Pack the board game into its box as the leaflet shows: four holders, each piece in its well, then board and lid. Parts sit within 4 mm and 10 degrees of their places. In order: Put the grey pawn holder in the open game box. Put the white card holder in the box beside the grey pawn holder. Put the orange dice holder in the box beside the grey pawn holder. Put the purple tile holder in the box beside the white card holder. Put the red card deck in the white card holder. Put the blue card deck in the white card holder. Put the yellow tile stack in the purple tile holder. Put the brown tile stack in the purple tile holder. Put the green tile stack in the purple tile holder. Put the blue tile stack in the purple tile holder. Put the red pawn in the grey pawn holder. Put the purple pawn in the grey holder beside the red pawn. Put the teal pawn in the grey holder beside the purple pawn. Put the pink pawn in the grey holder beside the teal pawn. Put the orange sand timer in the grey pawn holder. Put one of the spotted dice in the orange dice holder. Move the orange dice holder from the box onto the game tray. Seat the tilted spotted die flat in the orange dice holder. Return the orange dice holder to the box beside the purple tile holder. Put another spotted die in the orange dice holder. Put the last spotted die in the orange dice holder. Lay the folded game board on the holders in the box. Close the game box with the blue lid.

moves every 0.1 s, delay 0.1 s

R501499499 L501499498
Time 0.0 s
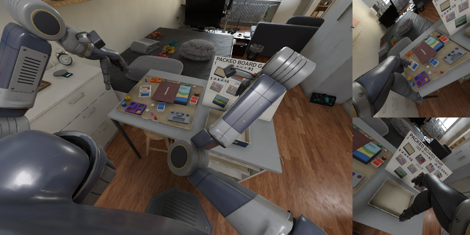C551 R557583335500600500535500594096t515488623i521606624m504606625r487607622l472604602e503581278 L436565352500600500465500406096t515512623i521394624m504394625r487393622l472396602e380562288 E520552

hold
R502497500502500500500
R503493502504500500500e504502502
R505487503506500500500e508503505
R506483505508500499500e510504506
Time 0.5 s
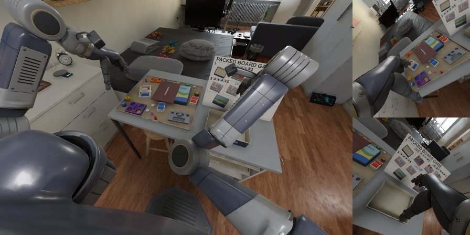C551 R558580337500600505535495594096t515488623i521606624m504606625r487607622l472604602e504582279 L436566352500600500465500406096t515512623i521394624m504394625r487393622l472396602e380562288 E520552

R507479507510500499500e513504508
R507474508512499499500e516504509 L500499499
R507469508514498499500e519505510
R506465507516497498500e522506510
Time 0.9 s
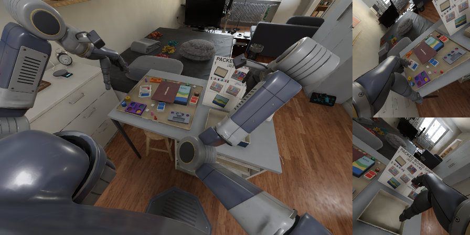C551 R561569341502597523533478592096t515488623i521606624m504606625r487607622l472604602e511583283 L436565352500600500465500406096t515512623i521394624m504394625r487393622l472396602e380562288 E520552

R504462506517496496500e525507510
R501461505517494495500e528507510
R497460503517493494500e531507510
R493460500516491493500e534508509
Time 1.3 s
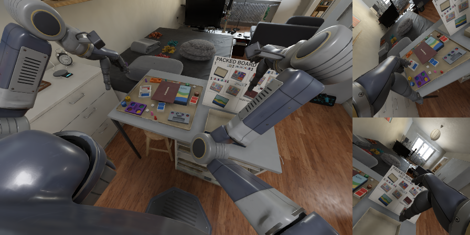C551 R561551345507588547523453585096t515488623i521606624m504606625r487607622l472604602e523586287 L436565352500600500465500406096t515512623i521394624m504394625r487393622l472396602e380562288 E520552

R487464498515489492500e536508507
R481469495514487491500e538509505
R474476493511484490500e540509503
R469485490508482489500e542508500
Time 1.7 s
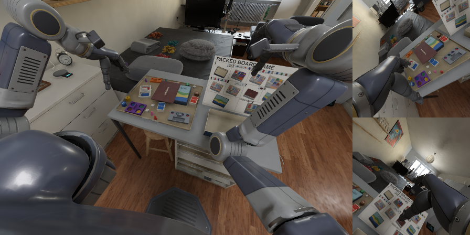C551 R553537344507576565499435576096t515488623i521606624m504606625r487607622l472604602e540589290 L436565352500600500465500406096t515512623i521394624m504394625r487393622l472396602e380562288 E520552

R467496488505481488500e544508497
R468503486503481488500e549506494
R477505485501484489500e551501493
R491503485501488490500e552494491
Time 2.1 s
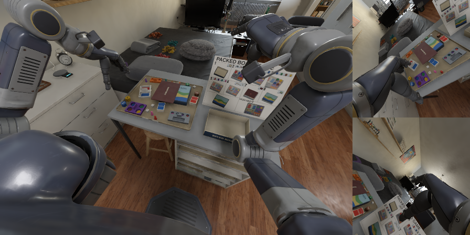C551 R539537339504572570467435569096t515488623i521606624m504606625r487607622l472604602e561592288 L436565352500600500465500406096t515512623i521394624m504394625r487393622l472396602e380562288 E520552

R503498487501492492500e554489489
R510498489501496493500e554485485
R513502489499497493500e554484480
R514508488496497494500e550484476
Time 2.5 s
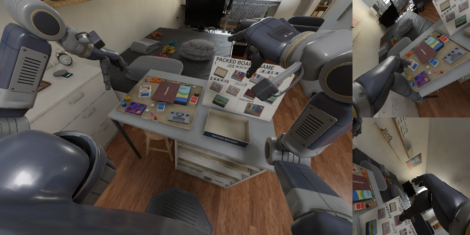C551 R542538335507571570453440565096t515488623i521606624m504606625r487607622l472604602e584585281 L436566352500600500465500406096t515512623i521394624m504394625r487393622l472396602e380562288 E520552

R516514488494498494500e547484471
R517520488492499495500e544484466
R518524487489500496500e540484464
R519527485487501498500e537485461
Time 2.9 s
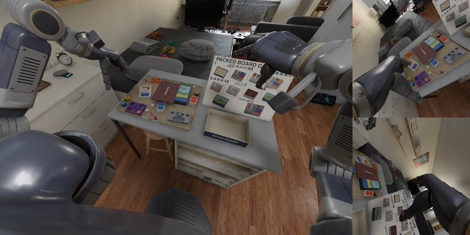C551 R549547330512579561448453571096t515488623i521606624m504606625r487607622l472604602e604578267 L436565352500600500465500406096t515512623i521394624m504394625r487393622l472396602e379562288 E520552

R521530483487502499500e532485458
R522531482486504500500e527485458
R521530481485505502500e523483458
R520529479485505504500e518485459
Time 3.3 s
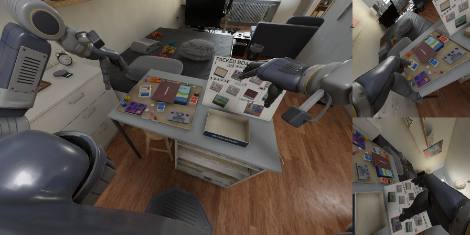C551 R558561322515590542452470582096t515488623i521606624m504606625r487607622l472604602e616571249 L436565352500600500465500406096t515512623i521394624m504394625r487393622l472396602e379562288 E520552

R520528478486505504500e513487461
R519526478487506505500e510489462
R517523479487507505500e508488466
R514521479488507506500e505489469
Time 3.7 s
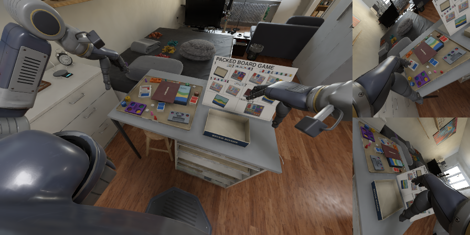C551 R566573312511597521462485591096t515488623i521606624m504606625r487607622l472604602e621566232 L436565352500600500465500406096t515512623i521394624m504394625r487393622l472396602e379562288 E520552

R512518480489506506500e503488471
R511516482491506505500e501490475
R509513484492506504500e501492479
R507510486494505504500e499494484
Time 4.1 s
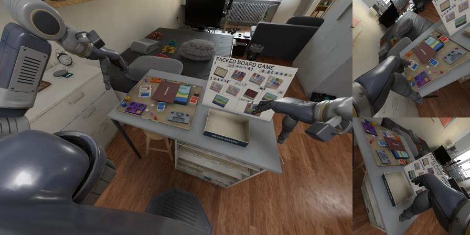C551 R571581303504600506472496596096t515488623i521606624m504606625r487607622l472604602e622562220 L436565352500600500465500406096t515512623i521394624m504394625r487393622l472396602e379562288 E520552

R505507489495503504500e499495487
R504505492496502503500e500496489
R502503495498502501500
hold
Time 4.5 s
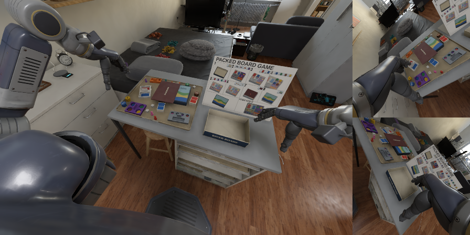C551 R572583300500600500476500597096t515488623i521606624m504606625r487607622l472604602e622560215 L436566352500600500465500406096t515512623i521394624m504394625r487393622l472396602e379562288 E520552

R500500499500500500500
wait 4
R500499498
hold
R500499498
hold
hold
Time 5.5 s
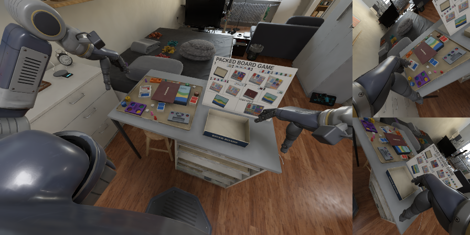C551 R572583299500600500476500597096t515488623i521606624m504606625r487607622l472604602e622560215 L436566352500600500465500406096t515512623i521394624m504394625r487393622l472396602e379562288 E520552

hold
B504505496
B512515489
B521527480
B528536473
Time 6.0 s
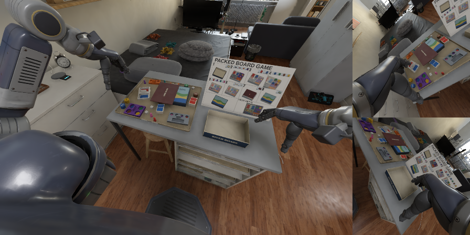C551 R572583300500600500476500597096t515488623i521606624m504606625r487607622l472604602e621560217 L436565352500600500465500406096t515512623i521394624m504394625r487393622l472396602e378562290 E520552

B534542469
B535543468
B533540469
B528534473
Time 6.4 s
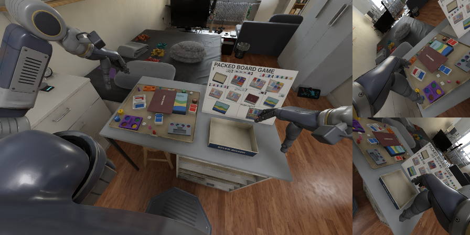C552 R573583299500600499476501597096t515488623i521606624m504606625r487607622l472604602e623560214 L436566352500600499465499406096t515512623i521394624m504394625r487393622l472396602e380562287 E520552

R502499495 B520526481
B511514490
hold
hold
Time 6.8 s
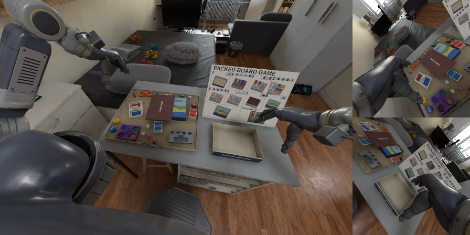C552 R573583299500600500476500597096t515488623i521606624m504606625r487607622l472604602e622560214 L436566351500600500465500406096t515512623i521394624m504394625r487393622l472396602e380562287 E520551

hold
hold
hold
hold
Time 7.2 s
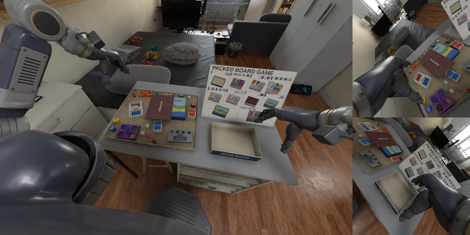C551 R572583299500600500476500597096t515488623i521606624m504606625r487607622l472604602e622560215 L436566352500600500465500406096t515512623i521394624m504394625r487393622l472396602e379562288 E520552

hold
hold
hold
hold
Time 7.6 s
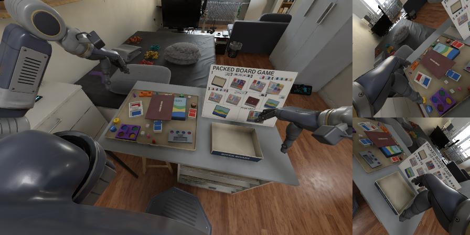C551 R572583299500600500476500597096t515488623i521606624m504606625r487607622l472604602e622560215 L436565352500600500465500406096t515512623i521394624m504394625r487393622l472396602e379562288 E520552

Rm500499500
Ri498500500m500485500r500492501l500499501
Ri496500500m500453485r500462496l502480507
Ri495500500m501446465r502438471l505448498
Rm502461454r502449450l507439471
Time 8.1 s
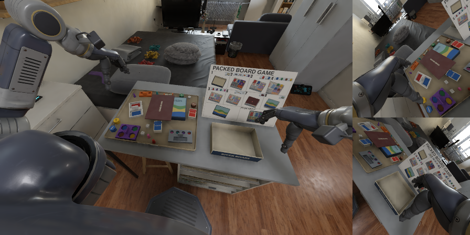C551 R572583299500600500476500597085t515488623i518605624m504570617r487578620l473590608e622560215 L436566352500600500465500406096t515512623i521394624m504394625r487393622l472396602e379562288 E520552

Ri498500500m502484466r503477453l505462452
Rl502489465
Rl500501484
Rr500500498
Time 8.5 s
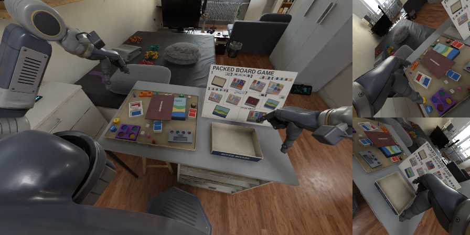C551 R572583299500600500476500597072t515488623i515605624m506543575r490540568l479539563e622560215 L436566352500600500465500406096t515512623i521394624m504394625r487393622l472396602e379562288 E520552

R494502501500497500500t500508501i500492501r500500499l500500497
R484506505500492500500t500512502i500489502
R473512510500487500500t500513501i500487501
R464516514500482500500t500512500i500487500
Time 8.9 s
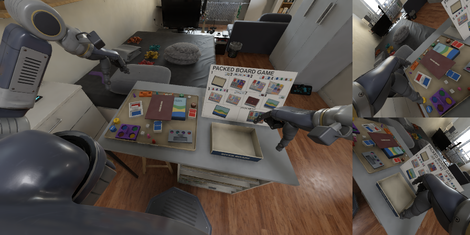C551 R568585301500600500468500595057t515497625i515596625m506543575r490540567l478539560e622562222 L436565352500600500465500406096t515512623i521394624m504394625r487393622l472396602e379562288 E520552

R458518516500479500500t500510500i500489500e497506542
R455519516501478500500t500511500i500489500e493506545
R453520516501477500500t500511500i500488500e490510547
R453520517501477501500t500509500i500495500e486512547
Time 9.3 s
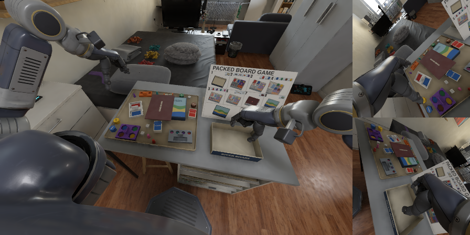C551 R549594309501600500439501580035t515511625i515580626m506543575r490540566l478539560e620565241 L436566352500600500465500406096t515512623i521394624m504394625r487393622l472396602e379562288 E520552

R453520517500477501500t500502500i500499500e482510548
R453520517500477500500t500508499i501489498m500500498r500500498l501500499
R454520517501477500500t500501500i500497500m500501500r500500499l501500500
R454520517501476501500t500509499i500491499m500500499
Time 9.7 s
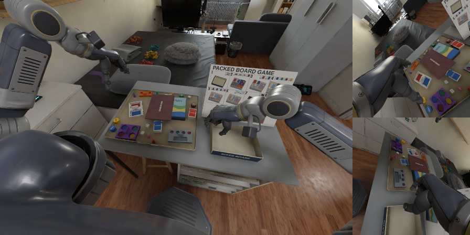C551 R528603317501600499415501553022t515520624i516570625m506543574r490540565l479539559e610570263 L436565352500600500465500406096t515512623i521394624m504394625r487393622l472396602e379562288 E520552

R454520517501476501500t500499500i499504501m500500501r500500501l500500501e464510542
R454520517501477500500t500499500e461506540
R459521515501480500500e461510533
R468522511500483501500e467512523
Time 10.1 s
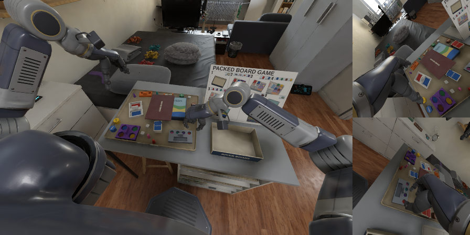C551 R507612325501600500402501520023t515521624i515573626m506543574r490540566l479539560e593574280 L436566352500600500465500406096t515512623i521394624m504394625r487393622l472396602e380562288 E520552

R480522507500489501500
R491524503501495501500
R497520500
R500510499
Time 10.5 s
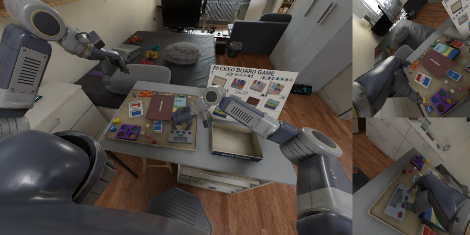C552 R500623328500600499400500506023t515520624i515574626m506543574r490540566l479539560e586580283 L436566352500600500465500406096t515512623i521394624m504394625r487393622l472396602e380562288 E520552

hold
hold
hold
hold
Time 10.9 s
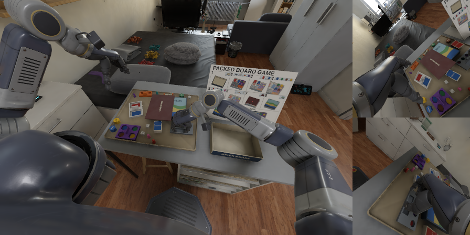C551 R499624328500600500400500506023t515520624i515574626m506543574r490540566l479539560e586580282 L436566352500600500465500406096t515512623i521394624m504394625r487393622l472396602e380562288 E520552

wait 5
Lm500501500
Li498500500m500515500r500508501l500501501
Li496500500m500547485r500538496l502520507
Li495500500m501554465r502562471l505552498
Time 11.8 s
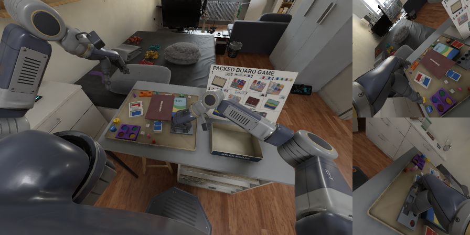C551 R500624328500600500400500506023t515520624i515574626m506543574r490540566l479539560e586580282 L436566352500600500465500406091t515512623i519394624m504417623r487409622l472402605e380562288 E520552

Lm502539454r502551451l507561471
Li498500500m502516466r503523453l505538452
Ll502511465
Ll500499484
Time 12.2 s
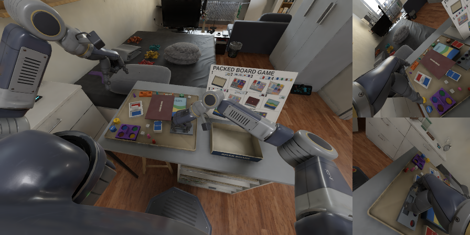C551 R500624328500600500400500506023t515520624i515574626m506543574r490540566l479539560e586580282 L436566352500600500465500406072t515512623i515395624m506456576r490460569l479462565e380562288 E520552

Lr500500498
R502493498 L506504498t500492501i500508501r500500499l500500497
R505481498 L516511496500498500500t500488502i500511502
R515475497500503500500e512486497 L528519494500497500500t500487501i500513501
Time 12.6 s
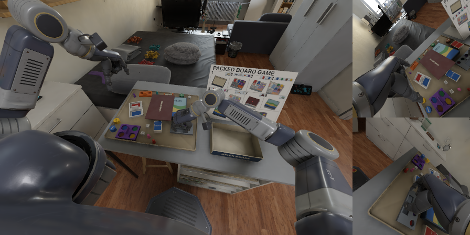C551 R501621328500600500400500506023t515520624i515574626m506543574r490540566l479539560e587579282 L439568351500600500466500406060t515505624i515402625m506457575r490460567l478461560e380563289 E520552

R528477494500508500500e524487487 L538527493500496500500t500488500i500513500
R542482492500512500500e532493476 L545532492500496500500t500490500i500511500
R552485491500514500500e536497467 L548534491501496500500t500489500i500511500
R557487490500515500500e535499462 L548535491501495500500t500489500i500512500
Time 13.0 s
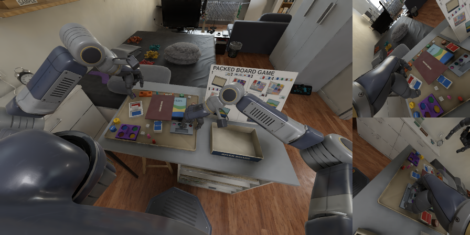C551 R517612325500600500403500522023t515520624i515574626m506543574r490540566l479539560e601575272 L457582348500600500472500404038t515491625i515418626m506457575r490460566l478461560e384566297 E520552

R558488490500515500500e532499459 L547535491500495500500t500491500i500512500
R557488490499515500500e528496459 L547535491500495500500t500491500i500512500
R557488490499515500500e524496458 L547535491500495500500t500491500i500511500
R557488490500515499500e520498458 L547535491501495500500t500490500i500506500
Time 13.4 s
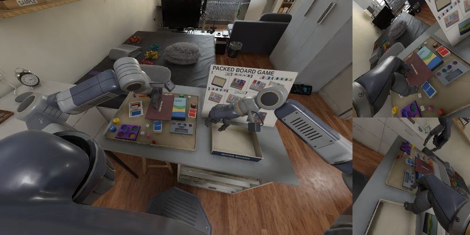C551 R543607321499600500410499545023t515520624i515574626m506543574r490540566l479539560e614574253 L478598345500600499480499402019t515479625i515433626m506457575r490460566l478461560e397567313 E520552

R557488490500515499500e516498459 L548535492501495500500t500496499i500505499
R557488490500515500500e512497461 L545536492500496500500t501483495i502519494m500500498r500500498l501499498
R557488490499515500500e509496464 L539538493500496500500t500497499i500503499m500499500r500500499l501500500
R556488491499515500500e507495467 L528536494501497499500t501486496i502511496m500500498r500500498l500500499
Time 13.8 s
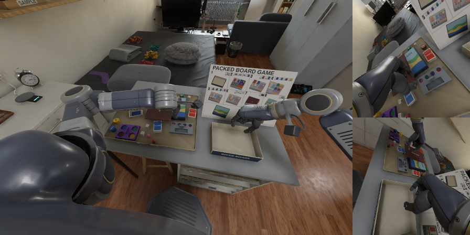C551 R568602317499600500423499564023t515520624i515574626m506543574r490540566l479539560e619573235 L497615342499600500486499401000t516465622i517447623m507457573r490460565l479461559e416573325 E520552

R556488491500515499500e505494469 L514531497501498499500t499505502i498490503m500500501r500500501l500500501
R555488490500515499500e503495472 L504522499t500498500i500501500m500500499r499500500
R553488490500514499500e501496478 L500510499500500500500t499507503i498490503m500500501r500500501
R545490492500512500500e501494483 L499503499
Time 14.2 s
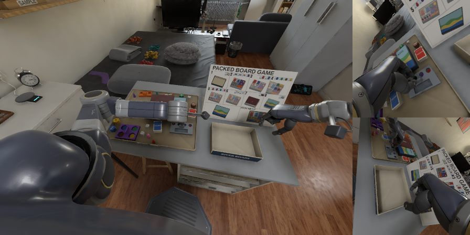C551 R593597313500600500440500580023t515520624i515574626m506543574r490540566l479539560e621571222 L502625341500600500488500401001t515466623i516443624m507456573r490460566l479461559e421578326 E520552

R535493494500510500500 Lt500504501
R523495496500506499500 Li500498500
R510497498
R502498499500501499500
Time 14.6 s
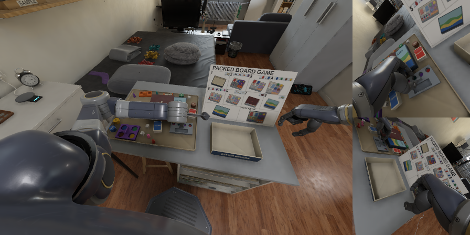C551 R604595311500600500448500585023t515520624i515574626m506543574r490540566l479539560e621570218 L502625341500600500488500401008t515470624i515437625m507457574r490460566l479461559e420578326 E520552

R499499500
R499499500500500500500
hold
hold
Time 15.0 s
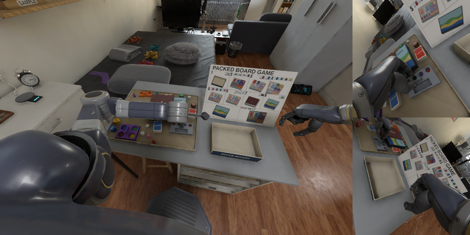C551 R604595312500600500448500586023t515520624i515574626m506543574r490540566l479539560e621570218 L502625341500600500488500401008t515470624i515437625m507457574r490460566l479461559e420578326 E520552

hold
R498499499
R497500499 L498499499
R497500500
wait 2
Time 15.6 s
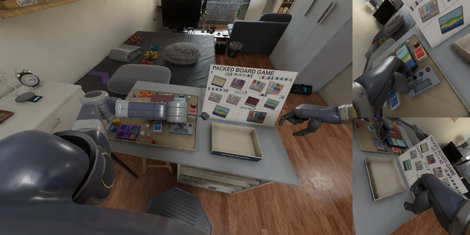C551 R603595312500600500448500586023t515520624i515574626m506543574r490540566l479539560e621570219 L501625341500600500488500401008t515470624i515437625m507457574r490460566l479461559e420578326 E520552

R499499499
L499501499
L499509499
L499518500
L499519500
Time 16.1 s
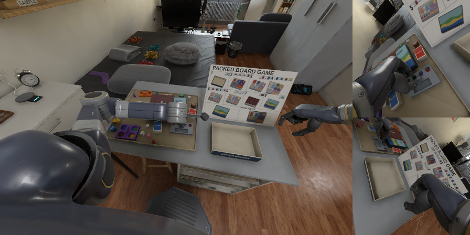C551 R603595312500600500448500586023t515520624i515574626m506543574r490540566l479539560e621570219 L501628341500600500488500401008t515470624i515437625m507457574r490460566l479461559e420580325 E520552

L499515499
L499508499
hold
L500500500
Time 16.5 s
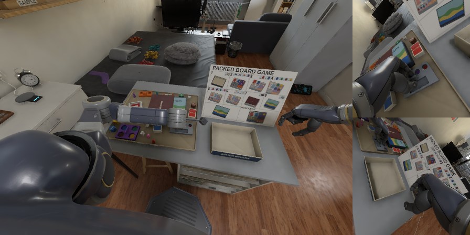C551 R603595312500600500448500586023t515520624i515574626m506543574r490540566l479539560e621570219 L501633341500600500488500401008t515470624i515437625m507457574r490460566l479461559e420582324 E520552

hold
Lt500496500i500503500
Lt500495500i500504500
Li500504500
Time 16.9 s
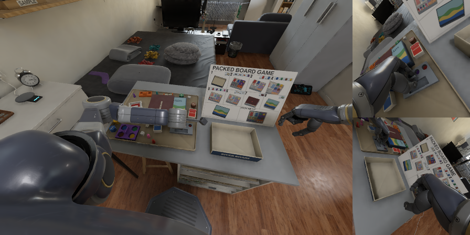C551 R603595312500600500448500586023t515520624i515574626m506543574r490540566l479539560e621570219 L501633342500600500488500401005t515468624i516438625m507457574r490460566l479461559e420582324 E520552

Lt500496500i501505500
Lt500496500i501505500
Lt500496500i501505500
Lt500496500i500504500
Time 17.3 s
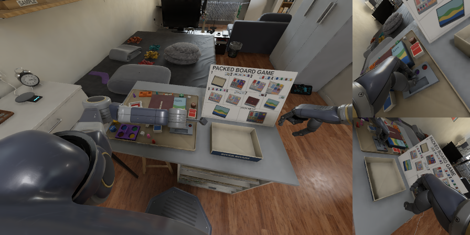C551 R603595312500600500448500586023t515520624i515574626m506543574r490540566l479539560e621570219 L501633342500600500488500401000t515463624i516444626m507457574r490460566l479461559e420582324 E520552

Lt500498499i500503499
L499500499t500493497i501507497m500500498r500500498l500500498
Lt501489496i502511495m500500497r500500497
Lm500500497l501500497
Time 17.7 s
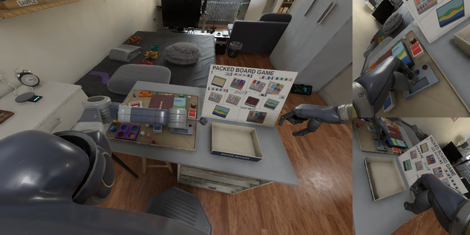C551 R603595312500600500448500586023t515520624i515574626m506543574r490540566l479539560e621570219 L501633342500600500488500401000t515462624i516445625m507456573r490460565l479461558e420582324 E520552

L501499499m500500497r500500497
L502496498m500500497r500500497l501499498
L502484499m500500497r500500497l500500498
L501471499500501499500e502487505
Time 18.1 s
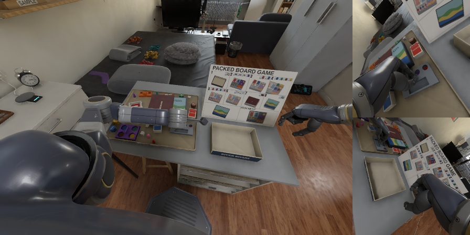C551 R603595312500600500448500586023t515520624i515574626m506543574r490540566l479539560e621570219 L502632341500600500488500401000t515462624i516445625m507456569r490460561l479460555e421581325 E520552

L501462498500503499500m500500497r500500497l500500498e501481506
L502460497500506500500e501480506
L507474495500514500500m500500497r500499498l500499498e496485503
L512491492500522500500
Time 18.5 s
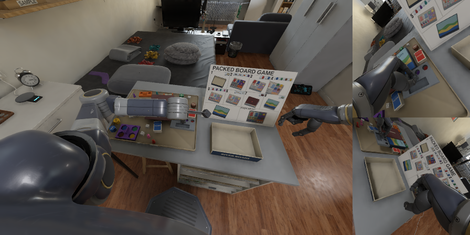C551 R603595312500600500448500586023t515520624i515574626m506543574r490540566l479539560e621570219 L504617341500600500480500402000t515462624i516445625m507456566r491460558l479460553e420574327 E520552

L513499492500525500500m500499498r499499499l500499499
L513500492500525500500
L513500491500525500500
L514499491500525499500m500500499r500499499l500499499e494496498
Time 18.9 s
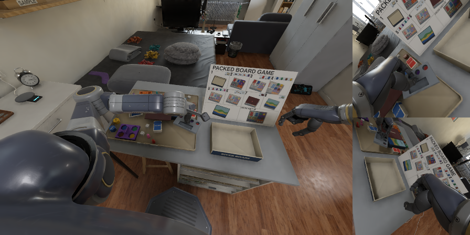C551 R603594312500600500448500586023t515520624i515574626m506543574r490540566l479539560e621570219 L510616337499600500445500416000t515462624i516445625m507455564r490459557l478459552e417573326 E520552

L514499491500525499500
L513499491500525499500
L513499492500525499500
L513499492500525500500
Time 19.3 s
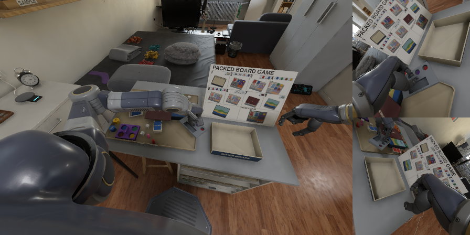C551 R603594312500600500448500586023t515520624i515574626m506543574r490540566l479539560e621569219 L516615333500600500418500443000t515462624i516445625m507455563r490458556l478458551e416571326 E520552

L514499491500526500500e506495504
L514500491500526499500e509496504
L513500491500525499500
L513500491500525500500
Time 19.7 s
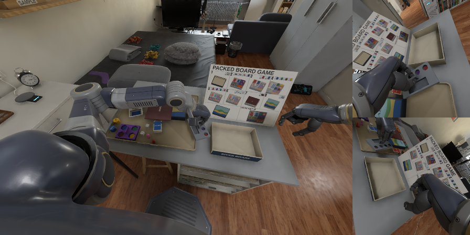C551 R603595312500600500448500586023t515520624i515574626m506543574r490540566l479539560e621570219 L523616330500600500402500479000t515462624i516445625m507455563r490458556l478458551e419570327 E520552

L514499491500525500500
L514499491500525500500
L513499491500526500500
L513499491500526499500e524503506
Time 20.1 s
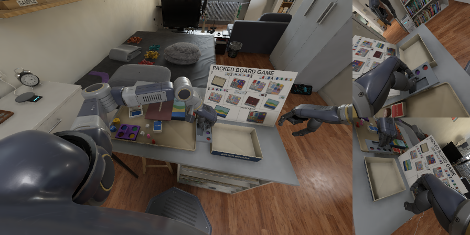C551 R603595312500600500448500586023t515520624i515574626m506543574r490540566l479539560e621570218 L529616326500600500401500517000t515462624i516445625m507455563r490458556l478458551e428573330 E520552

L513500492500525499500
L513500492501525499500
L513499491500525500500
L513499491500525500500
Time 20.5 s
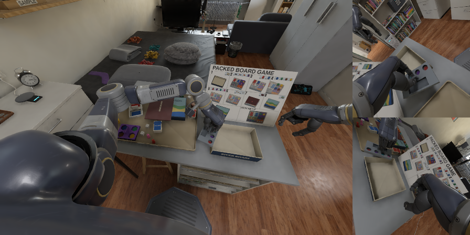C551 R603595312500600500448500586023t515520624i515574626m506543574r490540566l479539560e621570218 L535616323501600500415501553000t515462624i516445625m507455563r490458556l478458551e440574332 E520552

L514499491500525500500e535498502
L514500491500525500500e536495501
L513499491501525499500e536495499
L513499492501525499500e538494497
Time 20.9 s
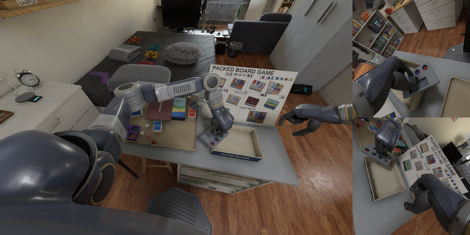C551 R603595312500600500448500586023t515520624i515574626m506543574r490540566l479539560e620569218 L542616319500600499441501581000t515462624i516445625m507455563r490458556l478458551e456573332 E520552

L513499492500525500500e540492495
L513499491500525500500
L513499491501525500500
L513499492501525500500
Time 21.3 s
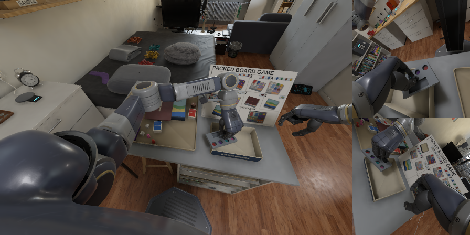C551 R603595312500600500448500586023t515520624i515574626m506543574r490540566l479539560e620570218 L548616315501600499477501597000t515462624i516445625m507455563r490458556l478458551e473570329 E520552

L512499492500525500500
L511500492500523500500
L508505494501516500500
L504509496501509500500
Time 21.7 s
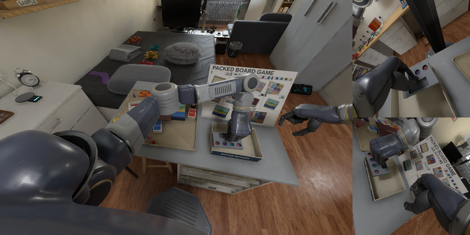C551 R603595312500600500448500586023t515520624i515574626m506543574r490540566l479539560e620570219 L554616312500600499512501599000t515462624i516445625m507455563r490458556l478458551e488567322 E520552

L500508498500504500500
hold
hold
R499499499 L499499499
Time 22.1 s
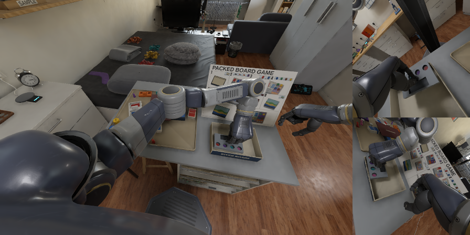C551 R603595312500600500448500586023t515520624i515574626m506543574r490540566l479539560e620570218 L554619312500600499517501598000t515462624i516445625m507455563r490458556l478458551e489568321 E520552

hold
hold
L498504500500499499500
L497509499500498499500e496503502
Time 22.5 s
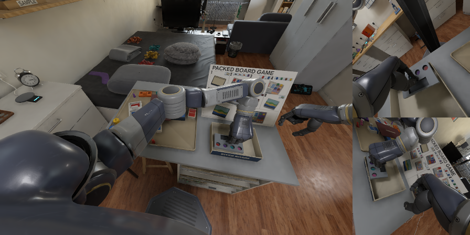C551 R603595312500600500448500586023t515520624i515574626m506543574r490540566l479539560e620570219 L555620312501600500517500599000t515462624i516445625m507455563r490458556l478458551e489569321 E520552

L496513499499497499500e495506502
L496515498e495507501
L495515497500499499500
L496514497
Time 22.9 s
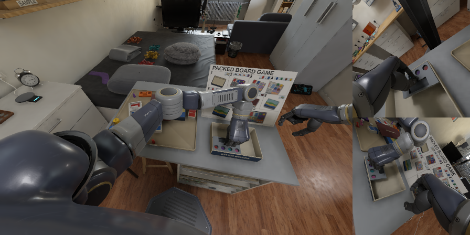C551 R603595312500600500448500586023t515520624i515574626m506543574r490540566l479539560e620570218 L553626311502600499514501599000t515462624i516445625m507455563r490458556l478458551e486572322 E520552

L497513498t502489496i502509497r500499499
L498512499
L498510499
L498507499
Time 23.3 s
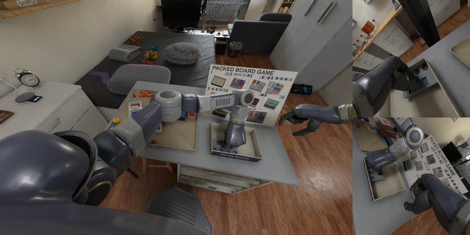C551 R603595312500600500448500586023t515520624i515574626m506543574r490540566l479539560e620570218 L553632311502600499514501599000t516461624i517445625m507455563r490457556l478458551e486575322 E520552

L498503500
hold
L499500499
hold
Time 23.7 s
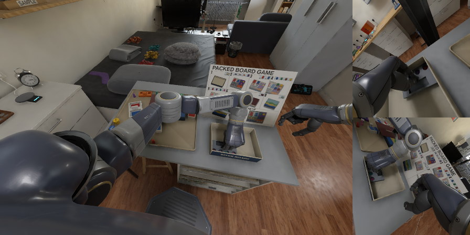C551 R603595312500600500448500586023t515520624i515574626m506543574r490540566l479539560e620570218 L553633311502600499514501599000t516461624i517445625m507455563r490457556l478458551e486575322 E520552

Lt501493497i501508497
Lt500497499i500503499
Lt500501500i500499500
Lt500502500i500497500
Lt500503500i500497500
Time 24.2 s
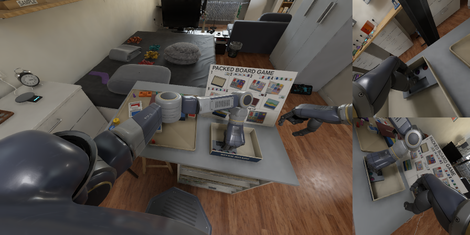C551 R603595312500600500448500586023t515520624i515574626m506543574r490540566l479539560e620570219 L553633311502600499514501599000t516463624i517443625m507455563r490457556l478458551e486575321 E520552

Lt500502500
L499498499i500498500m500500502r500501501l500501501
L498490499t500501500i499498500r500501502l500500503
L498480499t500501500m500501507r500500505l500501504
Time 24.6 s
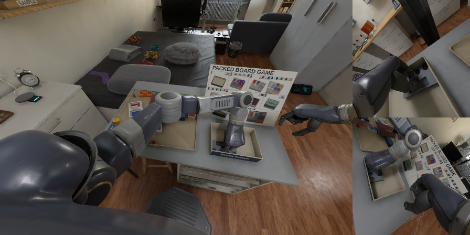C551 R603595312500600500448500586023t515520624i515574626m506543574r490540566l479539560e620570218 L553632311502600499514501599002t515465624i517440625m507455564r490458557l478459552e486575322 E520552

L498474499t500502500m500501504r500501504l501503504
L498474499m500502505r500502507l501502505
L499483499m500501504r500501505
Lr500500504
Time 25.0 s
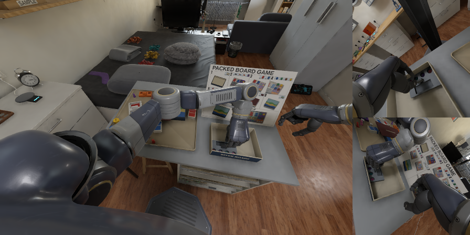C551 R603595312500600500448500586023t515520624i515574626m506543574r490540566l479539560e620570219 L553622311502600499514501599003t515467624i516439625m507458571r490460564l479461558e485571323 E520552

Ll500500502
Lm499499502
L498498500t500505501i499495500
L493489503t500514501i499487500e497492504
L487481506500498500500t500517500i499483500
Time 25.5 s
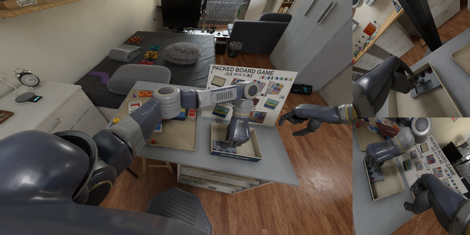C551 R603595312500600500448500586023t515520624i515574626m506543574r490540566l479539560e620570219 L552620311502600499514501599012t515472625i515434625m506456574r490459566l478461560e484569324 E520552

L476485512500490501500
L466493517499482501500
L456498523499478500500e440508518
L448499526500477500500t500501500e433506514
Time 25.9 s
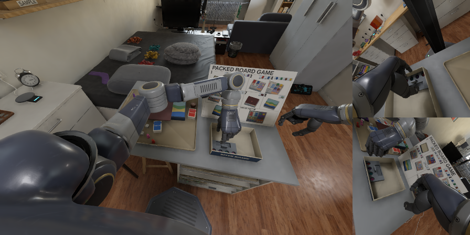C551 R603595312500600500448500586023t515520624i515574626m506543574r490540566l479539560e620570219 L538616319501600499491501600030t515484624i515421625m506456574r490459566l478461560e465571331 E520552

L445499527500476500500e431509506
L446500527500476500500e433510498
L446500528500476500500e436508492
L445500528500476501500e440506487
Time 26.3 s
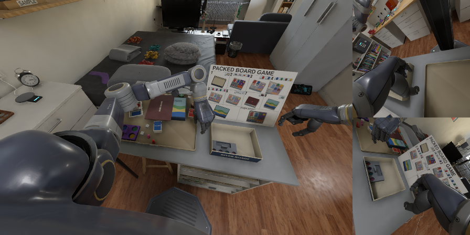C551 R603595312500600500448500586023t515520624i515574626m506543574r490540566l479539560e621570218 L515616331502600500455501589031t515485624i515421625m506456574r490459566l478461560e435575331 E520552

L445499528499476501500e446505483
L446499528499476500500e451503480
L446500529500476500500e455503477
L446500528500476501500e460502476
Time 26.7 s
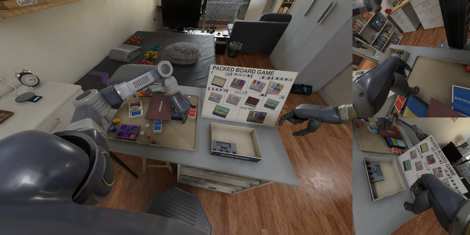C551 R603595312500600500448500586023t515520624i515574626m506543574r490540566l479539560e621570218 L491616344502600500425501567031t515485624i515421625m506456574r490459566l478461560e412577322 E520552

L446499528500477501500e465502475
L446499528500477501500e470500476
L447500528500476501500e474499477
L447500528500476501500e478498479
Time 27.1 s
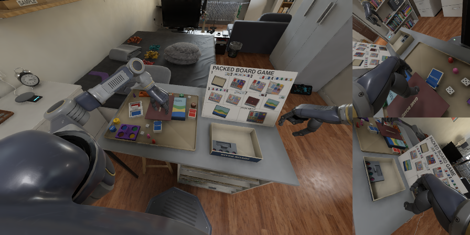C551 R603595312500600500448500586023t515520624i515574626m506543574r490540566l479539560e621570218 L467616357501600500406501535031t515485624i515421625m506456574r490459566l478461560e397577311 E520552

L446499528500476500500e482498481
L446499528500476500500e485496484
L447500528501476501500
L448500527501477501500
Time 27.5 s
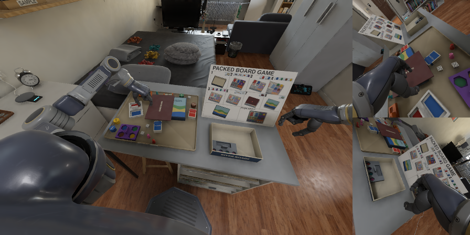C551 R603595312500600500448500586023t515520624i515574626m506543574r490540566l479539560e621570218 L444616370501600500400501499031t515485624i515421625m506456574r490459566l478461560e390576303 E520552

L456503523500479501500
L466507518500483501500e496497495
L479516511500490501500
L489521505
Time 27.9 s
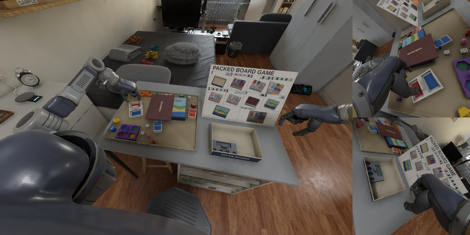C551 R603595312500600500448500586023t515520624i515574626m506543574r490540566l479539560e621570219 L428620378500600499403500474031t515485624i515421625m506456574r490459566l478461560e389576300 E520552

L497516501501500500500
hold
L500500499
hold
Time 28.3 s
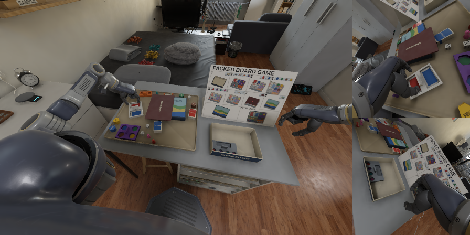C551 R603595312500600500448500586023t515520624i515574626m506543574r490540566l479539560e621570219 L427624379500600500403500474031t515485624i515421625m506456574r490459566l478461560e389578300 E520552

hold
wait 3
L501499498
hold
hold
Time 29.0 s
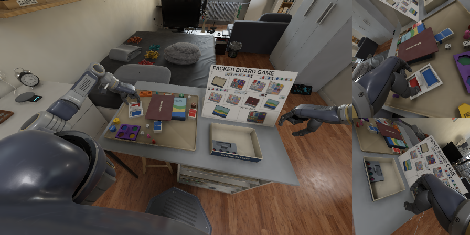C551 R603595312500600500448500586023t515520624i515574626m506543574r490540566l479539560e621570218 L427624379500600500403500474031t515485624i515421625m506456574r490459566l478461560e389578300 E520552

L500499499
hold
L500501499
L500509499
L500517499
L500519498
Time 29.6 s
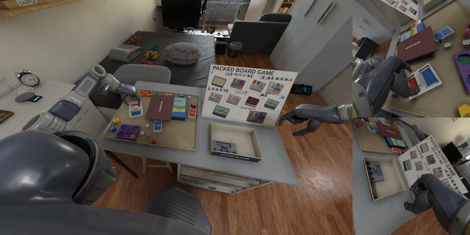C551 R603595312500600500448500586023t515520624i515574626m506543574r490540566l479539560e621570219 L428628379500600500403500474031t515485624i515421625m506456574r490459566l478461560e390581300 E520552

L500516498
L500509499
hold
L500499499
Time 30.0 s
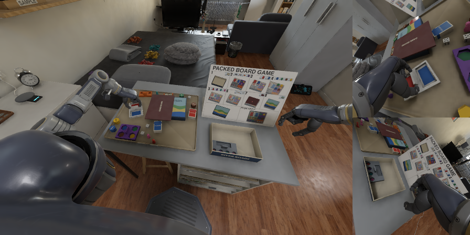C551 R603595312500600500448500586023t515520624i515574626m506543574r490540566l479539560e621570218 L428633379500600500403500474031t515485624i515421625m506456574r490459566l478461560e391583300 E520552

hold
Lt500496500i500504500
Lt500495500i500505500
Li500505500
Lt500496500i500505500
Lt500497500i500505500
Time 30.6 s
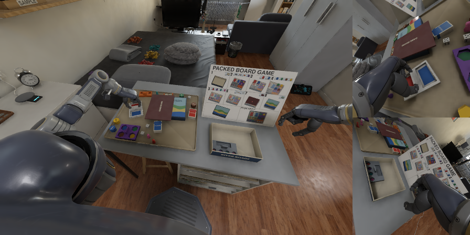C551 R603595312500600500448500586023t515520624i515574626m506543574r490540566l479539560e621570218 L428633379500600500403500474023t515480624i515427626m506457574r490459566l478461560e391583300 E520552

Lt500497500i500501500
Lt500498500i500504499l501500499
Lt500494499i501508498m500500498r500500498l501500498
Lt500489498i501513497m500500497r500500497l501500497
Li501511498m500500497
L500497499t501488498i501511498m500500497r500500497l500500497
L500485499m500500497r500500497e497490502
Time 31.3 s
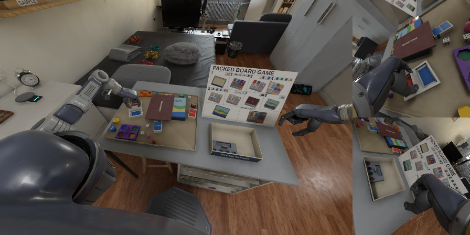C551 R603595312500600500448500586023t515520624i515574626m506543574r490540566l479539560e621570218 L428633379500600500403500474021t515479624i515429625m506457570r490460563l479461556e391583300 E520552

L501471498m500500497l500500498
L510462495500498500500t501489498m500500497r500500497l501499498
L523461490500495500500
L540475484500490500500m500500497r500499497l500499498e493493493
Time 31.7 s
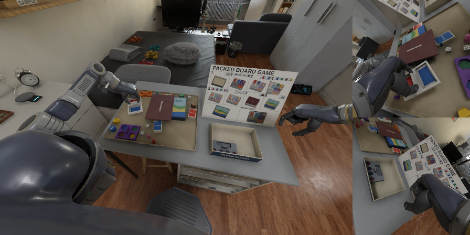C551 R603595312500600500448500586023t515520624i515574626m506543574r490540566l479539560e621570218 L435617376500600500405500468021t515479624i515429625m506457566r491460559l479460553e388577299 E520552

L553491479500486500500e494499491
L560499476500485500500e498501496
L561499476500484499500m500499498r499499499l500499499e502499503
L562499476500484499500e506495512
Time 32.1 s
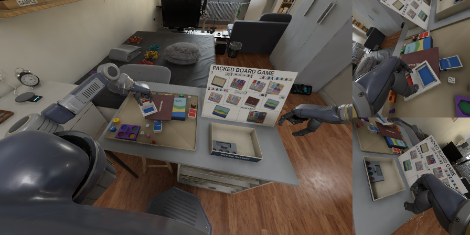C551 R603595312500600500448500586023t515520624i515574626m506543574r490540566l479539560e621570219 L457616367499600500413499450021t515479624i515429625m506456564r490459557l479459552e386576297 E520552

L561499476500485499500e511493520
L561499476500485499500r500499499e519494528
L561499476500484499500e526494534
L561499476500484499500e537496540
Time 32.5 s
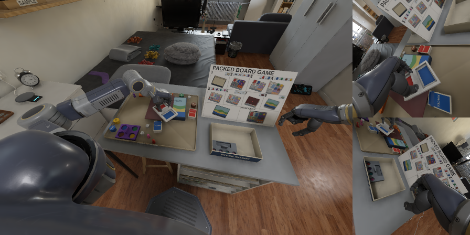C551 R603595312500600500448500586023t515520624i515574626m506543574r490540566l479539560e621570219 L485616357500600500427500432022t515479624i515429625m506455563r490458556l478458551e394573308 E520552

L560500477500484500500e547499543
L560499477500484500500e557500542
L560499477500484499500e567499538
L560499477500484499500e573501531
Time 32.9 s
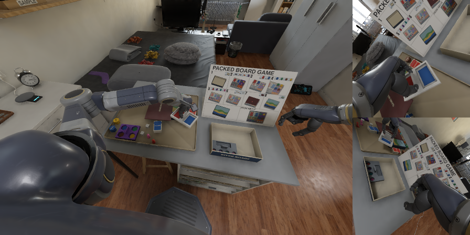C551 R603595312500600500448500586023t515520624i515574626m506543574r490540566l479539560e621570218 L511616347500600500445500416022t515479624i515429625m506455563r490457556l478458551e418573326 E520551

L560499476500484500500e579499524
L561499476500485500500e583498514
L561499476500485500500e582498504
L558499476500485500500e579497494
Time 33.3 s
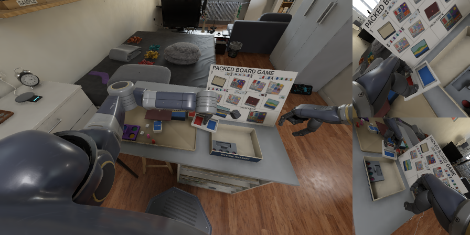C551 R603595312500600500448500586023t515520624i515574626m506543574r490540566l479539560e621570218 L538616337499600499467499406022t515479624i515429625m506455563r490457556l478458551e453572333 E520552

L554500477501486499500e573497486
L540504483501490499500e552501485
L523508490500494500500e529503489
L509506495
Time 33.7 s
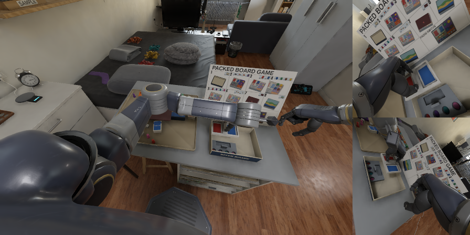C551 R603595312500600500448500586023t515520624i515574626m506543574r490540566l479539560e620570219 L556618330499600500482499402022t515479624i515429625m506456563r490457556l478458551e476572327 E520552

L501503498
hold
hold
hold
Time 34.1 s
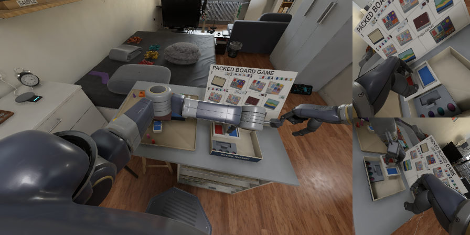C551 R603595312500600500448500586023t515520624i515574626m506543574r490540566l479539560e620570219 L557619330499600499483499402022t515479624i515429625m506456563r490457556l478458551e477572327 E520552

hold
hold
L498499500
hold
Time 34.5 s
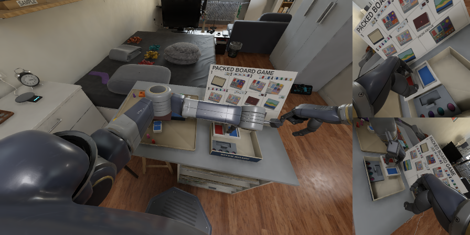C551 R603595312500600500448500586023t515520624i515574626m506543574r490540566l479539560e620570219 L557619330499600500483499402022t515479624i515429625m506456563r490457556l478458551e477572327 E520552

L498499500
hold
hold
L499504499
L499509500500500499500
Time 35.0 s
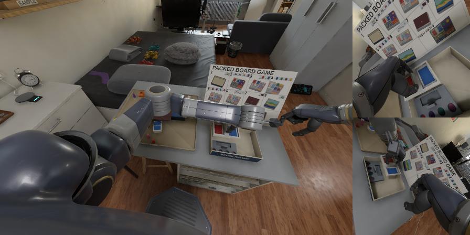C551 R603595312500600500448500586023t515520624i515574626m506543574r490540566l479539560e620570219 L557619330500600500483499402022t515479624i515429625m506456563r490457556l478458551e477573327 E520552

L499512501
L497514502
L497515503
L497515502
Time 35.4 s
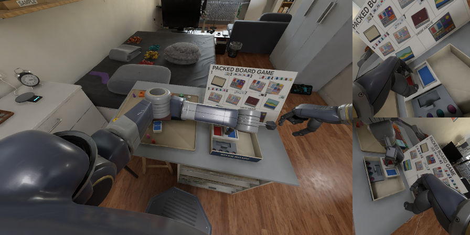C551 R603595312500600500448500586023t515520624i515574626m506543574r490540566l479539560e620570219 L557625331500600499482499402022t515479624i515429625m506456563r490457556l478458551e476576326 E520552

L497514501e499504499
L498512500
L499509500
L499507500
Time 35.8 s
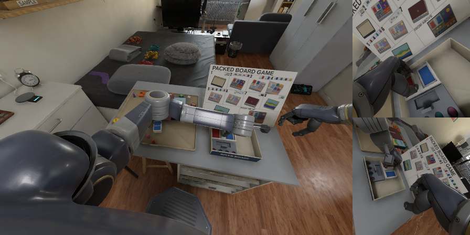C551 R603595312500600500448500586023t515520624i515574626m506543574r490540566l479539560e620570219 L556632331500600499483499402022t515479624i515429625m506456563r490457556l478458551e475579326 E520552

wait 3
Lt500494499i501505499
Lt500501500i500501500
L499500499t500502500i500499500
Lt500502500i500497500
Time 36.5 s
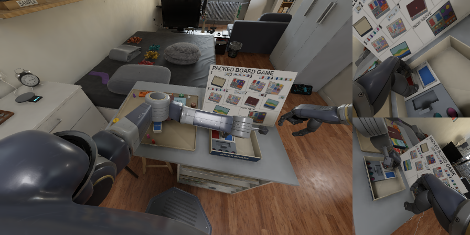C551 R603595312500600500448500586023t515520624i515574626m506543574r490540566l479539560e620570219 L556633332500600499483500402024t515481624i515428625m506456563r490457556l478458551e475579326 E520552

Lt500502500
Lt500501500
Li500498500
hold
R501499499500502500500 L498492500i500498500
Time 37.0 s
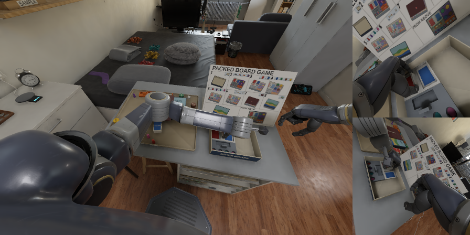C551 R603595312500600500448500586023t515520624i515574626m506543574r490540566l479539560e620570219 L556633331500600500483500402026t515482624i515426625m506456563r490457556l478458551e475579326 E520552

R505499497500506500500 L498478500
R510499495500511500500 L495466502500499500500e499485505
R514499493500514500500 L488460506500497500500m500501505r500502503l500501503e494479508
R516499493500516500500 L475467515500491499500m500500506r500502506
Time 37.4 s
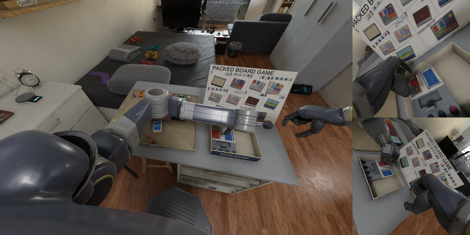C551 R608595310500600500461500592023t515520624i515574626m506543574r490540566l479539560e620569214 L554620333500600500485500401027t515482624i515425625m506456564r490458557l478459552e474573328 E520552

R516499493500517499500 L460484525500483498500m500500506r500500505
R514500494500515499500 L450497532500478498500m500500506r500500502l501502503e467504508
R511499495500511500500 L446500535501477498500m500501505r500500502l501502503e463504507
R507499496500507500500e500496495 L445499535501477498500r500500502l501501503e462506504
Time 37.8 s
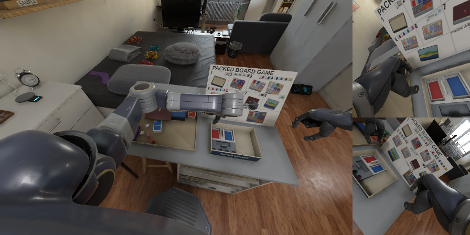C551 R615595307500600500484500599023t515520624i515574626m506543574r490540566l479539560e620569209 L531616348504600501519501402027t515482624i515425625m506457573r490459563l479461557e459573332 E520552

R503499498 L445499535501477498500m500500502r500500502l500500502e463505502
R500500499500501500500 L446500535500478498500r500500502l500500502e465504500
L446500535500478498500r500500502e466502499
L445499535501477499500e469502497
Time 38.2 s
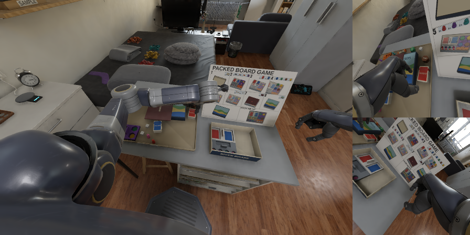C551 R616595307500600500486500599023t515520624i515574626m506543574r490540566l479539560e620568208 L511616362507600503547499412027t515482624i515425625m506457574r490459565l479461559e443575332 E520552

L445499535501477499500r500501501e472502496
L446500534502477499500e474502495
L446500534502477499500e477500495
L446499534502478499500e482498496
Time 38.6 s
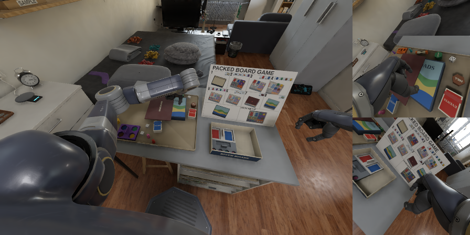C551 R616595307500600500486500599023t515520624i515574626m506543574r490540566l479539560e620568208 L487616378507599507575500434027t515482624i515424625m506457574r490460566l479461559e431576330 E520552

L447499535503478499500e486498497
L447499535503477500500e490496498
L446499534502477500500e494495499
L446499534503478499500e498494501
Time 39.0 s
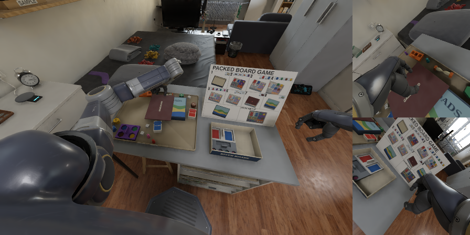C551 R616595307500600500486500599023t515520624i515574626m506543574r490540566l479539560e620568208 L463616394504599512593500464027t515482624i515424625m506457574r490460566l479461559e426574329 E520552

L447500534503478499500e504491504
R499499499 L451501532502478500500
L458504527502480500500
L470512519502486500500
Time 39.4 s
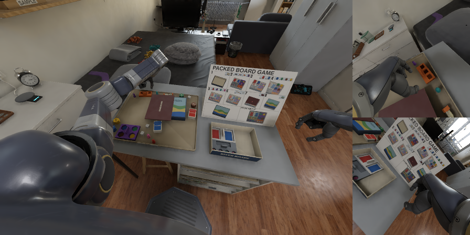C551 R616595307500600500486500599023t515520624i515574626m506543574r490540566l479539560e620568208 L442617408501599516600500496027t515482624i515424625m506457574r490460566l479461559e430571331 E520552

L483521511502494500500
L494521504
L499511500
hold
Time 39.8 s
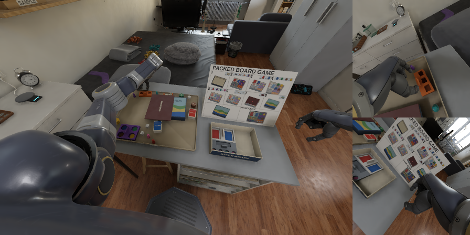C552 R616595307500600500486500599023t515520624i515574626m506543574r490540566l479539560e620568208 L437625411500599517600500501027t515482624i515424625m506457574r490460566l479461559e433573331 E520552

L500499499
hold
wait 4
L500500498
hold
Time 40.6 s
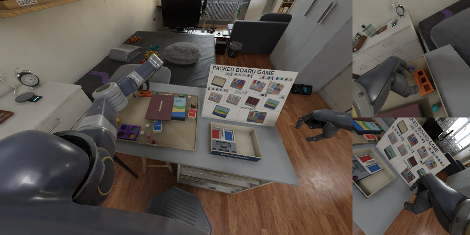C551 R616595307500600500486500599023t515520624i515574626m506543574r490540566l479539560e620568208 L437625411500598517600500501027t515482624i515424625m506457574r490460566l479461559e432573331 E520552

hold
hold
L500509499t500497500i500502500
L500518499500499500500t500493499i500506499m500500498r500500498l500499499
L499520499t500498500i500501500m500499500r500499500l500500501
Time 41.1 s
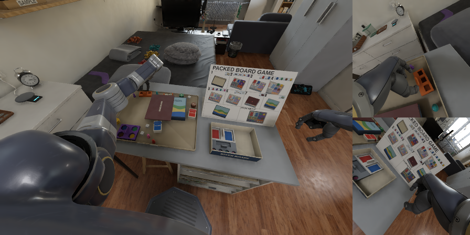C551 R616595307500600500486500599023t515520624i515574626m506543574r490540566l479539560e620568208 L437628411500599517600500501025t515481624i515426625m506457574r490460566l479461559e434575331 E520552

L499516499t500494499i500505499m500500499r500500499l500499500
L499509499t500502501i500498501m500500501r500500501l500500501
hold
hold
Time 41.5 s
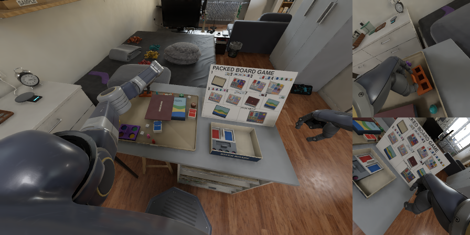C552 R616595307500600500486500599023t515520624i515574626m506543574r490540566l479539560e620568208 L437633411500599517600500502021t515478624i515427625m506457573r490460565l478461559e435577330 E520552

Lt500501500
Lt500494500i500505500
Lt500493500i500506500
Li500506500
Lt500494500i500506500
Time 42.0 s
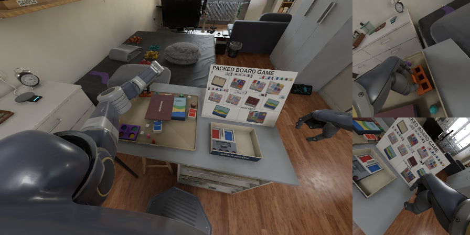C551 R616595307500600500486500599023t515520624i515574626m506543574r490540566l479539560e620568208 L437633411500599517600500502016t515474625i515430626m506457574r490460566l478461560e435577330 E520552

Lt500495500i500506500
Lt500498499i500503499
Lt500494498i500507498m500500499r500500499l501500499
Lt500489497i501511497m500500497r500500497l501500497
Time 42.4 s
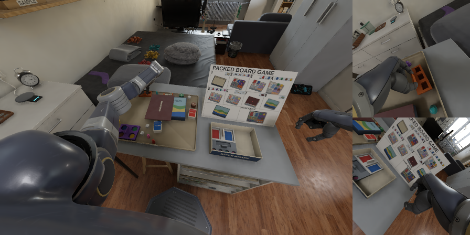C551 R616595307500600500486500599023t515520624i515574626m506543574r490540566l479539560e620568208 L437633411500598517600500502013t515473625i515433626m506457574r490460566l478461560e435577330 E520552

L500497499t501487497i502512497
L500486499t501487497i502512497m500500497r500500497l501500497
L501472499m500500497r500500497
L503461496501502500500m500500497r500500497l500500498e489481502
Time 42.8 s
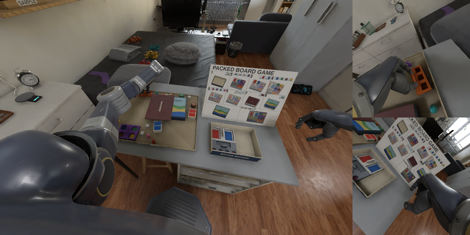C552 R616595307500600500486500599023t515520624i515574626m506543574r490540566l479539560e620568208 L437629411500599517600500502012t515472625i515434626m506456570r490460562l479461556e434575331 E520552

L507458492500506500500m500500497r500500497l500500498e485483500
L518473485500513500500e481495496
L530491477500521500500m500500497r500499497l500499498
L535500473499525500500
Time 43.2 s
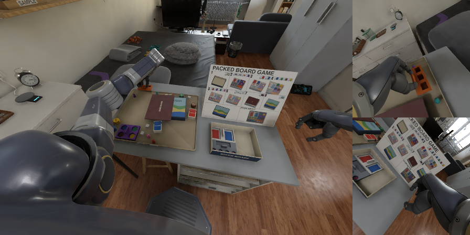C551 R616595307500600500486500599023t515520624i515574626m506543574r490540566l479539560e620568208 L444616407502598518599500487012t515472625i515434626m506456567r491460559l479461554e424572329 E520552

L536500472499525500500m500500497l500499498
L536500472500525499500m500499498r499499499e486508492
L536501472500525499500e487504493
L536500473500525500500
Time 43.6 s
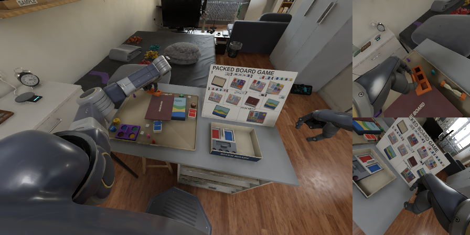C551 R616595307500600500486500599023t515520624i515574626m506543574r490540566l479539560e620568208 L460616395509598516587500451012t515472625i515434626m506456563r490459557l479460552e417576325 E520552

L536500473499525500500m500499499r500499499l500499499
L536500473499525500500e496504497
L536500473500525500500e497502498
L536499473500525499500e499501499
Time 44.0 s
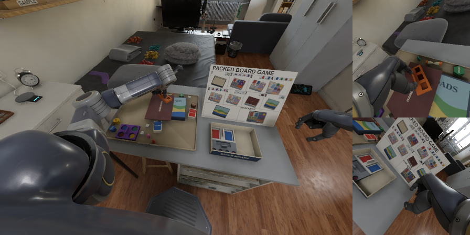C551 R616595307500600500486500599023t515520624i515574626m506543574r490540566l479539560e620568208 L477616383513599511562501422013t515472625i515434626m506455562r490458556l478459551e416577324 E520552

L536499473499525499500e501501500
L536500473499525500500e503499502
L537500473500525500500e505499503
L537499473500525499500
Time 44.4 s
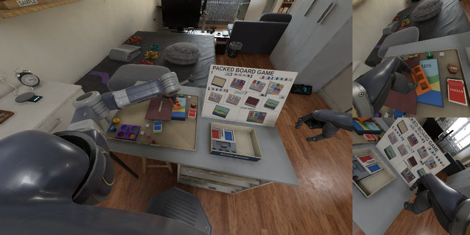C551 R616595307500600500486500599023t515520624i515574626m506543574r490540566l479539560e620568208 L493616371516599505528500404013t515472625i515434626m506455562r490458556l478459551e417577325 E520552

L536499473500525499500
L536499473500525499500e509500504
L536499473500525500500e510499505
L536499474500525500500e513498506
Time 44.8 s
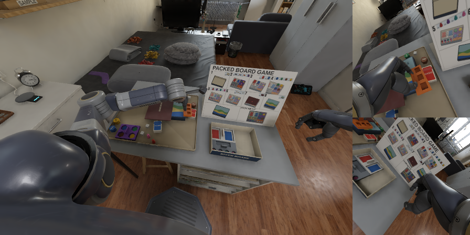C551 R616595307500600500486500599023t515520624i515574626m506543574r490540566l479539560e620568208 L510616359517599499490500400013t515472625i515434626m506455562r490458556l478459551e421577326 E520552

L536500473500525499500e515498506
L536500473500525499500e517498506
L536499473500525500500e520500506
L536499474500525500500e522497507
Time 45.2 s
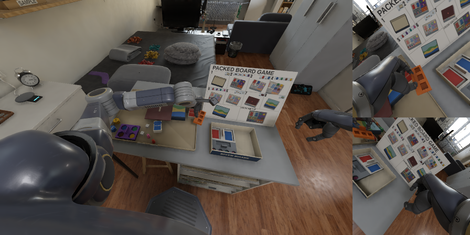C551 R616595307500600500486500599023t515520624i515574626m506543574r490540566l479539560e620568208 L526616347515599492453500412013t515472625i515434626m506455562r490458556l478459551e429576329 E520552

L537499473499525499500e523496507
L537499473499524499500
L536499473500524499500
L536499473500525499500
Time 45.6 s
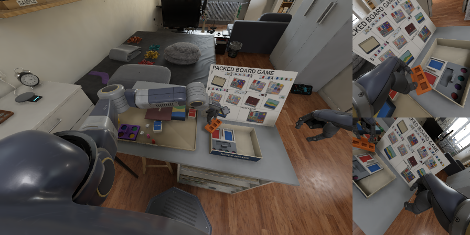C551 R616595307500600500486500599023t515520624i515574626m506543574r490540566l479539560e620568208 L543616335511599487424500435013t515472625i515434626m506455562r490458556l478459551e440575332 E520552

L536499473500525499500e533497502
L536499473500525499500
L536499473500525500500
L536500473500525500500
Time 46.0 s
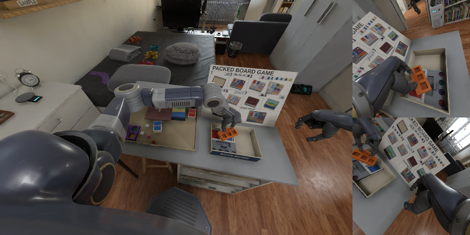C551 R616595307500600500486500599023t515520624i515574626m506543574r490540566l479539560e619568208 L559617323505598483405500469013t515472625i515434626m506455562r490458556l478459551e456575332 E520552

L536499473501525499500
L534499474501524499500e542499490
L531500477500522499500e540497488
L522505484500515499500e529503488
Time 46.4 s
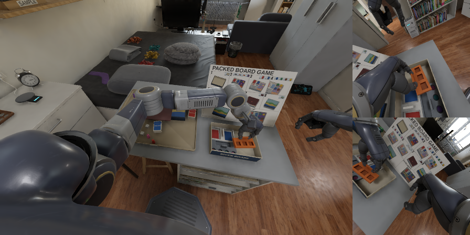C551 R616595307500600500486500599023t515520624i515574626m506543574r490540566l479539560e619568208 L575616312498599483400499506013t515472625i515434626m506455562r490458556l478459551e475574328 E520552

L511509490500508499500e517507491
L503508495t502487497r500499500e507504496
Le502501499
hold
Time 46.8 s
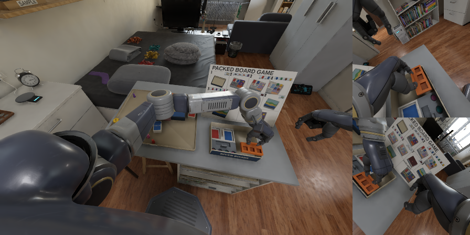C551 R615595307500600500486500599023t515520624i515574626m506543574r490540566l479539560e619568209 L580620308497599483402500517012t515472625i515434626m506455562r490457556l478458551e479575325 E520552

hold
L499500500
hold
L499502499499500500500
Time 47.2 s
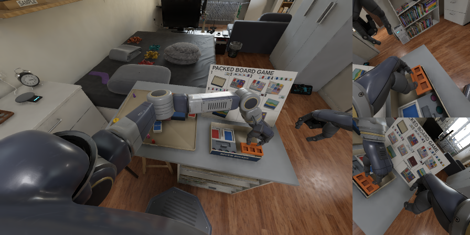C551 R616595307500600500486500599023t515520624i515574626m506543574r490540566l479539560e619568209 L580620308497599483401500517012t516472625i515434626m506455562r490457556l478459551e479576325 E520552

L498508499496500500500
L498513499495500500500
L500516499496500500500
L501516497
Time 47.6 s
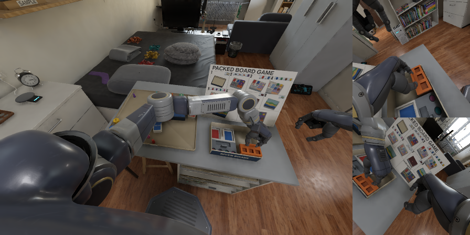C551 R616595307500600500486500599023t515520624i515574626m506543574r490540566l479539560e619568209 L580624308497597478401501517012t516472625i515434626m506455562r490457556l478459551e479580324 E520552

L500516497499500500500
L499515498
L499514499
L498510499
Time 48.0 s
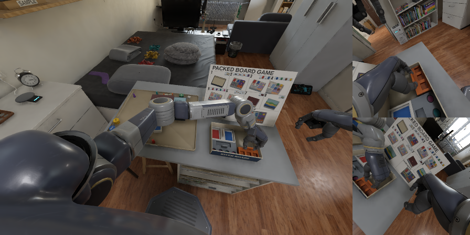C551 R616595307500600500486500599023t515520624i515574626m506543574r490540566l479539560e619568208 L581631307497597476401501517013t516472625i515434626m506455562r490457556l478459551e479584322 E520552

L496505499
hold
hold
L498499500
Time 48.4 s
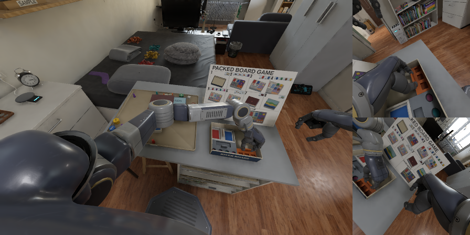C551 R616595307500600500486500599023t515520624i515574626m506543574r490540566l479539560e619568208 L580633307497597476401501517012t516471625i515434626m506455562r490457556l478459551e479585322 E520552

hold
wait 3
L497499500
hold
hold
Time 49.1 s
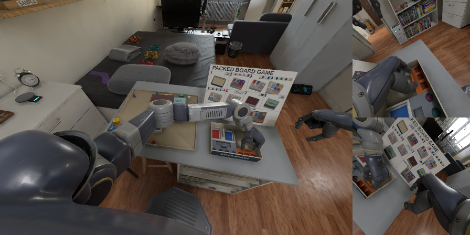C551 R615595307500600500486500599023t515520624i515574626m506543574r490540566l479539560e619568209 L579633308497597476401501517012t516471625i515433626m506455562r490457556l478459551e478585322 E520552

hold
Lt500494498i500507498
Lt500501500i500501500
Lt500502500i500499500
Lt500503500i500497500
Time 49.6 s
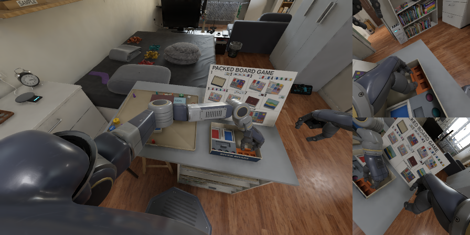C551 R616595307500600500486500599023t515520624i515574626m506543574r490540566l479539560e619568209 L579633308497597476401501517015t515473625i515432626m506455562r490457556l478459551e478585322 E520552

Lt500503500i500497500
Lt500505500i500496500m500501503r500501502l500501501
Lt500503500i500499500m500501506r500500504l501502505
Lr500501503l500501504
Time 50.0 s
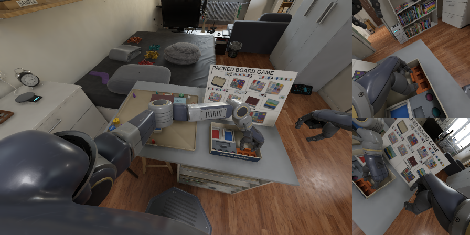C551 R616595307500600500486500599023t515520624i515574626m506543574r490540566l479539560e619568209 L579633308497597476401501517021t515477625i515428626m506456566r490458558l478460553e478585322 E520552

Lm500500506r500502506l500501503
Lm500501505l500501504
L499494499r500501505l501501504
L499485499m500500502r500500502l501500503e502491503
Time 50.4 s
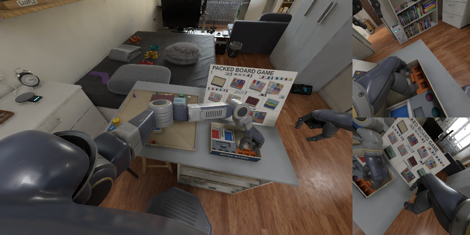C551 R616595307500600500486500599023t515520624i515574626m506543574r490540566l479539560e619568209 L579633307497597476401501517020t515478625i515428626m506457572r490460564l478461558e478584322 E520552

L499477500m500500502r500500502e502486505
L499473500
L499478499
L499489499
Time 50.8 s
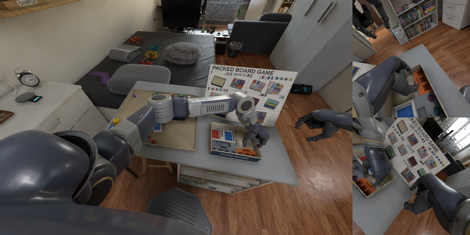C551 R616595307500600500486500599023t515520624i515574626m506543574r490540566l479539560e619568209 L580623308497597477401501517020t515478625i515428626m507457574r490460566l479461559e478579324 E520552

hold
hold
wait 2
L491489500t500507500i500493500
L481479502500501500500t500509500i500491500
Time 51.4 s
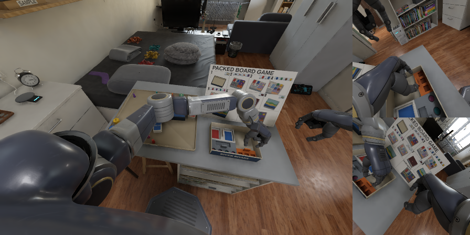C551 R616595307500600500486500599023t515520624i515574626m506543574r490540566l479539560e619568209 L578621308497597476402501517022t515479625i515427626m506457574r490460566l479461559e477578325 E520552

L467483505501508500500
L454493507502515499500e470502510
L444498509502518499500e461505509
L438499510502519499500e457508506
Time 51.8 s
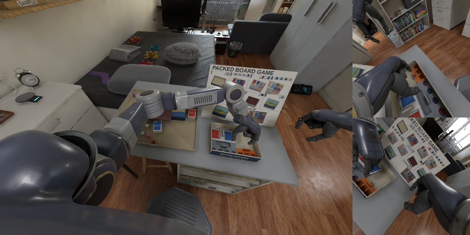C551 R616595307500600500486500599023t515520624i515574626m506543574r490540566l479539560e619568208 L560616311494598480406501535033t515486625i515420626m506457574r490460566l479461559e463579330 E520552

L436499511502519499500e456509503
L436500511503519499500e457507501
L435500510502519499500e458506498
L435500510502519499500e459505495
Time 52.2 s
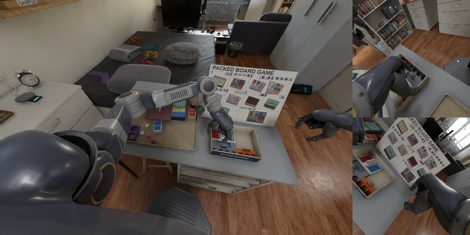C551 R616595307500600500486500599023t515520624i515574626m506543574r490540566l479539560e619568208 L532616316492599486420502559033t515486625i515420626m506457574r490460566l479461559e443582330 E520552

L435499511502519499500e460503493
L435499510502519499500e461502491
L435500510502518499500e463501489
L435500511501518499500e463497488
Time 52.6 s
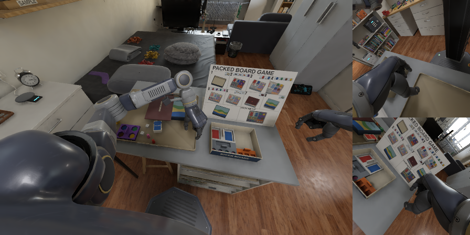C551 R616595307500600500486500599023t515520624i515574626m506543574r490540566l479539560e620568208 L504616321491599493439501579033t515486625i515420626m506457574r490460566l479461559e425584325 E520552

L435500511501519499500e460481490
L435500511501519498500e458463491
L435499511500519498500e458454488
L434500511500519498500e463450485
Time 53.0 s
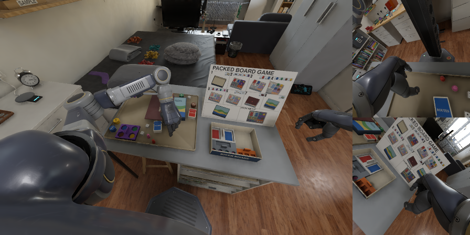C551 R616595307500600500486500599023t515520624i515574626m506543574r490540566l479539560e620568208 L476616326493600496463501593033t515486625i515420626m506457574r490460566l479461559e406571320 E520552

L435500511501518498500e470447484
L435499511501518498500e477448482
L435499511500518498500e483451481
L436500511500518498500e487465482
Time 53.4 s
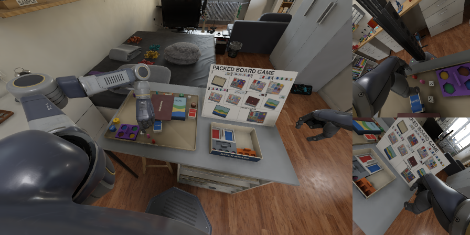C551 R616595307500600500486500599023t515520624i515574626m506543574r490540566l479539560e620568209 L448616331497600499490501600033t515486625i515420626m506457574r490460566l479461559e395549312 E520552

L442503510501518498500e488486484
L450507509501516498500e489499487
L467516506500510499500e494506494
L483523503e498511500
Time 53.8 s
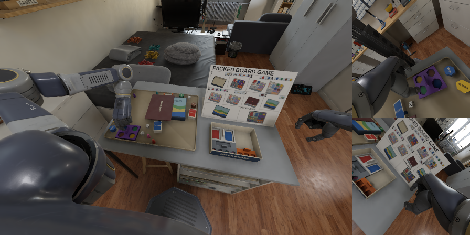C551 R616595307500600500486500599023t515520624i515574626m506543574r490540566l479539560e620568209 L427620335500600500512500599033t515486625i515420626m506457574r490460566l479461559e390546306 E520551

L494516501
L498506500
hold
L500500499501500500500
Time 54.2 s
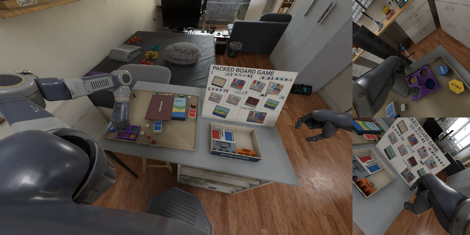C551 R616595307500600500486500599023t515520624i515574626m506543574r490540566l479539560e620568209 L425624336500600499513501599033t515486625i515420626m506457574r490460566l479461559e390549306 E520552

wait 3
L500499499
L501499499
L501499498
hold
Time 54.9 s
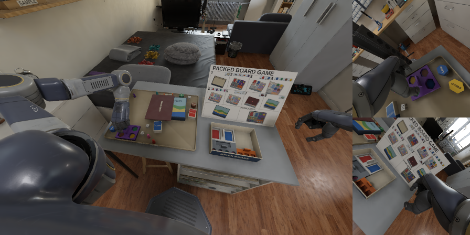C551 R616595307500600500486500599023t515520624i515574626m506543574r490540566l479539560e620568209 L426624336500600500513500599033t515486625i515420626m506457574r490460566l479461559e390549306 E520552

hold
hold
L500510500
L500520500
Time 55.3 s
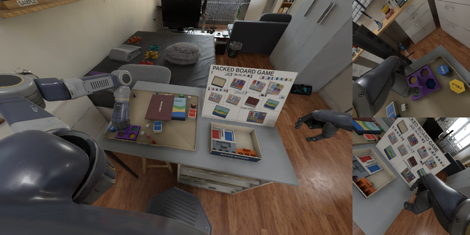C551 R616595307500600500486500599023t515520624i515574626m506543574r490540566l479539560e620568209 L426626336500600500513500599033t515486625i515420626m506457574r490460566l479461559e390550306 E520552

L500521500
L500516500
L500509499
Le502498502
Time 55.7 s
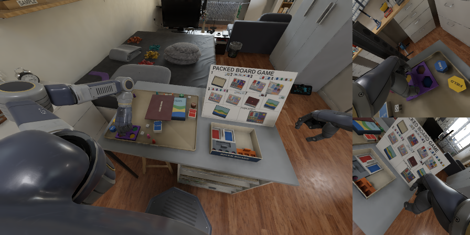C551 R616595307500600500486500599023t515520624i515574626m506543574r490540566l479539560e620568208 L426633336500600500513500599033t515486625i515420626m506457574r490460566l479461559e391555307 E520552

hold
hold
Lt500495500i500505500
Lt500494500
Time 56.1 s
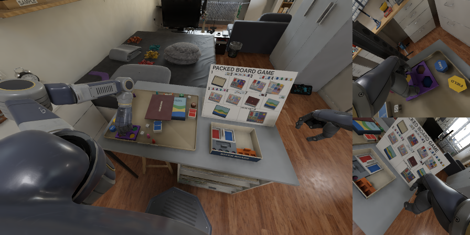C551 R616595307500600500486500599023t515520624i515574626m506543574r490540566l479539560e620568209 L426633336500600500513500599032t515485625i515421626m506457574r490460566l479461559e391553307 E520552

Lt500494500i500506500
Lt500495500i500507500
Lt500496500i500507500
Lt500500499i500503499
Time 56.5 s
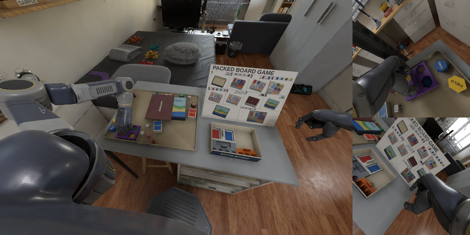C551 R616595307500600500486500599023t515520624i515574626m506543574r490540566l479539560e620568209 L426633336500600500513500599023t515480625i515428626m506457574r490460566l479461559e391553307 E520552

Lt500495499i501506499r500500499
Lt500490498i501510498m500500497r500500497l500500498
L500497499t501487498i502512498
L500486499m500500497r500500497l501500497
L501473499t501487497i501512497m500500497r500500497
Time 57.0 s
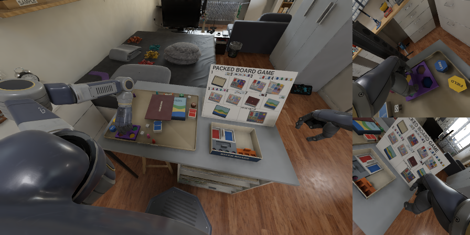C551 R616595307500600500486500599023t515520624i515574626m506543574r490540566l479539560e620568208 L426630336500600500513500599021t515479624i516429626m507457571r490460563l479461557e391552307 E520552

L508463498500498500500t501487498m500500497r500500497l501499498e501480498
L519460497500495500500m500500497r500500497l500500498e505479502
L537474496500490500500e510491510
L553491495500485500500t501488498m500500497r500500497l500500498e515503518
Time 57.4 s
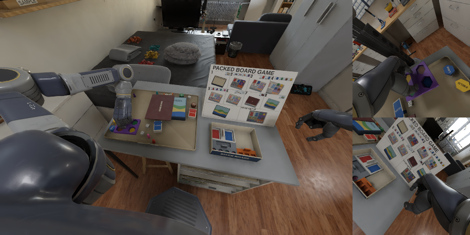C551 R616595307500600500486500599023t515520624i515574626m506543574r490540566l479539560e620568209 L435616335500600501505500600021t515479625i515429625m507457567r491460560l479461554e392545308 E520552

L560499495500483500500e518508521
L561500494500482499500m500500497r500499498l500499498e519507520
L562500494500482499500e521507520
L562499494500482499500e525505521
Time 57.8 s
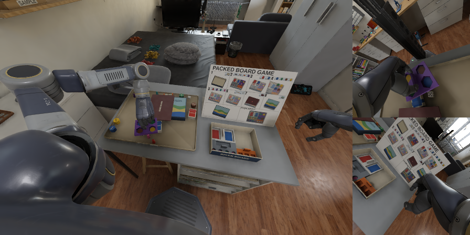C551 R616595307500600500486500599023t515520624i515574626m506543574r490540566l479539560e620568208 L462616333499600500478500598021t515479625i515429625m507457564r491459557l479460552e401548317 E520552

L562500494500482499500m500499499r499499499l500499499e526505520
L562500494500483499500e527506519
L562500494500483499500e529505518
L561500494501482499500m500499500r500498499l500499500e532504517
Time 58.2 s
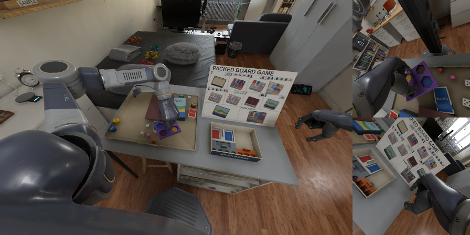C551 R616595307500600500486500599023t515520624i515574626m506543574r490540566l479539560e620568208 L489616330499600499454500589022t515479625i515429625m507456563r490459556l478459551e413550325 E520552

L561500494501482499500e533500515
L562500494501482499500e536499514
L562500495500483499500e540500513
L561500495500483499500e540498510
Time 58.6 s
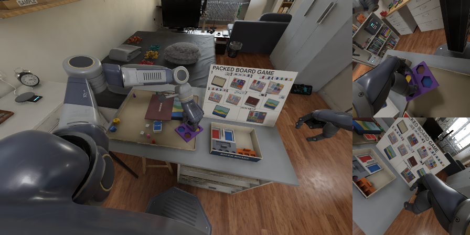C551 R616595307500600500486500599023t515520624i515574626m506543574r490540566l479539560e620568208 L517616328499600499432500574022t515479625i515429625m507455563r490457556l478458551e429549332 E520552

L561500495501482499500e544499508
L561500495501482499500e545497505
L561500495501482499500e549496502
L561500495501482499500e550494498
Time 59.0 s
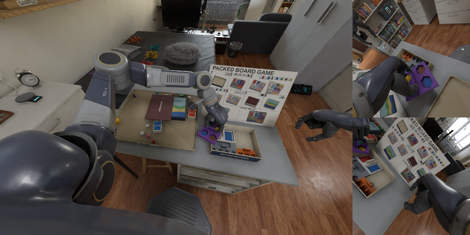C551 R616595307500600500486500599023t515520624i515574626m506543574r490540566l479539560e620568208 L544616325499600499415499553022t515479625i515429625m507455563r490457556l478458551e449547334 E520552

L561500495501483499500e552495494
L561499496502483499500e554494489
L559500496502482499500e553495485
L553500496501483499500e548498483
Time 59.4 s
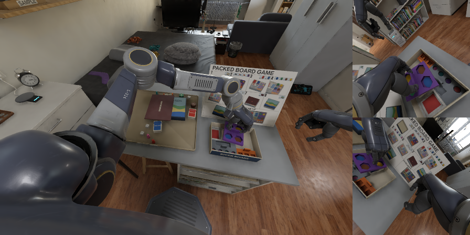C551 R616595307500600500486500599023t515520624i515574626m506543574r490540566l479539560e619568208 L570616323498600499404499529022t515479625i515429625m507455563r490457556l478458551e472544329 E520552

L538504497501489499500e535504486
L522509499502494499500e523509491
L510508501e511507495
L502503501501499499500e504503498
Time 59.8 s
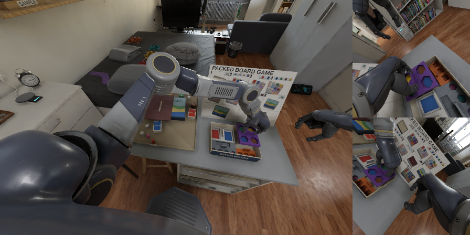C551 R615595307500600500486500599023t515520624i515574626m506543574r490540566l479539560e619568208 L583619322499600500402499518022t515479625i515429625m507455563r490457556l478458551e483546325 E520552

Le500502500
hold
hold
hold
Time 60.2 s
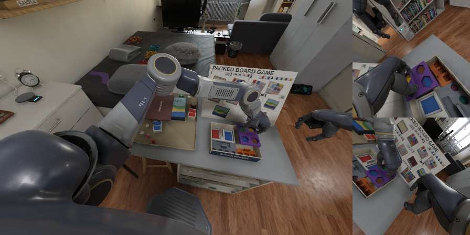C551 R616595307500600500486500599023t515520624i515574626m506543574r490540566l479539560e619568208 L583619323499600500402500518022t515479625i515429625m507455563r490457556l478458551e483547325 E520552

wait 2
L497499499
hold
L498499500
hold
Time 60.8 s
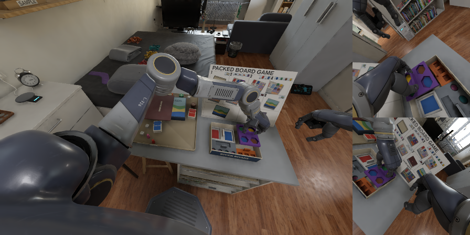C551 R616595307500600500486500599023t515520624i515574626m506543574r490540566l479539560e619568208 L582619323500600500402500518022t515479625i515429625m507455563r490457556l478458551e483546325 E520552

hold
L499504499
L500509498
L501513499500501500500
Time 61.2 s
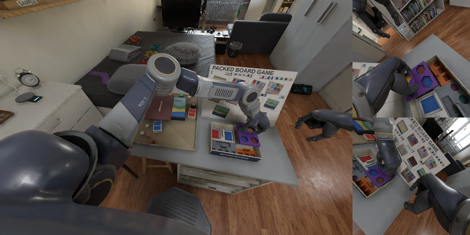C551 R616595307500600500486500599023t515520624i515574626m506543574r490540566l479539560e619568208 L582621323500600500402500518022t515479625i515429625m507455563r490457556l478458551e483548325 E520552

L502514500e506509497
L502515501
L501515501
L500513500
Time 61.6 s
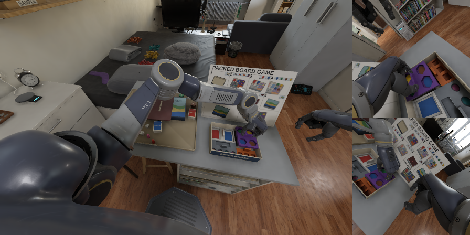C551 R616595307500600500486500599023t515520624i515574626m506543574r490540566l479539560e619568209 L584628323499600500402499519022t515479625i515430625m507455563r490457556l478458551e485552324 E520552

L499511500t500487497
L499509500
L499506499
L499503499
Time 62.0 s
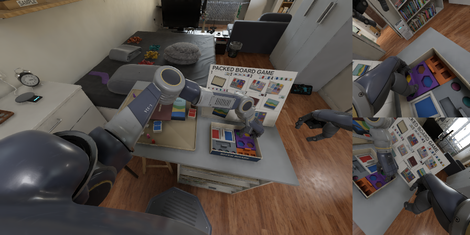C551 R616595307500600500486500599023t515520624i515574626m506543574r490540566l479539560e619568209 L584633323499600500402499519022t515479624i515430625m507455563r490457556l478458551e486556324 E520552

hold
hold
Rt500496500i500503500 Lt499490498i501509498
Rt500488500i500512500 Lt500497500i501503500
Rt500481500i500519500 Lt500501500i500499500
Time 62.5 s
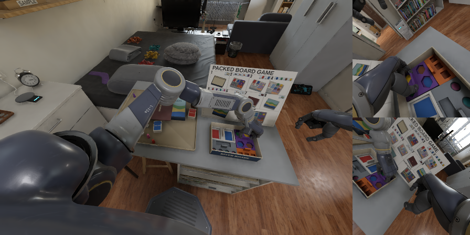C551 R616595307500600500486500599027t515518624i515576626m506543574r490540566l479539560e619568209 L584633323499600500402499519023t515480624i514429625m507455563r490457556l478458551e486556324 E520552

Lt500502500i500498500
Lt500503500i500497500
Lt500504500i500496500
Lt500504500i500495500m500501505r500502504l501502503
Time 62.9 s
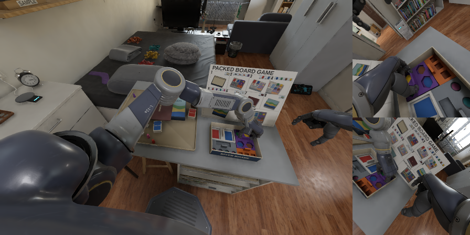C551 R616595307500600500486500599052t515501624i515593626m506543574r490540566l479539560e619568209 L584633323499600500402499519027t515483624i515426625m507455563r490457556l478458551e486556324 E520552

Lt500502500i500496500m500500506l500501503
Li500495500m500500506r500502506l500502505
Lm500500505r500500504l500501503
Lt500499500i500496500m500501505r500500504
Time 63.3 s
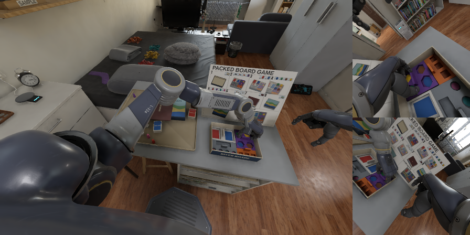C551 R616595307500600500486500599053t515500624i515593626m506543574r490540566l479539560e619568208 L584633323499600500402499519032t515486624i515423625m507455570r490459561l478460556e486556324 E520552

Re500501501 Ll501500502e500508500
Lr500500502e496517502
Lr500500502e496521502
Ll500500502e496523501
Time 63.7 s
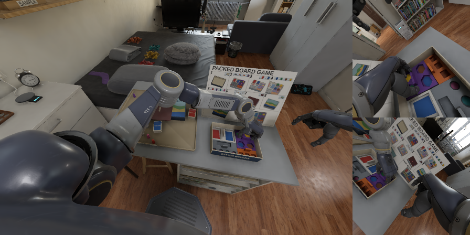C551 R616595307500600500486500599053t515500624i515593626m506543574r490540566l479539560e619568209 L584633323500600500402500519031t515485624i515421625m507456574r490459565l479460558e484561325 E520552

Lr500501501e497525499
Le498524498
Le499522497
Le500525495
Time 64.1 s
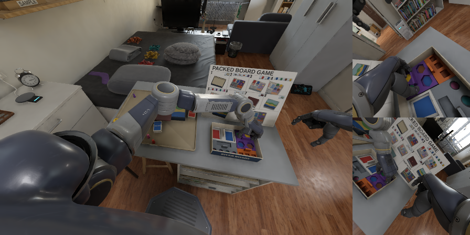C551 R616595307500600500486500599053t515500624i515593626m506543574r490540566l479539560e619569209 L584633323499600500402499519031t515485624i515421625m507456574r490460566l479461560e482571325 E520551

Le501523494
Li501500500e502523492
Le503524490
L499494499e504516492
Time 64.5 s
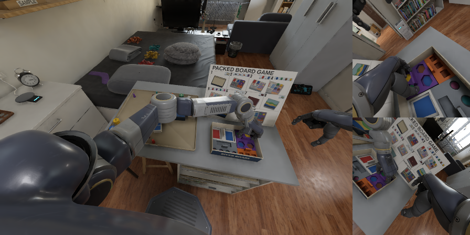C551 R616595307500600500486500599053t515500624i515593626m506543574r490540566l479539560e619568209 L584633323499600500402500519031t515485624i515421625m507456574r490460566l479460560e482582322 E520552

L499482499e504501498
L495468500i499501500
L486458504500499500500
R494499502500501499500 L472459509500497500500
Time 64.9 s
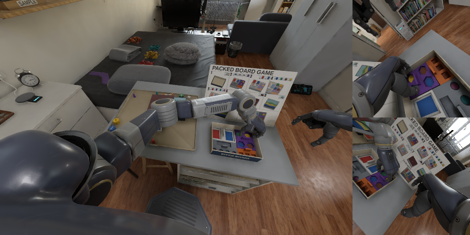C551 R615595307500600500486500599053t515500624i515593626m506543574r490540566l479539560e619568209 L582624324499600500402500519031t515485624i515421625m507456574r490460566l479460560e480580323 E520552

R481501507500502498500 L455473514500495501500e461494518
R467502513500502497500 L442486518500494501500e449503516
R455503519500503496500e504489522 L438491520500494500500e445507511
R447504523500504495500e505485532 L438491520499494500500e446508505
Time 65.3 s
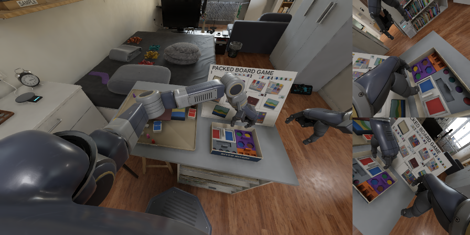C551 R606596312503600500489501599053t515500624i515593626m506543574r490540566l479539560e620566214 L562613331499600501401499511031t515485624i515422625m507456574r490460566l479460560e459580330 E520552

R444505524500505495500e503485542 L439492520499495500500e448507501
R443505525500505495500e500486551 L439492520499495501500e449506497
R442505525501505495500e494486559 L439492519499494501500e451505493
R441505525501505495500e488486564 L439491520500494500500e452504489
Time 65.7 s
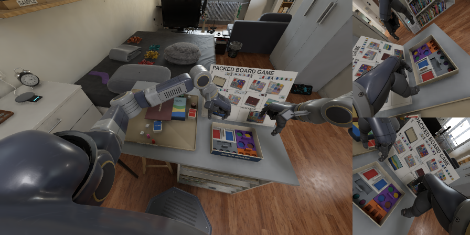C551 R582598323511599499496502600053t515500624i515593626m506543574r490540566l479539560e621559236 L536609340500600500400500502031t515485624i515422625m507456574r490460566l479460560e436583329 E520552

R442505525500505495500e480488568 L439491520500494500500e454504486
R442506525500505496500e471490568 L439491519499494501500e458503484
R442506525500505496500e463492566 L439491519499494501500e461502482
R442505524501505495500e455494562 L439491520500495500500e465501481
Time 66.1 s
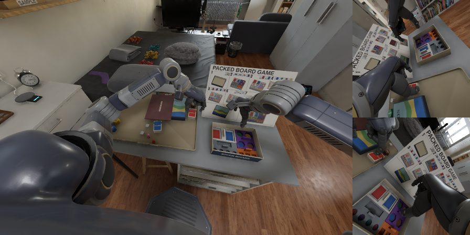C552 R557601334517598498503502600053t515500624i515593626m506543574r490540566l479539560e609554265 L510605348500600500400500492031t515485624i515422625m507456574r490460566l479460560e416585321 E520552

R442505524501505495500e448495557 L440491520500495500500e467500480
R442505525500505495500e443497551 L441491519500494501500e471498481
R443506525500504495500e438500544 L441490519500494501500e475497482
R448510528501504495500e437503535 L441490520499494500500e478496483
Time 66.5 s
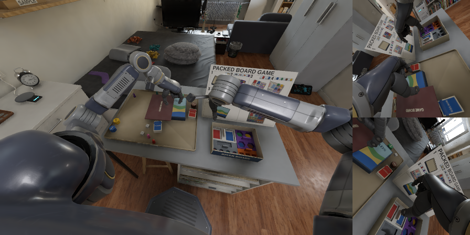C552 R532604346525597496511501599053t515500624i515593626m506543574r490540566l479539560e584552288 L483601357500600500401500484031t515485624i515422625m507456574r490460566l479460560e403585312 E520552

R459517535501505495500e439508526 L441491519499494500500e481494485
R474526539500505495500 L442491519500494501500e483492487
R491536537500504496500 L444491519500494501500e486491490
R502540529500502497500 L449491517500495500500e489490493
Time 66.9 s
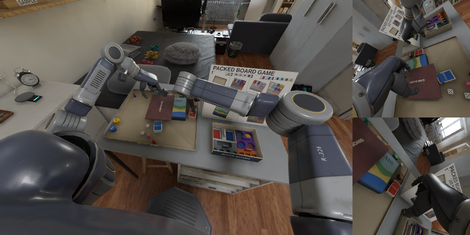C552 R517615363533594493520501598053t515500624i515593626m506543574r490540566l479539560e561558296 L454597368500600500404500473031t515485624i515422625m507456574r490460566l479460560e396582305 E520552

R505537515 L459492513500496500500
R503527503 L472494508500497501500
R502514499 L487497503
R502504499501500501500 L497498500
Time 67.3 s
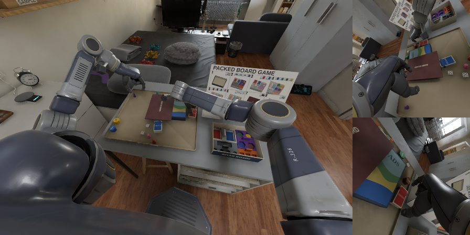C552 R518627367534594492520501598053t515500624i515593626m506543574r490540566l479539560e557564296 L441595372500600499405500469031t515485624i515422625m507456574r490460566l479460560e393579304 E520552

hold
hold
hold
hold
R501499498 L501499498
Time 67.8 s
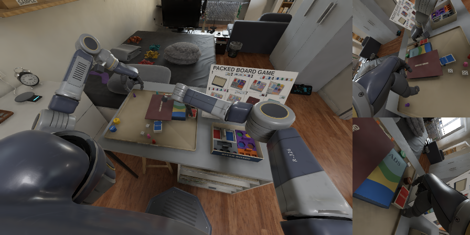C552 R518627368534594493520500598053t515500624i515593626m506543574r490540566l479539560e557564296 L441595372500600499405500469031t515485624i515422625m507456574r490460566l479460560e393579304 E520552

R502499498 L503499497
hold
hold
hold
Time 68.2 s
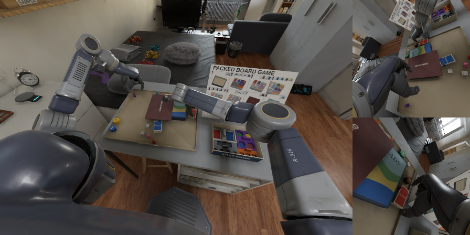C552 R519627367534594493520500598053t515500624i515593626m506543574r490540566l479539560e558564296 L441595372500600499405500469031t515485624i515422625m507456574r490460566l479460560e393579304 E520552

R501509498
R501518498
R501520499
R501516499
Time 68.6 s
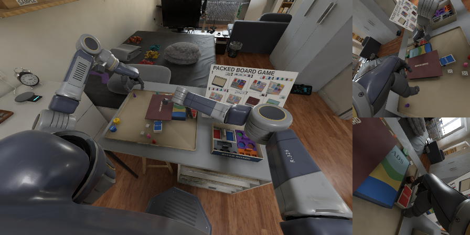C552 R519634367534594493520500598053t515500624i515593626m506543574r490540566l479539560e557568296 L441595372500600499405500469031t515485624i515422625m507456574r490460566l479460560e393579304 E520552

R501508499
hold
R500499499
hold
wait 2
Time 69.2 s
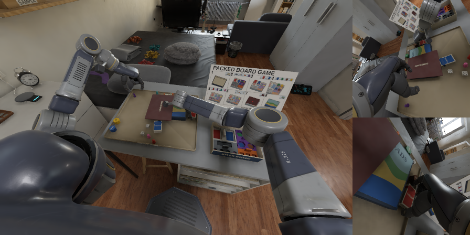C552 R519636368534594493520500598053t515501624i515593626m506543574r490540566l479539560e556569296 L441595372500600499405500469031t515485624i515422625m507456574r490460566l479460560e393579304 E520552

Rt500505500i500497500
hold
Rt500505500i500497500
Rt500505500i500497500
Rt500505500i500497500
Rt500505500i500497500
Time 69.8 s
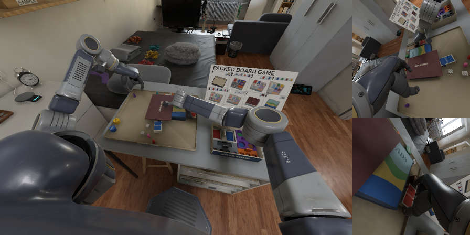C552 R519636368534594493520500598043t515508624i515589626m506543574r490540566l479539560e556569296 L441595372500600499405500469031t515485624i515422625m507456574r490460566l479460560e393579304 E520552

Rt500501500i500501500
Rt500505500i500496500m500500499r500500499l500500499
Rt500509500i500491500m500500497r500500497l500500497
Rt501511500i501488500l501500497
R501492498m500500497r500500497l501501497e500493501
R501479498t501512499i501488500m500500497r500500497l501501497
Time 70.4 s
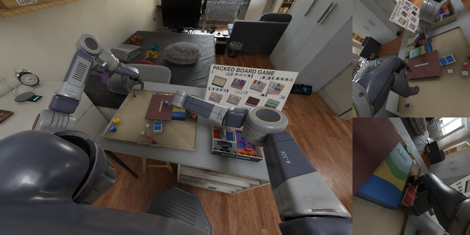C552 R519635367533594493520500598041t515509625i515588626m506544571r490540563l479539557e557568296 L441595372500600499405500469031t515485624i515422625m507456574r490460566l479460560e393579304 E520552

R501464498500499500500m500500497r500500497
R500452496t500511499m500500497r500500497l500500498
R499458493499493500500e511478500
R499478489498483500500m500500497r500501497l500500498e521485497
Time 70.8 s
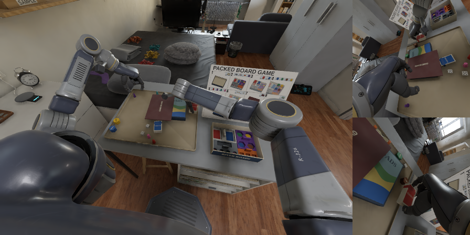C552 R519618366534594494515501599041t515510624i515588626m507544567r491540560l479540554e561559296 L441595372500600499405500469031t515485624i515422625m507456574r490460566l479460560e393579304 E520552

R499493486498477500500
R500498484498476500500m500500497l500501498
R499499483498476501500r499501498
R498499483498475501500e527499490
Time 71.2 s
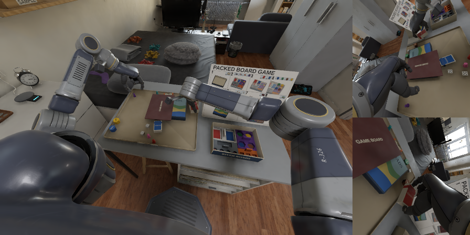C552 R518616360534594504480504598041t515510624i515588626m507544564r490541557l479541552e574558293 L441594372500600499405500469031t515485624i515422625m507456574r490460566l479460560e393579304 E520552

R498499483498475501500m500501499r499501499l500501499
R499499483498476500500
R501500484498476500500
R504499486498475500500e524502486
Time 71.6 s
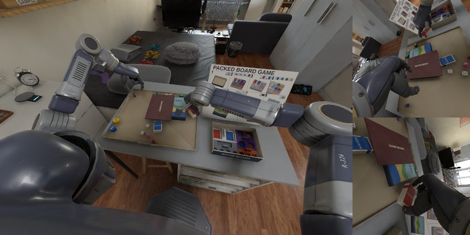C552 R517616354531594514445506583042t515510624i515588626m507545563r490542556l478542551e585558287 L441594372500600499405500469031t515485624i515422625m507456574r490460566l479460560e393579304 E520552

R508499487497475500500e522501486
R511499488498476500500e520504486
R513500489498476499500e520506485
R514500490498475499500e516506487
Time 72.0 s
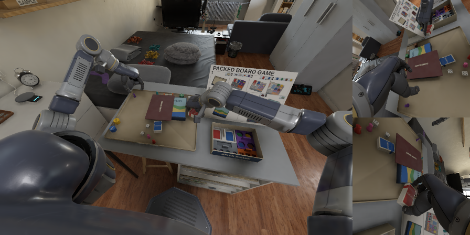C552 R522616349524594522416510553042t515510624i515588626m507545563r490542556l478542551e594559281 L441595372500600499405500469031t515485624i515422625m507456574r490460566l479460560e393579304 E520552

R514499491498475499500
R515499490498475499500
R514499490499475498500
R514500490500475498500
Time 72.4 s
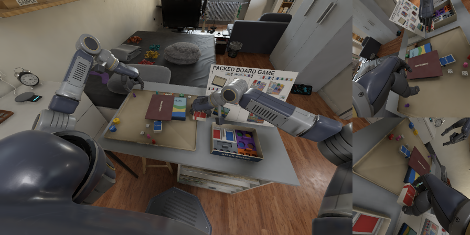C552 R527616346518595527403512522042t515510624i515588626m507545563r490542556l478542551e599564276 L441595372500600499405500469031t515485624i515422625m507456574r490460566l479460560e393579304 E520552

R513500490500475498500
R514500490500475498500e502505497
R514499491500475498500
R514499491501475497500
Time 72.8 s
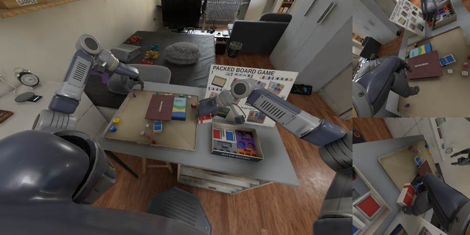C552 R532616342509594532402515484042t515510624i515588626m507545563r490542556l478542551e601567274 L441595372500600499405500469031t515485624i515422625m507456574r490460566l479460560e393579304 E520552

R514500490501475497500
R514500490500476498500e499499501
R514500491500476498500
R514499491501475497500
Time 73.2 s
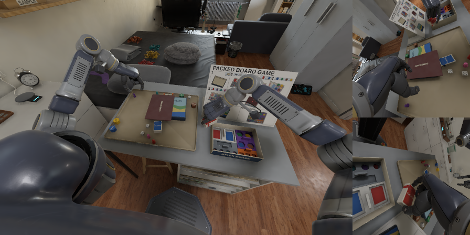C552 R538616339499594535415518450042t515510624i515588626m507545563r490542556l478542551e601568274 L441595372500600499405500469031t515485624i515422625m507456574r490460566l479460560e393579304 E520552

R513499491501475497500
R514499491500475498500
R514499491500475498500e496494505
R514500491501476497500e496491506
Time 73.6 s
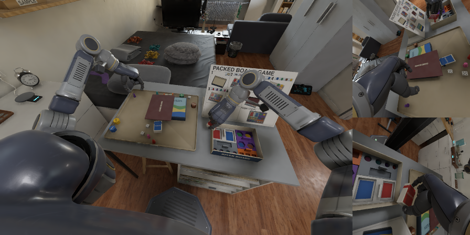C552 R543616335489593534441521422042t515510624i515588626m507545563r490542556l478542551e600566275 L441595372500600499405500469031t515485624i515422625m507456574r490460566l479460560e393579304 E520552

R514500491501476497500e496493505
R514499491500475498500e496495504
R512504492500478498500e496498504
R510514493500482498500e496504503
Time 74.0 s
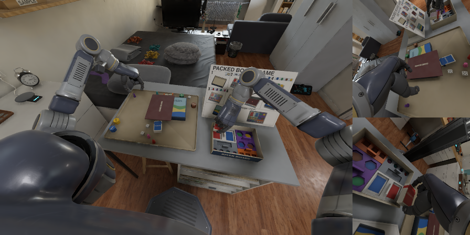C552 R549617331480594529473523406042t515510624i515588626m507545563r490542556l478542551e598564277 L441595372500600499405500469031t515485624i515422625m507456574r490460566l479460560e393579304 E520552

R507522495500488498500e497508501
R503527497e497511501
R501522499500499500500e497510501
R500511499
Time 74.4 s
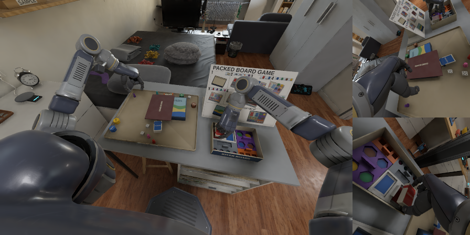C552 R550627330478594526484523404042t515510624i515588626m507545563r490542556l478542551e597568277 L441595372500600499405500469031t515485624i515422625m507456574r490460566l479460560e393579304 E520552

hold
hold
hold
R500503500499500500500
R499506502498499500500
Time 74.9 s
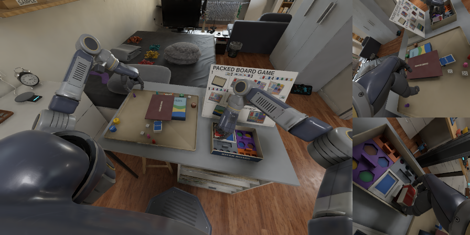C552 R550628330479594526484523404042t515510624i515588626m507545563r490542556l478542551e597569278 L441595372500600499405500469031t515485624i515422625m507456574r490460566l479460560e393579304 E520552

R499506502
R500504500
R500502498
R499500497
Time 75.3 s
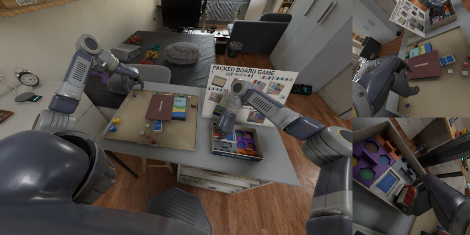C552 R550631331478595524485521403042t515510624i515588626m507545563r490542556l478542551e595570278 L441595372500600499405500469031t515485624i515422625m507456574r490460566l479460560e393579304 E520552

R501500497501500505500
R503501498502500509500
R504501498
R502500498501500502500
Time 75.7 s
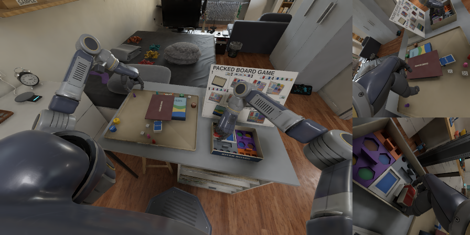C552 R550631331471592526483522404042t515509624i515588626m507545563r490542556l478542551e598572276 L441595372500600499405500469031t515485624i515422625m507456574r490460566l479460560e393579304 E520552

hold
hold
Rt501509500i500491500r500501500 Lt500504500i500497500
Rt500503500i500497500
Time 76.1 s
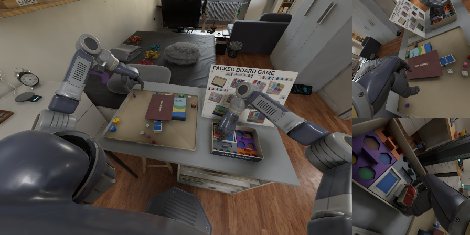C552 R550631331471592526483522404042t515509624i515588626m507545563r490542556l478542551e598573276 L441595372500600499405500469031t515485624i515422625m507456574r490460566l479460560e393579304 E520552

Rt500499500i500501500r500499500 Lt500503500i500497500
Rt500498500i500502500r500499500
Rt500497500i500503500
Rt500497500i500503500
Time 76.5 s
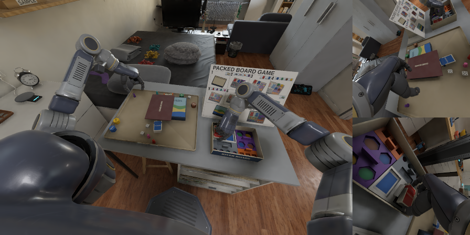C552 R550631331471592526483522404045t515507624i515590626m507545563r490542556l478542551e598573276 L441595372500600499405500469036t515488624i515418625m507456574r490460566l479460560e393579304 E520552

Rt500495500i500501500m500499504r500499502l500500502
Rt500495500
R500498499t500495500l500499501 L501499499501499500500
R500486498t499495500r500500502l500499501 L502501497501494501500
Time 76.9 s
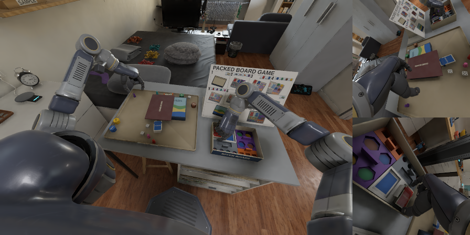C552 R550631331471592526483522404048t515504625i515591626m506544567r490541558l478541552e598572276 L441595372500600500405500469036t515488624i515418625m507456574r490460566l479460560e393579304 E520552

R501473497500501500500e503485501 L504502495501488501500
R504465496499504500500m500500501l501500502e505483499 L506504492502483502500
R508464495498508500500t500501500m500500504r500500503l501499504e507485496 L507505490502479503500
R514474493497515500500m500500505r500500504e512491489 L509505490502476503500
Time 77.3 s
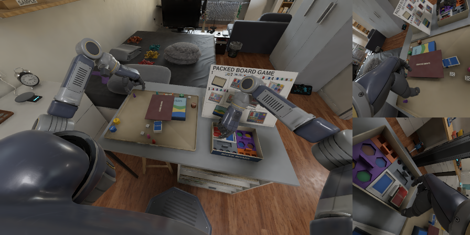C552 R551619330472592527479521405052t514500625i515591626m506544568r490541560l478540554e601566274 L443597370497600501413498450036t515488624i515418625m507456574r490460566l479460560e390583298 E520552

R519486491496522500500m500500505l500499504e516497483 L510505491502475502500
R522492491496525499500r500500502e517499480 L509505491502475502500
R523492491496525499500r500500502e516499480 L509505490501475503500
R522492490496524499500m500500501r500500502l501500501e515500479 L509506490501475503500
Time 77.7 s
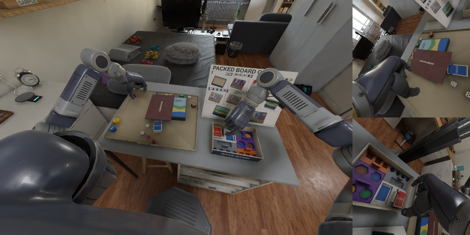C552 R560613327483594529449517416051t515501625i515591626m506543573r490541564l478539559e608565266 L446599367493600502438497421036t515488624i515418625m507456574r490460566l479460560e389585295 E520552

R522492491496524499500e514498479 L509506490502475503500
R522492491496525499500e513498479 L509505491502475503500
R522492491496525499500e512497479 L509505491502475503500
R522492491496525500500e511496479 L509505491502475503500
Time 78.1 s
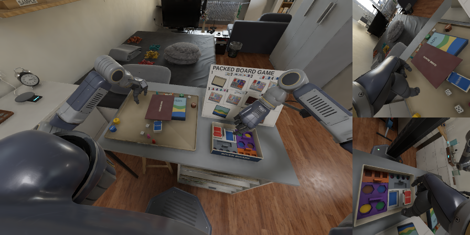C551 R570609323495596527421513440051t515501625i515591626m506543574r490541565l479539559e614564256 L450602363488599501472498404036t515488624i515418625m507456574r490460566l479460560e391585298 E520552

R523492491496525500500 L508506491501475502500
R523492492496525499500 L508506491501475502500
R522492492496524499500 L509506490501476503500e516488525
R522492492496524501500 L509506491500476503500e515477527
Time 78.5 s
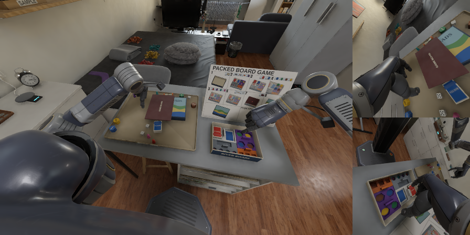C551 R580606320505598521404511473051t515501625i515591626m506543574r490541565l479539559e618563245 L453605359484599498510499400036t515488624i515418625m507456574r490460566l479460560e397582308 E520552

R523492491497525503500 L507506492498475503500e518475528
R523492491498525503500 L508506492497475502500e519471527
R523492492498524503500 L508506492497475502500e517457525
R523492492498524504500 L507505492497475502500e518450522
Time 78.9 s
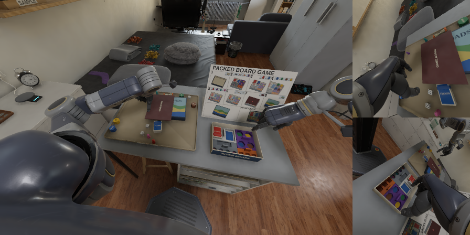C551 R591603316508599514401507510051t515501625i515591626m506543574r490541565l479539559e621562234 L457608355483598489546498411036t515488624i515418625m507456574r490460566l479460560e404568319 E520552

R523492491498525504500 L507505492498475502500
R523492491497525503500e502495477 L507505492498475502500e526463516
R523492492497524503500e501493478 L507505492497475502500e525466513
R522492492498524504500e500494479 L507505492497475501500e524474510
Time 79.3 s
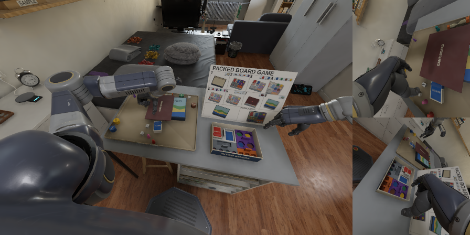C551 R601600312506600507411503546051t515501625i515591626m506543574r490541565l479539559e622560223 L460610352485597479576498435036t515488624i515418625m507456574r490460566l479460560e414551326 E520552

R522492492498525504500e500495479 L507506492497475501500e524483509
R522492491498524503500e499494481 L506506492498475502500e521487507
R521492492498522503500e499493483 L506506491498475502500e519491506
R517494494498518502500 L506506491497475502500e516495505
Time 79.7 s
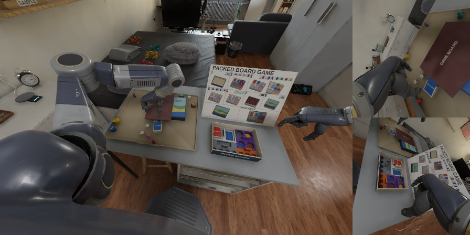C551 R611596309502600502434500575051t515501625i515591626m506543574r490541565l479539559e621557214 L463613348492596471595498468036t515488624i515418625m507456574r490460566l479460560e423545329 E520552

R512495495499514501500 L506507492497476502500e516498505
R506497497499508501500 L505513493498480501500e513500504
L503520494498484501500e510502503
L501526496498491500500e512500503
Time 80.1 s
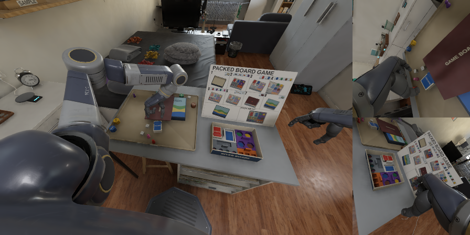C551 R616595307500600500449500586051t515501625i515591626m506543574r490541565l479539559e621556212 L466618345500594467600500502036t515488624i515418625m507456574r490460566l479460560e429545331 E520552

R499499499 L500527499e514498503
L499517500e511496502
L499506499501500500500e508495501
L499500499
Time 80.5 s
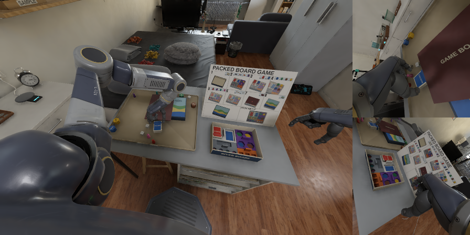C551 R616595307500600500448500586051t515501625i515591626m506543574r490541565l479539559e621556211 L467628344502594466600500507036t515488624i515418625m507456574r490460566l479460560e433543331 E520552

hold
hold
hold
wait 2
R497499500 L498500499
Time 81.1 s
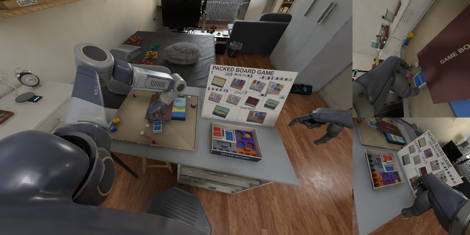C551 R616595307500600500448500586051t515501625i515591626m506543574r490541565l479539559e621556211 L467627344502594466600500507036t515488624i515418625m507456574r490460566l479460560e433542331 E520552

hold
L498500500
hold
hold
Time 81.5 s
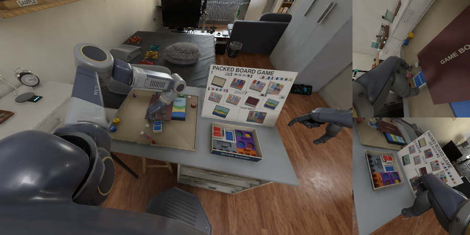C551 R615595307500600500448500586051t515501625i515591626m506543574r490541565l479539559e621556212 L466628344502594466600500507036t515488624i515418625m507456574r490460566l479460560e433542331 E520552

L499510499
L499519500
L499520500
L499516500
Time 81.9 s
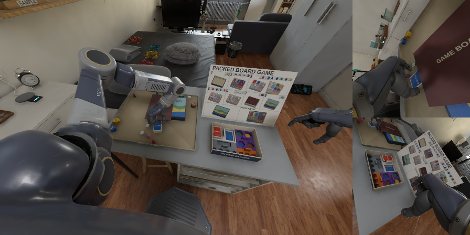C551 R615595307500600500448500586051t515501625i515591626m506543574r490541565l479539559e621556212 L466634345502594466600500507036t515488624i515418625m507456574r490460566l479460560e434547332 E520552

L500509500
L500503499
L499500499
hold
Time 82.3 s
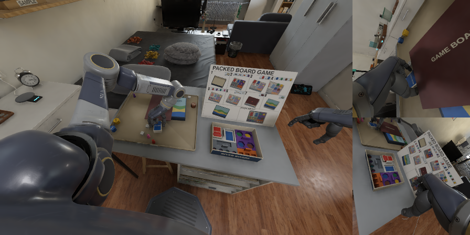C551 R615595307500600500448500586051t515501625i515591626m506543574r490541565l479539559e621556212 L466637345502594466600500507036t515488624i515418625m507456574r490460566l479460560e434549333 E520552

Lt500495500i500504500
Lt500494500i500505500
Li500505500
Lt500496500i500505500
Lt500496500i500505500
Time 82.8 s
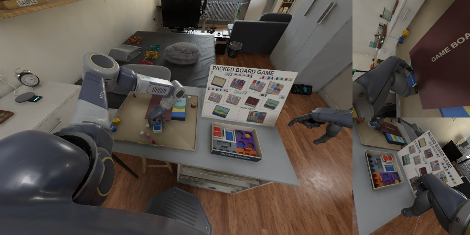C551 R615595307500600500448500586051t515501625i515591626m506543574r490541565l479539559e621556212 L466636345502594466600500507028t515483625i515423625m507456574r490460566l479460560e434549333 E520552

Lt500501500i500501500
Lt500497499i501504499
Lt500492499i501508499m500500498r500500498l500500498
Lt501488498i501511498m500500497r500500497l501500497
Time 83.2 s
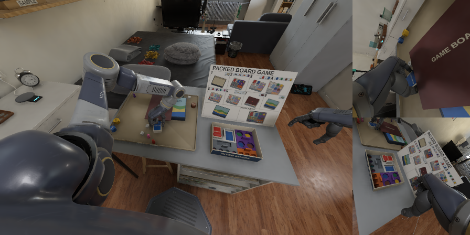C551 R615595307500600500448500586051t515501625i515591626m506543574r490541565l479539559e621556212 L466636345502594466600500507026t515482624i515426625m507456573r490460566l478460559e434549333 E520552

L498499497m500500497r500500497
L497498495t501488498i501512498m500500497r500500497l501499498
L497498493m500500497r500500497l500500498
L497496493m500500497r500500497l500500498
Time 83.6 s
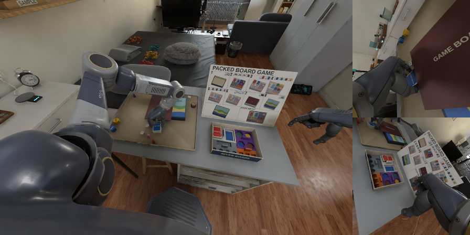C551 R615595307500600500448500586051t515501625i515591626m506543574r490541565l479539559e621556212 L466636343502594466600500507025t515481624i515426625m507456569r490460562l479460556e433548332 E520552

L498485495m500500497r500500497l500500498e498489498
L499472498e497480496
L501458499499501500500m500500497r500499497l500499498e497475494
L504452498499503500500e502467492
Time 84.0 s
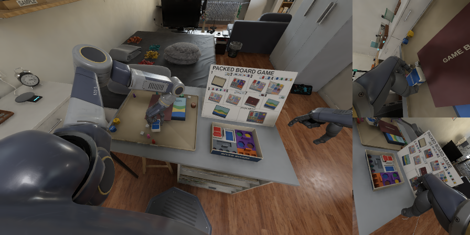C551 R615595307500600500448500586051t515501625i515591626m506543574r490541565l479539559e621556212 L466624342502594466600500506025t515481624i515426625m507456566r490460558l479460553e432540330 E520552

L512468498499512499500e514472495
L521488497499521498500m500499498r499499499l500499498e522486500
L526499496499524498500e525497503
L527500496499525498500e523500503
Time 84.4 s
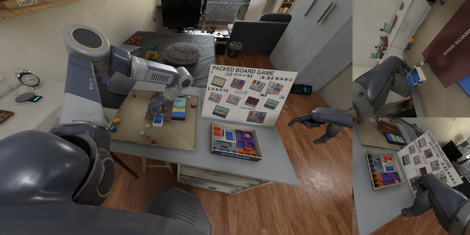C551 R615595308500600500448500586051t515501625i515591626m506543574r490541565l479539559e621556212 L475616341493594465597498475026t515481624i515426625m507455563r490459557l478458551e439532329 E520552

L526500496499525498500t500488498r500498499e521500502
L526500496499525498500e521499501
L526499496499525498500
L526499495499525498500
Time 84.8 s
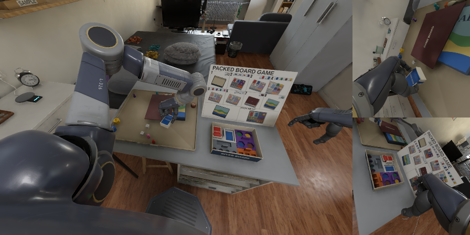C551 R615595307500600500448500586051t515501625i515591626m506543574r490541565l479539559e621556212 L485616339484593468583495444026t515481624i515426625m507455563r490457556l478458551e448531330 E520552

L526500495499525498500
L526500495499525498500
L526500496499525497500
L525500495499525497500
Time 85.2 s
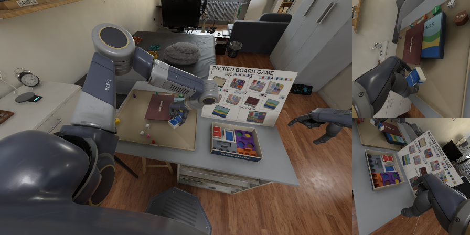C551 R615595307500600500448500586051t515501625i515591626m506543574r490541565l479539559e621556212 L497616338475593474556492417026t515481624i515426625m507455563r490457556l478458551e454532330 E520552

L525499495499525498500
L523499496499523498500
L514500497500514498500
hold
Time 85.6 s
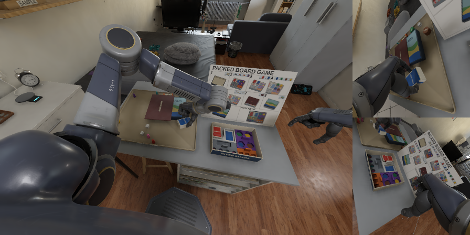C551 R615595308500600500448500586051t515501625i515591626m506543574r490541565l479539559e621556212 L506616337470594481527489404026t515481624i515426625m507455563r490457556l478458551e458532330 E520552

hold
L498499500
hold
hold
L510499498499511499500
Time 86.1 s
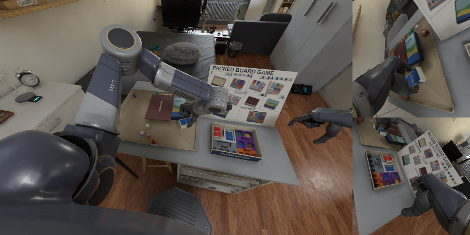C551 R615595308500600500448500586051t515501625i515591626m506543574r490541565l479539559e621556212 L507616337471594482527490404026t515481624i515426625m507455563r490457556l478458551e458532330 E520552

L522499496499521499500e508498498
L526500494499525499500e510498498
L526500494499525499500e507500499
L525500495499525499500e507501499
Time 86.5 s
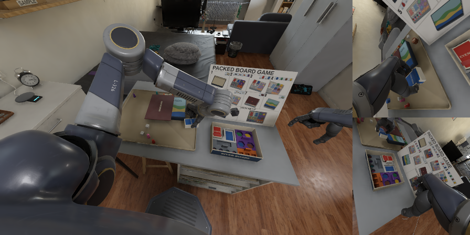C551 R615595308500600500448500586051t515501625i515591626m506543574r490541565l479539559e621556212 L516616336467594490496488401026t515481624i515426625m507455563r490457556l478458551e462532329 E520552

L525499495498525500500e507502499
L525499495498525501500e506503500
L525500495498525501500e506503500
L525499495499525500500e505503500
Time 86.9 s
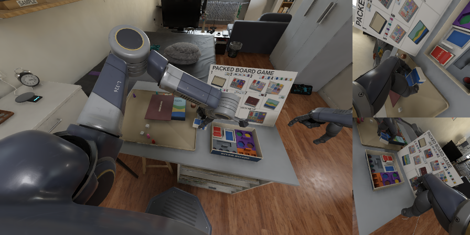C551 R615595308500600500448500586051t515501625i515591626m506543574r490541565l479539559e621556212 L527616334464593500460484410026t515481624i515426625m507455563r490457556l478458551e465533328 E520552

R499500499 L525499495499525500500e505504500
L525499495498525501500e505505500
L524499495498525501500e504506501
L524500495499525500500e504507501
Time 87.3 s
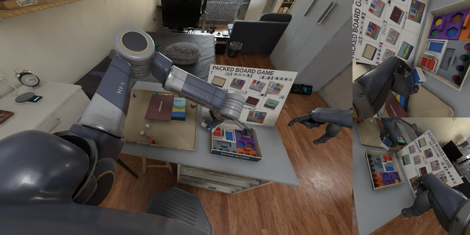C551 R615595307500600500448500586051t515501625i515591626m506543574r490541565l479539559e621556212 L539616332465593512429481432026t515481624i515426625m507455563r490457556l478458551e467534328 E520552

L524500495499525500500e505508501
L524499495498525501500e506509501
L525499495498525501500
L524500495498525501500
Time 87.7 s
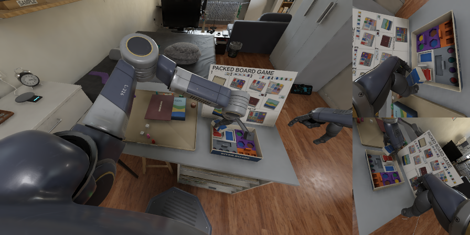C551 R615595307500600500448500586051t515501625i515591626m506543574r490541565l479539559e621556212 L551616331470593522409479464026t515481624i515426625m507455563r490457556l478458551e470538329 E520552

L524499496498525501500
L524499496499525500500e509514500
L523501496499525500500e510514499
L518510496499520501500
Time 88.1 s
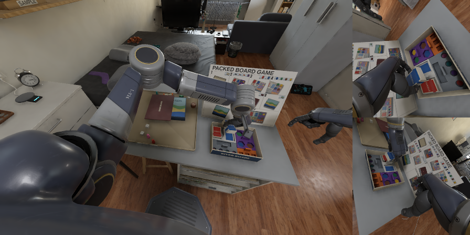C551 R615595307500600500448500586051t515501625i515591626m506543574r490541565l479539559e621556212 L562617330478593530403477501026t515481624i515426625m507455563r490457556l478458551e474544329 E520552

L512520497499515501500
L506527498
L501527499500502499500
L498518500
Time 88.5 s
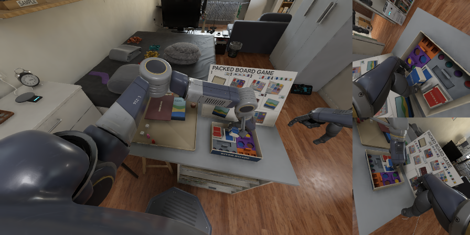C551 R615595307500600500448500586051t515501625i515591626m506543574r490541565l479539559e621556212 L568626329482593532405475519026t515481624i515426625m507455563r490457556l478458551e477553328 E520552

L498506500
hold
hold
hold
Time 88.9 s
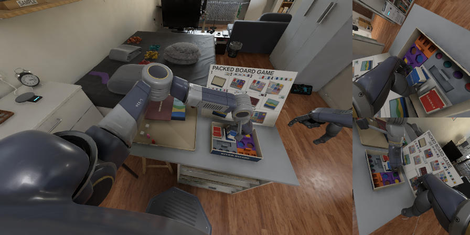C551 R615595307500600500448500586051t515501625i515591626m506543574r490541565l479539559e621556212 L568629329483593532405476519026t515481624i515426625m507455563r490457556l478458551e477555328 E520552

hold
Lt502488498
L499498499
hold
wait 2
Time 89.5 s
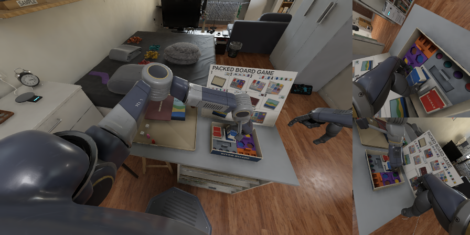C551 R615595307500600500448500586051t515501625i515591626m506543574r490541565l479539559e621556212 L568629329483593532405476519026t516481624i515426625m507455563r490457556l478458551e477554328 E520552

L498502499e503499499
L498505499501501500500
L498505499
L498504499
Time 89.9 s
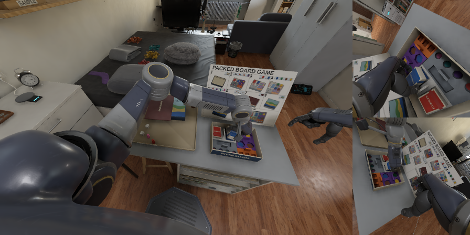C551 R615595307500600500448500586051t515501625i515591626m506543574r490541565l479539559e621556212 L567631329483593533405476520026t516481624i515426625m507455563r490457556l478458551e478554328 E520552

L499501501
L501500501
L500501499503499499500t499488498
L499502497506499499500
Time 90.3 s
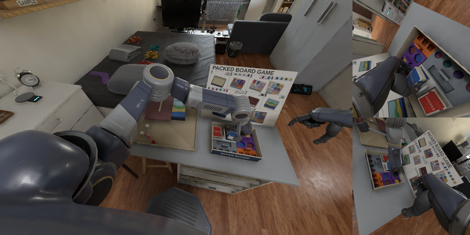C551 R615595307500600500448500586051t515501625i515591626m506543574r490541565l479539559e621556212 L568632329483592535405476519026t516481624i515426625m507455563r490457556l478458551e478555328 E520552

hold
hold
hold
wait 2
Lt501494499i501506499
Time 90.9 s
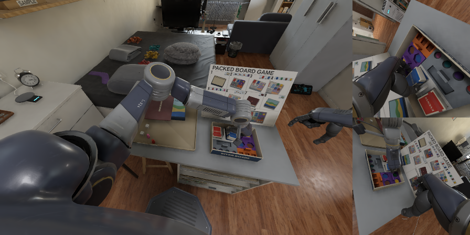C551 R615595307500600500448500586051t515501625i515591626m506543574r490541565l479539559e621556212 L568632329484591538405475518025t515481624i515426625m507455563r490457556l478458551e479554328 E520552

Lt501500500i500501500
Lt500501500i500499500
Lt500503500i500497500
Lt499503500i500496500
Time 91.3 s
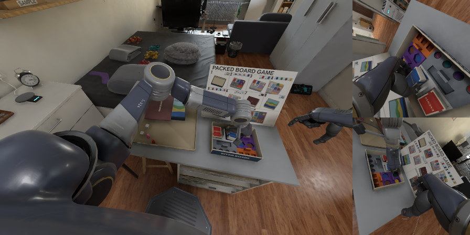C551 R615595307500600500448500586051t515501625i515591626m506543574r490541565l479539559e621556212 L568632329484591538405475518029t515483624i515424625m507455563r490457556l478458551e479554328 E520552

Lt500503500
Lt500502500i500498500m500501505r500502504l500502504
hold
L499495499t500502500
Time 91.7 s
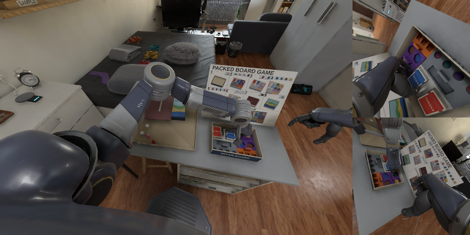C551 R615595307500600500448500586051t515501625i515591626m506543574r490541565l479539559e621556212 L568632329484591538405475518032t515485624i515421625m507456567r490459559l478460554e479554328 E520552

L499486499501501499500r500500501
L500477499m500500502r500500502l501500501e498488500
L500473499500500500500m500500504r500501503l501501502e499485499
L499478499m500500505r500501503l501501503
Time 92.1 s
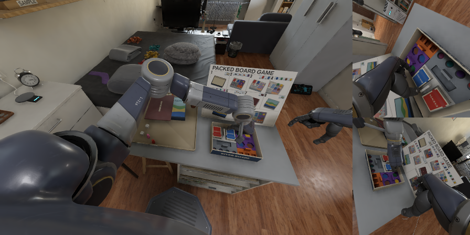C551 R615595307500600500448500586051t515501625i515591626m506543574r490541565l479539559e621556212 L568624329485591539405476518033t515487624i515421625m507456570r490459562l479461555e478549328 E520552

L499489499r500501503
Lm500500502r500500502l500500502
Lm500500501r500500502
Ll500500502
L494495500t500495500i500505500m500500501r500500501
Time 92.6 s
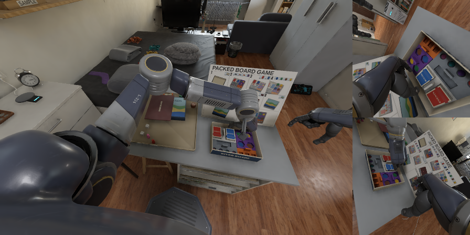C551 R615595307500600500448500586051t515501625i515591626m506543574r490541565l479539559e621556212 L568621329484591538405476518033t515487624i515421625m507456573r490460565l479461558e477548328 E520552

L486486501r500500501
L473484503498498499500t500495500
L457491506495494497500t500496500i500504500e458490511
L445497510492492497500t500499500i500501500e444492511
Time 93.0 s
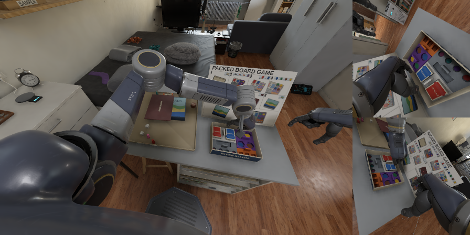C551 R615595308500600500448500586051t515501625i515591626m506543574r490541565l479539559e620556212 L557616330485592535404478515025t515481624i515426625m507456574r490460566l479461560e465544331 E520552

L439499510492492497500e437498508
L437499510492493497500i500499500e435500502
L437499510492493497500e433502496
L438499510492493496500e432504489
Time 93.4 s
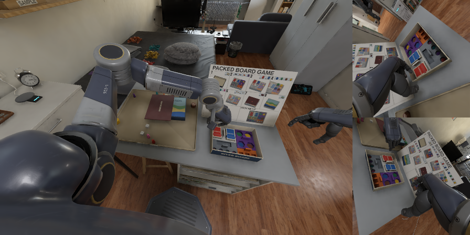C551 R615595307500600500448500586051t515501625i515591626m506543574r490541565l479539559e621556212 L534616334486596523402484507025t515481624i515426625m507456574r490460566l479461560e436543332 E520552

L437500509492493497500
L437500510492493497500
L437499510492493497500e440512470
L437499510493493497500e444512464
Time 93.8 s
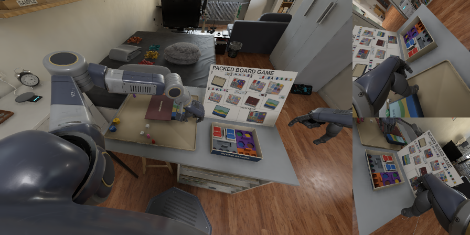C551 R615595307500600500448500586051t515501625i515591626m506543574r490541565l479539559e621556212 L507616338490599511400490498025t515481624i515426625m507456574r490460566l479461560e407547321 E520552

L437500510493493497500e449516460
L437500510492493497500e456518458
L437500511492493497500e466516460
L437500511492493498500e471516461
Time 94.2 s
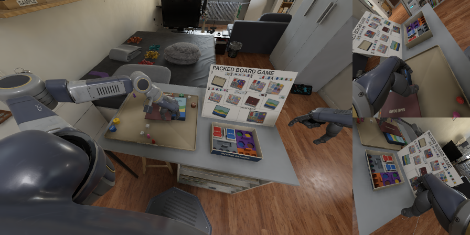C551 R615595308500600500448500586051t515501625i515591626m506543574r490541565l479539559e621556212 L479616342495600499401495488025t515481624i515426625m507456574r490460566l479461560e387554303 E520552

L438500510492493497500e478512465
L438500510492493497500e483510468
L437500510492493498500e488508474
L437500510492493497500e492507480
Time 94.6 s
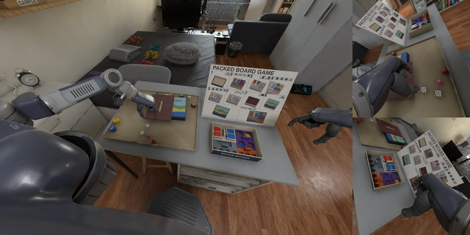C551 R615595308500600500448500586051t515501625i515591626m506543574r490541565l479539559e621556212 L452616347501599487403498478025t515481624i515426625m507456574r490460566l479461560e379559288 E520552

L438500510492493497500e495505486
L438500510493493498500e498504494
L438500510493493498500e500502500
L441504509492493497500e502502505
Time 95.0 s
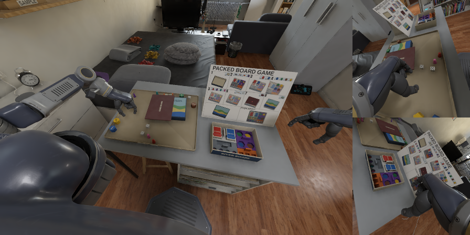C551 R615595308500600500448500586051t515501625i515591626m506543574r490541565l479539559e621556212 L425616351508597477406500467025t515481624i515426625m507456574r490460566l479461560e378562283 E520552

L447511508493494497500e505506513
L461518506495496499500e506509513
L481525503e506512510
L495523500e504512506
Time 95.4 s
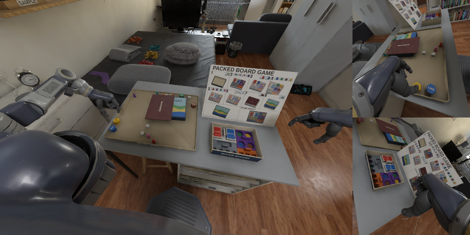C551 R616595308500600500448500586051t515501625i515591626m506543574r490541565l479539559e622556212 L405622354515594469409501460025t515481624i515426625m507456574r490460566l479461560e380566287 E520552

L501510500e502505503
L501502499e500500501
hold
hold
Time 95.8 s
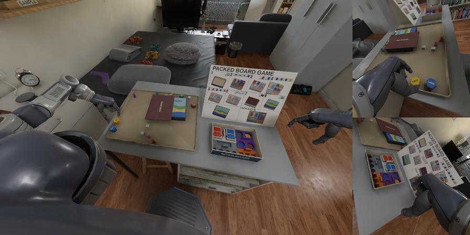C551 R615595308500600500448500586051t515501625i515591626m506543574r490541565l479539559e621556212 L404627354514594469408500460025t515481624i515426625m507456574r490460566l479461560e380567288 E520552

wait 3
L500500499
L501500499
hold
hold
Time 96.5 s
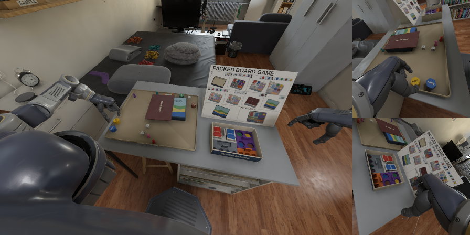C551 R615595308500600500448500586051t515501625i515591626m506543574r490541565l479539559e621556212 L405627354513594469408500460025t515481624i515426625m507456574r490460566l479461560e380567288 E520552

hold
L500509499
L500519499
L500521499
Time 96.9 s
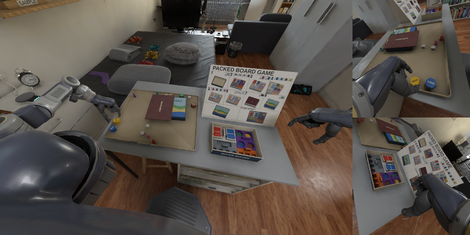C551 R615595308500600500448500586051t515501625i515591626m506543574r490541565l479539559e621556212 L405631354514594469408500460025t515481624i515426625m507456574r490460566l479461560e380570288 E520552

L501516499
L501509499
L500502499500500500500
hold
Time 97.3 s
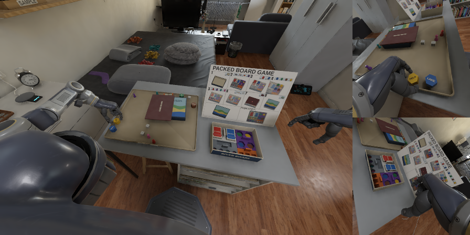C551 R615595308500600500448500586051t515501625i515591626m506543574r490541565l479539559e621556212 L405636354514594469408500460025t515481624i515426625m507456574r490460566l479461560e381572289 E520552

hold
Lt500496500i500504500
Lt500495500i500505500
Lt500495500i500505500
Lt500495500i500505500
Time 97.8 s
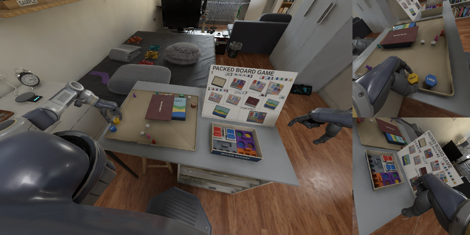C551 R615595308500600500448500586051t515501625i515591626m506543574r490541565l479539559e621556212 L405636354514594469408500460021t515479625i515430625m507456574r490460566l479461560e381572289 E520552

Lt500495500i500505500
Lt500494500i500506500
Lt500493500i500506500
Lt500496499i500502499
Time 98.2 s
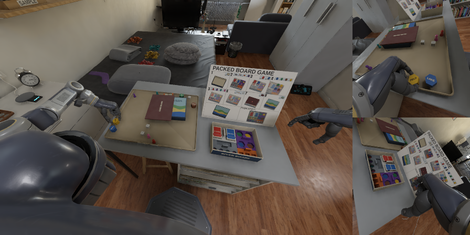C551 R615595308500600500448500586051t515501625i515591626m506543574r490541565l479539559e621556212 L405636354513594469408500460017t515478625i515435626m507456574r490460566l479461560e381572289 E520552

Lt501491498i501505498m500500499r500500499l500500499
Lt501487497i502509497m500500497r500500497l501500497
L501498499t501484496i502511497
L501486499m500500497r500500497l501499497e498492498
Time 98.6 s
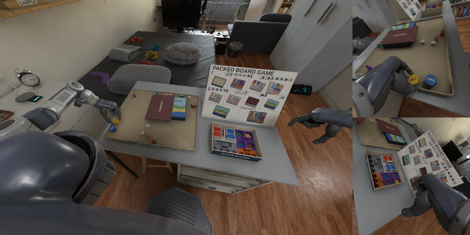C551 R616595308500600500448500586051t515501625i515591626m506543574r490541565l479539559e622556212 L405635354513594469408500460016t515477625i516436625m507456572r490460564l479461557e381572289 E520552

L502471499t501486497m500500497r500500497l501499497e496484497
L508458498m500500497r500500497e494477495
L519454497500500499500m500500497r500500497l500500498e495479493
L538469494501500498500e496490493
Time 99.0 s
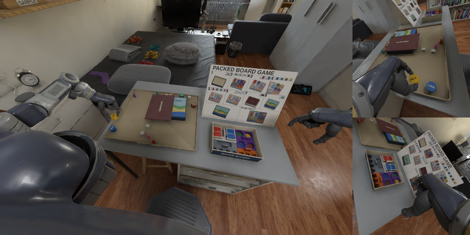C551 R615595308500600499448500586051t515501625i515591626m506543574r490541565l479539559e621556212 L409619353514594469408500460015t515476624i516436625m507456568r490460560l479460554e379564286 E520552

L555488492501501497500m500500497r500499497l500500498e498499494
L563499490501501496500e499504497
L564499490501500496500m500500497l500499498e501505502
L564500490501500496500e503507506
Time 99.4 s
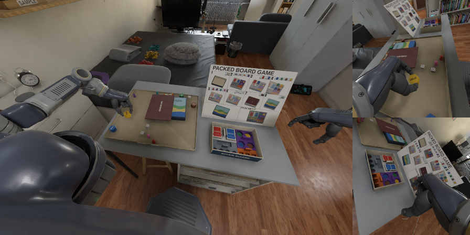C551 R615595308500600499448500586051t515501625i515591626m506543574r490541565l479539559e621556212 L439616349518594470408505461015t515476624i516436625m507456564r490459557l479460552e378564285 E520552

L564499490502501496500m500499498r499499499l500499499e506506513
L564500490502501497500e507505516
L564500490501500497500e510504521
L564500491501500496500r500498499l500499500e513504525
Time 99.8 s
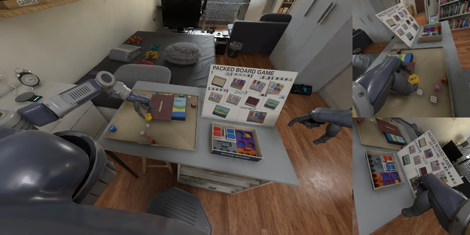C551 R615595308500600500448500586051t515501625i515591626m506543574r490541565l479539559e621556212 L464616346521593471408509462016t515476624i516436625m507455563r490459556l478459551e381566292 E520552

L564500491502501496500e517501530
L564501490502501497500e521501533
L563500490502500497500e526500535
L563500491501500496500e531498537
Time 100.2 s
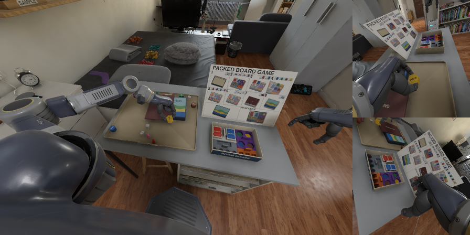C551 R615595308500600500448500586051t515501625i515591626m506543574r490541565l479539559e621556212 L492616342525593473408514464016t515476624i516436625m507455563r490457556l478458551e390565306 E520552

L564500491501500496500e536496538
L564500491502500497500e541496537
L563500491502500497500e545492535
L563500492502501496500t502487498e549491532
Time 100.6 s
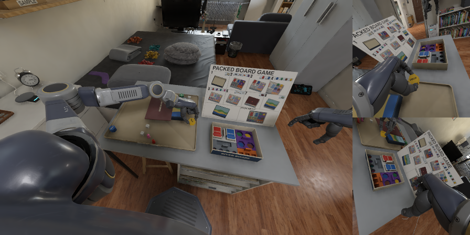C551 R615595308500600500448500586051t515501625i515591626m506543574r490541565l479539559e621556212 L520616338529592473408519465016t515476624i516436625m507455563r490457556l478458551e407563322 E520552

L564500492502501496500e553494528
L564500492502500497500e558493524
L563500492502500497500e561492519
Re501503502 L563500492503500497500e561496513
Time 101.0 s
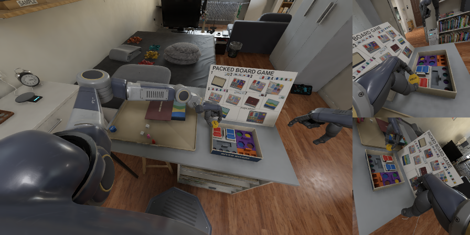C551 R615595307500600500448500586051t515501625i515591626m506543574r490541565l479539559e621555212 L549616334533591474409524467016t515476625i516436625m507455563r490457556l478458551e432558333 E520551

L564499492503500496500e561500507
L564500492502500496500e561504501
L561503492502500497500e559509496
L554511493502500497500e553516492
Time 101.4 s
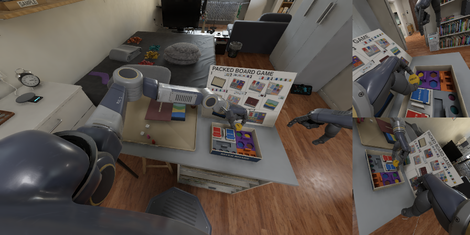C551 R615596307500600500448500586051t515501625i515591626m506543574r490541565l479539559e621557212 L577618330537590476409529469016t515476625i516436625m507455563r490457556l478458551e458562334 E520551

L544521495
L524527499
L506529500
L498519501
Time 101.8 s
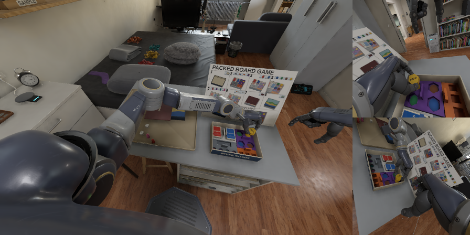C551 R615594307500600500448500586051t515501625i515591626m506543574r490541565l479539559e620556212 L589627329538589476410530469016t516476625i516436625m507455563r490457556l478458551e470571330 E520552

L498507501501500499500
L499501501
hold
hold
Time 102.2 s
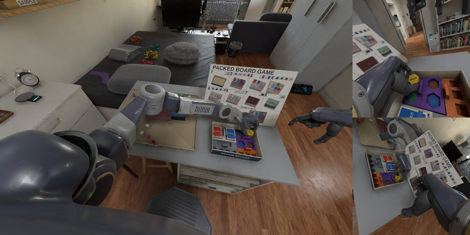C551 R615594307500600500448500586051t515501625i515591626m506543574r490541565l479539559e621556212 L589629329539589477410531469016t516476625i516436625m507455563r490457556l478458551e470573329 E520552

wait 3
L498499499
L497499499
hold
hold
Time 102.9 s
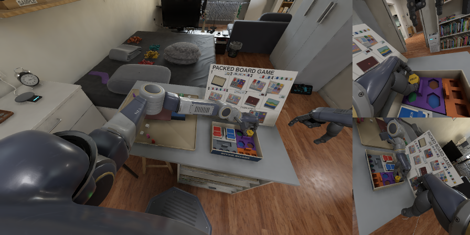C551 R615594307500600500448500586051t515501625i515591626m506543574r490541565l479539559e621556212 L589629329539589477410531469016t516476625i516436625m507455563r490457556l478458551e470573330 E520552

hold
L501501501501500500500
L503503503
L502504501501501501500
L500503500
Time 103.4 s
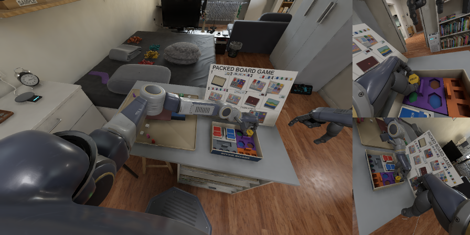C551 R615594307500600500448500586051t515501625i515591626m506543574r490541565l479539559e621556212 L590630330538590478410531469016t516476625i516436625m507455563r490457556l478458551e471575329 E520552

L498502499500500500500
L497500499
L497500499
L498501499
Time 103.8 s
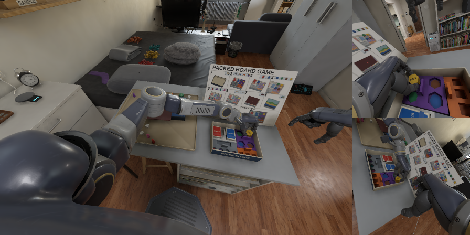C551 R615594307500600500448500586051t515501625i515591626m506543574r490541565l479539559e621556212 L590631330538590478410530470016t516476625i516436625m507455563r490457556l478458551e471575329 E520552

hold
hold
hold
Rt500507500i500492500 Lt501494499i501506499
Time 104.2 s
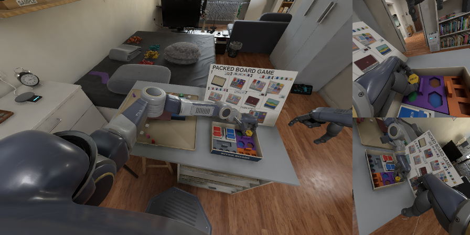C551 R615594307500600500448500586051t515501625i515591626m506543574r490541565l479539559e621556212 L589632330538590478410530470016t516476625i516436625m507455563r490457556l478458551e471576328 E520552

Rt500511500i500489500 Lt501500500i500501500
Rt500510500i500489500 Lt500502500i500499500
Rt500510500i500490500 Lt500503500i500498500
Rt500508500i500495500 L499499499t500503500i500496500
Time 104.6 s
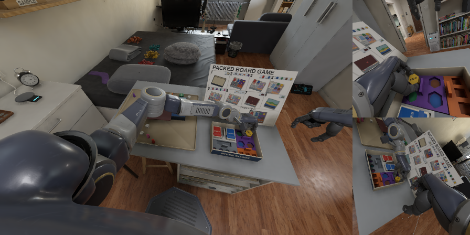C551 R615594307500600500448500586032t515513625i515578626m506543574r490541565l479539559e621556212 L589632330538590478410530470019t516478625i516434626m507455563r490457556l478458551e471576328 E520552

Rt501500500 Lt500506500i500492500m500501503r500501502l500501501
Rt501504499i501492499m500500499r500500499l500500499 Lt500503500m500501507r500503503l500500503
Rt500500499i500498500m499500500r500500501l500500501 Lt499501499i499494499m500502507r500501505l500501504
Rt500505499i500495499r500499500l500500499 Li499494500m499500506r500501503l501503504
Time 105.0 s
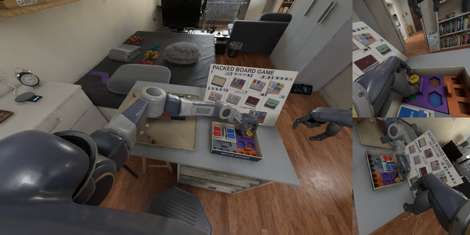C551 R615594307500600500448500586024t516518624i516571625m506543574r490541565l479539559e621556212 L589632330538590478410530470024t516482625i516429625m507457569r490459559l478459554e471576328 E520552

Rt499501500i499503500m500500501r500500501l500500501 Li499494500m499500504r500500502l501502505
L499491499m500500503r500500502
L498478498t500499500i500495500m500500502r500500502e499482504
L492466499r500500502l500500501e494469508
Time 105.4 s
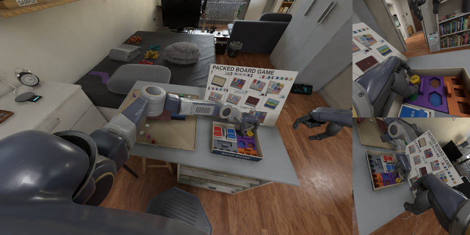C551 R615595307500600500448500586024t515519624i515574625m506543574r490540566l479539560e621556212 L589628330538590478410531470027t515482624i515423625m506457574r490459562l478461559e470572329 E520552

L482459500501500501500i500501500r500500502
R491499502501500499500 L466464502502500503500r500500502
R478500508502500498500 L450476504503500505500i500503500r500500502l501500501
R464502515502499498500e501495511 L440485506503499506500e453469505
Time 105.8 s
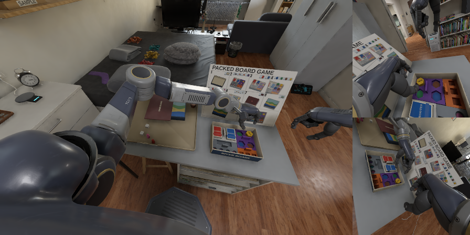C551 R611595309501600501448500586025t515519624i515574625m506543574r490540566l479539560e621556212 L575613331534592481409528470025t515481624i515424625m506457574r490459565l478461559e458555334 E520552

R453504520502498497500e503490518 L438488506502499506500r500501501e451471500
R446505523502498496500e502491524 L438489505502500506500e450477496
R444505524503498496500e501493530 L439489505503500506500
R443505524503498497500e499488535 L439488505503500506500
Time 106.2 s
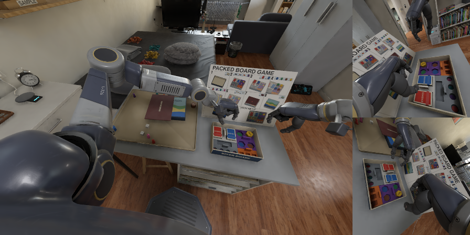C551 R589598319506600504446500584025t515519624i515574625m506543574r490540566l479539560e622553222 L549609334526595486407521470025t515481624i515425625m506457574r490460566l479461560e436542332 E520552

R442505524503498497500e496487542 L439488505503500506500
R442505524503498496500e493487547 L439489505503500506500e448501481
R442505524503497496500e488487550 L439489506503500506500e446512478
R442505525503497497500e483488552 L439489506503500506500e447523475
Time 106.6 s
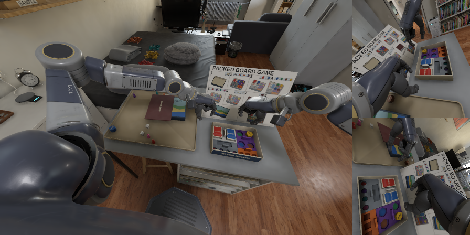C551 R564600331511599508442500582025t515519624i515574625m506543574r490540566l479539560e619546242 L522604337518598491406514470025t515481624i515425625m506457574r490460566l479461560e412541323 E520552

R442505525503498497500e478491554 L439488506503500506500
R443506524503498497500e472493554 L439488506503500506500
R443506524503498496500e468495552 L439488506503500507500
R444505524504498496500e463499550 L440488505503500506500
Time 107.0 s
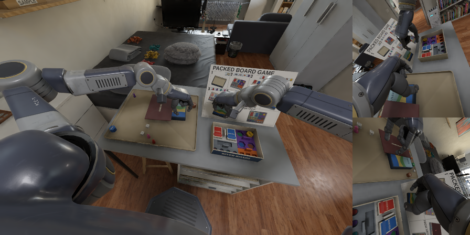C552 R539603342516598512440500580025t515519624i515574625m506543574r490540566l479539560e607542266 L495599340509600496405507470025t515481624i515425625m506457574r490460566l479461560e393544308 E520552

R444505525504498497500e459501546 L442488506503500506500
R453508531503498497500e458507541 L450490505502500505500
R468513542503498496500e459513535 L461492504502500504500
R487517551503498496500e465519527 L475494503501500503500
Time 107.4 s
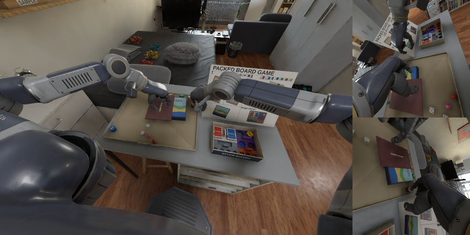C551 R519607357521596517437501578025t515519624i515574625m506543574r490540566l479539560e589545284 L473595342502600500405502469025t515481624i515425625m506457574r490460566l479461560e383545293 E520552

R503518556504498497500e470522521 L489496501
R511522554504498498500e474525516
R512527549503498497500
R510530535503498498500
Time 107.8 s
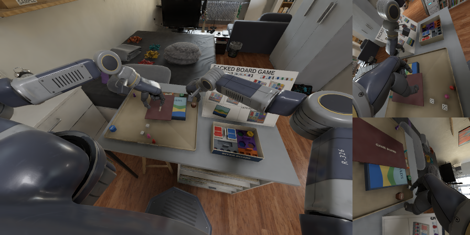C552 R520616381525594521435501576025t515519624i515574625m506543574r490540566l479539560e575554292 L470594343500600500405500469025t515481624i515425625m506457574r490460566l479461560e382544291 E520552

R506531516502499499500
R505524504
R504511499
R503503498
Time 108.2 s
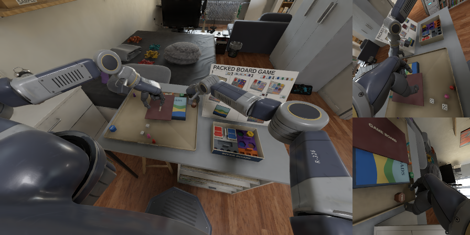C552 R522626386526594522434500575025t515519624i515574625m506543574r490540566l479539560e572562293 L470594343500600500405500469025t515481624i515425625m506457574r490460566l479461560e382544291 E520552

hold
hold
R501499499
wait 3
R502499498 L502499498
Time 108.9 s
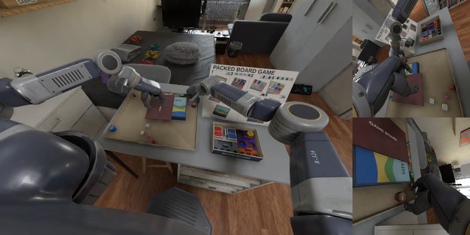C552 R522626386526594523434500575025t515519624i515574625m506543574r490540566l479539560e572562293 L470594343500600500405500469025t515481624i515425625m506457574r490460566l479461560e382544291 E520552

hold
hold
L501500499
hold
hold
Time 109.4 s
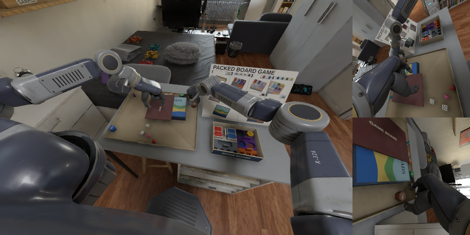C552 R522626386526594523434500575025t515519624i515574625m506543574r490540566l479539560e572562293 L470594343500600500405500469025t515481624i515425625m506457574r490460566l479461560e382544291 E520552

R501508499
R501517499e494508502
R500519498
R500516498
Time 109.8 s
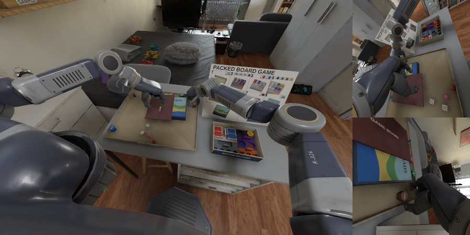C552 R523631386526594523434500575025t515519624i515574625m506543574r490540566l479539560e571565293 L470594343500600500405500469025t515481624i515425625m506457574r490460566l479461560e382544291 E520552

R501510499
hold
hold
hold
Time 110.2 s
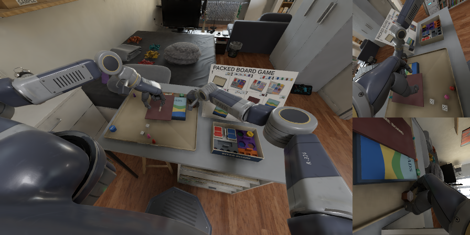C552 R523635386526594523434500575025t515519624i515574625m506543574r490540566l479539560e570567293 L470594343500600500405500469025t515481624i515425625m506457574r490460566l479461560e382544291 E520552

Rt500505500i500495500
hold
Ri500495500
Rt500503500i500495500
Rt500503500i500495500
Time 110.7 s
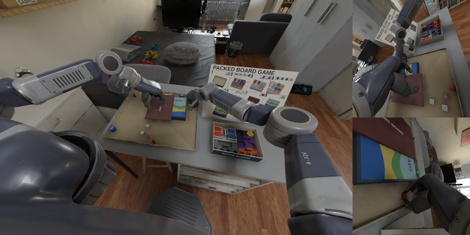C552 R523635386526594523434500575017t515524624i515569625m506543574r490540566l479539560e570566293 L470594343500600500405500469025t515481624i515425625m506457574r490460566l479461560e382544291 E520552

Rt500503500i500495500
Rt500502500i500497499l500500499
Rt501506499i501493498m500500498r500500498l500500498
Rt501511497i502490497m500500497r500500497l501500497
Rm500500497r500500497
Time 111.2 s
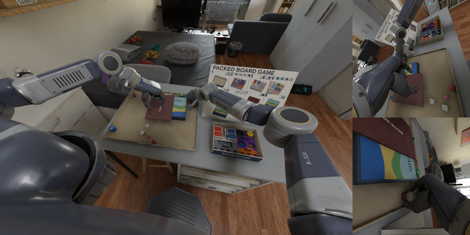C552 R523635386526594523434500575015t515525624i515566625m506543573r490540565l478539559e570566293 L470594343500600500405500469025t515481624i515425625m506457574r490460566l479461560e382544291 E520552

R500493498t501512497i501489497m500500497r500500497l501501497
R500479498t501511498m500500497r500500497
R500465495m500500497r500500497l500500498
R499455488m500500497r500500497l500500498e512473497 Le501499502
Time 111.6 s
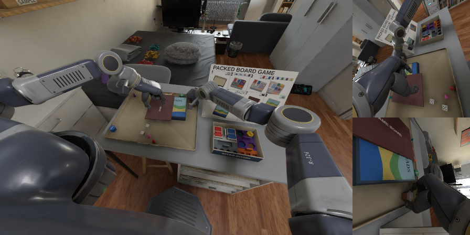C552 R523629385526594523434500575014t515526624i515566625m506544569r490540561l479540555e573562293 L470594343500600500405500469025t515481624i515425625m506457574r490460566l479461560e382544291 E520552

R496458474498499499500e516469494
R493476454497498497500m500500497r500501497l500501498e520472491
R492493441496498497500e523480488
R495499437496498497500m500500497l500501498e522483487
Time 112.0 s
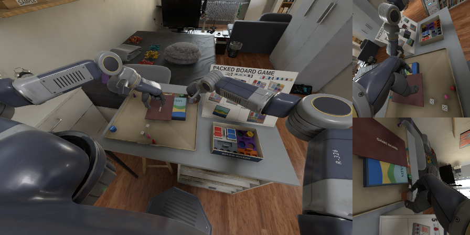C552 R520616371528594521432504574014t515526624i515566625m507544566r490541558l479541553e582550289 L470595343500600500405500469025t515481624i515425625m506457574r490460566l479461560e382544291 E520552

R508501441495498496500m500501498r500501499e525483483
R529501450495498496500e531486477
R546500460495498496500e537489470
R554500466495498496500m500501499r499501499e536491466
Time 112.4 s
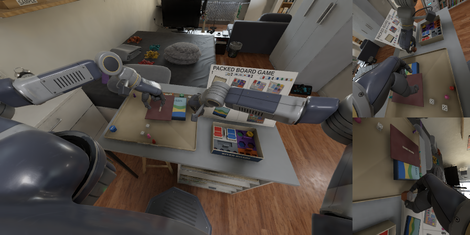C552 R528616348533593517430511571015t515526624i515566625m507544563r490542557l478541551e596544278 L470595343501600500405500469025t515481624i515425625m506457574r490460566l479461560e382544291 E520552

R556501468495498496500e535493462
R557500469496498496500e533494458
R556500470496498496500e529493456
R556500470496498496500e525494454
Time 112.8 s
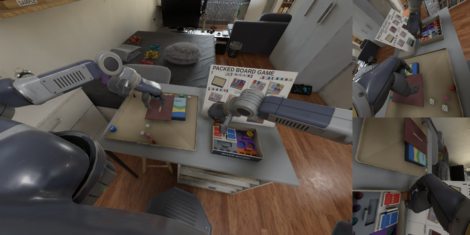C551 R552616334538592513429520568015t515526624i515566625m507545562r490543556l478541551e610540260 L470595343500600500405500469025t515481624i515425625m506457574r490460566l479461560e382545291 E520552

R557500470496498496500e525508451
R557500471496498497500e522513450
R552506472496499497500
R543516476497499497500
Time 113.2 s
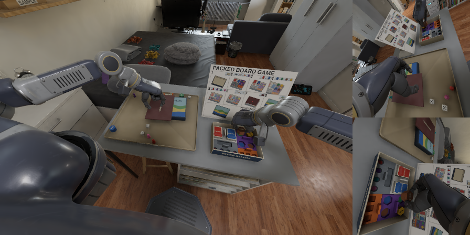C551 R577616321542590509429527565015t515526624i515566625m507545562r490543556l478541551e619543238 L470595343500600500405500469025t515481624i515425625m506457574r490460566l479461560e382545292 E520552

R530525483497499498500
R514529493e503514496
R503524498500500499500e500510505
R500512500
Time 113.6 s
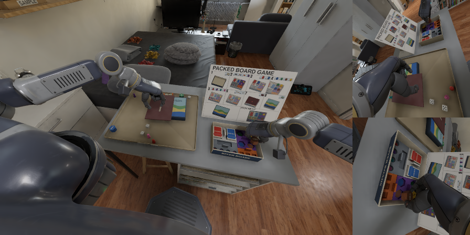C551 R588627316544590506428531563015t515526624i515566625m507545562r490543556l478541551e621549234 L470595343500600500405500469025t515481624i515425625m506457574r490460566l479461560e382545292 E520552

R499503499
hold
hold
hold
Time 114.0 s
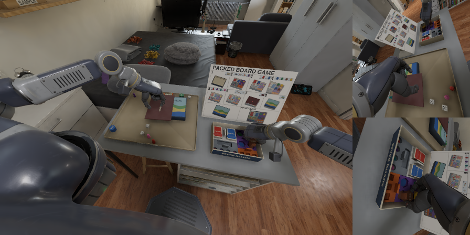C551 R588629316544589507429531563015t515526624i515566625m507545562r490543556l478541551e621549234 L470595343500600500405500469025t515481624i515425625m506457574r490460566l479461560e382544292 E520552

hold
hold
hold
R499500500
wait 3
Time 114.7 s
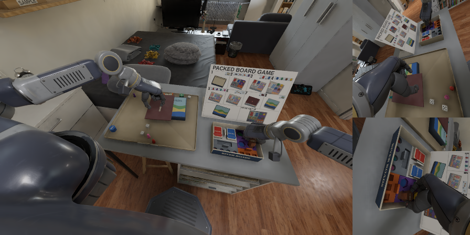C551 R587629316544589507429531563015t515526624i515566625m507545562r490543556l478541551e621549234 L470595343500600500405500469025t515481624i515425625m506457574r490460566l479461560e382544292 E520552

R500503498
R500506497501500499500
R501506497
R501504498
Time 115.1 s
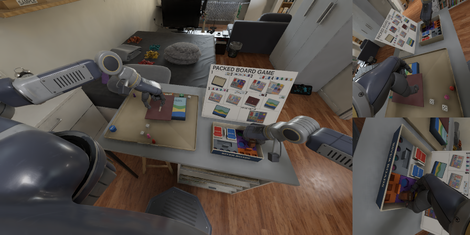C551 R587631315545589508429531563015t515526624i515566625m507545562r490543556l478541551e621550234 L470595343500600500405500469025t515481624i515425625m506457574r490460566l479461560e382544292 E520552

R500502500
Rt500511497
R499501500
R499501499
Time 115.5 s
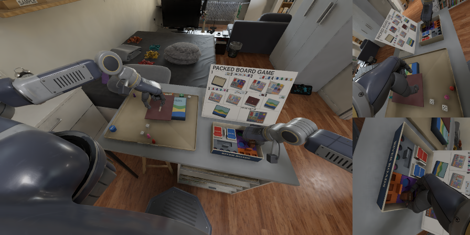C551 R588632315545589507429531563015t515526624i515566625m507545562r490543556l478541551e621551234 L470595343500600500405500469025t515481624i515425625m506457574r490460566l479461560e382544292 E520552

hold
hold
R500500499t500506499i501495499 Lt500497500i500502500l500500499
Rt501500500i500499500 Lt500493499i500506499m500500498r500499498l500500498
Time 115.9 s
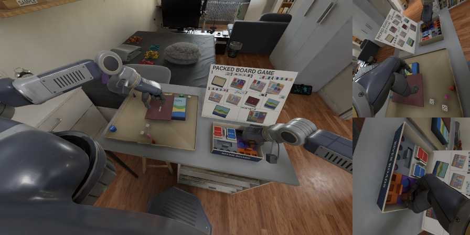C551 R587632315545589507429531563015t514525624i515566625m507545562r490543556l478541551e621551234 L470595343500600500405500469024t515480624i515426625m506457574r490460566l479461560e382544292 E520552

Rt500498500i500501500 Lt500501500i500500501m500500501r500499500l500500499
Rt500497500i500503500 Lt500503500i500498500m500500501r500500501l500500501
Rt500497500i500503500
hold
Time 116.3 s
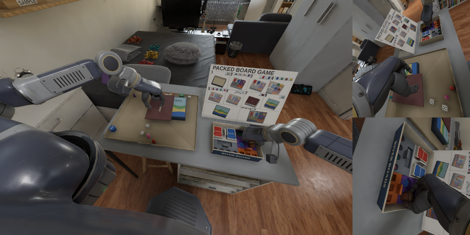C551 R588632315545589507429531563020t515522624i515569625m507545562r490543556l478541551e621551234 L470595343500600500405500469024t515480624i515426625m506457574r490460566l479461560e382544292 E520552

Rt500499500i500503500m500499505r500500503l500500503
Rm500498507r500499504l500499503
R499493499m500499506r500499503 L503501505502501500500
R498482500r500500502l500500502 L509505517504502501500
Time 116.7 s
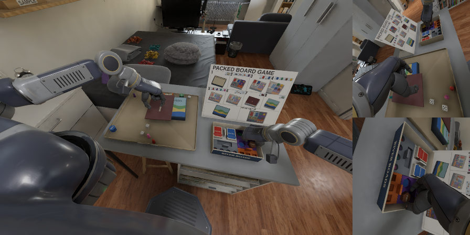C551 R587631316545589508429531563021t515521624i515572625m507544569r490542560l478540554e621551234 L470595344500600501405501470025t515481624i515426625m506457574r490460566l479461560e382545292 E520552

R500469499m500500503r500500502l500500502e499482495 L516510531505504501500
R504459496m500500503 L523514543507506501500
R510458489500503504500r500500502l500500502e502496473 L526517550508506501500e529513542
R519465479500508512500m500500502r500500502e504511457 L528517552509507501500e535514540
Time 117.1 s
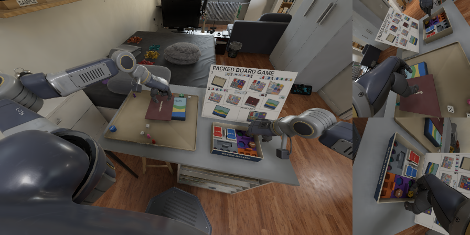C552 R589615313543590507429529565022t515521624i515572625m507544572r490542562l478540556e621545227 L480601362499600510403501477025t515481624i515426625m506457574r490460566l479461560e392549308 E520552

R527471472500512518500m500500502r500500502l501500502 L529517552509507502500e536516537
R532472468500514519500r500500502 L529517553510507502500e541518535
R532472467500514518500 L529517554510507501500e544520532
R530473468500513517500r500499501l500499501 L528518554510507501500e548520529
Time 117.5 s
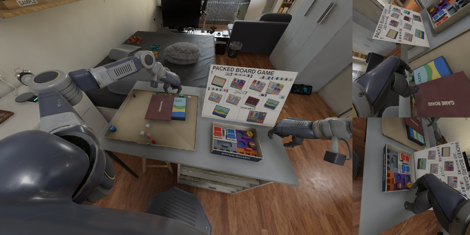C551 R601603300519598502438510578022t515521624i515572625m507543574r490542564l478540558e619550205 L492609387498597523401501488025t515481624i515426625m506457574r490460566l479461560e409557323 E520552

R526477473499511515500r500499501 L526521552509507501500e550520524
R520483479499508512500 L524525547509506501500e550520519
R513489487500505508500r500499501l501500501 L518528534507504501500
R505495493500503503500 L508530517504502500500
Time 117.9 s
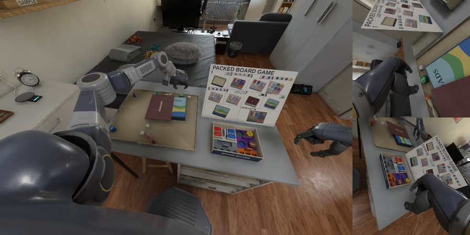C551 R609595291500600501447500585022t515521624i515572625m507543574r490540565l478539559e616553194 L503620407499594533400500497025t515481624i515426625m506457574r490460566l479461560e429565332 E520552

R500498497 L501524505
R498499499499500500500 L498512500
hold
hold
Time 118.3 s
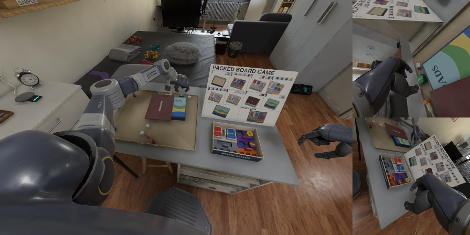C551 R609595291500600500448500585022t515521624i515572625m507543574r490540566l479540560e616553194 L503626408499594534400500498025t515481624i515426625m506457574r490460566l479461560e432570331 E520552

hold
hold
R499499499
R498499499 L498499500
hold
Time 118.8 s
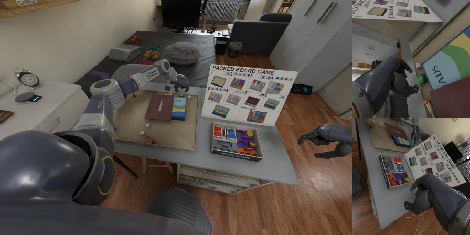C551 R609595291500600500448500585022t515521624i515572625m507543574r490540566l479540560e616553194 L503626408499594535400500498025t515481624i515426625m506457574r490460566l479461560e432570331 E520552

hold
hold
L499509499
L498519498
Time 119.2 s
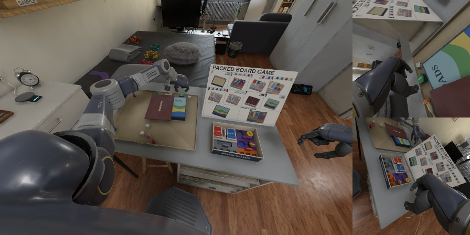C551 R609595291500600500448500585022t515521624i515572625m507543574r490540566l479540560e616553194 L503628409499594534400500498025t515481624i515426625m506457574r490460566l479461560e432571331 E520552

L498520499
L499516499500501500500
L499509499
hold
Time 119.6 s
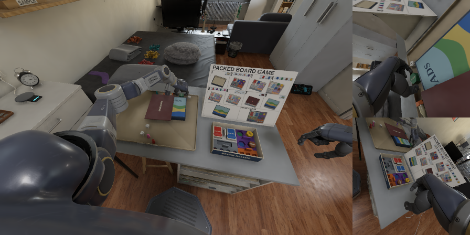C551 R609595291500600500448500585022t515521624i515572625m507543574r490540566l479540560e616553194 L503635408500594534400500499025t515481624i515426625m506457574r490460566l479461560e433575331 E520552

L499499499
hold
Lt500496500i500503500
Lt500495500
Li500503500
Lt500496500i500503500
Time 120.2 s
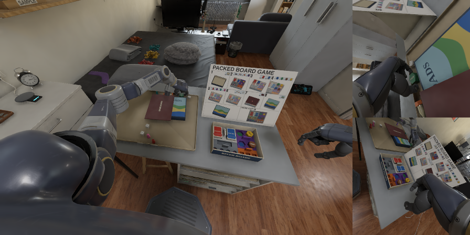C551 R609595291500600500448500585022t515521624i515572625m507543574r490540566l479540560e616553194 L502635408500594534400500499020t515477624i515428625m506457574r490460566l479461560e433575331 E520552

Li500503500
Lt500497500i500503500
Lt500497500i500503500
Lt500497500i500501500
Li500502500r500500499l500500499
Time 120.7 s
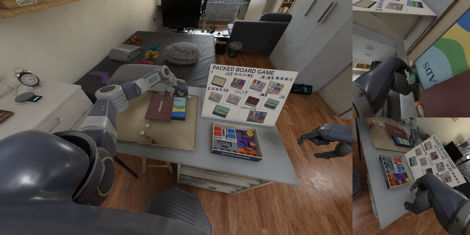C551 R609595291500600500448500585022t515521624i515572625m507543574r490540566l479540560e616553194 L502635408500594534400500499015t515473624i515430625m506457574r490460566l478461560e433575331 E520552

Lt500494499i500507499m500500497r500500497l500500498
L499497499t500491497i501511497l501500497
L499485499m500500497r500500497e499489502
L500471498500499500500t501489497i502511497m500500497r500500497l501499497
L501459492i501510498m500500497r500500497
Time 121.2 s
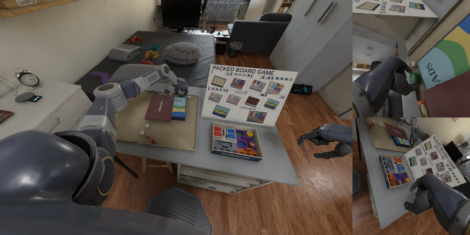C551 R609595291500600500448500585022t515521624i515572625m507543574r490540566l479540560e616553194 L502629408499594534400500498013t515473624i516432625m506457570r490460562l479461556e432571331 E520551

L504454483500499501500m500500497r500500497l500500498
L508468466500498502500m500500497r500500497l500500498e477472496
L512487449500496502500
L513498440499495501500m500500497r500499498l500499498
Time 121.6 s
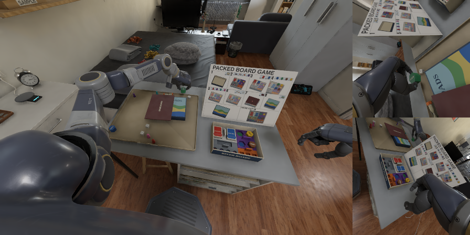C551 R609594291500600500448500585022t515521624i515572625m507543574r490540566l479540560e616552194 L506615394496594535400497494013t515473624i515432625m506457566r490460559l479460553e422558330 E520552

L515499438499496501500
L516500437499496502500e497469497
L516500438499495502500m500499498r499499499l500499499
L521500440499495501500
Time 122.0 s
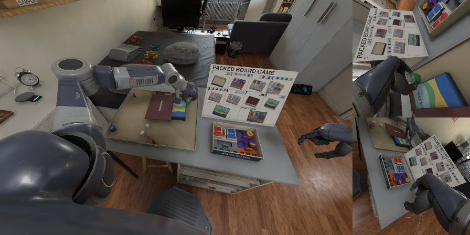C551 R609595291500600500448500585022t515521624i515572625m507543574r490540566l479540560e616553194 L513616367491594534401495488013t515473624i515432625m506456564r490459557l478459552e419547328 E520551

L529500445499495501500
L541500457499495502500m500499500r500499499e544494513
L552500470499495502500e558499514
L558500477499495502500e565503510
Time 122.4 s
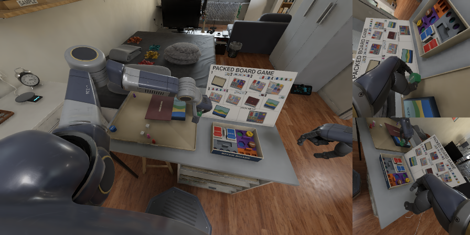C551 R609595291500600500448500585022t515521624i515572625m507543574r490540566l479540560e616553195 L530616349486594533402492481014t515473624i515432625m506455563r490458556l478458551e437543332 E520552

L560500478499495502500e566505504
L560499479500496501500e567505497
L559498479500496501500e564507491
L558499479500496501500e565508484
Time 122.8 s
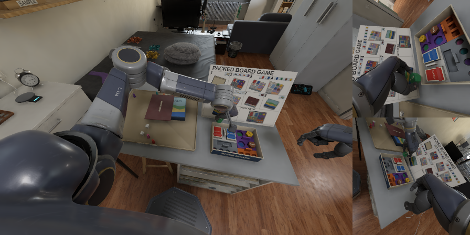C551 R609595291500600500448500585022t515521624i515572625m507543574r490540566l479540560e616553194 L557616339481593530404489474014t515472624i515432625m506455563r490458556l478458551e466545331 E520552

L557500479500496501500e564510478
L549510482500496501500e553516477
L539522486500497501500e543521477
L521529493e528520484
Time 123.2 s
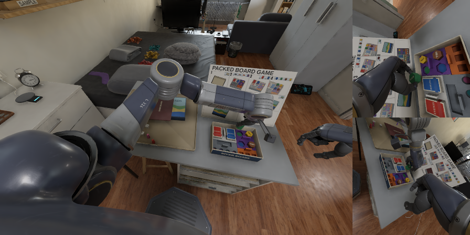C551 R609595291500600500448500585022t515521624i515572625m507543574r490540566l479540560e616553195 L579621332476593528406486468014t515472624i515432625m506455563r490458556l478458551e490552322 E520552

L506528498
L498518501
L497507500500500499500
hold
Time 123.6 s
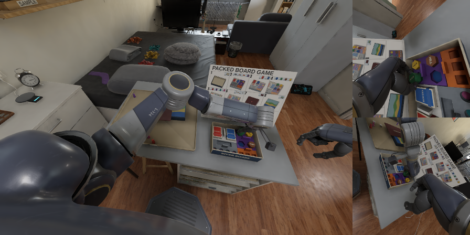C551 R609595291500600500448500585022t515521624i515572625m507543574r490540566l479540560e616553194 L581630331477593528406486468014t515472624i515432625m506455563r490458556l478458551e493557320 E520552

hold
L500503500500500499500
L501506501499501498500
L500506501
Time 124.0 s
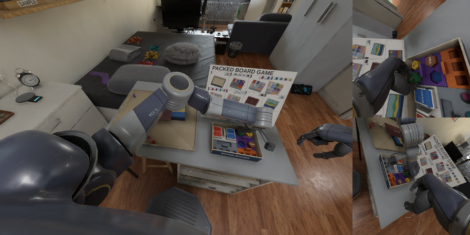C551 R609595291500600500448500585022t515521624i515572625m507543574r490540566l479540560e616553195 L581631331478593528406487469014t515472624i515432625m506455563r490458556l478458551e492558320 E520552

L499504500500500499500
L499502499
L500500499501500498500
L498501500503500493500
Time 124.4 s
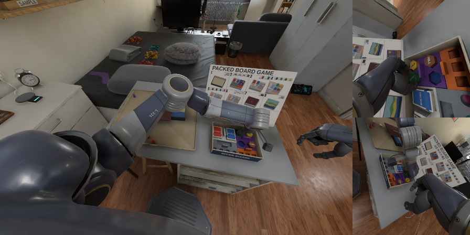C551 R609595291500600500448500585022t515521624i515572625m507543574r490540566l479540560e616553194 L582633332480594528406489469014t515472624i515432625m506455563r490458556l478458551e492559320 E520552

L495503499504500488500
L494503498503500491500
L497502498e499499501
L499501499
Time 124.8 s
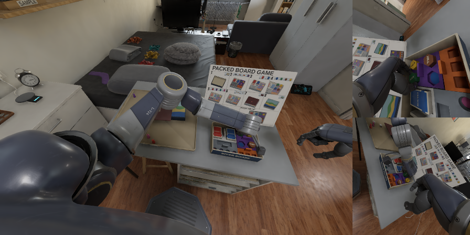C551 R609595291500600500448500585022t515521624i515572625m507543574r490540566l479540560e616553194 L581634331490594532405501469014t515472624i515432625m506455563r490458556l478458551e488558323 E520551

hold
hold
hold
hold
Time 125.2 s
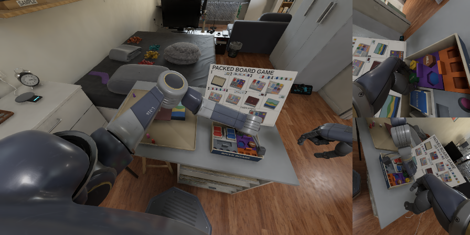C551 R609595291500600500448500585022t515521624i515572625m507543574r490540566l479540560e616552194 L581634331490594532405501469014t515472624i515432625m506455563r490458556l478458551e488558323 E520552

hold
Lt500495499i501506499
Lt501500500i500501500
Lt500502500i500499500
Lt500503500i500497500
hold
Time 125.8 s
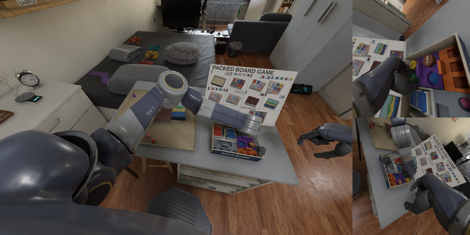C551 R609595291500600500448500585022t515521624i515572625m507543574r490540566l479540560e616552194 L581634331490594532405501469017t515475624i515431625m506455563r490458556l478458551e488558323 E520552

hold
Lt500502500m500501504r500502503l500501503
Lm500502507r500502506
L498492500t500502500m500502508r500500505l501503504
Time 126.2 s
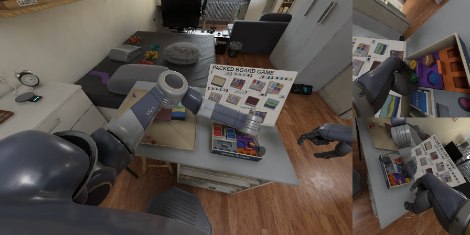C551 R609595291500600500448500585022t515521624i515572625m507543574r490540566l479540560e616552194 L581634331490594532405501469020t515477624i515429625m506456565r490459558l478459553e488558323 E520552

L498479500500500499500i500499500m500500506r500500503l501502503
L494466500m500500502r500500502l501501503
L487457500m500500502r500500502e485475507
L473464501498505500500m500500502r500500502l500500502e470474513
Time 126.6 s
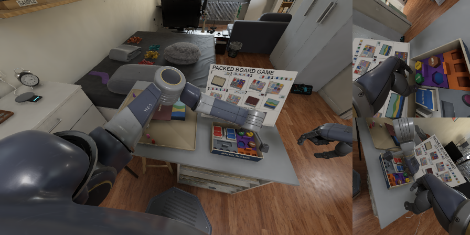C551 R609595291500600500448500585022t515521624i515572625m507543574r490540566l479540560e616552194 L579623331491594532405502469021t515478624i515427625m506457572r490460563l479461557e483551325 E520552

L456481502497514501500r500500502e451482519
L443494503496518501500r500500502l500500502e436491520
L437499503496519501500e430495515
L436500503496519501500e428497508
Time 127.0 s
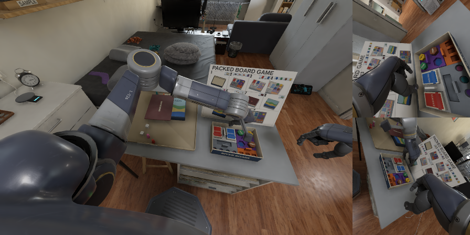C551 R609595291500600500448500585022t515521624i515572625m507543574r490540566l479540560e616553194 L560616332497595530401500488021t515478624i515427625m506457574r490459566l479461559e457545333 E520552

L436500502496518501500e430498500
L436500502496518501500e430505494
L436500503496518501500e430514488
L436500504496518501500e434522482
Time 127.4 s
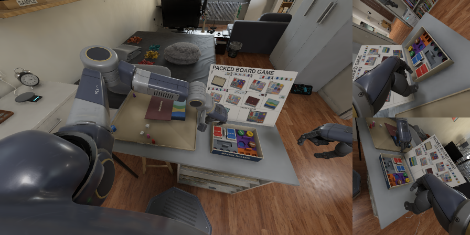C551 R609595291500600500448500585022t515521624i515572625m507543574r490540566l479540560e616553194 L532616334503597525401499516021t515478624i515427625m506457574r490459566l479461560e426547331 E520552

L436501503495519501500e440530477
L437500503495519500500e446532473
L437500503496519500500e454526470
L436500503496518501500e464520471
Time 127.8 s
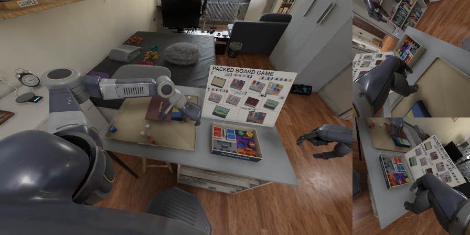C551 R609595291500600500448500585022t515521624i515572625m507543574r490540566l479540560e616553194 L505616335509598518410500543021t515478624i515427625m506457574r490459566l479461560e402559318 E520552

L436499503497518503500e472512474
L437500503497519503500e477505477
L437501504497519503500e483501481
L437500504498518504500e486498483
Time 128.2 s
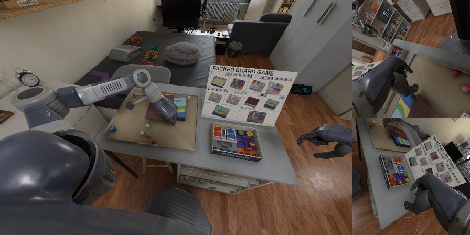C551 R609595291500600500448500585022t515521624i515572625m507543574r490540566l479540560e616553195 L478616336510599512425500566021t515478624i515427625m506457574r490459566l479461560e391562307 E520552

L437500503498518504500e488494485
L437501503498518504500e491494488
L437501503498519504500e494493492
L437500503497519505500e495491493
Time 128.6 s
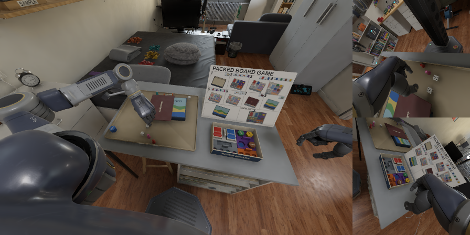C551 R609596291500600500448500585022t515521624i515572625m507543574r490540566l479540560e616553195 L447617338508599506449498586021t515478624i515427625m506457574r490459566l479461560e386560301 E520551

L437500503497518505500e497478495
L437500503498518504500e500464497
L437500503498518504500e501473498
L441503503498517504500e501490500
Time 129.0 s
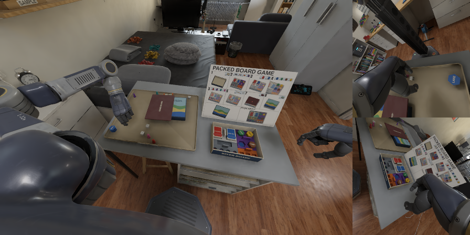C551 R609595291500600500448500585022t515521624i515572625m507543574r490540566l479540560e617553194 L423616339504600502471499596021t515478624i515427625m506457574r490459566l479461560e385549298 E520552

L450511502499515503500
L465519501499511503500
L482526500e502510505
L494523500
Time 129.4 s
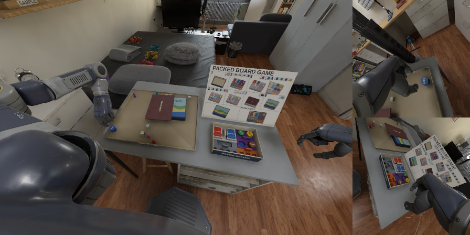C551 R609595291500600500448500585022t515521624i515572625m507543574r490540566l479540560e617553195 L404622340501600500489500599021t515478624i515427625m506457574r490459566l479461560e385551299 E520552

L499512500
hold
hold
hold
hold
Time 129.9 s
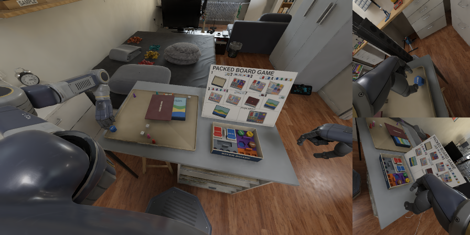C551 R609595291500600500448500585022t515521624i515572625m507543574r490540566l479540560e617553194 L404627340500600500490500599021t515478624i515427625m506457574r490459566l479461560e385553299 E520552

hold
L500500499
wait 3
L500510499t500502500i500498500
L500519499
L500520499i500499500
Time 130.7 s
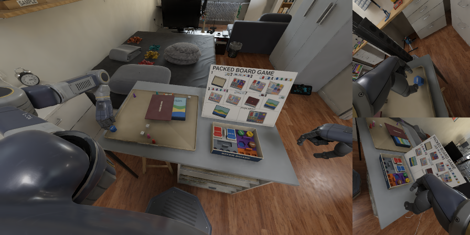C551 R609595291500600500448500585022t515521624i515572625m507543574r490540566l479540560e616553195 L404630340500600500490500599023t515479624i515426625m506457574r490459566l479461560e385555300 E520552

L500516499
L500509499
hold
hold
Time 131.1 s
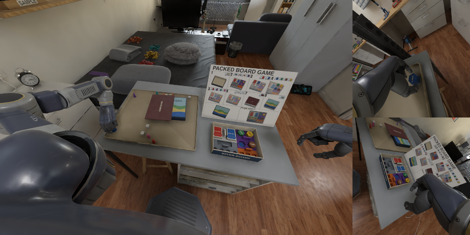C551 R609595291500600500448500585022t515521624i515572625m507543574r490540566l479540560e617553195 L404636340500600500490500599024t515480624i515426625m506457574r490459566l479461560e386558300 E520552

hold
Lt500496500i500505500
hold
Lt500496500i500505500
Lt500497500i500505500
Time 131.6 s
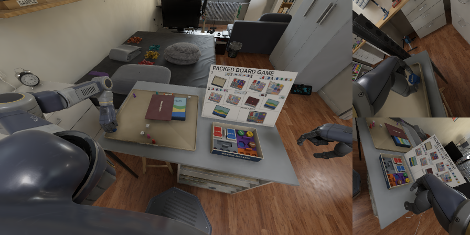C551 R609595291500600500448500585022t515521624i515572625m507543574r490540566l479540560e617553195 L404636340500600500490500599018t515477624i515430625m506457574r490459566l479461560e385558300 E520552

Lt500497500i500505500
Lt500497500i500505500
Lt500498500i500503499
Lt501494499i501507498m500500498r500500498l500499498
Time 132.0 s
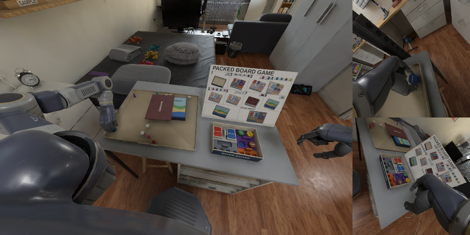C551 R609595291500600500448500585022t515521624i515572625m507543574r490540566l479540560e617553195 L404636340500600500490500599016t515475624i515433626m506457574r490459566l479461560e385558300 E520552

Lt501489498i502511497m500500497r500500497l501500497
Lt501489497m500500497r500500497l501499497
L500493499t501488497i501511497m500500497r500500497l501499497e500494501
L500480499m500500497r500500497e499485497
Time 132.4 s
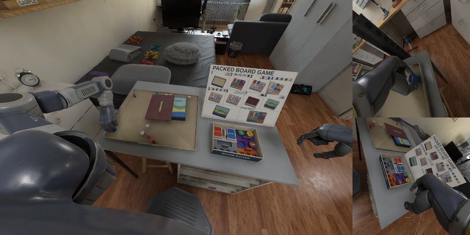C551 R609595291500600500448500585022t515521624i515572625m507543574r490540566l479540560e617553194 L404635340500600500490500599014t515474624i516434625m507457570r490459562l479460556e386557300 E520552

L503465499501500499500m500500497r500500497l500500498e498481496
L509454498m500500497r500500497l500500498e499474495
L524460496500498500500e505469502
L545479493500494501500m500500497r500499497l500499498e508479507
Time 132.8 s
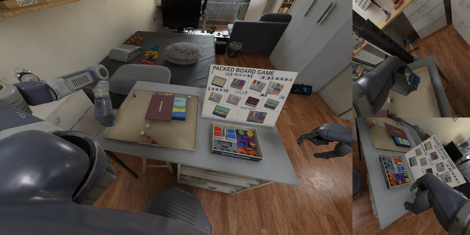C551 R609595291500600500448500585022t515521624i515572625m507543574r490540566l479540560e617553195 L409618340500600501489499599014t515474624i515434625m507457567r490459559l479460553e386546299 E520552

L558494491501492501500e508493510
L562499491501492500500e509500513
L562500491501492500500m500499498r499499499l500499499e512502517
L562500491501492500500e514503519
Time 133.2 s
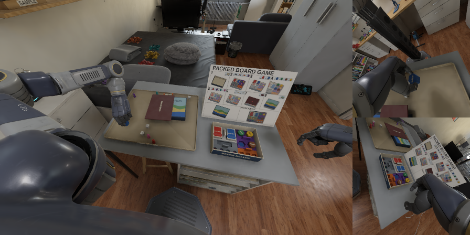C551 R609595291500600500448500585022t515521624i515572625m507543574r490540566l479540560e617553195 L435616336498600502477497597014t515474624i515434625m507456564r490458557l478459552e390544304 E520552

L562500491501492500500e517503521
L562500491501492499500e519510523
L562500491502492499500e522511524
L562500491502492500500e526508525
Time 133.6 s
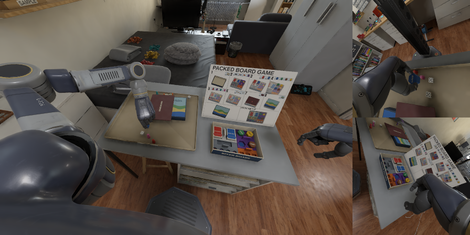C551 R609595291500600500448500585022t515521624i515572625m507543574r490540566l479540560e616553194 L462616332497600504466495594015t515474624i515434625m507456563r490458556l478458551e398546314 E520552

L562500491501492500500e532504526
L563500491501492499500e535503525
L563500491502492499500e539504524
L562500491502492500500e542502522
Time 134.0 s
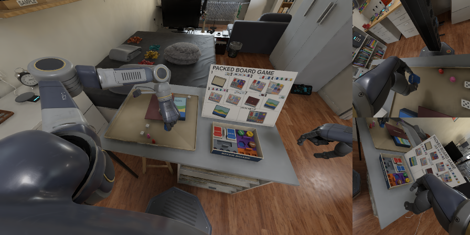C551 R609595291500600500448500585022t515521624i515572625m507543574r490540566l479540560e616553194 L490616329496600505455493589015t515474624i515434625m507456563r490458556l478458551e414547325 E520552

L561501491502492500500e547502520
L561500492501492500500e547500516
L562500492501492499500e550502513
L562500492502492499500e551501509
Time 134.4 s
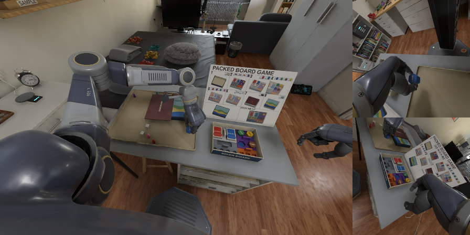C551 R609595291500600500448500585022t515521624i515572625m507543574r490540566l479540560e616553194 L517616325494600506445492583015t515474624i515434625m507456563r490458556l478458551e435547333 E520552

L562500491502492500500e553501505
L562500492502493500500e555503501
L562501492502493499500e556505497
L561501492502492499500e555504492
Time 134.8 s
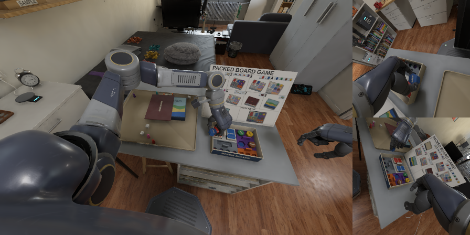C551 R609595291500600500448500585022t515521624i515572625m507543574r490540566l479540560e616553194 L544617321492599507436490576015t515474624i515434625m507456563r490458556l478458551e459548333 E520552

L561500492502492500500e556503486
L561500492502492500500e558506481
L555507492502493500500e553512478
L544519494502494500500t500489497m500499500r500499499e544519478
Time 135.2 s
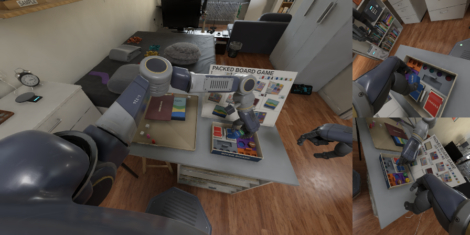C551 R609595291500600500448500585022t515521624i515572625m507543574r490540566l479540560e616553194 L570617318490599508428488568015t515474624i515434625m507456563r490458556l478458551e483551326 E520551

L529527497501496499500e532520482
L511530499501498499500
L500525501
L498512501
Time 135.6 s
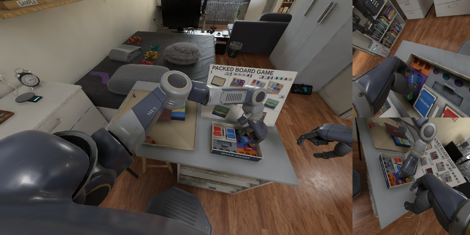C551 R609595291500600500448500585022t515521624i515572625m507543574r490540566l479540560e616553194 L578629317490599508425487565015t515474624i515434625m507455563r490457556l478458551e491558321 E520552

hold
hold
hold
hold
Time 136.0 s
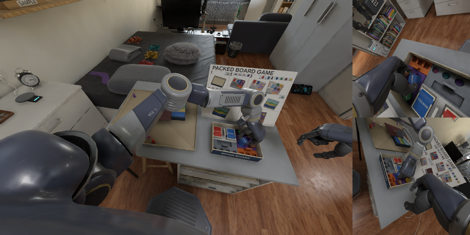C551 R609595291500600500448500585022t515521624i515572625m507543574r490540566l479540560e616553194 L578630317490599509425487565015t515474624i515434625m507455563r490457556l478458551e491559321 E520552

hold
L497499500
hold
hold
hold
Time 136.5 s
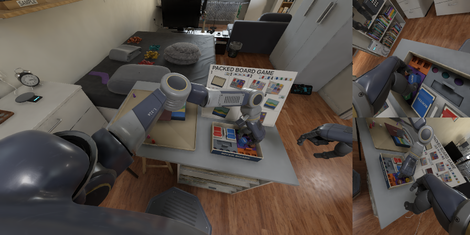C551 R609595291500600500448500585022t515521624i515572625m507543574r490540566l479540560e616553194 L578630317490599509425487565015t515474624i515434625m507455563r490457556l478458551e491559321 E520552

L500502497499500500500
L501505496
L500506497499500501500
L499504498
L499502498
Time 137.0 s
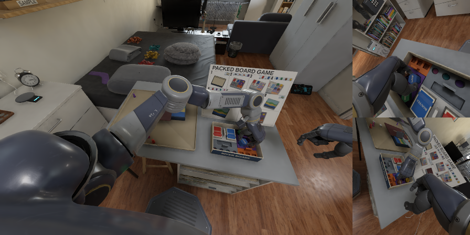C551 R609595291500600500448500585022t515521624i515572625m507543574r490540566l479540560e616553194 L578632316489599507425487565015t515474624i515434625m507455563r490457556l478458551e492560320 E520552

L499500498499500499500
L498501500495500494500
L496503502492500490500
L495503503494500492500
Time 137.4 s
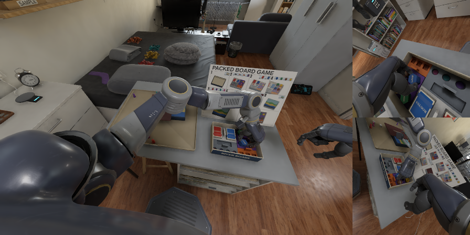C551 R609595291500600500448500585022t515521624i515572625m507543574r490540566l479540560e616553195 L578633316495600502425495566015t515474624i515434625m507455563r490457556l478458551e488564323 E520552

L497502501
hold
hold
hold
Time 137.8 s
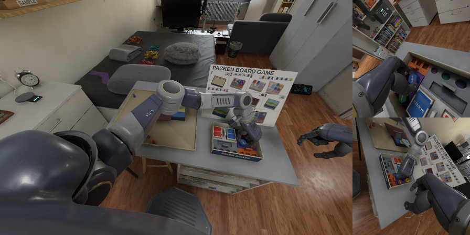C551 R609595291500600500448500585022t515521624i515572625m507543574r490540566l479540560e616553194 L578634316500600499425501566015t515474624i515434625m507455563r490457556l478458551e487566323 E520552

hold
Rt500504500i500496500 Lt500491498i501508498
Ri500495500 Lt500497500i500503500
Rt500504500i500495500 Lt500501500i500499500
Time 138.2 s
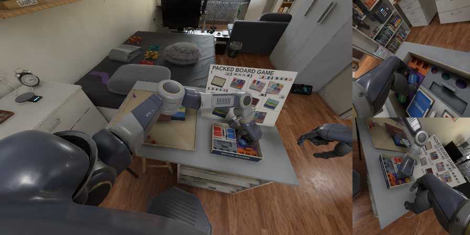C551 R609595291500600500448500585017t515524624i515569625m507543574r490540566l479540560e616553194 L578634316500600499425501566016t514475624i515433625m507455563r490457556l478458551e487566323 E520552

Rt500503500i500495500 Lt500502500i500498500
Rt500503500 Lt500503500i500497500
Rt500499500i500499500 Lt500503500i500497500
Rt501504499i501495499m500500499r500500499l500500499 Li500496500m500501503r500501502l500501501
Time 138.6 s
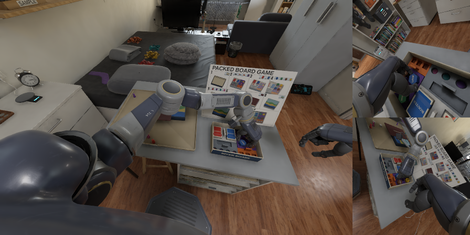C551 R609595291500600500448500585012t515527624i515565625m507543574r490540566l479540560e616553194 L578634316500600499425501566020t514478624i515430626m507455563r490457556l478458551e487566323 E520552

Rt500502500i500499500m499500500r500501500l500499500 Lm500502506r501503503l500500503
Rt500502500i500497499 Lt501501500m500502507r500502506l500501504
Rt501506499i501494498m500500498r500500498l500500498 Lm500500506r500501504
Rt500500501i500502500m500500501r500499500l501500500 Lm499500505l501502505
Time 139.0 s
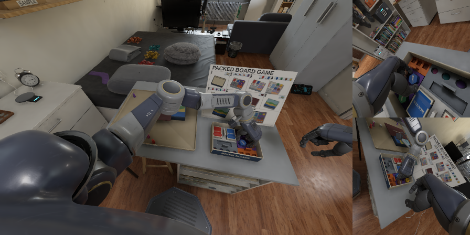C551 R609595291500600500448500585007t515530624i516561624m506543573r490541565l478539559e616553194 L578634316500600499425501566022t515479624i515427625m507457571r490460561l478459555e487566323 E520552

Rt500499501i499504501r500500501l500500501 Lr500500502l501502503e500506499
Rl500500501 Lm500500502r500500502l501501503e499515498
Lr500500502e498519497
Lr500500502e499517497
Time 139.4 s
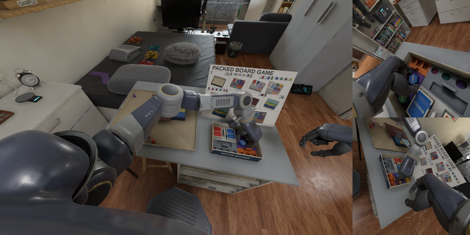C551 R609595291500600500448500585009t515529625i515564625m506543574r490540566l478539560e616553194 L578634316500600498425501566022t515479624i515427626m506457574r490460564l479461559e486571323 E520552

Lr500500502e500517496
Le501518494
Le502518493
Le502517493
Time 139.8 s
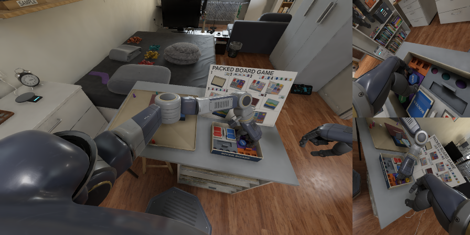C551 R609595291500600500448500585010t515529625i515564625m506543575r490540566l478539559e616553194 L578634316500600498425501566023t515479624i515427626m506457574r490460565l479461559e486578321 E520551

L498496499e502515493
L498484499
L497470500500499500500
L490458503500498500500
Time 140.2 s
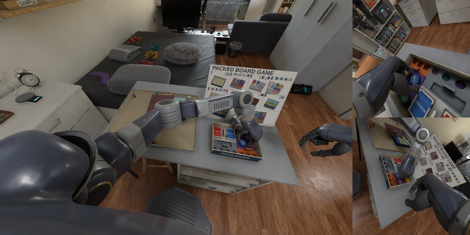C551 R609595291500600500448500585010t515529625i515564625m506543575r490540566l478539559e616553194 L577627317500600498424501565023t515479624i515427626m506457574r490460566l479461559e485580320 E520552

R495499500 L478456508500496500500
R481501503500497500500 L461469515500491500500e460495521
R465503507500494499500 L448482521500486500500e444504520
R451506510500492499500 L441488523499484500500e439507515
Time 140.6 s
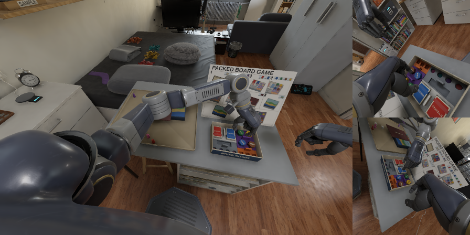C551 R601596293500600500444500583010t515529625i515564625m506543575r490540566l478539559e616552196 L562613323500600499416501555023t515479624i515427626m506457574r490460566l479461559e467578329 E520552

R443507511500491500500 L440489523499484500500e440505509
R439508511501491500500 L440489523500485501500
R437509511501490500500e508496533 L440489523500485501500
R436509511500489501500e507492543 L441489523500485501500
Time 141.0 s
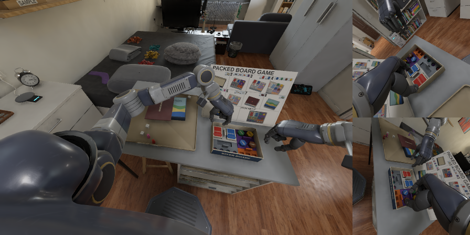C551 R576600298500600500433500574010t515529625i515564625m506543575r490540566l478539559e620551207 L536608334501600499406501533023t515479624i515427626m506457574r490460566l479461559e441581330 E520552

R436508511500490500500e505493550 L440489524500485501500
R436508512501490500500e502492554 L440489524500485500500
R436509512501490500500e496493562 L440489524500485500500
R436509512500490500500e491495566 L441488523499485501500
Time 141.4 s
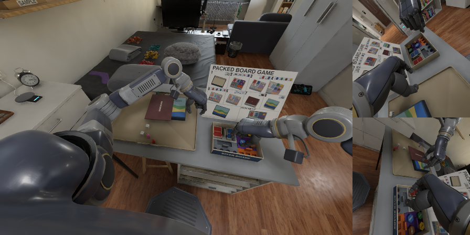C551 R548604303501600500422501562010t515529625i515564625m506543575r490540566l478539559e621547231 L510604344501600500401501510023t515479624i515427626m506457574r490460566l479461559e419583323 E520552

R436508511500490501500e483495567 L441489523499486501500e467505480
R437508512501490501500e476497566 L441489524500486501500e471505480
R437508512501490500500e469500564 L442489524501485501500e472500480
R437508512501489500500e463503561 L443488523501485501500e473496480
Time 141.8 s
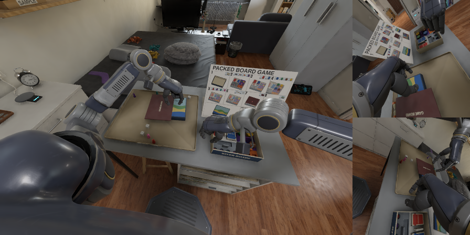C552 R520608309501600500413501549010t515529625i515564625m506543575r490540566l478539559e610545261 L484599355501600500401500487023t515479624i515427626m506457574r490460566l479461559e404584314 E520552

R437509512501489501500e457507556 L446489521500486500500e479495483
R438509512500490501500e453509550 L457491516500489500500e485495487
R438509512500490500500e449513545 L469494512500492501500
R438509512501490500500e447513538 L484496506
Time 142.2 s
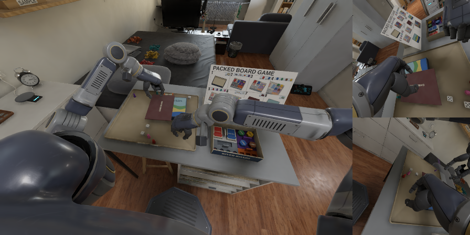C552 R492612314501600499406501534010t515529625i515564625m506543575r490540566l478539559e590549284 L465595363501600500405501470023t515479624i515427626m506457574r490460566l479461559e397582307 E520552

R440510512501490501500e446517531 L496498501
R444513512501491501500e448521524
R452518510501492501500e452521518 L501499498501499500500
R472525506501495500500e468520509
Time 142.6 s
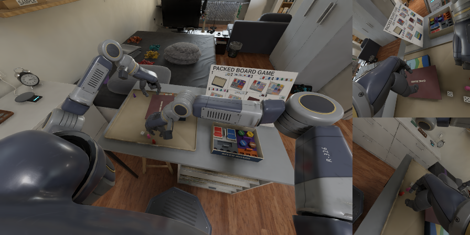C552 R467619319500600500402500520010t515529625i515564625m506543575r490540566l478539559e566556295 L464595363500600500405500469023t515479624i515427626m506457574r490460566l479461559e396582306 E520551

R490526503e486518503 L501499498500500500500
R499516501e498510500
L502499499
hold
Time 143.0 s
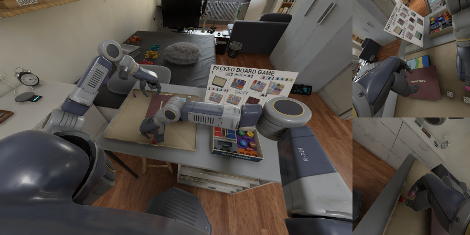C552 R464626320501600500402500519010t515529625i515564625m506543575r490540566l478539559e563560296 L464595363500600500405500469023t515479624i515427626m506457574r490460566l479461559e396582307 E520552

R501500500
hold
hold
hold
hold
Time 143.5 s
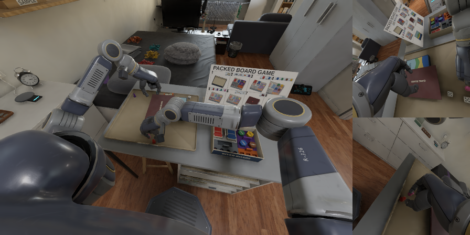C552 R464626320500600500402500519010t515529625i515564625m506543575r490540566l478539559e563561296 L464595364500600500405500469023t515479624i515427626m506457574r490460566l479461559e397582307 E520552

R501499498 L502499498
R502499498 L503499497
hold
hold
L500500499
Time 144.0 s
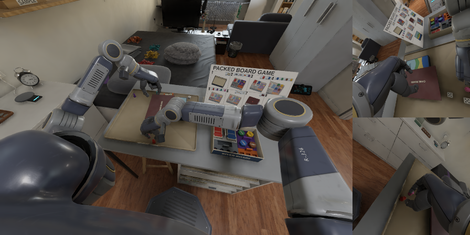C552 R464626320500600500402500519010t515529625i515564625m506543575r490540566l478539559e563561296 L465595363500600500405500469023t515479624i515427626m506457574r490460566l479461559e397582307 E520552

hold
R500504498
R500513498
R501519499500500501500
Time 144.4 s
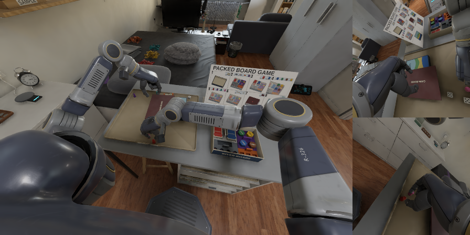C552 R464628320500600500402500519010t515529625i515564625m506543575r490540566l478539559e563562296 L464595363500600500405500469023t515479624i515427626m506457574r490460566l479461559e397582307 E520552

R501518500
R501513499500500500500
R500506498
hold
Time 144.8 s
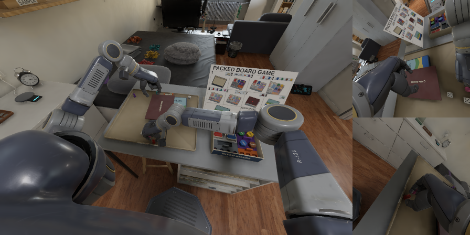C552 R464635320500600500402500519010t515529625i515564625m506543575r490540566l478539559e563566295 L464595363500600500405500469023t515479624i515427626m506457574r490460566l479461559e397582307 E520552

hold
R501499499t500505500i500498500
Rt500506500i501496500
Rt500506500
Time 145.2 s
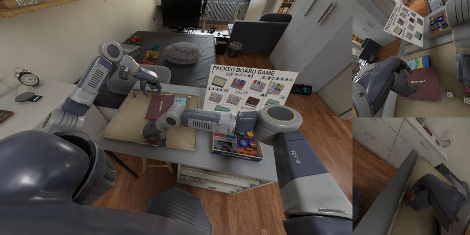C552 R464635320500600500402500519005t515533625i516563625m506543574r490540566l478539559e563566295 L464595363500600500405500469023t515479624i515427626m506457574r490460566l479461559e397582307 E520552

Rt500506500i500496500
Rt500505499i500496500
Rt500503499i500498499
Rt500506497i501493497m500500498r500500498l501500499
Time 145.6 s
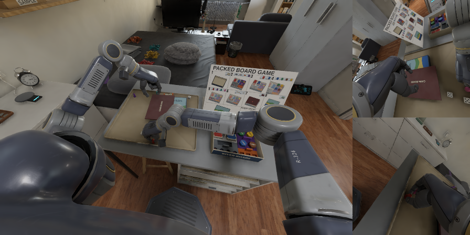C552 R464635320500600500402500519001t515536625i516561626m506543575r490540566l478539559e563566295 L464595363500600500405500469023t515479624i515427626m506457574r490460566l479461559e397582307 E520552

Rt501511496i502489496m500500497r500500497l501500497
R501498499m500500497r500500497e498496501
R501487499m500500497r500500497l501500497
R501473499i501491497m500500497r500500497
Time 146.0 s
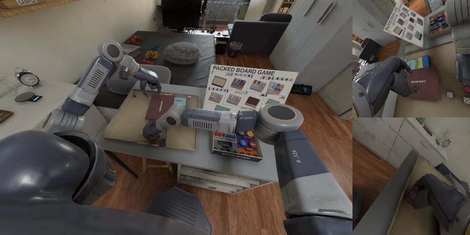C552 R464633320500600500402500519000t515537624i516559625m506544571r490540563l479539556e563564295 L464595363500600500405500469023t515479624i515427626m506457574r490460566l479461559e397582307 E520552

R507461498500499500500m500500497r500500497l501501498
R517456497500498501500m500500497r500500497l500500498e520480496
R535469495499492503500e536496489
R552488493499484505500m500500497r500501497l500500498e548518481
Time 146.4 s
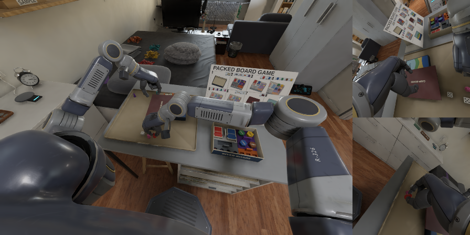C552 R472617319498600500401498513000t515537624i516559625m506544568r490540559l479539554e573559293 L465595363501600500405500469023t515479624i515427626m506457574r490460566l479461559e397582307 E520552

R561498492498482506500e550527475
R564500491498482506500m500500497e544528472
R564500491498482506500m500500497r500501499l500501499e538526470
R564500492498482506500e532519471
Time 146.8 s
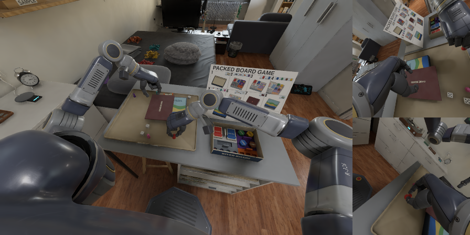C552 R499616316489599497402489487000t515537624i516559625m506544564r490541557l479540552e593570281 L464595363500600500405500469023t515479624i515427626m506457574r490460566l479461559e396582307 E520552

R564501492498482506500e525515474
R564501492498482506500m500501499r499501499l500501499e520511477
R565501492498482505500e515507481
R563502492498482505500e511505485
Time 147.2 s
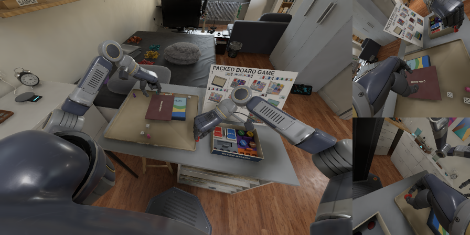C552 R527616313482598491410480462000t515537624i516559625m506545562r490542556l478541551e603575269 L464595363500600500405500469023t515479624i515427626m506457574r490460566l479461559e396582307 E520552

R554510493498484505500e506506490
R542521495499488503500e502507495
R524528496499493501500e498510498
R508529497e495512501
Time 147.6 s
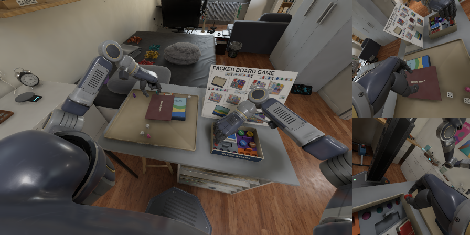C552 R545623310478597486419474447000t515537624i516559625m506545562r490542556l478541551e605578266 L464595363500600500405500469023t515479624i515427626m506457574r490460566l479461559e396582307 E520552

R500520499e495508502
R499508499
hold
R501500499
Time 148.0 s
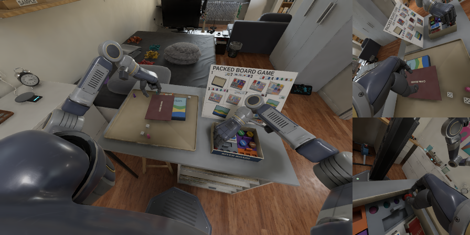C552 R545629310479597486420474446000t515537624i516559625m506545562r490542556l478541551e604580266 L464595363500600500405500469023t515479624i515427626m506457574r490460566l479461559e396582307 E520552

hold
hold
R500503497503501500500
R500507496505501500500
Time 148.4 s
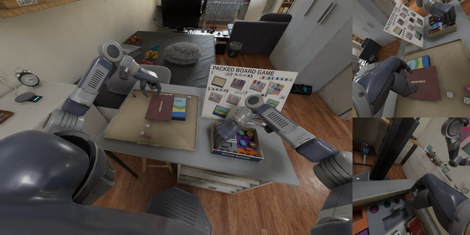C552 R545630310479597487419475446000t515537624i516559625m506545562r490542556l478541551e604581265 L464595363500600500405500469023t515479624i515427626m506457574r490460566l479461559e396582307 E520552

R499506496
R500504498501500501500
R501502500
R502501500
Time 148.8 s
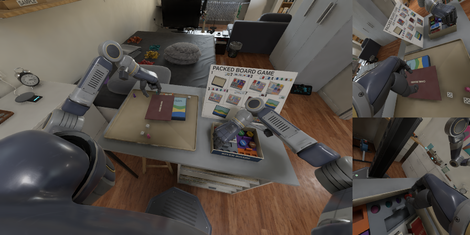C552 R545632310478597490419476446000t515537624i516559625m506545562r490542556l478541551e605582263 L464595363500600500405500469023t515479624i515427626m506457574r490460566l479461559e396582307 E520552

R501501499
R500501499
hold
R500500499
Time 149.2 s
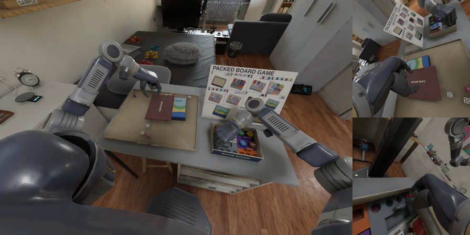C551 R545632310478597490419476446000t515537624i516560625m506545562r490542556l478541551e605582263 L464595363500600500405500469023t515479624i515427626m506457574r490460566l479461559e396582307 E520552

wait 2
Rt501505499i501495499 Lt500496500i500506500
Rt500501500i500499500
Rt500499500i500501500 Li500506500
Rt500497500i500503500 Lt500497501i500505500
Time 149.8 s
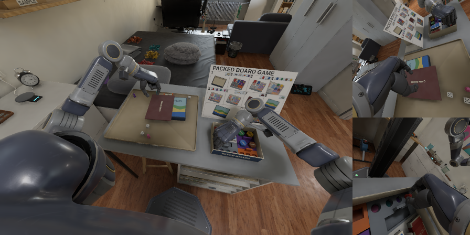C552 R545632310478597490419476446002t515536625i516560625m506545562r490542556l478541551e605583263 L464595363500600500405500469017t515476624i515432626m507457574r490460566l479461559e396582307 E520552

Li500503500
Lt500496500
Lt500496499i501504499
Ri499502500 Lt500498500i500501500
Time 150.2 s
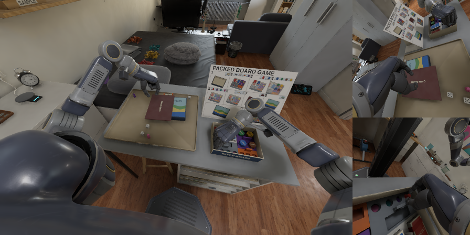C552 R545632310478597490419476446005t515533624i516562625m506545562r490542556l478541551e605582263 L464595363500600500405500469012t515473625i515435626m507457574r490460566l479461559e396582307 E520552

R501493499i499503500 L496501504500498500500
R501480499501500499500 L487505513500493500500
R503468500501502499500t500497500i499500500m500499503r500499502l500499501e507483500 L477510522500488500500i500499500
R506460500500504499500i500499500m500499504r500499504l500499503e509479498 L468514531500484500500
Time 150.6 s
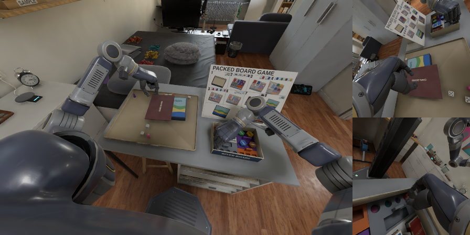C552 R545627310479597491419477446006t515533624i515564625m506545562r490542556l478541551e606579263 L460597367500600500407500462010t515471625i515436626m507457574r490460566l479461559e396583306 E520552

R511464500500509499500m500499508l501498506e511484491 L463516537500482501500
R517476501500517498500m500501505r500499506e515490480 L461517540501480501500
R522486501500523497500m500500503e517493473 L461517541501479500500
R524489500500524497500m500500502r500499505l500500502e516494470 L460517541501479500500
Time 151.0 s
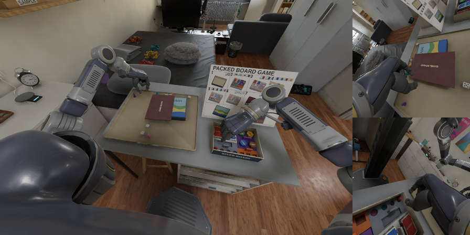C552 R551613311480598495409480463008t515531624i515564625m506544569r490541562l479539557e613573255 L444604384500600499422500438010t515471625i515435626m507457574r490460566l479461559e396583305 E520552

R524489501500524497500m500500502r500500502l500500502 L460517541501480501500
R524489501500524496500m500500502r500500502 L460518541501480501500
R524489501500524496500m500500502l501500501 L464520537501481501500
R524488501500524497500m500500502e510490472 L470522530501483501500e509496511
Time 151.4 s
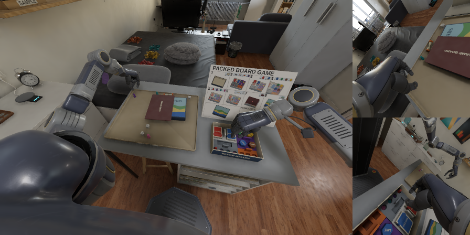C552 R562609312485599501401485499008t515531624i515564625m507544572r490540566l478539559e618571242 L426613403500600499444499417010t515471625i515435626m507457574r490460566l479461559e399582310 E520552

R525488502500524497500m500500502e508487473 L480524521502488501500e507500507
R524488501499524497500e506487476 L490526510
R524488501498524497500e504487480 L498521503501499500500
R524489502498524497500e503487482 L500510500
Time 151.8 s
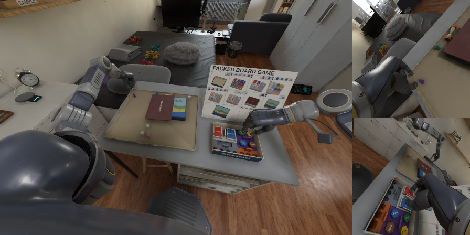C552 R573604313491599504407490535008t515531624i515563625m507543574r490540566l479539559e621565230 L418625410500600500456499410010t515471625i515435626m507457574r490460566l479461559e402583312 E520552

R524489502498524497500e503484481
R524489502498524497500e502482483
R523488502498523498500e501483486 L500498499
R523489502498523498500e500482487
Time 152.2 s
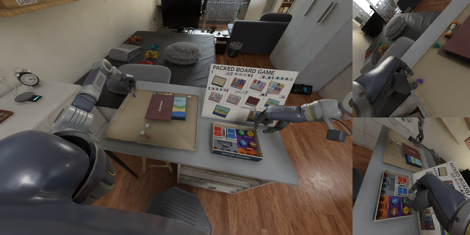C552 R584598315497600503426496567008t515531624i515563625m507543574r490540566l479539559e622557222 L418625411500600500456500410010t515471625i515435626m507457574r490460566l479461559e402583312 E520552

R520491501498520498500e499481492
R515493501498515498500e499485496
R510495500499510498500
hold
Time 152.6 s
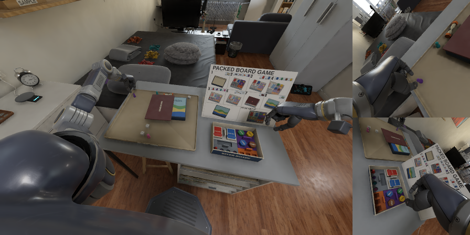C551 R592595316500600500446500584008t515531624i515563625m507543574r490540566l479539559e622551219 L418626411500600500456500410010t515471625i515435626m507457574r490460566l479461559e402583312 E520552

R501499499500501500500
hold
hold
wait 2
R499500499
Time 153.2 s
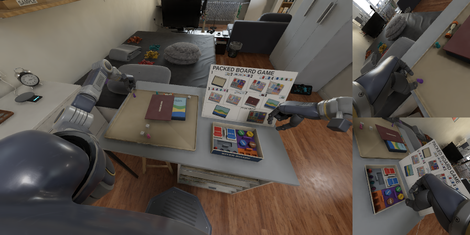C551 R592595316500600500448500586008t515531624i515563625m507543574r490540566l479539559e622550219 L418626411500600500456500410010t515471625i515435626m507457574r490460566l479461559e402583312 E520552

L499499499
R499500499
hold
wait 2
L501509499
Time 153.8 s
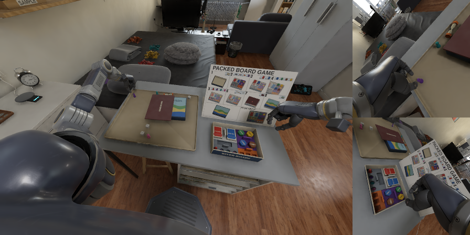C551 R592595316500600500448500586008t515531624i515563625m507543574r490540566l479539559e622550219 L418626411500600500456500410010t515471625i515435626m507457574r490460566l479461559e402583312 E520552

L501519499
L500521499
L500516499
L500509498
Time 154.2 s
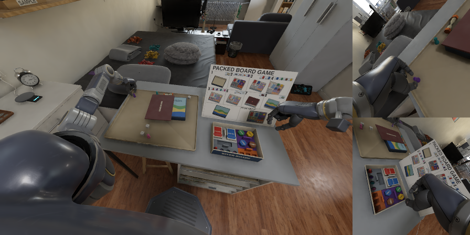C552 R592595316500600500448500586008t515531624i515563625m507543574r490540566l479539559e622550219 L418634411500600500456500410010t515471625i515435626m507457574r490460566l479461559e403587311 E520552

hold
L500499499
hold
Lt500494500i500505500
hold
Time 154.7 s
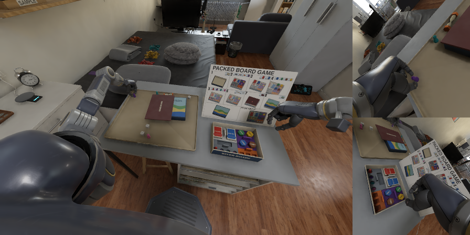C551 R592595316500600500448500586008t515531624i515563625m507543574r490540566l479539559e622550219 L418635411500600500456500410010t515471625i515436626m507457574r490460566l479461559e404587311 E520552

Lt500494500i501506500
Lt500494500i501506500
Lt500498499i500502499
Lt500494498i500506498m500500499
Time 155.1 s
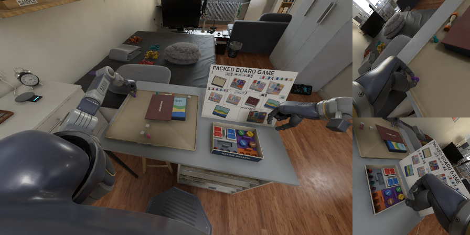C551 R592595316500600500448500586008t515531624i515563625m507543574r490540566l479539559e622550219 L418635411500600500456500410002t515466625i516441626m506457574r490460566l479461559e404587311 E520552

Lt501489496i502510496m500500497r500500497l500500498
Lt501488496i502512496l501500497
L500497499m500500497r500500497
L500485499t501488496m500500497r500500497l501499497
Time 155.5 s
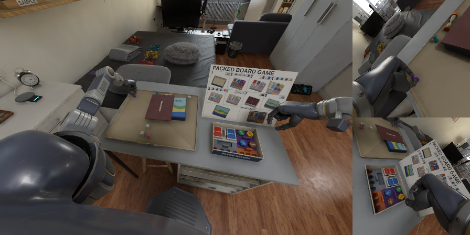C551 R592595316500600500448500586008t515531624i515563625m507543574r490540566l479539559e622550219 L418635411500600500456500410000t515464624i516442625m507456571r490460563l479461557e404587311 E520552

L501470498i502512496m500500497
L507459493500501500500m500500497r500500497l500500498
L516456487500502501500m500500497r500499497l500500498e489486497
L530471476499508502500e490494493
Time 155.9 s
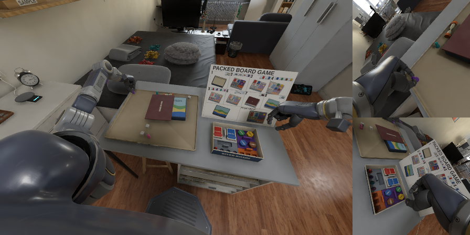C552 R592595316500600500448500586008t515531624i515563625m507543574r490540566l479539559e622550219 L421621409500600500456500410000t515464624i516442626m507456568r490460560l479460554e400582310 E520552

L543489467499514502500m500500497r500499498l500499498e494505491
L549498462498515502500e497511491
L551500460498515502500e499511493
L552501460498515502500m500499498r499499499l500499499e502510496
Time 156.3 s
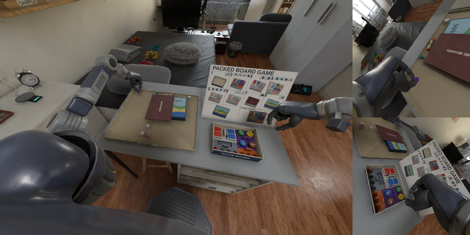C551 R592595316500600500448500586008t515531624i515563625m507543574r490540566l479539559e622551219 L439616395496600499440497420000t515464624i516442626m507456564r490459557l479459552e397586306 E520552

L552500460498515502500e504507500
L552500460498515502500e506505503
L551500460498515502500r500499499e508504506
L552500460498514502500e511503509
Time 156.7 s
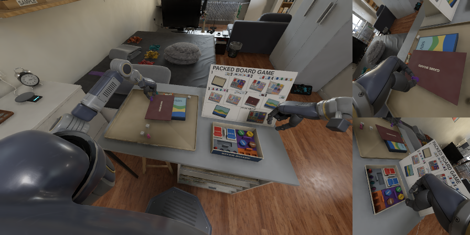C551 R592595316500600500448500586008t515531624i515563625m507543574r490540566l479539559e622550219 L462616378492600499423493436001t515464624i516442626m507455563r490458556l478458551e399588307 E520552

L551500460498514502500e513501512
L551500460498515502500e517499516
L551500460498514502500e520499518
L551500460498514502500e524497520
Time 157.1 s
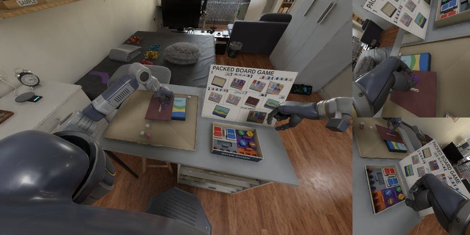C551 R592595316500600500448500586008t515531624i515563625m507543574r490540566l479539559e622550219 L484616360487599499412488455001t515464624i516442626m507455563r490457556l478458551e406588313 E520552

L551499460499514502500e528496521
L551499460499515502500e533496522
L550499460498515502500e538495522
L550500461498514502500e542494521
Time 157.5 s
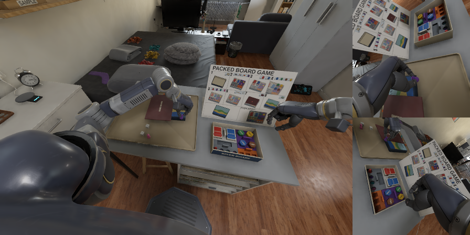C551 R592595316500600500448500586008t515531624i515563625m507543574r490540566l479539559e622551219 L507616343484599500404484476001t515464624i516442626m507455563r490457556l478458551e421586323 E520552

L550500461499514502500e546493518
L550500460499514502500e550492515
L550499460499514501500e553492511
L550499460498514501500e555491507
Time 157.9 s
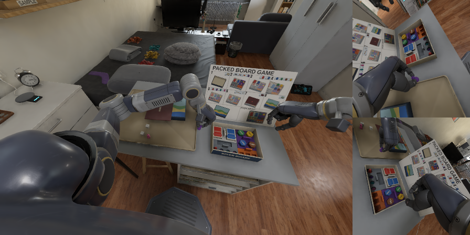C551 R592595316500600500448500586008t515531624i515563625m507543574r490540566l479539559e621551219 L529616326480598502402480497001t515464624i516442626m507455563r490457556l478458551e443582330 E520552

L549501461498514501500
L541511467499512501500
L531520475500509501500
L516527486500505500500t502489497r500499500
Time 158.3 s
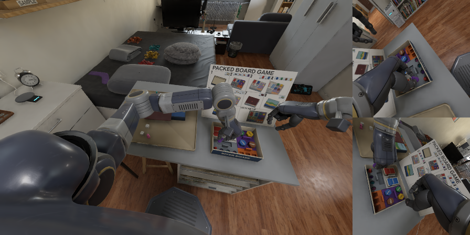C551 R592595316500600500448500586008t515531624i515563625m507543574r490540566l479539559e621550219 L549620310477597504404477516001t515464624i516442626m507455563r490457556l478458551e463581329 E520552

L503528495
L498518500
L498506501
hold
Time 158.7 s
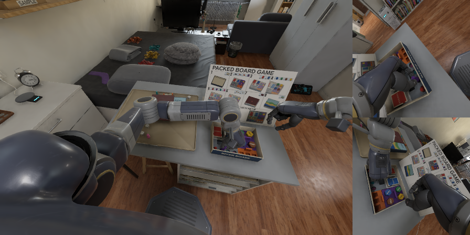C551 R592595316500600500448500586008t515531624i515563625m507543574r490540566l479539559e621550219 L552629308478597505405477519001t516465625i516442625m507455563r490457556l478458551e464586327 E520552

hold
hold
hold
hold
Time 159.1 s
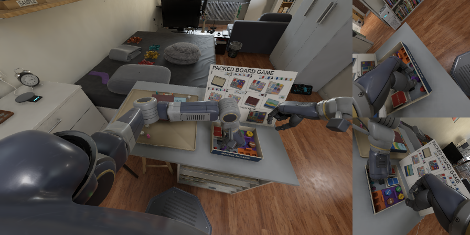C551 R592595316500600500448500586008t515531624i515563625m507543574r490540566l479539559e621550219 L552629308478597505405477519001t516465625i516442625m507455563r490457556l478458551e464586327 E520552

L497500500
Le499497501
hold
hold
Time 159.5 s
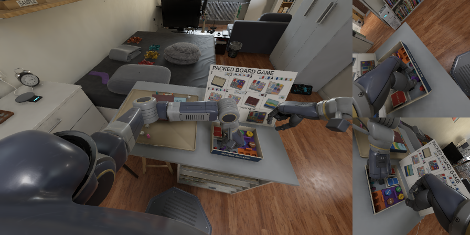C551 R592595316500600500448500586008t515531624i515563625m507543574r490540566l479539559e621551219 L551630308478597505405477519001t516465625i516442625m507455563r490457556l478458551e463585327 E520552

L499499499
L499500499501500500500
L498503498503501499500
L497505497504501498500
L497505498
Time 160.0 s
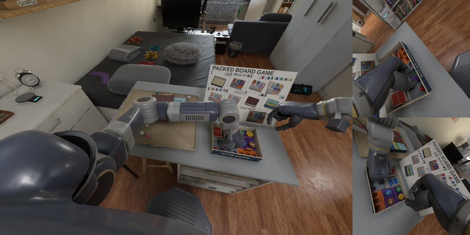C551 R592595316500600500448500586008t515531624i515563625m507543574r490540566l479539559e621551219 L551631308479597508404477519001t516465625i516442625m507455563r490457556l478458551e462586327 E520552

L499503499
L501501500
L499500500499500497500
L496500500498500491500
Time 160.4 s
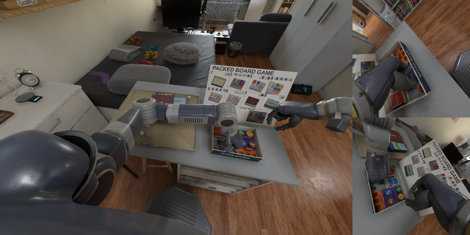C551 R592595316500600500448500586008t515531624i515563625m507543574r490540566l479539559e621551219 L552632308480598509404478519001t516465625i516442625m507455563r490457556l478458551e461587327 E520552

L494501500497500487500
L493501500497500485500
L494501501498500488500
L496502500
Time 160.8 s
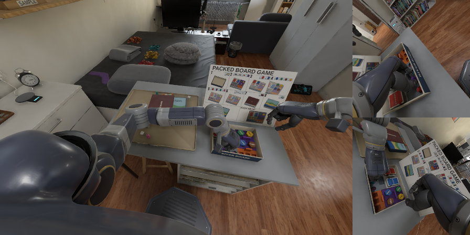C551 R592595316500600500448500586008t515531624i515563625m507543574r490540566l479539559e621551219 L550633308499600504402498519001t516465625i516442625m507455563r490457556l478458551e450596324 E520552

hold
hold
hold
hold
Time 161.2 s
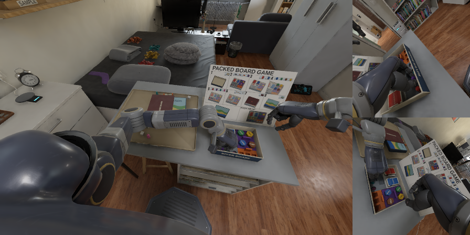C551 R592595316500600500448500586008t515531624i515563625m507543574r490540566l479539559e621551219 L550633308501600504402500520001t516465625i516442625m507455563r490457556l478458551e449596323 E520552

Lt501491497i501509497
Lt500497499i500503499
Lt500501500i500499500
Lt500502500i500498500
Lt500503500i500497500
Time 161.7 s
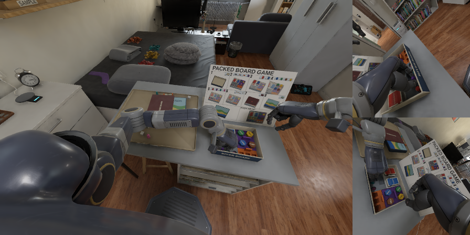C551 R592595316500600500448500586008t515531624i515563625m507543574r490540566l479539559e621551219 L550633308501600504402500520003t516466625i516440626m507455563r490457556l478458551e449596323 E520552

Lt500504500i499496500
Li500497500m500500502r500501501l500501501
Li500499500r500500503l501502503
L499498499m500501507r500501504l501502505
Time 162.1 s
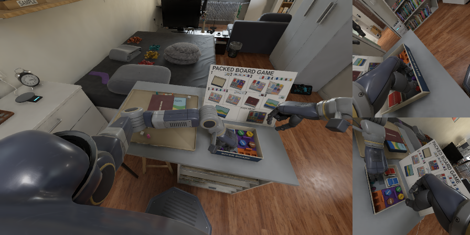C551 R592595316500600500448500586008t515531624i515563625m507543574r490540566l479539559e621551219 L550633308501600504402500520009t516470625i516436626m507455564r490457557l478459552e449596323 E520552

L499486499m500501504r500501503l500501504e503492505
L498472501m499501506r500503504e502485509
L493463507500499499500m499500505r500502504l500500502e498482510
L485462515500497500500m500500505r500502503
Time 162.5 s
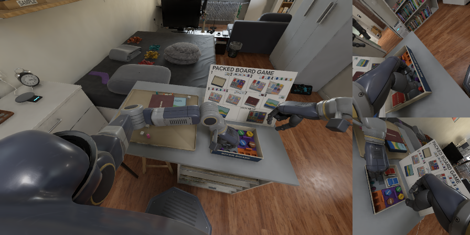C551 R592595316500600500448500586008t515531624i515563625m507543574r490540566l479539559e621551219 L549625309501600504402500519009t516470625i516437626m506457570r490460562l478461556e449591327 E520552

L473475529500492500500t499500500r500500502l501500502
L464491541499487500500m500500501r500500502
L459498547499486500500l500500502e459503493
L458499548499486500500r500499501e461501491
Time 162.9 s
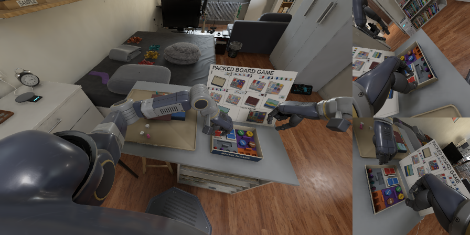C551 R592595316500600500448500586008t515531624i515563625m507543574r490540566l479539559e621550219 L537616323501600504400501505009t515470625i516437626m506457574r490460565l479461558e435589326 E520552

L458500547500486500500l500500501e465503489
L459500547500487500500e470502489
L459500547499487500500e474500490
L458499548499486500500e478498491
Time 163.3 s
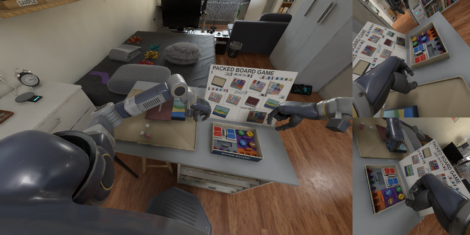C551 R592595316500600500448500586008t515531624i515563625m507543574r490540566l479539559e622551219 L517616347501600502402501482009t515470625i516437626m506457574r490460566l478461560e421590321 E520552

L458500547500486501500e482498492
L459499547500487501500e485496494
L459499547500487500500e488495496
L459499547500487500500e491494498
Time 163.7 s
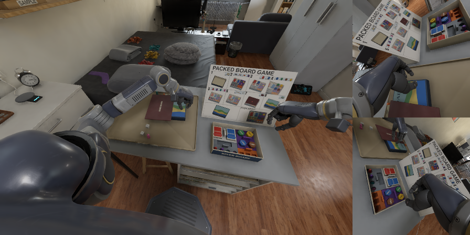C551 R592595316500600500448500586008t515531624i515563625m507543574r490540566l479539559e622551219 L501616366500600502407501464009t515470625i516437626m506457574r490460566l478461560e414589318 E520552

L459499547500487500500e494493500
L459499547500486500500e497493502
L459500547500486500500e499490505
L460499547500487500500e502488507
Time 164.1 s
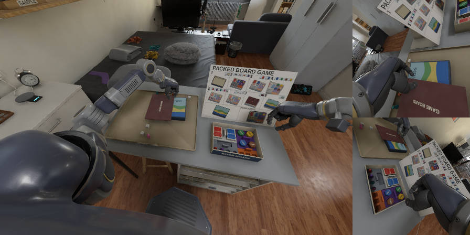C551 R592595316500600500448500586008t515531624i515563625m507543574r490540566l479539559e622551219 L483616387500600500416500446009t515470625i516437626m506457574r490460566l478461560e412585318 E520552

L459499547501487500500e506487510
L460500546501487500500e509486511
L464505542500487500500e513487512
L470511535500489501500e515490511
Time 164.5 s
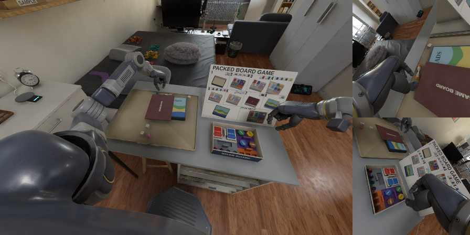C551 R592595316500600500448500586008t515531624i515563625m507543574r490540566l479539559e622550219 L463617410501600499430500428009t515470625i516437626m506457574r490460566l478461560e415580323 E520552

L482519522501493501500
L493523509
L498517501
L500506499
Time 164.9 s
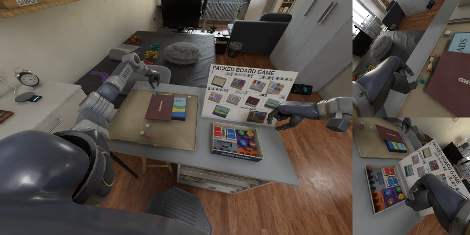C552 R592595316500600500448500586008t515531624i515563625m507543574r490540566l479539559e622550219 L458625416500600500435500424009t515470625i516437626m506457574r490460566l478461560e419580324 E520552

hold
hold
hold
hold
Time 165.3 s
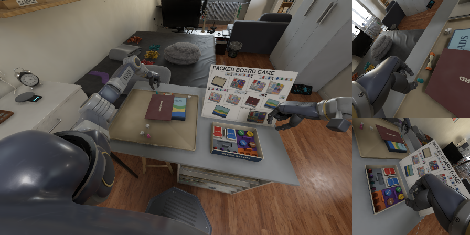C552 R592595316500600500448500586008t515531624i515563625m507543574r490540566l479539559e622550219 L458626416500600500435500424009t515470625i516437626m506457574r490460566l478461560e419581324 E520552

hold
L501500498
hold
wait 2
L500508499t500501500i499499500
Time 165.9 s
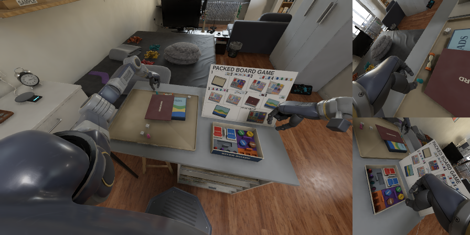C552 R592595316500600500448500586008t515531624i515563625m507543574r490540566l479539559e622550219 L458626416500600500435500424009t515470625i516437626m506457574r490460566l478461560e419581324 E520552

L500518498
L500520498500501500500
L500516498
L500508499
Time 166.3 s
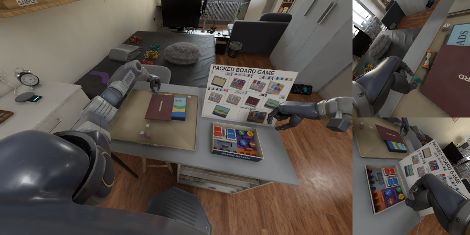C552 R592595316500600500448500586008t515531624i515563625m507543574r490540566l479539559e622550219 L459633416500600500434500425010t515471625i515436626m506457574r490460566l478461560e420584323 E520552

hold
hold
Lt501494500i501505500
Li501506500
L500500499t500494500i501506500
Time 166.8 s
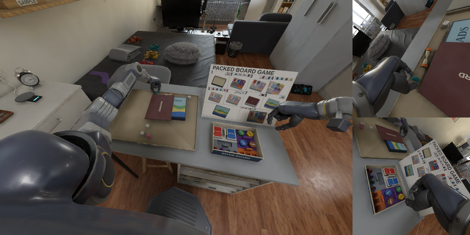C551 R592595316500600500448500586008t515531624i515563625m507543574r490540566l479539559e622550219 L458634416500600500434500425006t515468625i516438626m506457574r490460566l478461560e420585323 E520552

Lt500494500i501506500
Lt500496499i500504499
Lt501492497i501508497m500500498r500500498l500500498
Lt501488495i502512495m500500497r500500497l501500497
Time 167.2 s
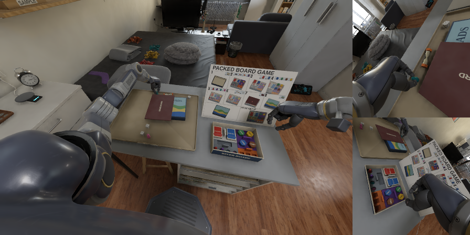C551 R592595316500600500448500586008t515531624i515563625m507543574r490540566l479539559e622550219 L459634416500600500434500425002t515466625i516441626m506457574r490459566l478461560e421585323 E520552

Lm500500497r500500497
L500497498m500500497r500500497l501499497
L500486498m500500497r500500497
L500472498m500500497r500500497l500500498
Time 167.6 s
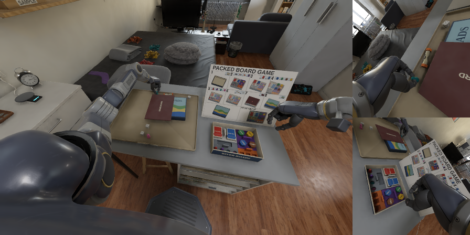C552 R592595316500600500448500586008t515531624i515563625m507543574r490540566l479539559e622550219 L459634416500600500434500425001t515465624i516442625m506456570r490460562l479460556e420584323 E520552

L504459494m500500497r500500497l500500498e491483502
L511455486
L524470473499506501500m500500497r500499497l500499498
L535489461498513503500
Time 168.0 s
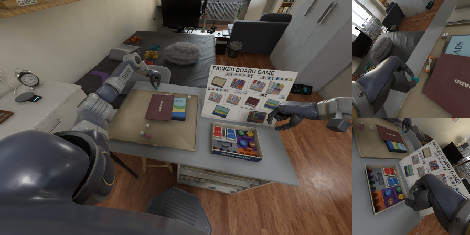C551 R592595316500600500448500586008t515531624i515563625m507543574r490540566l479539559e622550219 L462617412500600501433500425001t515465624i516442625m506456567r491460559l479460553e415580323 E520552

L541498455498514503500t502489497m500500497l500499498e496507495
L542500454499513502500m500499498r499499499e498506497
L543500453499513502500e502506499
L543500453498513503500e506505501
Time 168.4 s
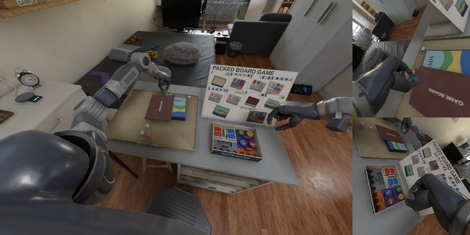C551 R592595316500600500448500586008t515531624i515563625m507543574r490540566l479539559e622551219 L480616393495600500420496441001t515465624i516442625m506455563r490458556l478459551e414583321 E520552

L542500453498513503500e510504504
L542500454499513502500e512503505
L543500454499513502500e515501507
L543499453498513502500e519499509
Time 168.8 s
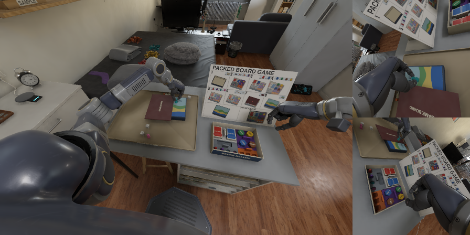C551 R592595316500600500448500586008t515531624i515563625m507543574r490540566l479539559e622550219 L499616372491600500410491458001t515465624i516442625m506455563r490458556l478459551e418584323 E520552

L542499453498512502500e523499510
L542500453499512503500e526499510
L542500454499513503500e530497511
L541499454499513502500e534494511
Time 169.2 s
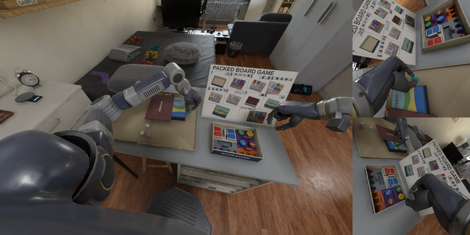C551 R592595316500600500448500586008t515531624i515563625m507543574r490540566l479539559e622550219 L518616352486599500404487476001t515465624i516442625m506455563r490458556l478459551e430583327 E520552

L541499454499512502500
L542499454499512502500
L542500453499513502500
L541500453499513502500e546491503
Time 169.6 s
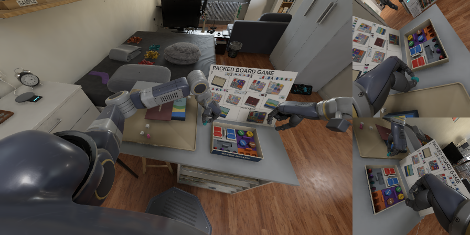C551 R592595316500600500448500586008t515531624i515563625m507543574r490540566l479539559e621550219 L537616332482598502402482495001t515465624i516442625m506455563r490458556l478459551e448581331 E520552

L541500454499512502500
L540501455499512502500
L534510461499510502500
L526520471499508501500
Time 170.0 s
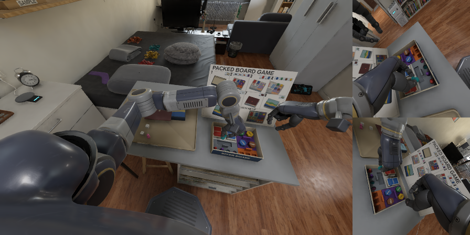C551 R592595316500600500448500586008t515531624i515563625m507543574r490540566l479539559e621550219 L555617312479598504403478514001t515465624i516442625m506455563r490458556l478459551e468578329 E520552

L513526484
L502527495e501511496
L498517500
L498506500
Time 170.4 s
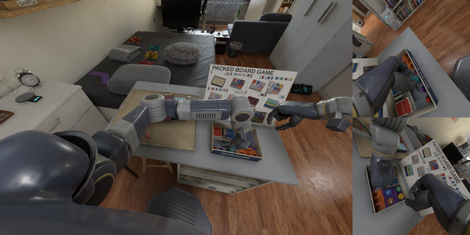C551 R592595316500600500448500586008t515531624i515563625m507543574r490540566l479539559e621550219 L560628306478597504404477519001t515465624i516442625m506455563r490458556l478459551e471582326 E520552

hold
hold
hold
hold
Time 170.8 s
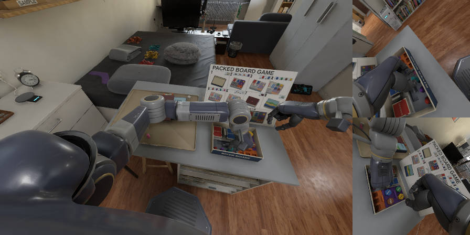C551 R592595316500600500448500586008t515531624i515563625m507543574r490540566l479539559e621550219 L560629306478598504404478519001t515465624i516442625m506455563r490458556l478459551e471582326 E520552

hold
hold
L498499500
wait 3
L497502499501501499500
L496505498502501498500
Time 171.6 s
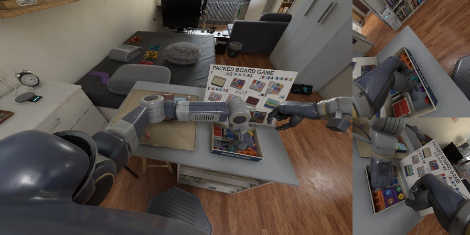C551 R592595316500600500448500586008t515531624i515563625m507543574r490540566l479539559e621550219 L559629306479598505404478519001t515465624i516442625m506455563r490458556l478459551e470583326 E520552

L497505498502501498500
L498504499501500499500
L499502499
L500501500500500499500t503488496i501510496m500500499r500499499
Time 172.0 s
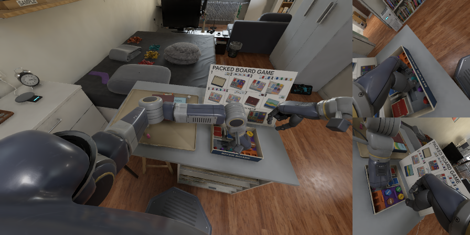C551 R592595316500600500448500586008t515531624i515563625m507543574r490540566l479539559e621550219 L559631306480598506404480519001t515465624i516442625m506455563r490458556l478459551e469584326 E520552

L498501500499500494500
L495501500498500488500
L493501501497500486500
L493501501497500486500t501489497
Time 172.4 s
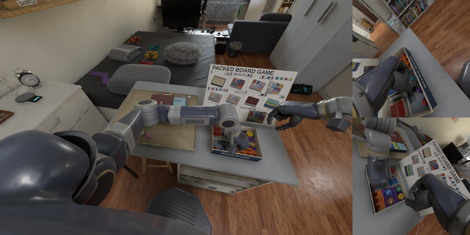C551 R592595316500600500448500586008t515531624i515563625m507543574r490540566l479539559e621550219 L558632306495600504402494520001t517465624i516442625m506455562r490457556l478459551e460590326 E520552

L495501500498500491500
L498502499
hold
hold
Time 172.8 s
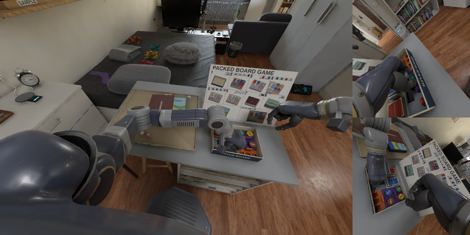C551 R592595316500600500448500586008t515531624i515563625m507543574r490540566l479539559e621550219 L558633307503600502402502520001t517465624i516442625m506455562r490457556l478459551e456594324 E520552

hold
hold
Lt500495498i501506498
Lt499500500i500501500
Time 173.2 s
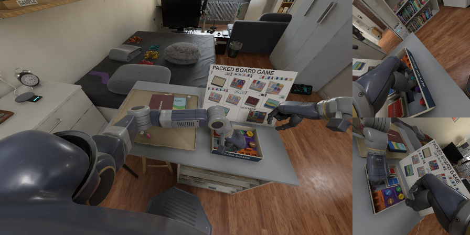C551 R592595316500600500448500586008t515531624i515563625m507543574r490540566l479539559e621550219 L558633306503600502402502520002t517465624i516442625m506455562r490457556l478459551e456594324 E520552

Lt500501500i500499500
Lt501502500i500497500
Lt501503500i500496500
hold
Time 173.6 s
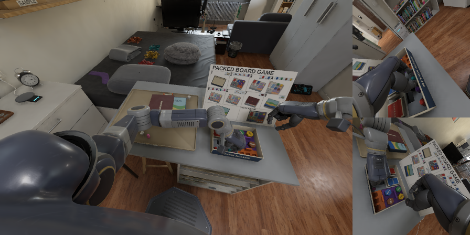C551 R592595316500600500448500586008t515531624i515563625m507543574r490540566l479539559e621550219 L558633307502600502402502520006t517468624i516439625m506455562r490457556l478459551e456594324 E520552

Lt499502500m500500502r500502502l500501502
Lm500501507r500502506l500502505
L499492499t498501500m500501505r500501505l500501504
L498478499m500501507r500500503e503487506
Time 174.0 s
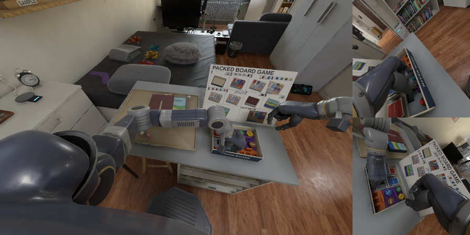C551 R592595316500600500448500586008t515531624i515563625m507543574r490540566l479539559e621550219 L558631307503600502402502520008t516470624i516437626m507456568r490459561l478460555e456594324 E520552

L492466501m500500505r500500502l501500502e499482509
L481460504m500500505r500500502e490483509
L465468507r500500502e474490506
L448485510500500501500r500500502l500500502e455501500
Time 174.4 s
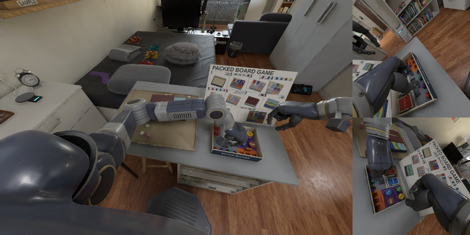C551 R592595316500600500448500586008t515531624i515563625m507543574r490540566l479539559e621550219 L550617308503600502402502520008t515470625i516437626m507457573r490459563l479460557e449588328 E520552

L438496512r500500502e444510491
L436500513499500501500r500500502l500500502e441511484
L437500513e442509479
L437500512e444508473
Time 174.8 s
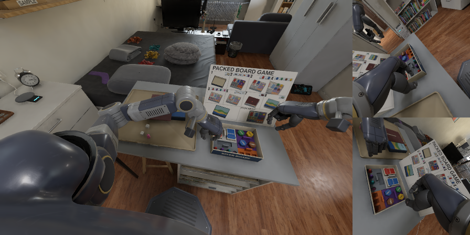C551 R592595316500600500448500586008t515531624i515563625m507543574r490540566l479539559e622551219 L523616314502600502402502519008t515470625i516437626m507457574r490459565l478461559e424592321 E520552

L436500512e446507467
L436501513499500501500e451506463
L436501513e456504460
L437500513
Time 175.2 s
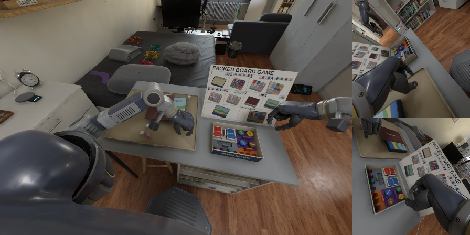C551 R592595316500600500448500586008t515531624i515563625m507543574r490540566l479539559e622551219 L495616320502600501402502519008t515470625i516437626m507457574r490459565l478460559e402595305 E520552

L437500513499501502500
L437500513
L438503513e478498464
L441508512e483498467
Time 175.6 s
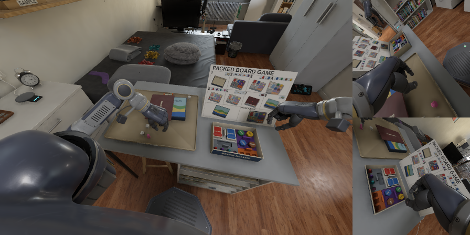C551 R592595316500600500448500586008t515531624i515563625m507543574r490540566l479539559e622551219 L468616326501600501402501520008t515470625i516437626m507457574r490459565l478460559e390596287 E520552

L455516509
L477524505
L492523501
L498512500
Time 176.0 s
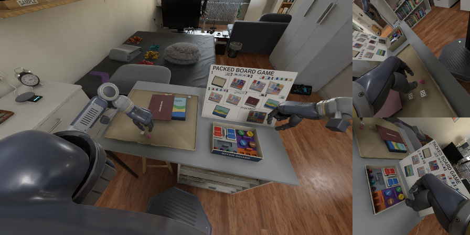C551 R592595316500600500448500586008t515531624i515563625m507543574r490540566l479539559e622551219 L456625328501600500402500520009t515470625i516437626m507457574r490459565l478460559e389599278 E520552

hold
hold
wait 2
L501500499
hold
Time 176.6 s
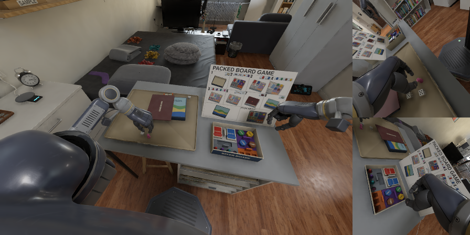C551 R592595316500600500448500586008t515531624i515563625m507543574r490540566l479539559e622551219 L456626329500600501402500520009t515470625i516437626m507457574r490459565l478460559e389599278 E520552

hold
hold
L500510499500499500500t500501500i499499500
L500520499
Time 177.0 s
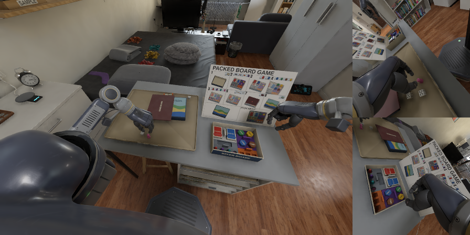C551 R592595316500600500448500586008t515531624i515563625m507543574r490540566l479539559e622551219 L456628329500600500402500519009t515470625i516436626m507457574r490459565l478460559e390600278 E520552

L499520499
L499516499500500500500e501503496
L500509499
hold
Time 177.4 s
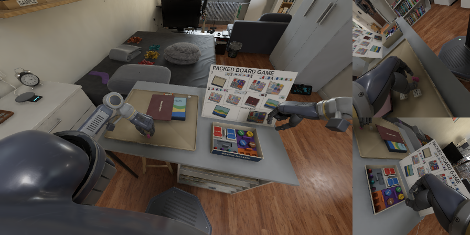C551 R592595316500600500448500586008t515531624i515563625m507543574r490540566l479539559e622551219 L456635328500600500402500519010t515471625i515436626m507457574r490459565l478460559e391602275 E520552

hold
Lt500495500i501505500
Lt500494500i501506500
Lt500494500i501506500
Lt500495500i501506500
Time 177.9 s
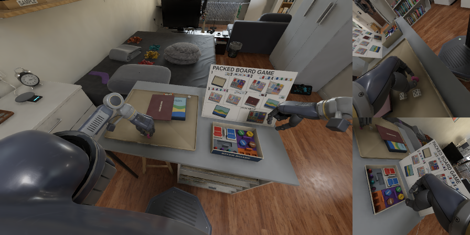C551 R592595316500600500448500586008t515531624i515563625m507543574r490540566l479539559e622550219 L456635328500600500402500519003t515466625i516440626m507457574r490459565l478460559e391602275 E520552

Lt500497499i500504499
Lt501493497i501508497m500500499r500500499l501500499
L499500499t501489496i502511495m500500497r500500497l501500497
Lt501488496i502511496
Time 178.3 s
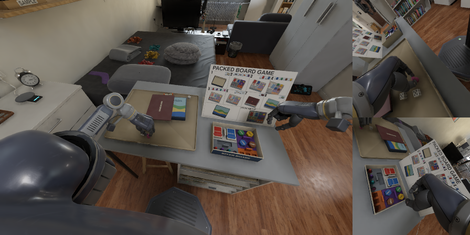C551 R592595316500600500448500586008t515531624i515563625m507543574r490540566l479539559e622550219 L456635328500600500402500519001t515466624i516442625m507457573r490459564l479460558e391602275 E520552

L500497499t501488496m500500497r500500497l501500497
L500486499m500500497r500500497
L501472499m500500497l500500498
L509460497i502512496m500500497r500500497l500500498
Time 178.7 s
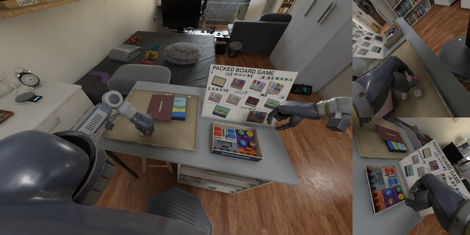C551 R592595316500600500448500586008t515531624i515563625m507543574r490540566l479539559e622550219 L456628328500600500402500519001t515465624i516442626m507456569r490460561l479460555e390600277 E520552

L520456495500500501500e497481528
L538471491500500502500t502489497m500500497r500499497l500499498e504484535
L555490488500500503500e515491541
L563499486501500504500m500500497l500499498e524493547
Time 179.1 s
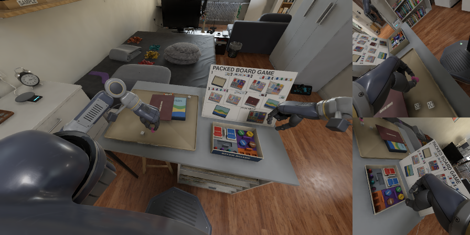C551 R592595316500600500448500586008t515531624i515563625m507543574r490540566l479539559e622550220 L472616325497600500402497519001t515465624i517442626m507456565r490459557l479460552e392594292 E520552

L564500486501500504500m500499498r499499499e531492550
L563500485501500503500e539492550
L563500485501500502500e546491548
L563500486501500503500m500499499r500499499l500499500e554489545
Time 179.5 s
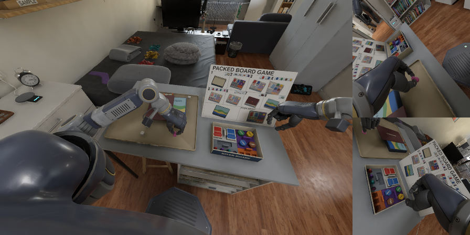C551 R592595316500600500448500586008t515531624i515563625m507543574r490540566l479539559e622550219 L500616319491600501402491519001t515465624i517442626m507455563r490458557l478459551e408589314 E520552

L563500486501500503500e560487539
L563500486501500502500e564487531
L563501486501500503500e567487524
L563500487502500503500e569485517
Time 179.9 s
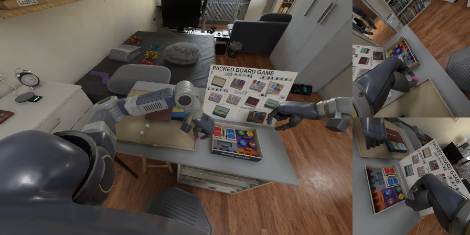C551 R592595316500600500448500586008t515531624i515563625m507543574r490540566l479539559e621551219 L527616313485599502403485520002t515465624i517442626m507454563r490457556l478458551e437583329 E520552

L563500487502499503500e569486508
L563500487501499502500e568486500
L561502487501500502500e565486493
L553511488501500502500e555493488
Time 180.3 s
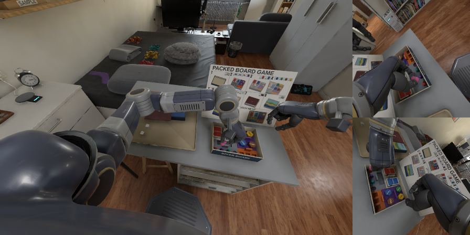C551 R592595316500600500448500586008t515531624i515563625m507543574r490540566l479539559e621550219 L555617307480598503404479519002t515465624i517442626m507454563r490457556l478458551e466576330 E520552

L542521491501500502500e542501485
L523528496e522508489
L506529500
L498519501
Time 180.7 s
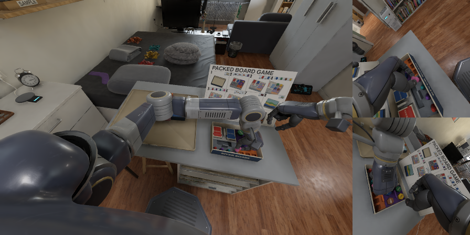C551 R592595316500600500448500586008t515531624i515563625m507543574r490540566l479539559e621550219 L566627305477597504405477519002t515465624i517442626m507454563r490457556l478458551e478579325 E520552

L498507501
hold
hold
hold
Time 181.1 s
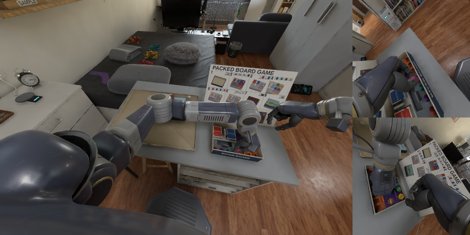C551 R592595316500600500448500586008t515531624i515563625m507543574r490540566l479539559e621550219 L566629305478597504404477519002t515465624i517442626m507454563r490457556l478458551e477580325 E520552

hold
hold
Lt503489497i501511496
hold
L498499500
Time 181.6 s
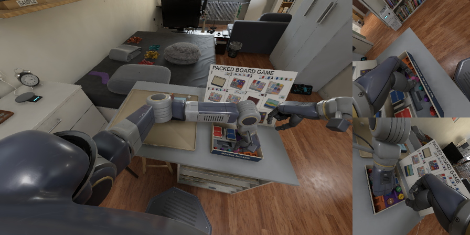C551 R592595316500600500448500586008t515531624i515563625m507543574r490540566l479539559e621550219 L566629305478597504404477519002t516465624i516442625m507454563r490457556l478458551e477580325 E520552

hold
hold
hold
L499502498503501497500
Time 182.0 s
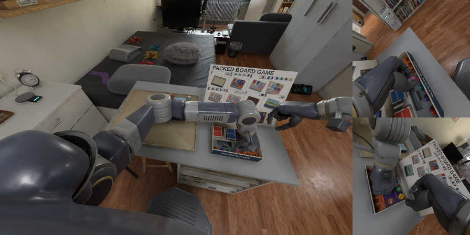C551 R592595316500600500448500586008t515531624i515563625m507543574r490540566l479539559e621550219 L566629305478598505404478519002t516465624i516442625m507454562r490457556l478458551e477580325 E520552

L500504497506501495500
L499505498505501497500
L499504498
L500502499
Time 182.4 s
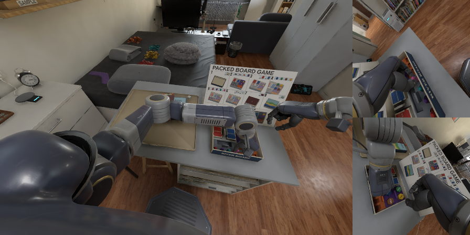C551 R592595316500600500448500586008t515531624i515563625m507543574r490540566l479539559e621550219 L567631305482598510404480519002t516465624i516442625m507454562r490457556l478458551e476581325 E520552

L500501499499500499500t501488496
L498500500498500494500
L494500500498500488500
L493501501498500485500
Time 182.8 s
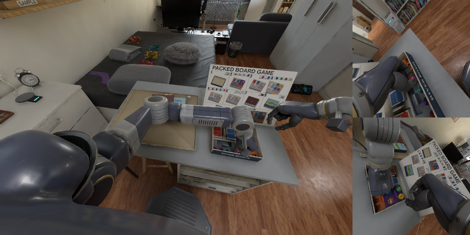C551 R592595316500600500448500586008t515531624i515563625m507543574r490540566l479539559e621550219 L566632305491599508402489519002t516465624i516442625m507454562r490457556l478458551e470585325 E520552

L493501501497500486500
L495502500498500492500t500489496
L498502499e495501500
hold
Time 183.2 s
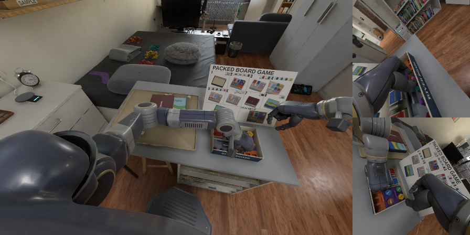C551 R592595316500600500448500586008t515531624i515563625m507543574r490540566l479539559e621550219 L565633305504600506402503520002t516465624i516442625m507454562r490457556l478458551e463590325 E520552

L499500500
hold
hold
Lt501492498i502509497
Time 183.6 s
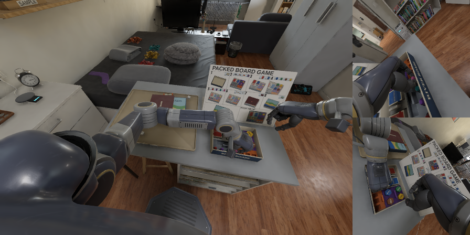C551 R592595316500600500448500586008t515531624i515563625m507543574r490540566l479539559e621551219 L565633305504600506402503520002t515465624i516442625m507454562r490457556l478458551e463590325 E520552

Lt500497499i500503499
Lt500501500i500499500
Lt500502500i499498500
Lt500503500i499497500
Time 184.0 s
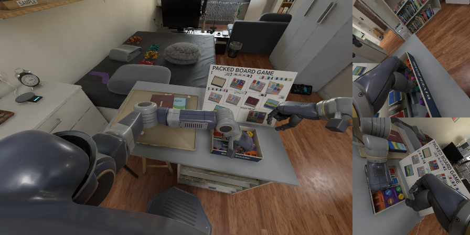C551 R592595316500600500448500586008t515531624i515563625m507543574r490540566l479539559e621551219 L565633305504600506402502520005t515467624i516440626m507454562r490457556l478458551e463590325 E520552

Lt500503500
Lt500502500i500497500m500500502r500501501l500501501
Lm500502506r500503503l500500503
L499498499m500501504r500502506l500501504
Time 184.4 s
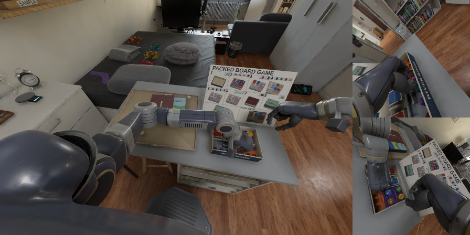C551 R592595316500600500448500586008t515531624i515563625m507543574r490540566l479539559e621551219 L565633305504600506402502520008t515469624i515437626m507455565r490459557l478459552e463590325 E520552

L499490499m499501506l501503504
L499480499m499499504r500500503l501502504
L499474499m500499504r500500502l501501504
L499474499m500500502r500500502l501500502
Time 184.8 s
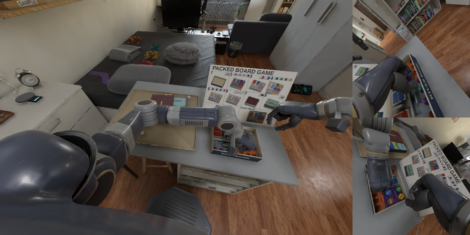C551 R592595316500600500448500586008t515531624i515563625m507543574r490540566l479539559e621551219 L565626305504600506402503520009t515470624i516437626m506455571r490460563l479461558e464587326 E520552

L499484500m500500502r500500502l500500502
L499494500r500500502l500500501
Lm500500502r500500502
hold
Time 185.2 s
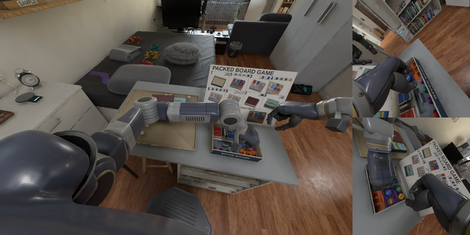C551 R592595316500600500448500586008t515531624i515563625m507543574r490540566l479539559e621551219 L565622305504600506402503520008t515470624i516437626m506456574r490460566l478461560e464585327 E520552

L497498500t500504500i500496500m500501501
L493490505t500513500i500488500
L486483512t500520500i499480500e488492506
L473486523502498499500t500525500i499476500e473494507
L462493535504496499500t500519500i500481500e460499505
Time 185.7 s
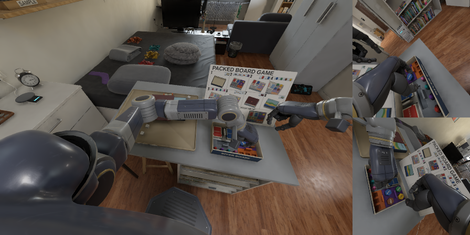C551 R592595316500600500448500586008t515531624i515563625m507543574r490540566l479539559e621550219 L561617309504600506402503519032t515485624i515420626m506457574r490460566l479461560e457583329 E520552

L456498540504496500500e455503501
L454500542503497500500e455503498
L454500542504497500500
L455500542504496501500
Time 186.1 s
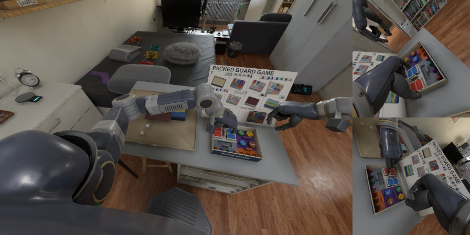C551 R592595316500600500448500586008t515531624i515563625m507543574r490540566l479539559e621551219 L542616327505599512401503514054t515501624i515406626m506457574r490460566l479461560e437585328 E520552

L455499542504496501500
L455499543503497500500e464501489
L456500544503497500500e469499489
L457500546504496500500e475499490
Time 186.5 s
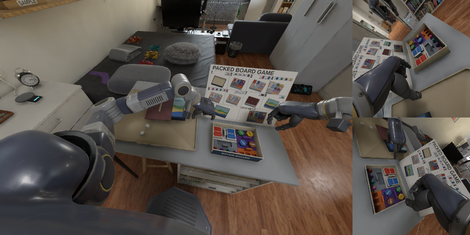C551 R592595316500600500448500586008t515531624i515563625m507543574r490540566l479539559e621550219 L523616347504598518400502508055t515501624i515406626m506457574r490460566l479461560e421585323 E520552

L461500548504496501500e483498493
L465499550504496501500e490496497
L467499551504497501500e495495499
L467500552504497501500e498494501
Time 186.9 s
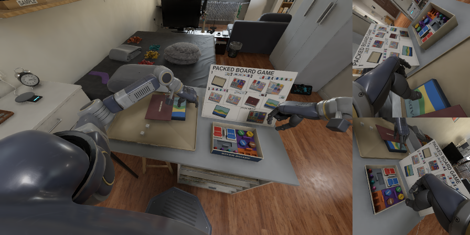C551 R592595316500600500448500586008t515531624i515563625m507543574r490540566l479539559e622550219 L506616369502597524400501503055t515501624i515406626m506457574r490460566l479461560e416584321 E520552

L466499552504496500500e501493504
L466499552504496500500e504493505
L467499552505496501500e509491508
L468501551505496501500e512489510
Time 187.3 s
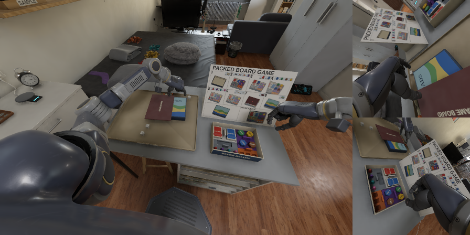C551 R592595316500600500448500586008t515531624i515563625m507543574r490540566l479539559e622550219 L491616393500596529400501497055t515501624i515406626m506457574r490460566l479461560e417581323 E520552

L470508546504497500500
L475515539504497500500
L485523524
L494526508
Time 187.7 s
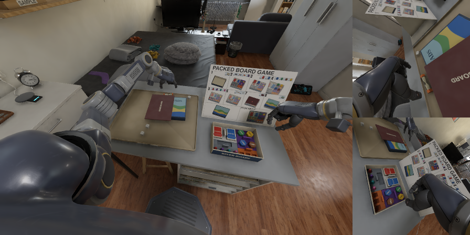C552 R592595316500600500448500586008t515531624i515563625m507543574r490540566l479539559e622550219 L479621412498594534400501493055t515501624i515406626m506457574r490460566l479461560e424580326 E520552

L499518500
hold
hold
L500500498
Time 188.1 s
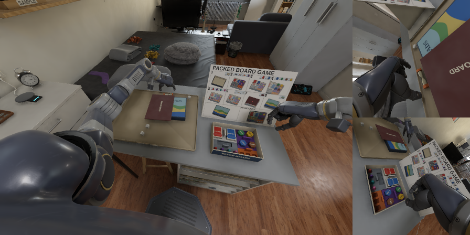C552 R592595316500600500448500586008t515531624i515563625m507543574r490540566l479539559e622550219 L479627413498594534400501493055t515501624i515406626m506457574r490460566l479461560e425582326 E520552

hold
hold
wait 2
L500499498
L501499498
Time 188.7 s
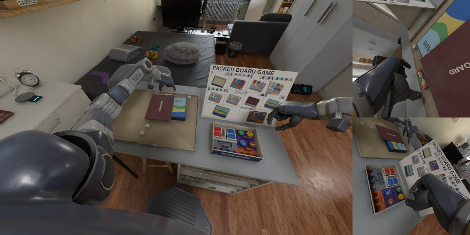C552 R592595316500600500448500586008t515531624i515563625m507543574r490540566l479539559e622550219 L479628413498594534400501493055t515501624i515406626m506457574r490460566l479461560e424582326 E520552

hold
hold
hold
L499509499
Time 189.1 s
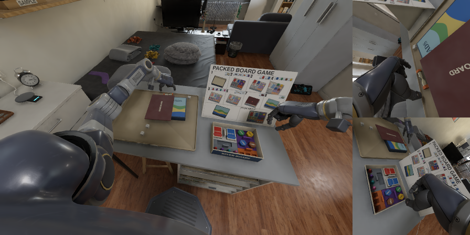C552 R592595316500600500448500586008t515531624i515563625m507543574r490540566l479539559e622550219 L479628413498594534400500493055t515501624i515406626m506457574r490460566l479461560e424582326 E520552

L499519499
L500520498
L500516499
L500509499
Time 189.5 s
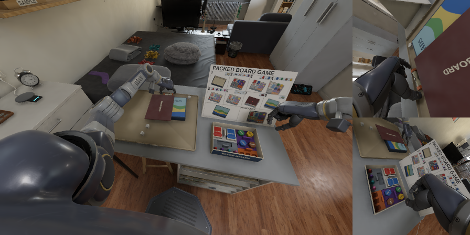C552 R592595316500600500448500586008t515531624i515563625m507543574r490540566l479539559e622550219 L479636413498594534400500493055t515501624i515406626m506457574r490460566l479461560e426586325 E520552

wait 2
Lt500496500i500502499
Lt500495500i500503499
Lt500495500i500504500
Lt500495500i500506500
Lt500495500i500506500
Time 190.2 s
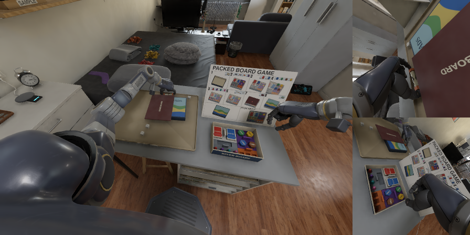C552 R592595316500600500448500586008t515531624i515563625m507543574r490540566l479539559e622550219 L479636413498594534400500493048t515496624i515410625m506457574r490460566l479461560e426586325 E520552

Lt500495500i500505500
Lt500496500
Lt500492500i500508500m500500498r500499498l500500498
L499497499t500488500i500512500m500500497r500500497l501500497
L499485499500501501500t501488500m500500497r500500497e498489504
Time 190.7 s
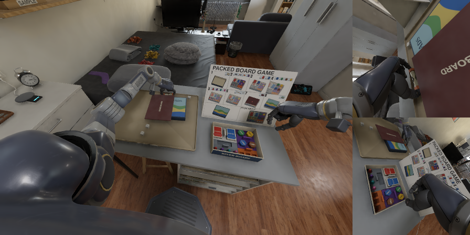C552 R592595316500600500448500586008t515531624i515563625m507543574r490540566l479539559e622550219 L479636413498594534400500493044t515494624i515413625m506457573r490459565l478461558e426586325 E520552

L500470498t501487500i501513500m500500497r500500497l501499497
L502456495m500500497r500500497
L506451488m500500497r500500497l500500498
L517467471500502500500m500500497r500500497l500500498
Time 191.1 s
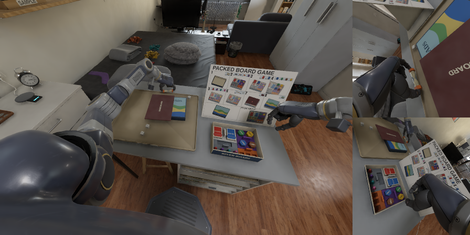C552 R592595316500600500448500586008t515531624i515563625m507543574r490540566l479539559e622550219 L480622411497594534400500494043t515493624i515413625m506456569r490460561l479460555e422579326 E520552

L528488453499504501500e482505490
L533498445499504501500m500500497r500499497l500499498e484508489
L534500444500504500500e489509491
L534500444500504500500
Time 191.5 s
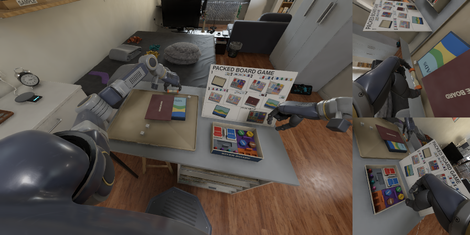C551 R592595316500600500448500586008t515531624i515563625m507543574r490540566l479539559e622551219 L492616392498594535400498498043t515493624i515413625m506456565r490459558l479460552e415582321 E520552

L533500444499504501500m500499498r500499499l500499499
L533500445499504501500
L534500445499504500500e506502502
L535500445500504500500r499499499e511499506
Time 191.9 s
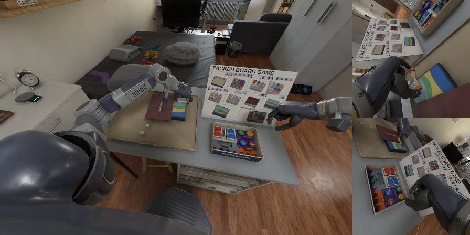C551 R592595316500600500448500586008t515531624i515563625m507543574r490540566l479539559e622550219 L507616367499594534400497504044t515493624i515413625m506455563r490458556l478459551e415585321 E520552

L537500447500504501500
L541500451500504501500
L545499455499504500500
L546499456499504500500e542497514
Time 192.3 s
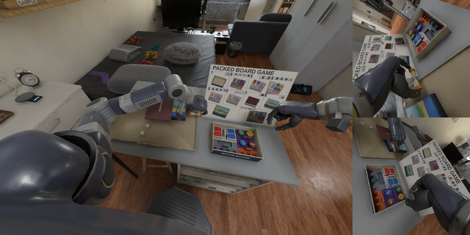C551 R592595316500600500448500586008t515531624i515563625m507543574r490540566l479539559e622550219 L525616345500594535401496510044t515493624i515413625m506455563r490458556l478458551e427585326 E520552

L547499456500504501500e547492514
L547500456501504501500e551494510
L545502458500504500500e551498504
L538512464500504499500e542502499
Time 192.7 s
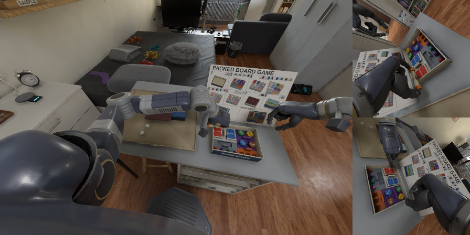C551 R592595316500600500448500586008t515531624i515563625m507543574r490540566l479539559e621550219 L546617326500594534401495516044t515493624i515413625m506455563r490458556l478458551e449582330 E520552

L528524473e529509495
L514530485500501500500e514516493
L503529495e501516493
L498519500
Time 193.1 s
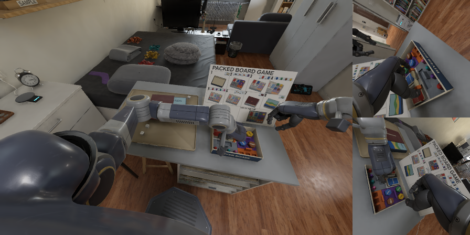C551 R592595316500600500448500586008t515531624i515563625m507543574r490540566l479539559e621550219 L556627317501594534402494519044t515493624i515413625m506455563r490458556l478458551e457587328 E520552

hold
hold
L499499499
hold
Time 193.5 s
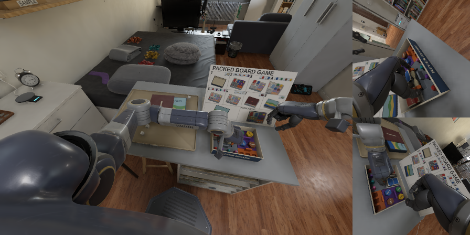C551 R592595316500600500448500586008t515531624i515563625m507543574r490540566l479539559e621551219 L556631317501594534402494519044t515493624i515413625m506455563r490458556l478458551e456588327 E520552

hold
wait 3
L498500500
hold
hold
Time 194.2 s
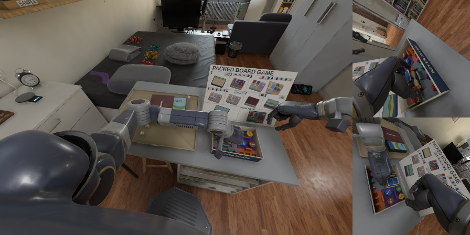C551 R592595316500600500448500586008t515531624i515563625m507543574r490540566l479539559e621551219 L556631317501594534402494519044t515493624i515413625m506455563r490458556l478458551e456588327 E520552

L499499500
hold
L499500499
L498503498501500500500
L497505498
L498505499501500499500
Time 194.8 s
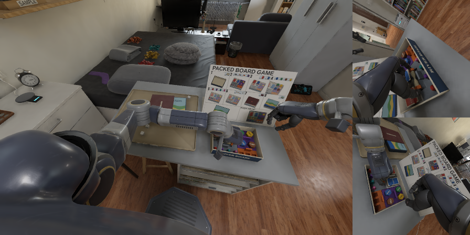C551 R592595316500600500448500586008t515531624i515563625m507543574r490540566l479539559e621551219 L556632317501594535402494519044t515493624i515413625m506455563r490458556l478458551e456589327 E520552

L499503499
L500501499
L500501500500500499500
L498503500499500496500
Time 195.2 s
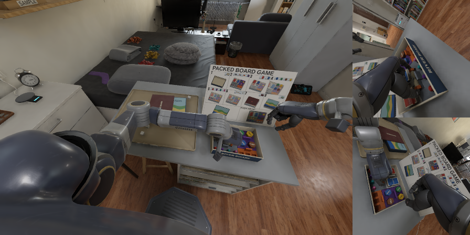C551 R592595316500600500448500586008t515531624i515563625m507543574r490540566l479539559e621551219 L556634317503593535402496519044t515493624i515413625m506455563r490458556l478458551e455590326 E520552

L497503500499500495500
L497502499t500487500r500499500
L498501499
hold
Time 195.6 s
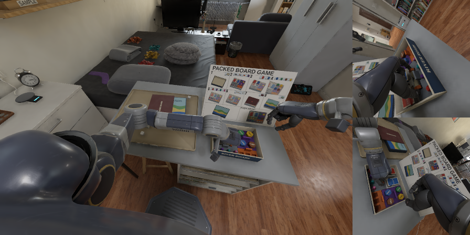C551 R592595316500600500448500586008t515531624i515563625m507543574r490540566l479539559e621551219 L556635316507594535402500519044t515493625i515413625m506455563r490457556l478458551e452593325 E520552

L499500500
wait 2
Rt500495500i499504500 Lt500493500i500506500
Lt501500500i500501500
Lt500502500i500499500
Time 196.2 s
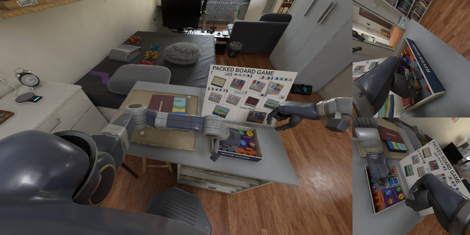C551 R592595316500600500448500586011t515528624i515565625m507544574r490540566l479539559e621551219 L556635317507594535402500519044t515493625i515413625m506455563r490457556l478458551e452593325 E520552

Ri500502500 Lt500503500i500497500
Lt499503500i500496500
Lt500502500
Li500498500m500501505r500502503l500501501
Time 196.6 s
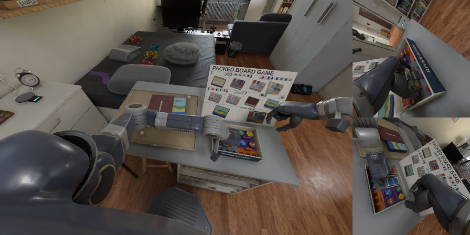C551 R592595316500600500448500586015t515526624i515568625m507544574r490540566l479539559e621551219 L556635317507594535402500519050t514497625i515409625m506455563r490457556l478458551e452593325 E520552

Lm500500506r500501503l501502505
L499492499500500499500t500501500m500500506r500502507l500501504
L499478499m500500506r500500504
L495463502m500501505r500500504l500500502
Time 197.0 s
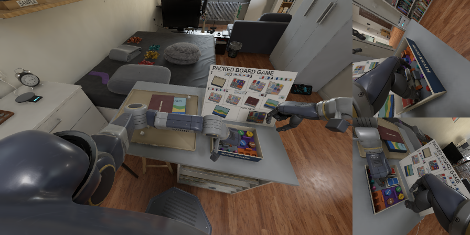C551 R592595316500600500448500586015t515526624i515568625m507544574r490540566l479539559e621551219 L556632317507594535402500519051t515498625i515408625m506456570r490459562l478460555e452591326 E520552

L489452504r500500502e496475512
R490500500500499499500 L476453512498497500500r500500502l501500502e483476511
R475502502500496499500 L459464520495493500500r500500502e464486505
R458504504501494498500 L448472526493491500500l500500502e453494499
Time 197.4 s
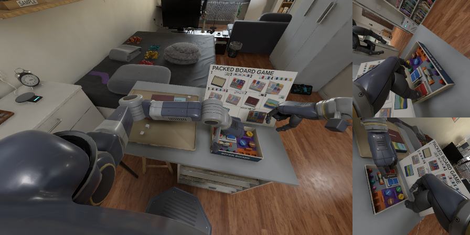C551 R589596316501600500447500585015t515526624i515568625m507544574r490540566l479539559e621550221 L548613321507594533401501516051t515498625i515408625m506457574r490459565l478460557e444582330 E520552

R445506506501493497500 L445475528493491500500r500501501e451496494
R439508506501491497500 L445476528493492500500e452497490
R437509506501490498500 L445476528494492500500l501501501e455494488
R436509506501490498500 L445476529494491500500
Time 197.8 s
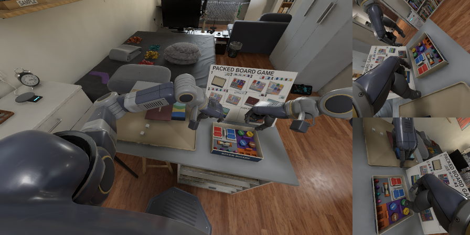C551 R566599319504600501437502578015t515526624i515568625m507544574r490540566l479539559e620546235 L525602332504597524400503503051t515498625i515408625m506457574r490460566l478460559e423581326 E520552

R436508506501491497500e485489550 L446476529493491500500
R436508506501491497500e479487553 L446476528493491500500
R435508506501490498500e474492554 L445475528494491501500
R435509505501490498500e469497554 L445475528494492501500
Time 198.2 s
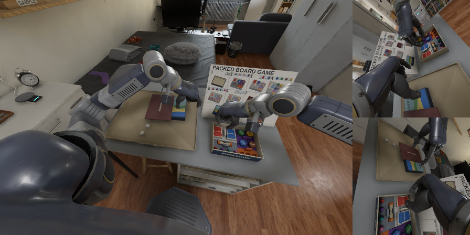C551 R538603322508600503426504568015t515526624i515568625m507544574r490540566l479539559e611541258 L501592344502599515401503489051t515498625i515408625m506457574r490460566l479461560e408578319 E520552

R437509505501491497500e463498552 L446476528493492500500
R437509506502491497500e458501549 L447476527494491500500
R436508506502490498500e454504545 L448476526494492500500
R436508505501490498500e450506541 L455479523495493500500
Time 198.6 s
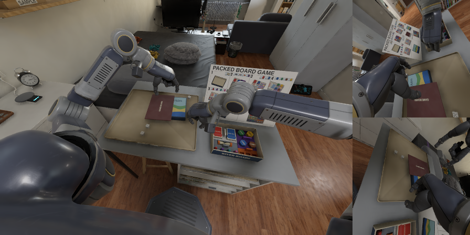C552 R509607325512599506418507556015t515526624i515568625m507544574r490540566l479539559e593541280 L477581357501600506403502476051t515498625i515408625m506457574r490460566l479461560e399573313 E520552

R437509505501490498500e446508536 L465484518496494500500
R437509505501490498500e444510530 L478489511498496501500
R437509505501490498500e443511524 L491494504
R438509506502491498500e439513519
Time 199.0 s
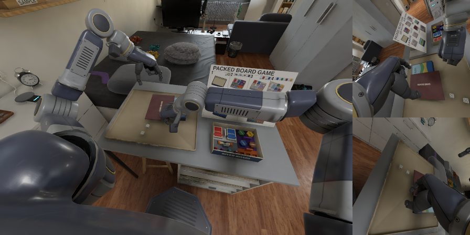C552 R481611328515599508410510543015t515526624i515568625m507544574r490540566l479539559e568545294 L464575364501600500405501469051t515498625i515408625m506457574r490460566l479461560e397569312 E520552

R437509506502491498500e438516513 L501499499500500500500
R441512505501491498500e439517507
R447519504501491498500
R463526503501493499500
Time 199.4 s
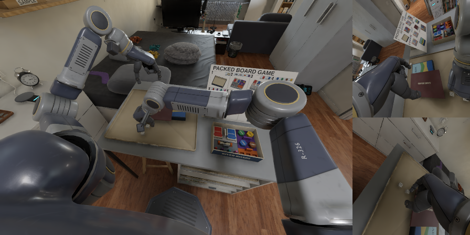C552 R454617331518598511406514530015t515526624i515568625m507544574r490540566l479539559e541552297 L464575364501600500405501469051t515498625i515408625m506457574r490460566l479461560e397569312 E520552

R484530501 L502500498
R498524501
R502512500
hold
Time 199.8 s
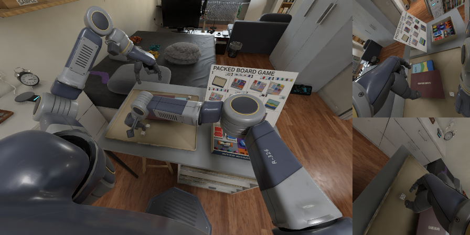C552 R447628332518598513405514526015t515526624i515568625m507544574r490540566l479539559e536559297 L464575364501600500405501469051t515498625i515408625m506457574r490460566l479461560e398569312 E520552

hold
hold
hold
hold
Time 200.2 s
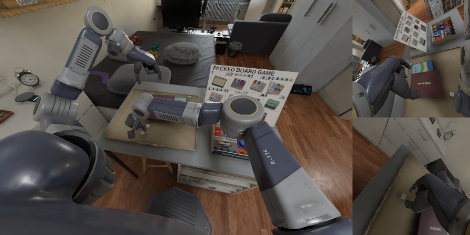C552 R447628332518598513404514526015t515526624i515568625m507544574r490540566l479539559e536559297 L464575364501600500405501469051t515498625i515408625m506457574r490460566l479461560e398569312 E520552

R502499499 L502499498
hold
L502499498
L501499498
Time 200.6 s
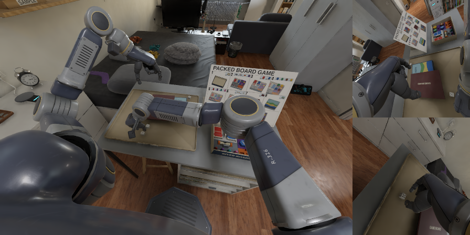C552 R447628332518598513404514526015t515526624i515568625m507544574r490540566l479539559e536559297 L464575363501600500405501469051t515498625i515408625m506457574r490460566l479461560e398569312 E520552

hold
R501500499
R501509499
R501518499501501500500e497507499
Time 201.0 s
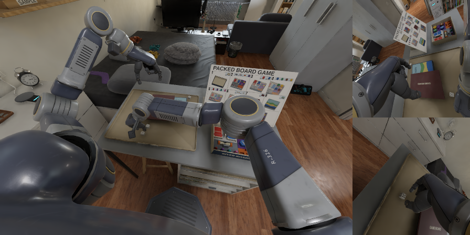C552 R447630333518598513405514526015t515526624i515568625m507544574r490540566l479539559e536560297 L464575363501600500405501469051t515498625i515408625m506457574r490460566l479461560e398569312 E520552

R500519498e495507499
R500515498e496508499
R501509498
hold
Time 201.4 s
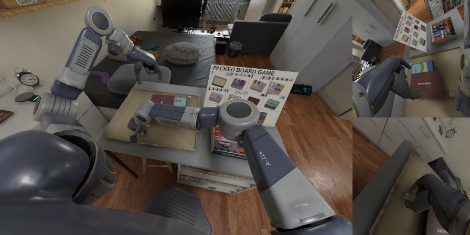C552 R447636332518597513405514527015t515526624i515568625m507544574r490540566l479539559e535563296 L464575363501600500405501469051t515498625i515408625m506457574r490460566l479461560e398569312 E520552

hold
hold
R500499499t500505500i500496500
hold
Rt500505500i500496500
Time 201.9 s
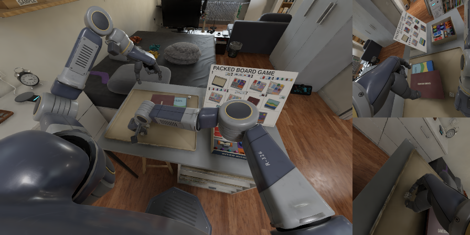C552 R447636332518597514405514527010t515529624i515565625m507544574r490540566l479539559e535563296 L464575363501600500405501469051t515498625i515408625m506457574r490460566l479461560e398569312 E520552

Rt500504500i500496500
Rt500504500i500496500
Rt500502500i500498500
Rt501504499i501497499r500500499
Rt501508497i501493497m500500497r500500497l500501498
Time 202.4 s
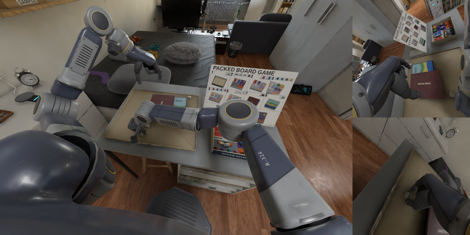C552 R447636332518597514405514527006t515532625i515563626m507544574r490540566l479539559e535563296 L464575363501600500405501469051t515498625i515408625m506457574r490460566l479461560e398569312 E520552

Rt501511496i502489496l500500497
Rm500500497r500500497l501500497
R501492499500501500500m500500497r500500497l501501498
R501480499i501490497m500500497r500500497l501501498
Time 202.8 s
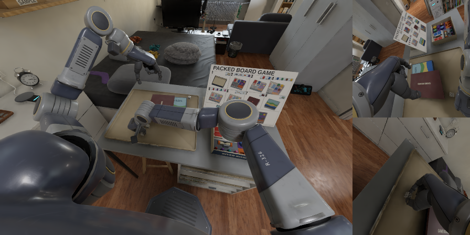C552 R447636332518597513405514527004t515534624i516562625m507544571r490540563l479539556e535562296 L464575363501600500405501469051t515498625i515408625m506457574r490460566l479461560e398569312 E520552

R503466499m500500497r500500497l500500498
R506454497m500500497r500500497l500500498e510475501
R519457495499500499500e522474501
R540474490497499498500m500500497r500501497l500501498e536483502
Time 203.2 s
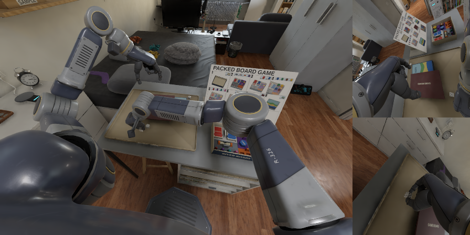C552 R449620332518597514405513528004t515534624i515562625m507544567r490540559l479540553e541553297 L464575363501600500405501469051t515498625i515408625m506457574r490460566l479461560e398569312 E520551

R555490487496498497500e548490500
R560497487496498497500e552492496
R561500486496499497500m500501498r500501499l500501499e551495492
R560501486496499497500e551498488
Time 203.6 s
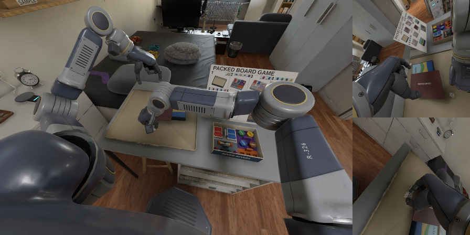C552 R473616327521597509405518525004t515534624i515562625m507544564r490541557l478541552e563548295 L464575363501600500405501469051t515498625i515408625m506457574r490460566l479461560e397569312 E520552

R559500486496499496500e548499485
R560500487496499496500r499502499e547498481
R560500486496499497500e546498477
R560500486496499497500e544499474
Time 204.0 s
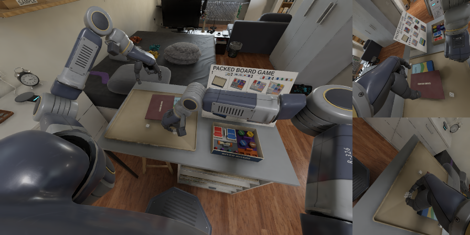C552 R499616321526596505406524523005t515534624i515562625m507545563r490543556l478542551e585547287 L464575363501600500405501469051t515498625i515408625m506457574r490460566l479461560e397569312 E520552

R560500486495498497500e540501472
R560500486495498497500e538502469
R560501487496499496500e535501467
R559500487496499496500e532500465
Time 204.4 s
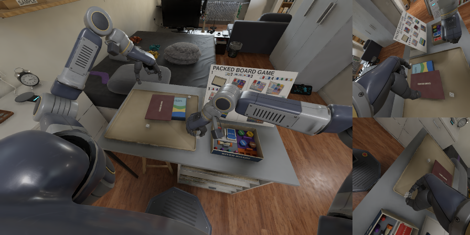C552 R525616315530595500406529519005t515534624i515562625m507545563r490543556l478542551e602547273 L464575363501600500405501469051t515498625i515408625m506457574r490460566l479461560e397569312 E520552

R559500486496499497500e528501464
R559500487497499497500e525501463
R559500487496498497500e521500464
R559500486496498497500e516500467
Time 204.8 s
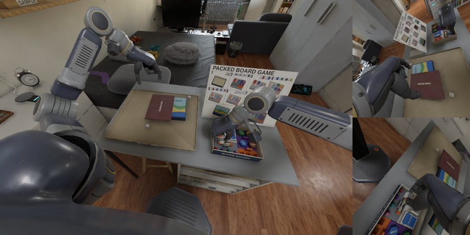C551 R551616310534594495407535516005t515534624i515562625m507545563r490543556l478542551e614547256 L464575363501600500405501469051t515498625i515408625m506457574r490460566l479461560e397569312 E520552

R559500487496499496500e515499466
R559500487496499496500e511499470
R552507488497499497500e508504476
R540521491498499498500e505511486
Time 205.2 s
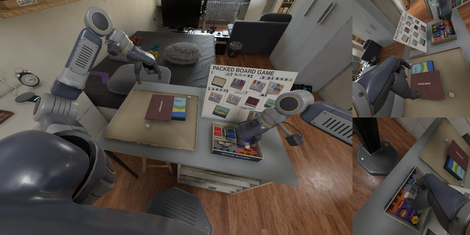C551 R577617304539592491409539512005t515534624i515562625m507545563r490543556l478542551e619548242 L464575364501600500405501469051t515498625i515408625m506457574r490460566l479461560e397569312 E520552

R525530494498499498500e503513494
R511530497
R502522499
R498510499
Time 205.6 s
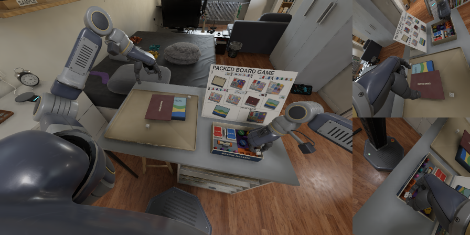C551 R587628302540591489409541510005t515534624i515562625m507545563r490543556l478542551e620553240 L464575364501600500405501469051t515498625i515408625m506457574r490460566l479461560e397569312 E520552

R499502499
hold
hold
hold
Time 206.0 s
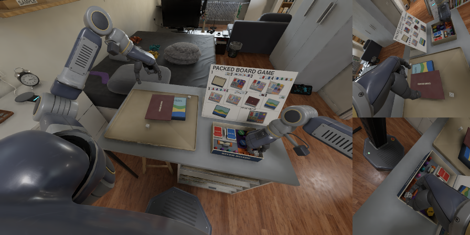C551 R587630302540591489410541510005t515534624i515562625m507545563r490543556l478542551e620554240 L464575364501600500405501469051t515498625i515408625m506457574r490460566l479461560e397569312 E520552

hold
hold
R499500499
R498500499
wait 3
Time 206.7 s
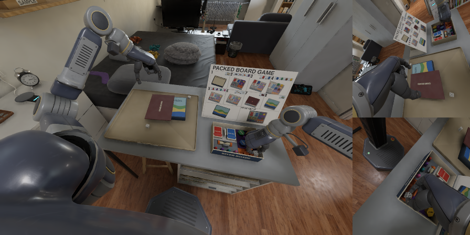C551 R586630302540591489410541510005t515534624i515562625m507545563r490543556l478542551e620554241 L464575364501600500405501469051t515498625i515408625m506457574r490460566l479461560e397569312 E520552

R502502498501501502500
R504505496502502504500
R503506496
R501504498
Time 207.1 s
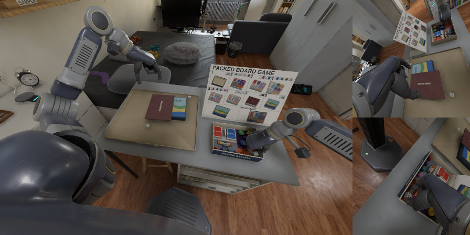C551 R587632301537592490408538512005t515534624i515562625m507545563r490543556l478542551e621556238 L464575364501600500405501469051t515498625i515408625m506457574r490460566l479461560e397569312 E520552

R499502500
R499501501501500500500
R500501498506500499500
R500501495512500498500e504498478
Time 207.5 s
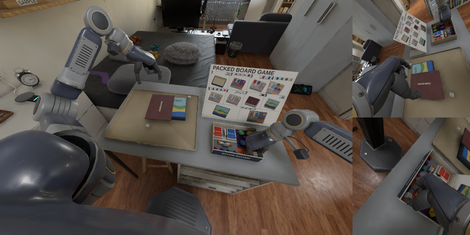C552 R587633302538592494409538513005t515534624i515562625m507545563r490543556l478542551e621557236 L464575364501600500405501469051t515498625i515408625m506457574r490460566l479461560e397569312 E520552

R499501493514500497500
R499501494514500497500
R499500497509500499500
Rt501508498
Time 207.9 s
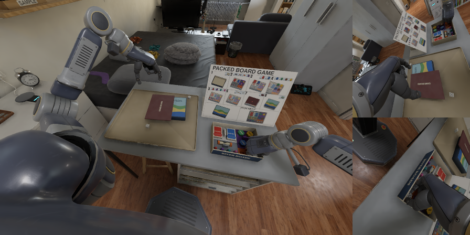C551 R587634301541591511410538521005t515534624i515562625m507545563r490543556l478542551e622557226 L464575364501600500405501469051t515498625i515408625m506457574r490460566l479461560e397569313 E520552

hold
R500500499
Rt500507498i501492498
Rt500502499i500498499
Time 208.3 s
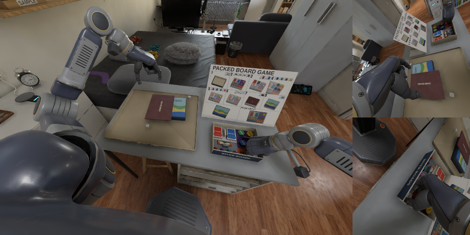C551 R587634301541591511410538521005t515533624i515562625m507545563r490543556l478542551e622557226 L464575364501600500405501469051t515498625i515408625m506457574r490460566l479461560e397569312 E520552

Rt501500500i500501500
Rt501500500i500499500
Ri500499500
hold
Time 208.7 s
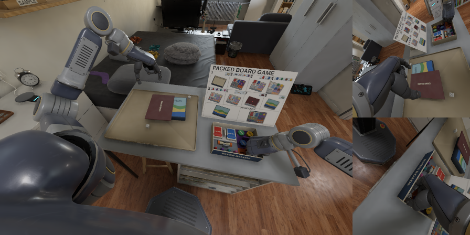C551 R587634301540591511410538521006t515533624i515563625m507545563r490543556l478542551e622557226 L464575364501600500405501469051t515498625i515408625m506457574r490460566l479461560e397569312 E520552

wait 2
Ri500498499
hold
R501500499
hold
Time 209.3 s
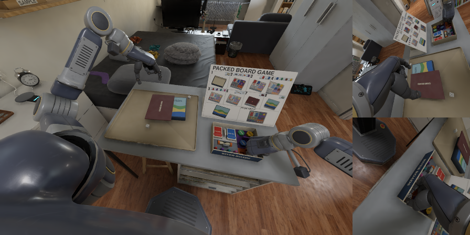C551 R587634301541591511410538521006t515533624i515563625m507545563r490543556l478542551e622557226 L464575364501600500405501469051t515498625i515408625m506457574r490460566l479461560e397569312 E520552

Ri500497500
hold
hold
Rt499494500i500501500
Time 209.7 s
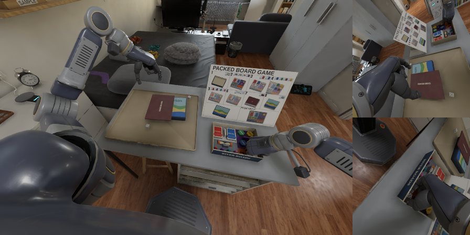C551 R587633301541591511410538521006t515533624i515563625m507545563r490543556l478542551e622557226 L464575364501600500405501469051t515498625i515408625m506457574r490460566l479461560e397569312 E520552

Rt500495500
Rt500494500
Rt500492500i500501500
Rt499491501
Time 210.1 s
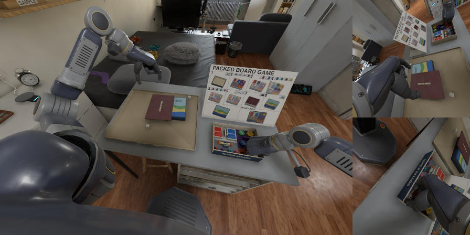C551 R587634301541591511410538521008t515531623i515563625m507545563r490543556l478542551e622557226 L464575364501600500405501469051t515498625i515408625m506457574r490460566l479461560e397569312 E520552

Rt500494501
Rt501499501
Rt502504500i500499500
Rt501504501
hold
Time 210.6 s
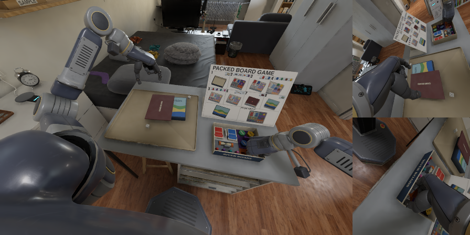C551 R587634301541591511410538521011t515529624i515564625m507545563r490543556l478542551e622557226 L464575364501600500405501469051t515498625i515408625m506457574r490460566l479461560e397569312 E520552

Rt499500500
Rt499498500
hold
hold
R499500499
hold
R499499499
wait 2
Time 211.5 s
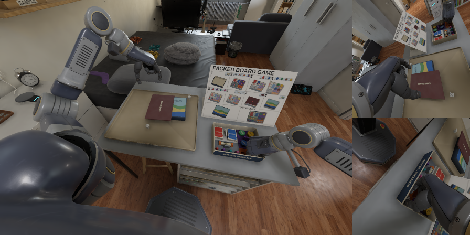C551 R587634301541591511410538521011t515528624i515563625m507545563r490543556l478542551e622557226 L464575364501600500405501469051t515498625i515408625m506457574r490460566l479461560e397569312 E520552

hold
R498492499500500499500t500498500i499504500m499499511r501497510l501497509
R497484499
R497476500i500502500e500486500
R497473500e499483501
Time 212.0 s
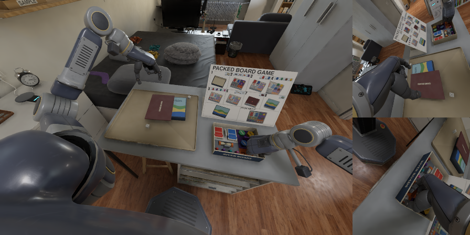C551 R586629300541590511410539521014t515527624i515567625m506543572r491540565l479539559e622553226 L464575364501600500405501469051t515498625i515408625m506457574r490460566l479461560e397569312 E520552

R498481499m500500502e499489501
R500493499m500500501e500499500
Re500501501
hold
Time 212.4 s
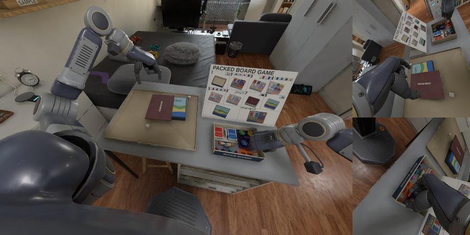C551 R586622301541590511410539521014t515527624i515567625m506543574r491540566l479539560e622551226 L464575364501600500405501469051t515498625i515408625m506457574r490460566l479461560e397569313 E520552

hold
R499499499
R500497499 L499501498t500497500i500504500
R502487500 L497510494500504500500t500490500i500512500
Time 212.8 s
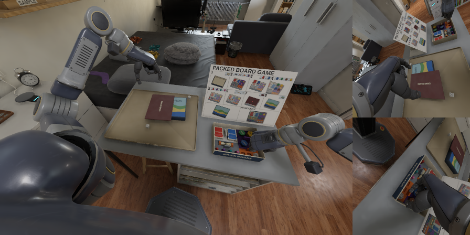C551 R585622301541590511410539520014t515527624i515567625m506543574r491540566l479539560e622550226 L464575363501600500405501469050t515498625i515409625m506457574r490460566l479461560e397569312 E520552

R505478501500502501500 L493521489500509501500t500490500i500512500
R510477502501508504500 L490532484500513500500t500490500i500512500
R516481503501514508500 L487541481500517500500t500491500i500512500e495529483
R522483504502518510500 L486546478500519500500t500491500i500511500e496531480
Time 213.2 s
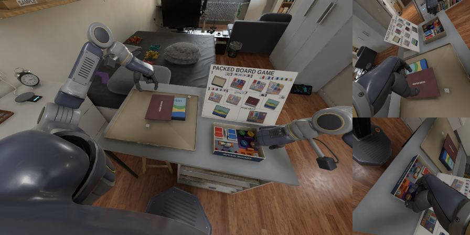C551 R590613302536593507411533531014t515527624i515567625m506543574r491540566l479539560e622549222 L460589357500600500401500488029t515485625i515425625m506457574r490460566l479461560e395580307 E520552

R526482505502520510500 L486548477500520500500t500491500i500505500e498530480
R527481505502520511500 L486549477500521500500t500500499i500503500e499528480
R527481505502520511500e499500488 L487548478500520500500t501495499i501508499m500500499r500500499l500500499e501525481
R527482505502521511500e499499490 L490545483500514501500t500499500i500501500m500500501r501500500l500499500e503522483
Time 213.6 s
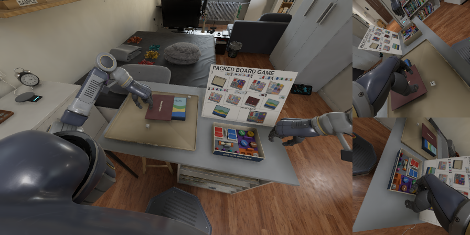C551 R601605304521598501420517558014t515527624i515567625m506543574r491540566l479539560e621550215 L454610348501600500402500519019t515479624i515433625m506457573r490460566l479461559e394593297 E520552

R527481505502521510500 L493542489500508501500t500494499i500503499m500499500r500500499l500500499e504519485
R526482505502519510500 L496535494500504500500t500498500i499497500m500499501r500500501l500500501e504515489
R525483504502518509500 L499527498t500498500i500502500r499500500l501500500
R519487503501515508500 L500515499t501495499i501506499m500500498r500500498l500500499
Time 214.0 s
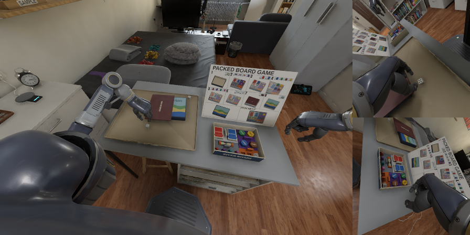C551 R612597307506600499440504580014t515527624i515567625m506543574r491540566l479539560e621550211 L452627345500600500404500527015t515474624i515433625m506456574r490460566l479461560e396600291 E520552

R514490502501511506500 L499505499t501491498i502511497m500500497r500500497l501500497
R507494500 Lt500501501i499496501m500500501r500500501l500500501
R502498499500502500500 Lm500500502r500500502
Ll500500502
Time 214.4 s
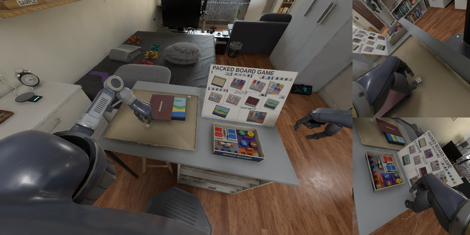C551 R616595307500600500448500586014t515527624i515567625m506543574r491540566l479539560e621550211 L452628345500600500404500526012t515472624i515434625m507456574r490460566l479461559e396601291 E520552

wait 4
L499499500
hold
hold
hold
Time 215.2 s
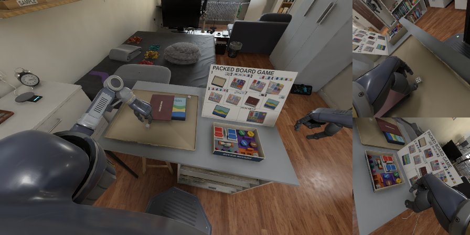C551 R616595307500600500449501586014t515527624i515567625m506543574r491540566l479539560e621550211 L452628345500600500404500526015t515474625i515432626m507456574r490460566l479461560e396601291 E520552

R494503499501495500500t501493500i500507500 L500486499
R486508499501490501500 L500472497
R479513500500485501500t500495500e502509510 L504465492500495500500
R475515500500481500500e502508514 L508463486499488500500
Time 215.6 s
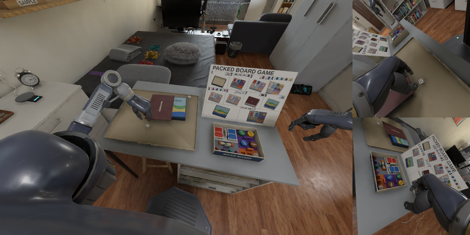C551 R610598307500600500437499578023t515520624i515574625m506544574r491540566l479539560e621553213 L453618344500600500403500523015t515474625i515432626m507456574r490460566l479461560e395598293 E520552

R472517499500479500500 L511464479500481500500
R470518499500478500500 L514467474500477500500e491498487
R469518499500478500500 L516469472500476500500e491495489
R469518499500478500500 L515471473499477500500
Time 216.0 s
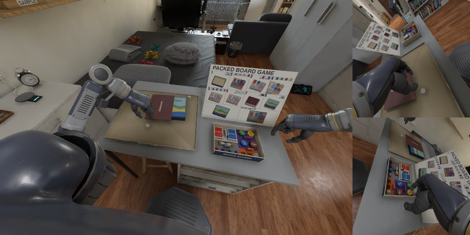C551 R598607308500600500415500553024t515520624i515574625m506544574r491540566l479539560e622559220 L459603334499600501400499491015t515474625i515432626m507456574r490460566l479461560e391596288 E520552

R469519499500478500500 L512476479499481499500
R471519499500478500500e499510523 L508483485500486499500
R476521499500481500500e498509521 L504491491500492500500
R482522500500486500500e497513517 L501496496499497500500
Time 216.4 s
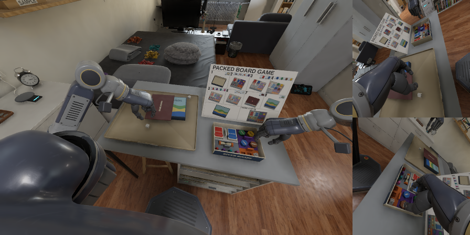C551 R585615307500600500403500523024t515520624i515574625m506544574r491540566l479539560e622563229 L463595327500600500405500470015t515474625i515432626m507456574r490460566l479461560e389593288 E520552

R489524499500492500500e497514511
R495524499e498512504
R499514499e499507500
R500504499e500501499
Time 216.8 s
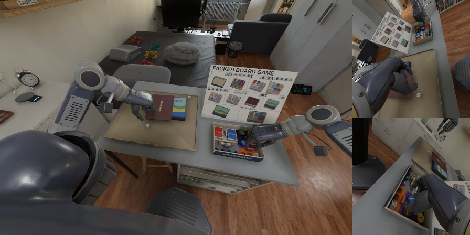C551 R582625307500600500401500516024t515520624i515574625m506544574r491540566l479539560e621569232 L463595327500600500405500469015t515474625i515432626m507456574r490460566l479461560e389593288 E520552

R500500499 L500500499
hold
hold
R500509499
R500519499
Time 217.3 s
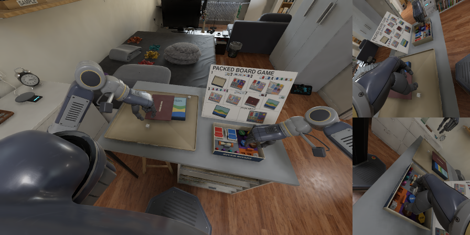C551 R582625307500600500401500516024t515520624i515574625m506544574r491540566l479539560e621569232 L463595327500600500405500469015t515474625i515432626m507456574r490460566l479461560e389593288 E520552

R500520499
R499516499
R499509499
hold
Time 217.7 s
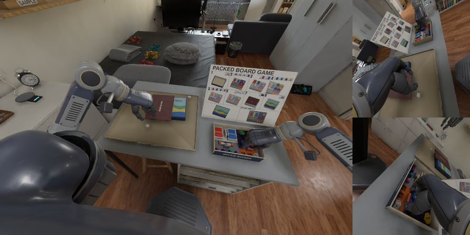C551 R582634307500600500401500516024t515520624i515574625m506544574r491540566l479539560e620574232 L463595327500600500405500469015t515474625i515432626m507456574r490460566l479461560e389593288 E520552

hold
hold
Rt500505500i500496500
hold
Rt500501500i500496500
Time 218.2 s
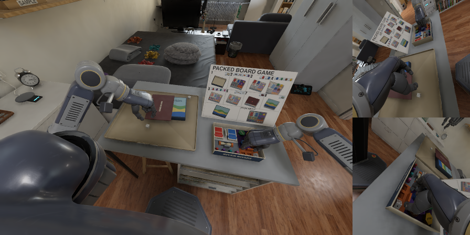C551 R582634307500600500401500516021t515522624i515571625m506543574r491540566l479539560e620574232 L463595327500600500405500469015t515474625i515432626m507456574r490460566l479461560e389593288 E520552

Rt500499500i500496500
Ri500496500
Ri500496500
Ri500496500
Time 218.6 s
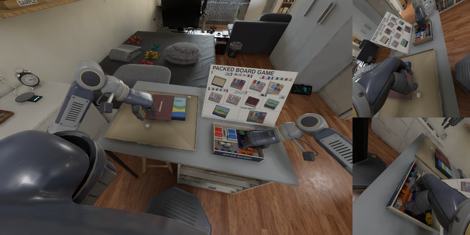C551 R582634307500600500401500516020t515521625i516567625m506543574r491540566l479539560e620574232 L463595327500600500405500469015t515474625i515432626m507456574r490460566l479461560e389593288 E520552

Ri500496500
Ri500496500
Ri500496500
Ri500495500
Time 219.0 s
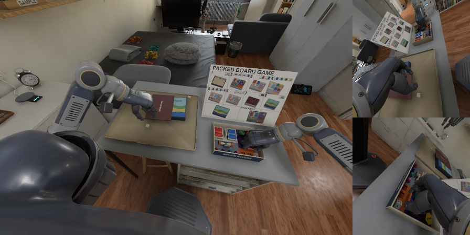C551 R582634307500600500401500516017t515521625i516563626m506543574r491540566l479539560e620574232 L463595327500600500405500469015t515474625i515432626m507456574r490460566l479461560e389593288 E520552

Ri500497500
Rt500506499i500496499l500500499
Rt501511498i501493497m500500497r499500498l500500498
Rt501514497i502490496r500500497l501500497
Rm500500497r500500497
R500492499t501513498i502489497m500500497r500500497l501501497
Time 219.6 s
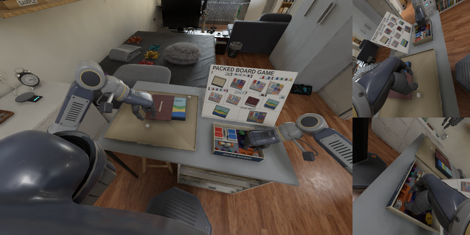C551 R582634307500600500401500516015t515522624i516561625m506544572r490540563l479539557e620574232 L463595327500600500405500469015t515474625i515432626m507456574r490460566l479461560e389593288 E520552

R500480499m500500497r500500497e503487498
R497467500m500500497r500500497l500500498e503482501
R492457503500501500500i501488496m500500497r500500497l500500498e503479502
R478464508500504500500e501483510
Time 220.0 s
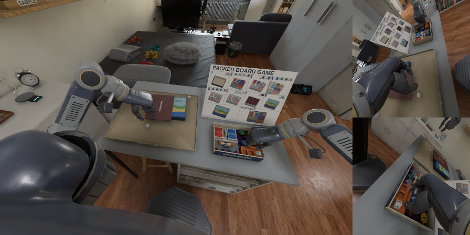C551 R581624308500600500401500517014t515523624i516561626m506544568r490540560l479540554e621567232 L463595327500600500405499469015t515474625i515432626m507456574r490460566l479461560e389593288 E520552

R459483516500508500500m500500497r500501498l500501498e498491519
R447496521500510500500e495494528
R443499522500511500500m500500497r499501498e493494532
R443500522501511500500e490492536
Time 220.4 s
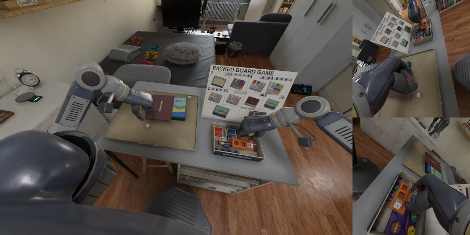C551 R563616315500600500404500529015t515523624i515561625m506544565r491541558l479540552e619563243 L463595327500600500405499469015t515474625i515432626m507456574r490460566l479461560e389593288 E520552

R444500522501511500500m500501498r500501499l500501499e487492538
R444500522501511501500e482490542
R444499522501511501500e479486543
R444500522501511500500r499502499e474486544
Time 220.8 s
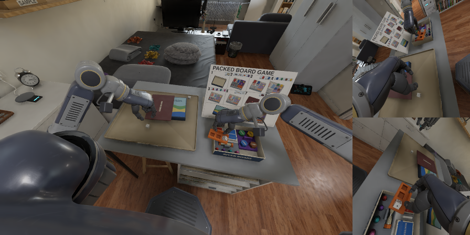C551 R539616325500600500410500544015t515523624i515561625m506545562r490542556l478541551e612557261 L463595327500600500405499469015t515474625i515432626m507456574r490460566l479461560e389593288 E520552

R444500523501511500500e467485545
R445503522501511500500e464488542
R448508521501511500500e460491539
R461519516501508501500e467500529
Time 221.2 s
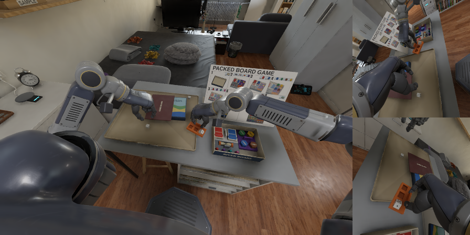C552 R514617335500600499418500558015t515523624i515561625m506545562r490543556l478542551e596551279 L463595327500600500405500469015t515474625i515432626m507456574r490460566l479461560e389593288 E520552

R482534507e481514516
R498538501501501500500
R503529499
R501517498
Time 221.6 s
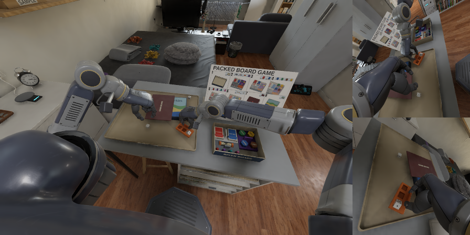C552 R507631338500600500422500562015t515523624i515561625m506545562r490543556l478542551e591558283 L463595327500600500405500469015t515474625i515432626m507456574r490460566l479461560e389593288 E520552

R500507499
hold
R501499499
hold
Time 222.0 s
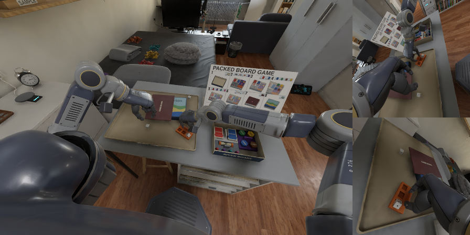C551 R507634339500600500422500562015t515523624i515561625m506545562r490543556l478542551e591559284 L463595327500600500405500469015t515474625i515432626m507456574r490460566l479461560e389593288 E520552

hold
hold
R501499499
R502499499
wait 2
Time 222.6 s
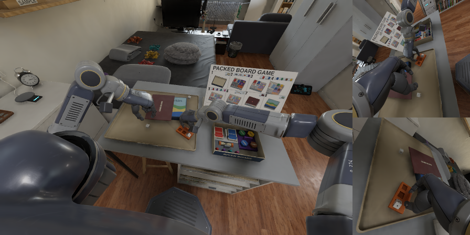C551 R507634339500600500422500562015t515523624i515561625m506545562r490543556l478542551e591559283 L463595327500600500405500469015t515474625i515432626m507456574r490460566l479461560e389593288 E520552

hold
Rt500506499i501494498
Rt501500500i500499500
Rt500499500i500501500
Rt500497500i500503500
Rt500497500i500504500
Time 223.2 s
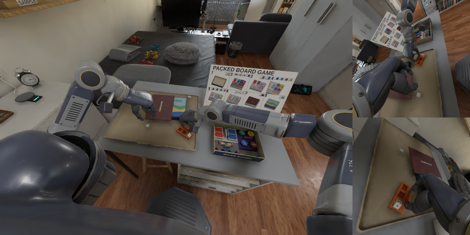C551 R507634339500600500422500562018t515521625i515563626m506545562r490543556l478542551e591559283 L463595327500600500405500469015t515474625i515432626m507456574r490460566l479461560e389593288 E520552

Rt500495500i500509500m500500502r500499502l500499502
Rt500499500m500499507r501496503l501497503
Rt500503500m500498508r500499505l501498505
Rm500499507r500499503
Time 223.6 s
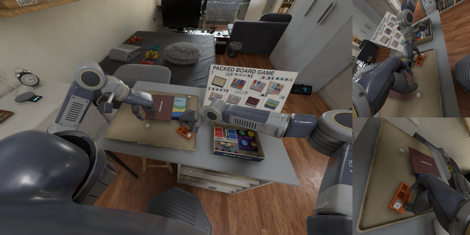C551 R507634339500600500422500562024t515519625i515572626m506544569r490540559l479539554e591559283 L463595327500600500405500469015t515474625i515432626m507456574r490460566l479461560e389593288 E520552

Rm500500505r500501505
R500493498l500500502
R500481498m500500502
R500470499r500500502l500500502e501484499
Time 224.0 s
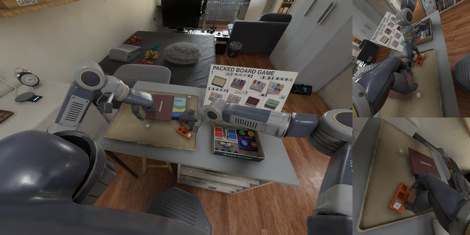C552 R507630338500600500422500562022t515521625i515572626m506543573r490541564l478539558e592557283 L463595327500600499405500469015t515474625i515432626m507456574r490460566l479461560e389593288 E520552

R500465499e503481497
R500472498r500499501l500500502e503486497
R500486498r500499501e499494500
hold
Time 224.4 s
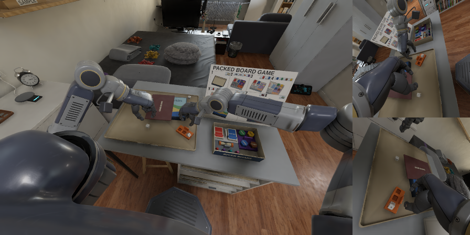C551 R507619339500600500422500562022t515521625i515572626m506543574r490540566l478539560e593551282 L463595327500600500405500469015t515474625i515432626m507456574r490460566l479461560e389593288 E520551

hold
hold
hold
R510492496500501500500 L512504499501496500500t500499500i500501500
R521485494500503500500 L525510499501491500500
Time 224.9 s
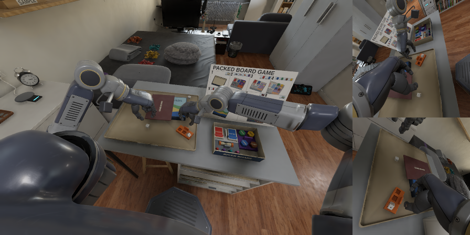C551 R507618338500600500422500562022t515521625i515572626m506543574r490540566l478539560e594550281 L463595327500600500405500468015t515474625i515432626m507456574r490460566l479461560e390593289 E520552

R535483491500509501500e523483477 L537515500500488500500
R545484488500515501500 L545519501500485499500
R554484486500518500500 L550521501501483499500
R557483484499518500500e528480456 L552522501501482500500
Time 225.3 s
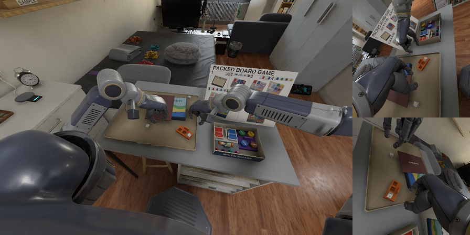C551 R524611334499600500433499574022t515521625i515572626m506543574r490540566l478539560e606542267 L480603327500600499413500450014t515473625i515433626m507456574r490460566l479461560e398595299 E520552

R559483484499517500500e526487453 L553523502501482500500
R559483485500517499500e527508452 L552523502501482499500
R559483485500517499500e526522451 L544525502501484499500
R558482485499517500500e520521453 L533528501501487500500
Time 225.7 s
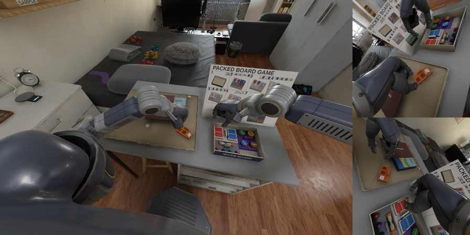C551 R550604328500600501455499590022t515521625i515572626m506543574r490540566l478539560e617543245 L503613329500600500429500429014t515473625i515433626m507456574r490460566l479461560e415597313 E520552

R557483485499517500500e512507456 L519528500
R553484486500516499500 L507525499
R542486489500513499500 L500516499
R530490492499509500500 L499506500
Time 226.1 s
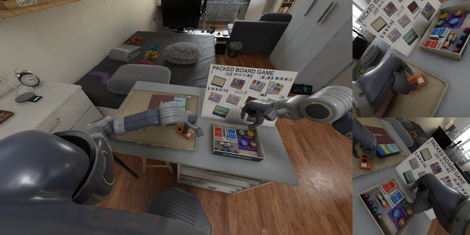C551 R574597322500600501479499598022t515521625i515572626m506543574r490540566l478539560e621544228 L510625329500600500436500424014t515473625i515433626m507456574r490460566l479461560e419602312 E520552

R517495496499505500500 L499501501500499500500
R506498498500502499500
hold
hold
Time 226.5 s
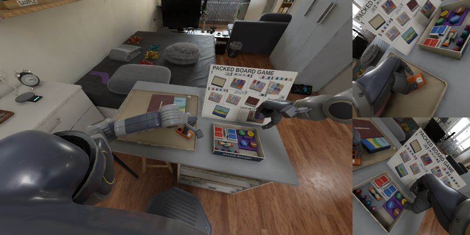C551 R581595320500600500486500599022t515521625i515572626m506543574r490540566l478539560e621544224 L510626329500600500436500423014t515473625i515433626m507456574r490460566l479461560e419602312 E520552

hold
hold
R498500500
R497500500
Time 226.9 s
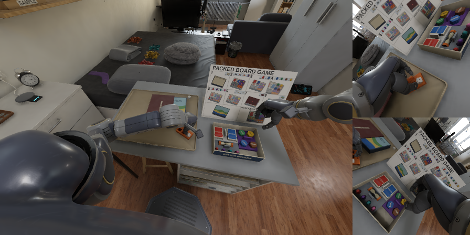C551 R580595320500600500486500599022t515521625i515572626m506543574r490540566l478539560e621544225 L510626329500600500436500423014t515473625i515433626m507456574r490460566l479461560e419602312 E520552

hold
R499499499
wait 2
L499509499
L499519499500501499500
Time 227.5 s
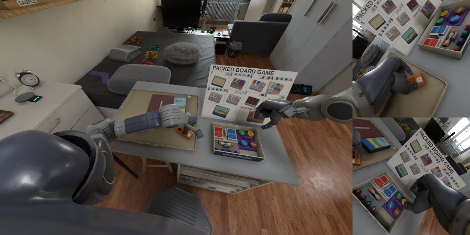C551 R580595320500600500486500599022t515521625i515572626m506543574r490540566l478539560e621544225 L510626329500600500436500423014t515473625i515433626m507456574r490460566l479461560e418603311 E520552

L499520499
L499516499
L499509499
hold
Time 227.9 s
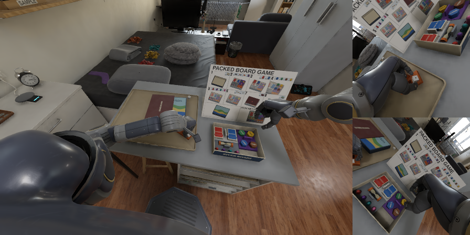C551 R580595320500600500486500599022t515521625i515572626m506543574r490540566l478539560e621544225 L510634329501600500435500424014t515473625i515433626m507456574r490460566l479461560e417606307 E520552

hold
hold
Lt500494500i501507500
hold
Lt500494500i501507500
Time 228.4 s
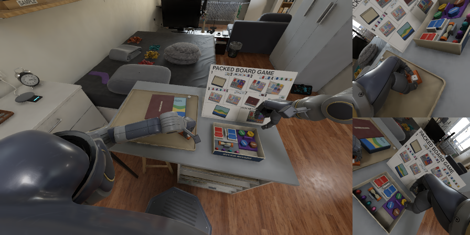C551 R580595320500600500486500599022t515521625i515572626m506543574r490540566l478539560e621544225 L510634329501600500436501424007t515469625i516438626m507456574r490460566l479461560e416606307 E520552

Lt500499499i500503499
Lt500495498i500507498r500500499l500500499
Lt500490497i501510497m500500497r500500497l500500497
Lt501486496i502512496l501500497
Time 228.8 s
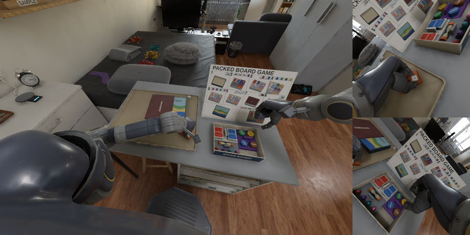C551 R580595320500600500486500599022t515521625i515572626m506543574r490540566l478539560e621544225 L510634329501600500436501424006t515469624i515440626m507456573r490460565l478461559e416606307 E520552

Lm500500497r500500497l501499497
L499492499i502512496m500500497r500500497l501499497e501494506
L499479500501500500500m500500497r500500497e504490512
L500466499502501500500m500500497r500500497l500500498e508486518
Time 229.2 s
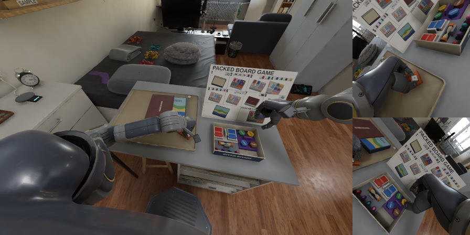C551 R580595320500600500486500599022t515521625i515572626m506543574r490540566l478539560e621544225 L510630329501600501436501424005t515468624i516440626m507456569r490460561l479460555e417604309 E520552

Re500497501 L500457497502502501500e511480523
L500463493506506503500m500500497r500499497l500500498
L500481489512512506500
L499496486515515509500m500500497l500499498
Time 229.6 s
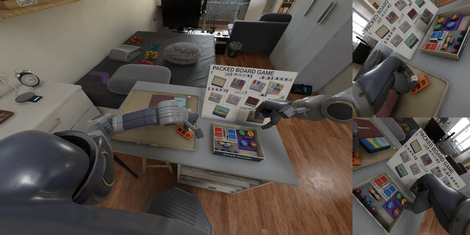C551 R580595320500600500486500599022t515521625i515572626m506543574r490540566l478539560e621543225 L510616327497599511428505431005t515468624i516440626m507456566r490459558l479460552e421596317 E520552

L499500485516516509500
L499501485516517509500t502488497m500499498r499499499l500499499
L499501484517517509500
L499501484517517508500e504483511
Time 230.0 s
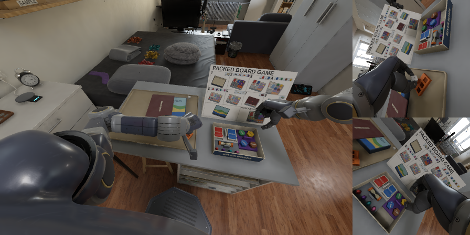C551 R580595320500600500486500599022t515521625i515572626m506543574r490540566l478539560e621543225 L509616322489592538412509453006t515468624i516440626m507455563r490459557l478459551e422591321 E520552

L498501485516517508500r500498499
L498501485516517509500
L498501485516516509500
L498507486515515508500
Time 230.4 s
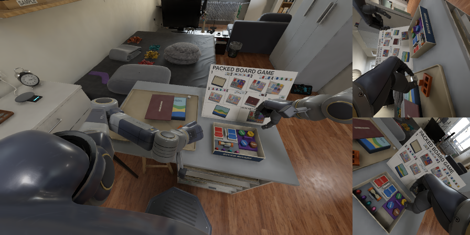C551 R580595320500600500486500599022t515521625i515572626m506543574r490540566l478539560e621543225 L509616316491578562402505479006t515468624i516440626m507455563r490457556l478459551e426583326 E520552

L498518489512512507500
L499530492508508505500
L499541496503504502500e500507497
L499541498e498508496
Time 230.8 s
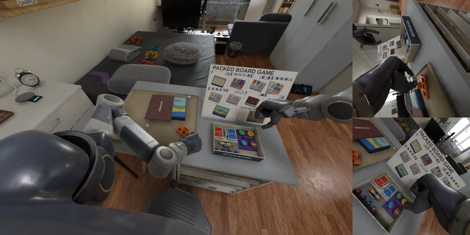C551 R580595320500600500486500599022t515521625i515572626m506543574r490540566l478539560e621543225 L509628314494568573400499492006t515468624i516440626m507455563r490457556l478459551e428584327 E520552

L498531499e499507496
L499518499
L499507500
hold
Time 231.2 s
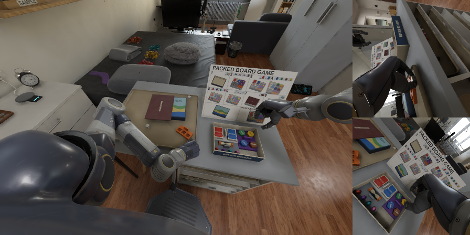C551 R580595320500600500486500599022t515521625i515572626m506543574r490540566l478539560e621543225 L508638313494569572400499492006t515468624i516440626m507455563r490457556l478459551e428586325 E520552

hold
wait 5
L499500500501500500500t500494498i501506498
Lt500499500i500501500
Lt500501500i500499500
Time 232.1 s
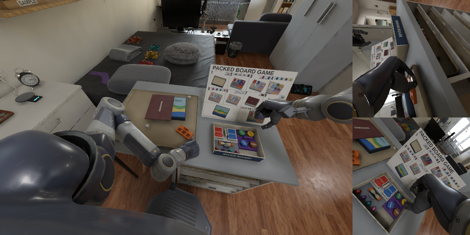C551 R580595321500600500486500599022t515521625i515572626m506543574r490540566l478539560e621543225 L508638314494568573400499492006t515469624i516440626m507455563r490457556l478459551e427586325 E520552

Lt500503500i500497500
Lt500504500i499496500
Lt500506500i499493500m500500502r500501502l500501501
Lt500503500i499495500m500501506r500503503l501503503
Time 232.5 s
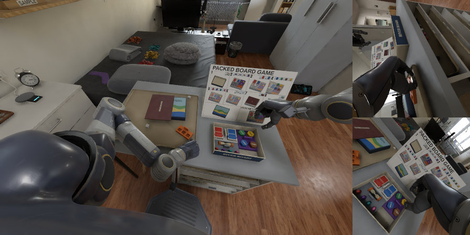C551 R580595320500600500486500599022t515521625i515572626m506543574r490540566l478539560e621543225 L508638314494568573400499492014t515473625i515435626m507455564r490457556l478459551e427586325 E520552

Lm500501504r500501505l501502505
Lm500502505r500501503
Li500501500m499501504r500500502l500500502
L500493499m499501504r500500502l500500502
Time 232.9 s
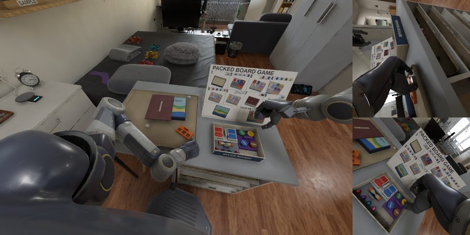C551 R580595320500600500486500599022t515521625i515572626m506543574r490540566l478539560e621543225 L508638314494568573400499492015t515475625i515432626m507457570r490459561l479461556e427586325 E520552

L500481499r500500502
L499470499m500500502r500500502l501500502
L499465499r500500502
L499472499m500499502r500500502l500500502
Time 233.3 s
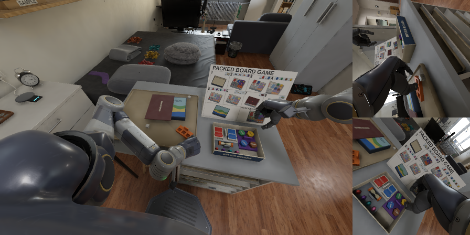C551 R580595320500600500486500599022t515521625i515572626m506543574r490540566l478539560e621543225 L508626314494568573400499492015t515475625i515432626m506458573r490459564l479461558e427583327 E520552

L500486500r500500502
hold
Lr500501501
L499500499
hold
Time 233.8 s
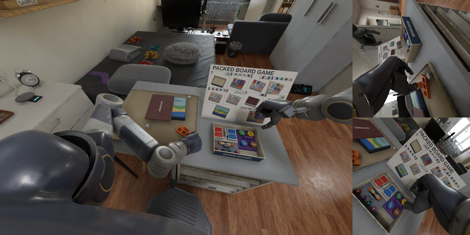C551 R580595320500600500486500599022t515521625i515572626m506543574r490540566l478539560e621543225 L509623314494568573400499492015t515475625i515432626m506457574r490460566l478461560e428582327 E520552

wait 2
L499488499e500494503
L499478500497500499500e497488503
L499482502490500499500e482488499
L498492503483500499500e469490493
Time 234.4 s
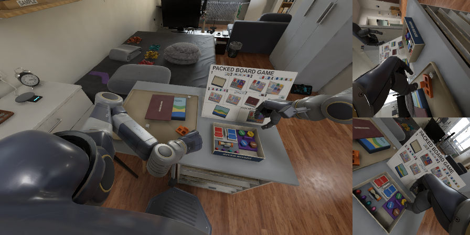C551 R580595320500600500486500599022t515521625i515572626m506543574r490540566l478539560e621543225 L508617314495571570400500493015t515475625i515432626m506457574r490460566l478461560e425579327 E520552

L498496504479500498500e466489489
L498498504477500498500
L498498504476500498500
L499498505476500498500
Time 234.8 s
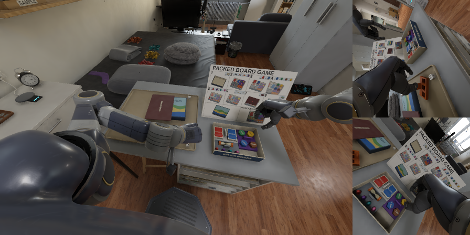C551 R580595320500600500486500599022t515521625i515572626m506543574r490540566l478539560e621543225 L508617315496590544400499493015t515475625i515432626m506457574r490460566l478461560e411574322 E520552

L499498505476500498500
L498500504477501498500
L498510503481500498500
L499520502485500498500e493514491
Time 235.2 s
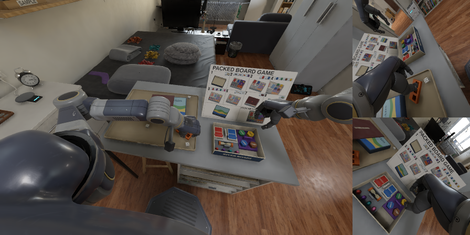C551 R580595320500600500486500599022t515521625i515572626m506543574r490540566l478539560e621543225 L508617316499599511400500493015t515475625i515432626m506457574r490460566l478461560e405574318 E520552

L499525500492500499500e497514493
L499525499e500512495
L500516498500500500500
L499506499
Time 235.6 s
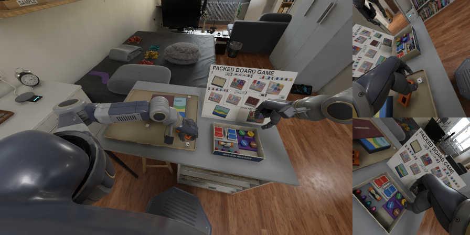C551 R580595320500600500486500599022t515521625i515572626m506543574r490540566l478539560e621543225 L508628316500600500400500493015t515475625i515432626m506457574r490460566l478461560e404579316 E520552

hold
hold
hold
L500509499
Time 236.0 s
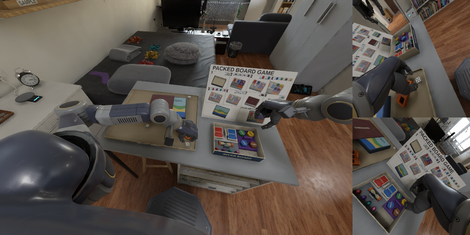C551 R580595320500600500486500599022t515521625i515572626m506543574r490540566l478539560e621543225 L508628316500600500400500493015t515475625i515432626m506457574r490460566l478461560e404580315 E520552

L500519499
L499520500
L499516499
L499509499500500500500
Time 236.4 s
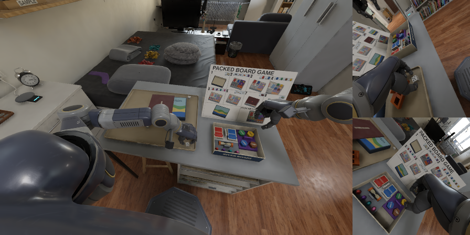C551 R580595320500600500486500599022t515521625i515572626m506543574r490540566l478539560e621543225 L508636316500600500400500493015t515475625i515432626m506457574r490460566l478461560e404584313 E520552

hold
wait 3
Lt500494500i501507500
hold
Lt500494500i501508500
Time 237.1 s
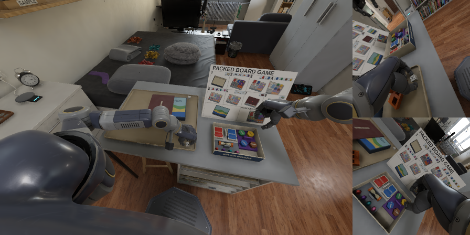C551 R580595320500600500486500599022t515521625i515572626m506543574r490540566l478539560e621543225 L508637316500600500400500493008t515470625i516437626m506457574r490460566l478461560e404584313 E520552

Lt500495500i501507500
Lt500498499i500504499
Lt501494498i501507497m500500499r500500499l501500499
Lt501489496i501511495m500500497r500500497l501500497
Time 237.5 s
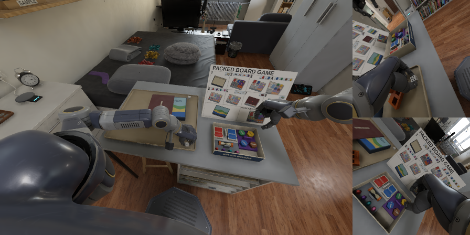C551 R580595320500600500486500599022t515521625i515572626m506543574r490540566l478539560e621543225 L508637316500600500400500493006t515470625i516440626m506457574r490460566l479461559e404584313 E520552

Lt501487496i502511496
L500493500m500500497r500500497l501500497
L500479500m500500497r500500497l501499497
L500464500m500500497r500500497
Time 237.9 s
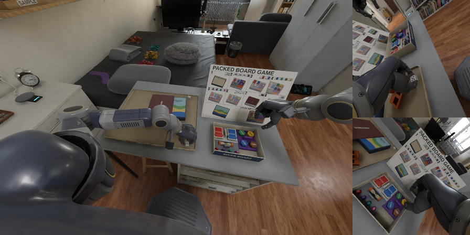C551 R580595320500600500486500599022t515521625i515572626m506543574r490540566l478539560e621543225 L508633316500600500400500493005t515469624i516441625m506456570r490460562l479461555e404582314 E520552

L500452501e502473512
L501457503499505502500m500500497r500499497l500500498
L502477507497515506500
L504493511495521508500m500500497r500499498l500499498
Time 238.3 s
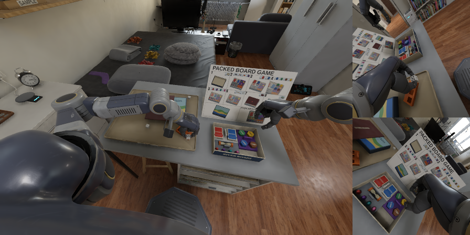C551 R580595321500600500486500599022t515521625i515572626m506543574r490540566l478539560e621543225 L508617319496600499400496504005t515469624i516441625m506456567r490460558l479460553e407572321 E520552

L505498513495523508500
L505499513496523508500t502488497m500500497r499499499l500499499
L505500512496523509500
L504500512496523509500
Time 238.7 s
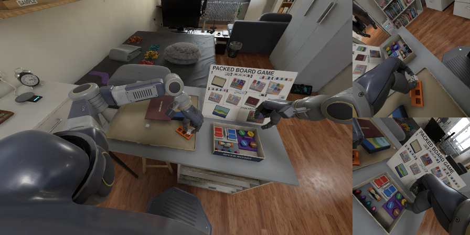C551 R580595320500600500486500599022t515521625i515572626m506543574r490540566l478539560e621543225 L510616324482598495409485538005t515468624i516441625m506456564r490459557l479459552e421570328 E520552

L504500513496523508500m500499499r500499499l500499499e538490514
L504508511496519507500
L503521507498514505500
L500530503499509503500
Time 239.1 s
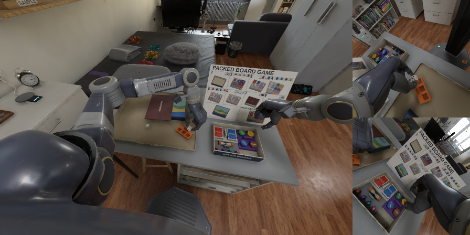C551 R580595320500600500486500599022t515521625i515572626m506543574r490540566l478539560e620543225 L511621329471596497426479564006t515468624i516441626m506455563r490458556l478458551e434569332 E520552

L499531501
L499523500e504509499
L499511499
L499503499
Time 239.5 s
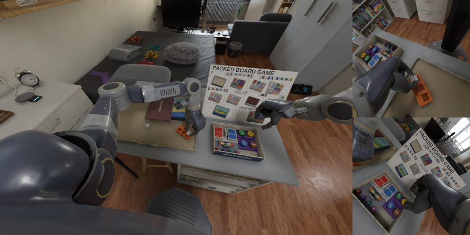C551 R580595320500600500486500599022t515521625i515572626m506543574r490540566l478539560e621543225 L511630329469595497428479566006t515468624i516441626m506455563r490458556l478458551e436573332 E520552

hold
hold
hold
L499502499501499499500
L498505498502498498500
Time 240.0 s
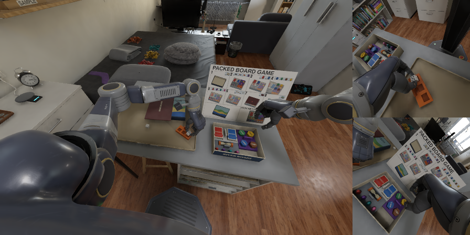C551 R580595320500600500486500599022t515521625i515572626m506543574r490540566l478539560e621543225 L511631329470595498428479566006t515468624i516441626m506455563r490458556l478458551e436573332 E520552

L497506498502498499500
L498504499
L501502499
L502501500500500499500
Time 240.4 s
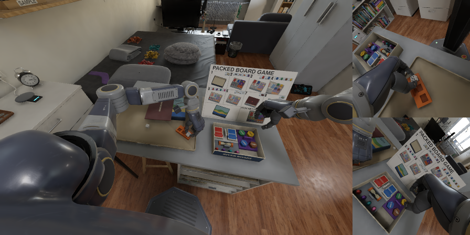C551 R580595320500600500486500599022t515521625i515572626m506543574r490540566l478539560e621543225 L511633329471596499426478564006t515468624i516441626m506455563r490458556l478458551e435574331 E520552

L499500499501500494500
L496500499501499488500
L494500499501498486500
L494501499501499486500
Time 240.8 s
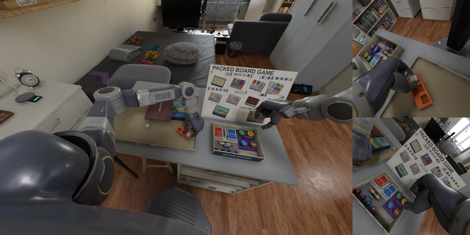C551 R580595320500600500486500599022t515521625i515572626m506543574r490540566l478539560e620543225 L511634329482598500423486563006t515468624i516441626m506455563r490458556l478458551e426579328 E520552

L495501499501499486500e476514486
L496501499501499487500
L497501499
L499500499501500498500
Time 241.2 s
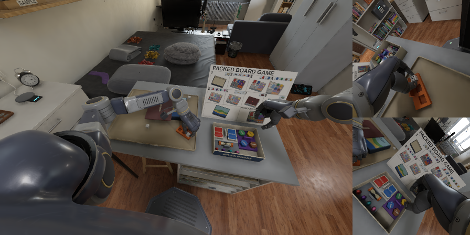C551 R580595320500600500486500599022t515521625i515572626m506543574r490540566l478539560e621543225 L510635329501600501421500562006t515468624i516441626m506455563r490458556l478458551e418584322 E520552

hold
hold
Lt502491498i501508498r500499500
Lt500497499i500503499
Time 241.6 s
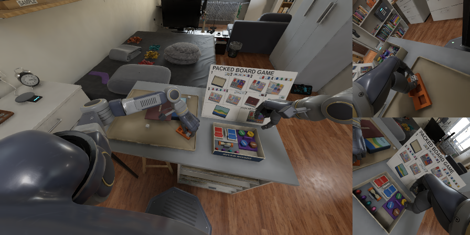C551 R580595320500600500486500599022t515521625i515572626m506543574r490540566l478539560e621543225 L510635329502600502421500562006t515468624i516440626m506455563r490458556l478458551e418585322 E520552

Lt500501500i500499500r500501500
Lt500502500i500498500r500501500
Lt500503500i500497500
Lt500504500i500497500
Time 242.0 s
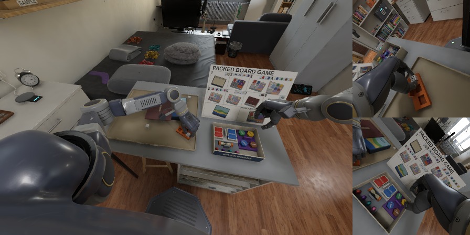C551 R580595320500600500486500599022t515521625i515572626m506543574r490540566l478539560e621543225 L510635329502600502421500562009t515470624i516438626m506455563r490458556l478458551e418585322 E520552

Lt500502500i500496500m500500502r500500502l500501501
Li499497500r500502503
Lm500501507r500501506l500501504
Lm500501504r500501504l500501503
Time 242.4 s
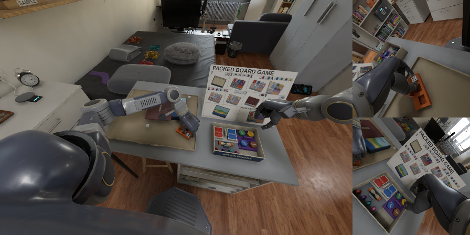C551 R580595320500600500486500599022t515521625i515572626m506543574r490540566l478539560e621543225 L510635329502600502421500562013t515473624i515434626m506455565r490459559l478459552e418584322 E520552

L499498499m500502505l501502506
L499490499m500502504r500500502l501501504
L499481499r500500502l501501504
L499475499m500500502r500500502
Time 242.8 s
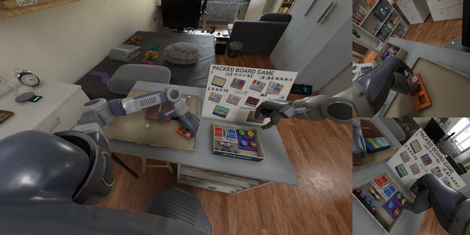C551 R580595320500600500486500599022t515521625i515572626m506543574r490540566l478539560e621543225 L510632329502600502421500562012t515473624i515433626m507458571r490460563l479461558e418583323 E520552

L499474499r500500502
L500484499m500499501r500500502e501491504
L500495499m500499501e500495502
Lm500499501
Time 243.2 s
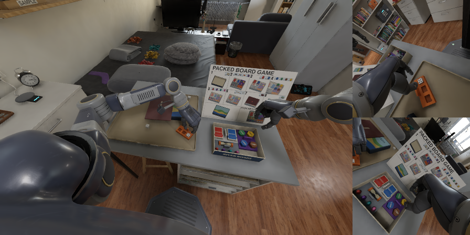C551 R580595320500600500486500599022t515521625i515572626m506543574r490540566l478539560e621543225 L510623329502600502421500562012t515473624i515433626m507458573r490460566l479461559e418579324 E520552

Lm500499501
R501498498 L499499501t500503500i500497500
R507493496 L497501508499500500500t500507500i500493500
R516486493 L495502516499501501500
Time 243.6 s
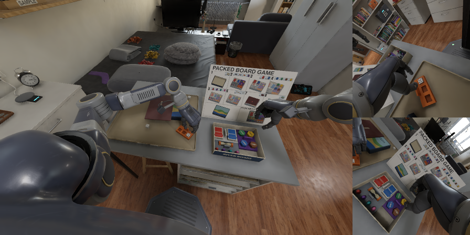C551 R582594320500600500486500599022t515521625i515572626m506543574r490540566l478539560e621543223 L510624330502600501421501562018t515476624i515430626m507457574r490460566l479461559e418579324 E520552

R525478490 L494503519499501501500
R532473487e498496480 L495503517499501501500
R534471486 L497501510t500501500
R533471487 L499500504
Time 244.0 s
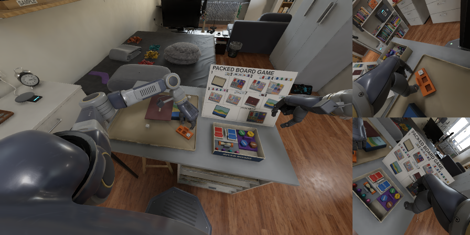C551 R595583315500600500486500599022t515521625i515572626m506543574r490540566l478539560e620542214 L508625337501600500422501563023t515480624i515426626m507457574r490460566l479461560e420579325 E520552

R526476489 L499500501
R519483492
R510490496
R503496498
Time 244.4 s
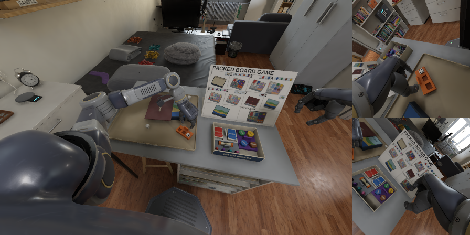C551 R604575312500600500485500599022t515521625i515572626m506543574r490540566l478539560e620543211 L508625338500600500422500563024t515480624i515426626m507457574r490460566l479461559e420579325 E520552

hold
L499499499
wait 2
L499509499
L499519499e502506499
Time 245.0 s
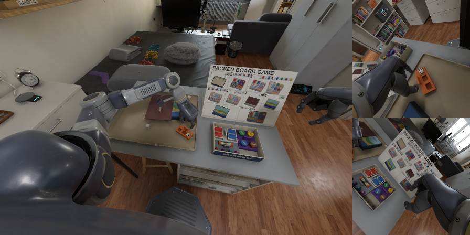C551 R604575312500600500486500599022t515521625i515572626m506543574r490540566l478539560e620543211 L507626338500600500422500563024t515480624i515426626m507457574r490460566l479461559e420580325 E520552

L499520499
L499516499
L499509499
L499503499
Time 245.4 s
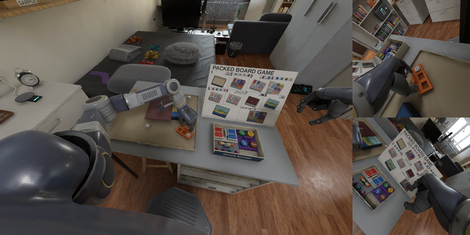C551 R604575312500600500486500599022t515521625i515572626m506543574r490540566l478539560e620542211 L507633338500600500422500563024t515480624i515426626m507457574r490460566l479461560e420583324 E520552

hold
hold
Lt500496500i500506500
Lt500495500i500507500
Lt500495500i500507499
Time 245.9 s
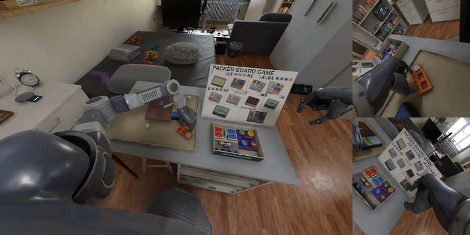C551 R604575312500600500486500599022t515521625i515572626m506543574r490540566l478539560e620542211 L507634338500600500422500563018t515477624i515431626m507457574r490460566l479461560e420583324 E520552

Lt500496500i500507499
Lt500496500i500506500
Lt500499500i500501500
Lt501494498i501505498m500500499r500500499l500499499
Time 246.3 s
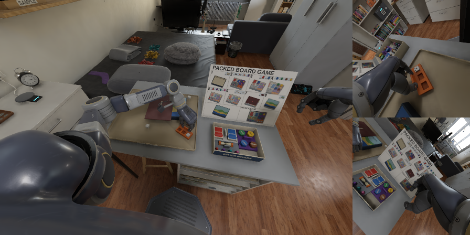C551 R604575312500600500486500599022t515521625i515572626m506543574r490540566l478539560e620542211 L507633338500600500422500563014t515475625i515435626m507457574r490460566l479461560e420583324 E520552

Lt501490497i502509497m500500497r500500497l500500498
L499497499t501489497i502510497l501500497
L499485499500501501500t500489498i501511497m500500497r500500497l501500497
L501471499m500500497r500500497
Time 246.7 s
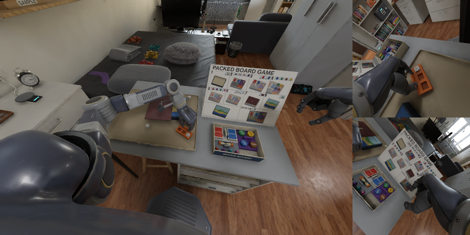C551 R604575312500600500486500599022t515521625i515572626m506543574r490540566l478539560e620542211 L507631338500600500422500563013t515474624i516435625m507457571r490460563l479461556e420581325 E520552

L511461495500498500500m500500497r500500497l500500498e506480509
L523460490500495500500t501489497m500500497r500500497l500500498e512479511
L539474483500492500500e524486512
L553491478500490500500m500500497r500499497l500499498e534493512
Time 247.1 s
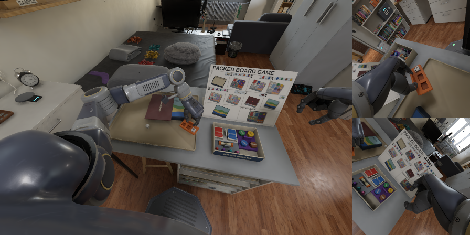C551 R604575312500600500486500599022t515521625i515572626m506543574r490540566l478539560e620543211 L518616334499600500418500558013t515474624i515435625m507456567r491460559l479461554e426574329 E520552

L559499475500489499500e540495511
L560500475500488499500m500500497l500499498e544494509
L559500475500488499500m500499498r499499499e546493506
L559500475501488499500e550492503
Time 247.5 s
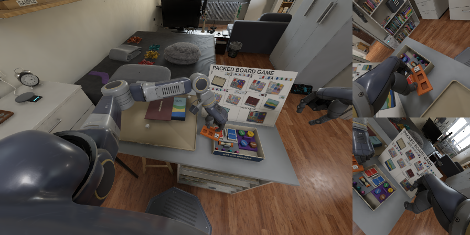C551 R604575312500600500486500599022t515521625i515572626m506543574r490540566l478539560e619543211 L544616323499600499410500543013t515473624i515435625m507456563r490459557l479460552e445571333 E520552

L559500475501488499500e553492499
L559500476500488499500r500498499l500499499e553489495
L557500477500488499500
L553501478501489499500
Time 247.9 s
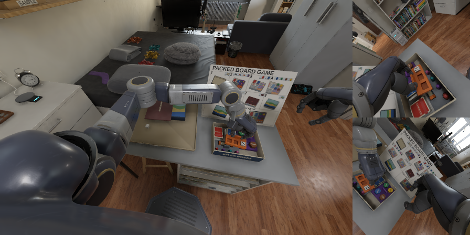C551 R604575312500600500486500599022t515521625i515572626m506543574r490540566l478539560e619542211 L573616311500600499403500524013t515473624i515435625m507456563r490457556l478459551e469566331 E520552

L540506483501492499500
L524510490501494499500
L510509496
hold
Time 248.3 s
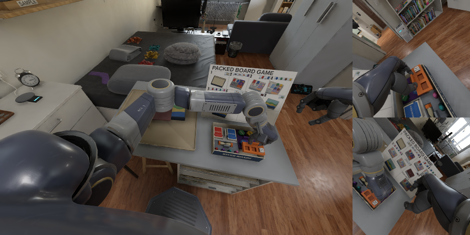C551 R603575312500600500486500599022t515521625i515572626m506543574r490540566l478539560e619542212 L583619307500600500402500517013t515473624i515435625m507456563r490457556l478459551e480567327 E520552

hold
hold
L499500500
hold
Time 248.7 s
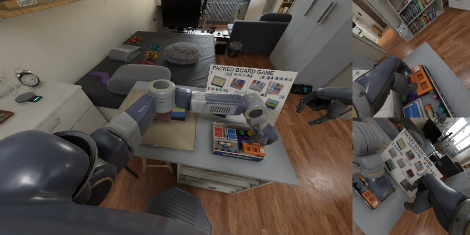C551 R604575312500600500486500599022t515521625i515572626m506543574r490540566l478539560e619542211 L583620308500600500402500517013t515473624i515435625m507456563r490457556l478459551e480567326 E520552

L499500500499500500500
L499505500496500500500
L499511500493500500500e501510498
L501514499494500500500
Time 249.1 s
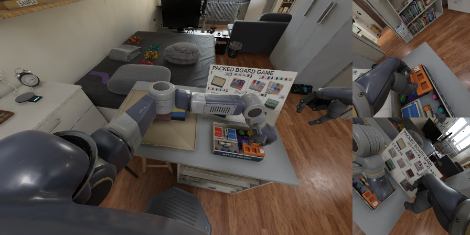C551 R604575312500600500486500599022t515521625i515572626m506543574r490540566l478539560e619542211 L583623308500600494402501517013t515473624i515435625m507456563r490457556l478459551e480569326 E520552

L501516498495500500500
L501516497
L500516497
L500515498
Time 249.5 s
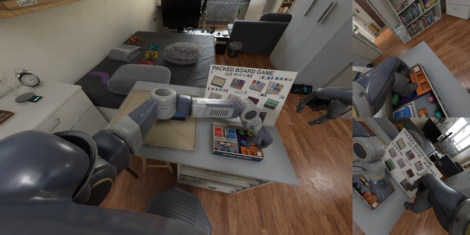C551 R604575312500600500486500599022t515521625i515572626m506543574r490540566l478539560e619543211 L584630307500599490402502517013t515474624i515436625m507456563r490457556l478459551e481575324 E520552

L499512499
L497507499
L496503500
hold
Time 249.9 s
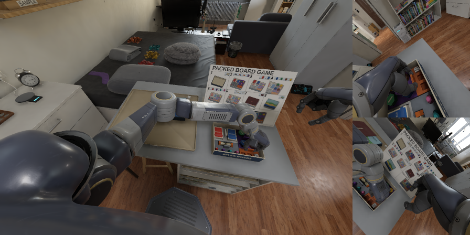C551 R604575312500600500486500599022t515521625i515572626m506543574r490540566l478539560e619543211 L583634307500599490402502517013t515474624i515436625m507456563r490457556l478459551e481577324 E520552

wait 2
Rt500503500i500498500 Lt501494499i501505499
Rt500507499i500493499m500500499r500500499l501500499 Lt500501500i500501500
Rt500502500i500498500m500500501r499500500l501500500 Lt500502500i500499500
Rt500505499i500495499m500501500r500500499l500500499 Lt500503500i500498500
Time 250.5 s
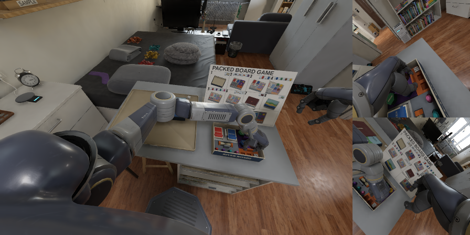C551 R604575312500600500486500599015t515525624i516568625m506543573r490540566l479539559e619543211 L583634307500599490402502517015t515475624i515435625m507456563r490457556l478459551e481577324 E520552

Rt500499500i500501500m500500501r500500501l500500501 Lt500503500i500496500
Rt500503499i500496499m500500499r501500500l500500499 Li500497500
Rt500507499i500493499m500500497r500501498l501500498 Lt500501500i500496500m500501504r500501502l500501501
Rt501510498i501490498m500500497r500500497 Lm500501507r500502506l501502505
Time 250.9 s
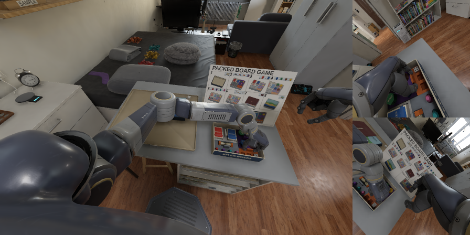C551 R604575312500600500486500599012t515527624i516566625m507543573r490540566l479539559e619543211 L583634307500599490402502517020t514478624i515431625m507456563r490457556l478459551e481577324 E520552

Rt500497501i500504501m500500502r500500501l500500501 L498492499m499501507r500501504l500501504
Rm500500502 L498479499m499500506r500503504l501502504e501486504
Ri499507501m500500502 L494465501m500500502r500502504l500501504
L487455505m500500502
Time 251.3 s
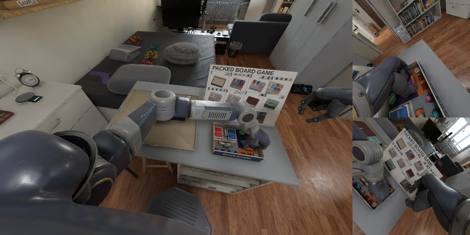C551 R604575312500600500486500599013t515527624i516567625m507543574r491540566l479539559e619542211 L583628307500599490402502517021t514478624i515428625m506457572r490460562l479461556e479572326 E520552

L474456511500498501500m500500502l500499503
L457469519501495501500r500499502e459481517
L447479524501493500500e449487516
L443482525501494501500m500499501e446493511
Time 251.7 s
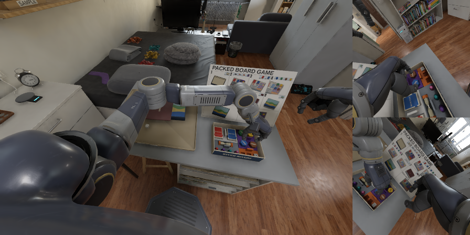C551 R604575312500600500486500599014t515526624i515568625m507543574r490540566l479539560e619542211 L569612313500600491401501512020t514478624i515428625m506457574r490460565l478461559e462564333 E520552

R490501501500498500500 L443482525501495501500e446494506
R476505503500495499500e503507511 L444483525501494501500e445492503
R461509507500492498500e504511520 L444483525501494501500e446493498
R449513511500490498500e503506526 L444483525501494501500e447495492
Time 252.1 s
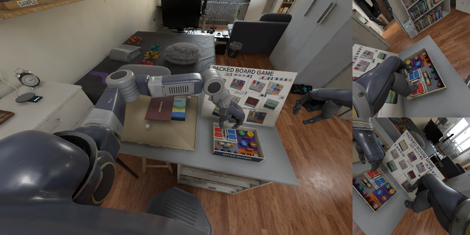C551 R597577313501600500480500598014t515526624i515568625m507543574r490540566l479539560e620545216 L545604324500600493400500503021t514478624i515428625m506456574r490460566l478461560e438561334 E520552

R441515512500488497500e501499532 L444482526501494500500e449496488
R438515512500487497500e500503539 L444482526501495500500e452497484
R437515512501487498500e498512546 L443482525500495501500e456498481
R438516512501487498500e494508549 L444482525500494501500e458498480
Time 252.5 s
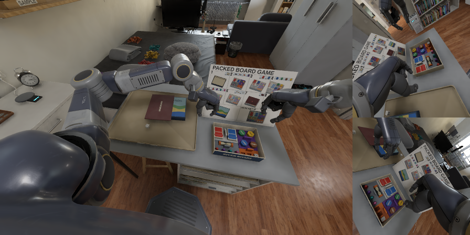C551 R572583319505600500463501593014t515526624i515568625m507543574r490540566l479539560e621547232 L521596336501600495400501494021t514478624i515428625m506456574r490460566l478461560e416559327 E520552

R439516512501487497500e489501551 L445483525501494501500e461498479
R438516512501487497500e484499553 L445483525501495501500e465498479
R438516512500487498500e479498553 L444482525501494501500e470499478
R439516512500487498500e473499553 L444482525501494501500e473499479
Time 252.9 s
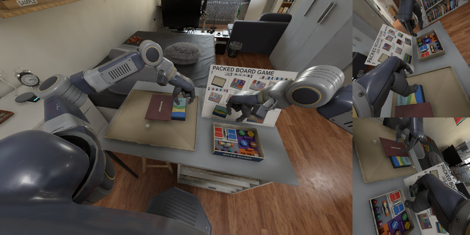C551 R545591324509600502445503583014t515526624i515568625m507543574r490540566l479539560e614546255 L496589347501600496401500485021t514478624i515428625m506456574r490460566l478461560e400559317 E520552

R439515512501487497500e468502552 L445482525501494501500e478497480
R439516511501487498500e463504549 L446482525501494500500e483496481
R439516511501487498500e459507546 L447482524501495500500e485495485
R439516512501487498500e455507542 L448483523502495501500e488494488
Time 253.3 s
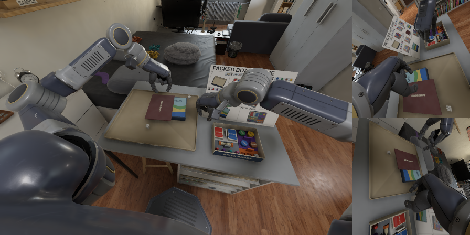C552 R518598330512599504430506571014t515526624i515568625m507543574r490540566l479539560e598547277 L472581359501600498403500476021t514478624i515428625m506456574r490460566l478461560e391557308 E520552

R439516512501487498500e451508538 L454485521502495501500e494493491
R440516511501487498500e449511533 L464488516501496501500e497494494
R440515511501486498500e445511528 L478492509500497501500
R440516512501486498500e443514523 L491496503
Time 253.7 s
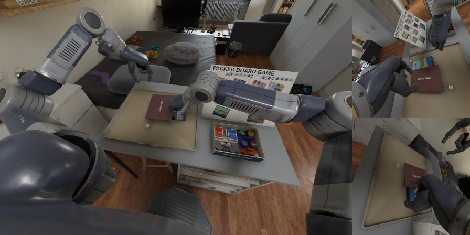C552 R491606336515599507417509555014t515526624i515568625m507543574r490540566l479539560e575551292 L454575367500600500405500470021t514478624i515428625m506456574r490460566l478461560e389555304 E520552

R440516512501487498500e439515518
R441516512501487498500e437515512 L501499499
R445519511501488498500e440516505
R453524509501489499500
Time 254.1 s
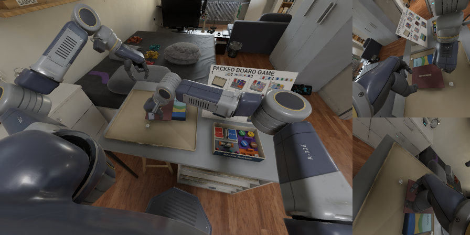C552 R464614341518598510408513537014t515526624i515568625m507543574r490540566l479539560e548557297 L452575368500600500405500469021t514478624i515428625m506456574r490460566l478461560e389555304 E520552

R468529507501493499500
R486530503501497500500
R498523501
R502511500
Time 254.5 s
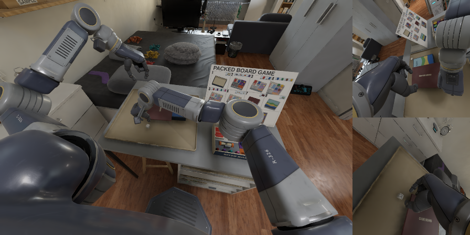C552 R452626344518597513405514529014t515526624i515568625m507543574r490540566l479539560e537565296 L453575368500600500405500469021t514478624i515428625m506456574r490460566l478461560e390555304 E520552

hold
R501500499
hold
R501499499
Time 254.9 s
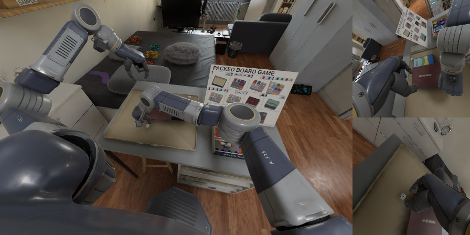C552 R452628344518598513405514529014t515526624i515568625m507543574r490540566l479539560e537566296 L452575368500600500405500469021t514478624i515428625m506456574r490460566l478461560e389555304 E520552

hold
hold
hold
R502499498 L501499497
L502499497
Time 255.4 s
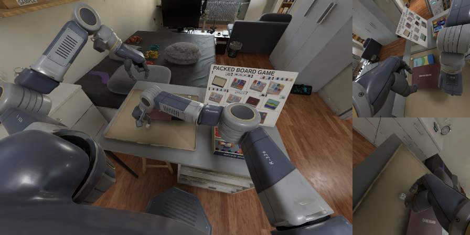C552 R452628344518598513405513529014t515526624i515568625m507543574r490540566l479539560e537566296 L453575368500600499405500469021t514478624i515428625m506456574r490460566l478461560e389555304 E520552

hold
R501499499
hold
R501500498
R501508498
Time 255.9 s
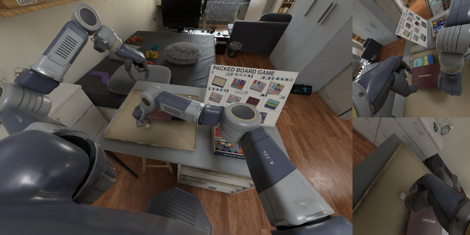C552 R453628344518598513405513529014t515526624i515568625m507543574r490540566l479539560e537566296 L453575368500600500405500469021t514478624i515428625m506456574r490460566l478461560e389555304 E520552

R501517499e495507499
R500519499500499500500
R500516499
R501509499
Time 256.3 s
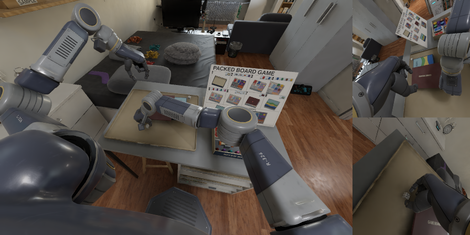C552 R453636344518598513405514528014t515526624i515568625m507543574r490540566l479539560e536569296 L453575368500600500405500469021t514478624i515428625m506456574r490460566l478461560e389555304 E520552

hold
R501499499
hold
Rt500504500i500498500
Rt500506500i500497500
Ri500497500
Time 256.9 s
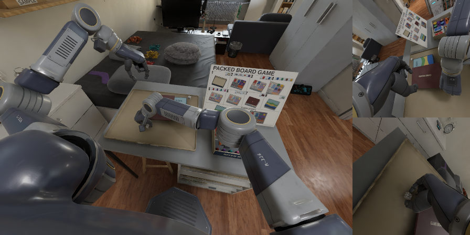C552 R453636344518598513405514528012t515528624i515567625m507543574r490540566l479539560e536570295 L453575368500600500405500469021t514478624i515428625m506456574r490460566l478461560e389555304 E520552

Rt500505500i500497500
Rt500504500i500496500
Rt500504500
Rt500502499i500499499
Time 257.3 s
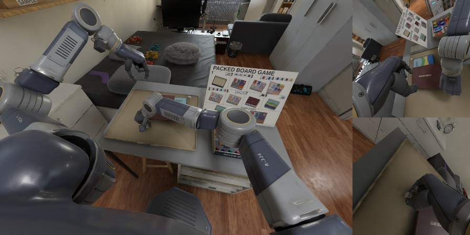C552 R453636344518598513405514528005t515533625i515564625m507543574r490540566l479539560e536570296 L453575368500600500405500469021t514478624i515428625m506456574r490460566l478461560e389555304 E520552

Rt501506497i501495498m500500499r500500499l500500499
Rt501510496i502490497m500500497r500500497l501500497
Rt500510497
R501498498m500500497r500500497l501501497
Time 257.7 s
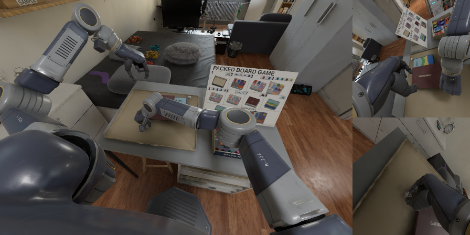C552 R453636344518598513405514528004t515535624i516563625m507543571r491540563l479539557e536570295 L453575368500600500405500469021t514478624i515428625m506456574r490460566l478461560e389555304 E520552

R501486498m500500497r499500497
R501472499m500500497l500500498
R506458497t502509497m500500497r500500497l500500498e509478504
R515451494e518473505
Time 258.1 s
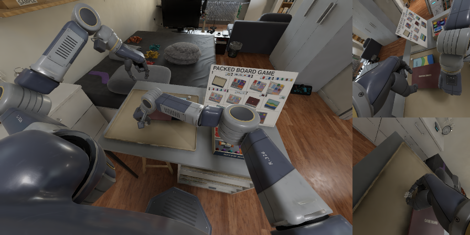C552 R454625344518598513405513528004t515535624i516563625m507543568r490540560l479540554e539564297 L453575367500600499405500469021t514478624i515428625m506456574r490460566l478461560e389555304 E520552

R534465488498499498500i501490497m500500497r500501497l500501498e535479503
R553485483496498497500e547491501
R562497481495498496500t501509498m500500497r500501498l500501498e555497496 L501499499
R563500480495499497500e555500491
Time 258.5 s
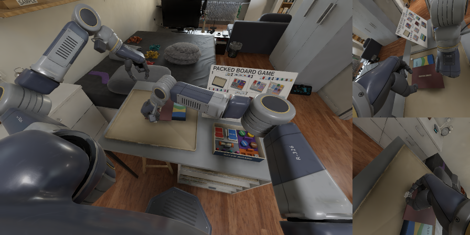C552 R474616338521597510405518526004t516535624i516563625m507543565r490541557l478541552e559558297 L453575368500600500405500469021t514478624i515428625m506456574r490460566l478461560e389555304 E520551

R563500479495499496500e553500487
R562499479496498496500m500502499r499501499l500501499e551498483
R562501479496498496500e549499479
R563500480495498497500e547501475
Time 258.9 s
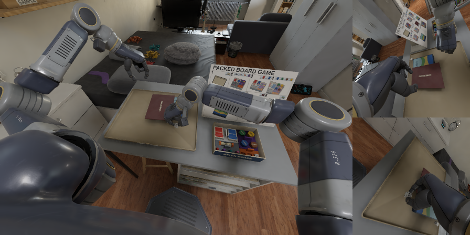C552 R501616329526596505406524522004t515535624i516563625m507545563r490542556l478542551e582557289 L453574368500600499405500469021t514478624i515428625m506456574r490460566l478461560e389555304 E520552

R563500480495498497500e544501472
R562501479495499497500e541501469
R562500479495499496500e539500466
R562500480496498496500e535500464
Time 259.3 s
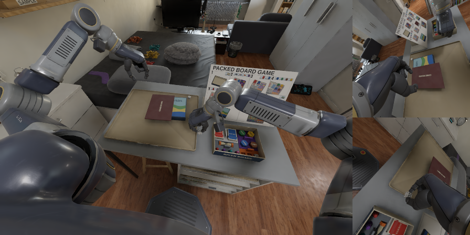C552 R528616321530595500406530519005t515535624i516563625m507545563r490542556l478542551e601557275 L452575368500600499405500469021t514478624i515428625m506456574r490460566l478461560e389555304 E520552

R563500480496498497500e531501462
R563500480495498497500e528501461
R562500480495498497500e523500462
R562500480496499496500e520498460
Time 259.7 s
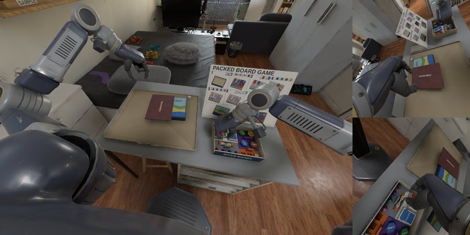C551 R556616312535594495407535514005t515535624i516563625m507545563r490542556l478542551e614557257 L452575368500600499405500469021t514478624i515428625m506456574r490460566l478461560e389555304 E520552

R562500480496499496500e516498463
R561502480496498496500e512498466
R553512483497498497500e509502472
R542522487497499498500e505508480
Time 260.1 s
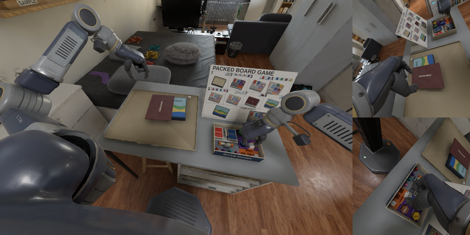C551 R582618304539592491409540510005t515535624i516563625m507545563r490542556l478542551e620557241 L452575368500600500405500469021t514478624i515428625m506456574r490460566l478461560e388555304 E520552

R524529492e502514490
R508530497e500514498
R500520499500500499500e499511502
R499507499e499504503
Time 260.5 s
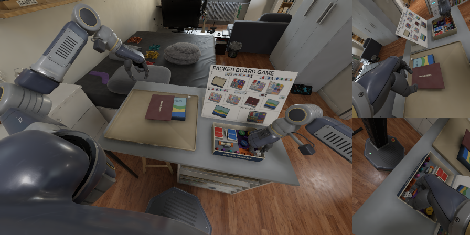C551 R588630302540591489409541509005t515535624i516563625m507545563r490542556l478542551e620562238 L452575368500600499405500469021t514478624i515428625m506456574r490460566l478461560e388555304 E520552

hold
R500499499
hold
hold
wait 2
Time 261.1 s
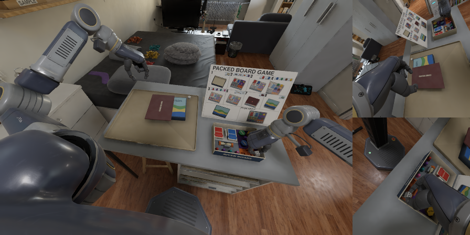C551 R588630302541591490409541509005t515535624i516563625m507545563r490542556l478542551e620562238 L452575368500600500405500469021t514478624i515428625m506456574r490460566l478461560e389555304 E520552

R499500500
hold
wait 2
R502503496502501502500
R504506495504501503500
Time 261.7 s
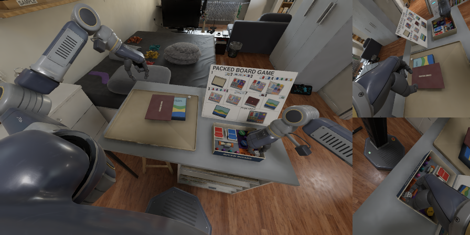C551 R588630302540591490409541509005t515535624i516563625m507545563r490542556l478542551e621563237 L452575368500600500405500469021t514478624i515428625m506456574r490460566l478461560e389555304 E520552

R503505496503501503500
R501505497
R500504500500500500500
R500502501501500499500
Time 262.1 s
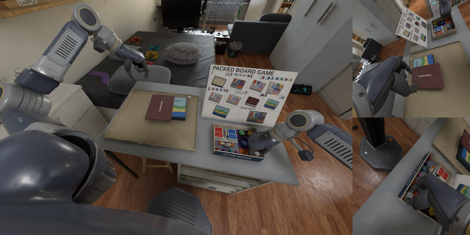C551 R589632301537593492408538512004t516534624i516562625m507545563r490542556l478542551e621565235 L452575368500600500405500469021t514478624i515428625m506456574r490460566l478461560e389555305 E520552

R500502498506500499500
R500502494512500498500
R500503493514500497500
R500503493513500498500
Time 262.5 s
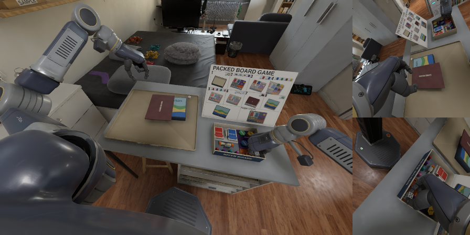C551 R589633301539592504409538517005t515534624i516562624m507545563r490542556l478542551e622567226 L452575368500600499405500469021t514478624i515428625m506456574r490460566l478461560e389555304 E520552

R500502495509500499500e500502482 L501499499
hold
Rt503510497i501492498r500501500
hold
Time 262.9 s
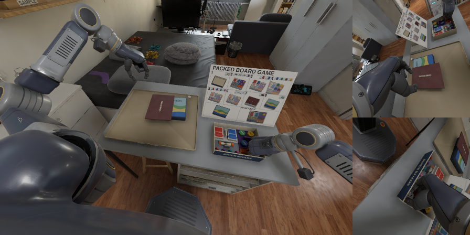C551 R588633300541590513410538521005t515534624i516562624m507545563r490542556l478542551e622567222 L452575368500600500405500469021t514478624i515428625m506456574r490460566l478461560e389555305 E520552

hold
R501498499498500500500
R501494500496499500500
R501494502492499501500
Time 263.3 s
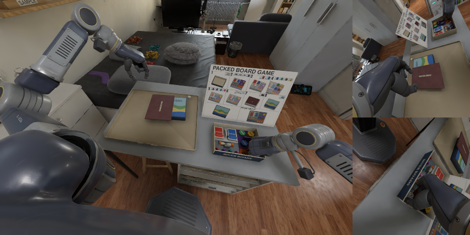C551 R589632300541591511410538519005t516534624i516563625m507545563r490543556l478542551e622566223 L452575368500600500405500469021t514478624i515428625m506456574r490460566l478461560e389555305 E520552

R501495504488499502500
R501496505487499503500
R501496504488499502500
R500497502492499501500
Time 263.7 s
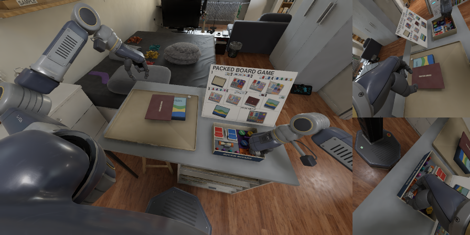C551 R589630302538593496408538511005t517535624i516563625m507545563r490543556l478542551e621564234 L452575368500600500405500469021t514478624i515428625m506456574r490460566l478461560e389555304 E520552

R500499500496500501500
R500500499498500500500
hold
Rt500509497i501490497
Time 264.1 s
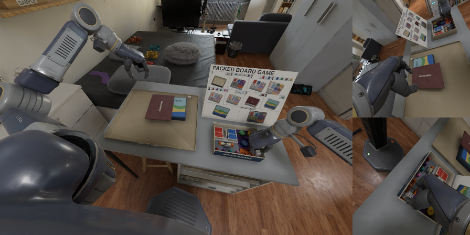C551 R589630302537592490408538508005t517535624i516563625m507545563r490543556l478542551e620564237 L452574368500600500405500469021t514478624i515428625m506456574r490460566l478461560e389555304 E520552

hold
R500497499
R499485500501500500500
R500473500501500501500e501487499
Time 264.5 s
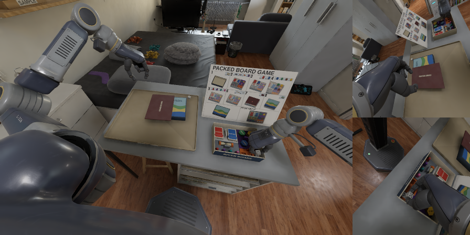C551 R589629302537592490408538508005t516535624i515563625m507545563r490543556l478542551e621563237 L452575368500600500405500469021t514478624i515428625m506456574r490460566l478461560e389555304 E520552

R510469498504499505500e503487487
R523472495507499509500
R538483491510499514500
R547496489513498518500
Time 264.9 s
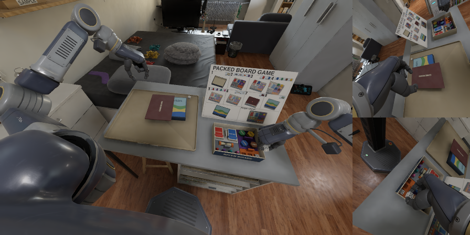C552 R595616301528596499405528510005t516535624i515563625m507545563r490543556l478542551e622562226 L452575368500600499405500469021t514478624i515428625m506456574r490460566l478461560e389555304 E520552

R544512489513498517500e497528472
R534527492510498513500
R518539496505499506500
R505545498e494524500
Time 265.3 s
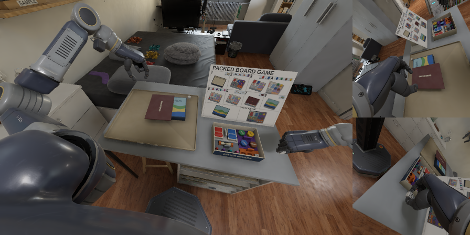C551 R611624299505599516401504510005t516535624i515563625m507545563r490543556l478542551e620575218 L452574368500600500405500469021t514478624i515428625m506456574r490460566l478461560e388555305 E520552

R499538499e496516503
R499525499e497510503
R500512499t499509497e498505502
hold
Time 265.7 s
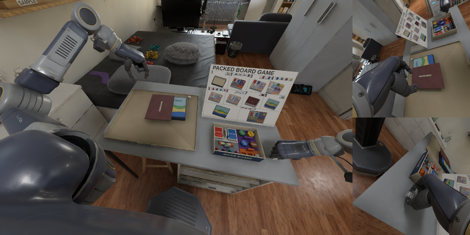C551 R612639298505599516401504510005t516535624i515563625m507545563r490543556l478542551e618580218 L452575368500600500405500469021t514478624i515428625m506456574r490460566l478461560e388555304 E520552

hold
R499499499
Rt500507498i501492498
Rt500502499i500497499
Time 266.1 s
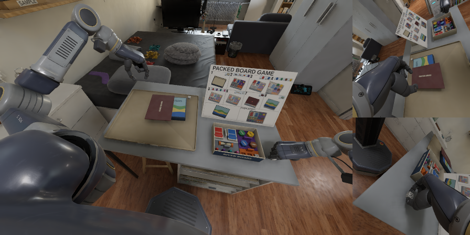C551 R612639298506599516401504510005t515535624i515563625m507545563r490543556l478542551e618580218 L452575368500600500405500469021t514478624i515428625m506456574r490460566l478461560e388555304 E520552

Rt500499500i500501500
Rt500498500i500502500
Rt500497500i500503500
Rt500497500i500503500
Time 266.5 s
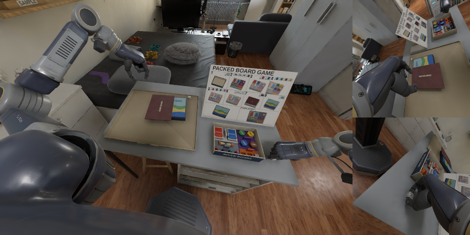C551 R612639298506599516401504510008t514532624i515565625m507545563r490543556l478542551e618580218 L452575368500600500405500469021t514478624i515428625m506456574r490460566l478461560e388555304 E520552

Rt501495500m500499502r500499502l500499501
Ri500501500m500498506l500498504
R500498499t501497500m500498507r500498506l501497504
R499490499t500498500m499499507r500499504l501499505
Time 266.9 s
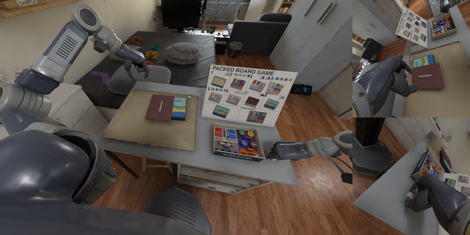C551 R612639298506599516401504510013t515527624i515568625m507543568r490541559l478540554e618580218 L452575368500600500405500469021t514478624i515428625m506456574r490460566l478461560e388555304 E520552

R499480500m499500502
R500474499m500500502r500500502l500500503
R500474499m500500502r500500502e504487500
R499484499500500501500r500500502l500500502e503490501
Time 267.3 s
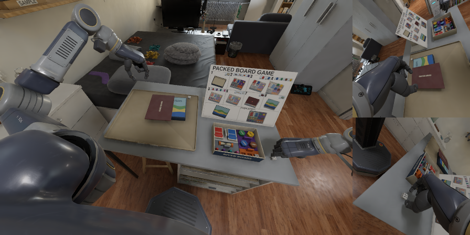C551 R612629298506599516401504510014t515526624i515568625m506543572r490541563l478539558e620576217 L452575368500600500405500469021t514478624i515428625m506456574r490460566l478461560e388555304 E520552

Rm500500502r500500502
Rm500501502r500500502l501500501
hold
R500498499r500499501
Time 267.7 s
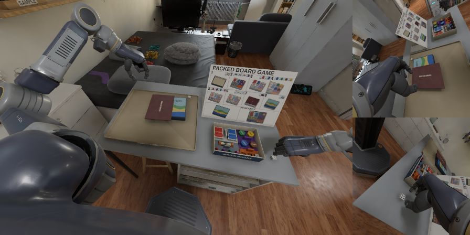C551 R611628298505599516401503510014t515526624i515568625m506543574r490541565l479539559e620575217 L452575368500600500405500469021t514478624i515428625m506456574r490460566l478461560e388555304 E520552

R500494500498500500500
R500490501496501501500
R500493502492501503500
R499499502489501504500
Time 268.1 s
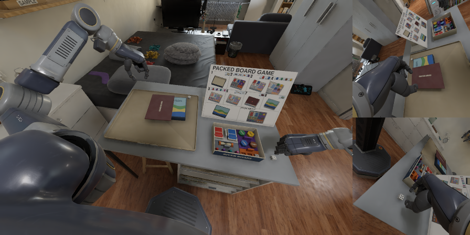C551 R612625299503600509401502511015t515526624i515568625m506543574r490540566l479539560e620573221 L452575368500600500405500469021t514478624i515428625m506456574r490460566l478461560e389555305 E520552

R499507501491501503500
R500512500
R500509499498500500500
R499503498499500500500
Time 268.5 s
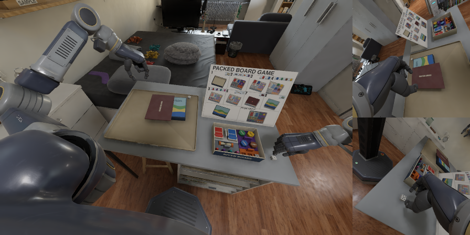C551 R611629299500600500401500512015t515526624i515568625m506544574r490540566l479539560e620574226 L452575368500600500405500469021t514478624i515428625m506456574r490460566l478461560e388555304 E520552

hold
R500500499
hold
hold
R500509499501499500500
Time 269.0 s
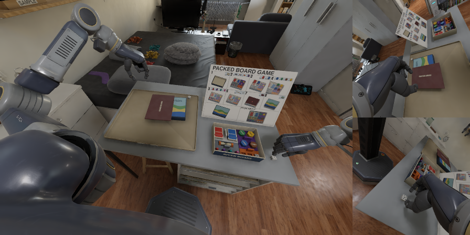C551 R611629299500600500401500512015t515526624i515568625m506544574r490540566l479539560e620574226 L452575368500600500405500469021t514478624i515428625m506456574r490460566l478461560e388555304 E520552

R499518499501498500500e499505505
R499520500500497500500
R500516500
R500509499500499500500
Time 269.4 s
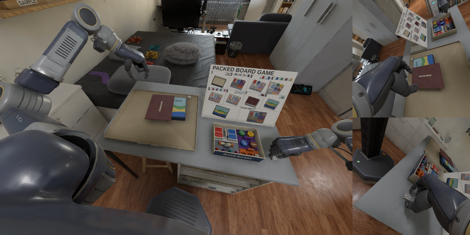C551 R611637299500600500400500508015t515526624i515568625m506544574r490540566l479539560e619577228 L452575368500600500405500469021t514478624i515428625m506456574r490460566l478461560e388555304 E520552

hold
hold
Rt500503500i500497500
Rt500504500
Ri500497500
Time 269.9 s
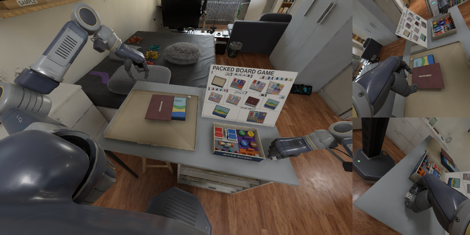C551 R611638299500600500400500508011t515528624i515566625m506544574r490540566l479539560e619577228 L452575368500600500405500469021t514478624i515428625m506456574r490460566l478461560e388555304 E520552

Rt500503500i500497500
Rt500503500i500496500
hold
Rt500503500i500496500
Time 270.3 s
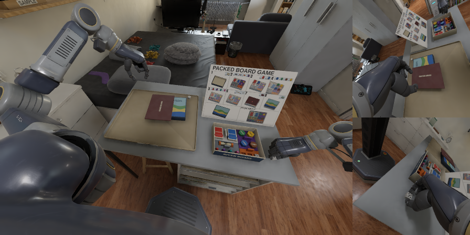C551 R611638299500600500400500508006t515532624i515562625m506544574r490540566l479539560e619577228 L452575368500600500405500469021t514478624i515428625m506456574r490460566l478461560e388555304 E520552

Rt500501500i500498500
Rt501505498i501494498m500500498r500501498l500500498
Rt501510497i502490497m500500497r500500497
R500498499m500500497r500500497l501500497
R500487499t500511497i501491497m500500497r500500497
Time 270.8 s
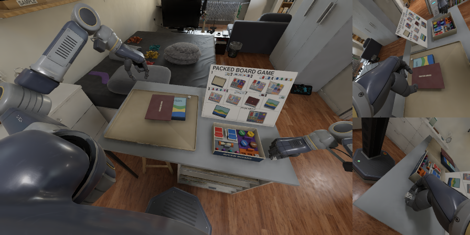C551 R611638299500600500400500508005t515532624i516561625m506544572r490540563l479539557e619577228 L452575368500600500405500469021t514478624i515428625m506456574r490460566l478461560e388555304 E520552

R499474499i501490497m500500497r500500497l501501498
R498461499t501510497m500500497r500500497l500500498e504483499
R494454500499500500500m500500497r500500497l500500498e505476501
R476463503495501496500e503478505
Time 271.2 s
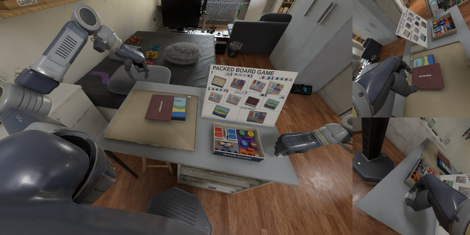C551 R610622299500600500400500508005t515533624i516561625m507544568r490540560l479540554e621569227 L452575368500600500405500469021t514478624i515428625m506456574r490460566l478461560e388555304 E520552

R457478507490503492500m500500497r500501497l500501498e501482516
R446490509487504490500e499483527
R444500509486504490500m500500497l500501498e496488534
R456515507490503492500e494499531
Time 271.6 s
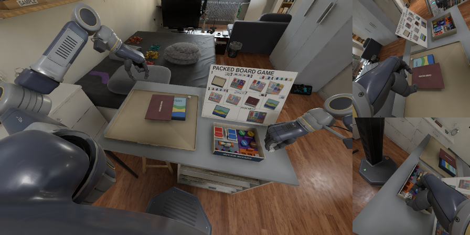C551 R590616302514597481402516511005t515533624i516561625m507544565r490541557l478541552e621562237 L452575368500600500405500469021t514478624i515428625m506456574r490460566l478461560e389555304 E520552

R472529504494502495500m500501498r500501499l500501499e494508522
R487532501497501498500e496512511
R497527499e497513505
R500516499r499502499
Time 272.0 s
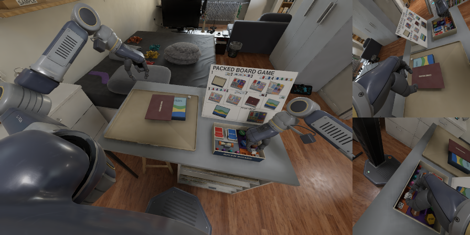C552 R582629303518595475403522512005t515533624i516561625m507545563r490542556l478542551e619566243 L452575368500600500405500469021t514478624i515428625m506456574r490460566l478461560e389555304 E520552

R500506499
hold
hold
hold
R501502498500502501500
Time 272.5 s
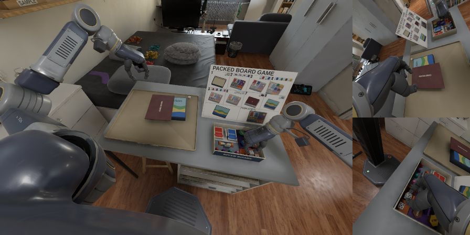C551 R582631303518595475403522512005t515533624i516561625m507545563r490543556l478542551e619568243 L452575368500600500405500469021t514478624i515428625m506456574r490460566l478461560e389555304 E520552

R502505497499503502500
R501506497
R500504498
R500502500
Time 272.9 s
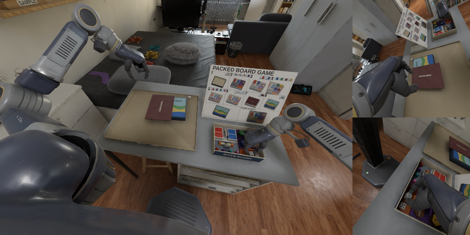C551 R582633302516595474403520514005t515533624i516561625m507545563r490543556l478542551e618570242 L452575368500600500405500469021t514478624i515428625m506456574r490460566l478461560e388555304 E520552

R499501501501500500500
R499501499506500500500
R500501495512501500500
R500501493515501501500
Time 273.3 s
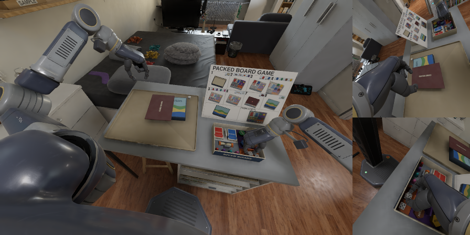C552 R582634303516597480403519515005t515533624i516561625m507545563r490543556l478542551e619571237 L452575368500600499405500469021t514478624i515428625m506456574r490460566l478461560e389555304 E520552

R500500494514500501500e503507472
R500500497509500501500e502501484
R500500499
hold
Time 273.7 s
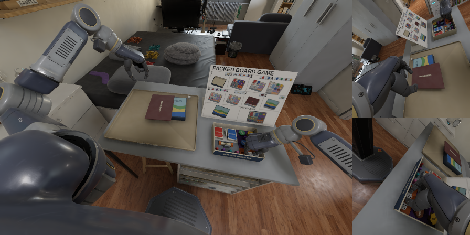C551 R582634302514599496403515519005t515533624i516561625m507545563r490543556l478542551e620572229 L452574368500600500405500469021t514478624i515428625m506456574r490460566l478461560e389555305 E520552

hold
Rt501508498i501492498 Lt501497501i500504500
Rt500503499i500497499 Lt501497500i500504499
Rt500499500i500501500 Lt501493499i501508499m500500497r500500498l501500498
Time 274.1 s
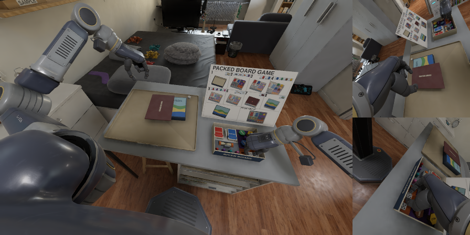C551 R582634302514599496403515519005t515533624i515561625m507545563r490543556l478542551e620572229 L452575368500600500405500469018t515477624i515430625m506456574r490460566l478461560e389555304 E520552

Rt500498500i500502500 Lt500499500i500501500m499500500r500500501l501500500
Rt500497500i500503500 Lt500496499i500504499m500500499r500500499l500500499
Lt500501500i499500500m500500502r500500501l500500501
Ri500502500m500500502r500499502l500500501 Li500498501
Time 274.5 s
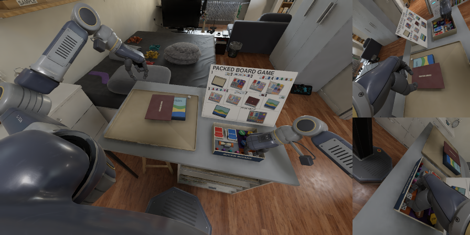C551 R582634302514599496403515519010t515530624i515564625m507545563r490543556l478542551e620572229 L452575368500600500405500469012t515472624i516435624m506456573r490460565l479461559e389555304 E520552

Rt500499500m500498504r500498504l501498503 Lt500502501i500497501m500500501
R500497499t500499500m500499503r501497505l501497504 L502500500
R499486499500500499500m500499507r500499506l500499504 L511507505501497500500
R499473499t500499501l500500503 L522514512502493501500
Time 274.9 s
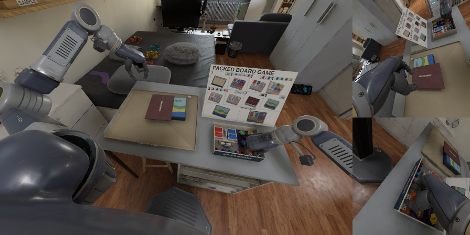C551 R582631302515599496403515519011t515528624i515566625m507543568r490540561l478539555e621571229 L454576369500600500406500467015t515474624i515432625m506457574r490460566l479461560e389555305 E520552

R502460500500501500500r500500504 L533521519503489502500
R508454500500503501500m499500502r500500502l501500502e503478498 L541526523503486502500e518499520
R517462501501511502500i500501500m499500502r500500502e503482490 L547529525503485502500e522497524
R526474503503520503500m500500502l500500502e501490483 L548529526504484502500
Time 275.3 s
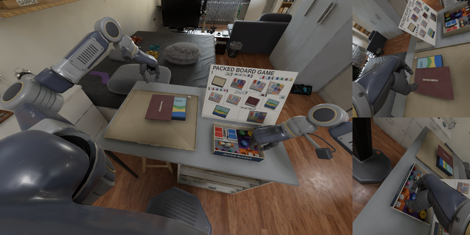C551 R584615302514599496404515523012t515528625i515566625m506543572r490540565l479540558e622563227 L469585378497600502412498452015t515474624i515432625m506457574r490460566l479461560e397555314 E520552

R532479504503524504500e501494478 L549529526504484502500
R534479504503524504500 L549530526504484502500
R534478504503524503500 L549530527504484502500
R534477505503524503500 L548529528504484502500
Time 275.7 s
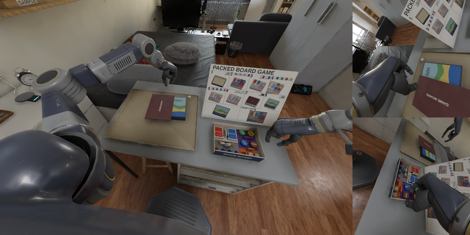C551 R598605304507600496417508556012t515528625i516567625m507543574r490540566l478540559e622560217 L490598390492600505426498433015t515474624i515432625m506457574r490460566l479461560e414555326 E520552

R533480504503523503500e499492487 L548530527504484502500e557503523
R531481503503521503500e499491489 L547531526505484503500e562503519
R525484502502517503500 L540534523504486502500
R518488502502513502500 L530537517503489501500
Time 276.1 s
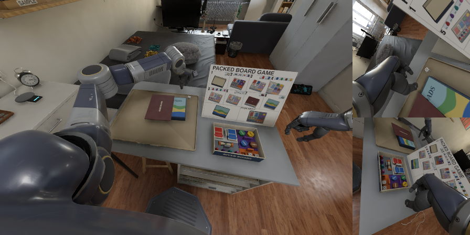C551 R612597306501600499440502580012t515528625i516567625m507543574r490540566l478540559e621558212 L510613402486599507444498417015t515474624i515432625m506457574r490460566l479461560e439558334 E520552

R508493501501507500500 L516535510503494501500
R501497500 L504531503
R498498499 L499518500
R498499499500500500500 L498506499
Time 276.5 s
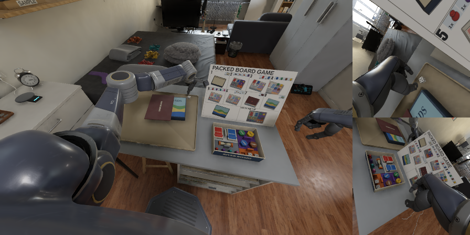C552 R615595307500600500448500585012t515528625i516567625m507543574r490540566l478540559e621557211 L516627406484598508450500413015t515474624i515432625m506457574r490460566l479461560e447565334 E520552

hold
L499500499
hold
hold
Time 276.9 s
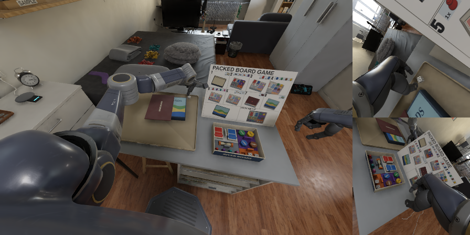C551 R616595307500600500448500585012t515528625i516567625m507543574r490541566l478540559e621557211 L517628406485598509450500413015t515474624i515432625m506457574r490460566l479461560e447565334 E520552

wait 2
R498499499 L498499500
R497498499 L497499500
hold
R499499500 L498500499
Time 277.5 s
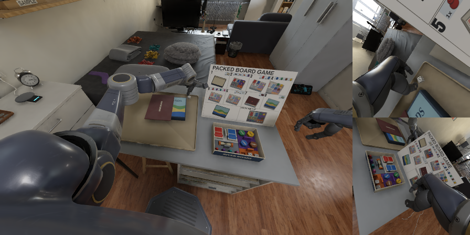C551 R615595307500600500448500585012t515528625i516567625m507543574r490541566l478540559e621557211 L516628406485598509450500413015t515474624i515432625m506457574r490460566l479461560e446565334 E520552

hold
hold
L499509499
L499518499e505507499
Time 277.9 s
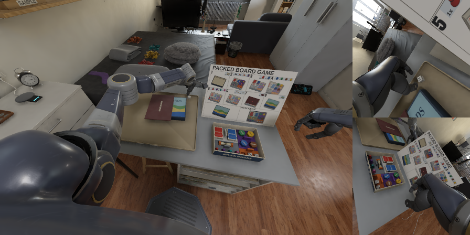C551 R615595307500600500448500585012t515528625i516567625m507543574r490540566l478540559e621557211 L516630406484598509450500413015t515474624i515432625m506457574r490460566l479461560e446566334 E520552

L499520499500501499500
L499515499
L499509499
L499502499500500500500
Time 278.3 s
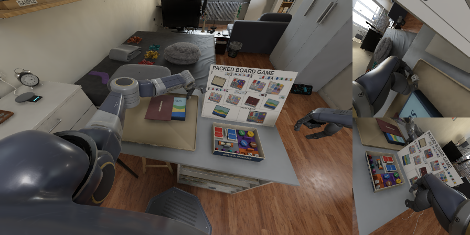C551 R615595307500600500448500585012t515528625i516567625m507543574r490541566l478540559e621557211 L516637406485599509450500414015t516474624i515432625m506457574r490460566l479461560e447569333 E520552

hold
Lt499501500
Lt499495500i499504500
Li500505500
Lt500495500i500505500
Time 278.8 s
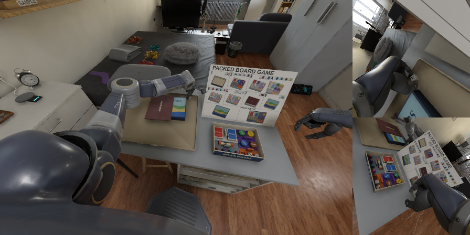C551 R615595307500600500448500585012t515528625i516567625m507543574r490540566l478540559e621557211 L516637406485598509450500414010t515470625i515435626m506457574r490460566l479461560e447569333 E520552

Lt500495500i500506500
Lt500495500i500506500
Lt500499499i500502499
Lt501495498i501506498m500500499r500500499l500500499
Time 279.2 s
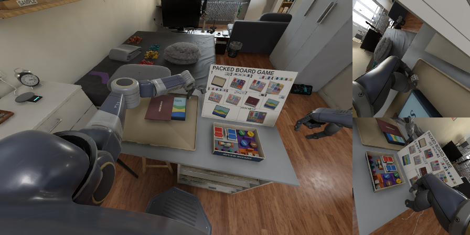C551 R615595307500600500448500585012t515528625i516567625m507543574r490541566l478540559e621557211 L516637406485598509450500414006t515468625i515438626m506457574r490460566l479461560e447569333 E520552

Lt501490497i502510497m500500497r500500497l500500497
L499498499t501488496i502511496
L499487499m500500497r500500497l501500497
L499472499t501488497i501511497m500500497r500500497
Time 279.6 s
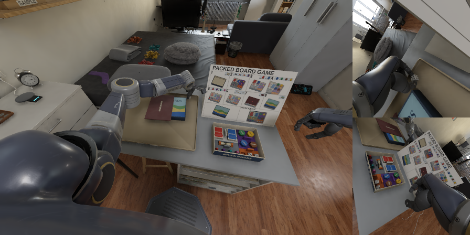C552 R615595307500600500448500585012t515528625i516567625m507543574r490540566l478540559e621557211 L516635406485599509450500414005t515467624i516439625m506456571r490460563l479461557e447568333 E520552

L499458496m500500497r500500497l501499498e494479502
L499453489499502500500m500500497r500500497l500500498e491474502
L499465470498508500500e480482500
L498483451497514500500i502512496m500500497r500499497l500500498e469491497
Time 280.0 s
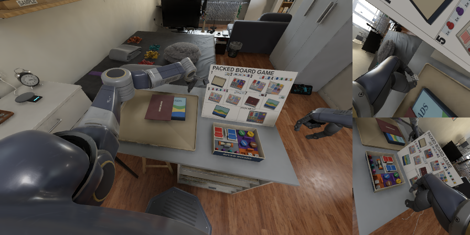C551 R615595307500600500448500585012t515528625i516567625m507543574r490541566l478540559e621557211 L516618400486599509445499416004t515467624i515439626m506456568r490460559l479460554e440560334 E520552

R498499499 L498495442497517500500e467495495
L498500439497517500500m500500497l500499498e471499494
L499500437496517500500m500500497r499499499e476501494
L500499437496517500500e480500494
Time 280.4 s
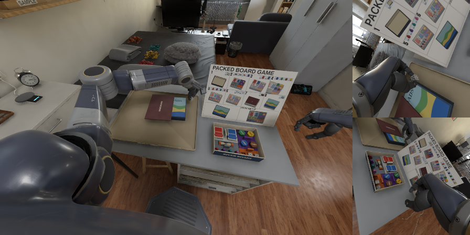C551 R615595307500600500448500585012t515528625i516567625m507543574r490541566l478540559e621557211 L516616374488599508426497433005t515467624i515439626m507456564r490459557l478459552e427558331 E520552

L505500439496517500500e487500496
L513500441496517500500m500499499r500499499l500499499
L526501447497517501500
L539501454497518502500e535500510
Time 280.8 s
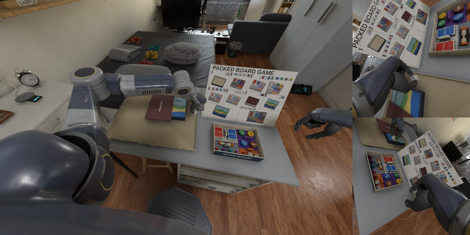C551 R615595307500600500448500585012t515528625i516567625m507543574r490540566l478540559e621557212 L523616349489599507411494455005t515467624i515439626m507455562r490458556l478458551e426558331 E520552

L546500458497518502500e544501510
L547500460497517501500e546501508
L546500460497516501500
L545499460497516501500
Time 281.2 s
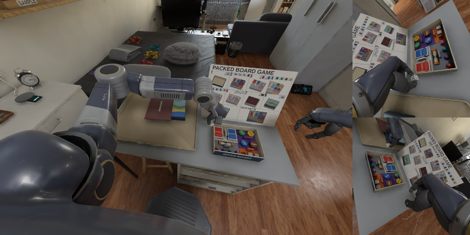C551 R615594307500600500448500585012t515528625i516567625m507543574r490540566l478540559e621556212 L543616331488599506403489480005t515467624i515439626m507455562r490458556l478458551e446557334 E520552

L545499460497516501500e551503497
L545500460498516501500e552501493
L546499460498517501500e551504489
L544502462498516501500e549509485
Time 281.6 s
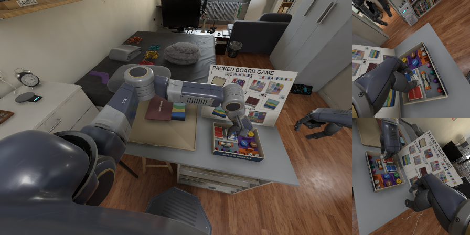C551 R615595307500600500448500585012t515528625i516567625m507543574r490540566l478540559e621557212 L564616313486599506401486505005t515467624i515439626m507455562r490458556l478458551e469559331 E520551

L534514470498512500500e539513485
L522527480499508500500
L509531490500504500500
L501527497500501499500
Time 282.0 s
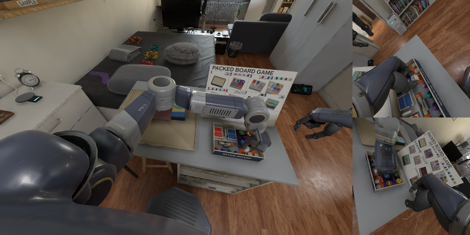C551 R615595307500600500448500585012t515528625i516567625m507543574r490541566l478540559e620557212 L575626304485599506403485519005t515467624i515439626m507455562r490458556l478458551e482566326 E520552

L499516500
L498506500
hold
hold
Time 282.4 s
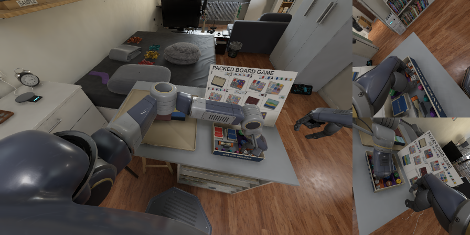C551 R615595307500600500448500585012t515528625i516567625m507543574r490540566l478540559e621557212 L575631304486599505403486519005t515467624i515439626m507455562r490458556l478458551e481569326 E520552

L499499500
hold
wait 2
L500502499500500498500
L501505498500499497500
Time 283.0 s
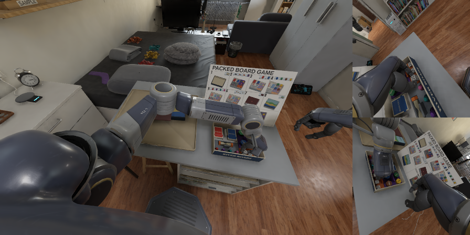C551 R615595307500600500448500585012t515528625i516567625m507543574r490540566l478540559e621557212 L575631304488599505403487519005t515467624i515439626m507455562r490458556l478458551e481569326 E520552

L500505499
L499503500
L500501500
L500500501501500499500
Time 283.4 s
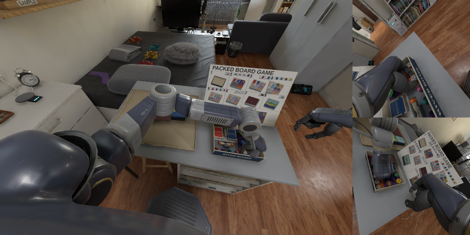C551 R615595307500600500448500585012t515528625i516567625m507543574r490540566l478540559e621557212 L576633304489599505402488518005t515467624i515439626m507455562r490458556l478458551e481570326 E520552

L499500499504499495500
L496502498507499491500e488497506
L495502497507499489500
L495501496507500489500
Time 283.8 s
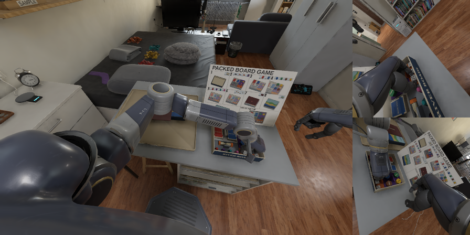C551 R615595307500600500448500585012t515528625i516567625m507543574r490540566l478540559e621557212 L576634304500599514401498516005t515467624i515439626m507455562r490458556l478458551e477570328 E520552

L496500497504500493500
hold
hold
hold
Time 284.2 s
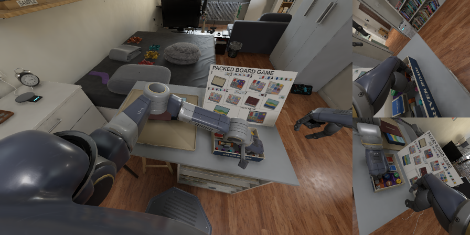C551 R615595307500600500448500585012t515528625i516567625m507543574r490540566l478540559e621557212 L575634303506598517401503516005t515467624i515439626m507455562r490458556l478458551e475571328 E520552

hold
L499499499t501494498i501506498
Lt499500500i500501500
Lt500502500i500499500
Lt500502500i500497500
Lt501503500i500496500
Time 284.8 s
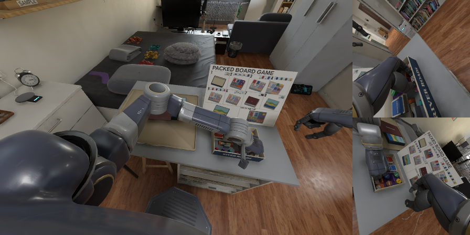C551 R615595307500600500448500585012t515528625i516567625m507543574r490541566l478540559e621557212 L575634303506598517401503516008t515470625i515438626m507455562r490458556l478458551e475571328 E520552

Lt500504500i499495500m500500502r500501502l500501501
Lt500503500i499495500m500503504r500503503l501503503
Lt500501500i499495500m500500505r500501506l501502505
Lm500500504r500501504
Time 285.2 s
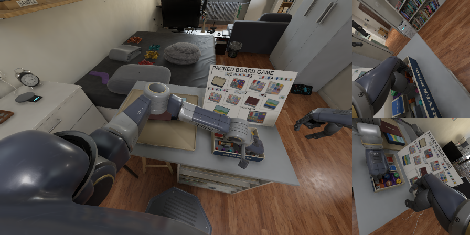C551 R615595307500600500448500585012t515528625i516567625m507543574r490540566l478540559e621557212 L575634303506598517401503516012t515473625i515436625m507457565r490460558l478461553e475571328 E520552

Lm499500507r500500503l500500502
L500495499i499495501r500500502l500500502
L500486499501500500500m500500505r500500502
L499476499r500500502l500500502
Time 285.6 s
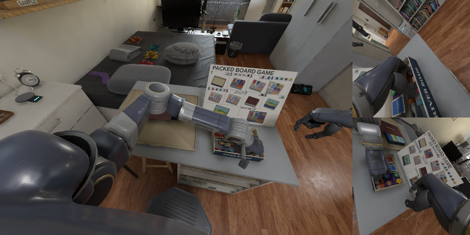C551 R615595307500600500448500585012t515528625i516567625m507543574r490540566l478540559e621557212 L575632303506598517401503516014t515473625i515432626m506457572r490460563l478461557e475570328 E520552

L498469500i500502500r500500502e499482503
L498467500i501503500r500500502l501500502e501481502
L499470499e502482501
L499478499i500502500
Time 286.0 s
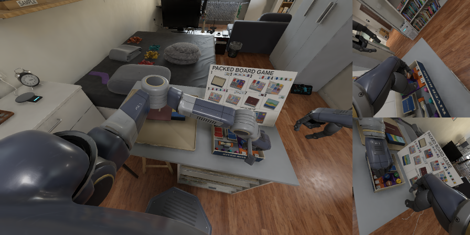C551 R615595307500600500448500585012t515528625i516567625m507543574r490540566l478540559e621557212 L575619303506598518401503516013t515473625i515432626m507457574r490460565l479461559e475562330 E520552

L499489500
L499497500
L499499500
hold
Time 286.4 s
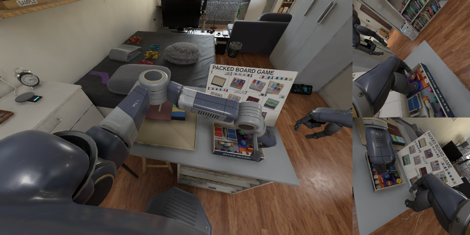C551 R615595307500600500448500585012t515528625i516567625m507543574r490541566l478540559e621557212 L575615303506598518401503516013t515473625i515433626m507457574r490460566l479461559e475560330 E520552

hold
B500503501
B499512506
B497526511
B496538517
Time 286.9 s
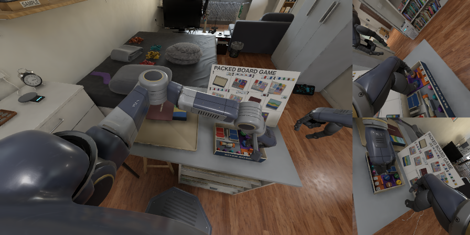C551 R614595308499600500448500585012t515528625i516567625m507543574r490540566l478540559e618557212 L574615304505598518401502516013t515473625i515433626m507457574r490460566l479461559e472560330 E520552

B495548521
B494556524
B493560526
B492560527
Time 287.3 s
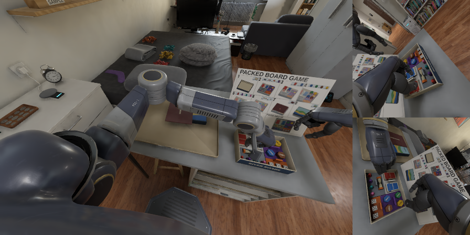C552 R614594307500600500448500585012t515528625i516567625m507543574r490540566l478540559e621556211 L575615303506598518401503516013t515473625i515433626m507457574r490460566l479461559e474560329 E520552

B493557526
L500499498 B494552523
B495544519
B496533515
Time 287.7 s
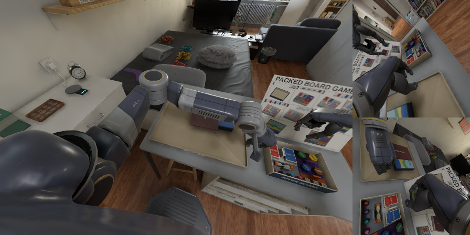C552 R615594307500600500448500585012t515528625i516567625m507543574r490541566l478540559e622557211 L576615303506598518401503516013t515473625i515433626m507457574r490460566l479461559e476560329 E520552

B498520509
hold
hold
hold
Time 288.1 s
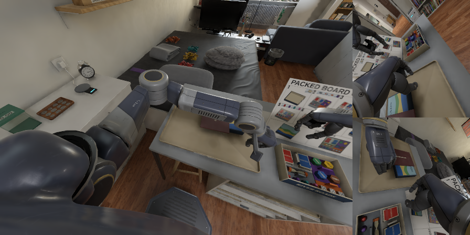C551 R615594307500600500448500585012t515528625i516567625m507543574r490541566l478540559e621557212 L576615303506598518401503516013t515473625i515433626m507457574r490460566l479461559e475560329 E520552

hold
hold
R496498500
E491500
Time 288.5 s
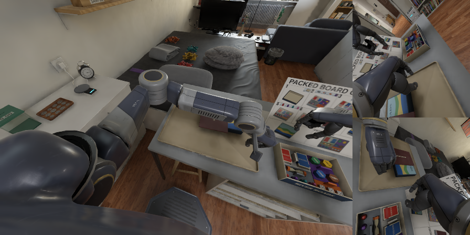C551 R615594307500600500448500585012t515528625i516567625m507543574r490541566l478540559e621557212 L575615303506598518401503516013t515473625i515433626m507457574r490460566l479461559e475560330 E520552

E467499
E434497
E401495
E378494
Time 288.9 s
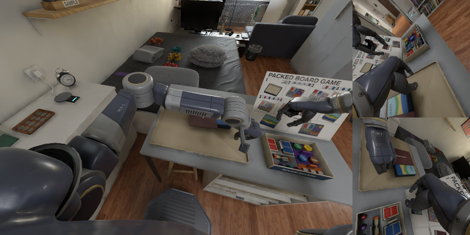C551 R594595333500600500430500571012t515528625i516567625m507543574r490541566l478540559e621557241 L556615320502598519400503493013t515473625i515433626m507457574r490460566l479461559e452560322 E507551

E367494
E372495
E391496
E424497
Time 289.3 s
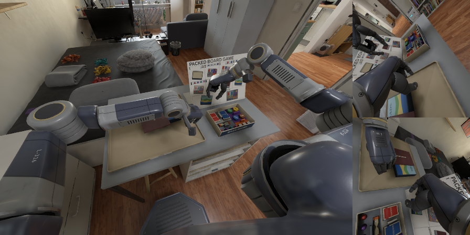C550 R525595370500600500403500523012t515528625i516567625m507543574r490541566l478540559e596557307 L499615339492598517419503442013t515473625i515433626m507457574r490460566l479461559e410561286 E475550

hold
hold
hold
hold
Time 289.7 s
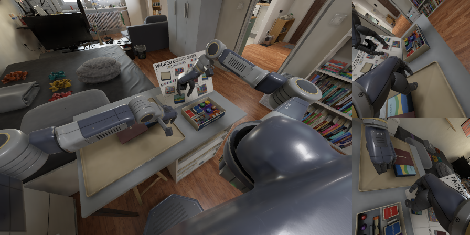C549 R504595373500600500400500509012t515528625i516567625m507543574r490541566l478540559e584558320 L484616339489598515428503431013t515473625i515433626m507457574r490460566l479461559e402561274 E467549

hold
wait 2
R491503490499503499500t500492500i499506500 L487500503498495499500t500506500i500494500
R482507479498506498500t500484500i499515500 L471501508496489498500t500515500i500485500
R473511470498508496500t501478500i500522500e499491501 L456501512495484497500t500522500i500478500
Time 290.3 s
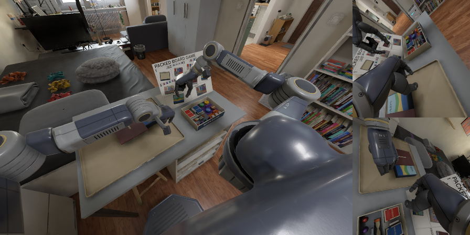C549 R500597369502600498401502513023t514520625i515574626m507543574r490541566l478540559e584557320 L477616341490599511434502425023t515479625i515427626m507457574r490460566l479461559e400561272 E467549

R466513464498511496500t500475500i500525500e494487505 L446501514494481497500t500525499i500475499e484500488
R462515460497512496500t500475498i500524498e489483509 L441502516493479497500t500525498i500477498e485499488
R462516459497512496500 L439502518492478496500t500517498i500485498e488499490
R462516458497513495500 L439502518492477496500
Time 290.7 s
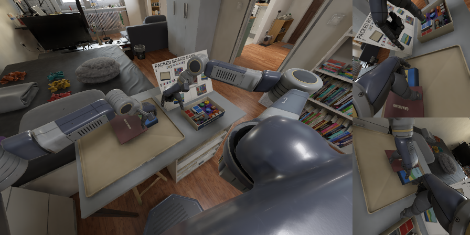C549 R485604353508599493405510530069t515490624i515604624m507543574r490541566l478540559e580549324 L453617348494600498460495408068t515510623i515396624m507457574r490460566l479461559e393561266 E467549

R461516458496513496500 L439501517493477497500
R461516458496513496500e459500526 L439502517493478497500
R462516458497513496500 L438502517493478497500
R464516461497514496500 L440502517493478497500
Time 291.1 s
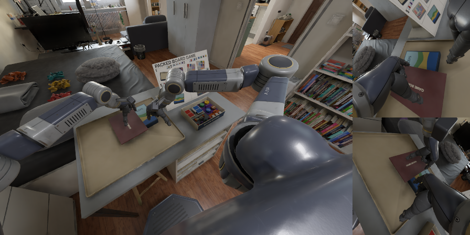C549 R468612334513598486413518547071t515488623i515606624m507543574r490541566l478540559e562546335 L426618356502599485493485401071t515512623i515395624m507457574r490460566l479461559e392562265 E467549

R468515465496513495500 L444502515493479497500e511498510
R476513473497509497500 L455502512495483497500
R484512482 L466500509497488499500
R493508490500502500500 L483499504498494500500
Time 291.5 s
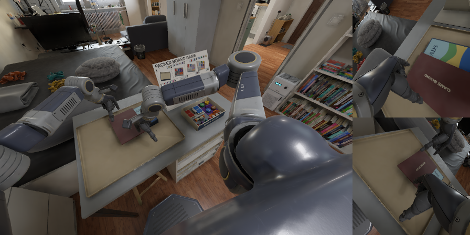C549 R457618322515597480421524557071t515488623i515606624m507543574r490541566l478540559e545547341 L406619361512597478518476405071t515512623i515395624m507457574r490460566l479461559e397562269 E467549

R499503496 L495498501499498500500
R501500499500500500500 L499499499
hold
hold
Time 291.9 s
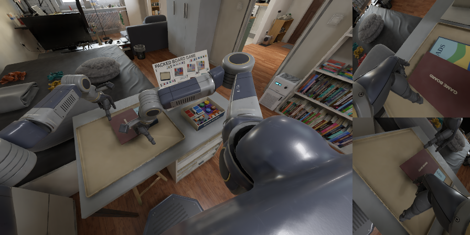C549 R457619322515597480422524557071t515488623i515606624m507543574r490541566l478540559e544547341 L404619362512597478520475405071t515512623i515395624m507457574r490460566l479461559e397562270 E467549

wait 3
R501500499 L501499499
R501500500 L502499499
hold
hold
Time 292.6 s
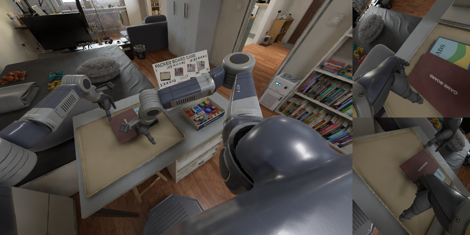C549 R457619322515597480422524557071t515488623i515606624m507543574r490541566l478540559e544547341 L405619362512597478520475405071t515512623i515395624m507457574r490460566l479461559e398562270 E467549

hold
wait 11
R500507499e496502500 L500507498
R499514499e497506502 L501514497
R497517500e494510502 L501517496
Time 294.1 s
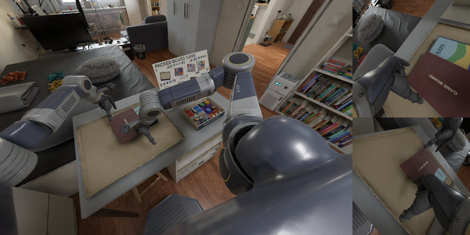C549 R457622322515597480422524557071t515488623i515606624m507543574r490541566l478540559e543548341 L405622362512597477520475405071t515512623i515395624m507457574r490460566l479461559e397563270 E467549

R497517502 L502516496
R496512504 L504512494
R496505507 L505505492
R502501510 L501502491
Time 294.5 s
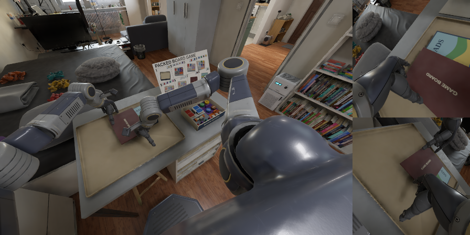C549 R455627324515597480422524557071t515488623i515605624m507543574r490541566l478540559e542551342 L406627360512597478520475405071t515512623i515395624m507457574r490460566l479461559e396566268 E467549

R510500514 L497500492501501500500
R515500520i500501500e518498496 L495499492500502500500
R516499523e520498496 L495499491500502500500e494499496
R517499527i500502499e521500495 L495499489500502500500e492497492
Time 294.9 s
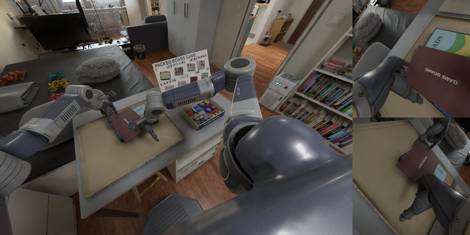C549 R461627333515597480422524557071t515488623i515604624m507543574r490541566l478540559e549551340 L404627357511597478518476405072t515512623i515393623m507457574r490460566l479461559e392566265 E467549

R517499530i500503499e519501495 L496499487500503500500i501501501e491499491
R517500534e517503495 L499500484500503500500e489501488
R514499537i500505498e513504496 L501500482500503500500
R509499538i500505498e507505498 L502500478499504500500i501502501
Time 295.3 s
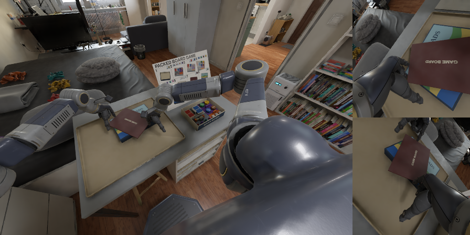C549 R468628348515597480422524557071t515488623i515603624m507543574r490541566l478540559e557552338 L403627351510597478514477404072t515512623i514393623m507457574r490460566l479461559e387566259 E467549

R503499537i500505498e499507501 L503500473499504500500i502503501
R497499534i500507497e490507504 L505500468500504499500
R491499532 L508500466500504499500
R485499530i501507497 L513500466499504499500i502502501
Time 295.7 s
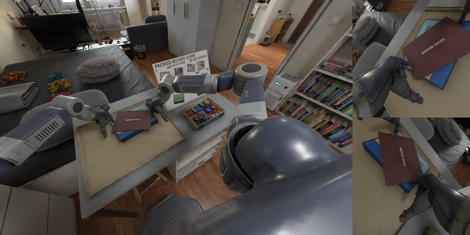C549 R467628364515597480422524557071t515488623i514603624m507543574r490541566l478540559e554555339 L405627338509597478509477403071t515512623i515395624m507457574r490460566l479461559e379566248 E467549

R480499529i502508497 L518500468499505500500
R476499526e468508506 L523500471499505500500e493497487
R472499522e464505505 L526500475499504499500i502498499e496495493
R469499518i502505498e461505505 L529499480500504499500
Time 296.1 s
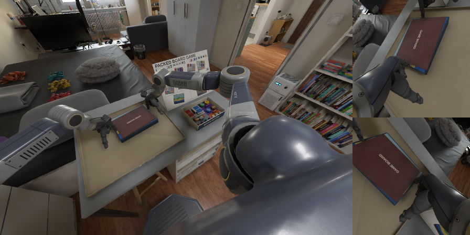C549 R457628377515597480422525557073t515488623i515608623m507543574r490541566l478540559e542558342 L414628325508597477503476403070t515512623i516398625m507457574r490460566l479461559e375565241 E467549

R466500514e461506502 L532499484500505500500i501496499
R465500508i502503499e461507500 L533499489499505500500i501497499
R465499503i502502499e461506498 L533500494499504500500i501500500
R466499498e463502496 L532500499500503500500i500501500
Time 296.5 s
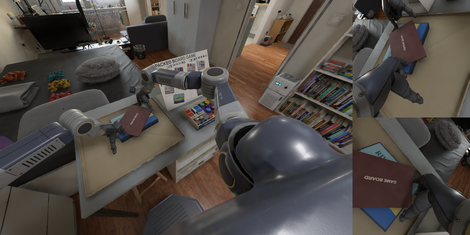C549 R443627382515597480422524557073t515488623i516608623m507543574r490541566l478540559e525560342 L428627320506597476496476403070t515512623i517397624m507457574r490460566l479461559e377564244 E467549

R468499494i500501500 L531499503500503500500i500502501
R470500491 L529499506500504500500i499503501
R473500489i500501499 L526500509500504500500i499503501
R477499487i500499500 L523500511500503500500i499502500
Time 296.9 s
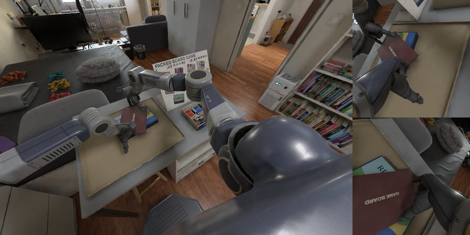C549 R429628379515597480422524557073t515488623i516609622m507543574r490541566l478540559e512561340 L441628323504597475491476403068t515512623i516402625m507457574r490460566l479461559e382565253 E467549

R480499485 L520499513500502500500i500501500
R483499485i500498501 L517499513501502500500
R486499485 L514499512501502500500e512500514
R489499486i500497501 L511499512500502500500i500499500e510500511
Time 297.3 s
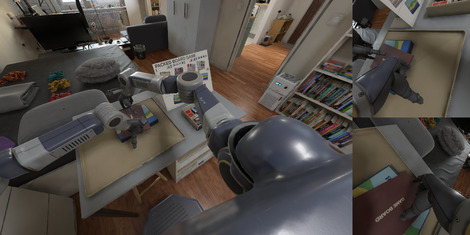C549 R421628373515597480422524557073t515488623i516608623m507543574r490541566l478540559e506562338 L449628328504597475488476404067t515512623i516403626m507457574r490460566l479461559e388565260 E467549

R491499489i500497501 L509499510500502500500i499500500e509499510
R492500495i500497501 L508500503
R493499501e485500495 L508499497i500501500
R493493502 L507494495i500494499
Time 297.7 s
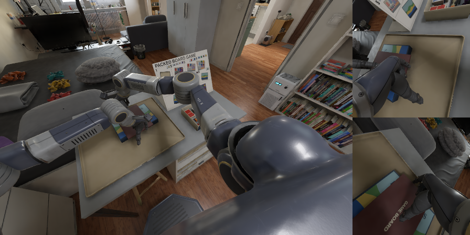C549 R417628371515597480422524557071t515488623i516605624m507543574r490541566l478540559e502561336 L452627331503597475486476404067t515512623i515404626m507457574r490460566l479461559e390564263 E467549

R494488502i499500500 L506489495i500491498
R497491500 L504491497
Ri500501500
hold
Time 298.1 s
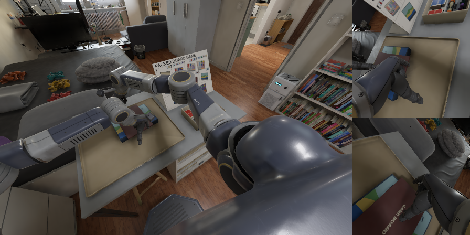C549 R415624372515597480422524557072t515488623i515606624m507543574r490541566l478540559e500560336 L454624330503597475486476404071t515512623i515395624m507457574r490460566l479461559e391563264 E467549

Li500499500
R501499499
hold
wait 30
R503489497 L497488497
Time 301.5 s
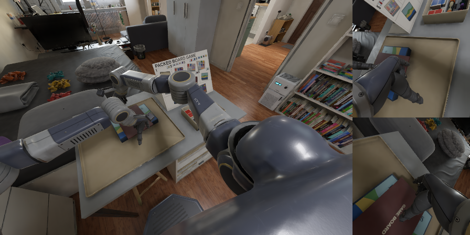C549 R415624372515597480422524557072t515488623i515606624m507543574r490541566l478540559e500560336 L454624330503597475486476404071t515512623i515395624m507457574r490460566l479461559e391563263 E467549

R506479493 L491476495501500500500
R512477486502502501500 L476476488503498500500e481488480
R520481477504504502500e534479511 L460483479505497501500e471491464
R527486470505505503500e541475510 L450489475506496501500e468497452
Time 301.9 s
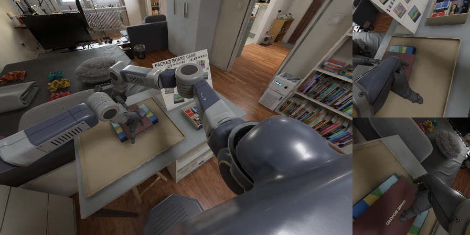C549 R421616366513598483423521560072t515488623i515606624m507543574r490541566l478540559e510552339 L443615325503598479489480403071t515512623i515395624m507457574r490460566l479461559e382558254 E467549

R530488465505506503500e540475506 L447492474506496501500e471500447
R532492462505507503500e536476502 L446494474505496501500e475502446
R533493462505507503500e531476499 L445493474505496502500e479503445
R533493462505506503500e527479497 L446493474505497502500e484504443
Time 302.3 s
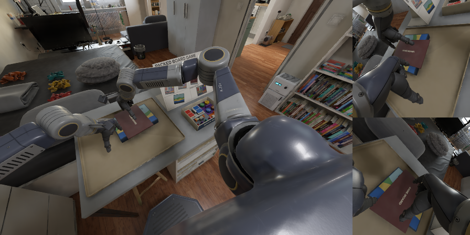C549 R434613351506599491429511569072t515488623i515606624m507543574r490541566l478540559e527541341 L419613315502599489496489401071t515512623i515395624m507457574r490460566l479461559e371559230 E467549

R532493463505506503500e522480495 L447494474506497501500e491505443
R529494466504506503500e518488496 L448494475506496501500e496506446
R526495470504505502500e516502500 L451494477505496501500e500506453
R520495476503504502500e511507501 L461495482504498501500
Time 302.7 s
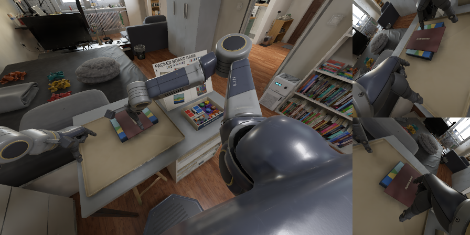C549 R447610337501600498435502576072t515488623i515606624m507543574r490541566l478540559e537536340 L396610304501600498501498400071t515512623i515395624m507457574r490460566l479461559e369562206 E467549

R515497483502503501500e507508502 L472496487503498501500
R509498491501502500500e502511502 L485498493
Re502512503 L495499497
hold
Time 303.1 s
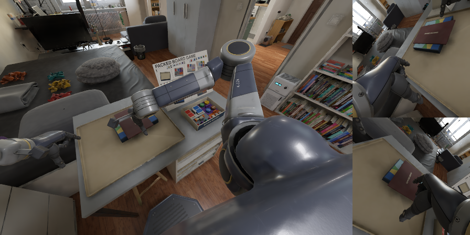C549 R451609333500600500437500578072t515488623i515606624m507543574r490541566l478540559e539540341 L388609301501600501503501400071t515512623i515395624m507457574r490460566l479461559e369563198 E467549

hold
R501500499
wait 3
L501500500
R501500500
hold
L501499500
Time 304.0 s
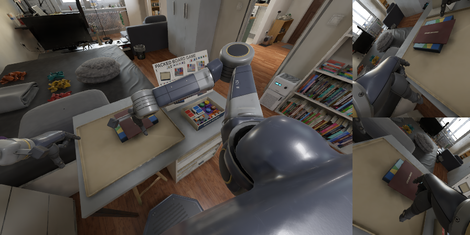C549 R451609333500600500437500578072t515488623i515606624m507543574r490541566l478540559e539541341 L388609301500600500503500400071t515512623i515395624m507457574r490460566l479461559e369563198 E467549

hold
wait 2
B500500496
B500499485
B500499471
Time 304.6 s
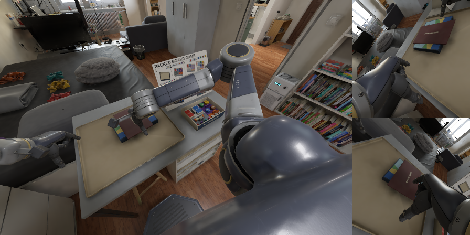C549 R451609333500600500437500578072t515488623i515606624m507543574r490541566l478540559e540541341 L388609301501600500503500400071t515512623i515395624m507457574r490460566l479461559e370563199 E467549

B500500457
B500500446
B500500437
B500500431
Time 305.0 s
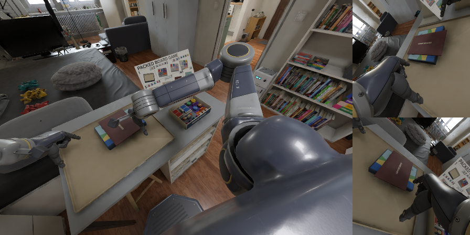C549 R451609333500600500437500578072t515488623i515606624m507543574r490541566l478540559e539541341 L388609301501600500503500400071t515512623i515395624m507457574r490460566l479461559e370563199 E467549

R501500499 B500500428
B500500429
B500500432
B500500439
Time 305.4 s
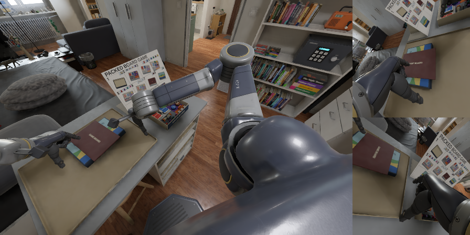C549 R451610333500600500437500578072t515488623i515606624m507543574r490541566l478540559e539541340 L388609301500600500503500400071t515512623i515395624m507457574r490460566l479461559e369563198 E467549

B500500448
B501500460
B501500473
B500500488
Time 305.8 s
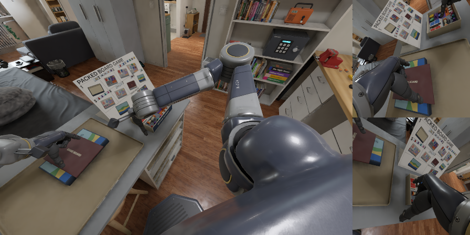C549 R451610333500600500437500578072t515488623i515606624m507543574r490541566l478540559e539541340 L388609301500600500503500400071t515512623i515395624m507457574r490460566l479461559e369563199 E467549

R500499499
hold
hold
hold
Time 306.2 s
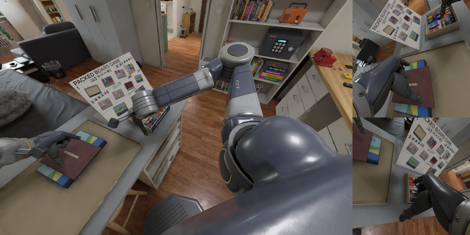C549 R451609333500600500437500578072t515488623i515606624m507543574r490541566l478540559e539541341 L388609301500600500503500400071t515512623i515395624m507457574r490460566l479461559e369563199 E467549

hold
hold
E512500
E538501
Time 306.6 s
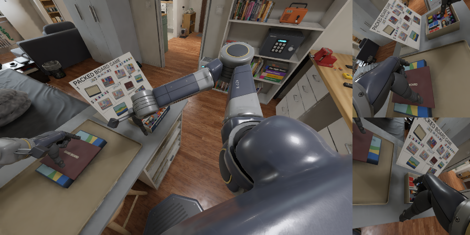C549 R452609333500600500438500579072t515488623i515606624m507543574r490541566l478540559e540541340 L388609302500600500502500400071t515512623i515395624m507457574r490460566l479461559e369563200 E467549

E571501
E598502
E608502
E598502
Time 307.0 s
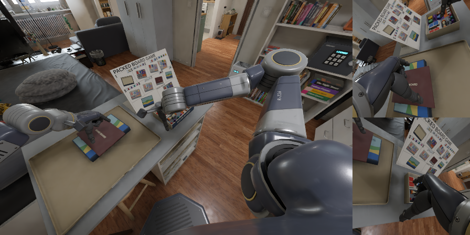C550 R491609341500600500470500595072t515488623i515606624m507543574r490541566l478540559e577540316 L421609335501600500466500406071t515512623i515395624m507457574r490460566l479461559e367563246 E488550

E569501
hold
hold
hold
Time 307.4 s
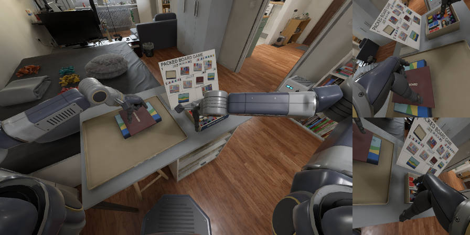C550 R517609339500600500493500600072t515488623i515606624m507543574r490541566l478540559e595540295 L448609349501600500445500416071t515512623i515395624m507457574r490460566l479461559e374563275 E502550

hold
hold
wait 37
R489501499501505501500t500506502i499494502 L490501507497499500500
R476504498501512502500t500508502i499491502 L479504517494498500500
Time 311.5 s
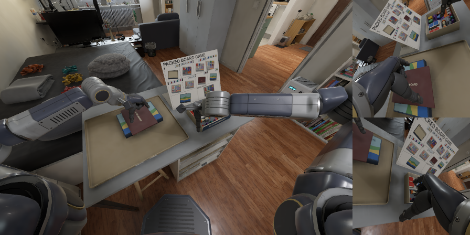C550 R516609339499600500497500600070t515489623i515604624m507543574r490541566l478540559e593541296 L446609351500600498445499416071t515512623i515395624m507457574r490460566l479461559e374563276 E502550

R463507499501517503500t500505502i500495502r500500499e454508532 L469506527490498499500
R454508499502521503500t500502500i500498500r500499500e442508534 L461508533488497499500
R451508498502523503500t500503500i500496500e434514531 L457508536487496499500
R451507498502523503500t500503500r500500501e433515523 L457508535487496500500
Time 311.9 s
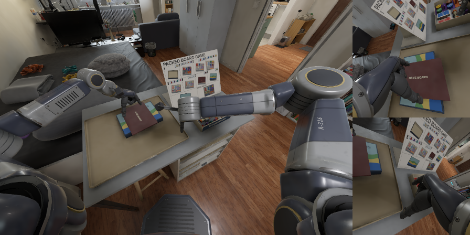C550 R497613339495600503527498596060t515495625i515597626m507543574r490540566l478540559e569546310 L431613364503598481449485415071t515512623i515395624m507457574r490460566l479461559e379564283 E502550

R456507498502522503500e439516515 L462507531488497500500
R460507497502520503500t500501499e445515508 L468506527489497500500
R461506497502519504500t500499500e445512502 L473506523490497500500
R456508498502521504500t500504501i500495501m500500499r500500499l501500499e442515497 L479510517494497501500
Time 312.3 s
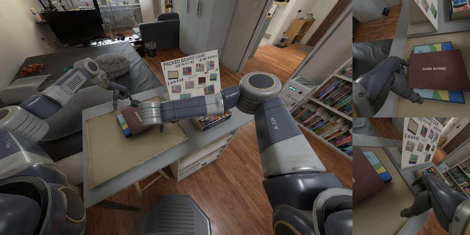C550 R478616338492599508556498583056t515497625i515594626m507543574r490540566l478540559e543551314 L416616376505593463452470418071t515512623i515395624m507457574r490460566l479461559e390563297 E502550

R452508498502523504500t500501500i500501500m500500501l501499500e437517491 L486512511498498501500
R456507497502523504500t500504500i500498500m500501500e440515486 L492508504
R464508497502520503500t500507500i501494500m500500498r500500498l500500498 L498503500
R476513498502512502500t500510501i501490501m500500497r500500497l501500497
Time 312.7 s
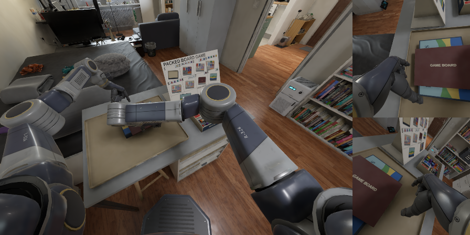C550 R459620338491599513580499559050t515502625i515590626m507544573r490540565l479539559e518558308 L412620379505592461454468417071t515512623i515395624m507457574r490460566l479461559e395564301 E502550

R486516499t500497499i500504499m500500501r500500501l500500501
R495510500501501501500l500500502
R499503500
hold
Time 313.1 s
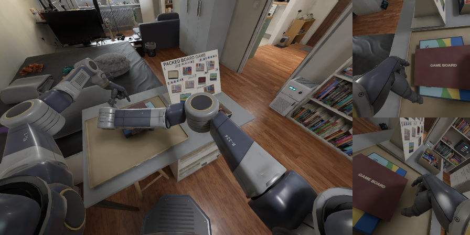C550 R455625338491598515583499556054t515500624i515593625m507544574r490540566l479539559e512562306 L412620379505592462454468417071t515512623i515395624m507457574r490460566l479461559e395564301 E502550

hold
hold
hold
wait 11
R501507500 L502507497
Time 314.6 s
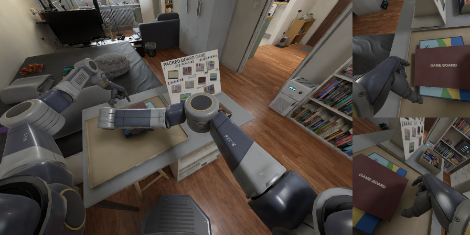C550 R455625338490598515583500556054t515499624i515594625m507544574r490540566l479539559e513562306 L412620379505592462454468417071t515512623i515395624m507457574r490460566l479461559e395564301 E502550

R501515500499500500500 L503515496
R500518501 L503518496
R499516503 L503516496500501500500
R496511506 L505510492
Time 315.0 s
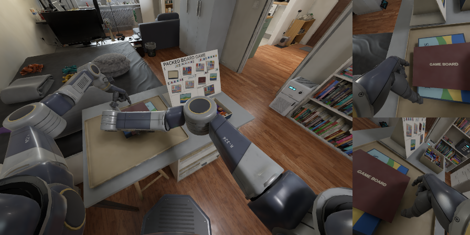C550 R454631339491599514583500556054t515499624i515594625m507544574r490540566l479539559e511566305 L413627378505592461454468417071t515512623i515395624m507457574r490460566l479461559e394568300 E502550

R495504508 L508504489
R497500504 L505500492
R499499501
hold
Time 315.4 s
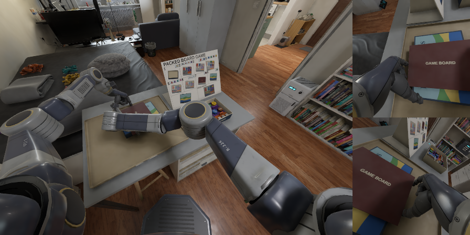C550 R453633341491599514583500556055t513499624i514594625m507544574r490540566l479539559e509567303 L414629375504592462453468417072t515512623i513393623m507457574r490460566l479461559e392569298 E502550

Rt503500501 Li503502501
R501498500i502500501 L502498498
R501492500 L502492497
R501484500t504500500e501489501 L503485497i504502501
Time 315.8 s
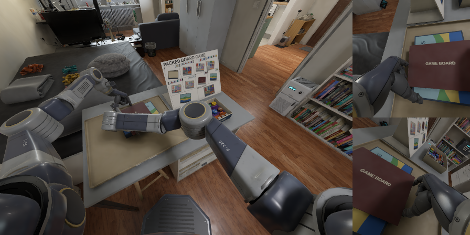C550 R453632341491599514583500556055t513499625i514595626m507544574r490540566l479539559e509566303 L414628375504592462454468417072t515512623i513394623m507457574r490460566l479461559e392568297 E502550

R501475500t503501500i502496500e500484502 L503476497
R502469500501499501500t502506501i501492501m500500498r500501498l500500499 L504470497500500499500
R511471501501496501500t502511501i501488501m500500497r500500497l501500497 L509471493500497499500i505501501
R521476502500493500500i501490501m500500497r500500497 L516476488499494500500e491488492
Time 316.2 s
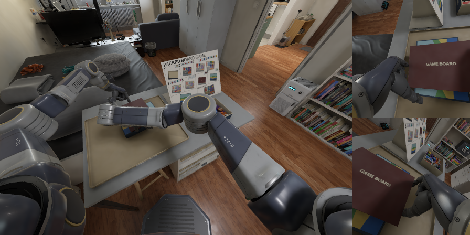C550 R455622341490599514581500558048t513503625i514589626m507544572r490540564l479539558e514560306 L415617375506593463456469416071t515512623i514396624m507457574r490460566l479461559e390564296 E502550

R533485503500489500500t502505500i502495500m500500497r500500497l501501497 L523486483499490500500i505499500e488491489
R540493503500485501500t502500500i502500500m500500497r500500497 L528495479499487499500e486497484
R543497504500484501500t502497500i502502500m500500497r500500497l500500498e557490514 L531498477500486499500i505501501e487498485
R543498505501483500500t502496500i502503500m500500497r500501498l500501498e557491508 L532499477500485499500e491497488
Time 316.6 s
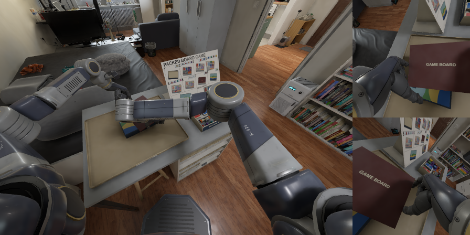C550 R471619343487599511569501573043t513507625i513587626m507544568r490540561l479540555e535555313 L425614367512593464474468409071t515512623i515395624m507457574r490460566l479461559e383561289 E502550

R542498506501483500500t502496500i502503500m500500499l500501500e556491504 L533499477499485499500e492494492
R541499505500484500500t502496499i502503500m500500501r500501501l500500501e556492499 L534499477499486499500e496492494
R541498506500484501500t502496499i502502500m500500503r500500502l500499502e556492494 L536499478500486499500e498492498
R542498508500483501500i502502500r500500503l500499502e557492489 L539499479500485499500e502491502
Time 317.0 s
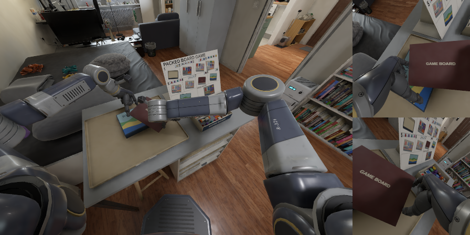C550 R489618346485598509550500587050t514503625i513593625m507544569r490541561l479540555e559552313 L439614359521593468496468405072t515512623i516393623m507457574r490460566l479461559e380557286 E502550

R544499511500483500500t501496500i502502500m500500506e557494484 L542499481500485499500i503503501
R545498513500483500500t500497500r500500502l500500502e556495479 L544498484500485499500
R545498516500483500500i503500500r500500502e552495475 L546499488500485499500i503503501
R544499518500483501500l500500502e547495472 L546499490500485500500
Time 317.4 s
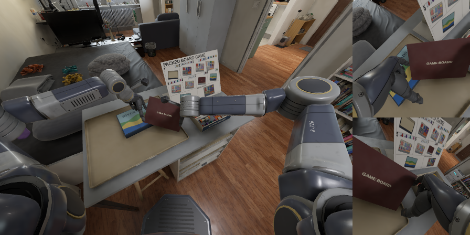C550 R508618352484599504527500596055t515500624i513596625m507544574r490541564l478540557e583549304 L456614353528592475519469407072t515512623i516394623m507457574r490460566l479461559e385552291 E502550

R543499520500484501500i503498501r499500502 L547499492500486500500i502503501
R542498521501484500500i503498501 L549498496500486499500
R541499521501485500500r500499501l501500501e527499476 L549499497500487499500i502502501
R540499522500486501500i503498501 L549499498500487499500
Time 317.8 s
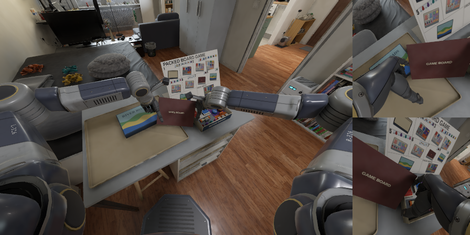C550 R527618361483599500504500600055t515499624i515595625m507544574r490541566l478540559e599548292 L476614351533592481539468414072t515512623i515394623m507457574r490460566l479461559e398550304 E502550

R539499522500486500500i503498501l500499501 L550498499501487499500e547496527
R539499522501486500500 L550499499501487500500e549498524
R538499522501485501500 L550499500501487500500e553501521
R536499521500485500500i502498500 L551499500500487499500e555503517
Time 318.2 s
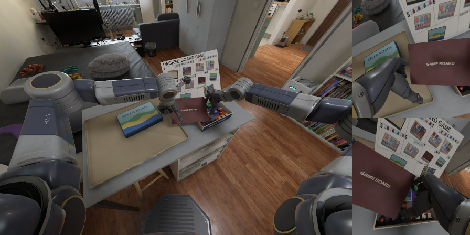C550 R545618372483598497484500599055t515499624i516594626m507544574r490540566l478539560e605552286 L497614351536593489557469424071t515512623i516395624m507457574r490460566l479461559e419549314 E502550

R535500521500486500500 L551498501500488499500i502502501e555501512
R534500521500486500500 L551498501501488499500
R533500520500485500500 L551498501501487499500
R531501519499486500500i501499500 L549500501501487500500i502503501
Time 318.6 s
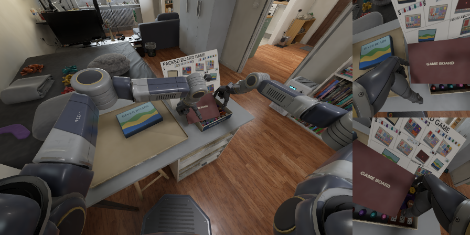C550 R561618382484599494464500593054t515499624i516594625m507544574r490540566l478539560e604562287 L519614352538592496571468437071t515512623i516395624m507457574r490460566l479461559e443551318 E502550

R523505514499488500500 L539503501501490500500i502504501e548504495
R513509508500491500500 L527508500501493499500
R504512502i501499501 L513511500i501503501
R498512499 L504512500i501504501
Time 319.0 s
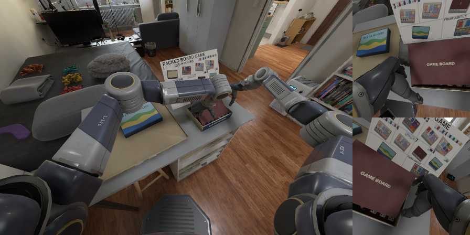C550 R570621387484598492453499589055t515499624i515594625m507544574r490540566l478539560e598567292 L531617352538592501578468446070t515512623i515397624m507457574r490460566l479461559e458553316 E502550

R497508498 L501507500i502505501
R496504497 L500502500i502505502
Li502506502
Li502507502
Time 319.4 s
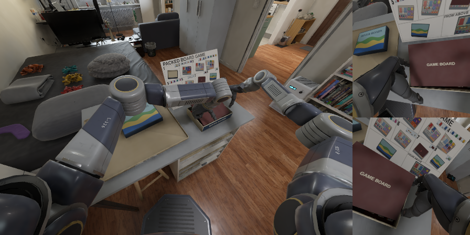C550 R570623388485599493454499589055t515499624i515594626m507544574r490540566l478539560e598569292 L531619353538592501578468446069t515512623i515399625m507457574r490460566l479461559e459554316 E502550

Li503507502
hold
L501499499i503506502
hold
Ri501499500
Li504506501
hold
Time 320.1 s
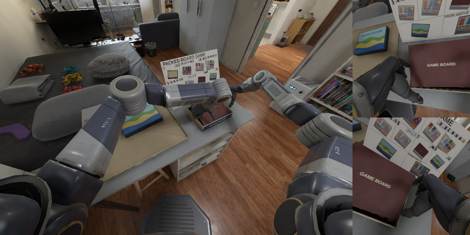C550 R570623388485599493454499589055t515499624i515594625m507544574r490540566l478539560e598569292 L531619353538593501578469446068t515512623i515402626m507457574r490460566l479461559e459554316 E502550

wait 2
Ri502498500
Li503505502
Li503506502
Li503507502
hold
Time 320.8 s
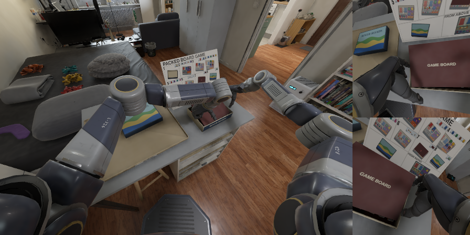C550 R570624388485599493454499589054t515499624i515594625m507544574r490540566l478539560e598569292 L531619353538593501578469446068t515512623i515403626m507457574r490460566l479461559e459554316 E502550

hold
Li503505501
Ri502499501
hold
Li503504501
hold
hold
Ri503499500
hold
hold
Li504504501
Ri502498501
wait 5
Li503505501
hold
hold
hold
Ri501498500
Li502506501
hold
hold
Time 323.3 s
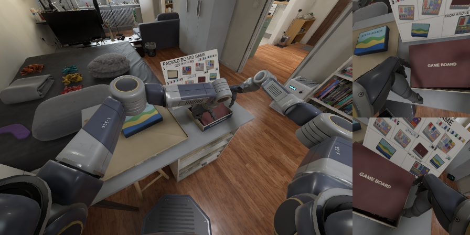C550 R570624388485599493454499589054t515499624i515594625m507544574r490540566l478539560e598569292 L531619353538593501578469446067t515512623i515404626m507457574r490460566l479461559e459555316 E502550

hold
Ri502499501
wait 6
Li503504501
Li503504502
hold
Ri503498500
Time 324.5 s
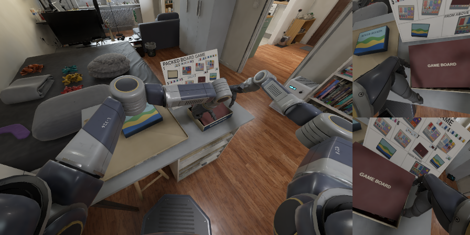C550 R570624388485599493454499589055t515499624i515594626m507544574r490540566l478539560e598569292 L531619353538593501578469446067t515512623i515403626m507457574r490460566l479461559e459554316 E502550

Li504505501
Li504504501
Li504503500
Li503502500
Li503502501
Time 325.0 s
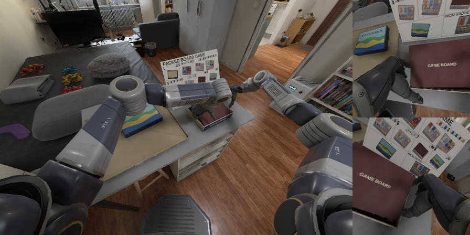C550 R570624388485599493454499589054t515499624i515594625m507544574r490540566l478539560e598569292 L531619353538593501578469446067t515512623i516403626m507457574r490460566l479461559e459555316 E502550

Li503503501
hold
hold
Li503504501
Ri502499501 Li503504501
Li503505501
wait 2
Ri502498500
Li503505502
hold
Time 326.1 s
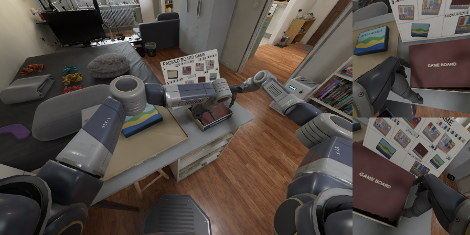C550 R570624388485599493454499589055t515499624i515594625m507544574r490540566l478539560e598569292 L531619353538593501578469446067t515512623i516403626m507457574r490460566l479461559e459555316 E502550

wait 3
Li502504501
Li502503500
Li502502500
Ri501499501 Li503502500
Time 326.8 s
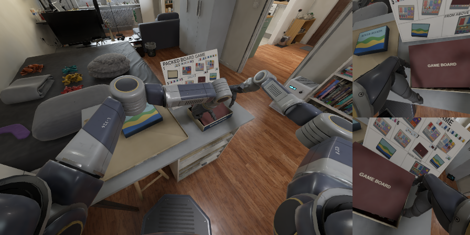C550 R570624388485599493454499589054t515499624i515594625m507544574r490540566l478539560e598569292 L531619353538592501578469446067t515512623i515403626m507457574r490460566l479461559e459555316 E502550

Li503502501
Li503503501
Ri502498500
Li503504501
Li503504501
Li503505501
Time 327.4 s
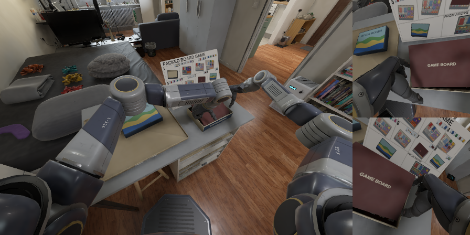C550 R570624388485599493454499589054t515499624i515594625m507544574r490540566l478539560e598569292 L531619353538592501578469446067t515512623i515403626m507457574r490460566l479461559e459555316 E502550

hold
hold
hold
Li503505502
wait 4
Li503504501
Li503503500
Ri503499501 Li503502500
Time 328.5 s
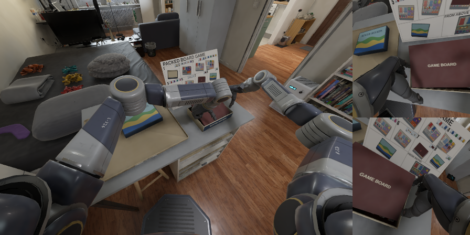C550 R570624388485599493454499589054t515499624i515594625m507544574r490540566l478539560e598569292 L531619353538593501578469446067t515512623i515403626m507457574r490460566l479461559e459555316 E502550

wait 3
Li503504501
hold
Ri502498500 Li503505502
Li503505502
hold
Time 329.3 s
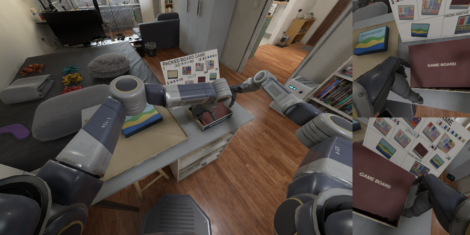C550 R570624388485599493454499589054t515499624i515594625m507544574r490540566l478539560e598569292 L531619353538592501578468446068t515512623i515402626m507457574r490460566l479461559e459555316 E502550

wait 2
Li503504501
Li503503501
hold
Li503502500
hold
Li503502500
Ri501499500 Li503502501
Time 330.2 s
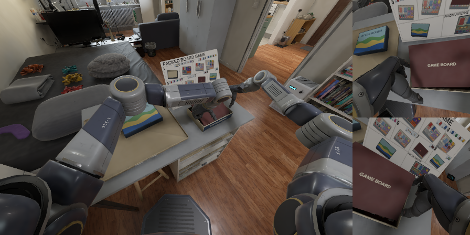C550 R570624388485599493454499589054t515499624i515594625m507544574r490540566l478539560e598569292 L532619353538592501578468446068t515512623i516402625m507457574r490460566l479461559e459555316 E502550

Li503503501
hold
Li503505501
Ri502499501
hold
Li503505501
Li503505502
Li502506502
hold
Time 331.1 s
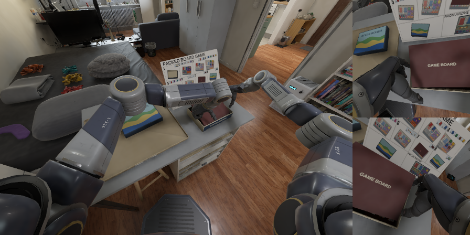C550 R570624388485599493454499589055t515499624i515594625m507544574r490540566l478539560e598569292 L531619353538592501578469446067t515512623i516403626m507457574r490460566l479461559e459555316 E502550

hold
Ri503499500 Li503504501
hold
Li503503501
hold
Li503503501
hold
Li503502500
Ri502499501
hold
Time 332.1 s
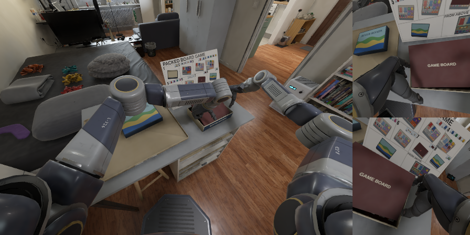C550 R570624388485599493454499589055t515499624i515594625m507544574r490540566l478539560e598569292 L531619353538592501578468446068t515512623i515402626m507457574r490460566l479461559e459555316 E502550

hold
hold
Ri502498500 Li503504501
hold
Li504505502
Li504505502
Li503506502
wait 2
Li503504501
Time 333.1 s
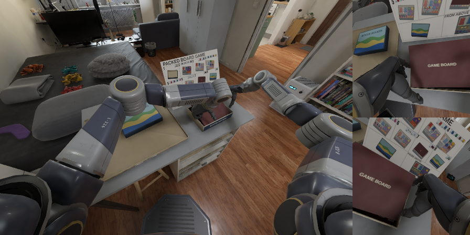C550 R570624388485599493454499589055t515499624i515594626m507544574r490540566l478539560e598569292 L531619353538592501578469446068t515512623i516403626m507457574r490460566l479461559e459555316 E502550

hold
Ri501499501 Li503503501
hold
hold
Li503503500
Ri502498500 Li503502500
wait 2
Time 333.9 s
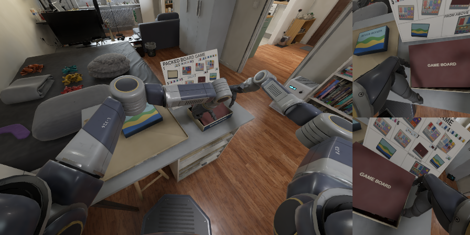C550 R570624388485599493454499589054t515499624i515594625m507544574r490540566l478539560e598569292 L532619353538592501578468446068t515512623i516402625m507457574r490460566l479461559e459555316 E502550

Li502503501
Li502504501
Li502505501
R495500496i503499500 L499500499i502505502
R496502495 L499501500i503505502
R496503494 L499502500i503506501
R496503494i502498501 L499502500i503505501
R496503494 L499502500
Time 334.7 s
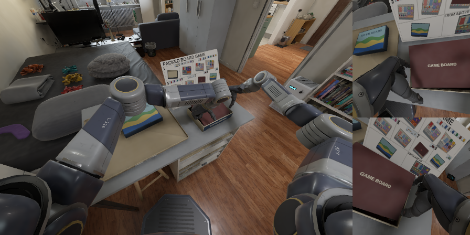C550 R571624387485599493454499589055t515499624i515595625m507544574r490540566l478539560e599569291 L531620353538592501578468446067t515512623i515404626m507457574r490460566l479461559e459555316 E502550

R496503494 L499502500i503503501
R496503494 L499502499
R496503494i503497501 L499501499
R495502495i503496501 L499501500i502503501
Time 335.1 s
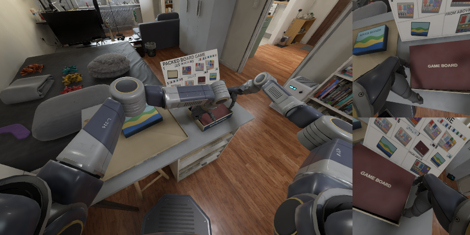C550 R571626386485599493454499589055t515499624i515595625m507544574r490540566l478539560e599570290 L531622353538592501578468446067t515512623i516404626m507457574r490460566l479461559e458556316 E502550

Re497498503 Li502502501
R494501496
hold
Li502502500
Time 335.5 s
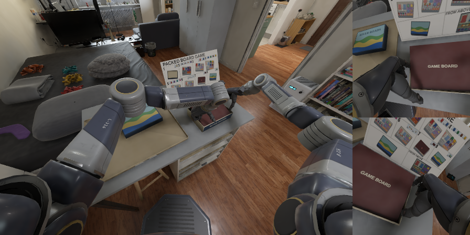C550 R571627386485599493454499589054t515499624i515594626m507544574r490540566l478539560e599570290 L531623353538592501578468446067t515512623i516403626m507457574r490460566l479461559e458557316 E502550

Li502501500
hold
Li502501500
hold
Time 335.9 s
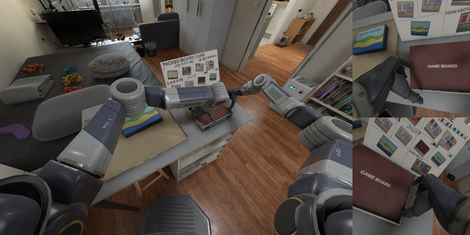C550 R571627386485599493454499589054t515499624i515593626m507544574r490540566l478539560e599570290 L531623353538592501578468446068t515512623i516402625m507457574r490460566l479461559e458557316 E502550

Ri502499500
hold
Li502503501
Li502504501
R497499497 L500499499i502505501
R500499499
R500499500 L499500498i502504501
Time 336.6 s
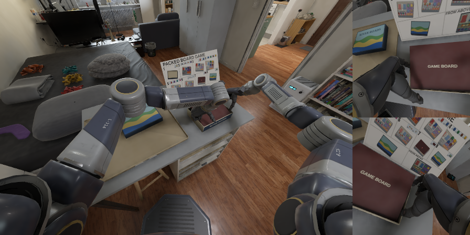C550 R572627386485599493454499589054t515499624i516593625m507544574r490540566l478539560e599570291 L531623353538592501578468445067t515512623i516404626m507457574r490460566l479461559e458557316 E502550

R499500499i501500501 Li501504501
R499500498 L497499498500500500500i501505501
R500499499 L497499497
R502498500 L496499497i500503501
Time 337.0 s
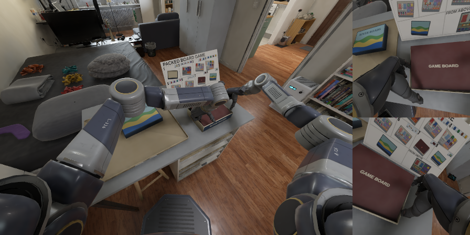C550 R573627387484598492453500588054t515499624i517594626m507544574r490540566l478539560e598570292 L530623352538592501578468445065t515512623i517408626m507457574r490460566l479461559e458557316 E502550

R502498500i499500499 L495499497i499493499
R501499500i498501499 Li498488497
Li499488497
hold
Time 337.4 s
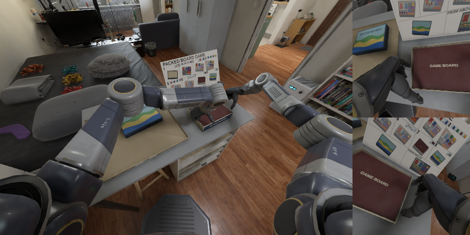C550 R574627387485598492453500588055t515499624i515594625m507544574r490540566l478539560e598570292 L529623352538592501577468445070t515512623i515397624m507457574r490460566l479461559e456557316 E502550

hold
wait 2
R498499498 L498499499
R497498498 L497499499
L497499499
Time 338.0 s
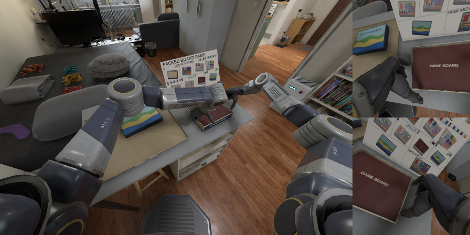C550 R573627387484598492453500588055t515499624i515594625m507544574r490540566l478539560e598570292 L529623352538592501577468445072t515512623i516394624m507457574r490460566l479461559e456556316 E502550

hold
hold
hold
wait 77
R497486498 L493489499t500490502i499511502
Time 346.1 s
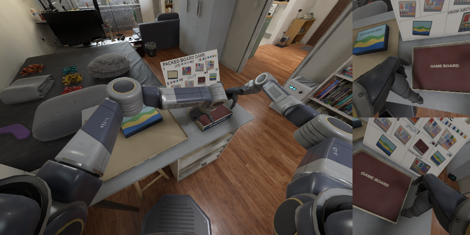C550 R573627387485598492453500588055t515499624i515594625m507544574r490540566l478539560e598570292 L529623352538592501577468445072t515512623i516394624m507457574r490460566l479461559e456556317 E502550

R493474498500499500500 L484480498
R477474494e503485500 L467483498502503501500t500491501i500508501e468485503
R459481489e504487499 L451492497503505503500t500497501
R447489487500499500500e501491500 L441497497502506504500t500494501i500506501m500500498r500500499l500500499
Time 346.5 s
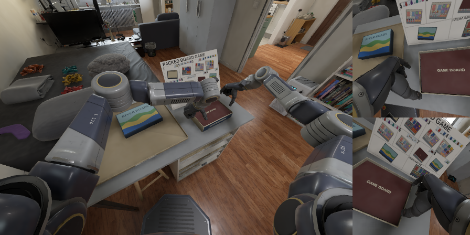C550 R564617385485598492452500588055t515499624i515594625m507544574r490540566l478539560e600564291 L515617351536593502576472441056t515502625i515406626m507457574r490460566l479461559e442551318 E502550

R441496486500498500500e496493505 L439498497502506504500t500499500i500501500m499500500r500500501l500500501
R440499486e493494507 L439499497503505504500t500496500i500504500m500500499r500500499l500500499
R440499485500499500500e489494511 L439500496503505504500t500493500i500507500m500500497r500500497l500500497
R441499485500499500500e486493513 L439499496502506505500t500502499i500497499m500500501r500500501l500500501
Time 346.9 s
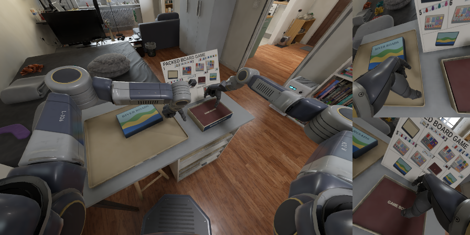C550 R538617379485598491450500587055t515499624i515594625m507544574r490540566l478539560e598561294 L489617350531595503572479434047t515496625i515412626m506456572r490460564l479461558e418547313 E502550

R440499485500498500500e482490516 L439499496502506504500r500500502l500500502
R440499486e478490518 L439500497503505504500l500500502
R441499486500499500500e474490519 L439500496503505504500i500498500
R441499486500499501500e470492520 L440499496503505504500
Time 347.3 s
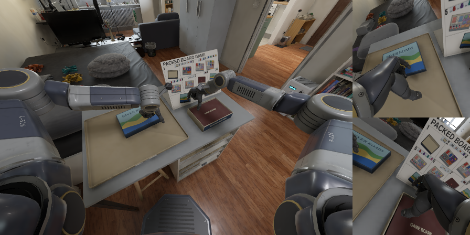C550 R512616373486599491448501586055t515499624i515594625m507544574r490540566l478539560e589556301 L462616349525597505567486427054t515501624i515406625m506457574r490460566l479461560e396542301 E502550

R441499486500499501500e467494519 L440499496503506504500e456507459
R441499489500499500500e462495519 L440499497503506504500e458511455
R442500496501498500500e457499519 L440500497503505504500e465504452
R446499512e450506518 L439499496502505504500e473497451
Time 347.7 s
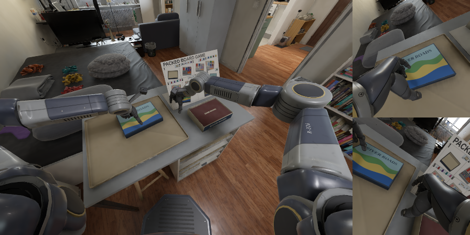C550 R486617370486598490446500584055t515499624i515594625m507544574r490540566l478539560e573554310 L435617348520598507561493421055t515501624i515406625m506457574r490460566l479461560e378544280 E502550

R452500527500499500500e443513515 L441500496502505504500e478496452
R459507533e440519510 L446506497503505504500e484501459
R468516532501499500500e443522504 L453515497503504503500e489507468
R483523519 L472522498502502502500
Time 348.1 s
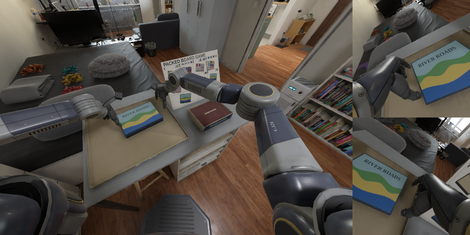C550 R467620383486598490445501583055t515499624i515594625m507544574r490540566l478539560e547561314 L411620347516598509555499417055t515501624i515406625m506457574r490460566l479461560e371544261 E502550

R496525507 L491524499
R503516502 L501515499
R503506500500500501500 L502505499
hold
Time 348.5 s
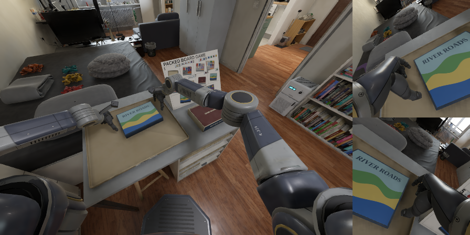C550 R466627385486598490445500583055t515499624i515594625m507544574r490540566l478539560e543566314 L408627347515598509555500416055t515501624i515406625m506457574r490460566l479461560e369549261 E502550

L500499499500500500500
hold
hold
hold
hold
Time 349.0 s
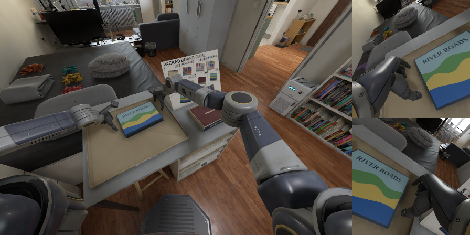C550 R466627385485598490445500583055t515499624i515594625m507544574r490540566l478539560e543566314 L408627347515598509555500416055t515501624i515406625m506457574r490460566l479461560e369549261 E502550

R502499498 L502499499
R503499498 L503499499
R503499499
L502498499
hold
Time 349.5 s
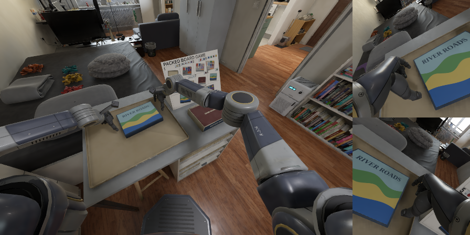C550 R466627385485598490445500583055t515499624i515594625m507544574r490540566l478539560e544566314 L408627347515598509555500416055t515501624i515406625m506457574r490460566l479461560e370550261 E502550

L501499499
R501501498 L501501499
R500508498 L502509499
R500515497501500500500 L503516500e501512507
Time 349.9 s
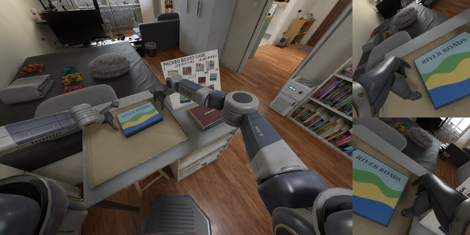C550 R466628385485598490445500583055t515499624i515594625m507544574r490540566l478539560e544567314 L408628347515598509555500416055t515501624i515406625m506457574r490460566l479461560e369551261 E502550

R498518496 L504518501e501512508
R497516496 L506515502
R493509494 L509509503
R492503492 L510504505
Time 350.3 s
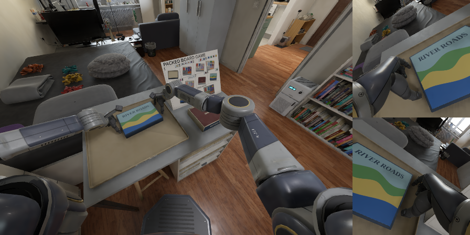C550 R465636384486598490445500583055t515499624i515594625m507544574r490540566l478539560e542570313 L410635348515598509555500416055t515501624i515406625m506457574r490460566l479461560e370556265 E502550

R495500494 L507500503
hold
Rt503500500
Ri502499500 Lt504499501
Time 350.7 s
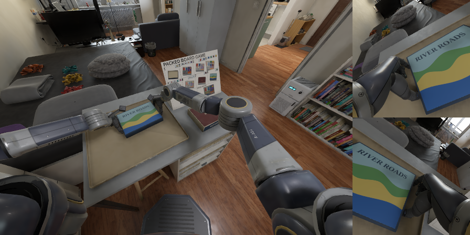C550 R463636383486599491445500584055t513500624i514594625m507544574r490540566l478539560e541570313 L412636349515599509555500417055t513501624i514406625m506457574r490460566l479461560e371557267 E502550

R498498497 L503498500i502500501
R498492497t504500500 L504492500
R498484496i503500501 L504484500t505499500
R499475496e503485502 L503475500t504499500e501482499
R499469496t505499501e503481502 L504469499t502495501i501505501m500500499r500500499l500500499e501477498
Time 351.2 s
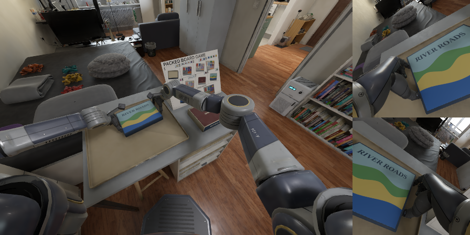C550 R463630383486599491445500584055t514500624i514595625m507544574r490540566l478539560e543566313 L412630349514599509555500417055t513501624i514406626m506457574r490460566l479461560e371552265 E502550

R501464494 L507464498t502490501i501510501m500500497r500500497l501500497e502476498
R507464492 L513463496t502488501i501512501e503477499
R520474487499500501500t503501500i501499500 L525474491501501500500m500500497r500500497l501499497e504484505
R531487482499501501500t502506501i500495501m500500499r500500499l501501499 L535487487501502500500t503495500i502505500m500500497r500500497
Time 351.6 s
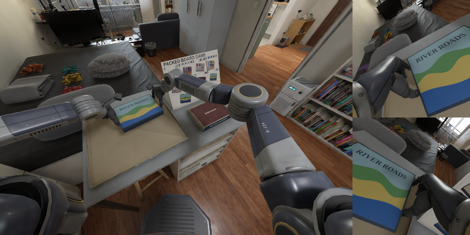C550 R468617381486599491445500584055t513498625i515593626m507544574r490540566l478539560e551558314 L417617347514599510555500417042t512492625i513413626m506457571r490460563l479461557e372543265 E502550

R536495480t502511501i500491501m500500497r500500497l501500497 L541494485t503501500i502501500m500500497r500500497l500500498
R537498479t503512501i501489501l501500497 L541498484500502500500t502503500i502498500m500500497r500500497l500500498e508501523
R536498479500501500500m500500497r500500497l501500497 L541499484t502505500i501497500m500500497r500499498e511500527
R536498479t502506500m500500497r500500497l501501497 L540499484500502499500i501496500m500500499e513503528
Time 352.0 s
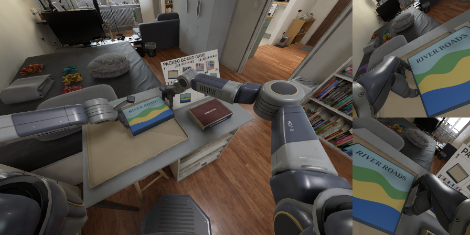C550 R484616373485599492447499585042t513508625i514586626m507544571r490540563l479539557e570554310 L432616341514599510554501416043t512493625i514413626m506456567r490460560l479460554e375543274 E502550

R537499481t502501500i501499500m500500497r500500497 L541498485500502499500t503505500i501495500m500500501r500499501l500500501e516505531
R538499483499500501500t502498500i501502500m500500497r500500497l500500498e534497484 L542498487t503505500m500500503r500500502l500500502e521505536
R539499486t502496500i501504500m500500497r500501498l500501498e532498483 L543499491500502500500i501496499m500500503r500500503l500500502e525506538
R540499490499500500500t502495500i501504500r499502500l500501500 L544499495t503505499i501496499m500500503l500500502e529506539
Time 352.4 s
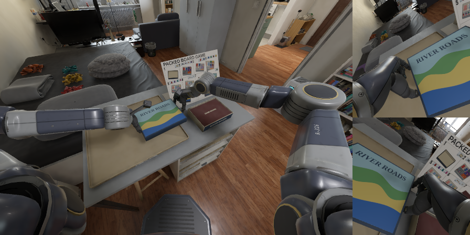C550 R502616367485599492448499586042t513508625i514587626m507544567r491540559l479540554e586552303 L449616336514599509552501415046t512495625i514411626m506457569r491459562l479460556e383545288 E502550

R540499495499500500500t502495500i501504500m500500501l500500501 L544499499r499500502e534506539
R539499499t502495499i501504499m500500503r500500502l500499502 L543499503t503504500m500500502e535506536
R538499504500500500500m500500503r500500503l500499502 L542499507500501499500r500500501l501501501e536506531
R538499507m500500503l500500502 L542499510r500500501e536505527
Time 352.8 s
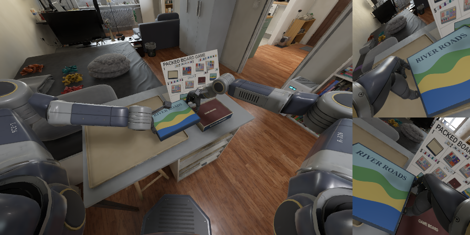C550 R519616368485599492449500586047t513505625i513590626m507544569r490541561l478540555e596554295 L467616337515599509551500414049t512497625i513410626m506457572r490459563l479460557e398548303 E502550

R537499510499500501500t503496500r500500502 L541498513
R536499513499500501500i502503500m500500502l501500501 L540498516500501500500
R536499514r500499501l501499501 L539499517
R536500513500500500500r500500501e504508496 L539499516501501499500i502497500m500500501l500500501e537503515
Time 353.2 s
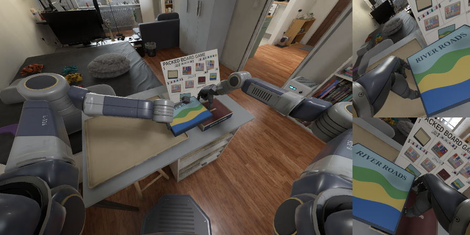C550 R536615374485598491450500586050t513503625i514591626m507544572r490541563l479540557e601559291 L484616343514599508551500414049t512497625i513409626m506457572r490460564l479461558e414550312 E502550

R536499513m500500501r500500501l500500501e502505499 L540498516501501499500e538501513
R536499513500500500500 L540498516e536502510
R535499513 L539498516501502499500
R535499514500500500500 L539498517
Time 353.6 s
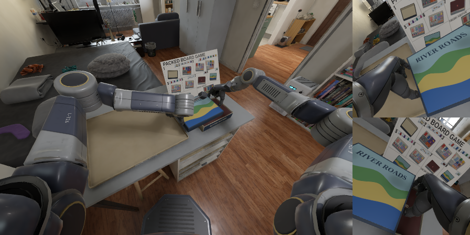C550 R553615381485599492451500587050t513503625i514591626m507544572r490541564l479539558e601562290 L500615350514599508550500413050t512497625i514408626m506457573r490460564l479461559e429551317 E502550

R534498514t502498500 L539498517
R533499513e491502509 L538499515e537505503
R529502511500500500500e489501510 L533501513e535503499
R522505509 L527504511e528505499
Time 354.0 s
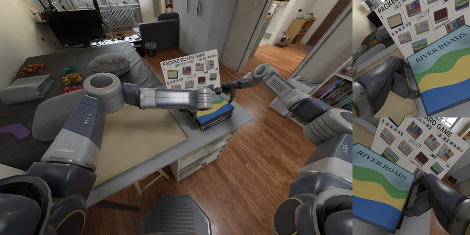C550 R569617387485599492451500587050t513502625i514591626m507544572r490541564l479539558e598564292 L515617357514599508550500413050t512497625i514408626m506457573r490460564l479461559e445554318 E502550

R512509504 L517508507e519508499
R503510501 L508509503e508506499
R498507499 L503506501
hold
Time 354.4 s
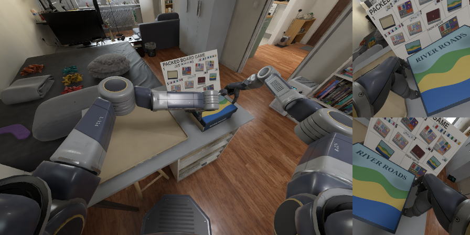C550 R573620389485599492452500587050t512502625i514592626m507544572r490541564l479539558e596566294 L520620359514599509550500413050t512497625i514408626m506457573r490459564l479461559e450556317 E502550

L501499499500501499500
hold
hold
hold
R495501499499499502500 L500498501500501501500
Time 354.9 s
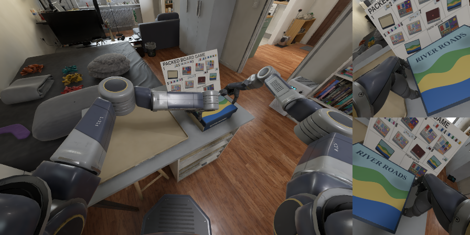C550 R573620389485599492452500587050t512502625i514592626m507544572r490541564l479539558e596566294 L520621359515599508549500413050t512497625i514408626m506457573r490460564l479461559e450556317 E502550

R495503500 L500498502
R495504499500500502500 L500500501500501501500
R495504498500500501500 L500502500
R494502498 L499502500
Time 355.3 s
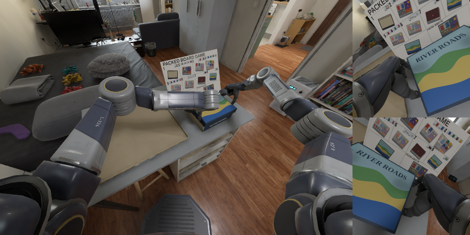C550 R573622390483598492452499588050t512502625i514592626m507544572r490541564l479539558e595568295 L520621360513599508549501413050t512498625i514408626m506457573r490459564l479461559e450557317 E502550

R492500498 L498501500500500499500
R492501498499499498500 L498504500499500497500
R494503498498499496500 L499508500498501495500
R496507498 L501510500
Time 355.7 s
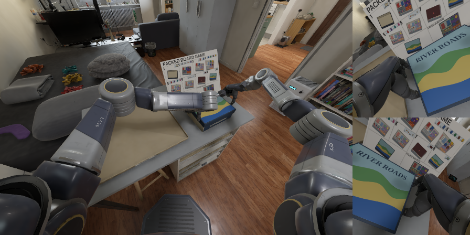C550 R572623390485598490452501588050t512502625i514592626m507544572r490541564l479539558e594568296 L519623360515599507549499413050t512498625i514408626m506457573r490460564l479461559e448559318 E502550

R497511498 L502511499
R497511497 L502510499
R497508498 L502508500
R496505498 L501506499
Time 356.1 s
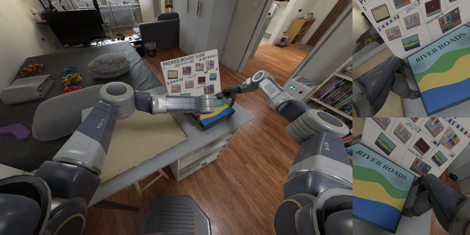C550 R572628390487599490452503588051t512502625i514592626m507544572r490541564l479539558e593570296 L519628360516598506549497413051t512498625i514408626m506457573r490459564l479461559e448562317 E502550

R496504498 L501504499
hold
hold
hold
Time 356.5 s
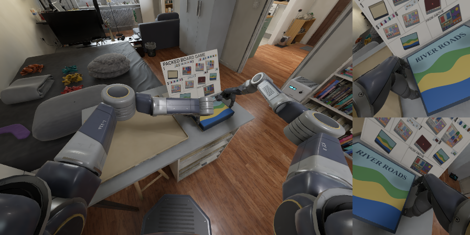C550 R572630390487599490452503588051t512502625i514592626m507544572r490541564l479539558e593571297 L519630360516598506549497413051t512498625i514408625m506457573r490459564l479461559e448562318 E502550

R498499498
R501499499 L500500499
R505498501 L496499496
R507497503r500500501 L491497494e492495501
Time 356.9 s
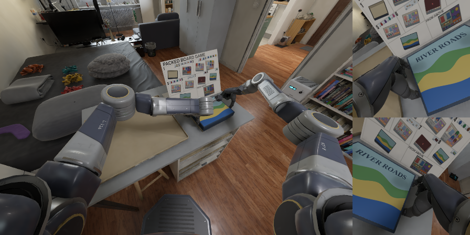C550 R574630390487599489451503587052t514501625i515593626m507544572r490541564l479539558e591571297 L518630360517598506548497413052t514499625i515407626m506457573r490459564l479461559e447562318 E502550

R508489504t501498500i500502500m500500502r500500502l500500501 L490488494
R507480503 L491478494t501502500i500499500m500500501r500500502l500500501
R507472499t500499500i500501500 L491471491
R508467496e501492501 L492466487m500500501e490482500
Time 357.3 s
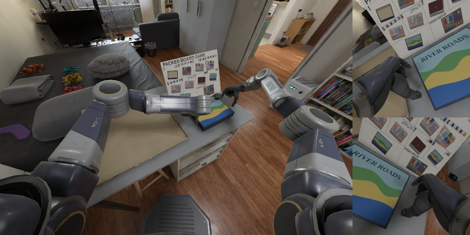C550 R578623392487599490451503587055t515499625i515595626m507544574r490541566l478539559e590567299 L515622357517598506548497413054t515501625i515406626m506457574r490460566l478461559e443558318 E502550

R510466490e511482495 L492467480e491480499
R510468485e518478489 L492471475e491484499
R511471482e517484486 L493474474e492486498
R509474483e515488487 L493477476
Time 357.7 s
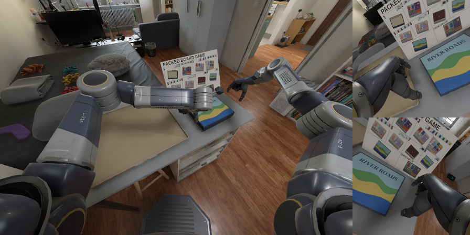C550 R582609387487599490451502587055t515499625i515595626m507544574r490541566l478539559e597560294 L512609347517598506548497412055t516501625i515406626m506457574r490460566l478461560e438550318 E502550

R508481485 L494482479
R505485488 L495486484
R502491493 L497492491
hold
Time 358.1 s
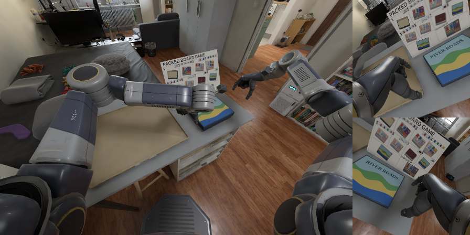C550 R585603383487599490451503587055t515499625i515595626m507544574r490541566l478539559e602557290 L510603341517598506548497412055t516501625i515406626m506457574r490460566l478461560e437546317 E502550

hold
hold
hold
hold
R498499498
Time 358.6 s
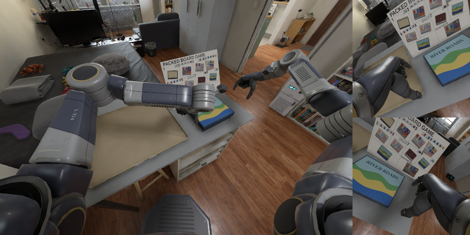C550 R585603383487599489451503587055t515499625i515595626m507544574r490541566l478539559e602557290 L510603341517598506548497412055t516501625i515406626m506457574r490460566l478461560e437546317 E502550

R496499498 L497500498
hold
hold
hold
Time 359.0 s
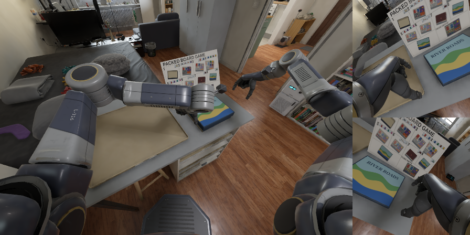C550 R585603382487599490451503587055t515499625i515595626m507544574r490541566l478539559e602557289 L509603340517598506548497412055t516501625i515406626m506457574r490460566l478461560e436546317 E502550

hold
hold
hold
hold
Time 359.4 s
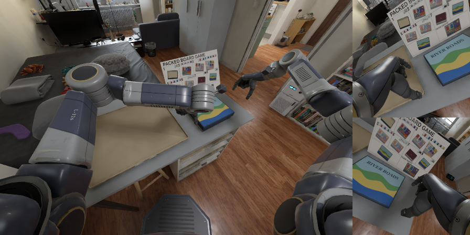C550 R585603382487599489451503587055t515499625i515595626m507544574r490541566l478539559e602557289 L509603340517598506548497412055t516501625i515406626m506457574r490460566l478461560e436546317 E502550

hold
hold
hold
hold
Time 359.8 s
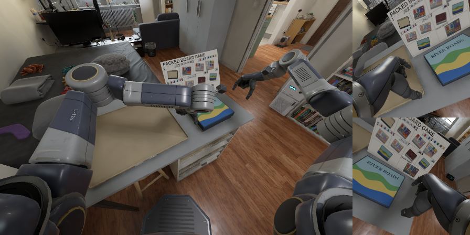C550 R585603382487599489451503587055t515499625i515595626m507544574r490541566l478539559e602557289 L510603340517598506548497412055t516501625i515406626m506457574r490460566l478461560e436546317 E502550

done
